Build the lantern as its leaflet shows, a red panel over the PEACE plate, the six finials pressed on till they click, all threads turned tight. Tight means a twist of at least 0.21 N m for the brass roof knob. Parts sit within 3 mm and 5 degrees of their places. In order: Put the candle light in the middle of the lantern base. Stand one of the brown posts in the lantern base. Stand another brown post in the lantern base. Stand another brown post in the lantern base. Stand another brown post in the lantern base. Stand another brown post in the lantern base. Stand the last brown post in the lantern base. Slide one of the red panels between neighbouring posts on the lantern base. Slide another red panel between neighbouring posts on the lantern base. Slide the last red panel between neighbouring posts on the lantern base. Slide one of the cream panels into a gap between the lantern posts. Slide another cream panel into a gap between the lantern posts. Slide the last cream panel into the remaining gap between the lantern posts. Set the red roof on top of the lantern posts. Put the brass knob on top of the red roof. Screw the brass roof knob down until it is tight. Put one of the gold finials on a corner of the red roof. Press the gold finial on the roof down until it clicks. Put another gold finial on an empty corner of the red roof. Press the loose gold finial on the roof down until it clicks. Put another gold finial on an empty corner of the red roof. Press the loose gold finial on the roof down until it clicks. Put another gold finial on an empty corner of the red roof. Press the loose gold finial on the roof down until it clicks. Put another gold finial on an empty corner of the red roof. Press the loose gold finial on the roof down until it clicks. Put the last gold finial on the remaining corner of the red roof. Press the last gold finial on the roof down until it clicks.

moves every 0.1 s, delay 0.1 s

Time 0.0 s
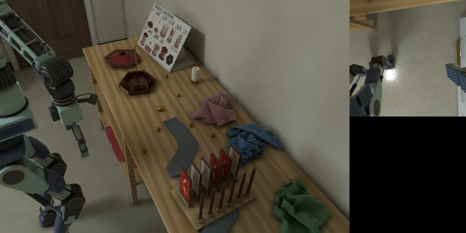C542 R424686429499600500553500415138e359582477

hold
B503498500
B510492500
B519485500
B527478500
B534473501
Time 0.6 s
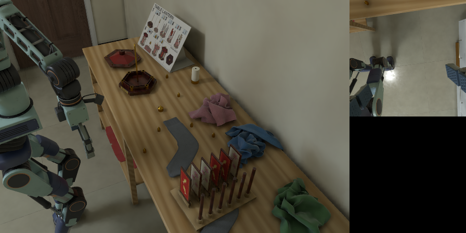C542 R431686428499600500553500415138e364582476

B539469501
B542467501
B540468500
B537471500
B533474500
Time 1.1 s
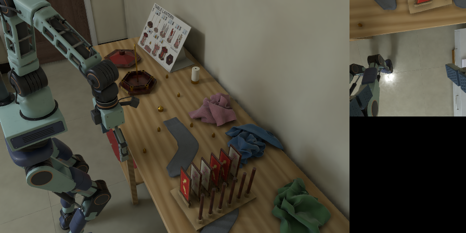C542 R458686425499600500553501415138e391582473

B526480501
B516487501
B507494500
hold
hold
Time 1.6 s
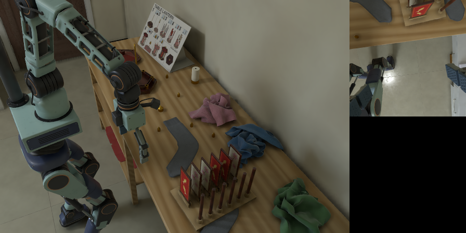C542 R471686424499600500553501416138e406582471

hold
hold
hold
R502501508
R505502519501500499500
R510504536502499497500
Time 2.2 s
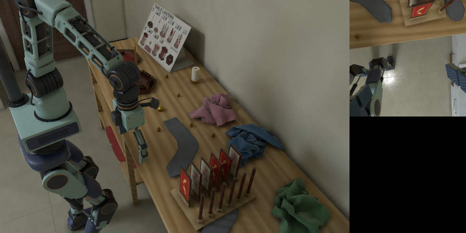C542 R472687427499600500553501415138e405582473

R514506549502498497496
R516508556502498497500
R517511560503499496492
R517512560503499496500
R517513561503498496494
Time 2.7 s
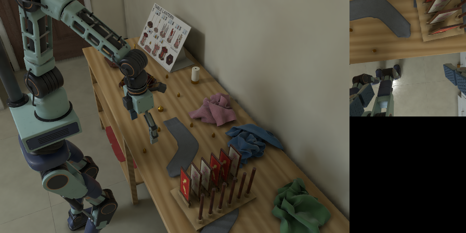C542 R479691451505600503555500417129e404580479

R517514561503498496500
R517515561504498496494
R517515560504498495500
R517515560504499495493
R517515560504499496500
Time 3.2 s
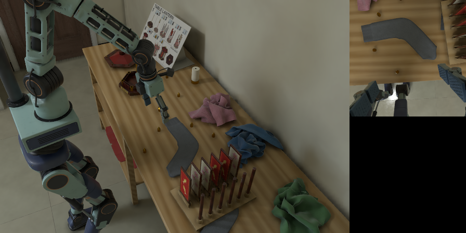C542 R489699484512599509558500419117e407581484

R517516560503498496494
R517516560503498496500
R517516560504498496494
R518516560504498495500
R518516560504499495493
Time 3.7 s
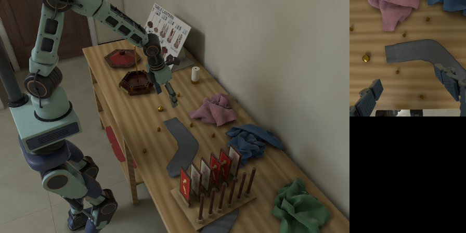C542 R499707517519597514560500420100e419584489

R517516559503499496500
R517516559503498496494
R518516560504498495500
R518516559504499495494
R518516559504499496500
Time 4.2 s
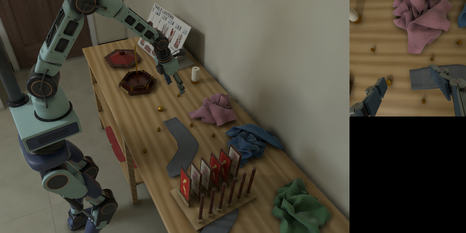C542 R508716550525595520563500422088e433593502

R518516560503498496494
R518515558503498495500
R518515560504498495496
R518515559504499495500
R518515559503499495500
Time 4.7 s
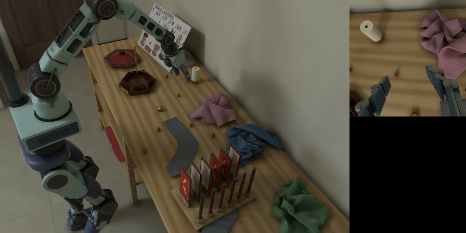C542 R518725583531591527565500424072e443607521

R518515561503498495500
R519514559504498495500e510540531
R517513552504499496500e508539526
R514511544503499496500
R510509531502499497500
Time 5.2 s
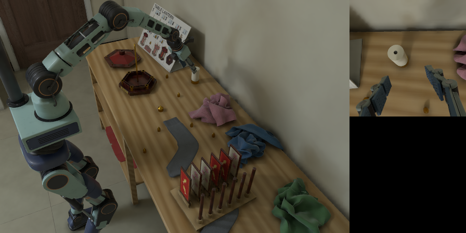C542 R527733615536588532567500426073e448627540

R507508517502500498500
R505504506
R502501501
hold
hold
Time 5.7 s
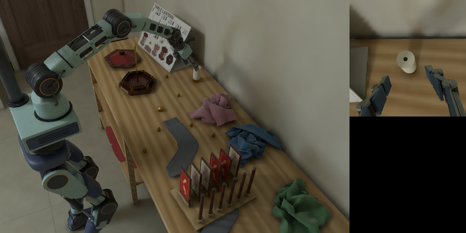C542 R530737625538586534567500426073e448636545

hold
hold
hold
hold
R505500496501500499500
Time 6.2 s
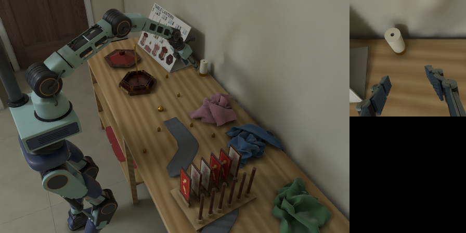C542 R530736624538586534567500426073e448636545

R511500490501502498500
R521501480502504497500
R530501472504506496500
R537500465504507495500
R538500464504507494500
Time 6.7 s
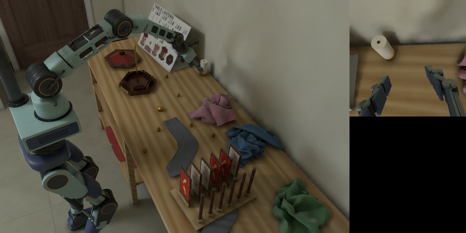C542 R539737616544583535563499422073e451635542

R534500468504506494500
R528501473503505496500
R519500482502504497500
R511500489501503498500
R505500495
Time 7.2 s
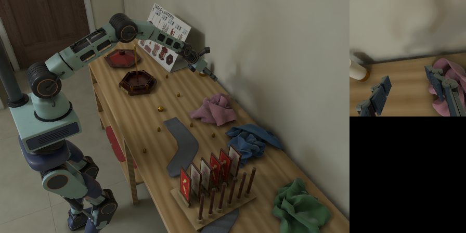C542 R555737600554576535555499416073e456636535

hold
hold
hold
hold
hold
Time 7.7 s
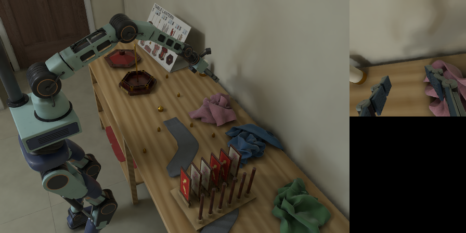C542 R557737599556576534553499416073e456636535

B500502500
B500506500
B502511500
B503517500
B504523499
B504527499
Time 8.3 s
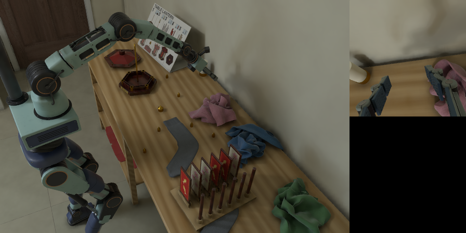C542 R555737603556576535554499416073e454636539

B505531500
B505533500
B506535499
B506534499
B506534499
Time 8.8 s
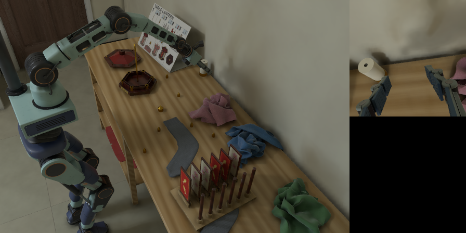C542 R548737619556576534553499415073e447636554

B505532500
B505530500
B504526500
B503522499
B503516499
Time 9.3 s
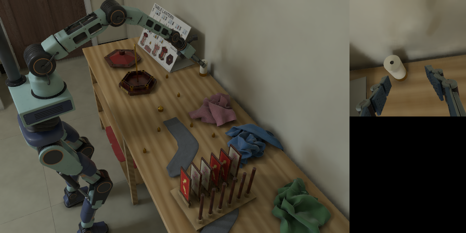C542 R541737636556576534553499415073e440636573

B502510500
B501505500
hold
hold
hold
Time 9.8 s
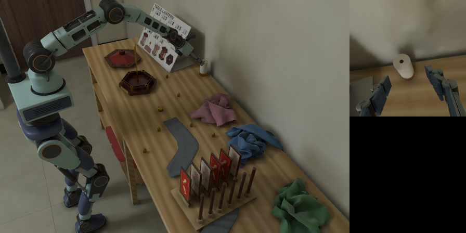C542 R540737639556576534553499415073e439636575

hold
R502502506
R505505512
R510513515
R515520515
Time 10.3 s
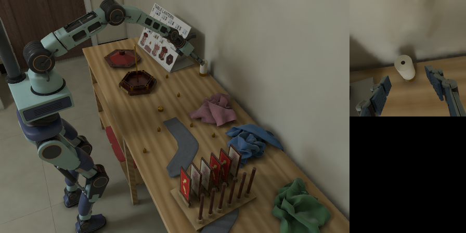C542 R541738642556576534553499415072e439639576

R517524514501499500500
R517523512
R514517508
R509512506
R504505503
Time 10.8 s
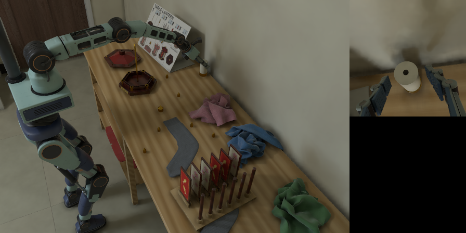C542 R549749648555576535554500416073e443662579

hold
hold
R500501500500500500460
R500501500500500500460
R500500500500500500460
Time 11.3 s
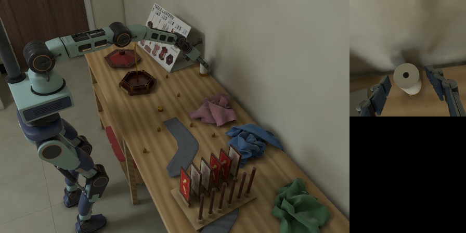C542 R550750649555576535554500416072e443666579

R500499500500500500460
R500500500500500500460
R500500500500500500490
R500500500500500500490
R500500500500500500490
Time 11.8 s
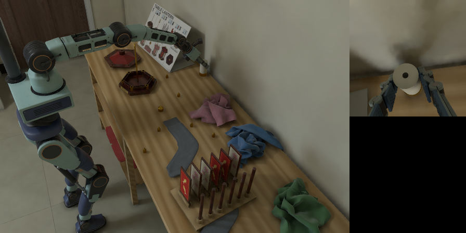C542 R550750649555576535554500416043e443666579

hold
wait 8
Re490500515
hold
R500497501e491499514
R501490501
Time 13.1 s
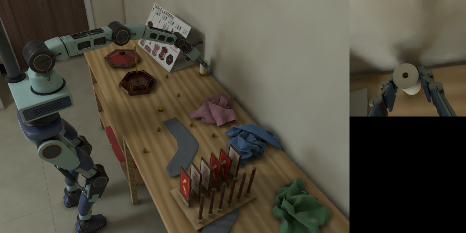C542 R550750649555576535554500416042e441666582

R499480500
R495475498
R487473496
R474474492499498500500
R463473489499497500500
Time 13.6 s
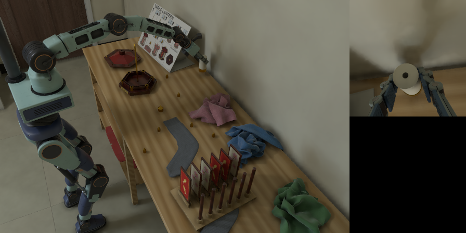C542 R548741648555575535554500416042e438653584

R456470486500497501500
R452467485500497501500
R450463485499497501500
R452463485499497501500
R453463486499496502500
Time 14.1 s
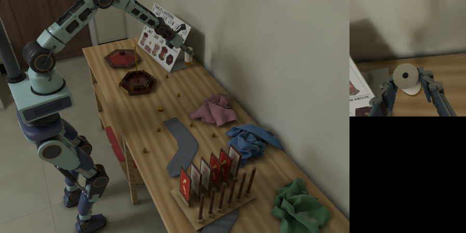C542 R523723641554575538559499419042e427617576

R453463485499496501500
R453462485500497501500
R452462486500497501500
R453462486499496501500
R453462486499496501500
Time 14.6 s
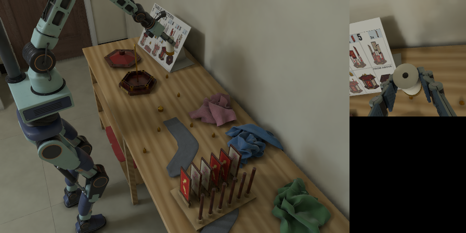C542 R497703633551575542564499423042e408593563

R453463486500497501500
R452464486500497501500
R451466486500496501500
R452468486500496501500
R456472486
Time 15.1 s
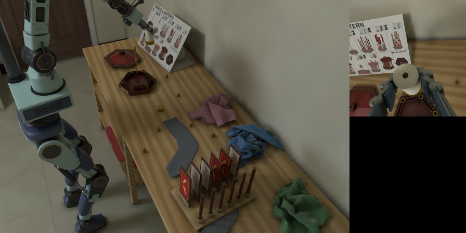C542 R470683626548575545569500428042e381580547

R462479489499498501500
R473488492
R484494496500499500500
R494497499
hold
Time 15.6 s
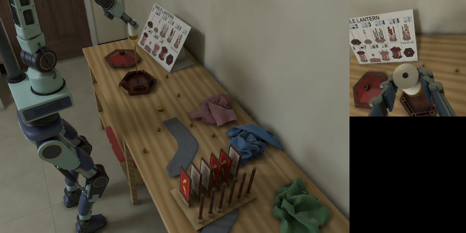C542 R452673620546575547572499430042e367577531

hold
hold
R503506500
R505512499
R504515499
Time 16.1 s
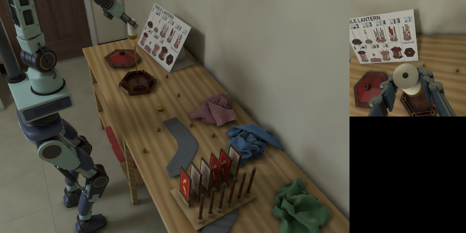C542 R452674620546575547572499430042e368577532

R501514499
R500511500
R500508500
R500504500
hold
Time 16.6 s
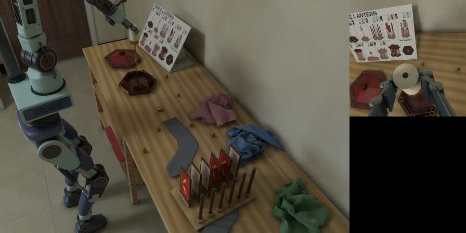C542 R453681620546575547572499430042e371577536

hold
R500501500
R501503500
R501505500
R500505500
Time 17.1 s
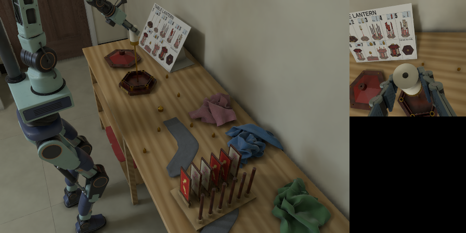C542 R453682620546575547572499431042e371577536

R500505499
R500505499
R500506500
R500506500
R500505499
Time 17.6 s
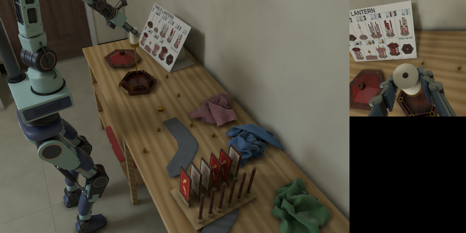C542 R453685620546575547572499431042e372577538

R500505499
R500505500
R500506500
R500504499
R500501500500500500500
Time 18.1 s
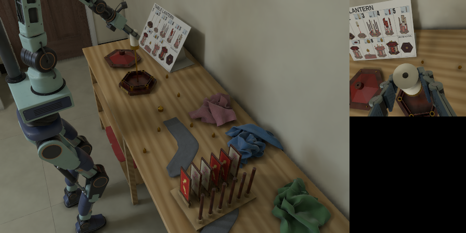C542 R453688620546575547572499430042e374578540

hold
R500500500
hold
R499504500
R498512500
R498522500
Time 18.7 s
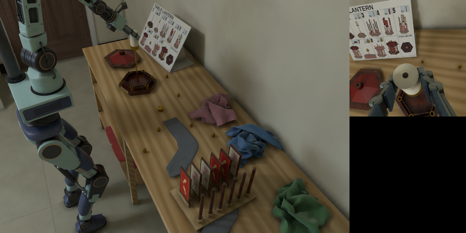C542 R453689620546575547572499430042e374578541

R498529500e521505512
R499534500e528507514
R498538500
R498542500
R498545499
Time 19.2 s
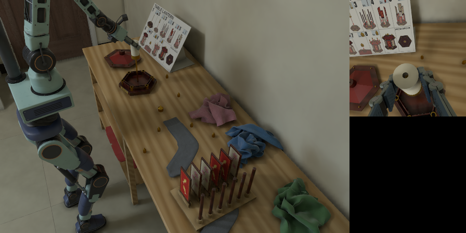C542 R453705620547575547572499430042e386581549

R498544499
R498544499
R498541499
R498536499
R498531499
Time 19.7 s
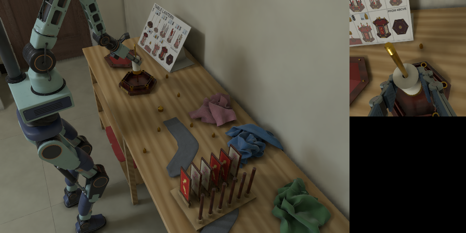C542 R452729620546575547572500430042e406593563

R498525499
R498519498
R498513498
R498510499
R498507499
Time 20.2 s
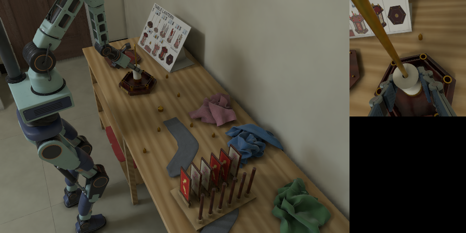C542 R452741620546575547572500430042e416603570

R498504499
hold
R498501499499500500519
hold
hold
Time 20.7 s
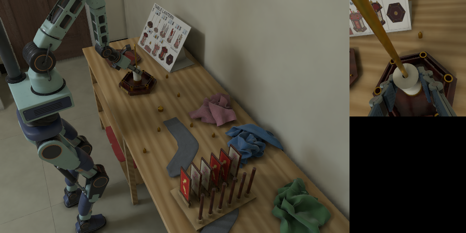C542 R452743620546576547572500430048e417604571

hold
hold
hold
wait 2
R496494496
R493488492
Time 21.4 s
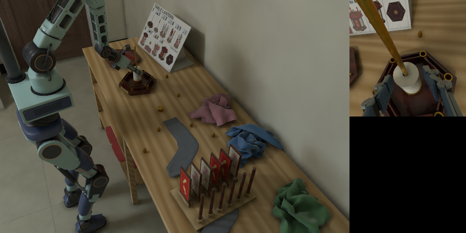C542 R452743620546576547572500430062e417604571

R490483489
R488480487
R487478486
R490479486500500500497
R503484484499503501500
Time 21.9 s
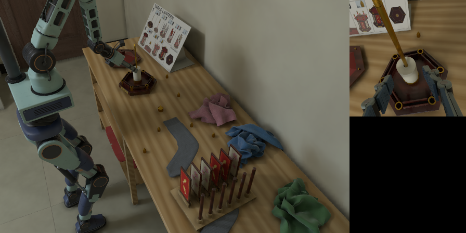C542 R445733613546576547572499430062e409595565

R518489480499506503493
R532492471499508504500
R540493463498510505495
R541494458498511506500
R539495454498512506495
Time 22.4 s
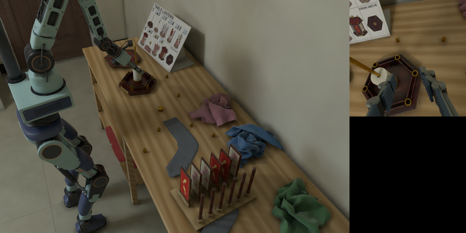C542 R459727598547580538561502421049e405589552

R535495452498512505500
R531495450499511505495
R527495447499511505500
R523496445499512505495
R518496444499512506500
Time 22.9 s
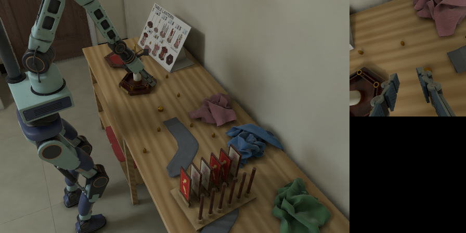C542 R477724570545585526542506410037e408587534

R514496442500512506496
R508496440500512505500
R503497441500511505500
R498497448501510505500
R495498456501509504500
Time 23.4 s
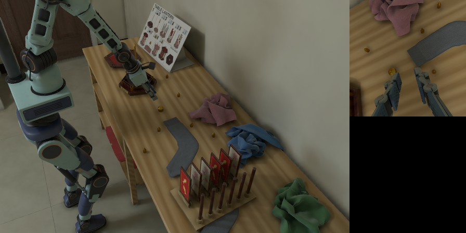C542 R481723538540590517521509403030e405588512

R494499470500506503500
R495500483500504502500
hold
R499500498
hold
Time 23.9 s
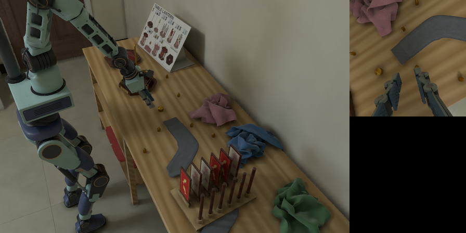C542 R478722527538591515512511401030e400589504

hold
B500498500
B499494500
B498488500
B498482500
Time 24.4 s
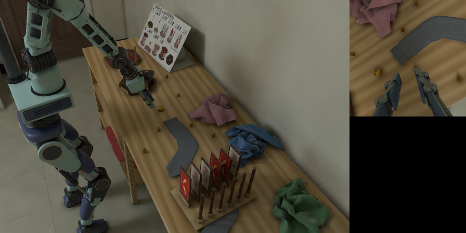C542 R479722525538591515512511401030e400588503

B497476500
B497471500
B496468500
B496466500
B496466500
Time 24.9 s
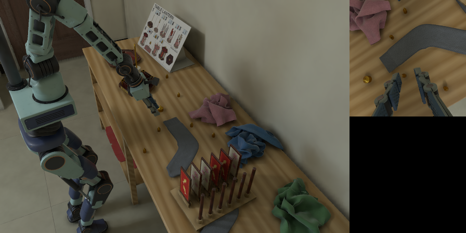C542 R485722512538591515512511401030e406588491

B496467500
B496468501
B496471501
B497475500
B498479500
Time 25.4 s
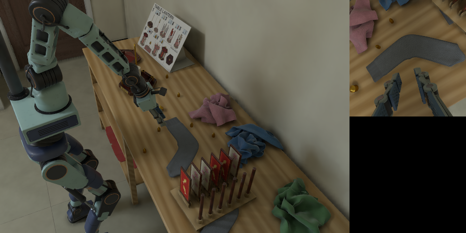C542 R493722496538591515512511401030e414588474

B498485500
B499491500
hold
hold
hold
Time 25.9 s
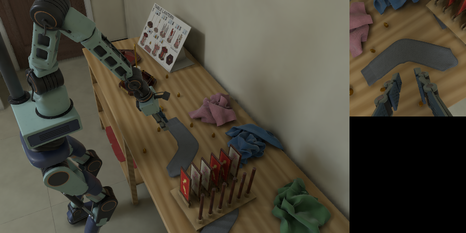C542 R495722490538591515512511401030e417588467

hold
hold
R501493497500502501500
R504486491499504502500
R510482476499506503500
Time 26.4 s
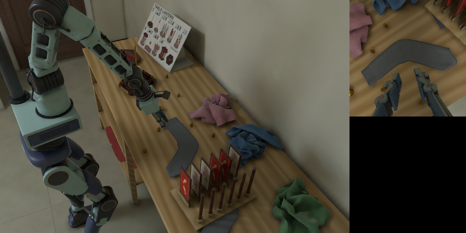C542 R496720490537592514510511401030e416588468

R517483460498509504500
R521487450498511505500
R523490445498512505500
R523493443498512506500
R523495442498512506500
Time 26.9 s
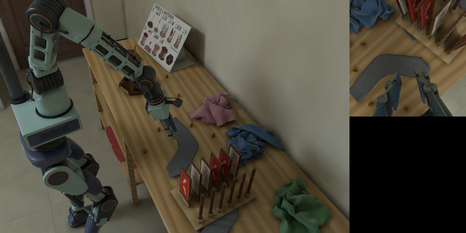C542 R505712465530595505490508401030e416589464

R523496443498513505500e519518482
R524497442498513505500
R524498442499512506500
R524499443499512506500
R523500443499512505500
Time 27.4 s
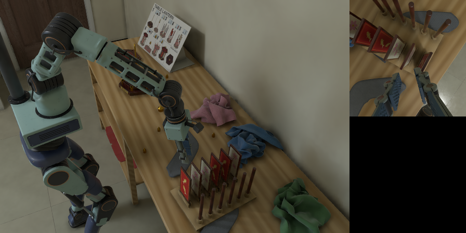C542 R518710433518598498467504406030e427600454

R523501445499512505500
R521503450499511504500
R518506458499509503500
R512507471499506502500
R507508485499503501500
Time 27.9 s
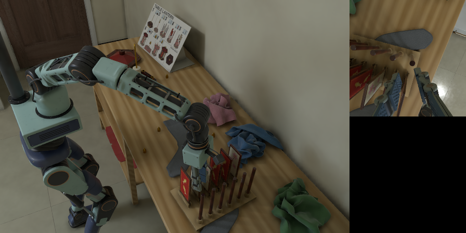C542 R528712406508600495449500414030e443622446

R504504494499502500500
R501501498
hold
hold
R501505499
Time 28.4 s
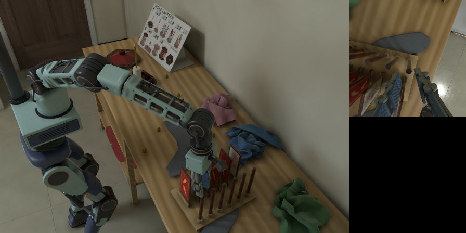C542 R529714404507600495447499415030e446627445

R501511497
R501519496e503511494
R502523496e503514493
R502520498
R502512500
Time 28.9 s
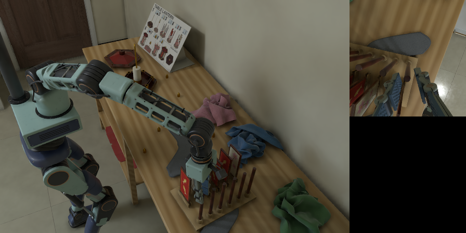C542 R530723402507600495447499415030e447633443

R500505501
R500502500
hold
R500500500500500500470
hold
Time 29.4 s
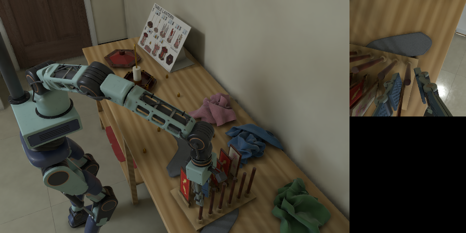C542 R530725402508600494447499415029e448633442

hold
hold
hold
hold
hold
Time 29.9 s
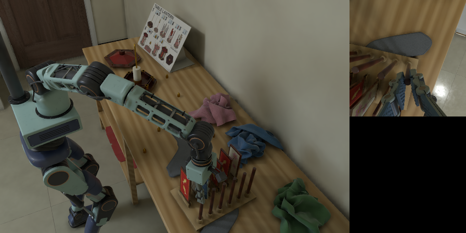C542 R530725402508600494447499415012e448633442

hold
R500492500
R500483500
R499473502500498500500
R498468506500497500500
R493462519500494500500
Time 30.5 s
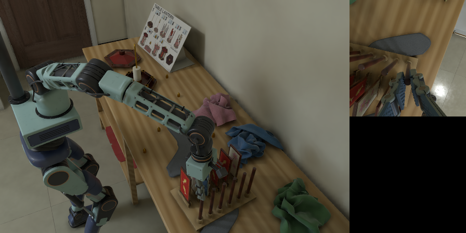C542 R530718403508600494448499415012e447630443

R487459533500490501500
R483460543500488501500
R482467548501488501500
R481472552501488501500e475464517
R480475554501488501500
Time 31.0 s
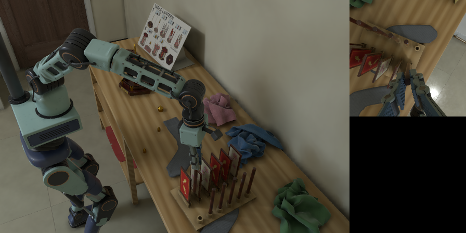C542 R522696424509599495466499406012e433605454

R480478555501488501500
R480481557501488501500
R480484558501488501500
R479486559501488501500
R479488559501488501500e481484521
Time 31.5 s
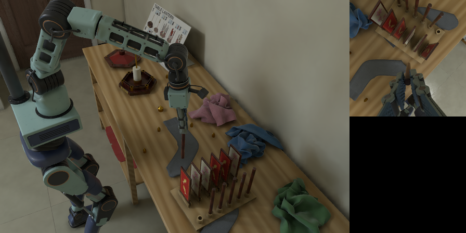C542 R513686451510599497486499401012e422592465

R480490559501488501500
R480492559501488501500
R479494559501488501500
R478496559501488501500
R478496560501488500500
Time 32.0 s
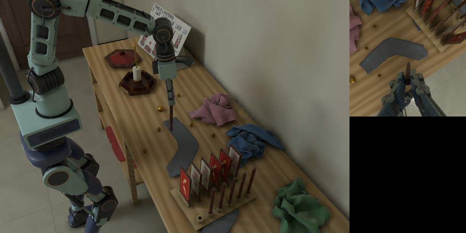C542 R502681484509600500508499400012e412584478

R479497559501488500500
R479499558500488501500e492496513
R479500559500488501500e495497510
R478501558501488500500e497498510
R477502559501488500500
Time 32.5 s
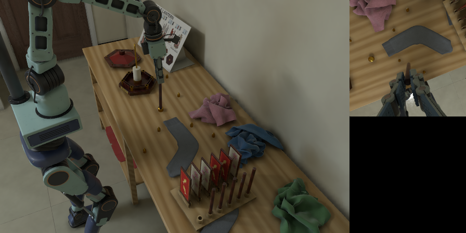C542 R489680520509600502533499406012e406580489

R478503558501488500500
R478504558501488501500
R477504558501488501500
R476505559501488500500
R476506558501488500500
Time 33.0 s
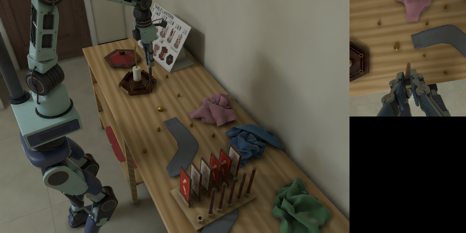C542 R478682549508600504552499415012e409581493

R476506558501488500500e526510513
R477506557501488500500
R476507557501488500500
R475508558501488500500
R474509557501488500500
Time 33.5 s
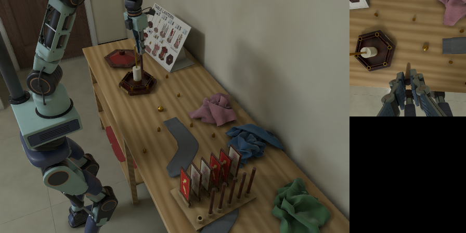C542 R466685581507600505570499429012e423587503

R474509556501488500500e520519535
R473509556501488500500e518521537
R474509556501488500500e513522540
R473509556501488500500e507523543
R472510554501488500500e503525543
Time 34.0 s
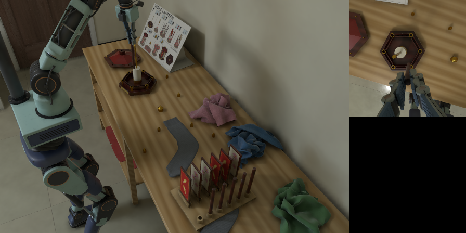C542 R452690612505600507584499446012e433598524

R474510547501489499500e499523538
R477511539502491499500
R485516524502494500500
R494523511501497500500
R499532504
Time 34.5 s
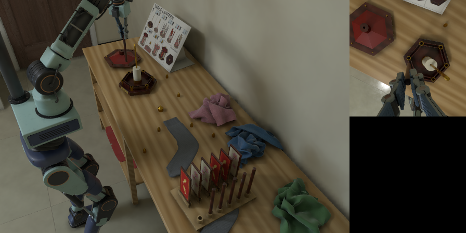C542 R439697635504600508593499463012e433610544

R500539501
R500531499
R500520499
R501508499
hold
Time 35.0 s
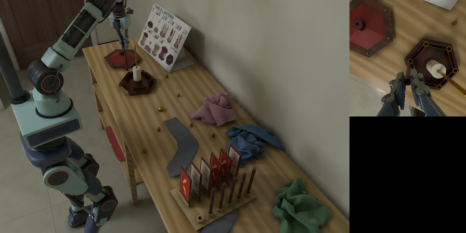C542 R439713636504600508593499463012e435615548

hold
hold
R500500501
R502500502
R504501502
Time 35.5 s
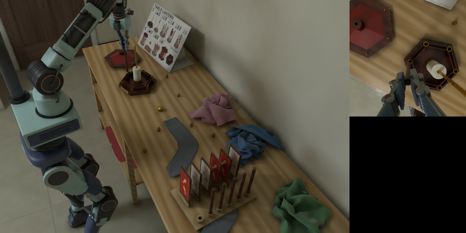C542 R439714636504600508593499463012e435615548

R505501502
R505501502
R503501501
R501503500
R500504500
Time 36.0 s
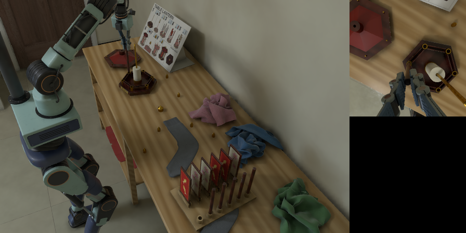C542 R441714637504600508593499463012e436617548

R500505500e504504500
R500505500
R500505500
R500505500
R500505500
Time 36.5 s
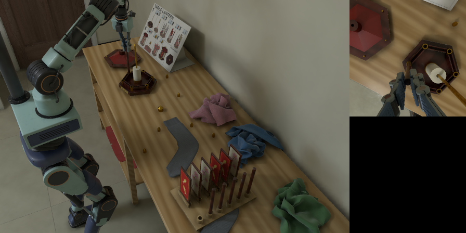C542 R441717637504600508593499463012e437618549

R500505500
R500505500
R500505500
R500505500
R500505500
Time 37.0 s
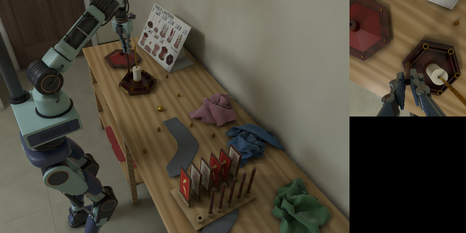C542 R441720637504600508593499463012e438619549

R500505500
hold
R500501500500500500514
hold
hold
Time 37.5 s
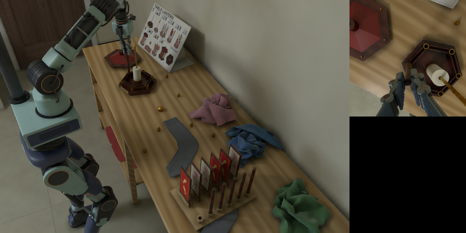C542 R441721637504600508593499463019e438620550

hold
hold
hold
hold
hold
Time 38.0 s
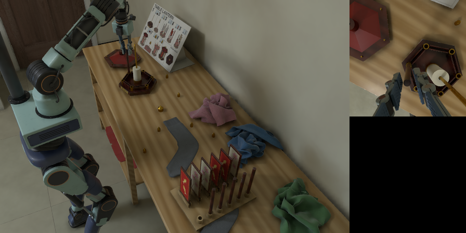C542 R441721637504600508593499463026e438620550

R499492499
R499483497
R500473493500501500500
R500466487500504500500
R502460474501507500500
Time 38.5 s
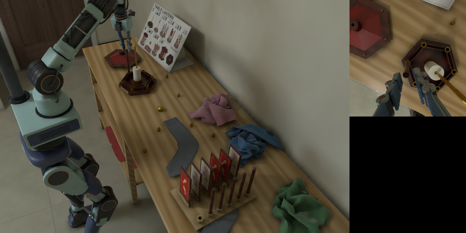C542 R441713635504600508592499462026e437616547

R506458460501509500500e494463458
R511459451501511500500e491463451
R514463449500511500500e485465451
R516467447500511500500e480468452
R518469446500511500500e475471453
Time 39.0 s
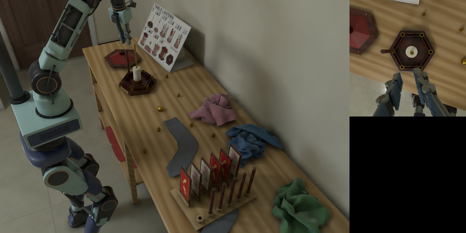C542 R445691612507599510584500446026e431596524

R521472445500511500500e470474456
R522475445500511500500e465477462
R524477445500511500500e461481469
R526479444500511499500e457484477
R528481443499511499500e454487487
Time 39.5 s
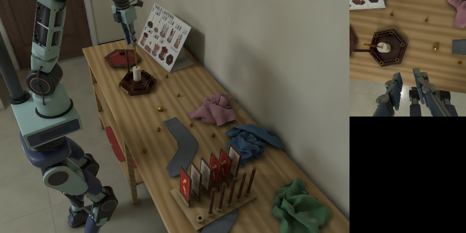C542 R457677581510599511571500429026e412582502

R529484444499511499500
R530486444500511499500
R530488444500510499503
R532490444500510499500
R533492444500511499500
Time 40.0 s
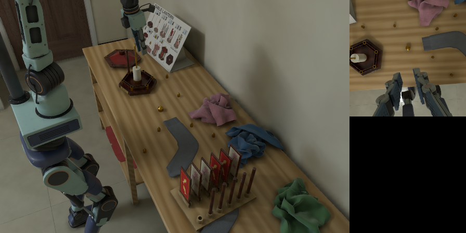C542 R472669551514599510555500417028e389578501

R534494444500511499500
R533496446500511499500
R534499446499511498500
R535500445499511498500
R535502446500511498500
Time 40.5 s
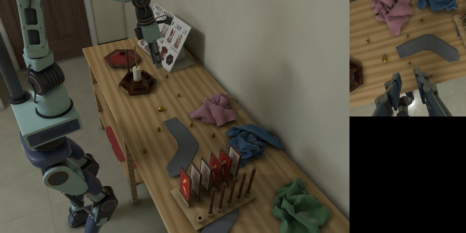C542 R490667520517598507537500407029e393578496

R536504446500511498500e526506474
R536506448500511498500
R537508447500511498500
R536511449499511498500
R536513449499511498500
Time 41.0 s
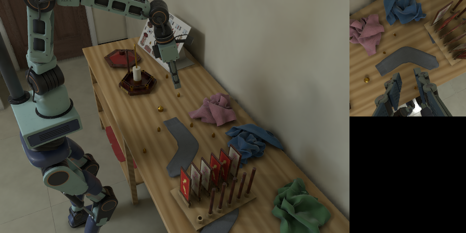C542 R509670490521598504517501401029e408582483

R537514449500511498500
R537516449500511498500
R535519451499511498500e530521477
R535521451499511498500e530524477
R535524452499511497500e530527480
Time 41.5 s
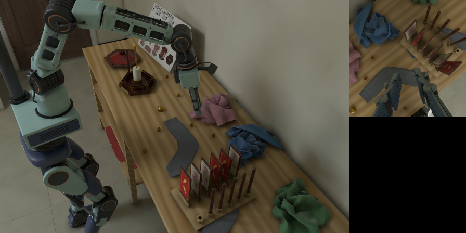C542 R530680459523597499494500400029e428595466

R535526453499511497500
R534528455499510497500
R534531455499511497500
R532535457499511498500
R529538460499510498500
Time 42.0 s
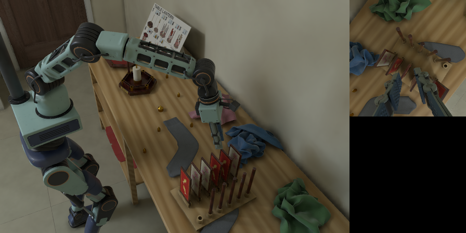C542 R548697433524597493473500404029e446615458

R525539466499509497500
R519535474499508497500
R512526485499506498500
R507518494499504499500
R503508498
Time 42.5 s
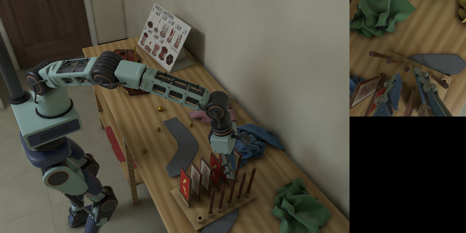C542 R556713421525596489461500408029e455631455

hold
hold
R500500501
hold
hold
R502505500
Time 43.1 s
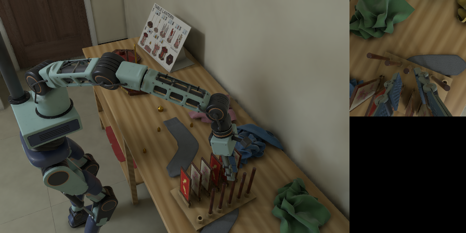C542 R556714420526596488461499408029e456632455

R504512500
R506520499
R508522498
R506519498
R504512499
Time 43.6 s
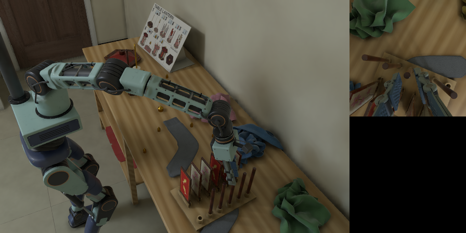C542 R559722420525596489461500408029e459639455

R502505499
hold
hold
R500499500499500500471
hold
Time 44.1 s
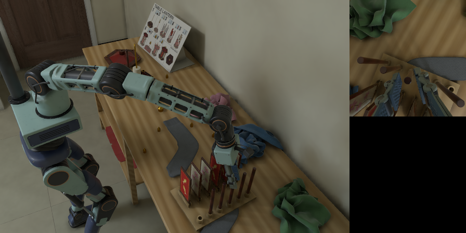C542 R560725420526596489461500408029e460642455

hold
hold
hold
hold
hold
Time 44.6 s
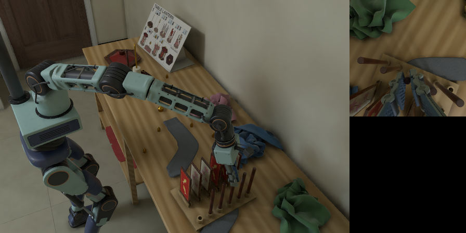C542 R560725420526596488461499408012e460642455

hold
R500493500
R500484500
R498475502
R494472505501498500500
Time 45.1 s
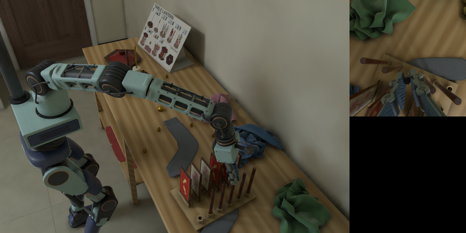C542 R560720420526596488461499408011e459639456

R484475516501495500500e480462496
R472480527500492500500e470448496
R465485539500490500500
R462490546501490501500
R462495550501489502500
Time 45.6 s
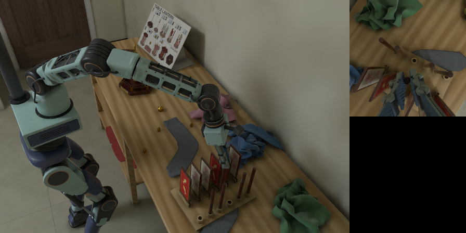C542 R549710431528595490471499404011e447618456

R464497552501489502500
R466498552501489501500
R467499554501489501500
R468500554501489501500e481480514
R470501555501489501500e484483514
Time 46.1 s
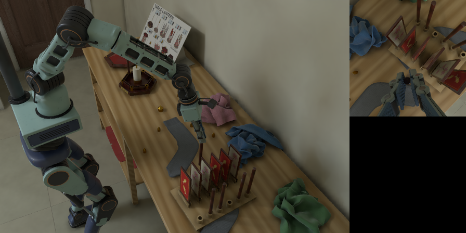C542 R530708459529596497491499400011e433598465

R471501555501489501500e486485517
R473501556500489501500e488487518
R474501556500490501500
R474502557501489501500
R474502557501489501500
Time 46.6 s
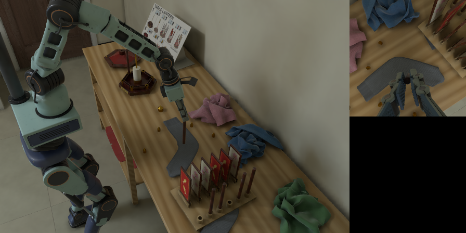C542 R514708493529596503513499401011e424589477

R475502556500489501500
R476502558500489501500
R477502558501489500500e499497516
R477502557501489500500e501499515
R477502557500489500500e502500517
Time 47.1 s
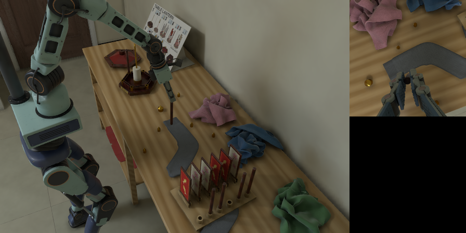C542 R502709522527596508532499405011e422586486

R477502558500489501500
R478502558501489501500
R480503557501490500500
R479503558501490500500
R479503559500489500500
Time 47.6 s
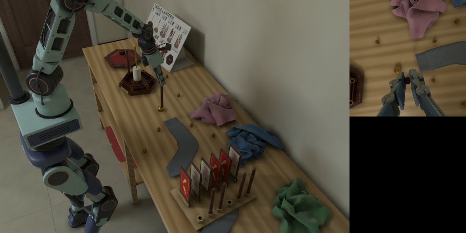C542 R490710553525596513550499413011e424587497

R480502559500489500500e513509523
R479503559501489500500e515511523
R480503558501489500500
R480502558501489500500
R480502558501489500500
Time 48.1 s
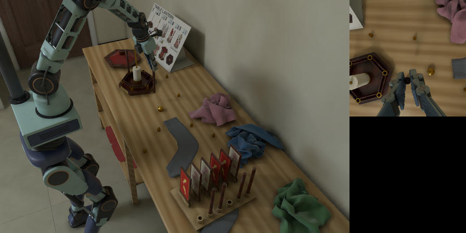C542 R478712589521596518568499427011e433594514

R480502559501489500500
R480502559501489500500
R479502558501489500500e509523533
R479502557501490500500e507525533
R482501552501491499500e504523532
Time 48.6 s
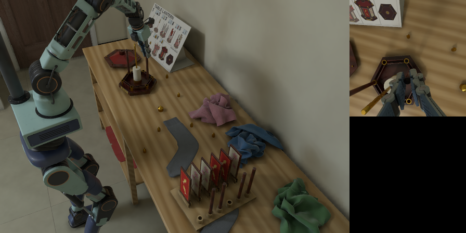C542 R469713619516596522581499441011e437603529

R483501546501491499500
R488501532501494500500
R492500520501496500500
R496499510
hold
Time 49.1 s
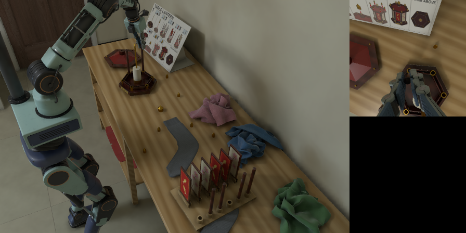C542 R461714640514596524588499452011e438614543

hold
hold
hold
R501502500
R502504501
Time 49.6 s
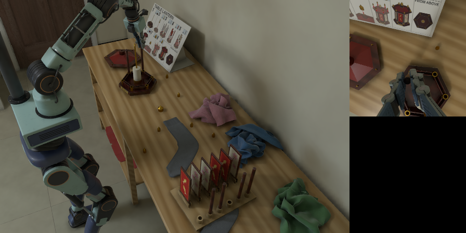C542 R461714641514596525588499453011e438614543

R502505501
R501505501
R500505500
R500505500
R500505500
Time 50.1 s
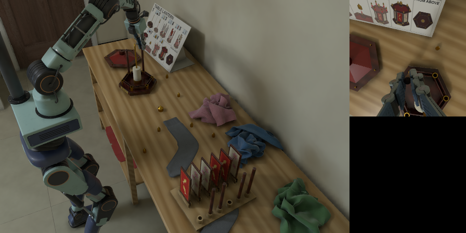C542 R462716641514596525588499453011e439615544

R500505500
R500505500
R500506500
R500506499
R500505499
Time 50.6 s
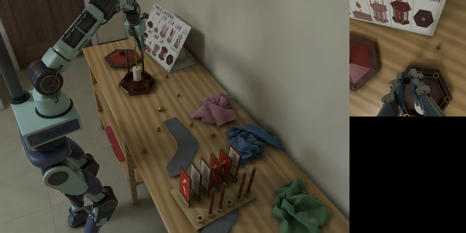C542 R462719641514596525588499453011e439616545

R501505500
R501505500
R500504500
hold
R500501500500500500514
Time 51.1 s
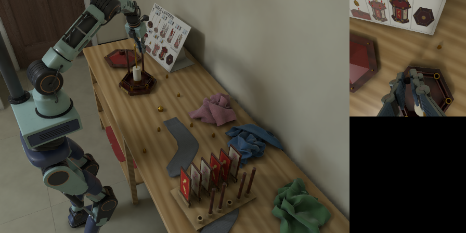C542 R462721641513596525588500453011e439617545

hold
hold
hold
hold
R500500500
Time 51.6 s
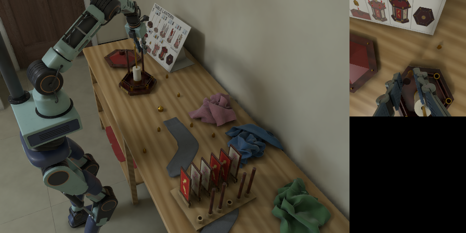C542 R462722641513596525588500453026e439617545

hold
hold
hold
hold
R499492498
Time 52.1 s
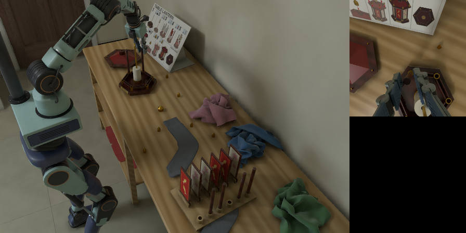C542 R462722641514596525588500453026e439617545

R498484495
R500480490500501500500
R505482484499503500500
R515486471499506500500
R523491458500508500500e503482470
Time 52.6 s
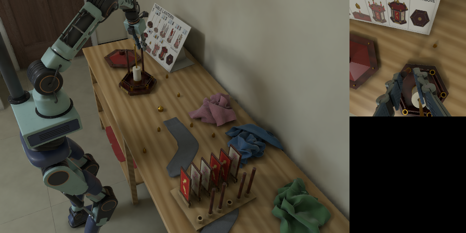C542 R462714637514596524587499451026e438611541

R529495449500510501500e504481465
R530497444499512501500e501481465
R528497444499512501500
R528498443499511501500
R528498441499512501500
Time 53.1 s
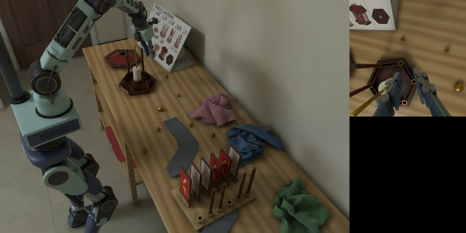C542 R476711609518596521576500435026e438601522

R527499442499512500503
R526499443498511500503
R526499441498512501500e496492472
R526499441499512501500
R525499441500512501500
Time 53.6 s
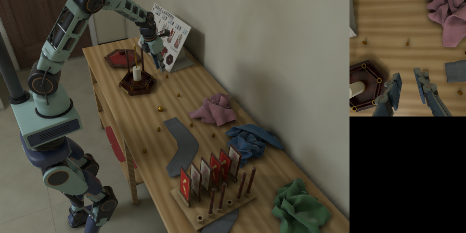C542 R490710576521596515560500420029e434593506

R524499441499512500500
R524500441499511500500
R523500441499511501500
R523499440499512501500e499500477
R523499441499512500500
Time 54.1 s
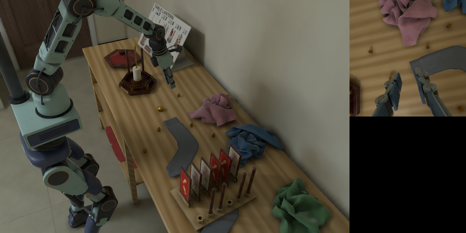C542 R503710543523597510541500409029e431591493

R523500441499512500500
R523500440500512501500
R523500439500512501500
R522500439499511500500
R522500440499511500500e505508480
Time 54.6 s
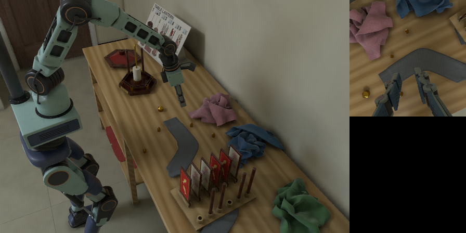C542 R515710510523597505519501402029e431592481

R521500441499512500500e507511478
R522501438499512500500e508512479
R521501439500512500500
R521500441500512500500
R522500440499512500500
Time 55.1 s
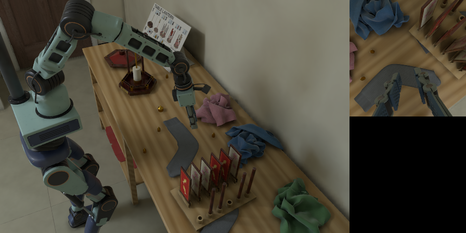C542 R526710477523597500497500400029e435598469

R522501439499512500500
R521502439500512500500
R521502439500512500500
R522502439499511500500e517531480
R521503442499511500500e518534481
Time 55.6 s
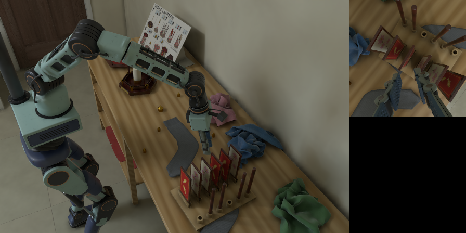C542 R538710443521598495474500403029e442610459

R519505447499511500500
R517506454499509500500
R512506469499506499500
R508506483499504499500
R504503493
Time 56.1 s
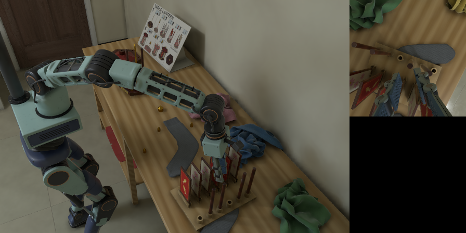C542 R547713417518598492458500409029e452629452

hold
hold
R500499500
hold
hold
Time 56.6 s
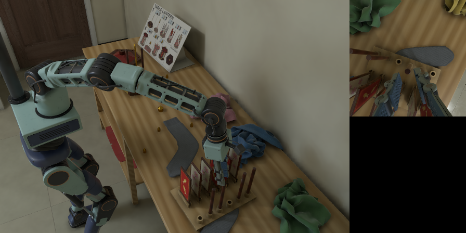C542 R547714415518598490456499410029e453631451

R501505499
R503512499
R504520498
R505523498
R504519498
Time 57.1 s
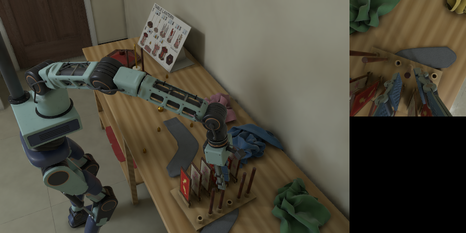C542 R549720414518598490456499410029e455634451

R503512499
R501506499
hold
hold
R500499500500500500471
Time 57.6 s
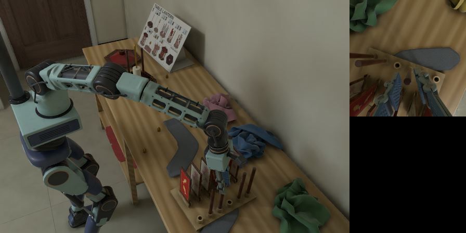C542 R550725414519598490456499410029e456639451

hold
hold
hold
hold
hold
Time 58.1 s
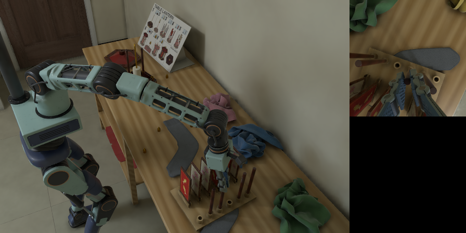C542 R550725414518598490456499410012e456639451

hold
hold
R500492500
R499484500
R498478502
R495478506
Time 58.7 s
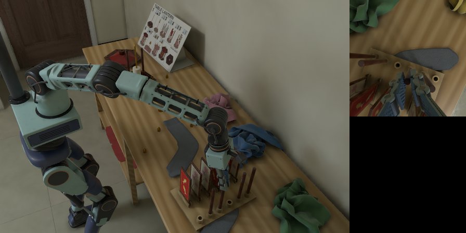C542 R550721414519598490456499410011e456637451

R485482518
R473490531e475452505
R465494541e470448510
R462496548e471452516
R461498552e474459521
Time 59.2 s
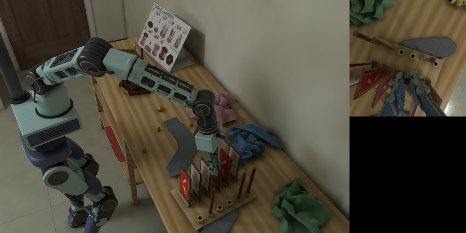C542 R538713429520597489456499410011e442611457

R462499553
R463499553
R464500552
R465500553
R466500555501499501500
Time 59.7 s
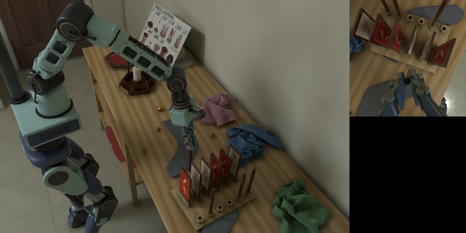C542 R520712455520597489456499410011e432597469

R467500555501494501500e481483520
R468501553501488501500e481486515
R468501553501484501500e481488515
R468500555500482501500e482489516
R468500556500482501500
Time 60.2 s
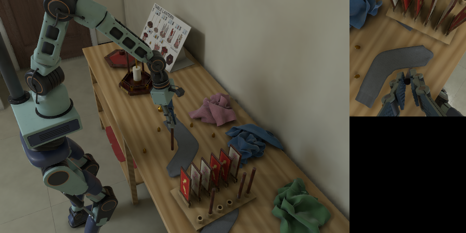C542 R500712488521598494474500403011e419585483

R469500555501482501500
R469501555501482501500
R469501556500481501500
R470501556500482501500
R470501556501482501500
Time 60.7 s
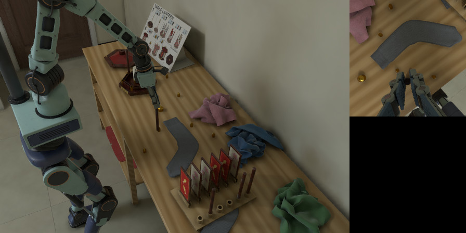C542 R485712515522598500505499400011e413582491

R471500555501482501500e498499509
R471500556501482501500e502501509
R471501556501482501500e505502511
R470502556501481501500e508503512
R471501556501482500500e511505514
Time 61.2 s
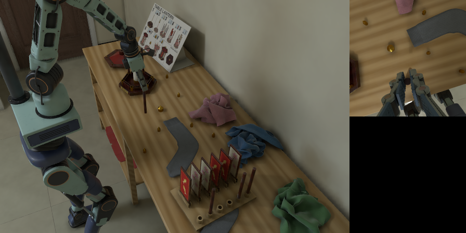C542 R469713546520598507539499408011e411582498

R472500556501482500500
R471501557501482500500
R470501557500482500500
R470501556500482501500
R471500555501482501500e519514524
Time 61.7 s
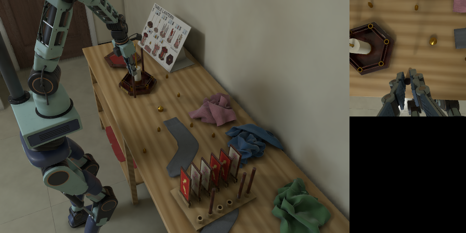C542 R453713578516598513568499426011e418585508

R472500555501482500500e519516526
R471500555501482500500
R474501550501484500500
R477500542501487500500
R484500529501490500500
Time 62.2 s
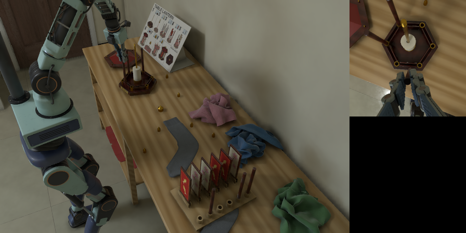C542 R438713607510598517588499453011e428594524

R490500517501494500500
R496500508
hold
hold
hold
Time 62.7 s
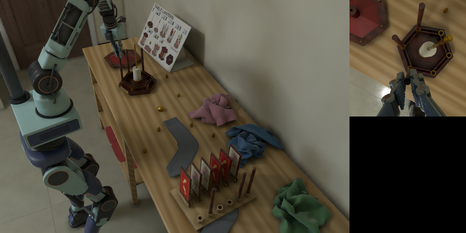C542 R434714617509598519592499462011e429597530

R500501500
R500503501
R501504502
R501505501
R500505500
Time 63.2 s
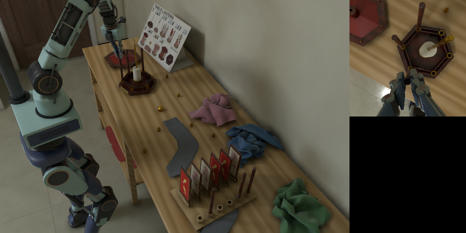C542 R434715617509598519592499462011e429598530

R500505499
R500505500
R500506500
R500505500
R499505500
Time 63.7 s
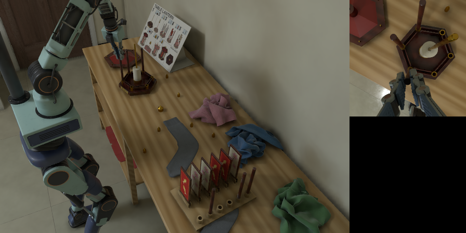C542 R434718617509598519592499462011e430599532

R499505500
R500505500
R500505500
R500505500
R500504500
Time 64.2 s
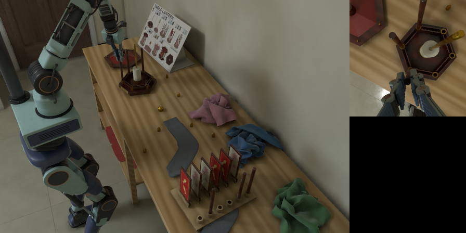C542 R434720617509598519592499462011e430600533

hold
R500501499500499500514
hold
hold
hold
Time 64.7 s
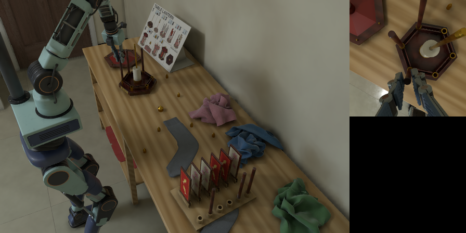C542 R434721617509598519593499462023e430600533

hold
hold
R499492499
R499485497e500494489
R500480492500502501500
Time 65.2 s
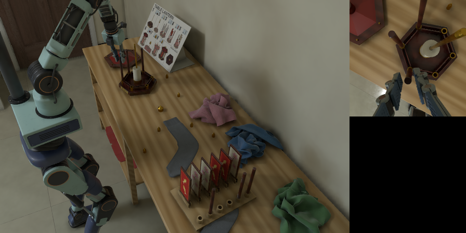C542 R433719617509598519593499463026e430599531

R503481486500503501500
R511486474500506500500
R520491460499509500500
R526495450499511501500
R528497447499512501500
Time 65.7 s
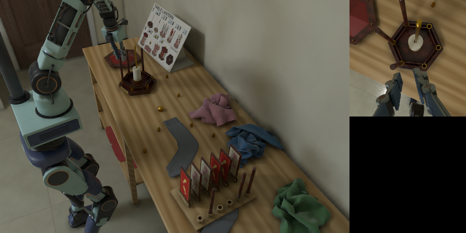C542 R439711602510598518588500452026e425590517

R528499446499513500500e487486468
R529500446499513500500
R530500444499513501500
R529500445499513501500
R529500445499513500500
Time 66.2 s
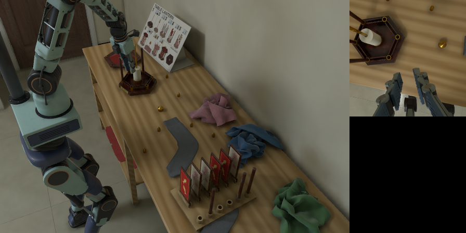C542 R453711575513598515575500434026e418585503

R529500446498513500503
R529500446498513500500
R530501445499513501500e495499482
R529501446499513501500e499500481
R529501446499513500500e500501484
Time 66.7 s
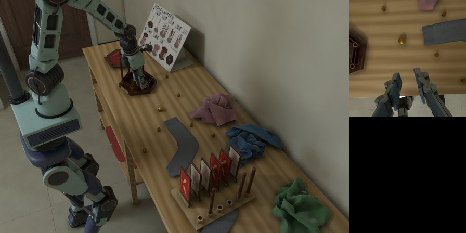C542 R469711544515598511557501418029e412582492

R529500446499513500500e501501485
R530500445499513500500e504503484
R530501445499513500500e507505483
R529502446499513500500e509506483
R529501445499513500500e510507482
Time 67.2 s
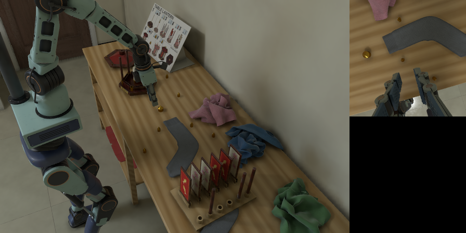C542 R484712514515599507535501406029e414584482

R529501446499513500500e511509482
R529501445499513500500e513510482
R530501445499513500500e514512481
R530501445499513500500e515513481
R530501445499513500500e516515481
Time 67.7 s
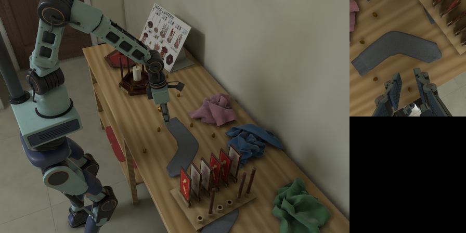C542 R500712484515599503511501401029e421589471

R530501446499513500500e517517481
R529502446499513500500
R530501444499514500500
R529501446499513500500
R529501446499513500500
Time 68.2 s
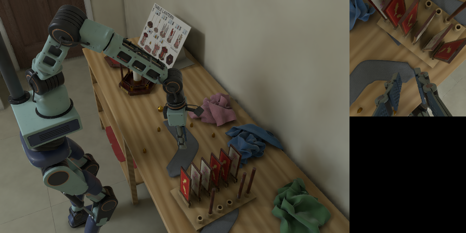C542 R516713453514599498485500401029e431599460

R529501446499513500500
R530501445499513500500e522534481
R530502448500512499500
R526502451500511499500
R522501460499509499500
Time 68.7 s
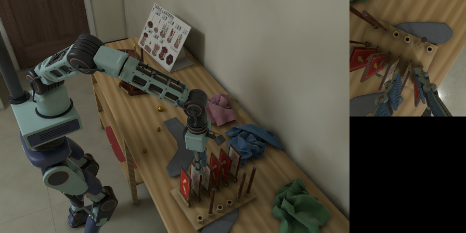C542 R531714423512599495462500408029e443617450

R517499472498507499500
R510500483499505500500
R505500493
R502500498
hold
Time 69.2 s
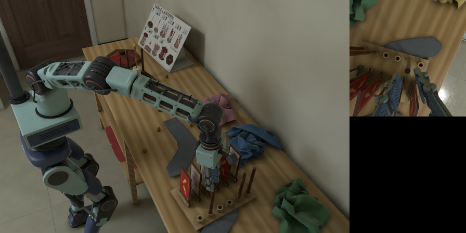C542 R538714409510599494451500413029e451632448

hold
R501505499
R502512499
R503519499
R503523498
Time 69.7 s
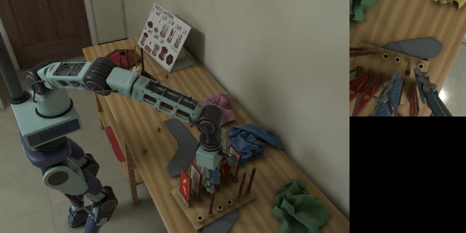C542 R539716409511599494451500413029e451633448

R503519498
R502513499
hold
R500502501
R500500500
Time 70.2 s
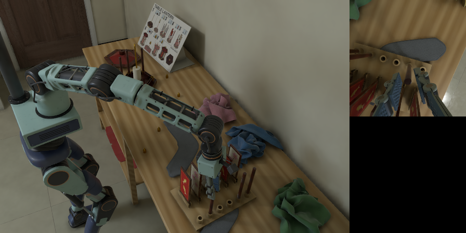C542 R540725408511599494452500413029e453638447

R500500500500500500471
hold
hold
hold
hold
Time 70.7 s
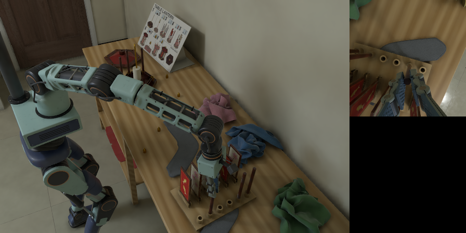C542 R540725408511599494451500413012e453638447

hold
hold
hold
R500492500
R500483500
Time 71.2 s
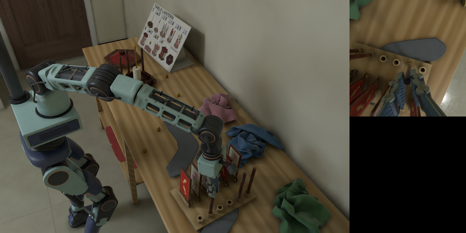C542 R540725408511599494451500413012e453638447

R499474502500499500500
R498468505500497500500
R494461516500495500500
R490457529500492500500
R486455539500490500500e478456511
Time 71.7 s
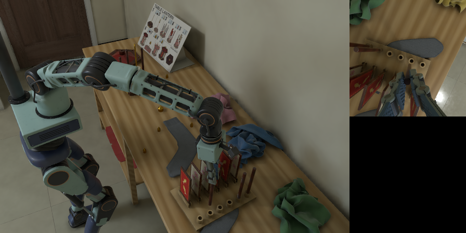C542 R538708413512599494457500410012e450629449

R484458543501490501500
R483462545501490501500
R483465548501490501500
R481466551501490501500
R481469551501490501500
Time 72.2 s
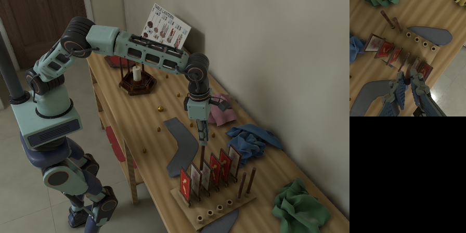C542 R530686438513599496475499403012e437605458

R481471552500489501500
R481473553500489501500e478478519
R480475555501490501500e479481518
R480477554501490501500e480483519
R480479555501490501500
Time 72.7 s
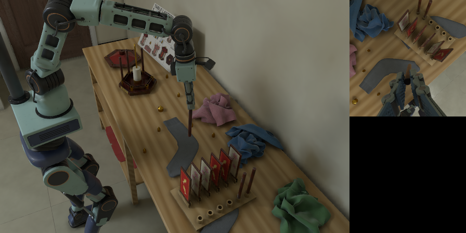C542 R518669470513599498496499400012e422589472

R480482556501490501500
R480484557501490501500
R480485558500490501500
R479487558500489500500
R479489558501489500500
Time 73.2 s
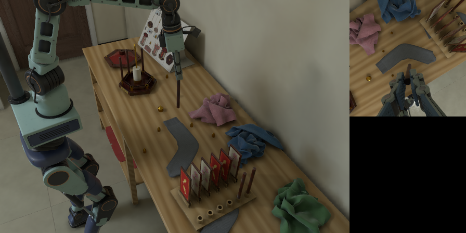C542 R509661498513599500513499401012e414584482

R480491557501490501500e492496512
R480493558500490501500e497498510
R481496558500490501500
R481497559501490500500
R481500559501490500500
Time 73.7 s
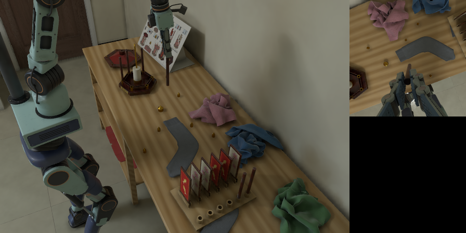C542 R497657533512599503534499406012e411581491

R480502559501490500500
R481505559501490500500
R482507558501490500500e520508511
R483510559501489500500
R484512558501490500500
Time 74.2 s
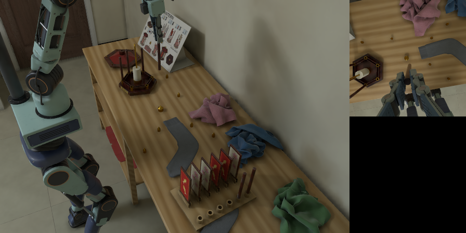C542 R488660563511599505550499413012e417584497

R484515559501490500500
R484518558501490500500
R485521556501490500500
R487524555501490500500e523521532
R489528554501490499500e522524534
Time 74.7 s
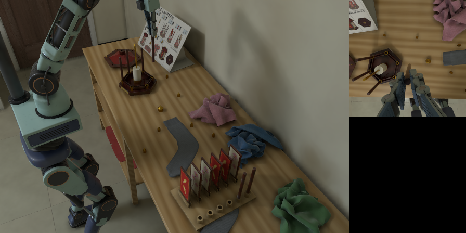C542 R479671597509599507567499426012e433595515

R490533552501489499500e519526536
R491537549501489500500e516528536
R493540544501490500500e513529534
R496546533501492499500e512527526
R499550520501494499500
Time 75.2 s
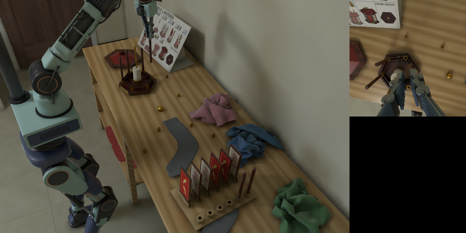C542 R475692623508599508580499440012e442611534

R501549509502496500500
R501543502
R501533498
R501520498
R501509499
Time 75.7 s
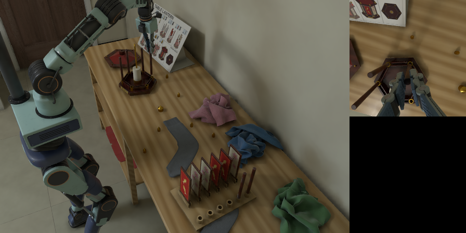C542 R475712625507599510582500443012e445617537

hold
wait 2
R501501500
R502503500
R502504500
R501505500
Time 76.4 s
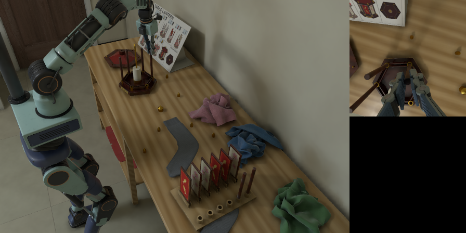C542 R475714625507599510582500443012e446618538

R500505500
R499505500
R499505500
R500506500
R500505500499500500500
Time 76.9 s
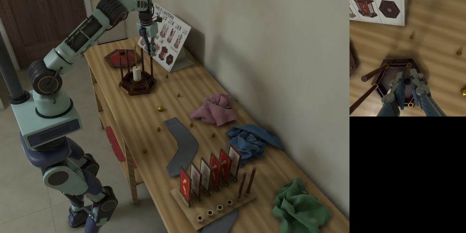C542 R475717625507599511582500443012e447619538

R500505500
R500505500
R500505500
R500505500
R500506500
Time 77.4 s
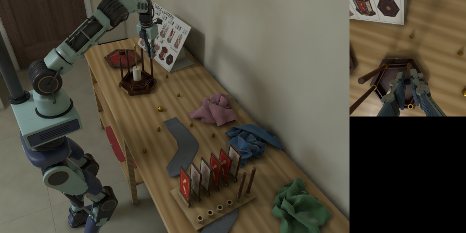C542 R475720625507599510582500443012e447620539

hold
R500501500
R500501500500500500514
hold
hold
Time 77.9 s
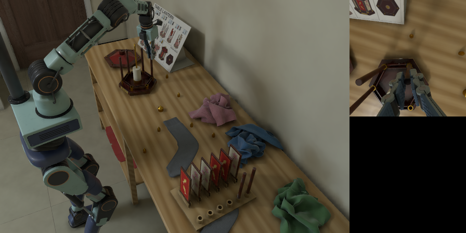C542 R475721625507599510582500443015e447621539

R500499500
hold
hold
hold
hold
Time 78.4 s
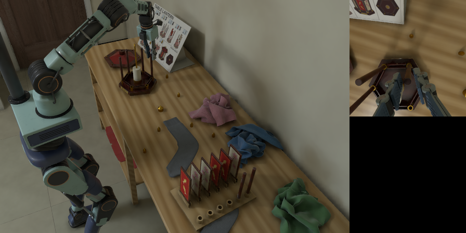C542 R475721625507599510582500443026e447621539

R500493499
R499485498e499494494
R500480494500501500500e498490491
R503480489500502500500e498487487
R511483476501505499500e500483478
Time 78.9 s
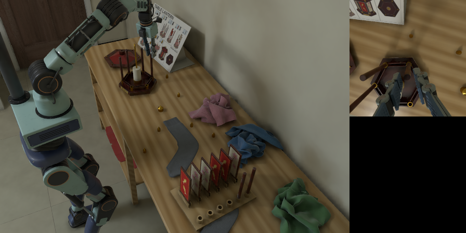C542 R475716624508599510582500442026e446618537

R520491462501508499500
R527495451501509499500
R529498447501510499500
R530500445501511499500
R529500446501511499503e500487466
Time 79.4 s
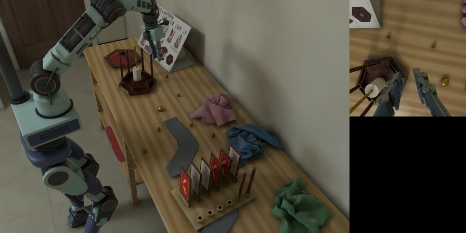C542 R486711603512599511573499431026e446608521

R530500447500511499500e500490468
R530501447500511499500e498492471
R530502447500510499500e497493473
R530502446500510498500e497494474
R531502445500511498500
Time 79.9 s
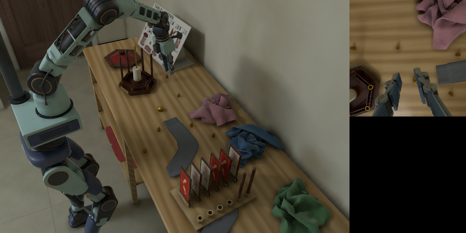C542 R502711573516598510557499418029e445602503

R530502447501511498500
R530503446501511498500
R530502445500511498500
R531502447500510498500e502504479
R530502447500510498500e504506478
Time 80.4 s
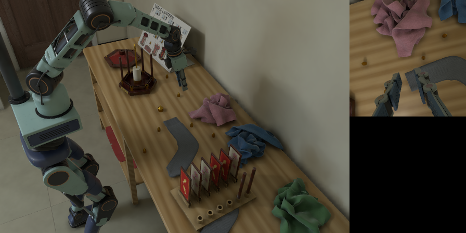C542 R518712543521597507539499408029e443600491

R530503446500511498500
R530502447500511498500
R530502447499511498500
R529502447499510498500
R526502452500509498500e506511483
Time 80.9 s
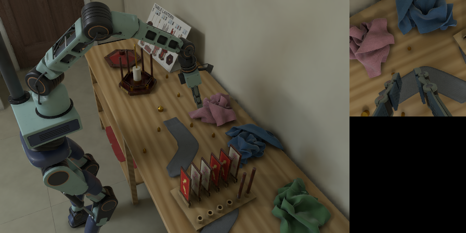C542 R534714513525597503519498402029e446604480

R522501460500508498500e506510485
R516501472499506498500e504507491
R510500483499504499500e502504496
R504500492
hold
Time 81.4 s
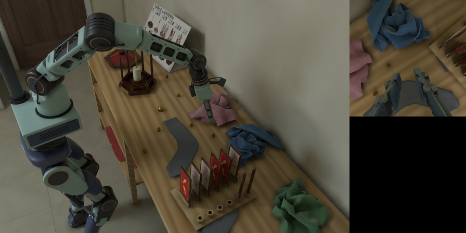C542 R544714494527596499506497400029e449609473

hold
hold
hold
hold
B500498500
B499492500
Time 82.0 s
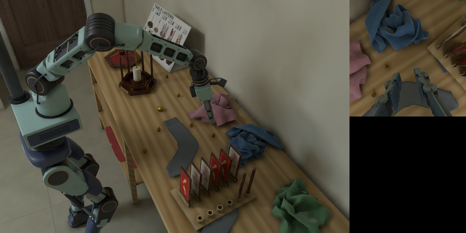C542 R544714493528596499506497400029e449609473

B498484500
R501500499 B497476500
B496472500
B496470500
B496472500
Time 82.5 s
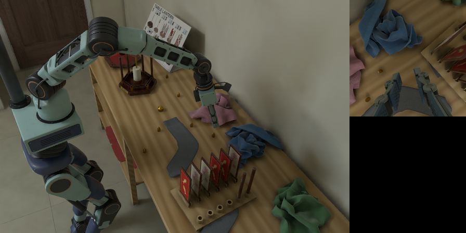C542 R548714485528596499506497400029e453609465

B497477500
B498485500
B499493500
hold
hold
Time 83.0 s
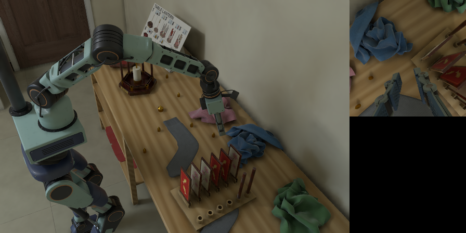C542 R553714475528596499506497400029e457609455

hold
hold
hold
R503500494500501500500
R508499486500503500500
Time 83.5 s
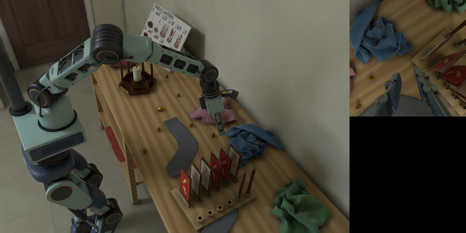C542 R553714475528596499506497400029e457609455

R515498473501505499500
R521497462501507498500
R525495454501509498500
R527495452501509498500
R528496450500509498500
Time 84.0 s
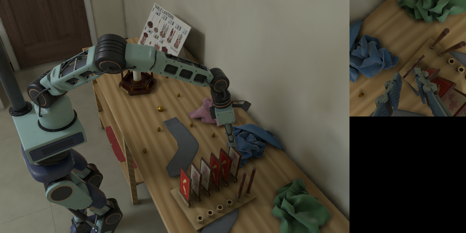C542 R563712456529596497493499400029e460615450

R527497450500510498500e513528488
R524501458500508498500
R520504465500507498500
R513507479499505498500
R507508489499503498500
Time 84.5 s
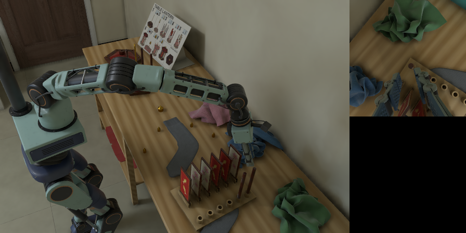C542 R575713433531595493478500402029e467630445

R502505497
hold
R500500501
hold
hold
R500500500
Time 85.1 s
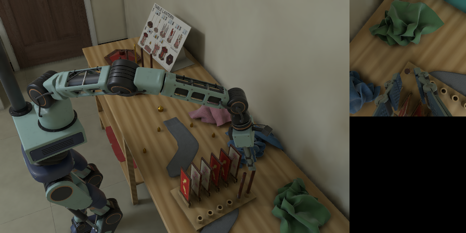C542 R576715432532594492477499403029e468632445

R501503500
R503508499
R505515499
R508521498
R508521498
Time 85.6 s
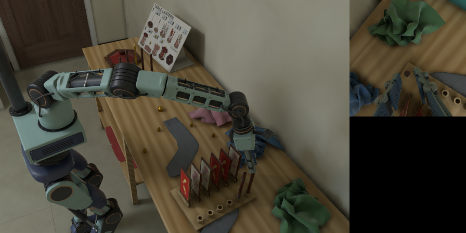C542 R578719431532595492477500403029e469635445

R506516498
R503507499
R501503500
hold
hold
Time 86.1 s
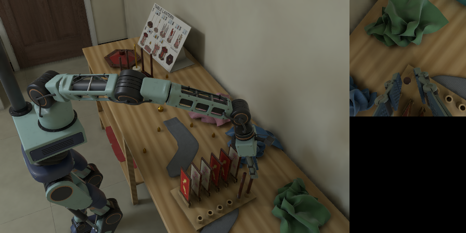C542 R580725431532595492477500403029e472642446

R500499500500500500471
hold
hold
hold
hold
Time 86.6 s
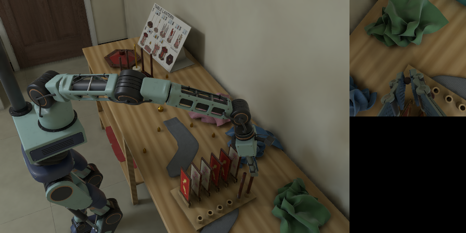C542 R580725431532595492477500403012e472642446

hold
hold
hold
R500492500
R500483500
R499474502500499500500
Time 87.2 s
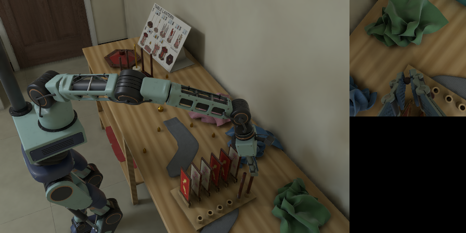C542 R580724431532595492477499403012e472641446

R498472509500498500500
R495474527500495501500
R490480546500491501500
R485487556500489500500e487467508
R480491558500489500500e486469507
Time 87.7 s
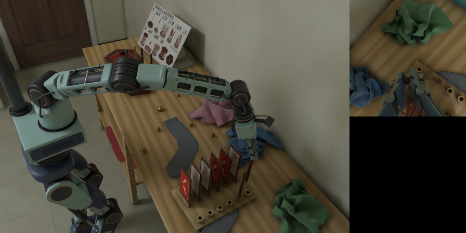C542 R578711442532595494484499401012e469630449

R476495558500489501500e486472509
R473497557501489501500
R471499557501489501500
R470500556501489501500
R468501556501489501500
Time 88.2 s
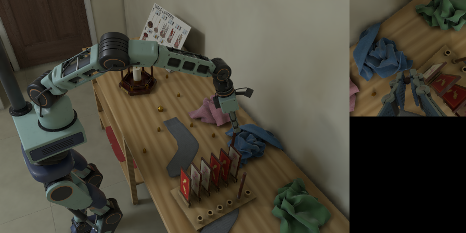C542 R565708474533594501505499400012e461614455

R467501553500489501500e489483512
R466501553500489501500e489485512
R465502552500489501500e490487514
R464502553501489501500e490487515
R463502551500489500500e491488516
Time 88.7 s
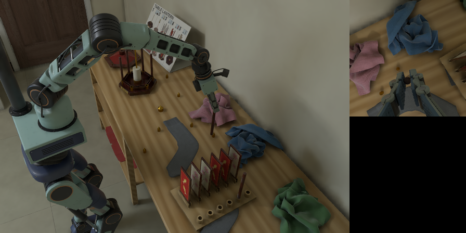C542 R547709504532595508526499404012e454604463

R462503550500489500500
R462503550501489501500
R461503550500489501500
R461503549500489501500
R460503550500489501500e495496518
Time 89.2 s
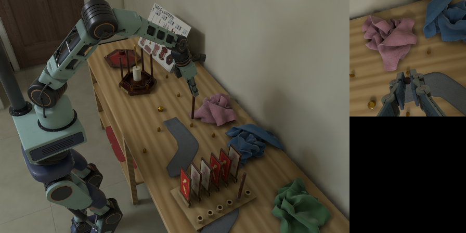C542 R527710532529595514546499411012e449598474

R460503549500489500500e496498517
R459503549501489500500
R459503548501489501500
R459503548500489501500
R459503548500489500500
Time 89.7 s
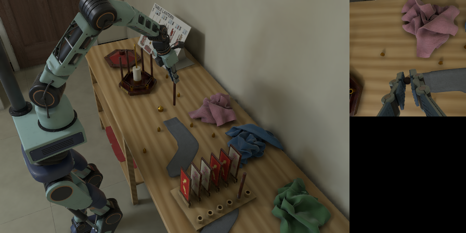C542 R505712560526595520563499423012e447596485

R458503549500489500500
R459503548500489500500e501506524
R460503547501489500500
R460502547501489501500
R463501544500490501500
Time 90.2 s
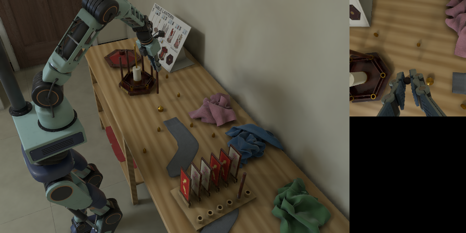C542 R483714586521595524578499437012e446599500

R470502537500492500500
R480501526501494500500
R488500515501496500500
R495500507
hold
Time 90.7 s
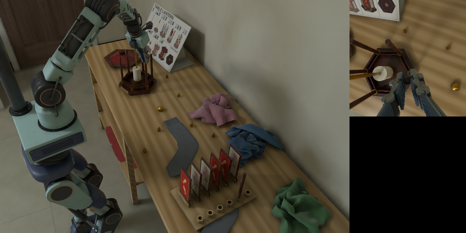C542 R469714604517595527586499449012e445603511

hold
hold
R501500500
R502501502
R502502502
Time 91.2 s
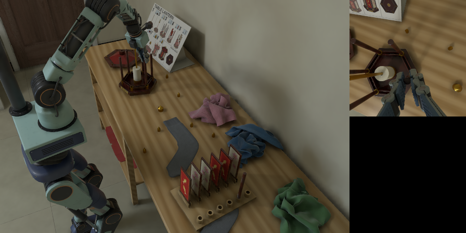C542 R468714605517595527586499449012e445603511

R501503501
R500503500
R500504500
R500504500
R500505500e504503500
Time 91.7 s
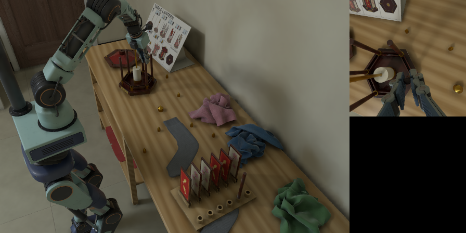C542 R469716605517595527586499449012e446604512

R500505500
R500505500
R500505500
R500505500
R500505500
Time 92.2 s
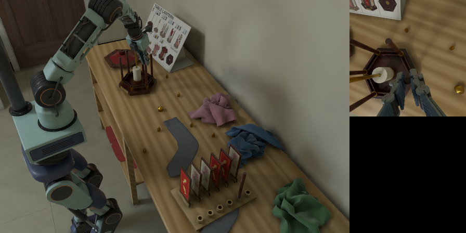C542 R469719605517595527586499449012e447605513

R500505500
R499505500
R499505500
R500504500
hold
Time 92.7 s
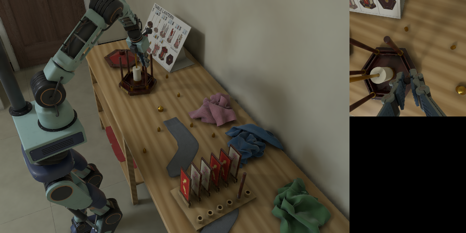C542 R469721605517595527586499449012e447606514

R500502500500500500514
hold
R500501500
hold
hold
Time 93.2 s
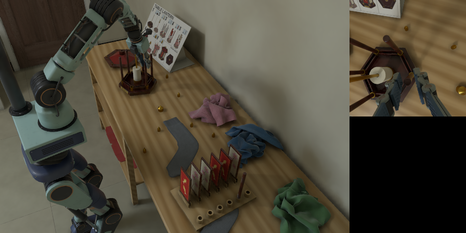C542 R469722605517595527586499449026e447606514

hold
hold
R500498500
R499493498
R498486495
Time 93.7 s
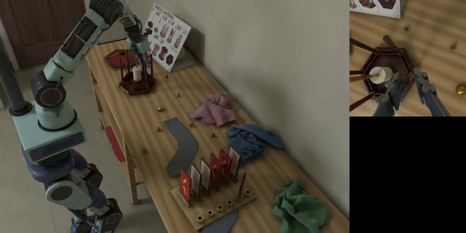C542 R469722605517595527586499449026e447606514

R498481490500501500500
R502481485500502501500
R511486473499505501500
R521491460499509501500
R527494451499511501500e496486469
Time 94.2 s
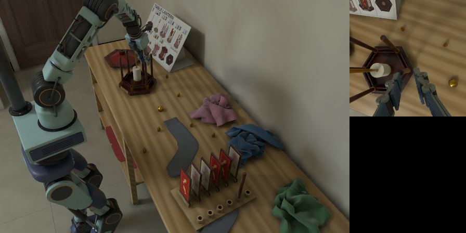C542 R470713598518595526584499446026e444600506

R530496447499511501500e497488467
R531498447499511501500e496490470
R532498446499511501500e495491472
R532498446498511501500e495492473
R531499447498512501500e496494475
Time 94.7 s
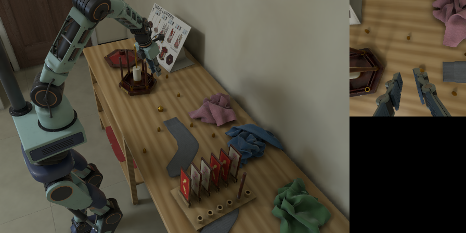C542 R486711569521595522571500429026e441593489

R531499447499512501500e497496476
R532499447499511500500e497497477
R532499447499511500500
R532499446499512501503
R532499447499512501500
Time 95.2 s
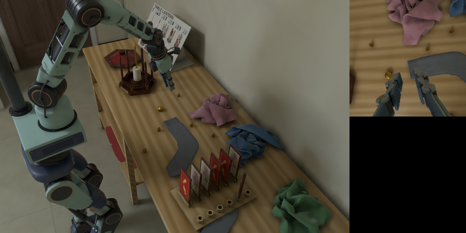C542 R502710539524596516554500416026e439591476

R531500448499511501500
R531500448499511501500e505505481
R532499446499512501500e506506480
R532499446499512500500e507508481
R531500447499511500500
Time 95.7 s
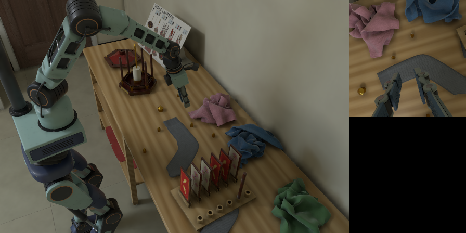C542 R519710510524597509534501406029e441593465

R532500447499512501500
R532501447499512501500
R532501446499512501500
R532500446499511500500e513516482
R532500447499511500500
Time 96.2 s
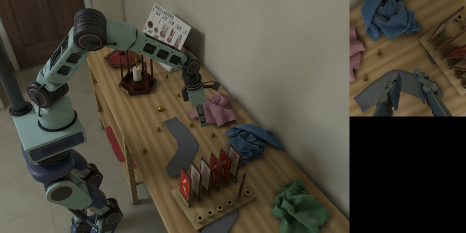C542 R536710480523597503512500401029e447599455

R532501447500512500500
R532501447500512500500
R532502446499511500500
R532503446499511500500
R531503449500511500500e522535489
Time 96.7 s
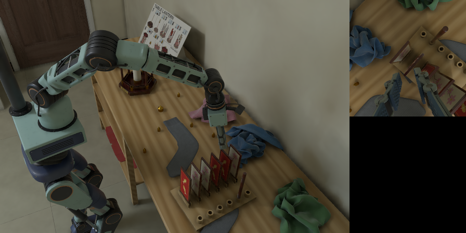C542 R553710450522598498491500400029e456612447

R528504454500511500500e521537491
R523506461499509500500e519535496
R516507474499506500500
R510506485499504499500
R505503494
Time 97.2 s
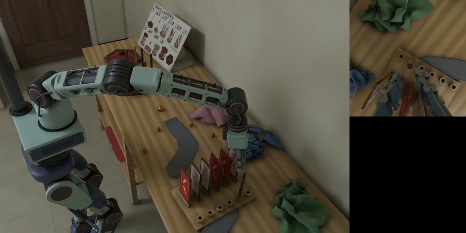C542 R566713427519598495474500404029e467631443

hold
R500500500
hold
R500501499
R501505500
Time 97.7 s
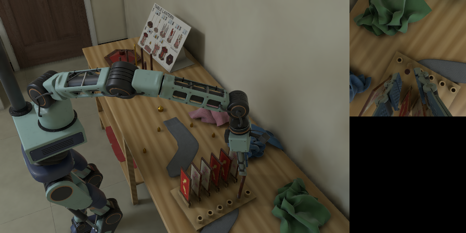C542 R567714426520598494472500404029e467633443

R503512500
R505519499
R505523498
R504520499
R503512500
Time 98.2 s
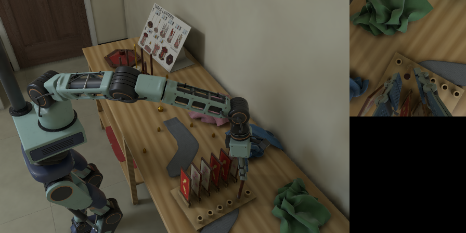C542 R569722425520598494472500404029e470638443

R502505500
hold
hold
R500500500500500501471
hold
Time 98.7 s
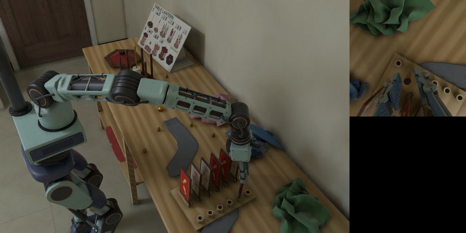C542 R570725425520598494472500404029e471640443

R500501500500500500500
hold
hold
hold
hold
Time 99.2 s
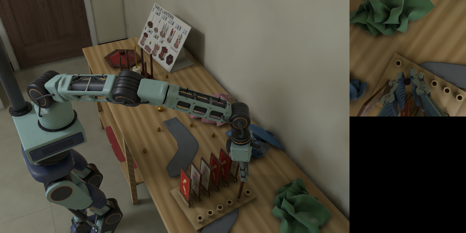C542 R570725425520598494472500404012e471641443

hold
R500492500
R500484501
R499478503
R499478507
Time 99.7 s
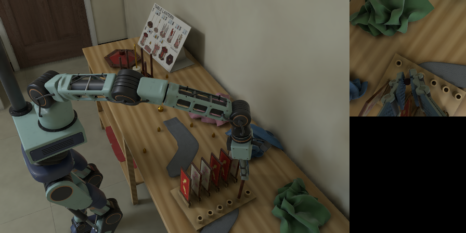C542 R570722425520598494472500404012e471639444

R495482521
R490490538
R485494550e488466512
R479496555e487466514
R475497557e486467517
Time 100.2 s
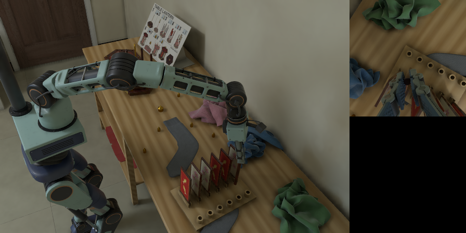C542 R566714440520598493472499404012e466626448

R473497557e486471519
R471498555e486474520
R469499554e486476521
R467499554500499501500e486477522
R466500551500497501500
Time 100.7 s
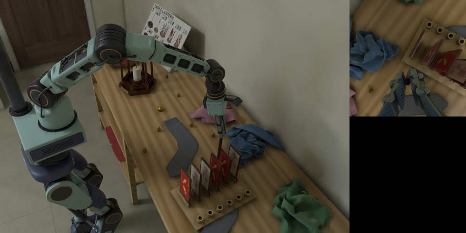C542 R551713471521598493472499404012e458609459

R465500551501492501500
R464500551501486501500
R463500551500483501500
R464500549500483501500e488488510
R463500549501483501500e489490509
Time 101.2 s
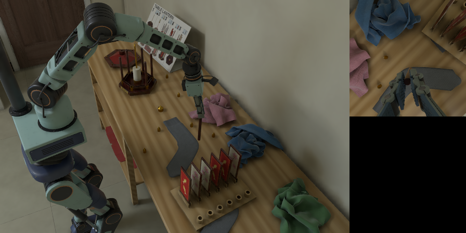C542 R532713499521598497490499400012e450599470

R461500549501483501500e489491511
R461500548500484501500e490492512
R461500547500484501500e491493513
R460501548500483501500e492494514
R459500547500483500500e493496514
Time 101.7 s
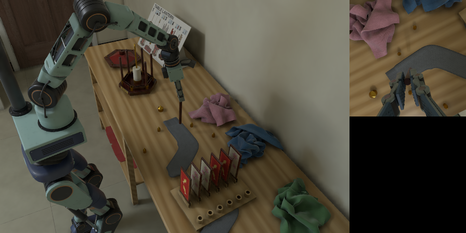C542 R512713526520598504522499402011e443593477

R460500546501483500500
R459501546501483501500
R458501547500483501500
R458500547500483501500
R459500545501484501500
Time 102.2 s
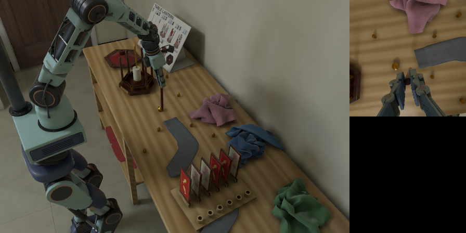C542 R489713553518598510552499415012e440592486

R459501545501484500500e503505518
R458501546500483500500
R458501546500483500500
R458500546501483501500
R459500545501483501500
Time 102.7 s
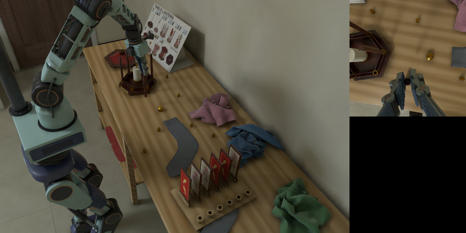C542 R467713578514598515576499435012e441595498

R463500541500485500500e504513525
R470500535500488500500
R479500525501491501500
R488500515501494500500
R494500507
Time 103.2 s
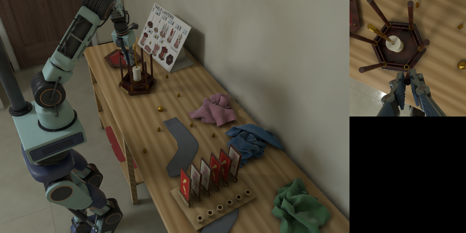C542 R449713599509598517590499457011e442601511

hold
hold
hold
R501501500
R501503501
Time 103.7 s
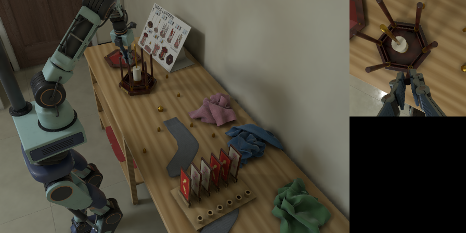C542 R448713601509598518591499459012e442601512

R501505502
R500505501
R500505500
R500505499
R500506500
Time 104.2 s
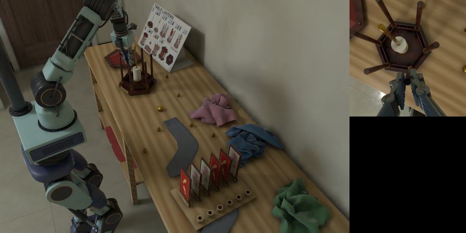C542 R448716601509598518591499459012e443602513

R500505500
R500505500
R500505500
R500505500
R500505500
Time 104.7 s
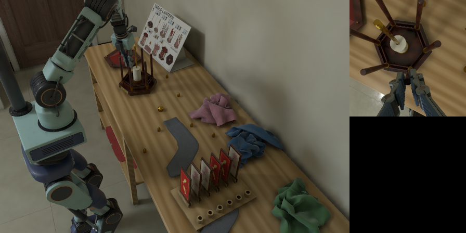C542 R448719601509598518591499459011e443603514

R500505500
R500505500
R500504500
hold
R500500500500500500514
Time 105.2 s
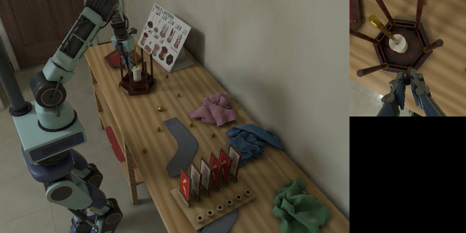C542 R448721601509598518591499459011e444604515

hold
R500500500
hold
hold
hold
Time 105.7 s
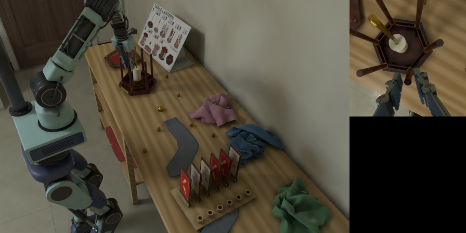C542 R448722601509598518591499459026e444604515

hold
hold
R499492498
R499484496
R501479491500502500500
R505481485499505501500
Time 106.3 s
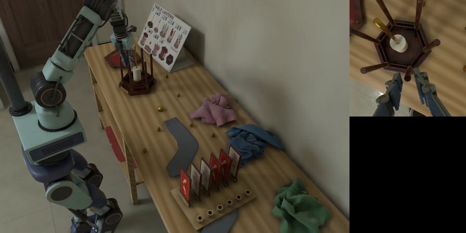C542 R448717600509598518591499459026e442602513

R515486472499511501500e496486477
R525492459499516501500e495484472
R531495451498519501500e493484470
R535498447498522502500
R536500446498522502500
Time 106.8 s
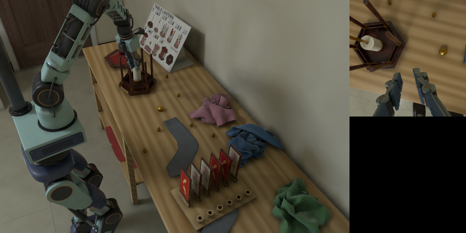C542 R459711580512598514576500436026e439594500

R536500447498522502500
R535500446497522502500
R535501446497522502500e496495479
R536501446498522501500e499497479
R536501446498522501500
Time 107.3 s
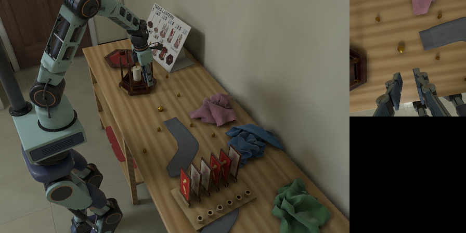C542 R478711550512599506543500410026e435589486

R536501446499522502500
R536502447499522502500
R536502446499521502500
R535501447499521502497
R535501446499522502500e511507482
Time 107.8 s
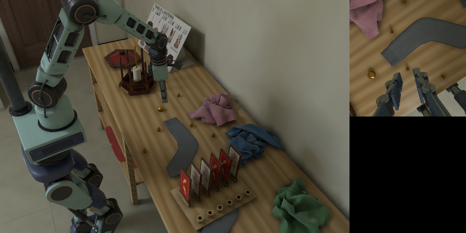C542 R497712520509600500503500400026e436589477

R536502447499522501500e513509481
R536503446500522501500
R536502446500522502500
R536502447500522502500
R536502446500522501500
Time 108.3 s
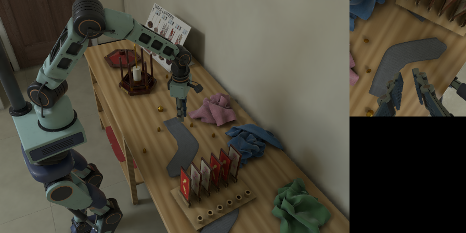C542 R516713490504600497462499408023e443594467

R535502447500521501500
R536501446501522501500e520522481
R536502447501522501500e521525480
R535502447501521501500e522528482
R532502452500519500500e520528486
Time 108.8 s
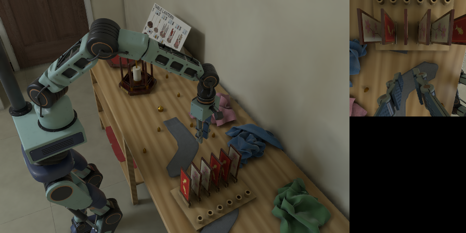C542 R535714460500600499427499431023e454606457

R527501459500517500500
R519500472500512500500
R513500483500507499500
R506501493500503499500
hold
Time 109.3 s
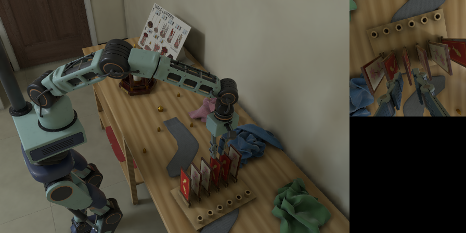C542 R546714443499600500413499450023e463619451

R500500500
hold
R500501500
R500506500
R500512500
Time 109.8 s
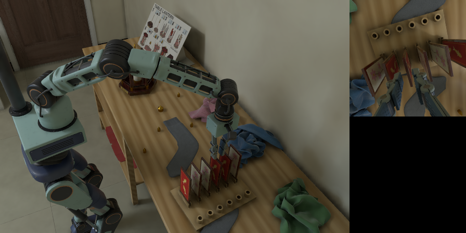C542 R546715443499600500413499450023e463619451

R500519500
R500523500
R500520500
R500513500
R500506500
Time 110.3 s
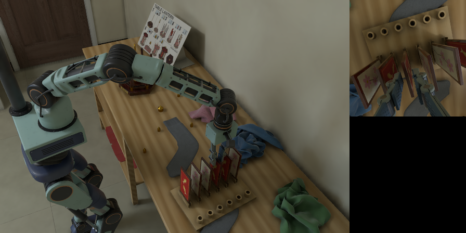C542 R546725443499600500413499450023e466623450

R500502500
hold
R500500500500500500477
hold
hold
hold
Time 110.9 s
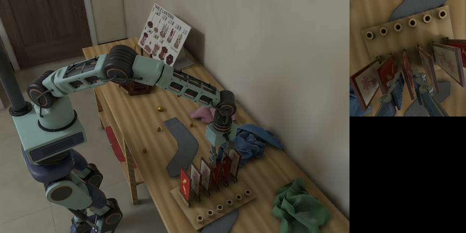C542 R546726443499600500413499450009e466624450

hold
hold
hold
hold
R500492500
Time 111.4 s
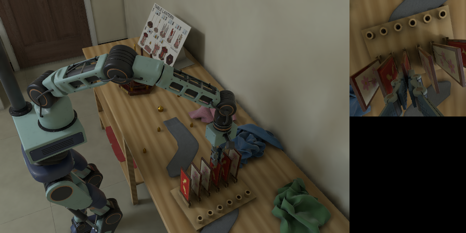C542 R546726443499600500413499450005e466624450

R500483500
R500475501500498500500
R497472504500495500500
R488473516500487500500
R477477530500479500500e480471504
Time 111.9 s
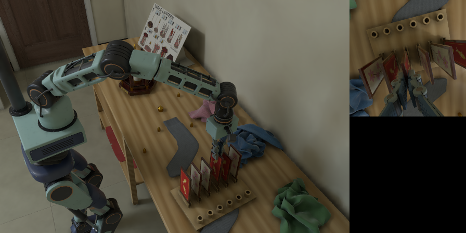C542 R546716444499600500415499447005e463619451

R470483540500475500500e477469506
R467489543500474501500e478472509
R466494544500473501500e479476510
R465496545501473501500e481479510
R464497545501473501500e482481510
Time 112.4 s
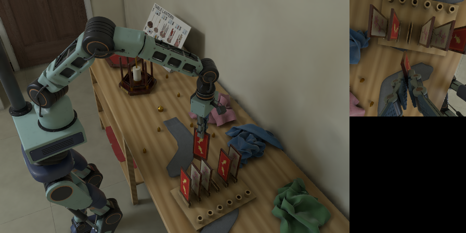C542 R531708465500600499448499415005e451603456

R466498545500473501500e484484510
R466499545500473501500
R465499545501473501500
R466499544501473501500
R466500544500473501500
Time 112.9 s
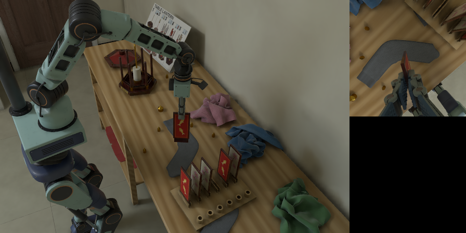C542 R512707490500600499497499400005e441593462

R466501545500473501500e493494510
R466501545500473501500e495496509
R466501545501473501500e497497510
R466501546501473501500e498498512
R466501546501473501500e501500513
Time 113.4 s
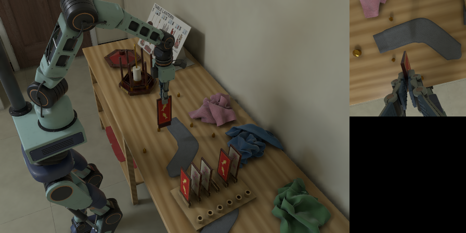C542 R493707515499600499548499412005e437590469

R467502546500473501500e504502514
R467502546500473500500e507503515
R467502546501474500500
R467502546501473501500
R468502546501473501500
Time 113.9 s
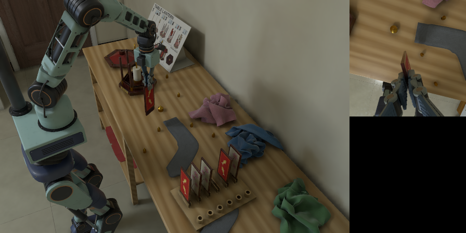C542 R475708540500600498585499447005e439591478

R469502548501473500500
R469502547500473500500e515514526
R469503548500473500500
R470503547501473501500
R470503548501473501500
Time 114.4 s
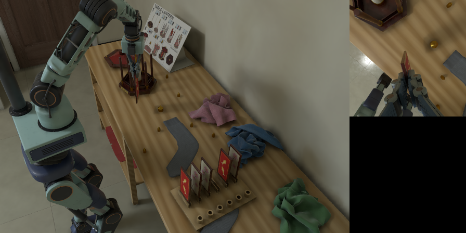C542 R459710567500600498600500497005e446597492

R472503548501473500500
R472504550501473500500e507524539
R474505548501474500500e505526539
R478506543501477500500e501524536
R482506537501480500500
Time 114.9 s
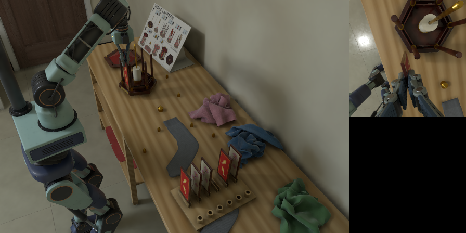C542 R444712594500600497588501547005e451610514

R489507526501486500500
R495507514501491500500
R498504505
hold
hold
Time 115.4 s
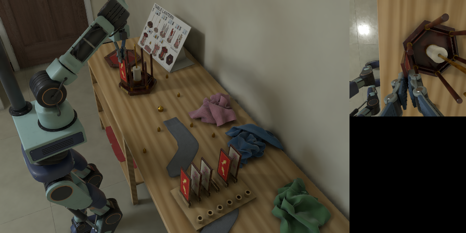C542 R438715606500600498575501566005e450618525

hold
R501500502
R501500503
R501500504
R502500503
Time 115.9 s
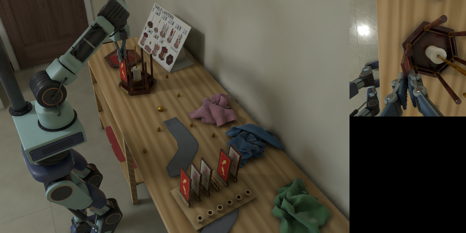C542 R438715607500600498575501566005e450618525

R504501503
R504501504
R504501504
R504501503
R503501502
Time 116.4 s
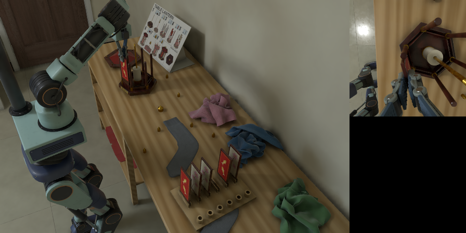C542 R440715609500600498575501566005e450619527

R502502502
R501503501
R500504500
R500505500
R500506500
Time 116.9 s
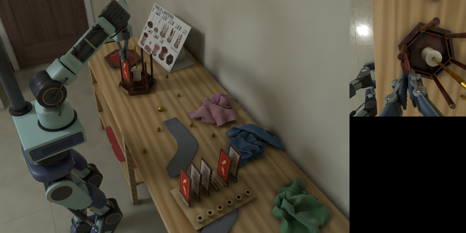C542 R441717609500600498575501566005e450621527

R500506500
R500505500
R500505500
R499506500
R499506500
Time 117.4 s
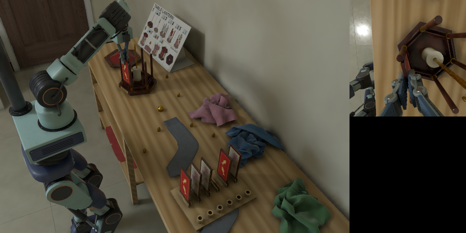C542 R441720609500600498575501566005e451622528

R500505500
R500503500
hold
R500500500500500500516
hold
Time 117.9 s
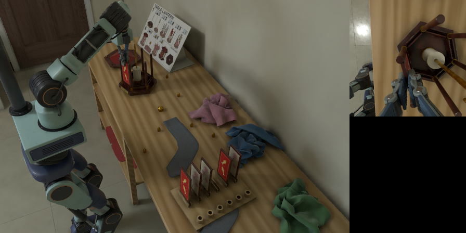C542 R441722609500600498575501566005e451623529

hold
hold
hold
hold
hold
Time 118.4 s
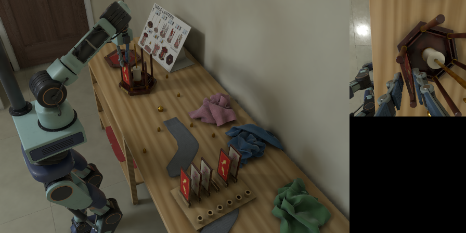C542 R441722609500600498575501566022e451623529

R500492500
R500483499
R503474496500504500500e499489490
R508471490500510500500e500485484
R519474475500518500500e503478472
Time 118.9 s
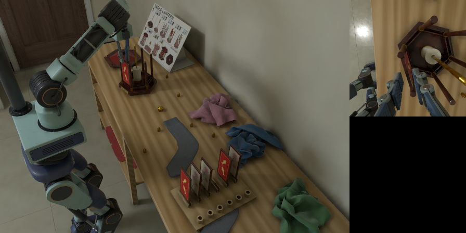C542 R442714608501600499578500563022e450620526

R528480461500524500500e504474462
R535486453500528500500e504474457
R535491452499529501500
R535494452499529501500
R536496451499528500500
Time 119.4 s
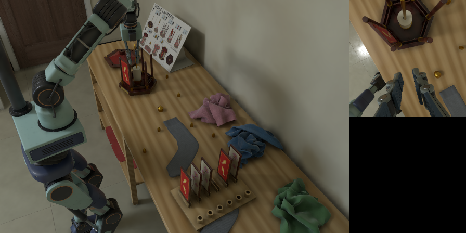C542 R458705586500600499598500519022e451606506

R536496451499528500500
R536497453499528500500e494487467
R537498452499529500500e494490469
R536498452500528500500e493490473
R535498452500528500500e492491476
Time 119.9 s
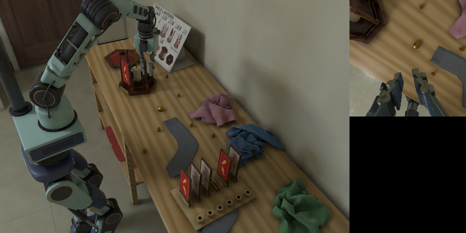C542 R477703559499600499594500465022e447597487

R536499452499528500500e493494479
R536499453499528500500e495496482
R536499452499528500500
R536500452499528500500
R536500451499528500500
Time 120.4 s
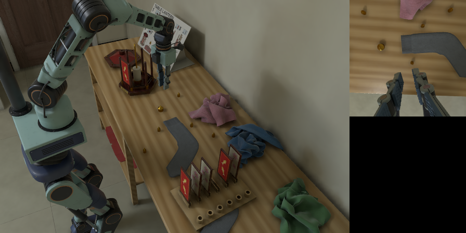C542 R497703532499600500562500422022e444594475

R536500452500528500500
R536501452500528499500e506506485
R536501453499528499500e509508486
R537501451499528500500
R536502452499528500500
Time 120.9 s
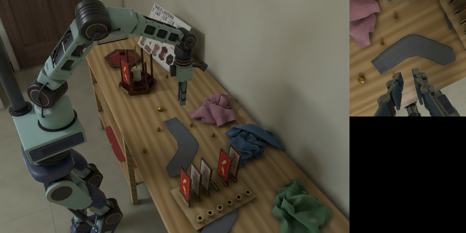C542 R516703505499600500513500401022e446596467

R535503453499528499500
R536502452499528499500
R536503452500528499500
R536504453500528499500e518521488
R536505451499529499500e521526488
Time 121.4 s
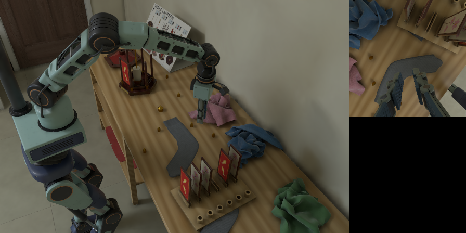C542 R537704476499600500455500411022e456607460

R536508451499529500500e523531490
R535510454499528500500
R531513460499524499500
R525516468499521499500
R516516479499515499500
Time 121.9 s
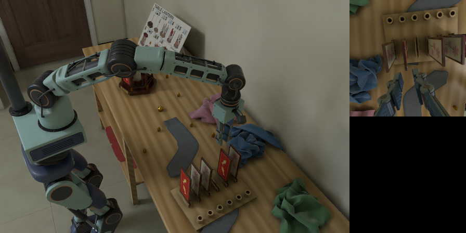C542 R553710453498600500420498440022e467622457

R508514491499509499500
R503507498
hold
R500500500500500499500
hold
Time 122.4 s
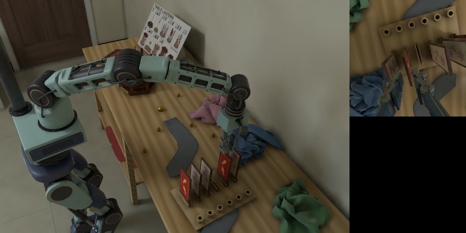C542 R556714449499600499413499450022e471630456

hold
R500505500
R500512500
R500520500
R500524500
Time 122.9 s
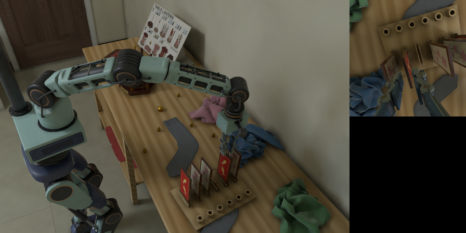C542 R556718449499600500413499451022e471630456

R500521500
R500513500
R500506500
hold
hold
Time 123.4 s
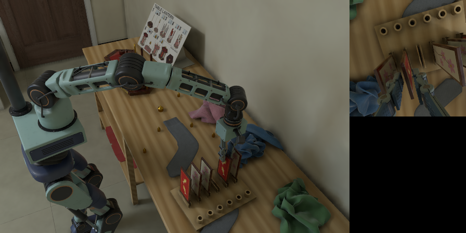C542 R556726449499600500413499451022e472633455

R500499500500500500478
hold
R500500500
hold
hold
hold
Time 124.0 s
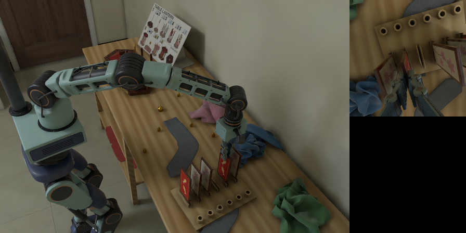C542 R556726449499600500413499451005e472633455

hold
hold
R500493500
R500485500
R500477501500499500500
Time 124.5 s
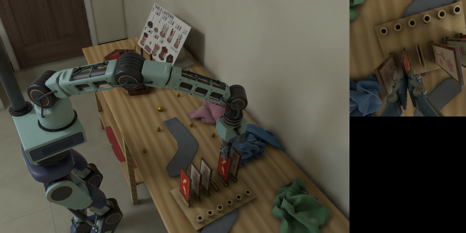C542 R556724449499600500413499451005e472632455

R498476504500498500500
R492480516500493500500
R484489531500487501500e488476504
R478493543500482501500
R474496551500479500500
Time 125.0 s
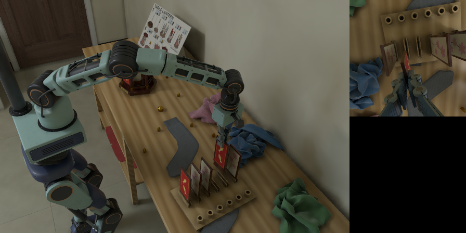C542 R551714459499600499421499438005e468623457

R472497554500479500500
R472498555500479501500
R472499554501478501500
R472500554501478501500e491487512
R472499554501479501500e493490513
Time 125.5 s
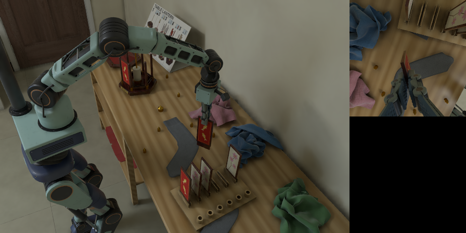C542 R537713489500600499453499412005e460609466

R473500554500479501500e494492516
R472500555500478501500e495494517
R472500554500478500500
R472501554501478500500
R472501554501478501500
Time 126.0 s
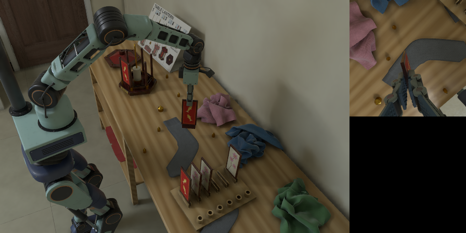C542 R522713519500600499493499400005e457605475

R472501554501478501500
R472501554500479500500e502504520
R472500555500479500500
R473501555501478500500
R472501555501478500500
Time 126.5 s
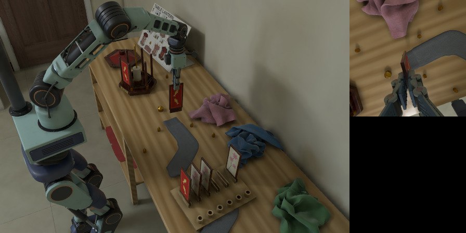C542 R506714552499600499538499408005e457607490

R472501553501478500500
R472501554501478500500
R472501555501478500500e503516532
R473501554500479500500e502519533
R473501554501479500500e499520536
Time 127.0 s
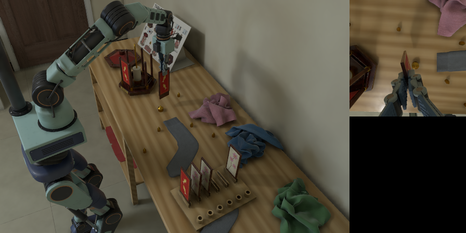C542 R492714579499600499570500428005e458612504

R472501554501478500500e496520537
R472501554501478500500e493522539
R476501547501481499500e492521536
R480501540501484499500
R486500527501489500500
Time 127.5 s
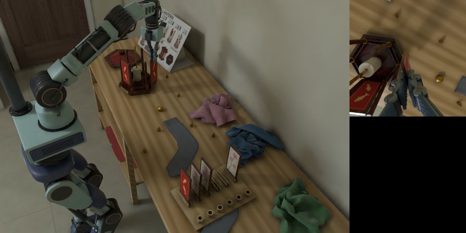C542 R479715607500600499592500460005e455624524

R491500516501494500500
R497500507501497500500
R500500502
hold
hold
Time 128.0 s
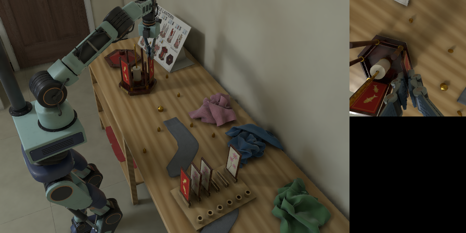C542 R476715614500600499595500468005e453628531

R499500500
R498500501
R497501502
R495501502
R495501501
R495500501
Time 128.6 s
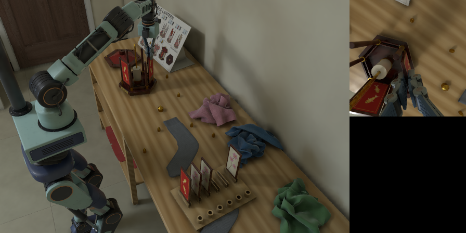C542 R474715614500600499595500468005e452628531

R495501502
R496502502
R498503501499500500500
R499504500
R500505500
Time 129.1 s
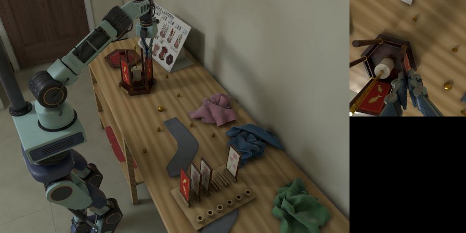C542 R472716615500600499595500468005e451628532

R500505500
R500505500
R500505500
R500505500
R500506500
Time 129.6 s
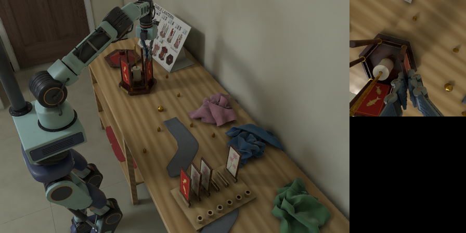C542 R472719615500600499595500468005e452629533

R500506500
R499505500
R499505499
hold
R500501500500500500516
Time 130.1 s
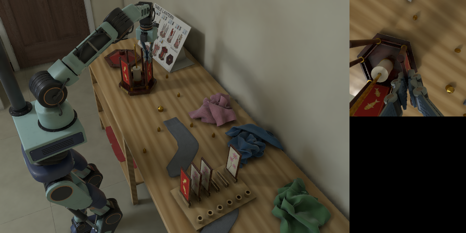C542 R472722615500600499595499468005e452630533

hold
hold
hold
hold
hold
R500493500
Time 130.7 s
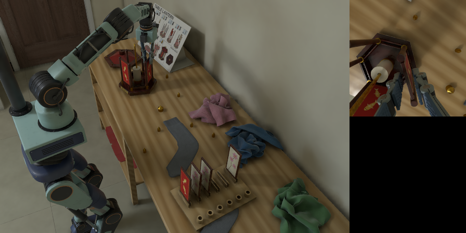C542 R472722615500600499595499469022e452630533

R500484499
R501475497500502500500
R503471491500506500500
R507474473500511501500e505475473
R512480456500515501500e509469458
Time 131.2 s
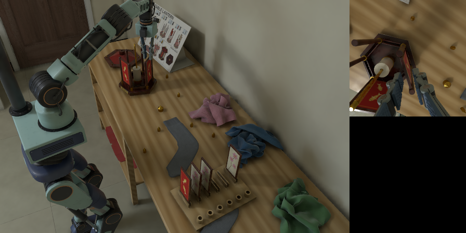C542 R472713613500600499594499465022e451625531

R515487446500517500500
R516493441500519500500
R516498440499519501500
R516500441499518501500
R516502441499518501500e495479461
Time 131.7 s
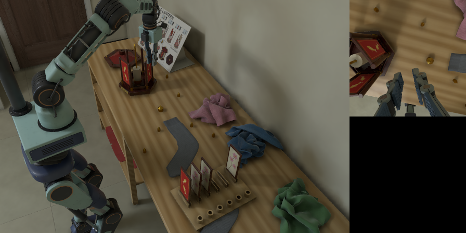C542 R480706584500600500577500437022e452607506

R516502442499518501500e494482463
R516503441499519500500e490484466
R516503442499519500500
R516504441499519501500
R516504442499518501500
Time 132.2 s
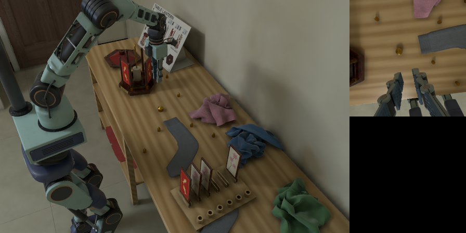C542 R488708552500600500550500414022e447597486

R516505442499518500500
R516504442500518500500e490492476
R516504442500518500500e492495476
R516505442499518500500e493496480
R516505442499518500500e494498482
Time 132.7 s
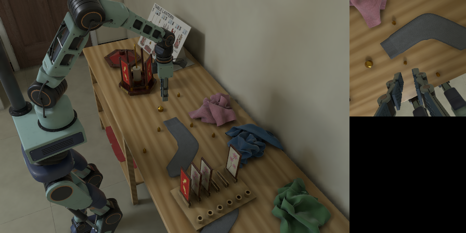C542 R496710519499600500517500402022e440592473

R516505442499518500500e496499482
R516505440499518500500e498501482
R516505442500518500500e499503482
R516504442500519500500e501504482
R516503443499518500500e502505483
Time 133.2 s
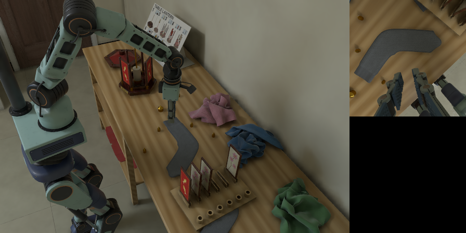C542 R504713487499600500483500401022e438592462

R514503450499515500500e503506485
R512503458499513500500e503506487
R509501470499510499500
R505500482499506499500
R502500492
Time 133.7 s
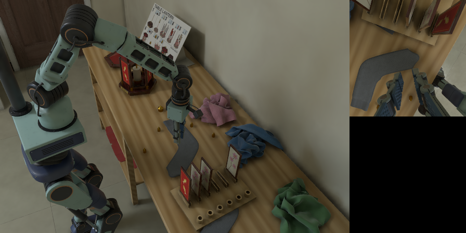C542 R511714462499600500456500410022e440595454

hold
R500500500500500500500
hold
B500501500
B501505500
B502512500
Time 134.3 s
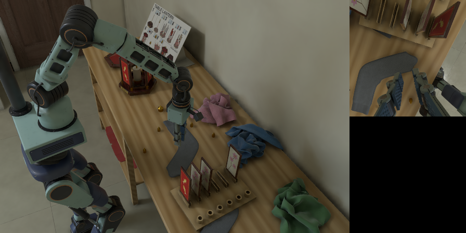C542 R511714460499600500454500411022e439595454

B502520500
B503527500
B504529500
B504529500
B503525500
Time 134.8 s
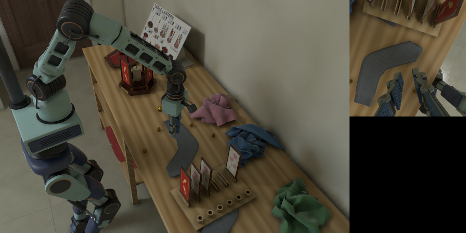C542 R506714472499600500454500411022e435595464

B502518500
B501510500
hold
hold
hold
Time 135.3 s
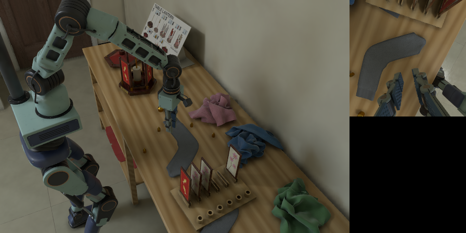C542 R503714478499600500454499411022e431595472

hold
hold
R502500492500502500500
R505499483500505500500
R509498468500510500500
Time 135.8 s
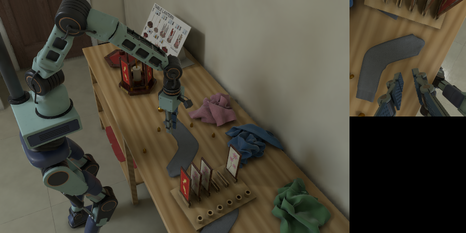C542 R503714475499600500452499412022e431595471

R512496455500514500500
R514495447500517500500
R516495443500518500500
R517496442500518500500e509517478
R516497443499518499500e510519478
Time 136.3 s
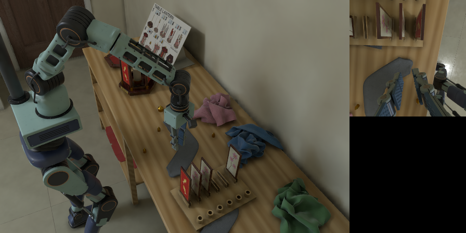C542 R511712446499600501427500432022e435602461

R514501448499517499500
R512504458499514499500
R508507473499509500500
R504509487499505500500
R501506496
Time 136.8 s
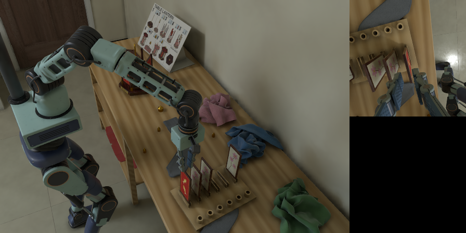C542 R516714427499600501414499449022e440610454

R500502499
hold
hold
R501505500
R501512500
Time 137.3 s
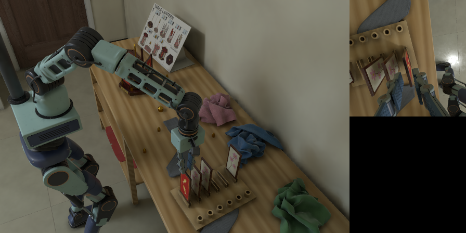C542 R516715426499600500413499450022e440611454

R501520500
R500523499
R500519499
R500512499
R500506500
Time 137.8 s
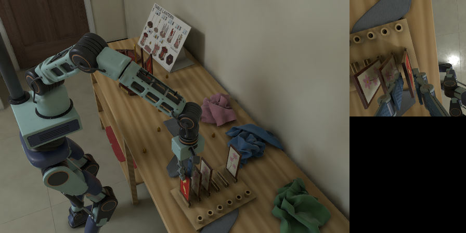C542 R517725426499600500414499450022e443615453

hold
hold
R500500500500501500478
hold
hold
hold
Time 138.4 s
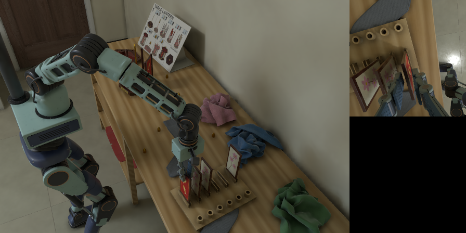C542 R516726426499600500413499451010e444616453

hold
hold
hold
hold
R500492500
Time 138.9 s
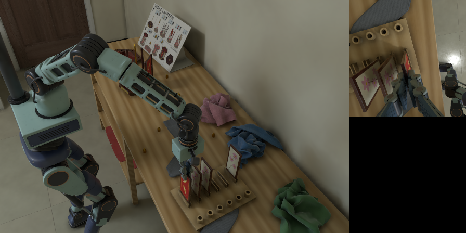C542 R516726426499600500413499451005e444616453

R500483500
R499475501500499500500
R498470505500498500500
R491467520500495500500e483477509
R483467536500493500500
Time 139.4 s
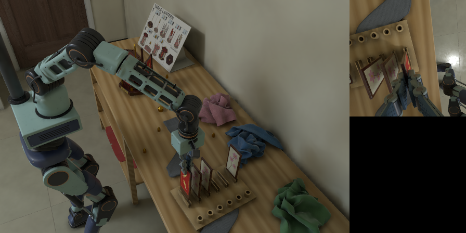C542 R516716427499600500414499449005e441611455

R478469545500491500500
R475472550501490501500
R473475551501491501500
R472477551501491501500
R472478551501491501500
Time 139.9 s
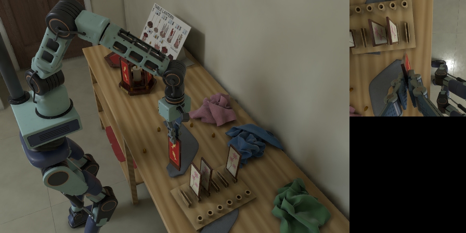C542 R505699451500600499423500436005e426593467

R472479553500491501500
R471479553500490502500
R471480553501490502500
R472481552501491501500
R472482553501491501500
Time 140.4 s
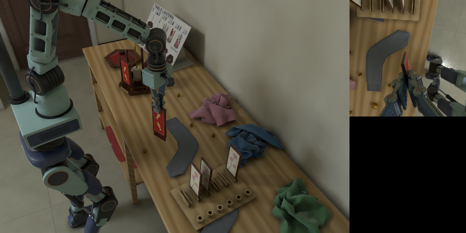C542 R489688479500600499436499423005e409582483

R472483554501491501500
R472483554501491501500
R473484555500491501500
R474486555500491501500
R475487556501490500500
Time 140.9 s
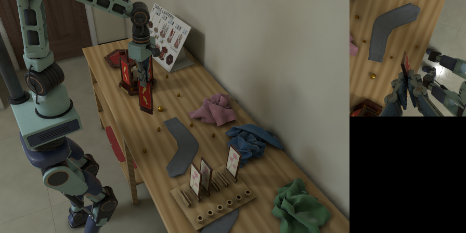C542 R474678509500600498450498413005e393578496

R475488555501490500500
R475489556501491501500
R477490558501491501500
R479492558501491501500
R478494559501491501500
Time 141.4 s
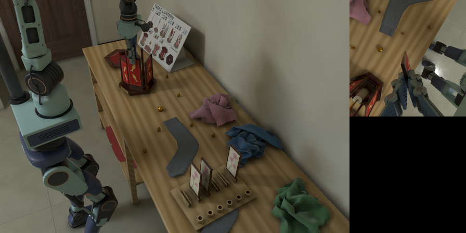C542 R461672539500600498466498406005e387577500

R480497559501491500500e528503499
R482498559501490500500e540506500
R485500559502491501500
R485504561502491501500
R487507562501491500500
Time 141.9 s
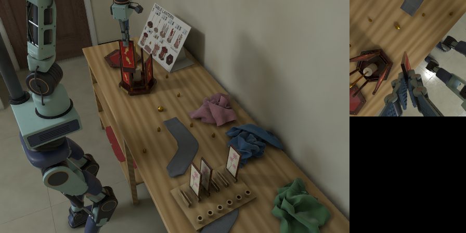C542 R451670572500600498483498401005e405580501

R490510562501491500500
R494514560501491500500
R496517559501490500500
R499522559502490499500e525533548
R503527556502491499500e520536547
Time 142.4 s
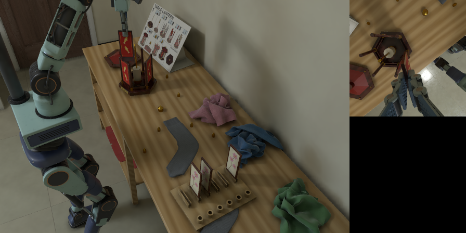C542 R447676605500600497501497400005e428594523

R507532552501491500500
R509545550503491500500
R508559541504493499500
R511564526505495498500
R501565512e515517501
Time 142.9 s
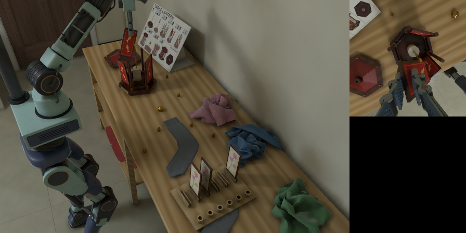C542 R451690631500600494518495402019e434616550

R499549505
R501531500505501499500
R504519498
R502509500
hold
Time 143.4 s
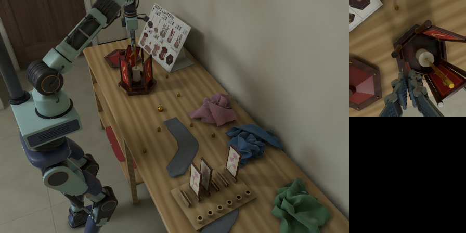C542 R451715634500600498520498402005e439624551

hold
R501499499
hold
hold
R500500502500502500500
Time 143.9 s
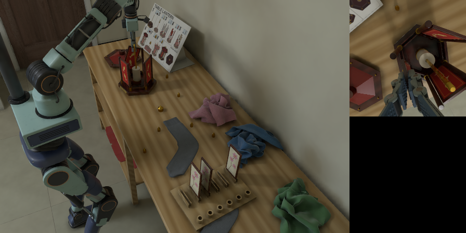C542 R451715634500600499520499402005e439623551

R501499503500503500500
R501499503500503500500
R500499502500503500500
hold
R500500501
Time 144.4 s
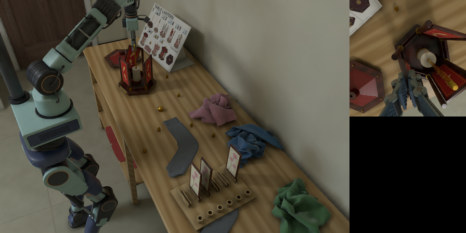C542 R452715635500600499516499401005e438624552

hold
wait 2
R500500501
R500501502
R500501504
R499501505
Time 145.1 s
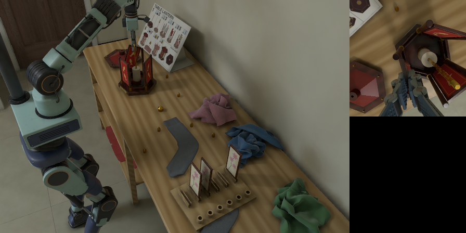C542 R452715636500600499515499401005e438624552

R499501505
R499501505
R499502505
R499503504
R499505502
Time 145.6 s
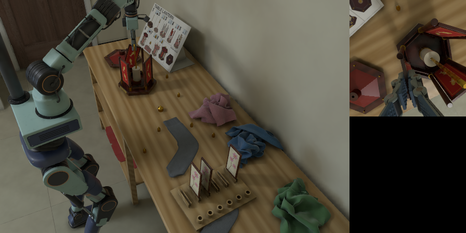C542 R451716638500600498516498401005e437627555

R500506501
R500500500500500500500
R500500501501500500500
hold
hold
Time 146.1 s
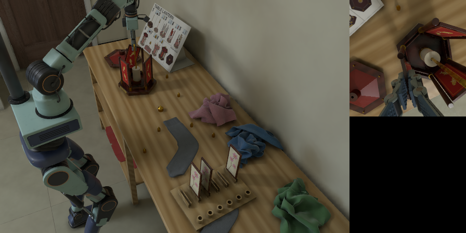C542 R451716638501600497516497401005e437627556

hold
hold
R500498504502501500500
R500497505
R500497499
R501498491
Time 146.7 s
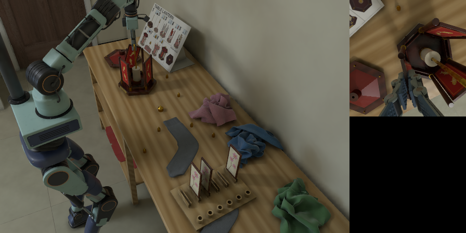C542 R451716639501600497515497401005e436627556

R502498491
hold
R500501500
hold
hold
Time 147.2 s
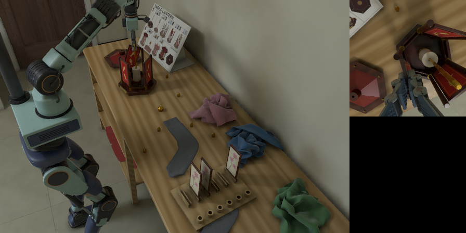C542 R452715636501600499515499401005e438624552

hold
R500499499500500498500
R499498498501500496500
R499497497501500494500
R499497497501500492500
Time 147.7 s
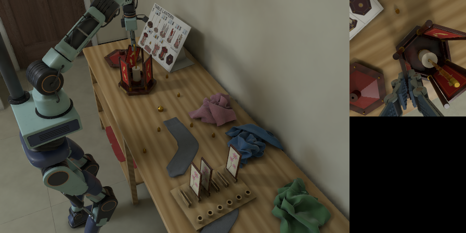C542 R451715636505600500515500401005e437622552

R499498498502500492500
R499500499502500492500
R500501499501500492500
R500501499501501491500
R499502499501501491500
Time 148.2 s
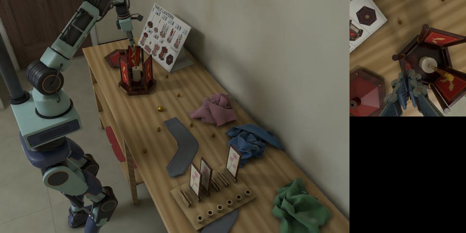C542 R451714635520598503515500401005e432616551

R499501500501500492500
R500501500501500494500
R500501499501500495500
hold
R500500500
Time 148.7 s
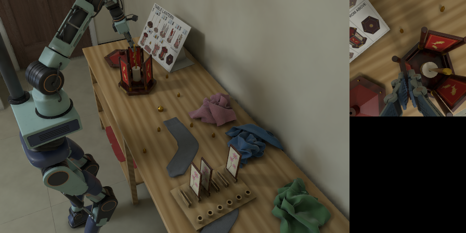C542 R451715634533594505514500401005e426612552

hold
hold
R500500501
R500501503
R500501504
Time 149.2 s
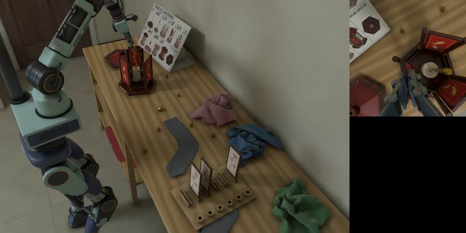C542 R451715635532594504514500401005e426612552

R499501505
R499501506
R499501506
R499500505
R499501504
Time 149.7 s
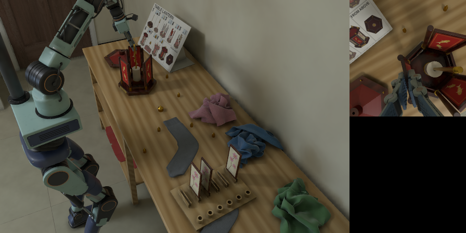C542 R451716638532595504514500401005e426614554

R500502502
R500504501
R500505500e503503500
R500505500e504504501
R500505500
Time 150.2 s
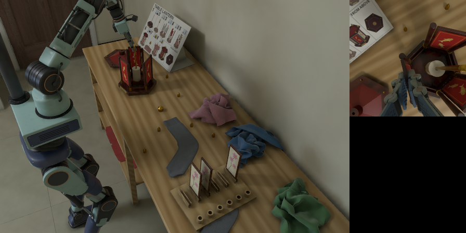C542 R451718639532594504514500401005e426616555

R500505500
R500506500
R500506500
R499505500
R499505500
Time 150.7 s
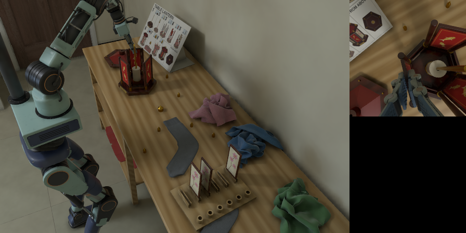C542 R451721639532594504514500401005e427617556

R500505500
R500504500
hold
R501502500500500500516
hold
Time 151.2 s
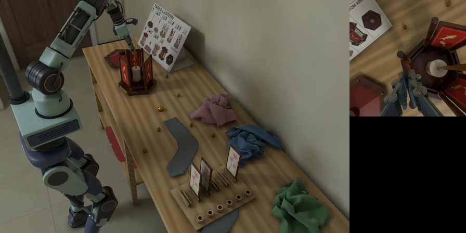C542 R450722639533594505514500401005e427618557

hold
hold
hold
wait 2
R500500500
hold
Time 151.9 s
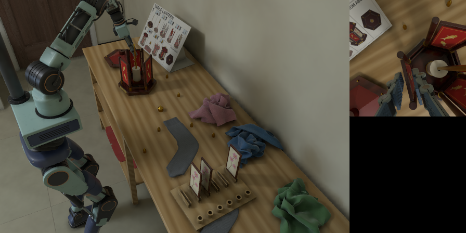C542 R451723639532594504514500401022e427618557

hold
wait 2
R500492500
R500483499
R502474497
R506467494
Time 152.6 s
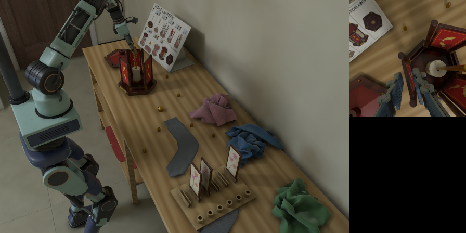C542 R451719639533594505514500401022e426616556

R516461485
R524457474e507475468
R528459465
R530462461
R529465458
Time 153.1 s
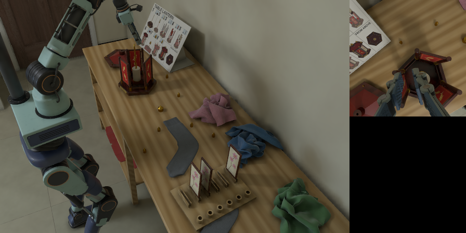C542 R460698628533594505514500401022e428604542

R528468455
R527471452e495479460
R528473450
R527477449
R525479448499501501500
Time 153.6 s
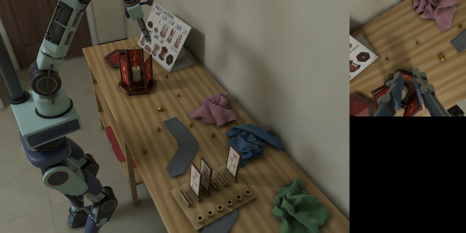C542 R475681602533594505515500401022e424590519

R525481445499505502500
R524483444499509502500
R523487444499511503500e488493479
R522489442499512504500e490495481
R522491442499512504500e491496485
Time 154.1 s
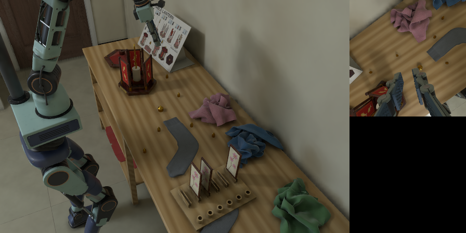C542 R488671572530596501503500400022e415583503

R521493441499513503500e492496487
R520496441499513503500
R520498440500512503500
R519500441500512503500
R518502441500512503500
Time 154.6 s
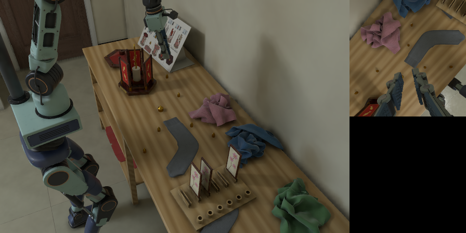C542 R499668539523597496480500402022e410581496

R518505440500512504500
R518507439500512504500
R517509441501512503500e512506483
R516511441501513502500e514507481
R515514441501513502500
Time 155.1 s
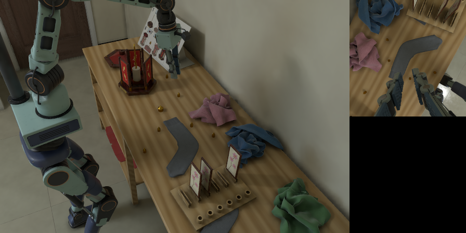C542 R508670506514599493458500409022e414583488

R515517443501512503500
R515519443501512503500
R515521443501512502500
R514524445501512502500
R514527445502512502500e523521474
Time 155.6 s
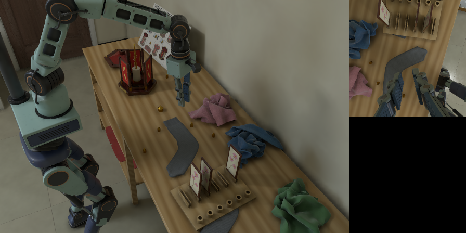C542 R515680474507600494438500421022e425589477

R515531446502512502500e524524472
R514533449502512502500e524526475
R513536452501512502500e524530476
R513538456501512501500
R511539463502511501500
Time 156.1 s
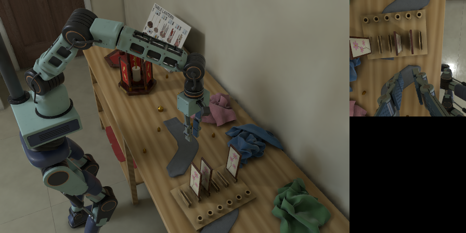C542 R522697445501600497422499438022e439604463

R509536472502509500500
R506527484501506500500
R503517493500504500500
R501508499
hold
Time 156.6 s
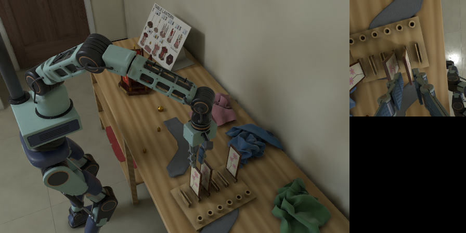C542 R526714432498600501413499450022e447617455

hold
R500505500
R500512500
R500520500
R500524500
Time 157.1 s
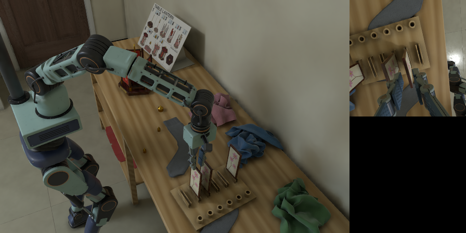C542 R526717432499600500413499450022e447618455

R500520500
R500513500
R500505500
hold
hold
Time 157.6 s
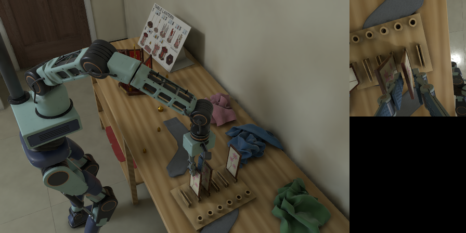C542 R526726432499600500413499450022e449621454

R500500500499500500478
hold
hold
hold
hold
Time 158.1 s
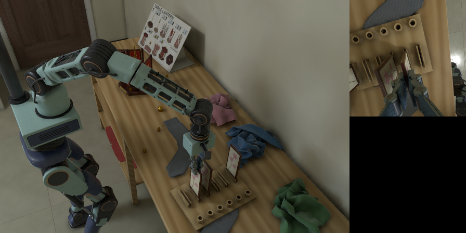C542 R526726432499600500413499450005e449621455

hold
hold
hold
R500492500
R500484500
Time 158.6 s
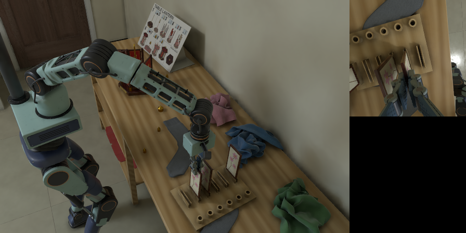C542 R526726432499600500413499450005e449621455

R499477501500499500500
R497476505501498500500
R492479517501494500500e487481504
R484485532500489500500e483475508
R478486544500485500500
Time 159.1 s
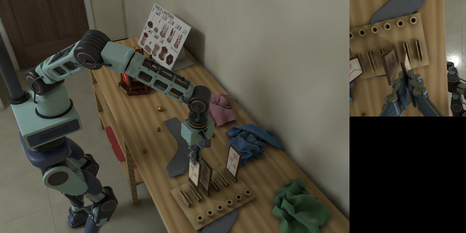C542 R524714437500600500417500445005e445615457

R473485552500483501500
R472484553500482501500
R473484553501482501500
R472485553501482501500
R472485554501482501500e478479518
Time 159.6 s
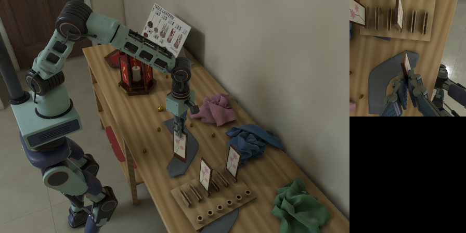C542 R510706465500600499439500421005e433597467

R472484555500482501500e478481517
R472484553500482501500
R473484553501482501500
R473484553501482501500
R473484554501481501500
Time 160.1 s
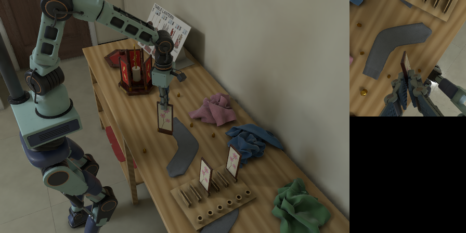C542 R495697495500600499470499405005e420586479

R473484555501481501500
R473484555501482501500
R473484554500482501500e486495514
R473485554500482501500e489496512
R473485554501482500500e491497512
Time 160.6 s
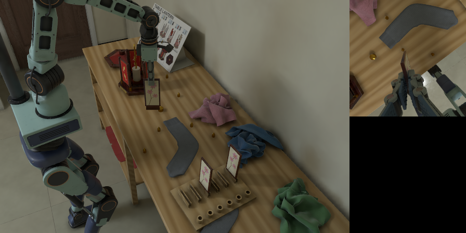C542 R480689525500600499505499400005e410581489

R474486554501482500500
R474486554501482501500
R475487555500482501500
R475487555500482500500
R475488556501482500500
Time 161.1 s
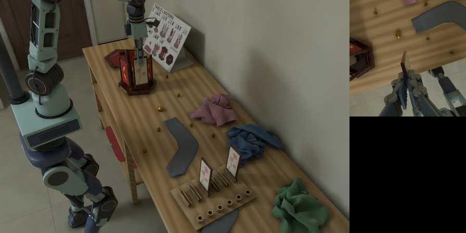C542 R465680558500600498542498409005e410581497

R475489556501482501500e523509513
R477491555501483501500e528512517
R477492556501483500500e527513523
R476493557501482500500
R477495558501482500500
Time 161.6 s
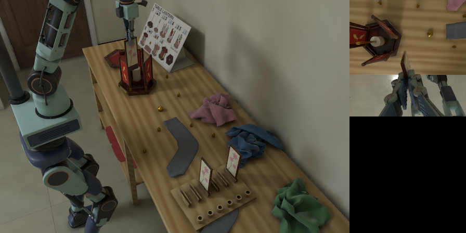C542 R453675586500600498567499426005e421586506

R479498558501482500500
R480502558501482500500
R482508557501482500500
R485516552501483500500e511531544
R491528535501488500500
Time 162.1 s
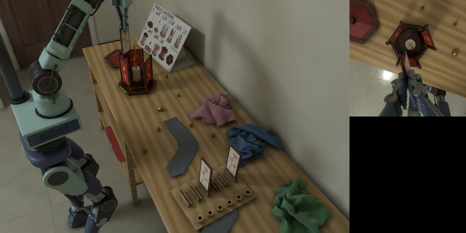C542 R443677618500600498588499453005e431599530

R496540518501492500500
R500550506502496500500
R501557501
R501555499e513516505
R500546499e512516505
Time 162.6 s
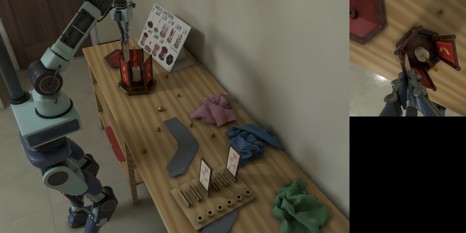C542 R441702626500600499593500463005e436610541

R501532499
R501519499
R500509499
hold
hold
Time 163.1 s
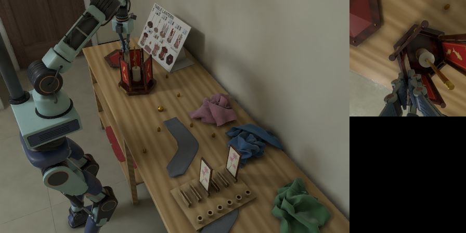C542 R441715625500600500593500463005e440616543

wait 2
R499500501
R498501502
R497501502
R496501502
R495500502
R495500502
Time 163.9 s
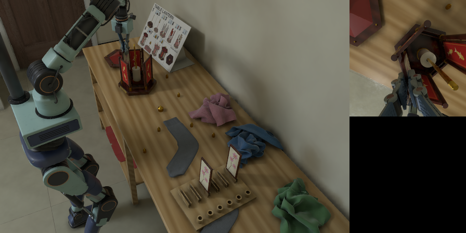C542 R440715626500600500593500463005e439616544

R495500502
R495501501
R496502501
R497502501
R499503501
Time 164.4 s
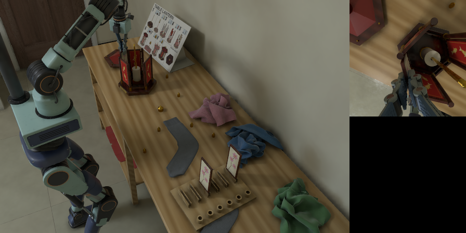C542 R437716627500600500593500463005e438616545

R499505500
R500505500
R500505500
R500505500
R499506500
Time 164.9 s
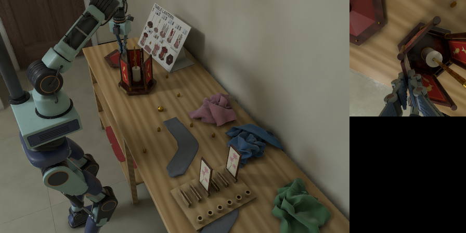C542 R437718627500600500593500463005e439617546

R499506500
R500506500
R500505500
R500505500
R500504500
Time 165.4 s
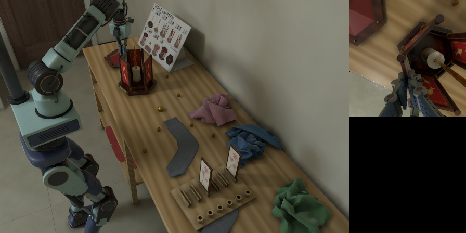C542 R437721627500600499593500463005e439618547

R500502500
R500501500500500500516
hold
hold
hold
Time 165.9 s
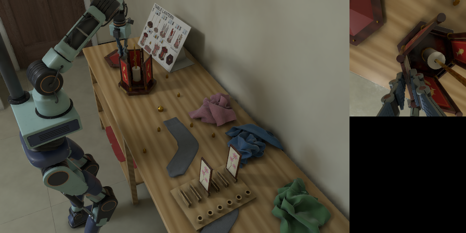C542 R437723627500600499593499463018e439619547

hold
hold
hold
hold
R500492500
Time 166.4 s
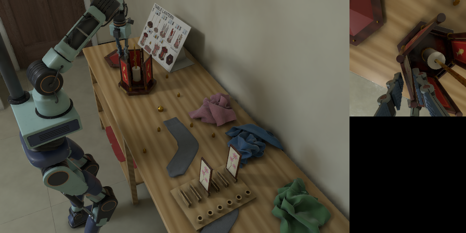C542 R437722627500600499593500463022e439619547

R500483499
R502475495500503500500
R506471488500506500500e499484484
R515474471500512500500e503478471
R525482454500516500500
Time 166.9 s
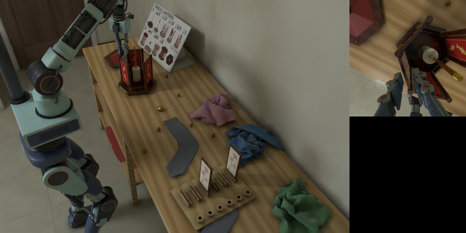C542 R439711624500600500590500457022e438610539

R530489445500518501500
R530494444499519501500
R531498445499519500500e496480460
R531499443499519500500e495483461
R531499442499519501500e492484463
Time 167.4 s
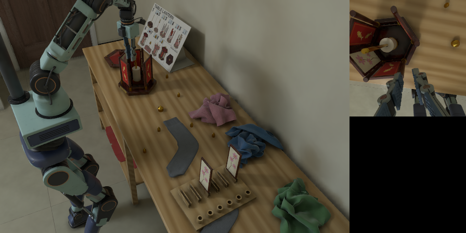C542 R453707597500600500572500431022e437599519

R531500443499519500500e490486467
R531502444499519500500
R531502444499519500500
R531502444499520500500
R531503443499519500500e494495476
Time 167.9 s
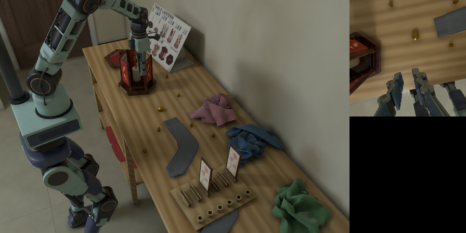C542 R469707565500600500543500410022e431591501

R531503444499518500500e497498477
R531503444499519500500e497499480
R531503444500520500500e499500481
R530503445500519500500e501502482
R531504444499519500500e504504482
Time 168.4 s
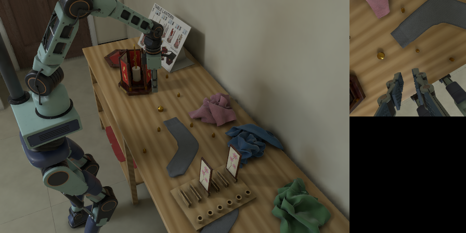C542 R486709534499600500507500400022e429590488

R531504444499518500500e506506482
R531504443499519500500e507508482
R530504444499519499500e508509482
R531504443499519499500
R531504444500519500500
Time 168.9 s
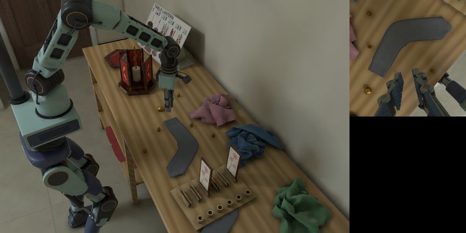C542 R502711502499600500471500404022e433594478

R531504444500519500500
R531504444499519499500
R531503444499519499500e516520482
R531503444499518499500e517524481
R531503442499519499500e518527482
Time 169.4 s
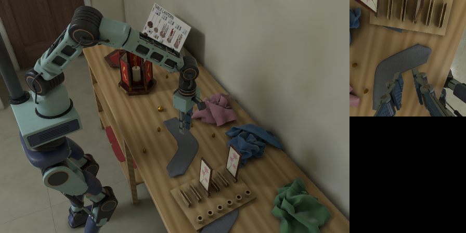C542 R518713471499600501439500421022e441604468

R530503444499519500500
R527503450499517500500
R524503459499514499500
R517501470499510499500
R510500482499506499500
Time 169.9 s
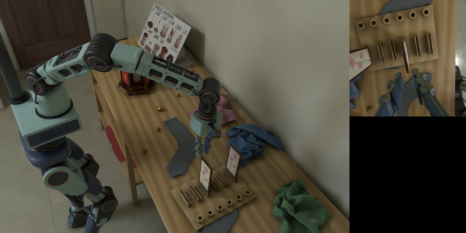C542 R534714441498600500415499447022e453623459

R505500493
hold
hold
R500500500
R500501500
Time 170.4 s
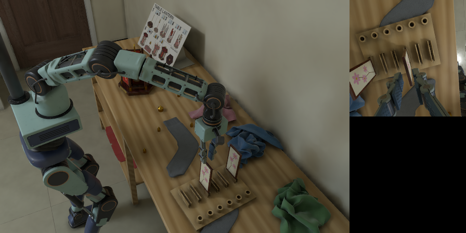C542 R536714438499600500413499450022e454624459

R500505500
R500512500
R501520500
R501524500
R501520500
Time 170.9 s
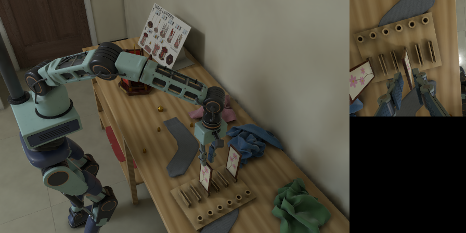C542 R536719438499600500413499450022e455626458

R500512500
R500505500
hold
hold
R500500500500500500478
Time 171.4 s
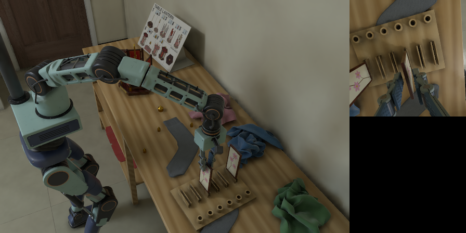C542 R536726438499600500413499450022e456629458

hold
hold
hold
hold
hold
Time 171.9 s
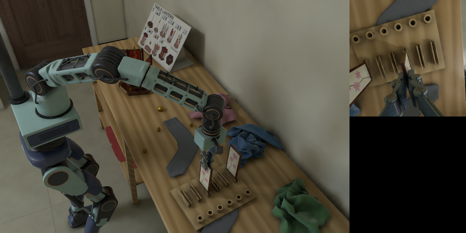C542 R536726438499600500413499450005e456629458

hold
hold
R500492500
R500484500
R499477501
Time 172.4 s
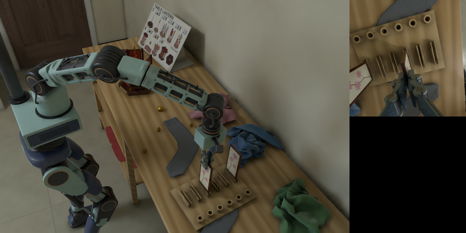C542 R536723438499600500413499450005e455628458

R498477505e494490500
R496482519
R492488535
R491492550500499500500
R490495557500498500500
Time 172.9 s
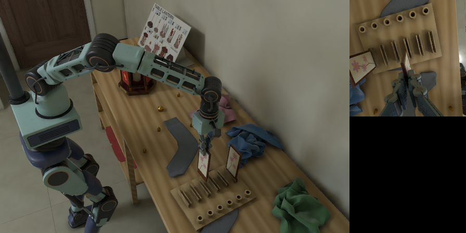C542 R534714449500600499413499450005e452620461

R490497560
R491497562501499501500
R491497563501499501500e498488522
R492498562e498490522
R491498561500499500500e499492524
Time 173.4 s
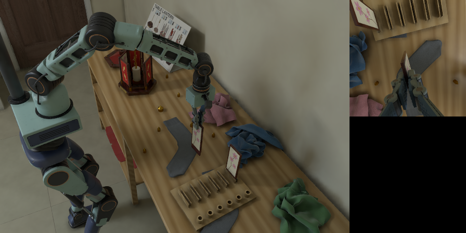C542 R529712486499600499415499448005e449608477

R491498561500498500500
R491498560501498500500
R490499560
R489499560501499500500
R488499561
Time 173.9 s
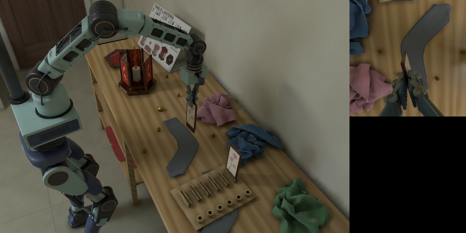C542 R525711516499600500416499446005e449606489

R488499561500499500500e502503526
R487499561500498500500e503505526
R486499560e502505528
R485499560501499500500e501506529
R484500560501499500500e501507530
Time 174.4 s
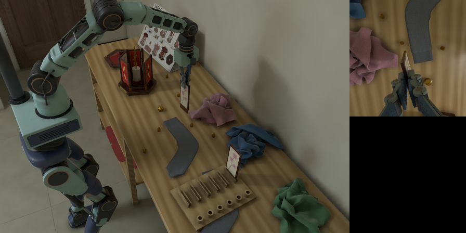C542 R518711549500600499417499444005e450607504

R483500559e500508530
R481500558501499500500e499509531
R479500558501498500500e497510532
R478500557e496511532
R476500556500499500500e495513533
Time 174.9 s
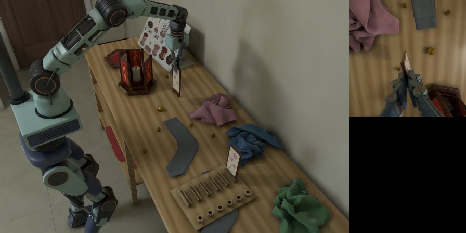C542 R508711582499600499419499442005e449612522

R474500555500499499500e493513533
R472501554500498499500e491514532
R468501554
R466502551501499500500
R463502549501499500500
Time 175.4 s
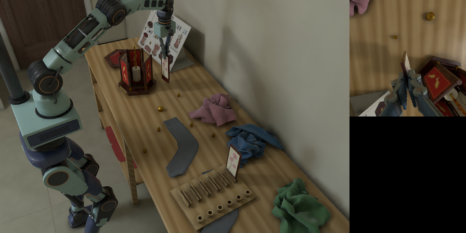C542 R493711612500600499420499440005e445620541

R461503546
R461505539500499500500
R466505529
R477505518501499500500
R486505510
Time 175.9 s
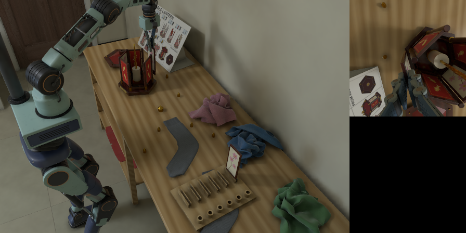C542 R474713633500600499421500439005e436627556

R493504504
hold
hold
hold
R500500499
R498501497
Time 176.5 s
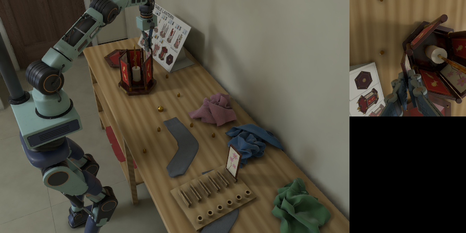C542 R471715635500600499421500438005e435627557

R497501495e503495495
R497500495
R496500496
R495501497
R496501497
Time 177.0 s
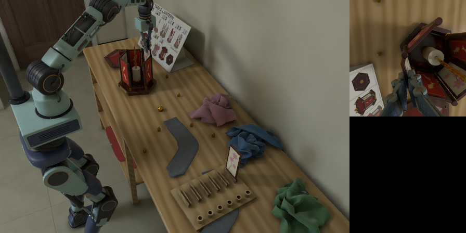C542 R469715633500600500421500438005e435624555

R498501497
R499502499
R499504500
R499506500
R500506500
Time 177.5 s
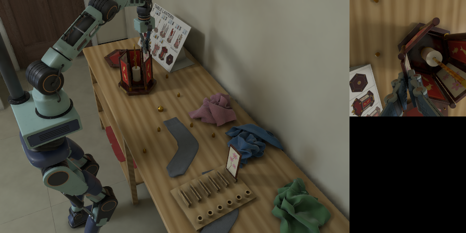C542 R468717632500600499421500438005e435623554

R500505500
R500505500
R500506500
R500506500
R500506500
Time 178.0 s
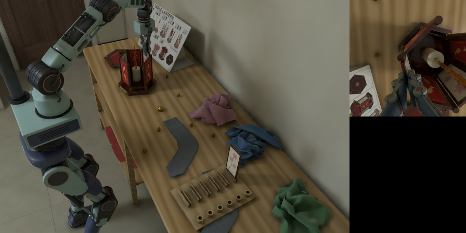C542 R468720632500600499421500438005e435624555

R500505500
R500505500
hold
R500501500500500500516
hold
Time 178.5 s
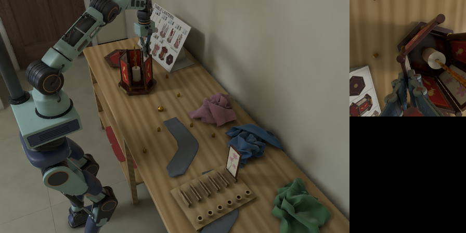C542 R468722632500600499421500438005e436625555

hold
hold
hold
hold
R500492500
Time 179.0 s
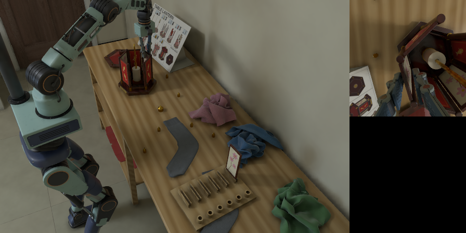C542 R468722632500600499421500438022e436625555

R500483499
R502473496
R505469490499501500500
R515473474
R526482457500501501500e511476467
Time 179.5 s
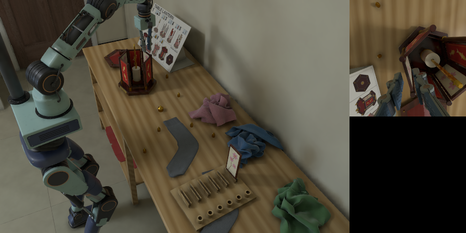C542 R470710628501600499421500439022e434620553

R532490448500502501500e514478462
R532496446e512481463
R532500446500501500500
R532502446500502500500
R532503445
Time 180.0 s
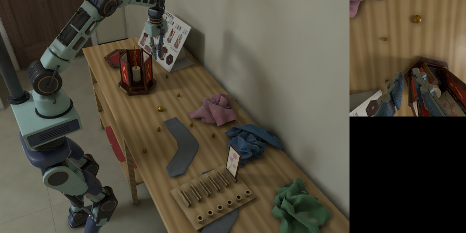C542 R487707600500600500419500441022e440608533

R533505445499501500500
R533506447499502500500e511498472
R532506447
R532506445500501500500
R532506446500502500500
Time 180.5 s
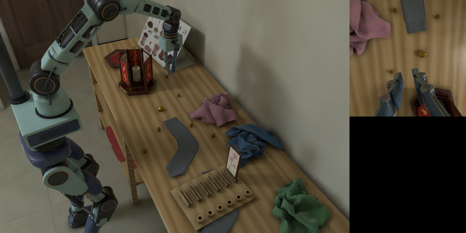C542 R504710569500600499418499443022e444605517

R532506446
R533507446499502500500e512507475
R533506446
R532506446500501500500
R529505451500501500500
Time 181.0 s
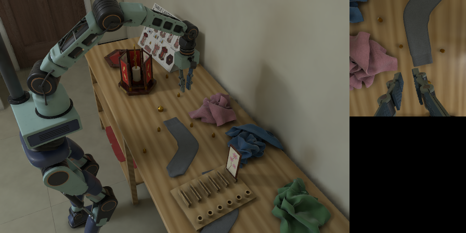C542 R521713539499600499416499446022e450607503

R524504458500501500500
R517502472
R511501483499501499500
R505500492499501499500
hold
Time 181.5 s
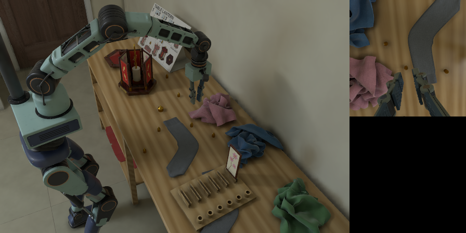C542 R531715522499600500415499447022e454612496

hold
hold
B500498500
B499494500
B498487500
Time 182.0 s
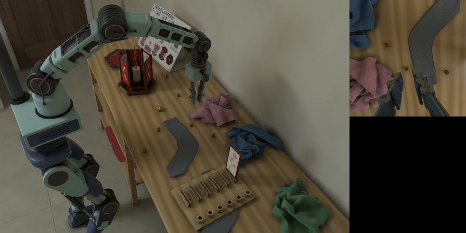C542 R531714522499600499415499447022e454612495

B497480500
B497474500
B497470500
B496467500
B496467500
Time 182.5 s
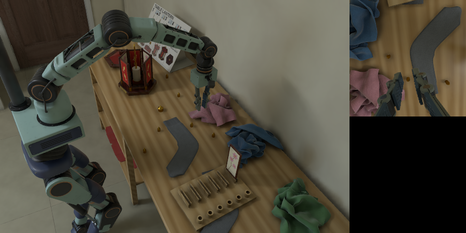C542 R537714510500600499415499447022e459612485

B496468500
B496470500
B496473500
B497477501
B498483501
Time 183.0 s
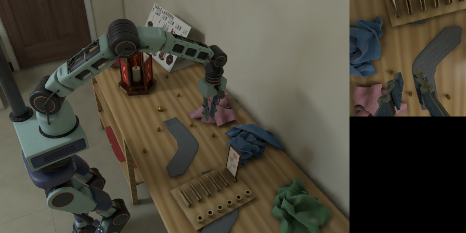C542 R544714494499600499415499447022e467612469

B499491500
hold
hold
hold
hold
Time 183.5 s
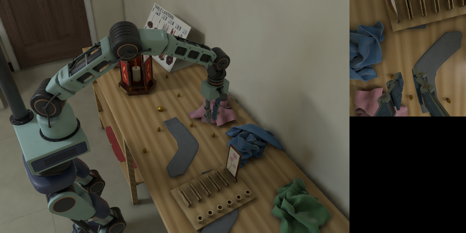C542 R545714492499600499415499447022e469612465

R504500493
R509500484
R518500470500501500500
R525501458
R529501451500502500500
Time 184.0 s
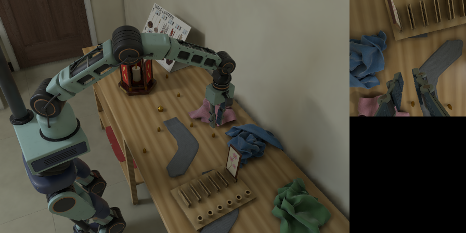C542 R551714482499600499415499448022e470614462

R530501449
R528501453500501500500
R524501459500501500500
R517500472
R510500483
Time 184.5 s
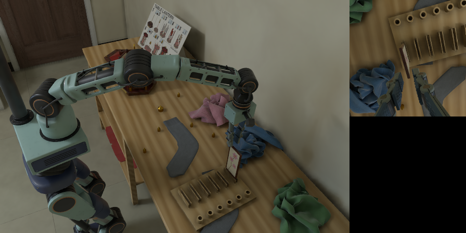C542 R565715456498600500413499450022e479631453

R505500493
hold
hold
hold
hold
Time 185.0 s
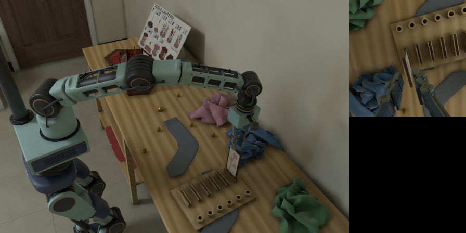C542 R566715454499600500413499450022e480633453

hold
R500505500
R500512500500501500500
R500520500
R501523500e501508495
R500520500
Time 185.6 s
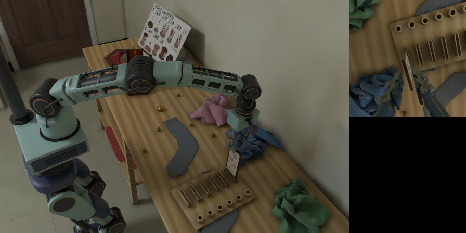C542 R567721454499600499413499451022e481636452

R500513500
R500505500
hold
hold
R500500500500500499478
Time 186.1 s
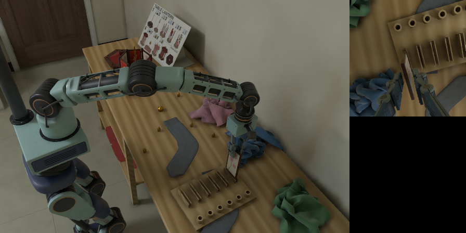C542 R566726454499600500413499451022e481637452

hold
R500500500500500500500
hold
R500500500
hold
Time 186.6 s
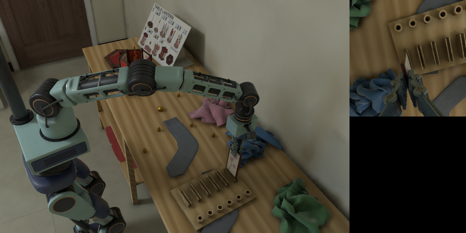C542 R567726454499600500413499451005e481636452

hold
hold
R500492500
R500483500
R499476501
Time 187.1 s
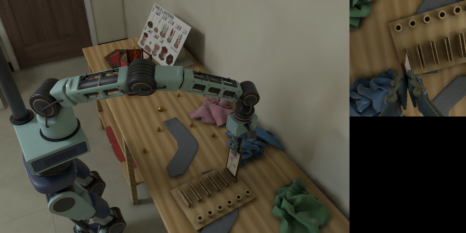C542 R567723454499600500413499451005e481636452

R496476505500498500500
R486482518500495500500
R475489532500493501500
R466493543500490501500
R462496549500488501500
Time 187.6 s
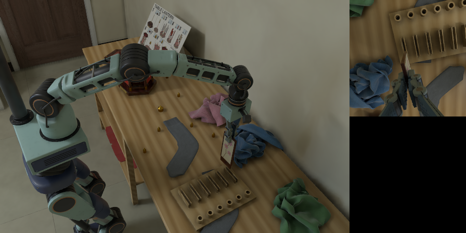C542 R559714464500600499417499444005e476624454

R460498551500488500500e479469511
R460498550500488501500
R459499550501488501500
R460500551501488501500
R460500552500488501500
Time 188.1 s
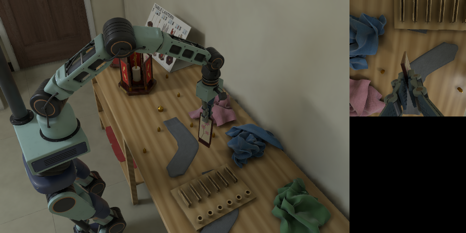C542 R537713492500600499433499426005e465607462

R461500551500488501500e488488516
R461501550501488501500e490490515
R461501549500488501500e490492517
R460501551500488501500
R460501551500488500500
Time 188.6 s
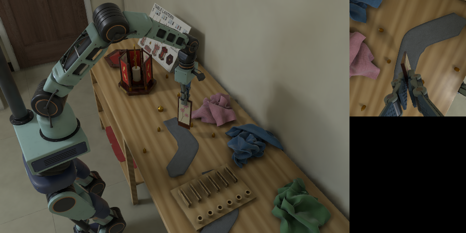C542 R516714521499600499452499412005e458601472

R460500550501488500500
R460501550501488501500
R461501550500488501500e496503522
R461501550500488500500e497505523
R461501550501488500500
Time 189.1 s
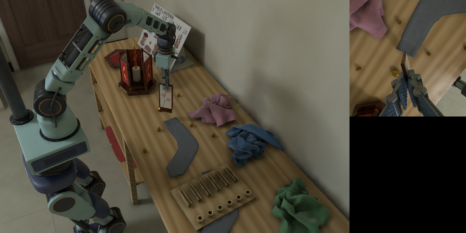C542 R495714549500600499473499404005e454600485

R460501550501488500500
R460501551500488500500
R461502551500488500500
R462501550501488500500e496515531
R461501550501488501500e495517531
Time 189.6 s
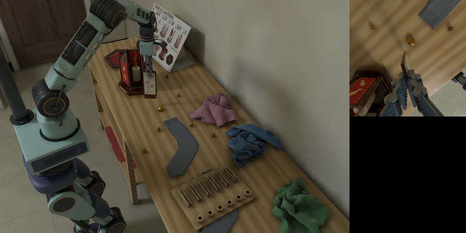C542 R474715577500600498496498400005e450604501

R464501544501489501500e493516530
R470501537501491500500e492514526
R479500527501493500500e493511519
R487500516501496500500e495506511
R494500508e498503505
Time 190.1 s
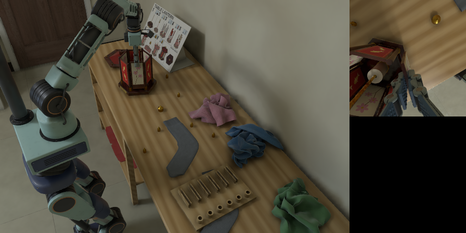C542 R458715597500600499513499401005e447613517

Re500501501
hold
hold
R500500501
R500501503
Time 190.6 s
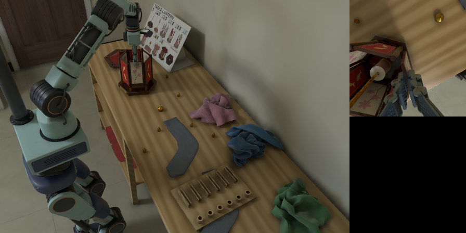C542 R457715598500600499514499401005e446613518

R501501505
R501501505
R500501505
R499501505
R499501505
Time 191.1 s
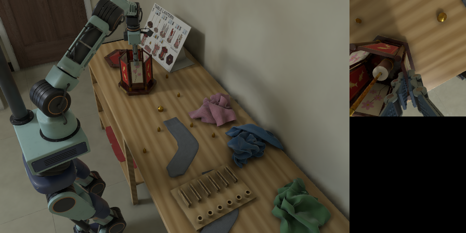C542 R457716601500600499514499401005e446615520

R499502503
R499503502
R500504501
R500505500
R500506499
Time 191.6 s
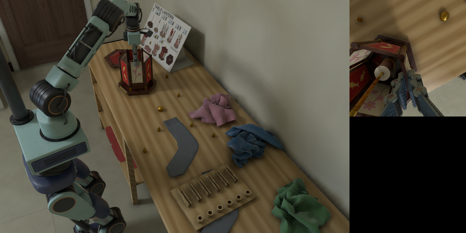C542 R457717602500600499514499401005e446617521

R500506499
R501505500
R501505500
R500505500
R500505499
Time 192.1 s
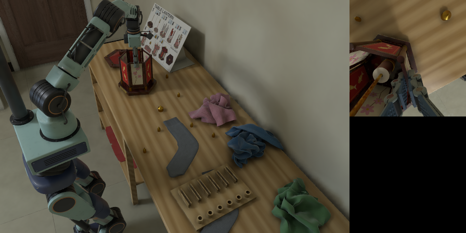C542 R457721602500600500514500401005e446618522

R500505499499500499500
R500505500
R500503500499500500500
R500502499500500500516
hold
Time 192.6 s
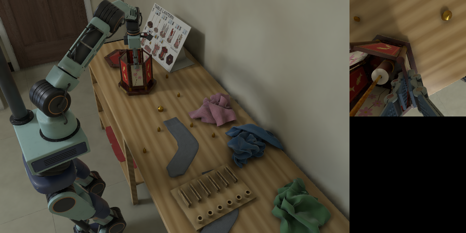C542 R457722602501600500514499401006e446618522

hold
hold
hold
hold
R500493501
R500485500500499501500
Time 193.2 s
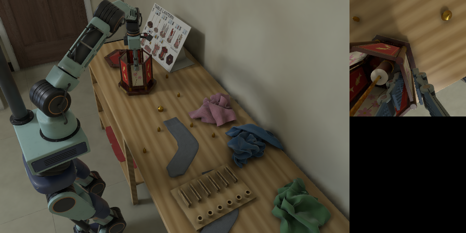C542 R457723602501600499514499401022e446618522

R499478500500497501500
R499473500500493500510
R496469502499486500500
R492467505499479500522e499496497
R485469509500475500500
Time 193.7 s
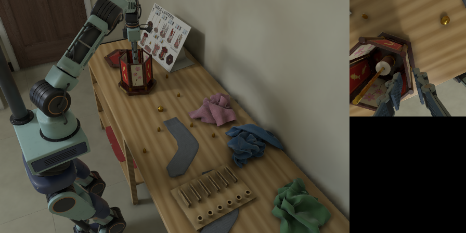C542 R456710602500600499525499403030e445614520

R479475512500474500514
R473486515500474500500
R474498515500476500510
R482512510500479500500
R491520506500482500500
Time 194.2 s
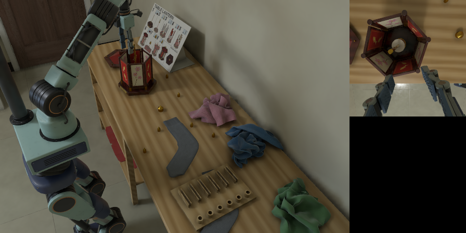C542 R444700610500600499570499429060e441616524

R497518502500487500500
R499512501500492500500
R500505500
hold
hold
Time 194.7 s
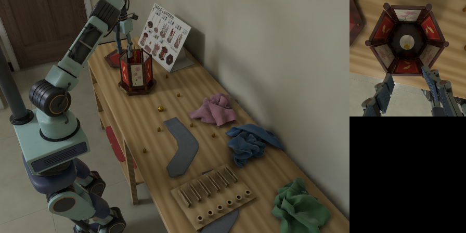C542 R442707611500600499581499442060e442619526

hold
B500501500
B501504500
B501508500
B502513500
B502517499
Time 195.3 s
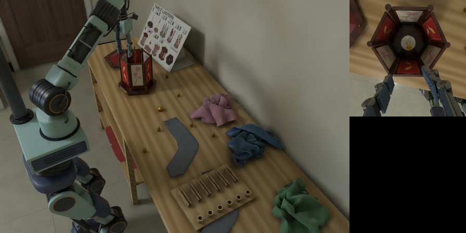C542 R442707613500600499581499441060e441618529

B502521499
B503524499
B504527500
R500501500 B504530500
B504533499
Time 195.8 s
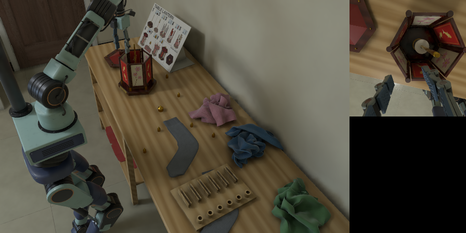C542 R437707623500600499581499441060e437618538

B504534499
B505536499
B505537499
B505538499
B505537499
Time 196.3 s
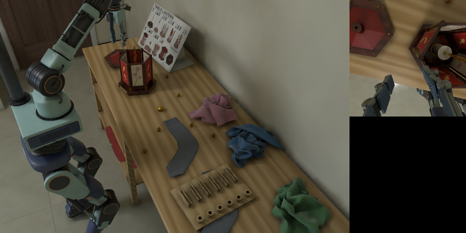C542 R430707640500600499581499441060e429618556

B505537499
B504536499
B504535499
B504532499
B504530500
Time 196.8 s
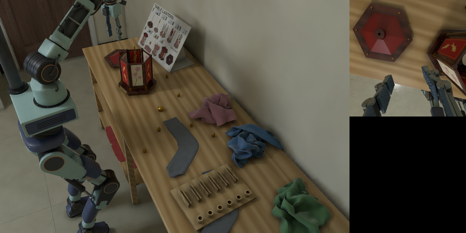C542 R422707659500600499581499441060e421618574

B504527500
B503524499
B503520499
B502517500
B502513500
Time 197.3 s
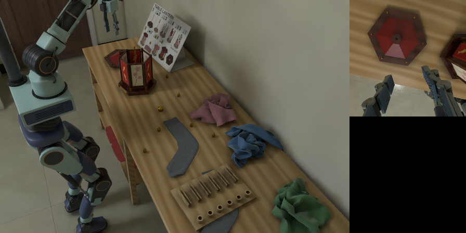C542 R416707672500600499580499441060e415619587

B501508500
B500504500
hold
hold
hold
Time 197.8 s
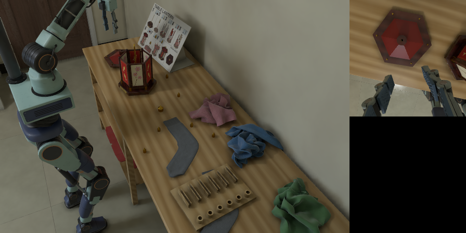C542 R414707676500600499580499441060e413618591

R503505503500498500500
R505511508500496500500
R509523513500494500500
R512534517500491500500
R514543519500489500500
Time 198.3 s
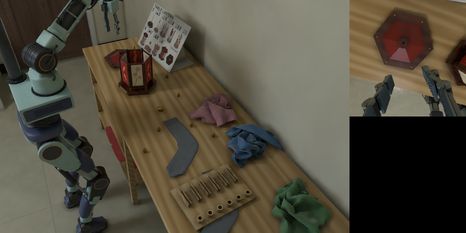C542 R417712679500600499584499445060e414624594

R514545520501488500500
R513540518501489500500
R510534514501491499500
R506524509501493499500
R503513504501496499500
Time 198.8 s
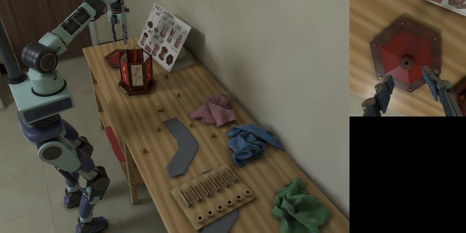C542 R424734688500600498593499463060e413644604

R501506501
hold
hold
hold
R500507501
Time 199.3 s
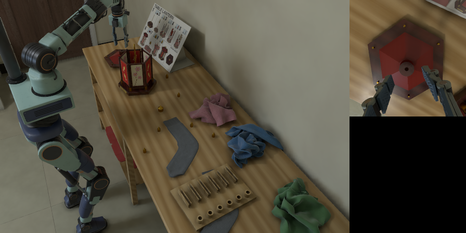C542 R424738689501600499594499466060e413647605

R500516501
R500526501
R500529502
R499525502501499500500e502517503
R499517501
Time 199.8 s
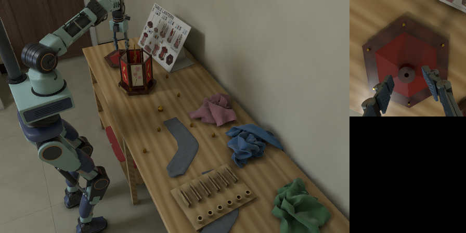C542 R424750690501600499594499466060e412655607

R500508501
hold
hold
R501499500500500500460
R501500500500500500460
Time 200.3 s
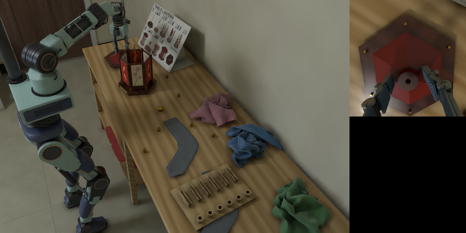C542 R424753690501600500594499467060e413656607

R500500500500500500460
R500500500500500500460
R500500500500500500461
hold
hold
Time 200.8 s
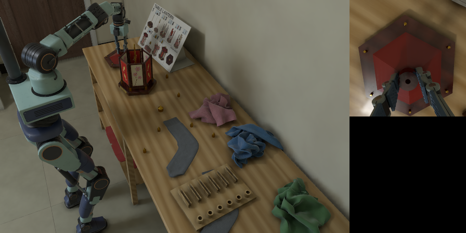C542 R424753690501600499594499467035e413656607

hold
R500493500
R500484500
R500475500
R500470499
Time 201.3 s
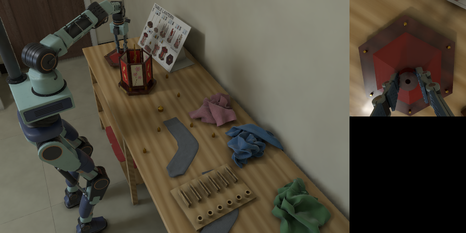C542 R424750690501600499594499467035e413654607

R502461495
R505453489500498501500
R508448482
R510448477499498500500e513463476
R512448473499497500500
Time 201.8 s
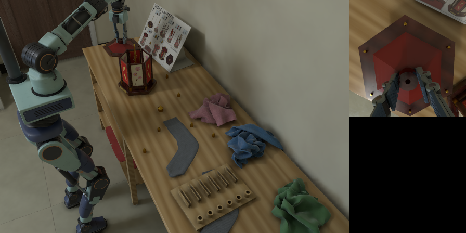C542 R426728685500600500595500469035e416638601

R513450470499497501500
R514451468500497501500
R515453466
R516454463499498500500
R516457462499497500500e505473464
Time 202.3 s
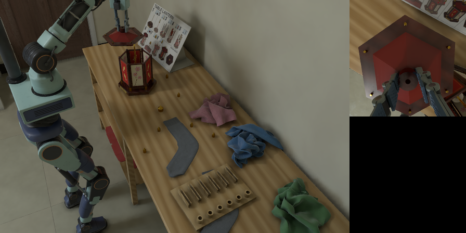C542 R433701669500600500596500474035e421617583

R518460460499497500500
R520464457499497501500
R520467454
R521472452500498500500
R522481451500497500500
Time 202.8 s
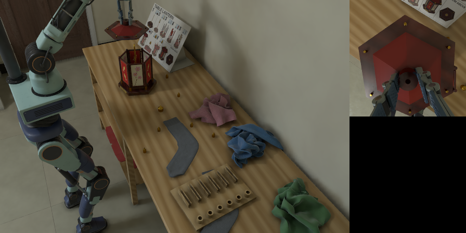C542 R443680646500600500598500478035e422602561

R523492450499497500500e498486461
R519508458
R514520470499498501500
R507520484
R502514494
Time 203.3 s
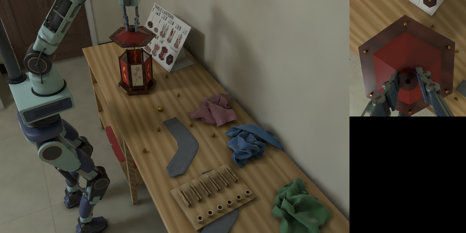C542 R453680622500600500599500483035e420595542

R500507499
hold
hold
hold
hold
R501501500
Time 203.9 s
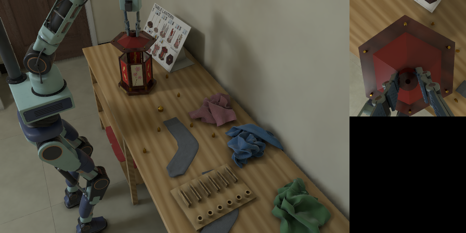C542 R454684621500600499599500484035e421596542

R501503500
R501504500
R500504500
R500504500
R500504500
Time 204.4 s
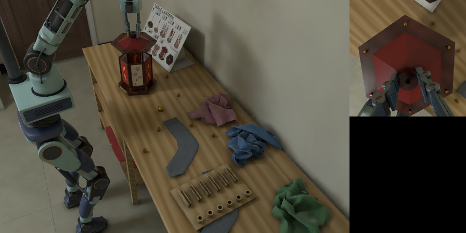C542 R454686621500600499599500484035e422596542

R500504500
R499504500
R499504500
R500504500
R500504500
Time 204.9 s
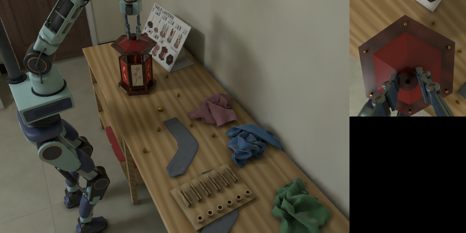C542 R454689621500600499599500484035e422597542

R500504500
R500504500
R500504500
R500504500
R499504500
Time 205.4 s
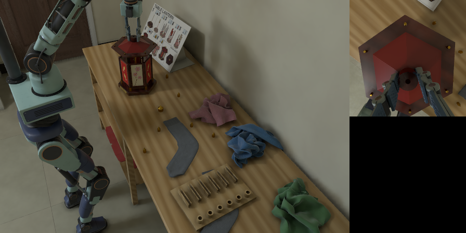C542 R454692621500600499599500484035e423597543

R499504500
R500503500
hold
hold
hold
R499505499
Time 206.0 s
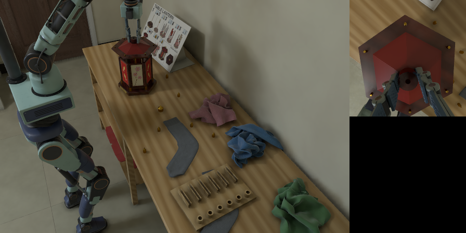C542 R454693621500600499599500484035e424598543

R499511499
R500514500
R500513500
R500512500
R500510499e505504500
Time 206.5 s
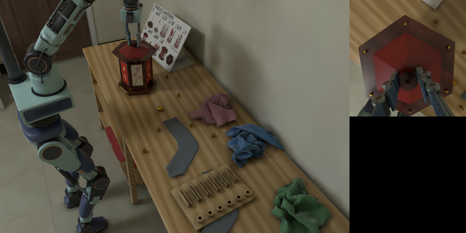C542 R454699621499600499599500484035e425599544

R500509500e505504499
R500507500e503503500
R499505500
R499504500
R500503500
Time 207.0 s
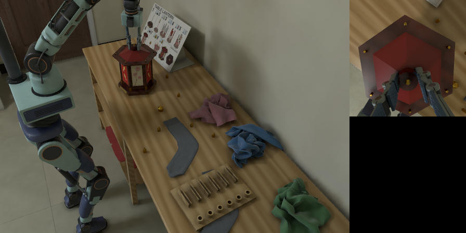C542 R454704621500600499599500484035e427601544

R500502500
hold
R499501499500500500517
hold
hold
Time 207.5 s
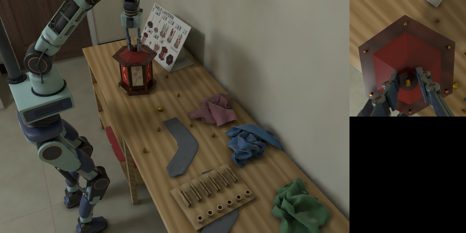C542 R453706621500600499599500484038e427601545

hold
hold
hold
R500492500
R500484500
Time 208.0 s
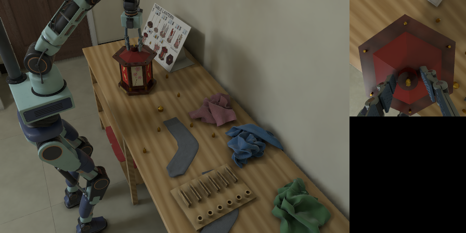C542 R453705620500600499599500484052e427601545

R500477500
R501475498500501500500
R508477488500505500500
R515483476500510501500
R524492464500515501500e495493478
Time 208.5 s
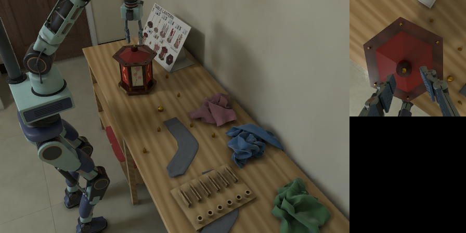C542 R456693617500600500598500478052e423597542

R530500455500518500500e496495475
R532509453500519500500e498497477
R531517453499519500500e502500481
R530527455499519500500e506504484
R528534458499519500500e509508487
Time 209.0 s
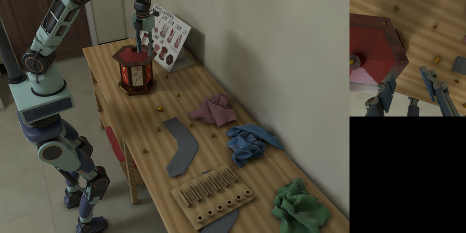C542 R471697592499600500585500447052e421595529

R524539463500519500500e513511490
R522543467500519499500e516513492
R519547471499519499500e518516495
R516550475499519500500
R514553479500519500500
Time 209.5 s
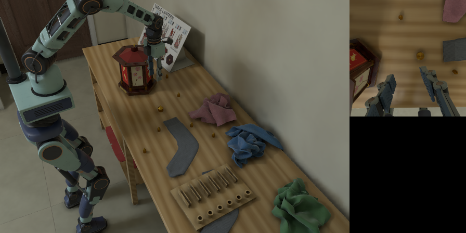C542 R484724572499600499557500418052e432604524

R512553482500519499500
R509548487500517499500
R506540492500513499500
R503529496499510499500e511515505
R501518498499506499500
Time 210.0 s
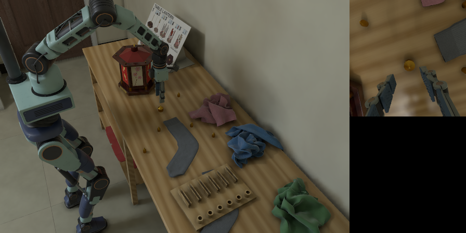C542 R488747566498600500532500405052e440614526

R500508500
R500502500
hold
hold
R500507500
R500515500
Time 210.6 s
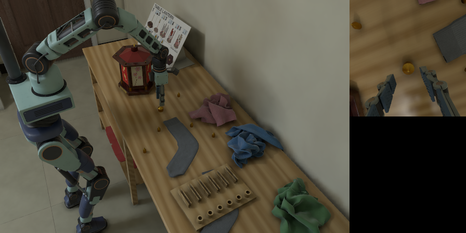C542 R488750565499600499529499404052e442617527

R501524500
R501528500
R500524500
R500516500
R500507500
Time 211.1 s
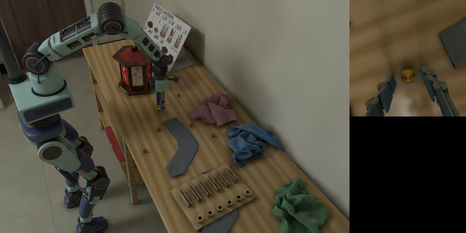C542 R488762565499600499529499404052e447624529

hold
hold
R500499500500500499460
R500500500500500500460
R500500500500500500460
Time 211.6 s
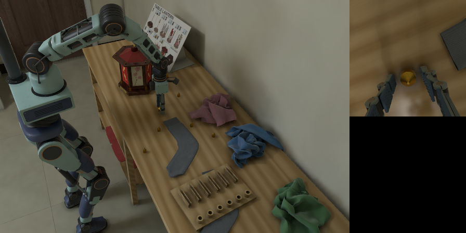C542 R488764565500600499529499404052e447625530

hold
hold
R500500500500500500460
R500500500500500500464
hold
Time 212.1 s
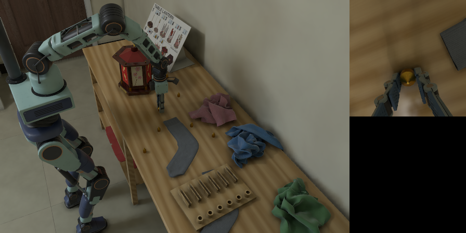C542 R488764565500600499529499404029e447625530

hold
hold
hold
hold
R500492500
R500482501
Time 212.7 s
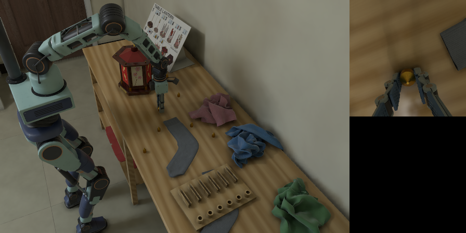C542 R488764565500600499529499404028e447625530

R499470502500496500500
R497461504500490500500
R494451509500484501500e482474487
R491444513500481501500e480473487
R488441518500479501500
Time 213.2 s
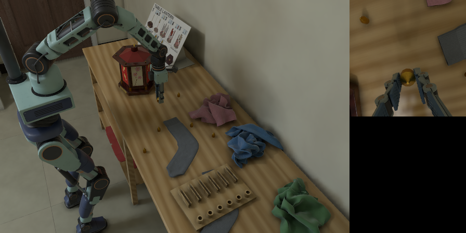C542 R487746568500600499542499409028e440614526

R486442522500478501500
R483445526500479501500
R481448528500479501500
R478451532500478500500e483485504
R477454536500478500500
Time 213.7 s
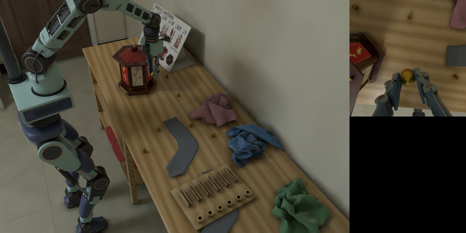C542 R479715580500600499574499433028e428600525

R475460540500479501500
R472465544500479501500
R470473546500479501500
R468480548500480500500
R470490546500481500500e505506521
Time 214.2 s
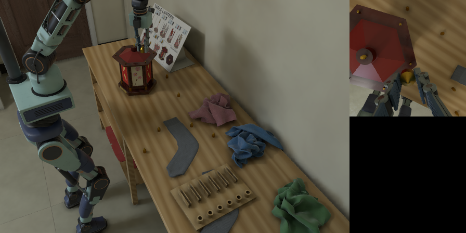C542 R465694602500600499595500468028e422595533

R475499538501484500500
R484506525501489501500
R492508513501493500500
R497506505
hold
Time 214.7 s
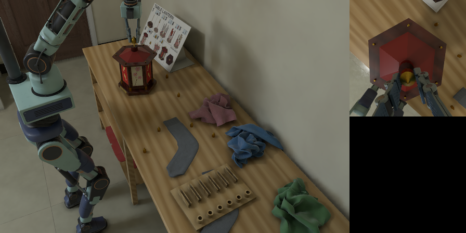C542 R454693620500600499600500494028e424598542

hold
R500500500
R500502500
R500504500
R500504500
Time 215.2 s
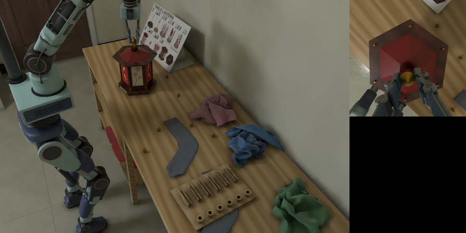C542 R454695620500600500600500495028e425599542

R500504500
R500504500
R500504500
R500504500
R500504500
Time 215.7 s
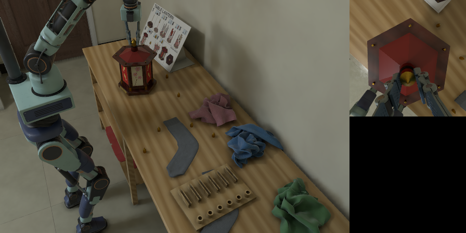C542 R454697620500600499600500494028e425599542

hold
hold
R500501500500522501500
R500501500500544501500
R500501500500552500500e488492508
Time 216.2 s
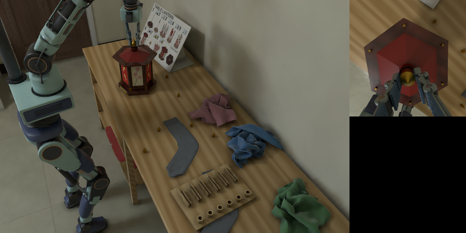C542 R454698620500600500596500472028e425599543

R500501500500552500500
R500501500500552500500
R500501500500552500500
R500501500500553500500e489495508
R500501500500552500500
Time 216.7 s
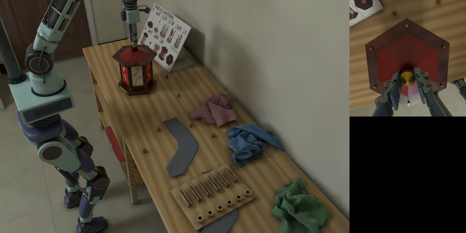C542 R454698620500600499528499404028e417594549

R500501500500552500500
R500501500500553500500
R500501500500553500500
R500501500500552500500e493497506
R500501500500552500500
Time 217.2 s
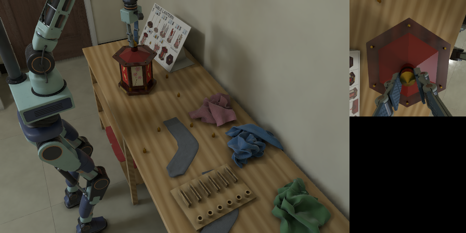C542 R454698620500600499435500424028e411592553

R500501500500553500500
R500501500500552500500
R500501500500552500500
R500501500500552500500
R500501500500548500500
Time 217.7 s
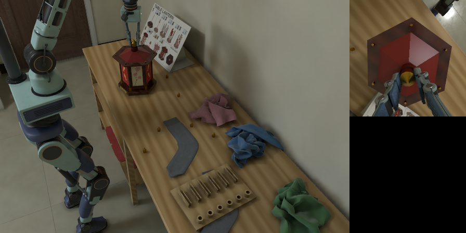C542 R454698620500600499401500514028e406590557

R500501500500530500500
R500501500500511500500
hold
hold
R500501500500499500513
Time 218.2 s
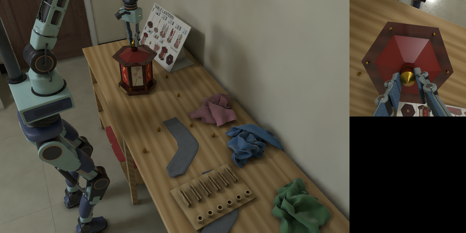C542 R454698620500600499413501549028e404590559

hold
hold
hold
R500500500500496500500
R500500500500477500500
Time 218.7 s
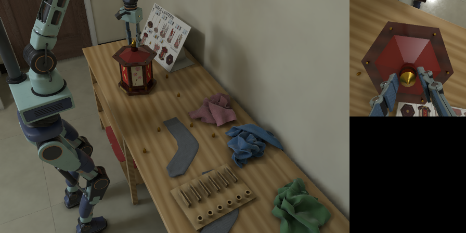C542 R454698620500600499412500548041e404590559

R500500500500457500500
R501500500500447500500
R500500500500446500500
R500500500500446500500e510502491
R500500500500446500500
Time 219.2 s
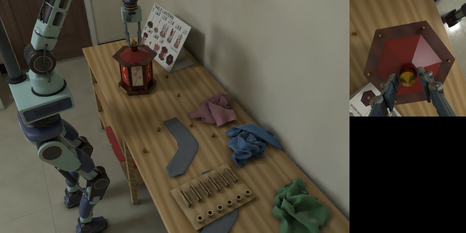C542 R454698620500600499406500466041e407590557

R501500499500446500500
R500500500500446500500
R500500500500446501500e512504491
R500500500500445501500
R500500500500446500500
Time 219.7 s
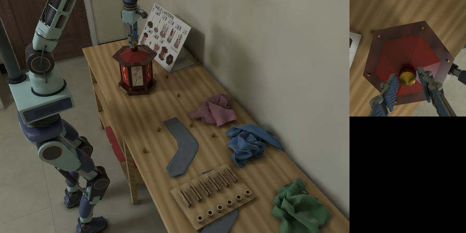C542 R454698620500600499480499402041e412592552

R499500500500447500500e512506491
R500500500500447500500
R501500500500446500500
R499500500500446500500
R499500500500446500500e515509490
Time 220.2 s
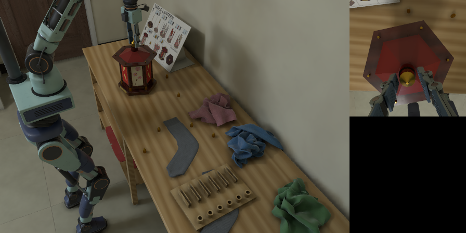C542 R454698620500600499581499441041e419596547

R500501500500447500500
R501500500500447500500
R500500500500446500500
R500500500500446500500e518513490
R500501500500447500500
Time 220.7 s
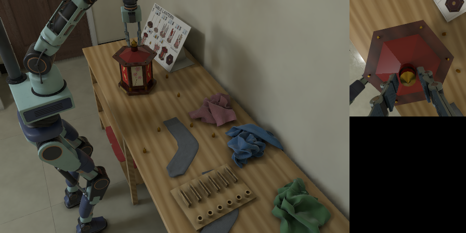C542 R454698620500600499596500529041e426600542

R500501500500447500500
R499500500500446500500
R500500500500447500500e516517493
R500500500500447500500
R500500500500446500500
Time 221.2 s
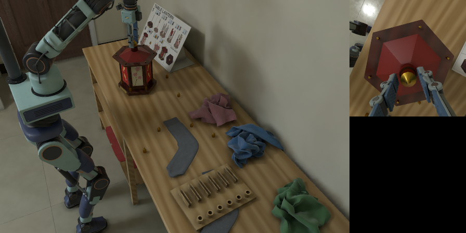C542 R454698620500600499516500599041e436610537

R500500500500445500500e515518495
R500501500500450500500
R500501499500470500500
R500500500500489500500
R500500500
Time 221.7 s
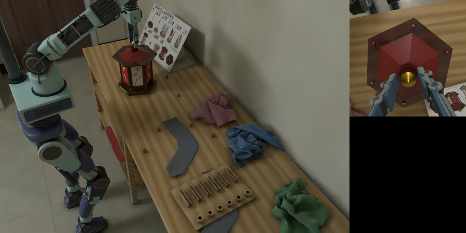C542 R454698620500600499449501586041e441616535

R500500500500500500460
hold
hold
hold
hold
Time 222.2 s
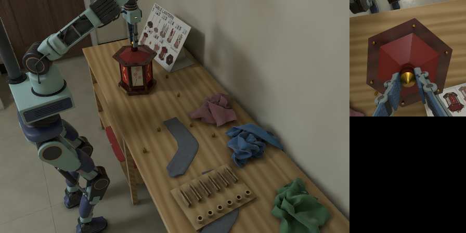C542 R454698620500600500448500586029e441616535

hold
R500500500500504500500
R500500500500523500500
R500500500499544500500e491488504
R500500500499552500500
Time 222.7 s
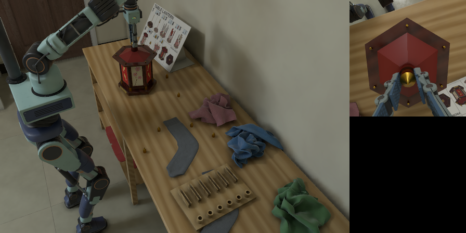C542 R454698620500600500470501595028e440614535

R500500499500554500500
R500500499500555500500
R500500499499554500500e486485508
R500500499499554500500
R500500499499554500500
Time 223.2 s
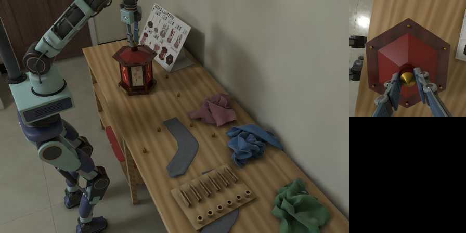C542 R454698621500600500566500575028e433606539

R500500499499554500500e485488509
R500500499499554500500
R500500499499553500500
R500500499499553500500
R500500499499555500500e487492509
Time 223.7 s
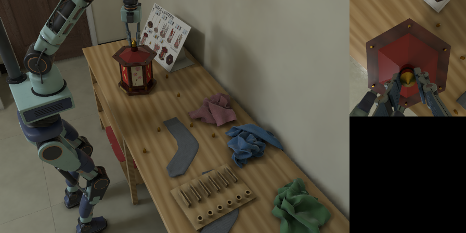C542 R454698621500600500598500482028e424598544

R499500499499553500500
R499500499500554501500
R499500499500554500500
R499500499500554500500
R499500499500554500500e490495508
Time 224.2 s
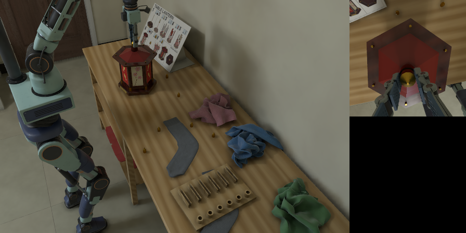C542 R454698621500600500535500406028e417594549

R499500500500553500500
R499500500500554501500
R499500500500554500500
R499500500500553500500
R499500500500554500500
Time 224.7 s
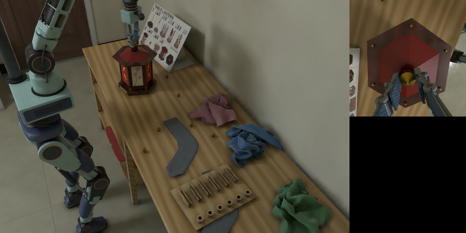C542 R454698620500600499438500421028e411591554

R500500500500554500500e493499506
R500500501500553500500
R500500501500554500500
R500500501500554500500
R500500501500550500500
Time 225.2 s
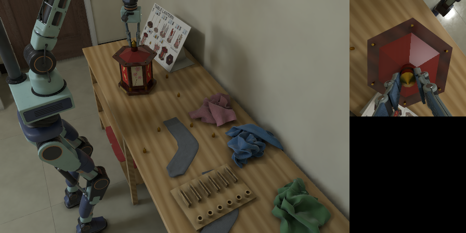C542 R453698620500600499403500523028e404590559

R501500501500531500500
hold
hold
R501500501500500500500
hold
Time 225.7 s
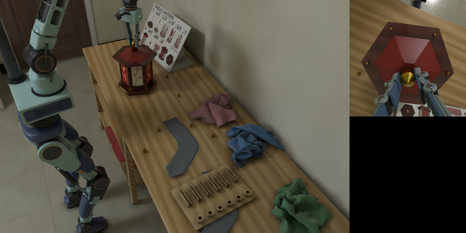C542 R453698620500600499413501549028e403590560

hold
R501500501500499500512
hold
hold
hold
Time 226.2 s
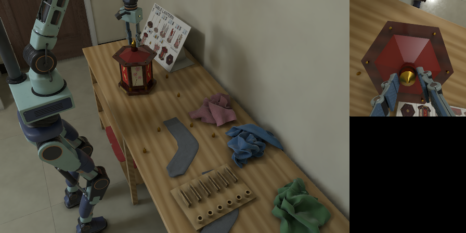C542 R454698621500600499413501549041e403590560

R500500499500496500500
R500501499500477500500
R500501500500457500500e509501492
R500500500500448500500
R500500500500446500500
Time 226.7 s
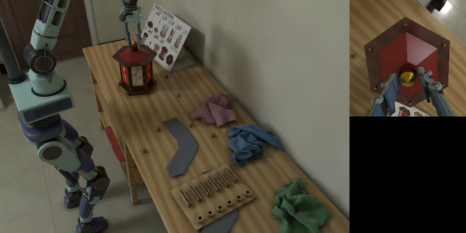C542 R454699620500600499400500507041e405590558

R499500500500446500500
R500500500500447500500
R500500500500446500500e512504491
R500500500500446500500
R501500499500446500500
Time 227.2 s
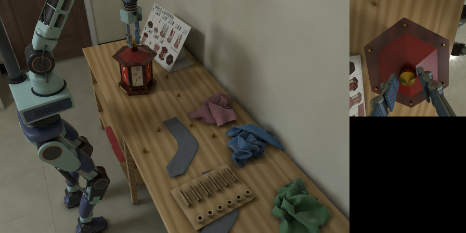C542 R454699620500600499443500418041e410591554

R500500500500446500500
R500500500500446500500
R500500500500445500500e514506491
R500500500499446500500
R500500500499446500500
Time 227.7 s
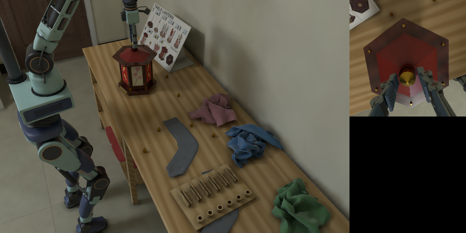C542 R454699620500600499541499409041e416594549

R499500500500447501500
R500500500500447501500e516509490
R501501500500446500500
R500501500500446500500
R499500500500447500500e515511490
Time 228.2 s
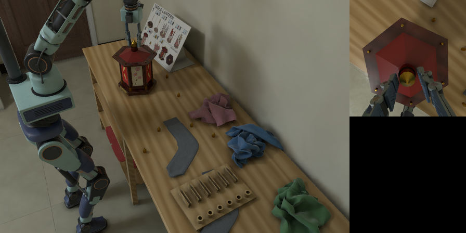C542 R454699620500600499599500488041e423598545

R500500500500447500500
R500500500500446500500
R499500500500446500500
R500500499500446500500e517516491
R500501500500446501500
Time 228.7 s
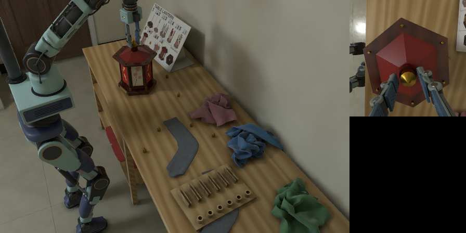C542 R453698620500600499561500579041e431604540

R500501500500447501500
R500500500500446500500
R500500500500446500500e515518494
R500501500500450500500
R500501500500470500500
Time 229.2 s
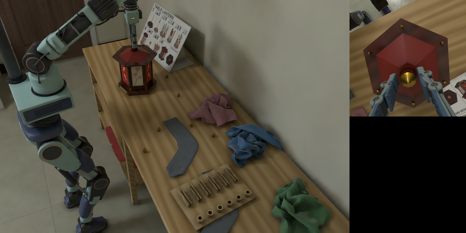C542 R454698620500600499465501594041e440614536

R499500500500489500500
hold
R501500500500500500460
hold
hold
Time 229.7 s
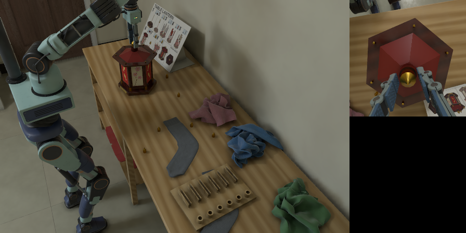C542 R454698620500600499448501586037e442616535

hold
hold
hold
R500500499500504500500
R500500499500523500500
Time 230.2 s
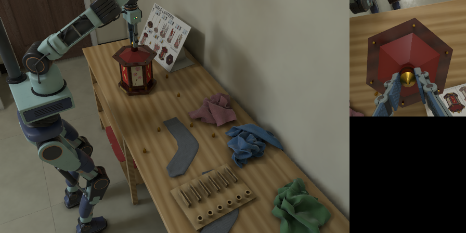C542 R454698621500600499450501587029e442616535

R500500499500544500500e490487503
R500500500500553500500
R500500499500554500500
R500500499500554500500e486484506
R500500499499555500500
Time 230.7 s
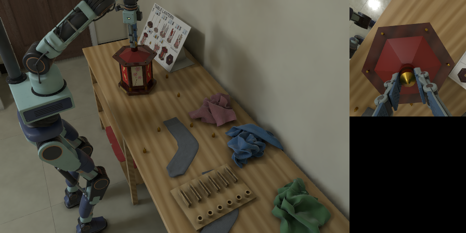C542 R454699621500600500530501595029e436609537

R500500499499555500500
R500500499499555500500e484486508
R500500499499554500500
R500500499499554500500
R500500499499555500500e486489509
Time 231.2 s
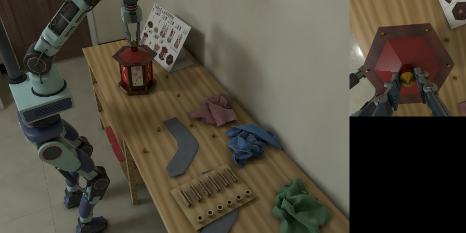C542 R454699621500600500597500523029e428601542

R500500499499555500500
R500500499499554500500
R500500499499555500500
R500500499500555500500e488494509
R499500499500554500500
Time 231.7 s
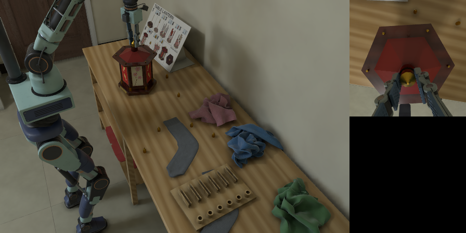C542 R454699621500600499570499428029e420596547

R499500499500554500500
R499500499500554500500
R499500500500555500500
R499500500500554500500
R500500500500554500500e492497507
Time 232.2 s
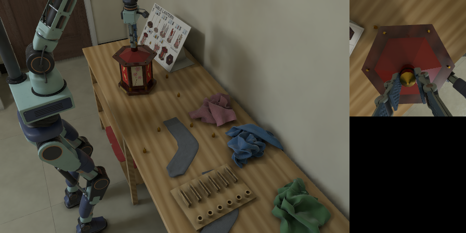C542 R454699620500600499474499403029e413592552

R500500500500553500500
R500500500500554500500
R500500500500554500500
R500500500500555500500
R500500500500554500500e493499506
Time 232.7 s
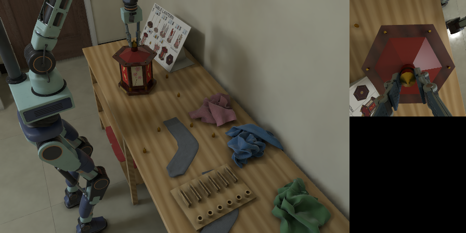C542 R454699620500600499404500472029e408591556

R500500500500554500500
R500500501500551500500
R500500501500531500500
R501500500500510500500
hold
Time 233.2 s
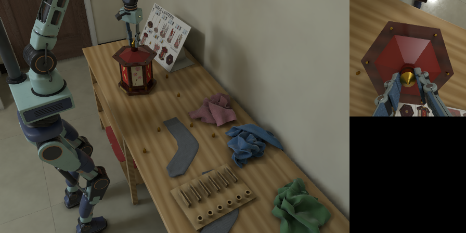C542 R453699620500600499412500548029e404590560

hold
R501500500500500500512
hold
hold
hold
hold
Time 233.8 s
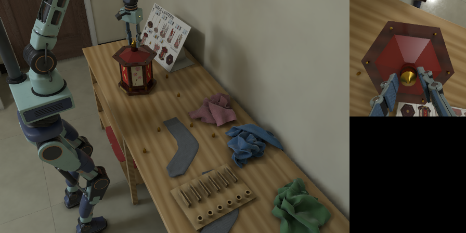C542 R454699620500600499413500549041e404590560

hold
R499500500500488500500
R499500500500466500500
R500500500500451500500
R500501500500447500500e511502492
R500500501500446500500
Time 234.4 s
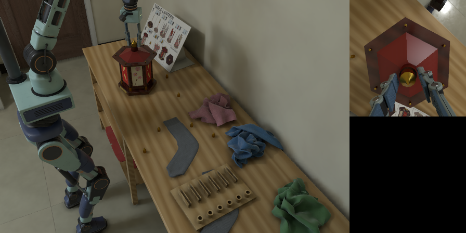C542 R454699620500600499400500496041e407591557

R500500500500446500500
R500500500500446500500
R500500499500446500500
R500500500500446501500e512504491
R500500500500446500500
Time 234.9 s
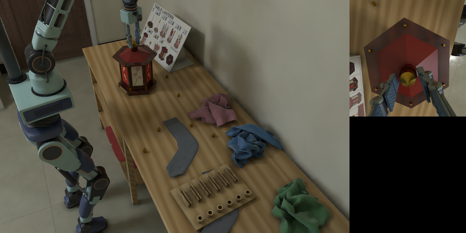C542 R454699620500600499443500418041e410591554

R501500500500447500500
R499500500500446500500e513506491
R500500500500446500500
R500500499500446500500
R500500500500446500500
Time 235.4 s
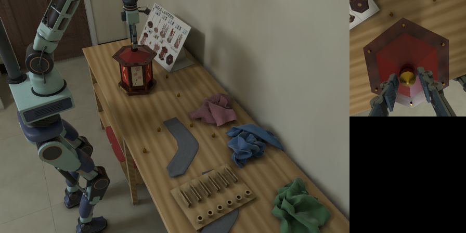C542 R454699620500600499541499409041e417594549

R500501500500447500500e516509491
R500501500500447500500
R500500500500446500500
R500500500500446500500
R500500500500447500500e517513491
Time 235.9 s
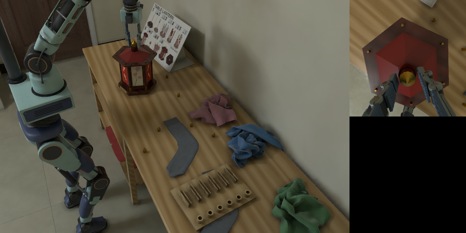C542 R454699620500600500599500488041e424598544

R500500500500446500500
R500500500500446500500
R499500500500446500500e516515493
R500501500500447500500
R500501499500446500500
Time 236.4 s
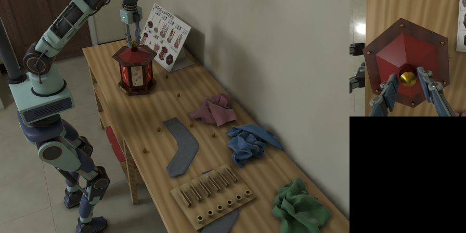C542 R453699620500600500562500579041e433605539

R499500500500446500500e516517494
R500500500500446500500
R501501500500447500500
R500500500500459500500
R500500500500480500500
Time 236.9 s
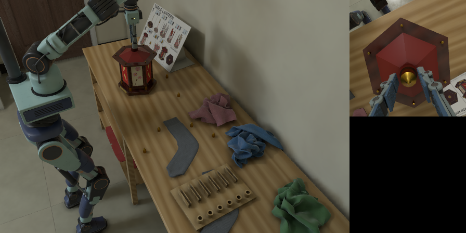C542 R454699620500600499464501593041e441614535

hold
hold
R499500500500501500460
hold
hold
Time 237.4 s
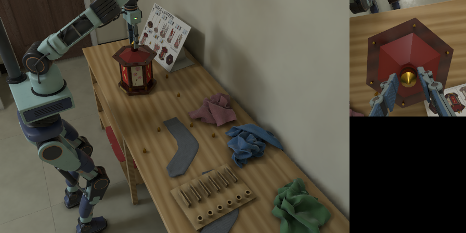C542 R454699620500600499449501586040e441616535

hold
R501500500
hold
R501500500500512500500e499499501
R501500500500534500500
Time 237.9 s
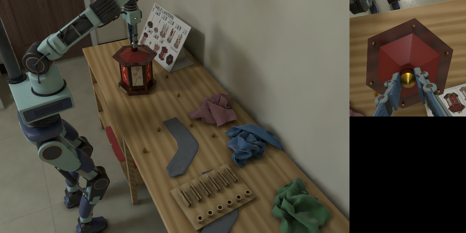C542 R453699620500600499449501586028e441616535

R501500500500549500500
R501500500500555500500e487484505
R501500500499555500500
R501500499499555500500
R501500499499555500500e485485507
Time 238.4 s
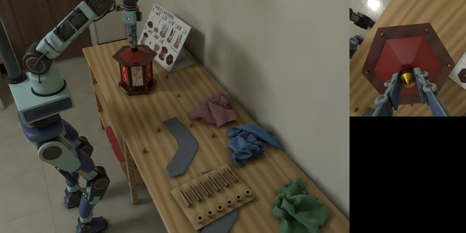C542 R453699621500600500530500595028e436609538

R501500499499555500500
R501500498499554500500
R501500498499555500500
R500500498499555500500e486489509
R500500498499555500500
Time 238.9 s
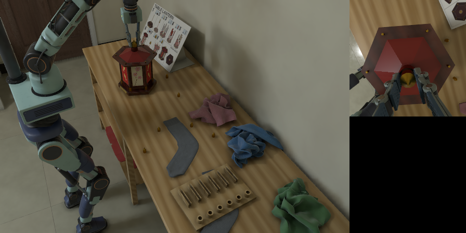C542 R454699621500600500597500523028e427600542

R500500498499555501500
R500500498499554501500
R499500498499554501500e487493509
R499500498500555500500
R499500498500555500500
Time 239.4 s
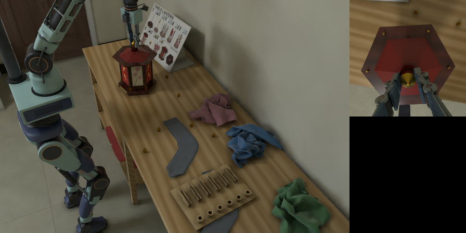C542 R454699621500600500570499429028e419596548

R499500499500555501500
R498500499500555501500e490496507
R498500499500555500500
R498500500500555500500
R498500500500555500500
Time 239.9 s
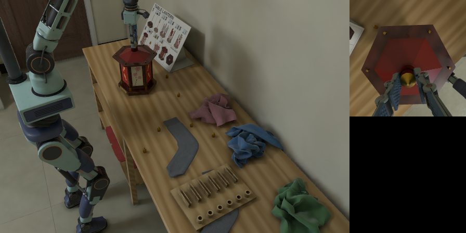C542 R454699620500600499475499403028e413593552

R499500501500554500500
R499500501500553500500e493498506
R499500501500554500500
R499500501500555500500
R500500502500554500500
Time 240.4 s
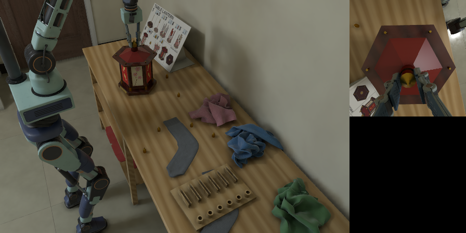C542 R454699620500600499402500482028e406591557

R500500502500553500500
R501500502500542500500
R501500502500521500500
hold
hold
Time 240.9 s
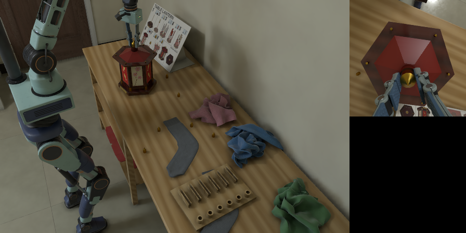C542 R453699620500600499413501549028e403590560

R500500500500500500500
hold
hold
hold
R500500500500499500513
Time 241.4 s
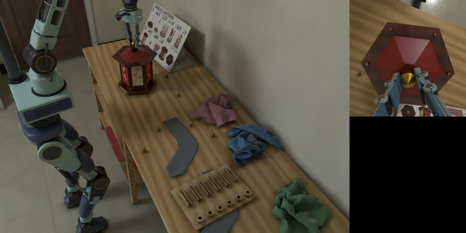C542 R453699620500600499413501550028e403590560

hold
R500500500500500500500
hold
R500500500500498500500
R501500501500481500500
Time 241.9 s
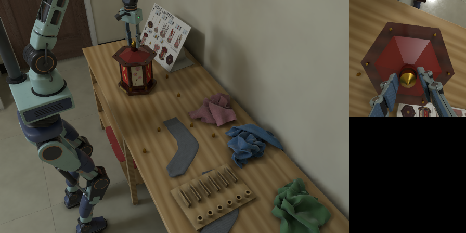C542 R453699620500600499413501549041e403590560

R501500501500460500500
R501500500500449500500
R500500500500446500500
R500500500500446500500
R500500500500445500500e512503491
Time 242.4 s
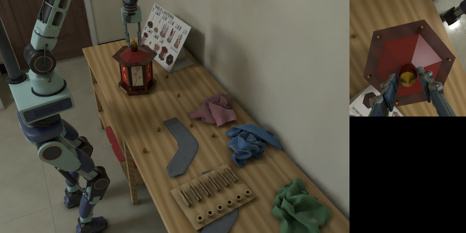C542 R454699620500600499404500471041e406591558

R500500500500445501500
R500500499500446501500
R500500500500446500500
R500500500500447500500
R500500500500446500500e512505491
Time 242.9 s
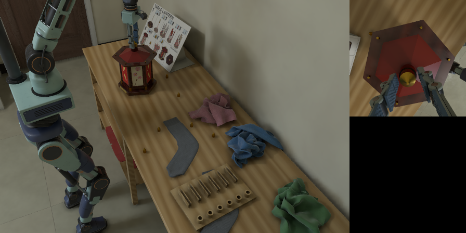C542 R454699620500600499477499403041e411592553

R500500500500446500500
R500501500500447500500
R499500500500446500500
R499500500500446501500e515507490
R500500500500446501500
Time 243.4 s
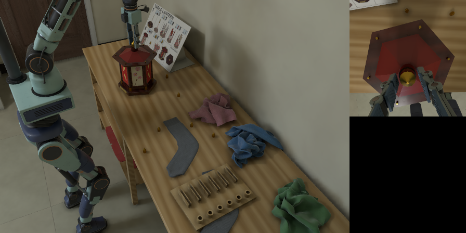C542 R453699620500600499571499430041e417595549

R501501500500446500500
R500500500500446500500e515510490
R499500500500447500500
R500500500500447500500
R500500500500446500500
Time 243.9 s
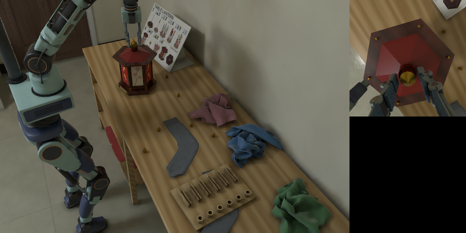C542 R454699620500600499594500534041e427601543

R500500500500445500500e517514490
R500501500500445500500
R500501500500447500500
R499500500500446500500
R500500500500446500500e516518492
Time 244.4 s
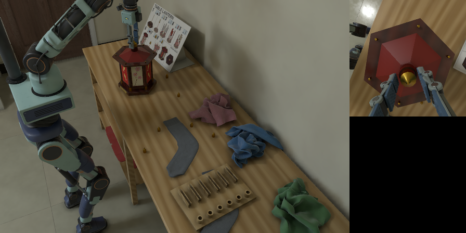C542 R454699620500600499529501596041e434607539

R500501500500447500500
R500501500500447501500
R500500500500464501500
R500500500500487500500
R500500499
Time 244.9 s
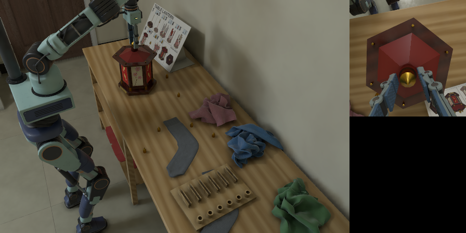C542 R454699620500600499449500586041e441615536

R500500500500500500460
hold
hold
hold
hold
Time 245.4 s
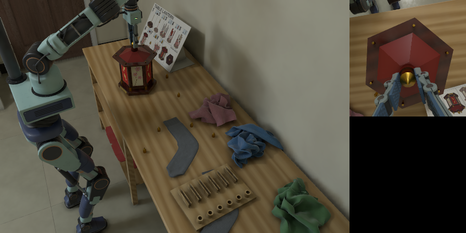C542 R454699620500600499449501586029e441615536

hold
R500500499500502500500
R500500499500518500500
R500500499500538500500e492489503
R500500500500548500500
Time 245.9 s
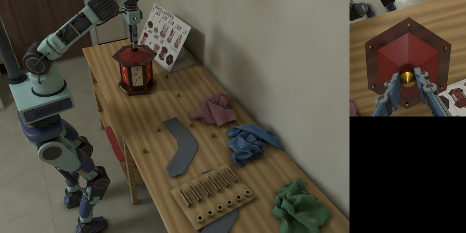C542 R454699620500600499466500594029e440614536

R500500500499551500500
R500500499499551500500e486485506
R500500499499551499500
R500500499499551499500
R500500499499551500500e486487508
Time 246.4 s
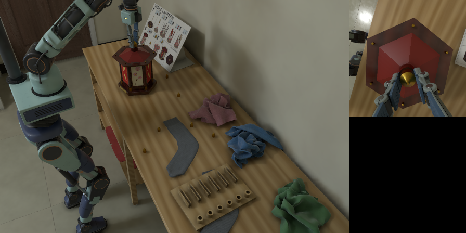C542 R454699621500600500557500582028e433606539

R500500499499551500500
R500500499499551500500
R500500499499551500500e487490509
R500500499499551500500
R500500499499551500500
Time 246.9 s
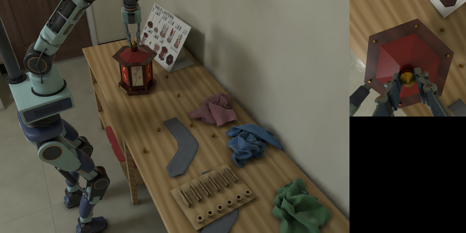C542 R454699621500600500599500488028e424598545

R500500499499551500500
R500500499500551500500e488494508
R500500499500550500500
R500500499500550500500
R499500499500551500500
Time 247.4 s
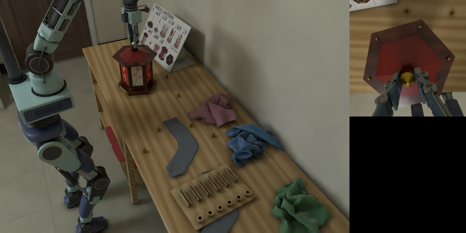C542 R454699621500600500555500417028e418595548

R499500499500551500500
R500500500500550500500e492497507
R500500500500546500500
R500500500500542500500
R500500500500537500500
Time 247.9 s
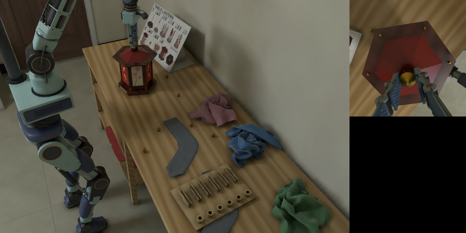C542 R454700620500600499467500406028e412592553

R500500500500531500500
R500500500500526500500
R500500500500522500500
R500500500500514500500
hold
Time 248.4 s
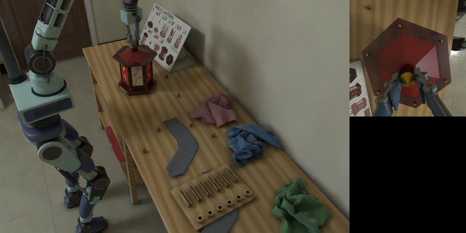C542 R454700620500600499425500434028e409591556

hold
R500500500500508500500
R500500500500514500500
R500500500500511500500
hold
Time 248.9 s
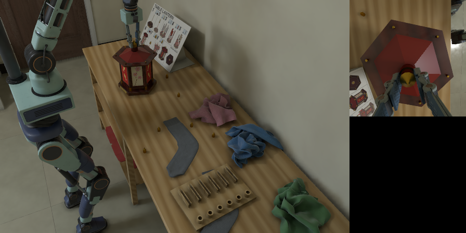C542 R454700620500600499417500444028e408591556

hold
R500500500500501500515
hold
hold
hold
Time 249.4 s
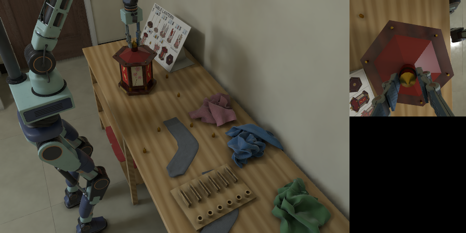C542 R454700620500600499416500446042e408591556

R500498500
R500492500
R500484500
R501477501500499500500
R506474503500497500500
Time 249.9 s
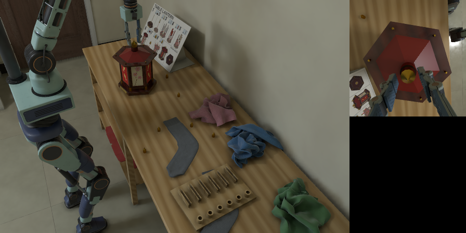C542 R454694620500600499416500446043e407590556

R522480511500494500500e514508504
R538490519500490501497e530521513
R551503524500487501500e539533522
R554514526500486500496e541542527
R553525525500486499500
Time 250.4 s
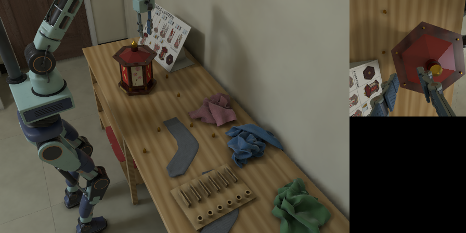C542 R472688629499600499426499433039e416598560

R550535523500486499500
R543545520500486499500
R534552517501486499500
R523559512501487499500
R513563507501489499497
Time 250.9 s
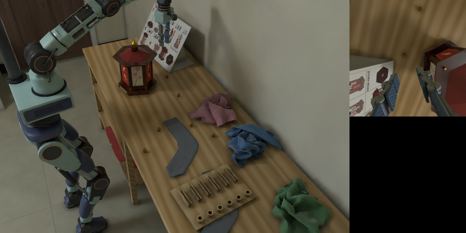C542 R494710639499600499446498416038e434627576

R506564503500494499497
R502564501500498499497
R500559501e508526500
R500548501501500499500e506522500
R500535500
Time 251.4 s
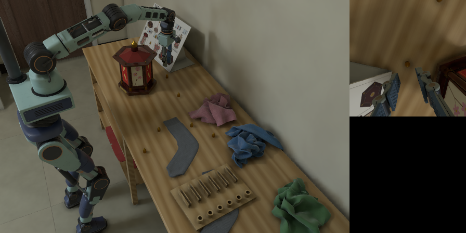C542 R496743640499600499453498412035e440646580

R500521500
R500509500
hold
hold
hold
R501506499
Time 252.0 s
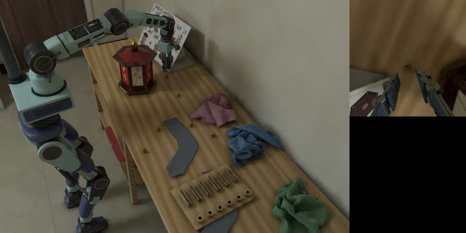C542 R496751640499600499453499412035e440651581

R501514499
R500522500
R499525501
R500522500
R500514500
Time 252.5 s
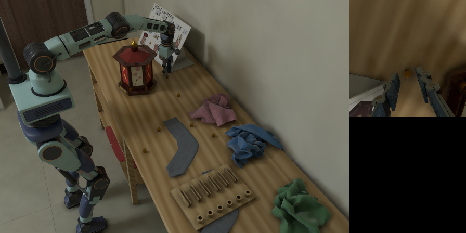C542 R496760640499600499453499412035e441657582

R500506500
hold
hold
R500500500500500499465
hold
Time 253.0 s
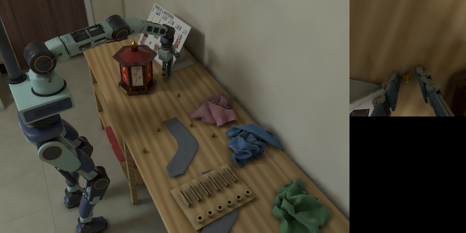C542 R496764640499600499453499412035e441660582

hold
hold
hold
hold
hold
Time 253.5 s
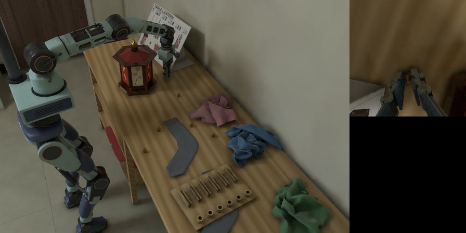C542 R496764640500600499453499412015e441659582

hold
R500493500
R500484500500499500500
R500472501500496500500
R498464503500491501500
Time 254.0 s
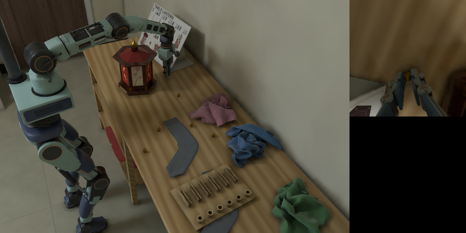C542 R496760640501600499453500412015e441656582

R495454507500486501500
R493445510500481501500
R489443511499479500500
R485443511499479500500e492473498
R480446509499480501500
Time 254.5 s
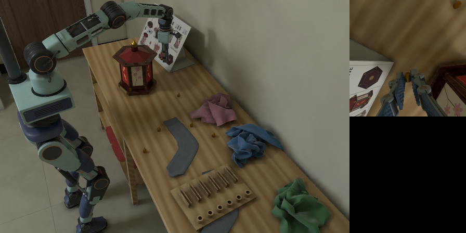C542 R494734644500600500480500402015e438641581

R476447507500479501500
R465455503500479501500
R457464498500480500500
R456481493500482501500
R460496490499485501500
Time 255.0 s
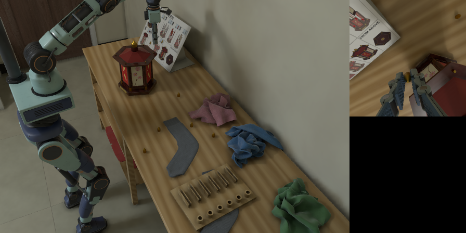C542 R477708647501600500519499402015e430621575

R471504493499490501500
R482503496500494501500
R492502499500497501500
hold
hold
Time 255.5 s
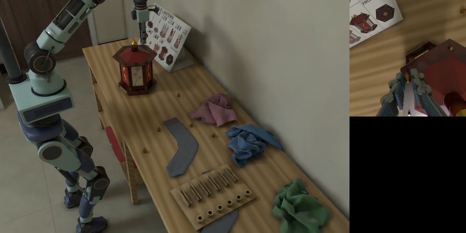C542 R463708644500600499537499407015e426611570

hold
hold
R501502499
R501503499
R501504499
R501504500
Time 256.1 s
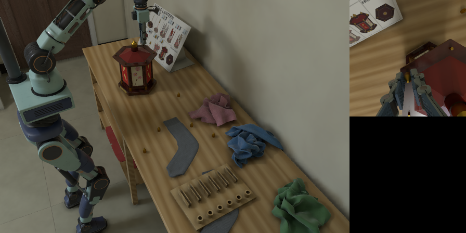C542 R464709644500600499537499407015e426612570

R500505500
R500504500
R500504500
R500504500
hold
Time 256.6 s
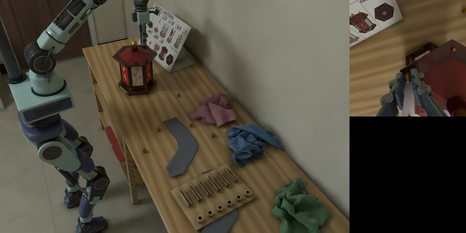C542 R464711644500600499537499407015e427612570

hold
hold
R500500500500500500510
R500500500500500500506
hold
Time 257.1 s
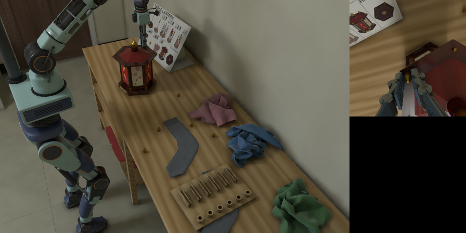C542 R464711644500600499537499407021e427613571

hold
R500499500
R499492500
R499486499500500500479
R500489499
R500496500
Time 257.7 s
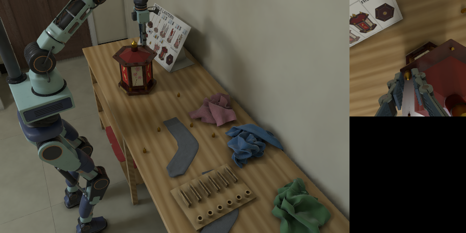C542 R463708644500600499537499407015e426611570

R500501500e503503498
R500505500
R500510499
R500512499
R500513499
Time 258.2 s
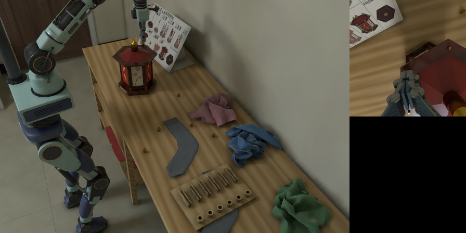C542 R463707644500600500537500407000e426611569

hold
R500509499
R500505500
hold
hold
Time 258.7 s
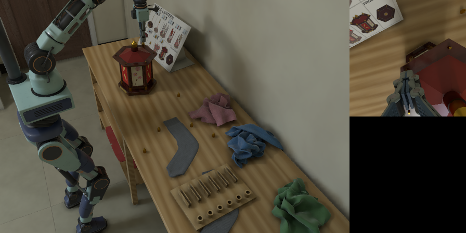C542 R463707644500600500537499407000e426611569

R501497499500500500510
R502490498500500500504
R508485494
R517485488500499500503
R530493478
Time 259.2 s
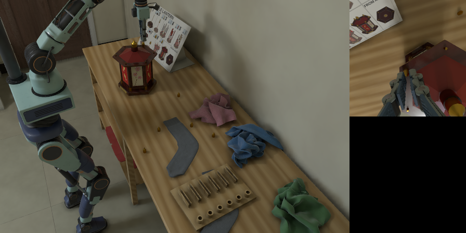C542 R466702642501600500537499407010e426610567

R542501471500500501508
R546510468500499501500
R546516467499499500504
R544522467e521518486
R541526468500499499505
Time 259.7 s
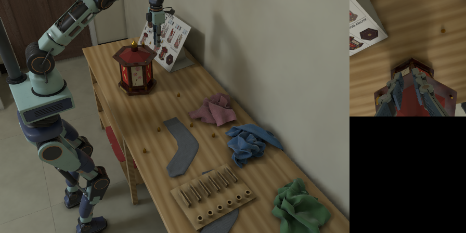C542 R486704627499600499538499408023e433614561

R538531467
R535535467500499500504
R530539469
R526544469500499499504
R520547471
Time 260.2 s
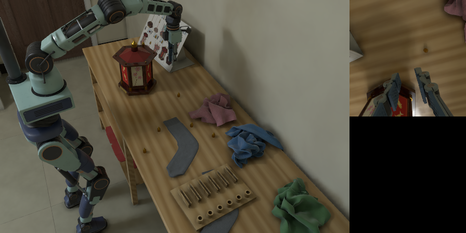C542 R506722609498600499540500408032e444626554

R516548473
R510544479
R505537486500499499500e509518492
R502527492
R501517496
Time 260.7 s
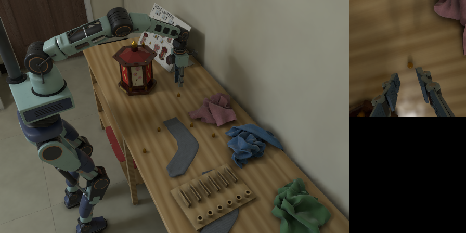C542 R513746596499600499541499409036e451638549

R500507499
R500502500
hold
hold
R500506500
R500514500
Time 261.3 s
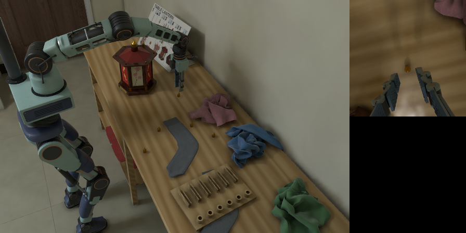C542 R513751595500600499541499409036e452640548

R500522500
R500526500
R500523500
R501514500
R501506500
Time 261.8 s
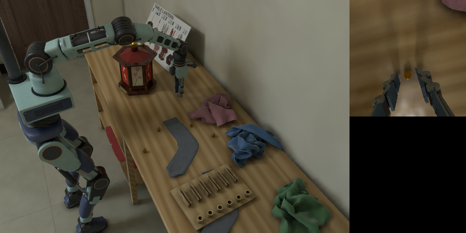C542 R513763595500600499541499409036e453648550

hold
hold
R500500500500500500464
hold
hold
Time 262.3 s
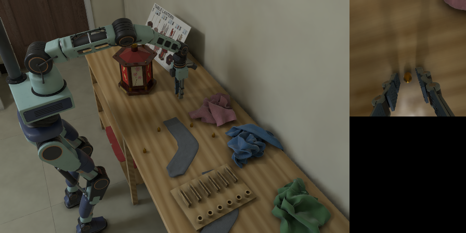C542 R513764595500600499541499409034e453649551

hold
hold
hold
hold
hold
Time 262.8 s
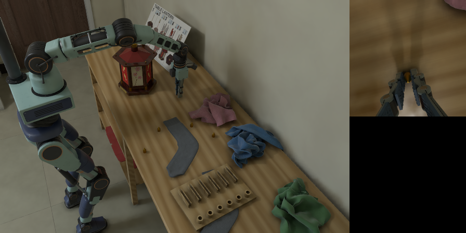C542 R513764595500600499541499409015e453649551

R500492500
R499482500
R498470501
R497460502500499501500
R492450506500498501500
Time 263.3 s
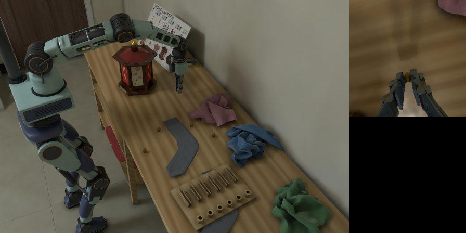C542 R513754596500600499541499409014e452643550

R486443511e487464495
R481442516500498500500
R477444519500498501500
R472447523500498501500
R469453526499498501500
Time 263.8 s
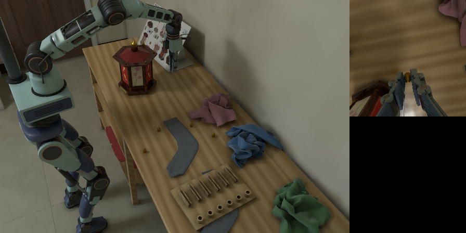C542 R502721605500600500545500411014e442620549

R465459529499498501500
R462467532500498501500
R461479532500498501500e485486511
R465490529e489493511
R477502519
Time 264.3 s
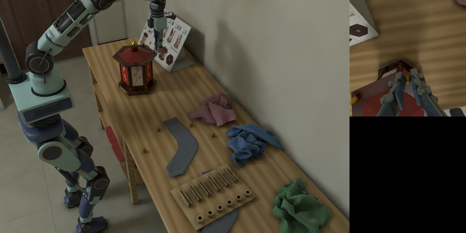C542 R484706620500600499548499412014e433610554

R488508510
R496507503
R499502501500499500500
R500500500
hold
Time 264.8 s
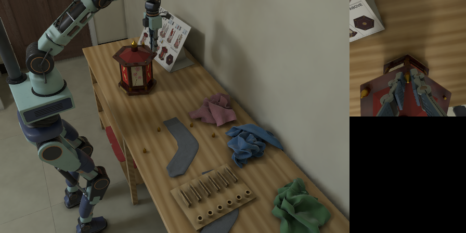C542 R479708624499600499548499413014e432610557

hold
R501502500
R501503500
R501504500
R500504499
R500505500
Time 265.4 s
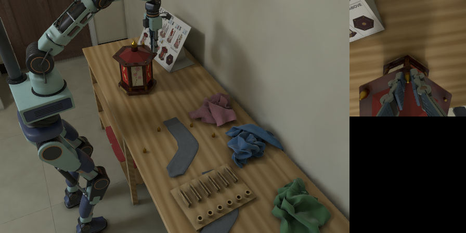C542 R479709624499600499549499413014e432611557

R500504500
R500504500
R500503500
R500502500
hold
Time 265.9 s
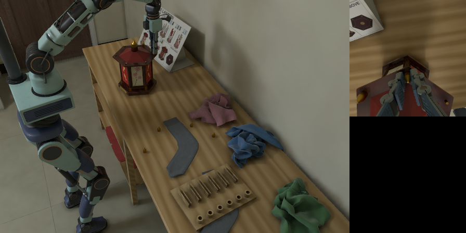C542 R479711624500600499549499413014e433611557

hold
R500500500500500500510
R500500500500500500506
hold
hold
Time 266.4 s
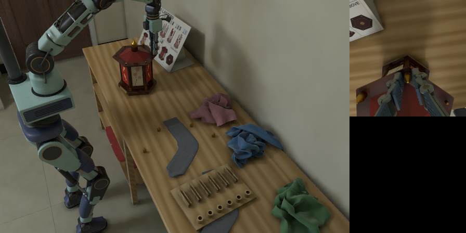C542 R479712624500600499549499413021e433611557

R500499500
R500492500
R500485500500500500479
R500488500
R500496500
R500502500
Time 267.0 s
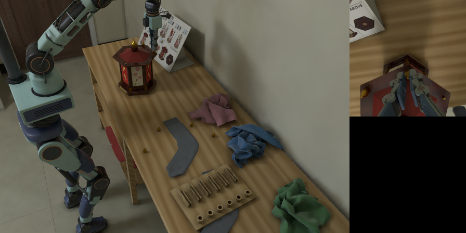C542 R479707624500600499549499413007e432610557

R500506499
R500510499
R499512499
R499513499
hold
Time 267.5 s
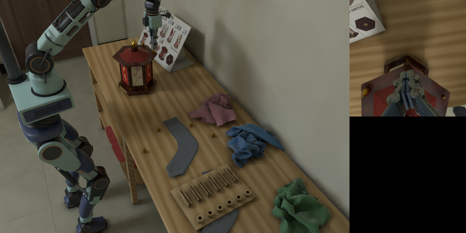C542 R479707624500600499548499413000e431610557

R500509499
R500505499
R500504499
hold
hold
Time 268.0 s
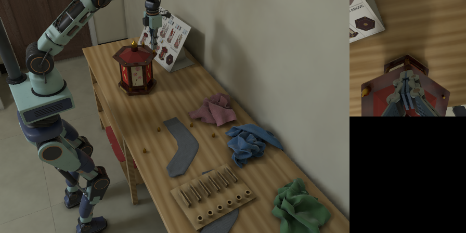C542 R479706624500600499549499413000e431610557

R500497499500500500510
R501490498500500500504
R506486491500502500500
R513490481500503499506
R522500468501505498500e504495479
R529508458502506498503
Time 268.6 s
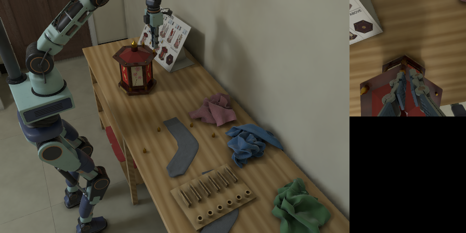C542 R482702620500600499546499411012e430607554

R533514453502507498500
R533518452501507497503
R532521453501507497500
R533522453501507497504
R533524453501508497500e511509478
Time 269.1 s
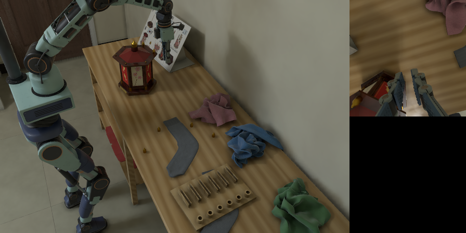C542 R499710595505600502535500406018e434607541

R532524454501508496503e512511479
R532524454501507496500e511512480
R531524455500507496503e512515482
R532525454500507496500e513517483
R532525454501507497503
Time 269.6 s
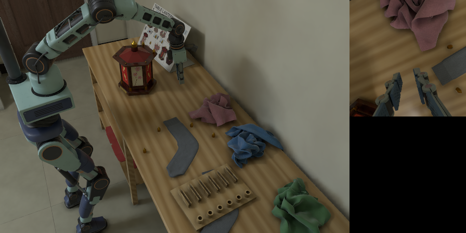C542 R516723569511599502521500402028e440614529

R532524454501507497500
R532524454500507496503
R532524454500507496500
R531524455500507496500
R532524453500508496500
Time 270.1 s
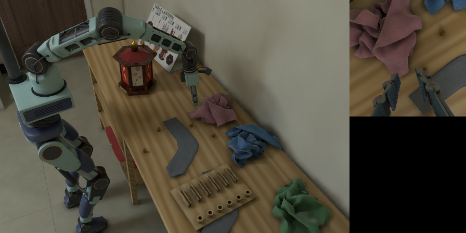C542 R533737544517599502508500400035e447627520

R532522455500507496500
R529520458499506496500
R524517466499505496500e508530489
R516513478500504497500
R509510487500503498500
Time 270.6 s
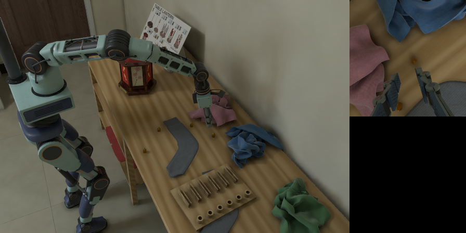C542 R549748520522598499496500400035e453645513

R504504496
R501501500
hold
hold
R502506501
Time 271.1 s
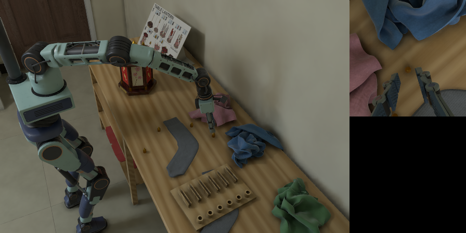C542 R551751517524597498493500400035e454648512

R504513500
R505522500
R506525500
R505521500
R504514500
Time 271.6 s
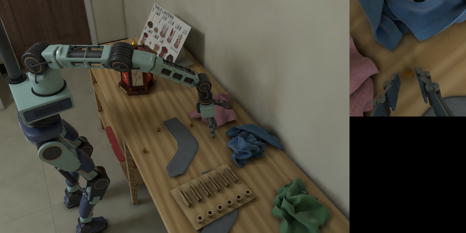C542 R553759517523597498493500400035e456657514

R502506500
hold
hold
R500500500499500500466
hold
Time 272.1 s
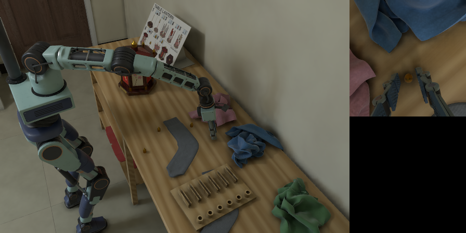C542 R554763517524597498493500400034e456661515

hold
hold
hold
hold
hold
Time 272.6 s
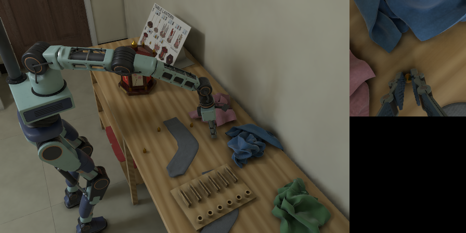C542 R554763517524597497493499400015e456661515

hold
R500491500
R499483501
R495478505500499500500
R488479512
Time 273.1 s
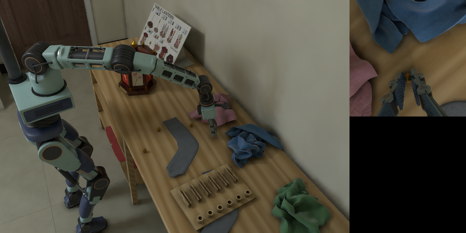C542 R554759517524597497493499400014e456658515

R476476523500497500500
R465475533501496500500
R459474538501496501500
R457474540500495502500e481452510
R457473541500495502500e479456512
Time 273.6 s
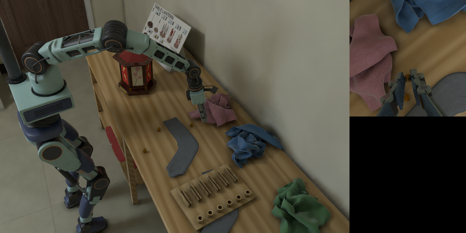C542 R540747531525597499499500400014e449632516

R458472540500495501500e478460514
R458472540500495501500
R458472541500496501500
R458472540500496502500
R458472541500495502500
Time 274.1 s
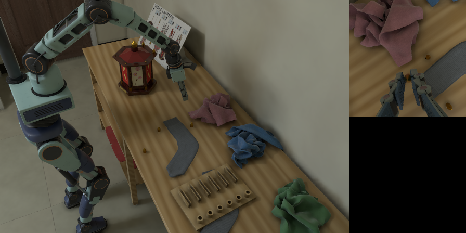C542 R517731553525597501508499400014e436609525

R459472541500495501500
R458472542500495501500
R458473541500495501500e473480511
R458475541500495501500e474482510
R457476542500495501500e474484512
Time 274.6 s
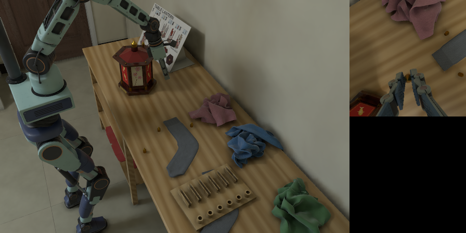C542 R494716575525597503517499401014e420594534

R457479543500496501500e476487512
R460485539500496501500e480491512
R466491534500496501500
R477499523500497501500
R487504514
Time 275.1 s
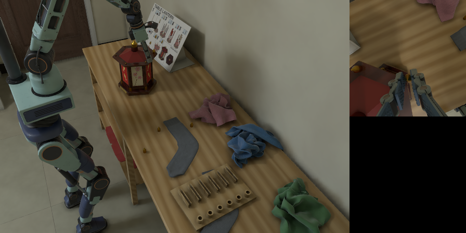C542 R472706596524597505524499403014e407587541

R495505506
hold
R500500500
hold
hold
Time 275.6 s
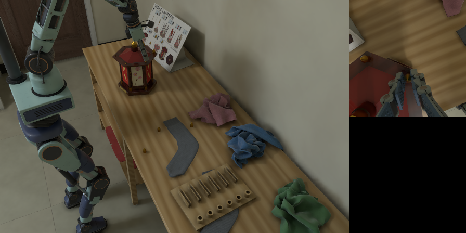C542 R469707600523597505525499403014e407587542

R500501499
R500503499
R500504499
R500505500
R499504500
R499504500
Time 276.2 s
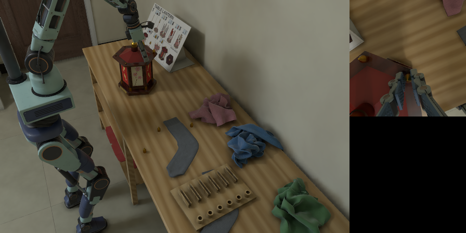C542 R469709600523597505525499403014e408588543

R499504500
R500504500
hold
hold
hold
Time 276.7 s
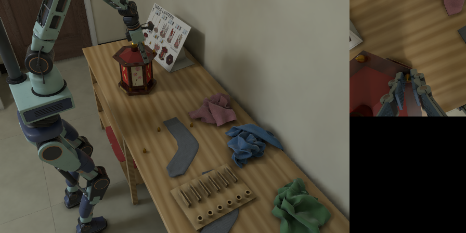C542 R469711600523597505525499403014e409588543

hold
R499500500500500500510
R499500500500500500506
hold
hold
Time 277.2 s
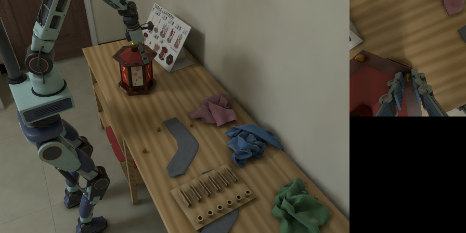C542 R469711600524597505525499403023e409588543

R501499500500500502500
R501498500499500505500
R501496500497500509500
R502493500496500514500
R501493501497500514500
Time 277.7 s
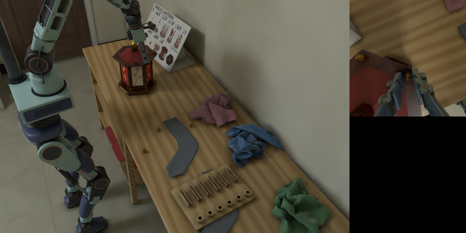C542 R469710600516599503525499403021e412590543

R500495500498500511500
R499497500498500506479
R500498500
R500500500
R500502500
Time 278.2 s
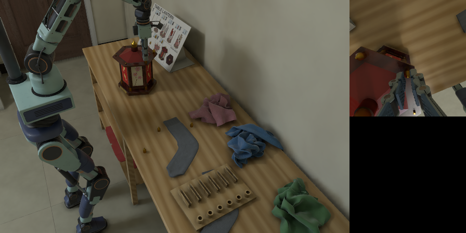C542 R469707600500600499525499403007e419595542

R500506500
R499510499
R499511499
R499512500
R499510500
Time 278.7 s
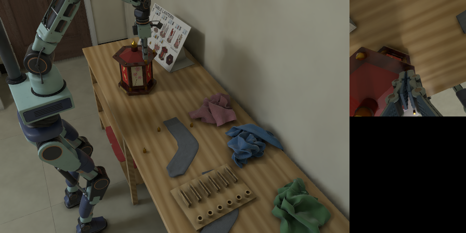C542 R469707600501600500525499403001e419594543

R499506500
R500503500
hold
hold
R499496500500500500510
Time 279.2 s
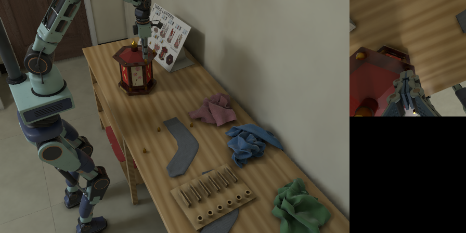C542 R469707600500600499525499403000e419594543

R501489499500500501504
R508487491
R517493481500500500505e503500488
R528505471e511505485
R536518462500501500508e518511484
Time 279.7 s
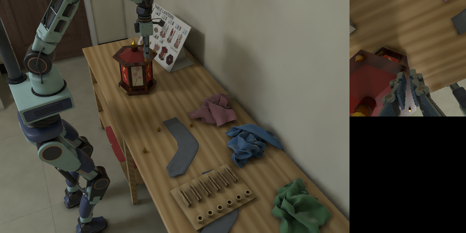C542 R473702596500600499525499403010e418594540

R538527460
R538530460500500500504
R536532461
R537534460500501499505
R537534461
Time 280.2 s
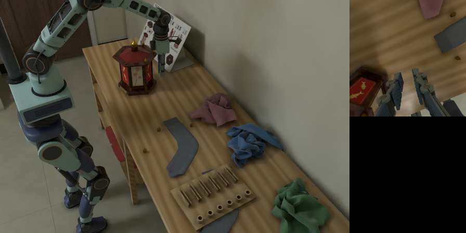C542 R492716575498600499525500403022e430603532

R536534462500500499505e524528483
R536534461e524532482
R537534461500501499503
R537533461
R536532461
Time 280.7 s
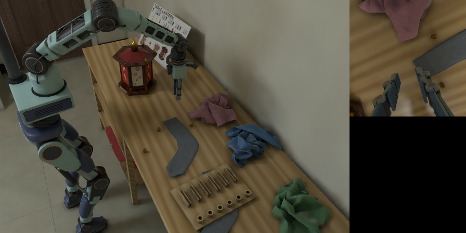C542 R512735553498600500524500403036e444620523

R532529465
R528524471
R520518481
R511512490
R504506496
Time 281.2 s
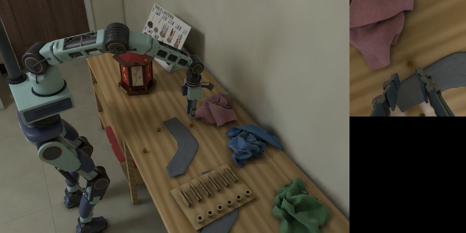C542 R527750535498600500523500403036e452639518

hold
hold
hold
R500506501
R500513501
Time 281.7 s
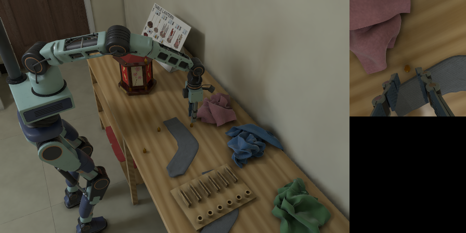C542 R528751534499600500523500403036e453641518

R500522501
R501526501
R500522501
R500514500
R500506500
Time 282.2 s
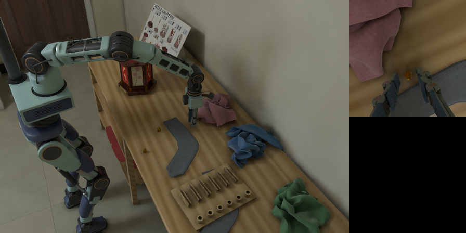C542 R528762535499600500523500403036e455648519

R500502500
hold
R500500500500500500464
hold
hold
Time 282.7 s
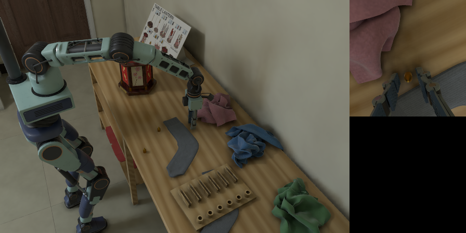C542 R528763535499600500523500403033e455649519

hold
hold
hold
hold
hold
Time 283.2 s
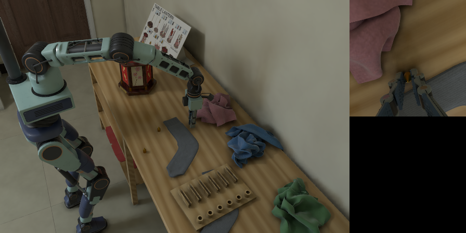C542 R528764535499600500523500403015e455649519

R500493500
R499485500e497490495
R495479503
R489477507
R477475517
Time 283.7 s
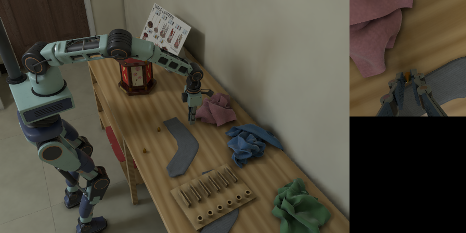C542 R527757536500600500523500403015e454644518

R466473525500499501500
R459471529500498501500
R457469530
R457468530500499501500
R458468530e476463508
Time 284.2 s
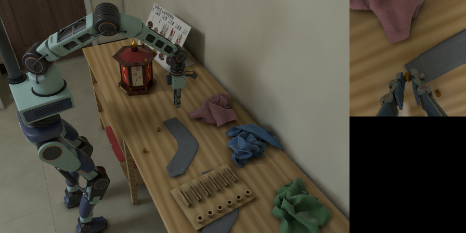C542 R507741550500600499525499403015e444621521

R458468530500499502500
R458467531500498502500
R458467531
R458467531500499501500
R458468531500498501500
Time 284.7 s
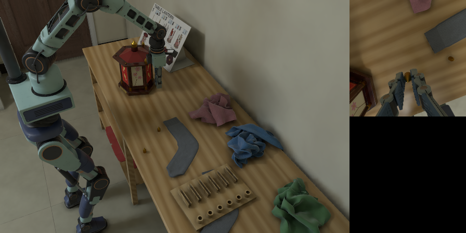C542 R484723567500600499527499404015e429601527

R458469531
R457470532e470481508
R456471531500499501500
R455475533500498501500
R455480533500498502500
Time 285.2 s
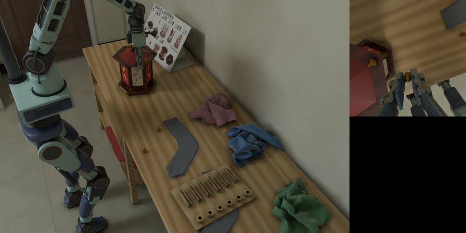C542 R461707584501600499530499405015e411588533

R459492530
R467505524501499501500
R480511515
R491512507
R498508502
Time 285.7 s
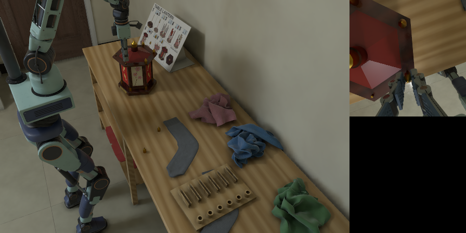C542 R444706596499600499531499405015e403585539

hold
hold
hold
R501501499
R502502498
R501504498
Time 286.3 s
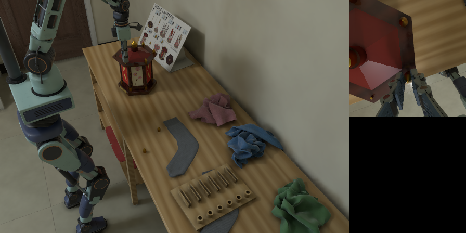C542 R444708597499600499531500405015e404585539

R500504499
R500504500
R500504501
R500504501
R500500500
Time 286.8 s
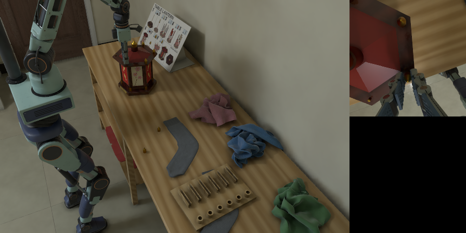C542 R444710596499600499532500405015e405586540

hold
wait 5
R500501500
R501502500
hold
hold
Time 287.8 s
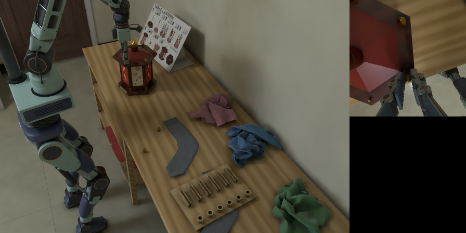C542 R444710596499600499532500405015e405586540

R500502500
hold
R501502501
hold
R501502500
R501501499
hold
R500502499
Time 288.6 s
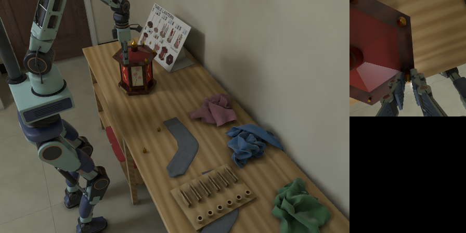C542 R444710596499600500532500405015e405586540

R498502500
hold
hold
R498501501
R498502502
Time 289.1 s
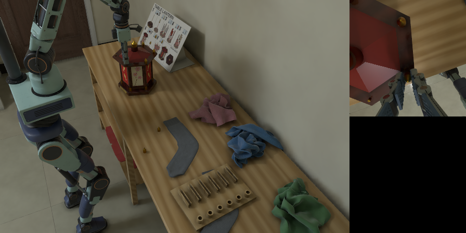C542 R444710596500600500531500405015e405586540

R500502501
R501502501
R502502501
R503502501
R504501500
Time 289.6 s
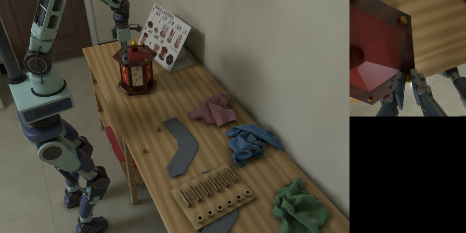C542 R444710596499600499532500405015e405586540

R500500499
hold
R499501500499500500500
R500502500
R500502500
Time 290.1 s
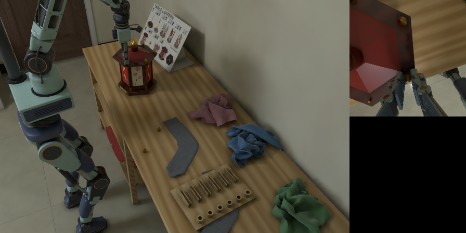C542 R444710596499600499531499405015e406586540

R500502500
R500502500
R500502500
R500502500
R500502500
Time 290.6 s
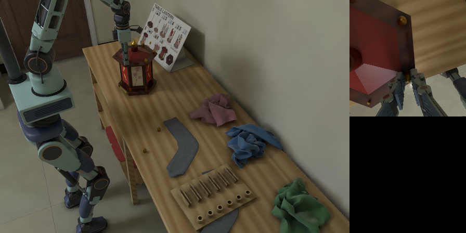C542 R444711596499600499531499405015e407587541

hold
R500503500
hold
hold
R500502500
hold
hold
R500500500
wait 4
R500500500500500500510
R500500500500500500506
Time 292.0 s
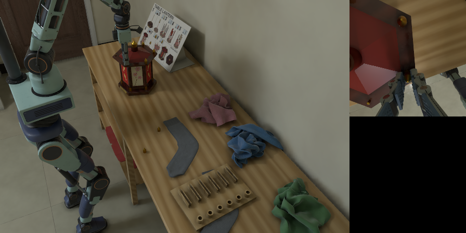C542 R444712596499600499532499405015e407587541

hold
hold
R500498500
R500491500
R500487500500500500479
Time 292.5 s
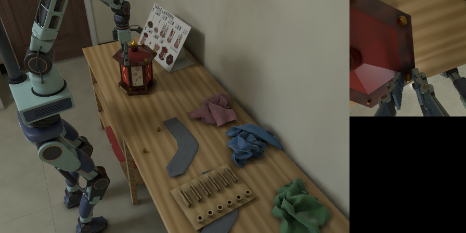C542 R444711596499600499532499405021e406587541

R499491500
hold
R500502500
R500506500
R499510499
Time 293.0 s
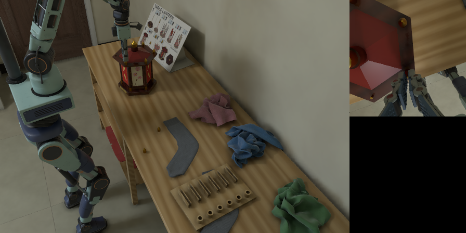C542 R444707596499600499531499405005e404585540

R499511499
R499512499
R499511500
R499507500
R500504500
hold
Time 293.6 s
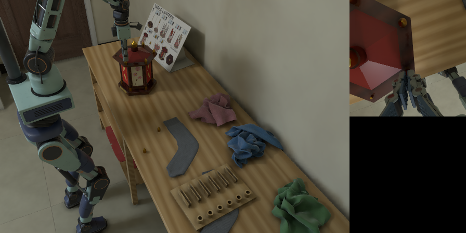C542 R444707596499600499531499405003e404585540

hold
R500498500500500500510
R500490498500500500504
R503487487500501500500
R507492474500502500508
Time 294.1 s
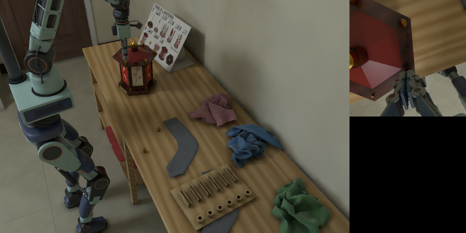C542 R444705596499600499531499405005e402584539

R512504459500503500500
R515514447500504500507
R516521442500504500500
R517525442500504500504
R516528443499504500500e514505482
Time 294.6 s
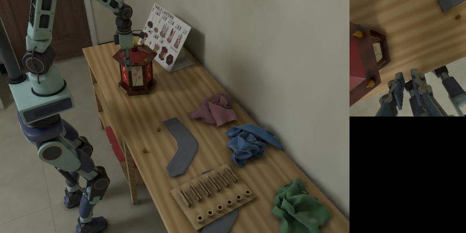C542 R450708573499600500526500403017e397582532

R515528444499504500503
R516529445499504499500
R516530445499504499504
R515530446500504500500
R516530445500504499504
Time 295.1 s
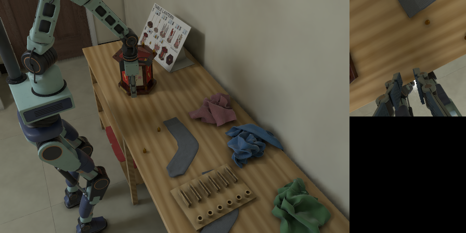C542 R458724542498600500519500402029e407587522

R516529445499504499500
R516529445499504499503e521520471
R517529444499504499500e520522468
R516528445499504499500
R515524451499504499500
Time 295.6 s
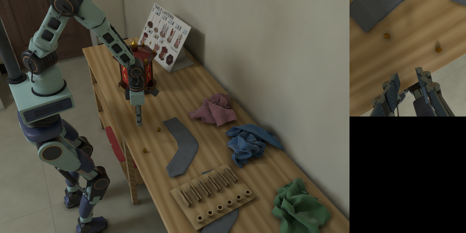C542 R466740511498600501511501401036e419597505

R512521458499503499500
R509516471499502499500
R505511484
R502505494
R501502498
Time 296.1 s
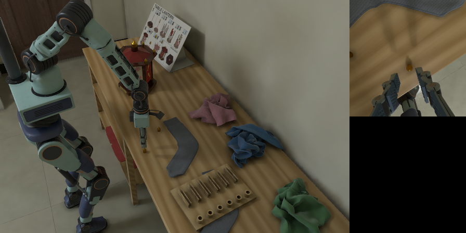C542 R471751492499600500506500400036e425608494

R501500500500501500500
hold
hold
R500506500
R500513500
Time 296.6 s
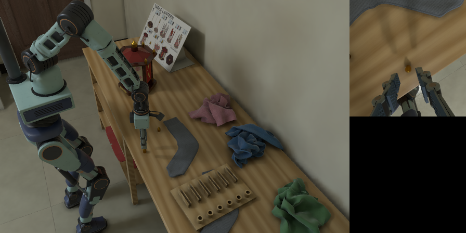C542 R472752492499600500505500400036e425608494

R500521500
R500526500
R500522500
R500514500
R501505500499499499500
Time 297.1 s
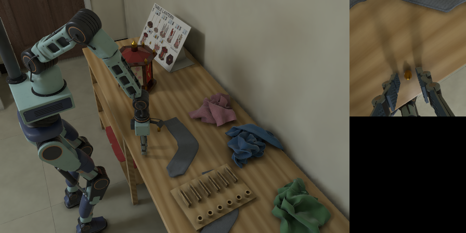C542 R472762492499600500505501400036e431615493

hold
R500500500
R500500500500501500464
hold
R500500500500500500500
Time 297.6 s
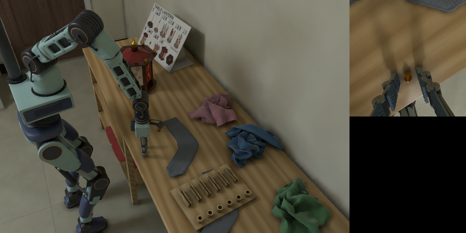C542 R472764492499600500506500400034e432616494

hold
hold
hold
hold
hold
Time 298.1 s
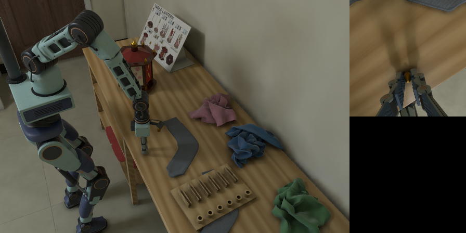C542 R472764492499600500506500400015e432616494

R500493500
R500484501
R498474505
R495467512
R491463526
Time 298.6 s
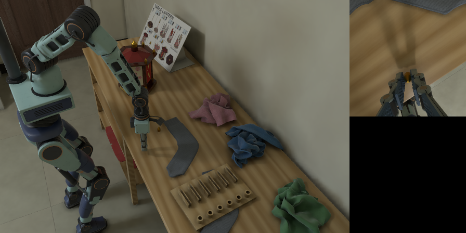C542 R472757492500600499506499400015e428611495

R486462539e477469522
R483464547
R482468547
R481470549
R481471550
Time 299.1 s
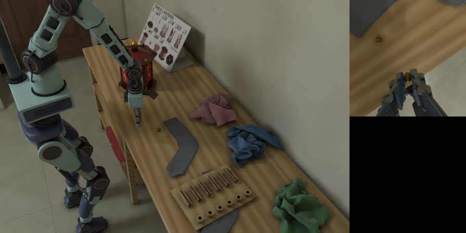C542 R464737513500600499506499400015e416594508

R482472550
R482473551501499501500
R482473552
R481474551
R481474552
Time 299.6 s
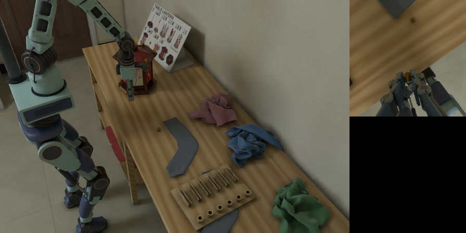C542 R455722541500600499506499400015e401584524

R481476552
R481477553
R481478555
R481479555
R481482555e499501508
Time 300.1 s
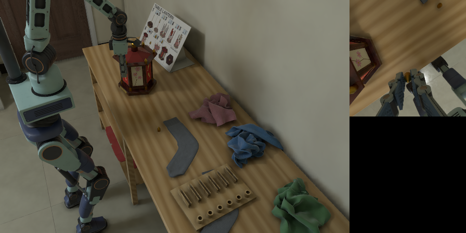C542 R444708569500600499506498400015e390580533

R480485555e506503509
R480488555e511504512
R480493556e517506516
R479499556
R483509548
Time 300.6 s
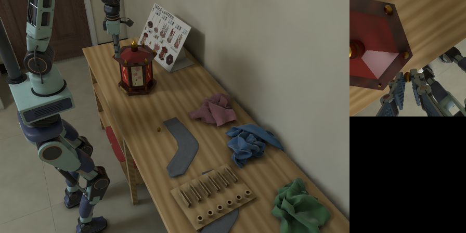C542 R434700600500600498506498400015e394582540

R487517537
R493518521
R497514509
R499508502
hold
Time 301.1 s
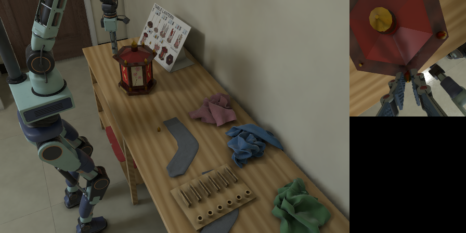C542 R428708617500600499506499400015e403587550

hold
hold
R501500499
R501502499
R501503499
R501504499
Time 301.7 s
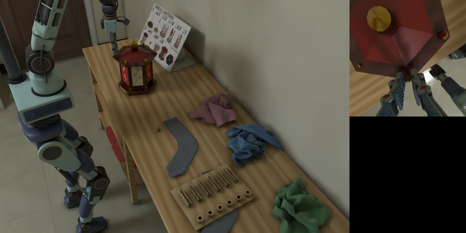C542 R428709617500600499506499400015e404587550

R500504499
R500504500
R500504500
R500504500
R499503501
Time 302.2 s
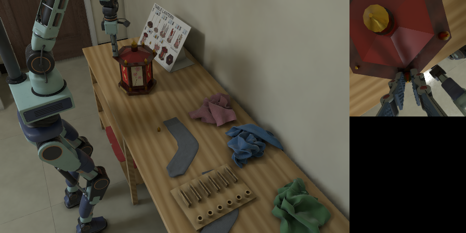C542 R428711616500600499506499400015e405588551

hold
R500500500
hold
hold
R500500500500500500510
R500500500500500500506
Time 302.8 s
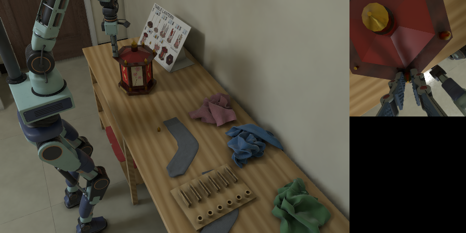C542 R428712617500600499506499400015e405588551

hold
hold
R500496500
R500489500
R500487500500500500479
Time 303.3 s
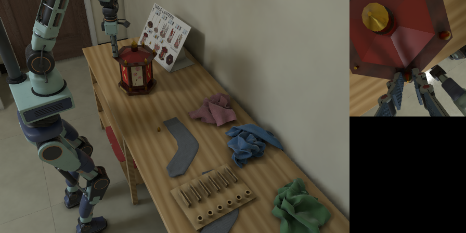C542 R428711617500600499507499400021e405588551

R500491500
R500498500
R500503500
R500506499
R500509499
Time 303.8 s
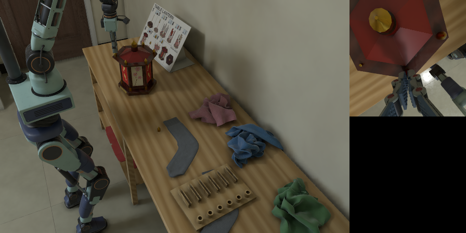C542 R428707617500600500507499400003e403587550

R499511499
R499512499
R500510499
R500506499
R500503500
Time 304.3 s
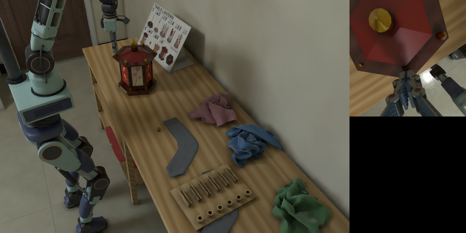C542 R428707617500600500507500400000e403587550

hold
hold
R500497500499500500510
R501488498499500500504
R505477491e490492486
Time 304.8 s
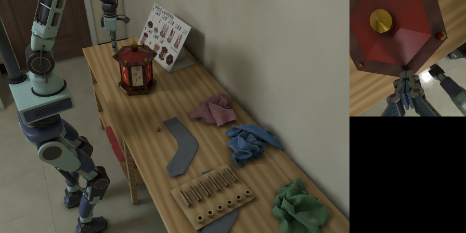C542 R428705617500600498507498400000e402587550

R512471480500500500509
R523481467500501500500
R530496456500501501506
R534509451500501501500
R534517452500502500504
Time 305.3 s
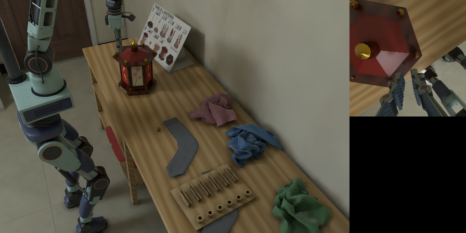C542 R439697600500600499505499400016e395582540

R532522454
R530525454499501500503
R530528455e521508486
R530529456500501499503e524510485
R530529457500502499500e525511485
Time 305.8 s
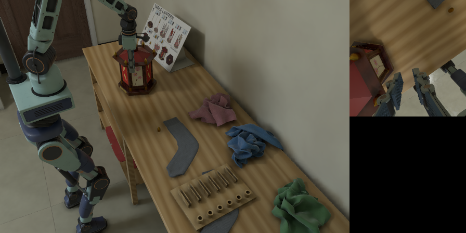C542 R456711575499600499503499400025e402584533

R529530457500502499504
R529531458
R529531458499501499503
R530532457
R530532458500501499500
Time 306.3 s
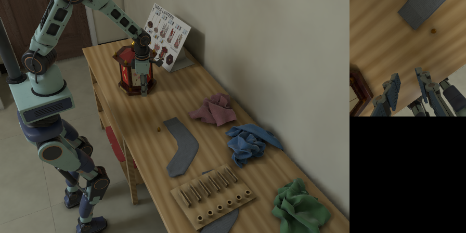C542 R471728551499600500501500400034e417592524

R529533458500501499500
R528532460500502499500e526527478
R524531466
R518529473499501499503
R511523485499500499503
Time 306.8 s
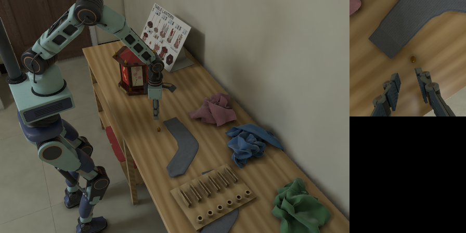C542 R485745529499600500499500400034e432606512

R505515494
R502507499
hold
R500500500500501500500
hold
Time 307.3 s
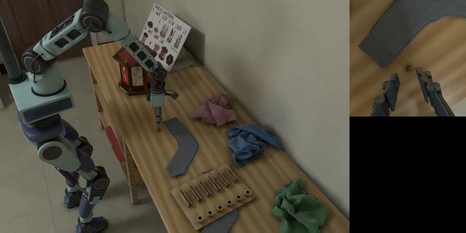C542 R487751527499600500499500400037e436612511

hold
hold
R500506501
R500514500
R500522500
R500526500
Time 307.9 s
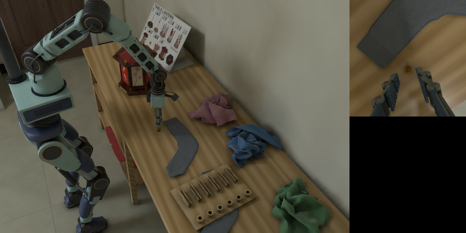C542 R487754526499600500498500400037e438614511

R500522500
R500514500
R500506500
hold
hold
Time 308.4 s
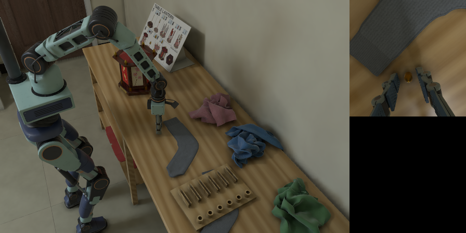C542 R487764527499600500498500400037e442620512

R500500500500500500463
hold
hold
hold
hold
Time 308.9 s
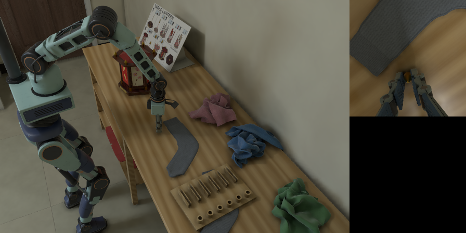C542 R487764526499600500498500400016e442620512

hold
hold
hold
R500492500
R500483501
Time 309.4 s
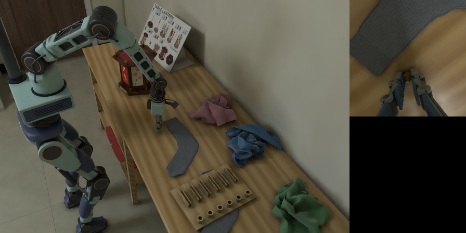C542 R487763526499600500498500400015e442620512

R498472503
R496463507e481476499
R491454515e475470503
R486450522e472467509
R481450529500499501500e469466514
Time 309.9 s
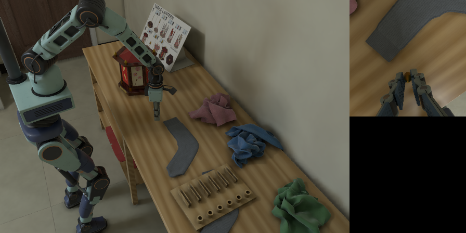C542 R485744531500600500498500400015e433608513

R477453533e469469515
R475458536e469473516
R473460539e468476517
R471463542500499501500e469479517
R470466543
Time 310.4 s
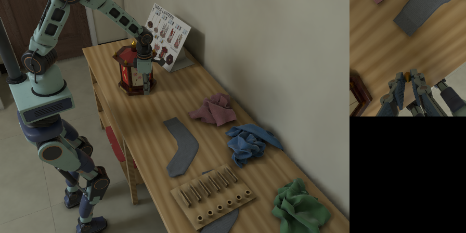C542 R472720550500600499499499400015e415591522

R470470545
R469474547
R469477549
R469480550
R471483552500499501500
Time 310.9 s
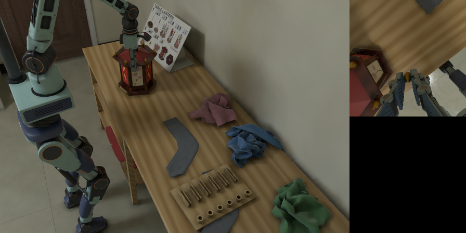C542 R455705576500600499499499400015e400583532

R472486554
R474490554e506504514
R475493556
R479496556
R482500559
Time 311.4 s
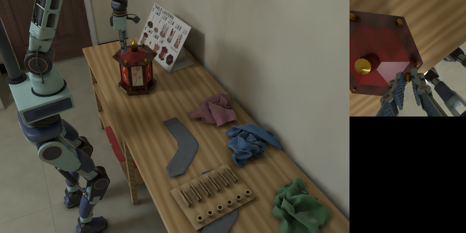C542 R441698606499600498500498400015e401584541

R487505559501499500500
R492509558
R498514551
R502518541
R503518524
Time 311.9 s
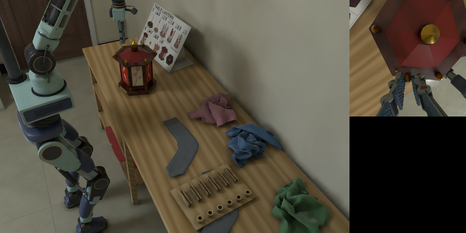C542 R437703636499600498501498400015e412595560

R503514510e510510507
R502507502e507505500
Re502501499
R500500500
hold
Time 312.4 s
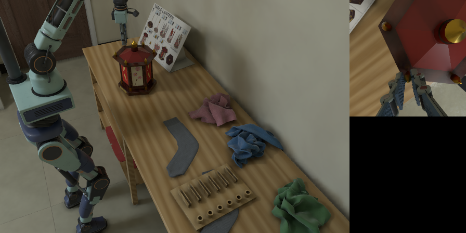C542 R438708641500600499501499400015e416600565

hold
R501502499
R501504499
R500505499
R500504499
R500504500
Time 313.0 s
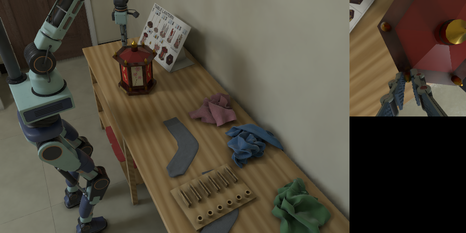C542 R438709641500600499501499400015e416601566

R500504500
R500504500
R500504500500500501500
hold
hold
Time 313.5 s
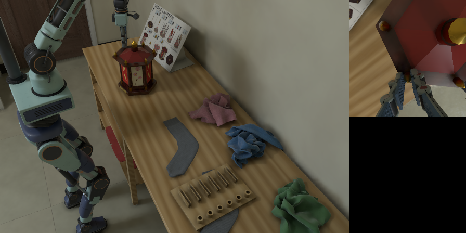C542 R438712640499600499501499400015e417601566

hold
R500500500500500500510
R500500500500500500506
hold
hold
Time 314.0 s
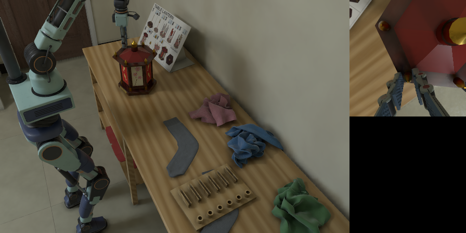C542 R438712640499600499501499400021e417601566

R500499500
R500492500
R500486500500500500479
R500488500
hold
R500501500
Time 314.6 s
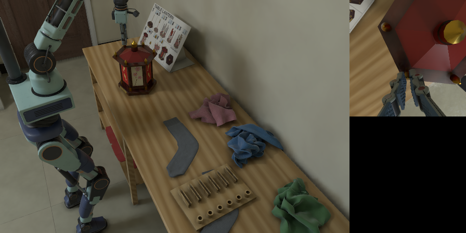C542 R438707640499600499501499400007e416600565

R499506499
R499510499
R500512499
R499513499
hold
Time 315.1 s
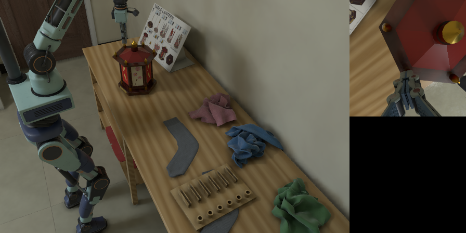C542 R438707640499600500501500400000e416600565

R499509499
R499505500
hold
hold
R499496500500500500510
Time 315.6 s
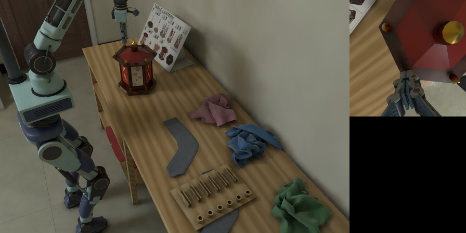C542 R438707640499600499501499400000e416600565

R499488497
R498478486500498500500
R496471472500495500540
R495468459500494500538
R493467450500493500540
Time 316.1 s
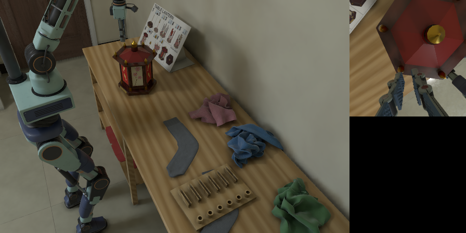C542 R437698634500600499504499400022e411594558

R493467446499493500540
R493468445499493500540
R493473449499493501540
R494478455499494501535
R496486469499496500500
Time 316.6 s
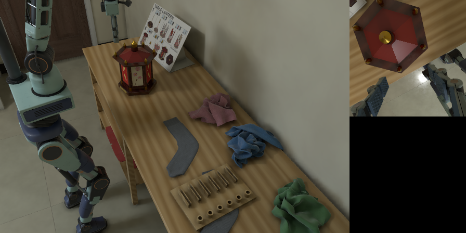C542 R433681606500600500517500402090e386580539

R497493481498498500500
R499498491498499501500
R500500497
hold
R500500500
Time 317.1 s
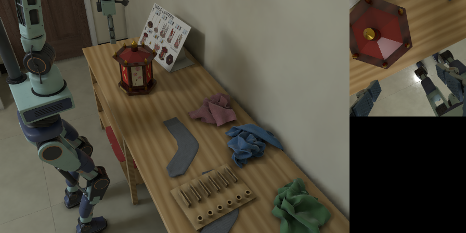C542 R431677597500600499521499402111e375578536

hold
hold
hold
hold
hold
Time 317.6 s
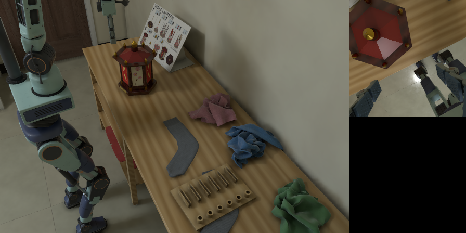C542 R431677597500600499521499402111e375578536

hold
hold
hold
hold
hold
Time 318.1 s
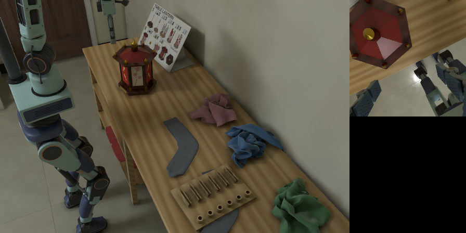C542 R431677597500600499521499402111e375578536

done
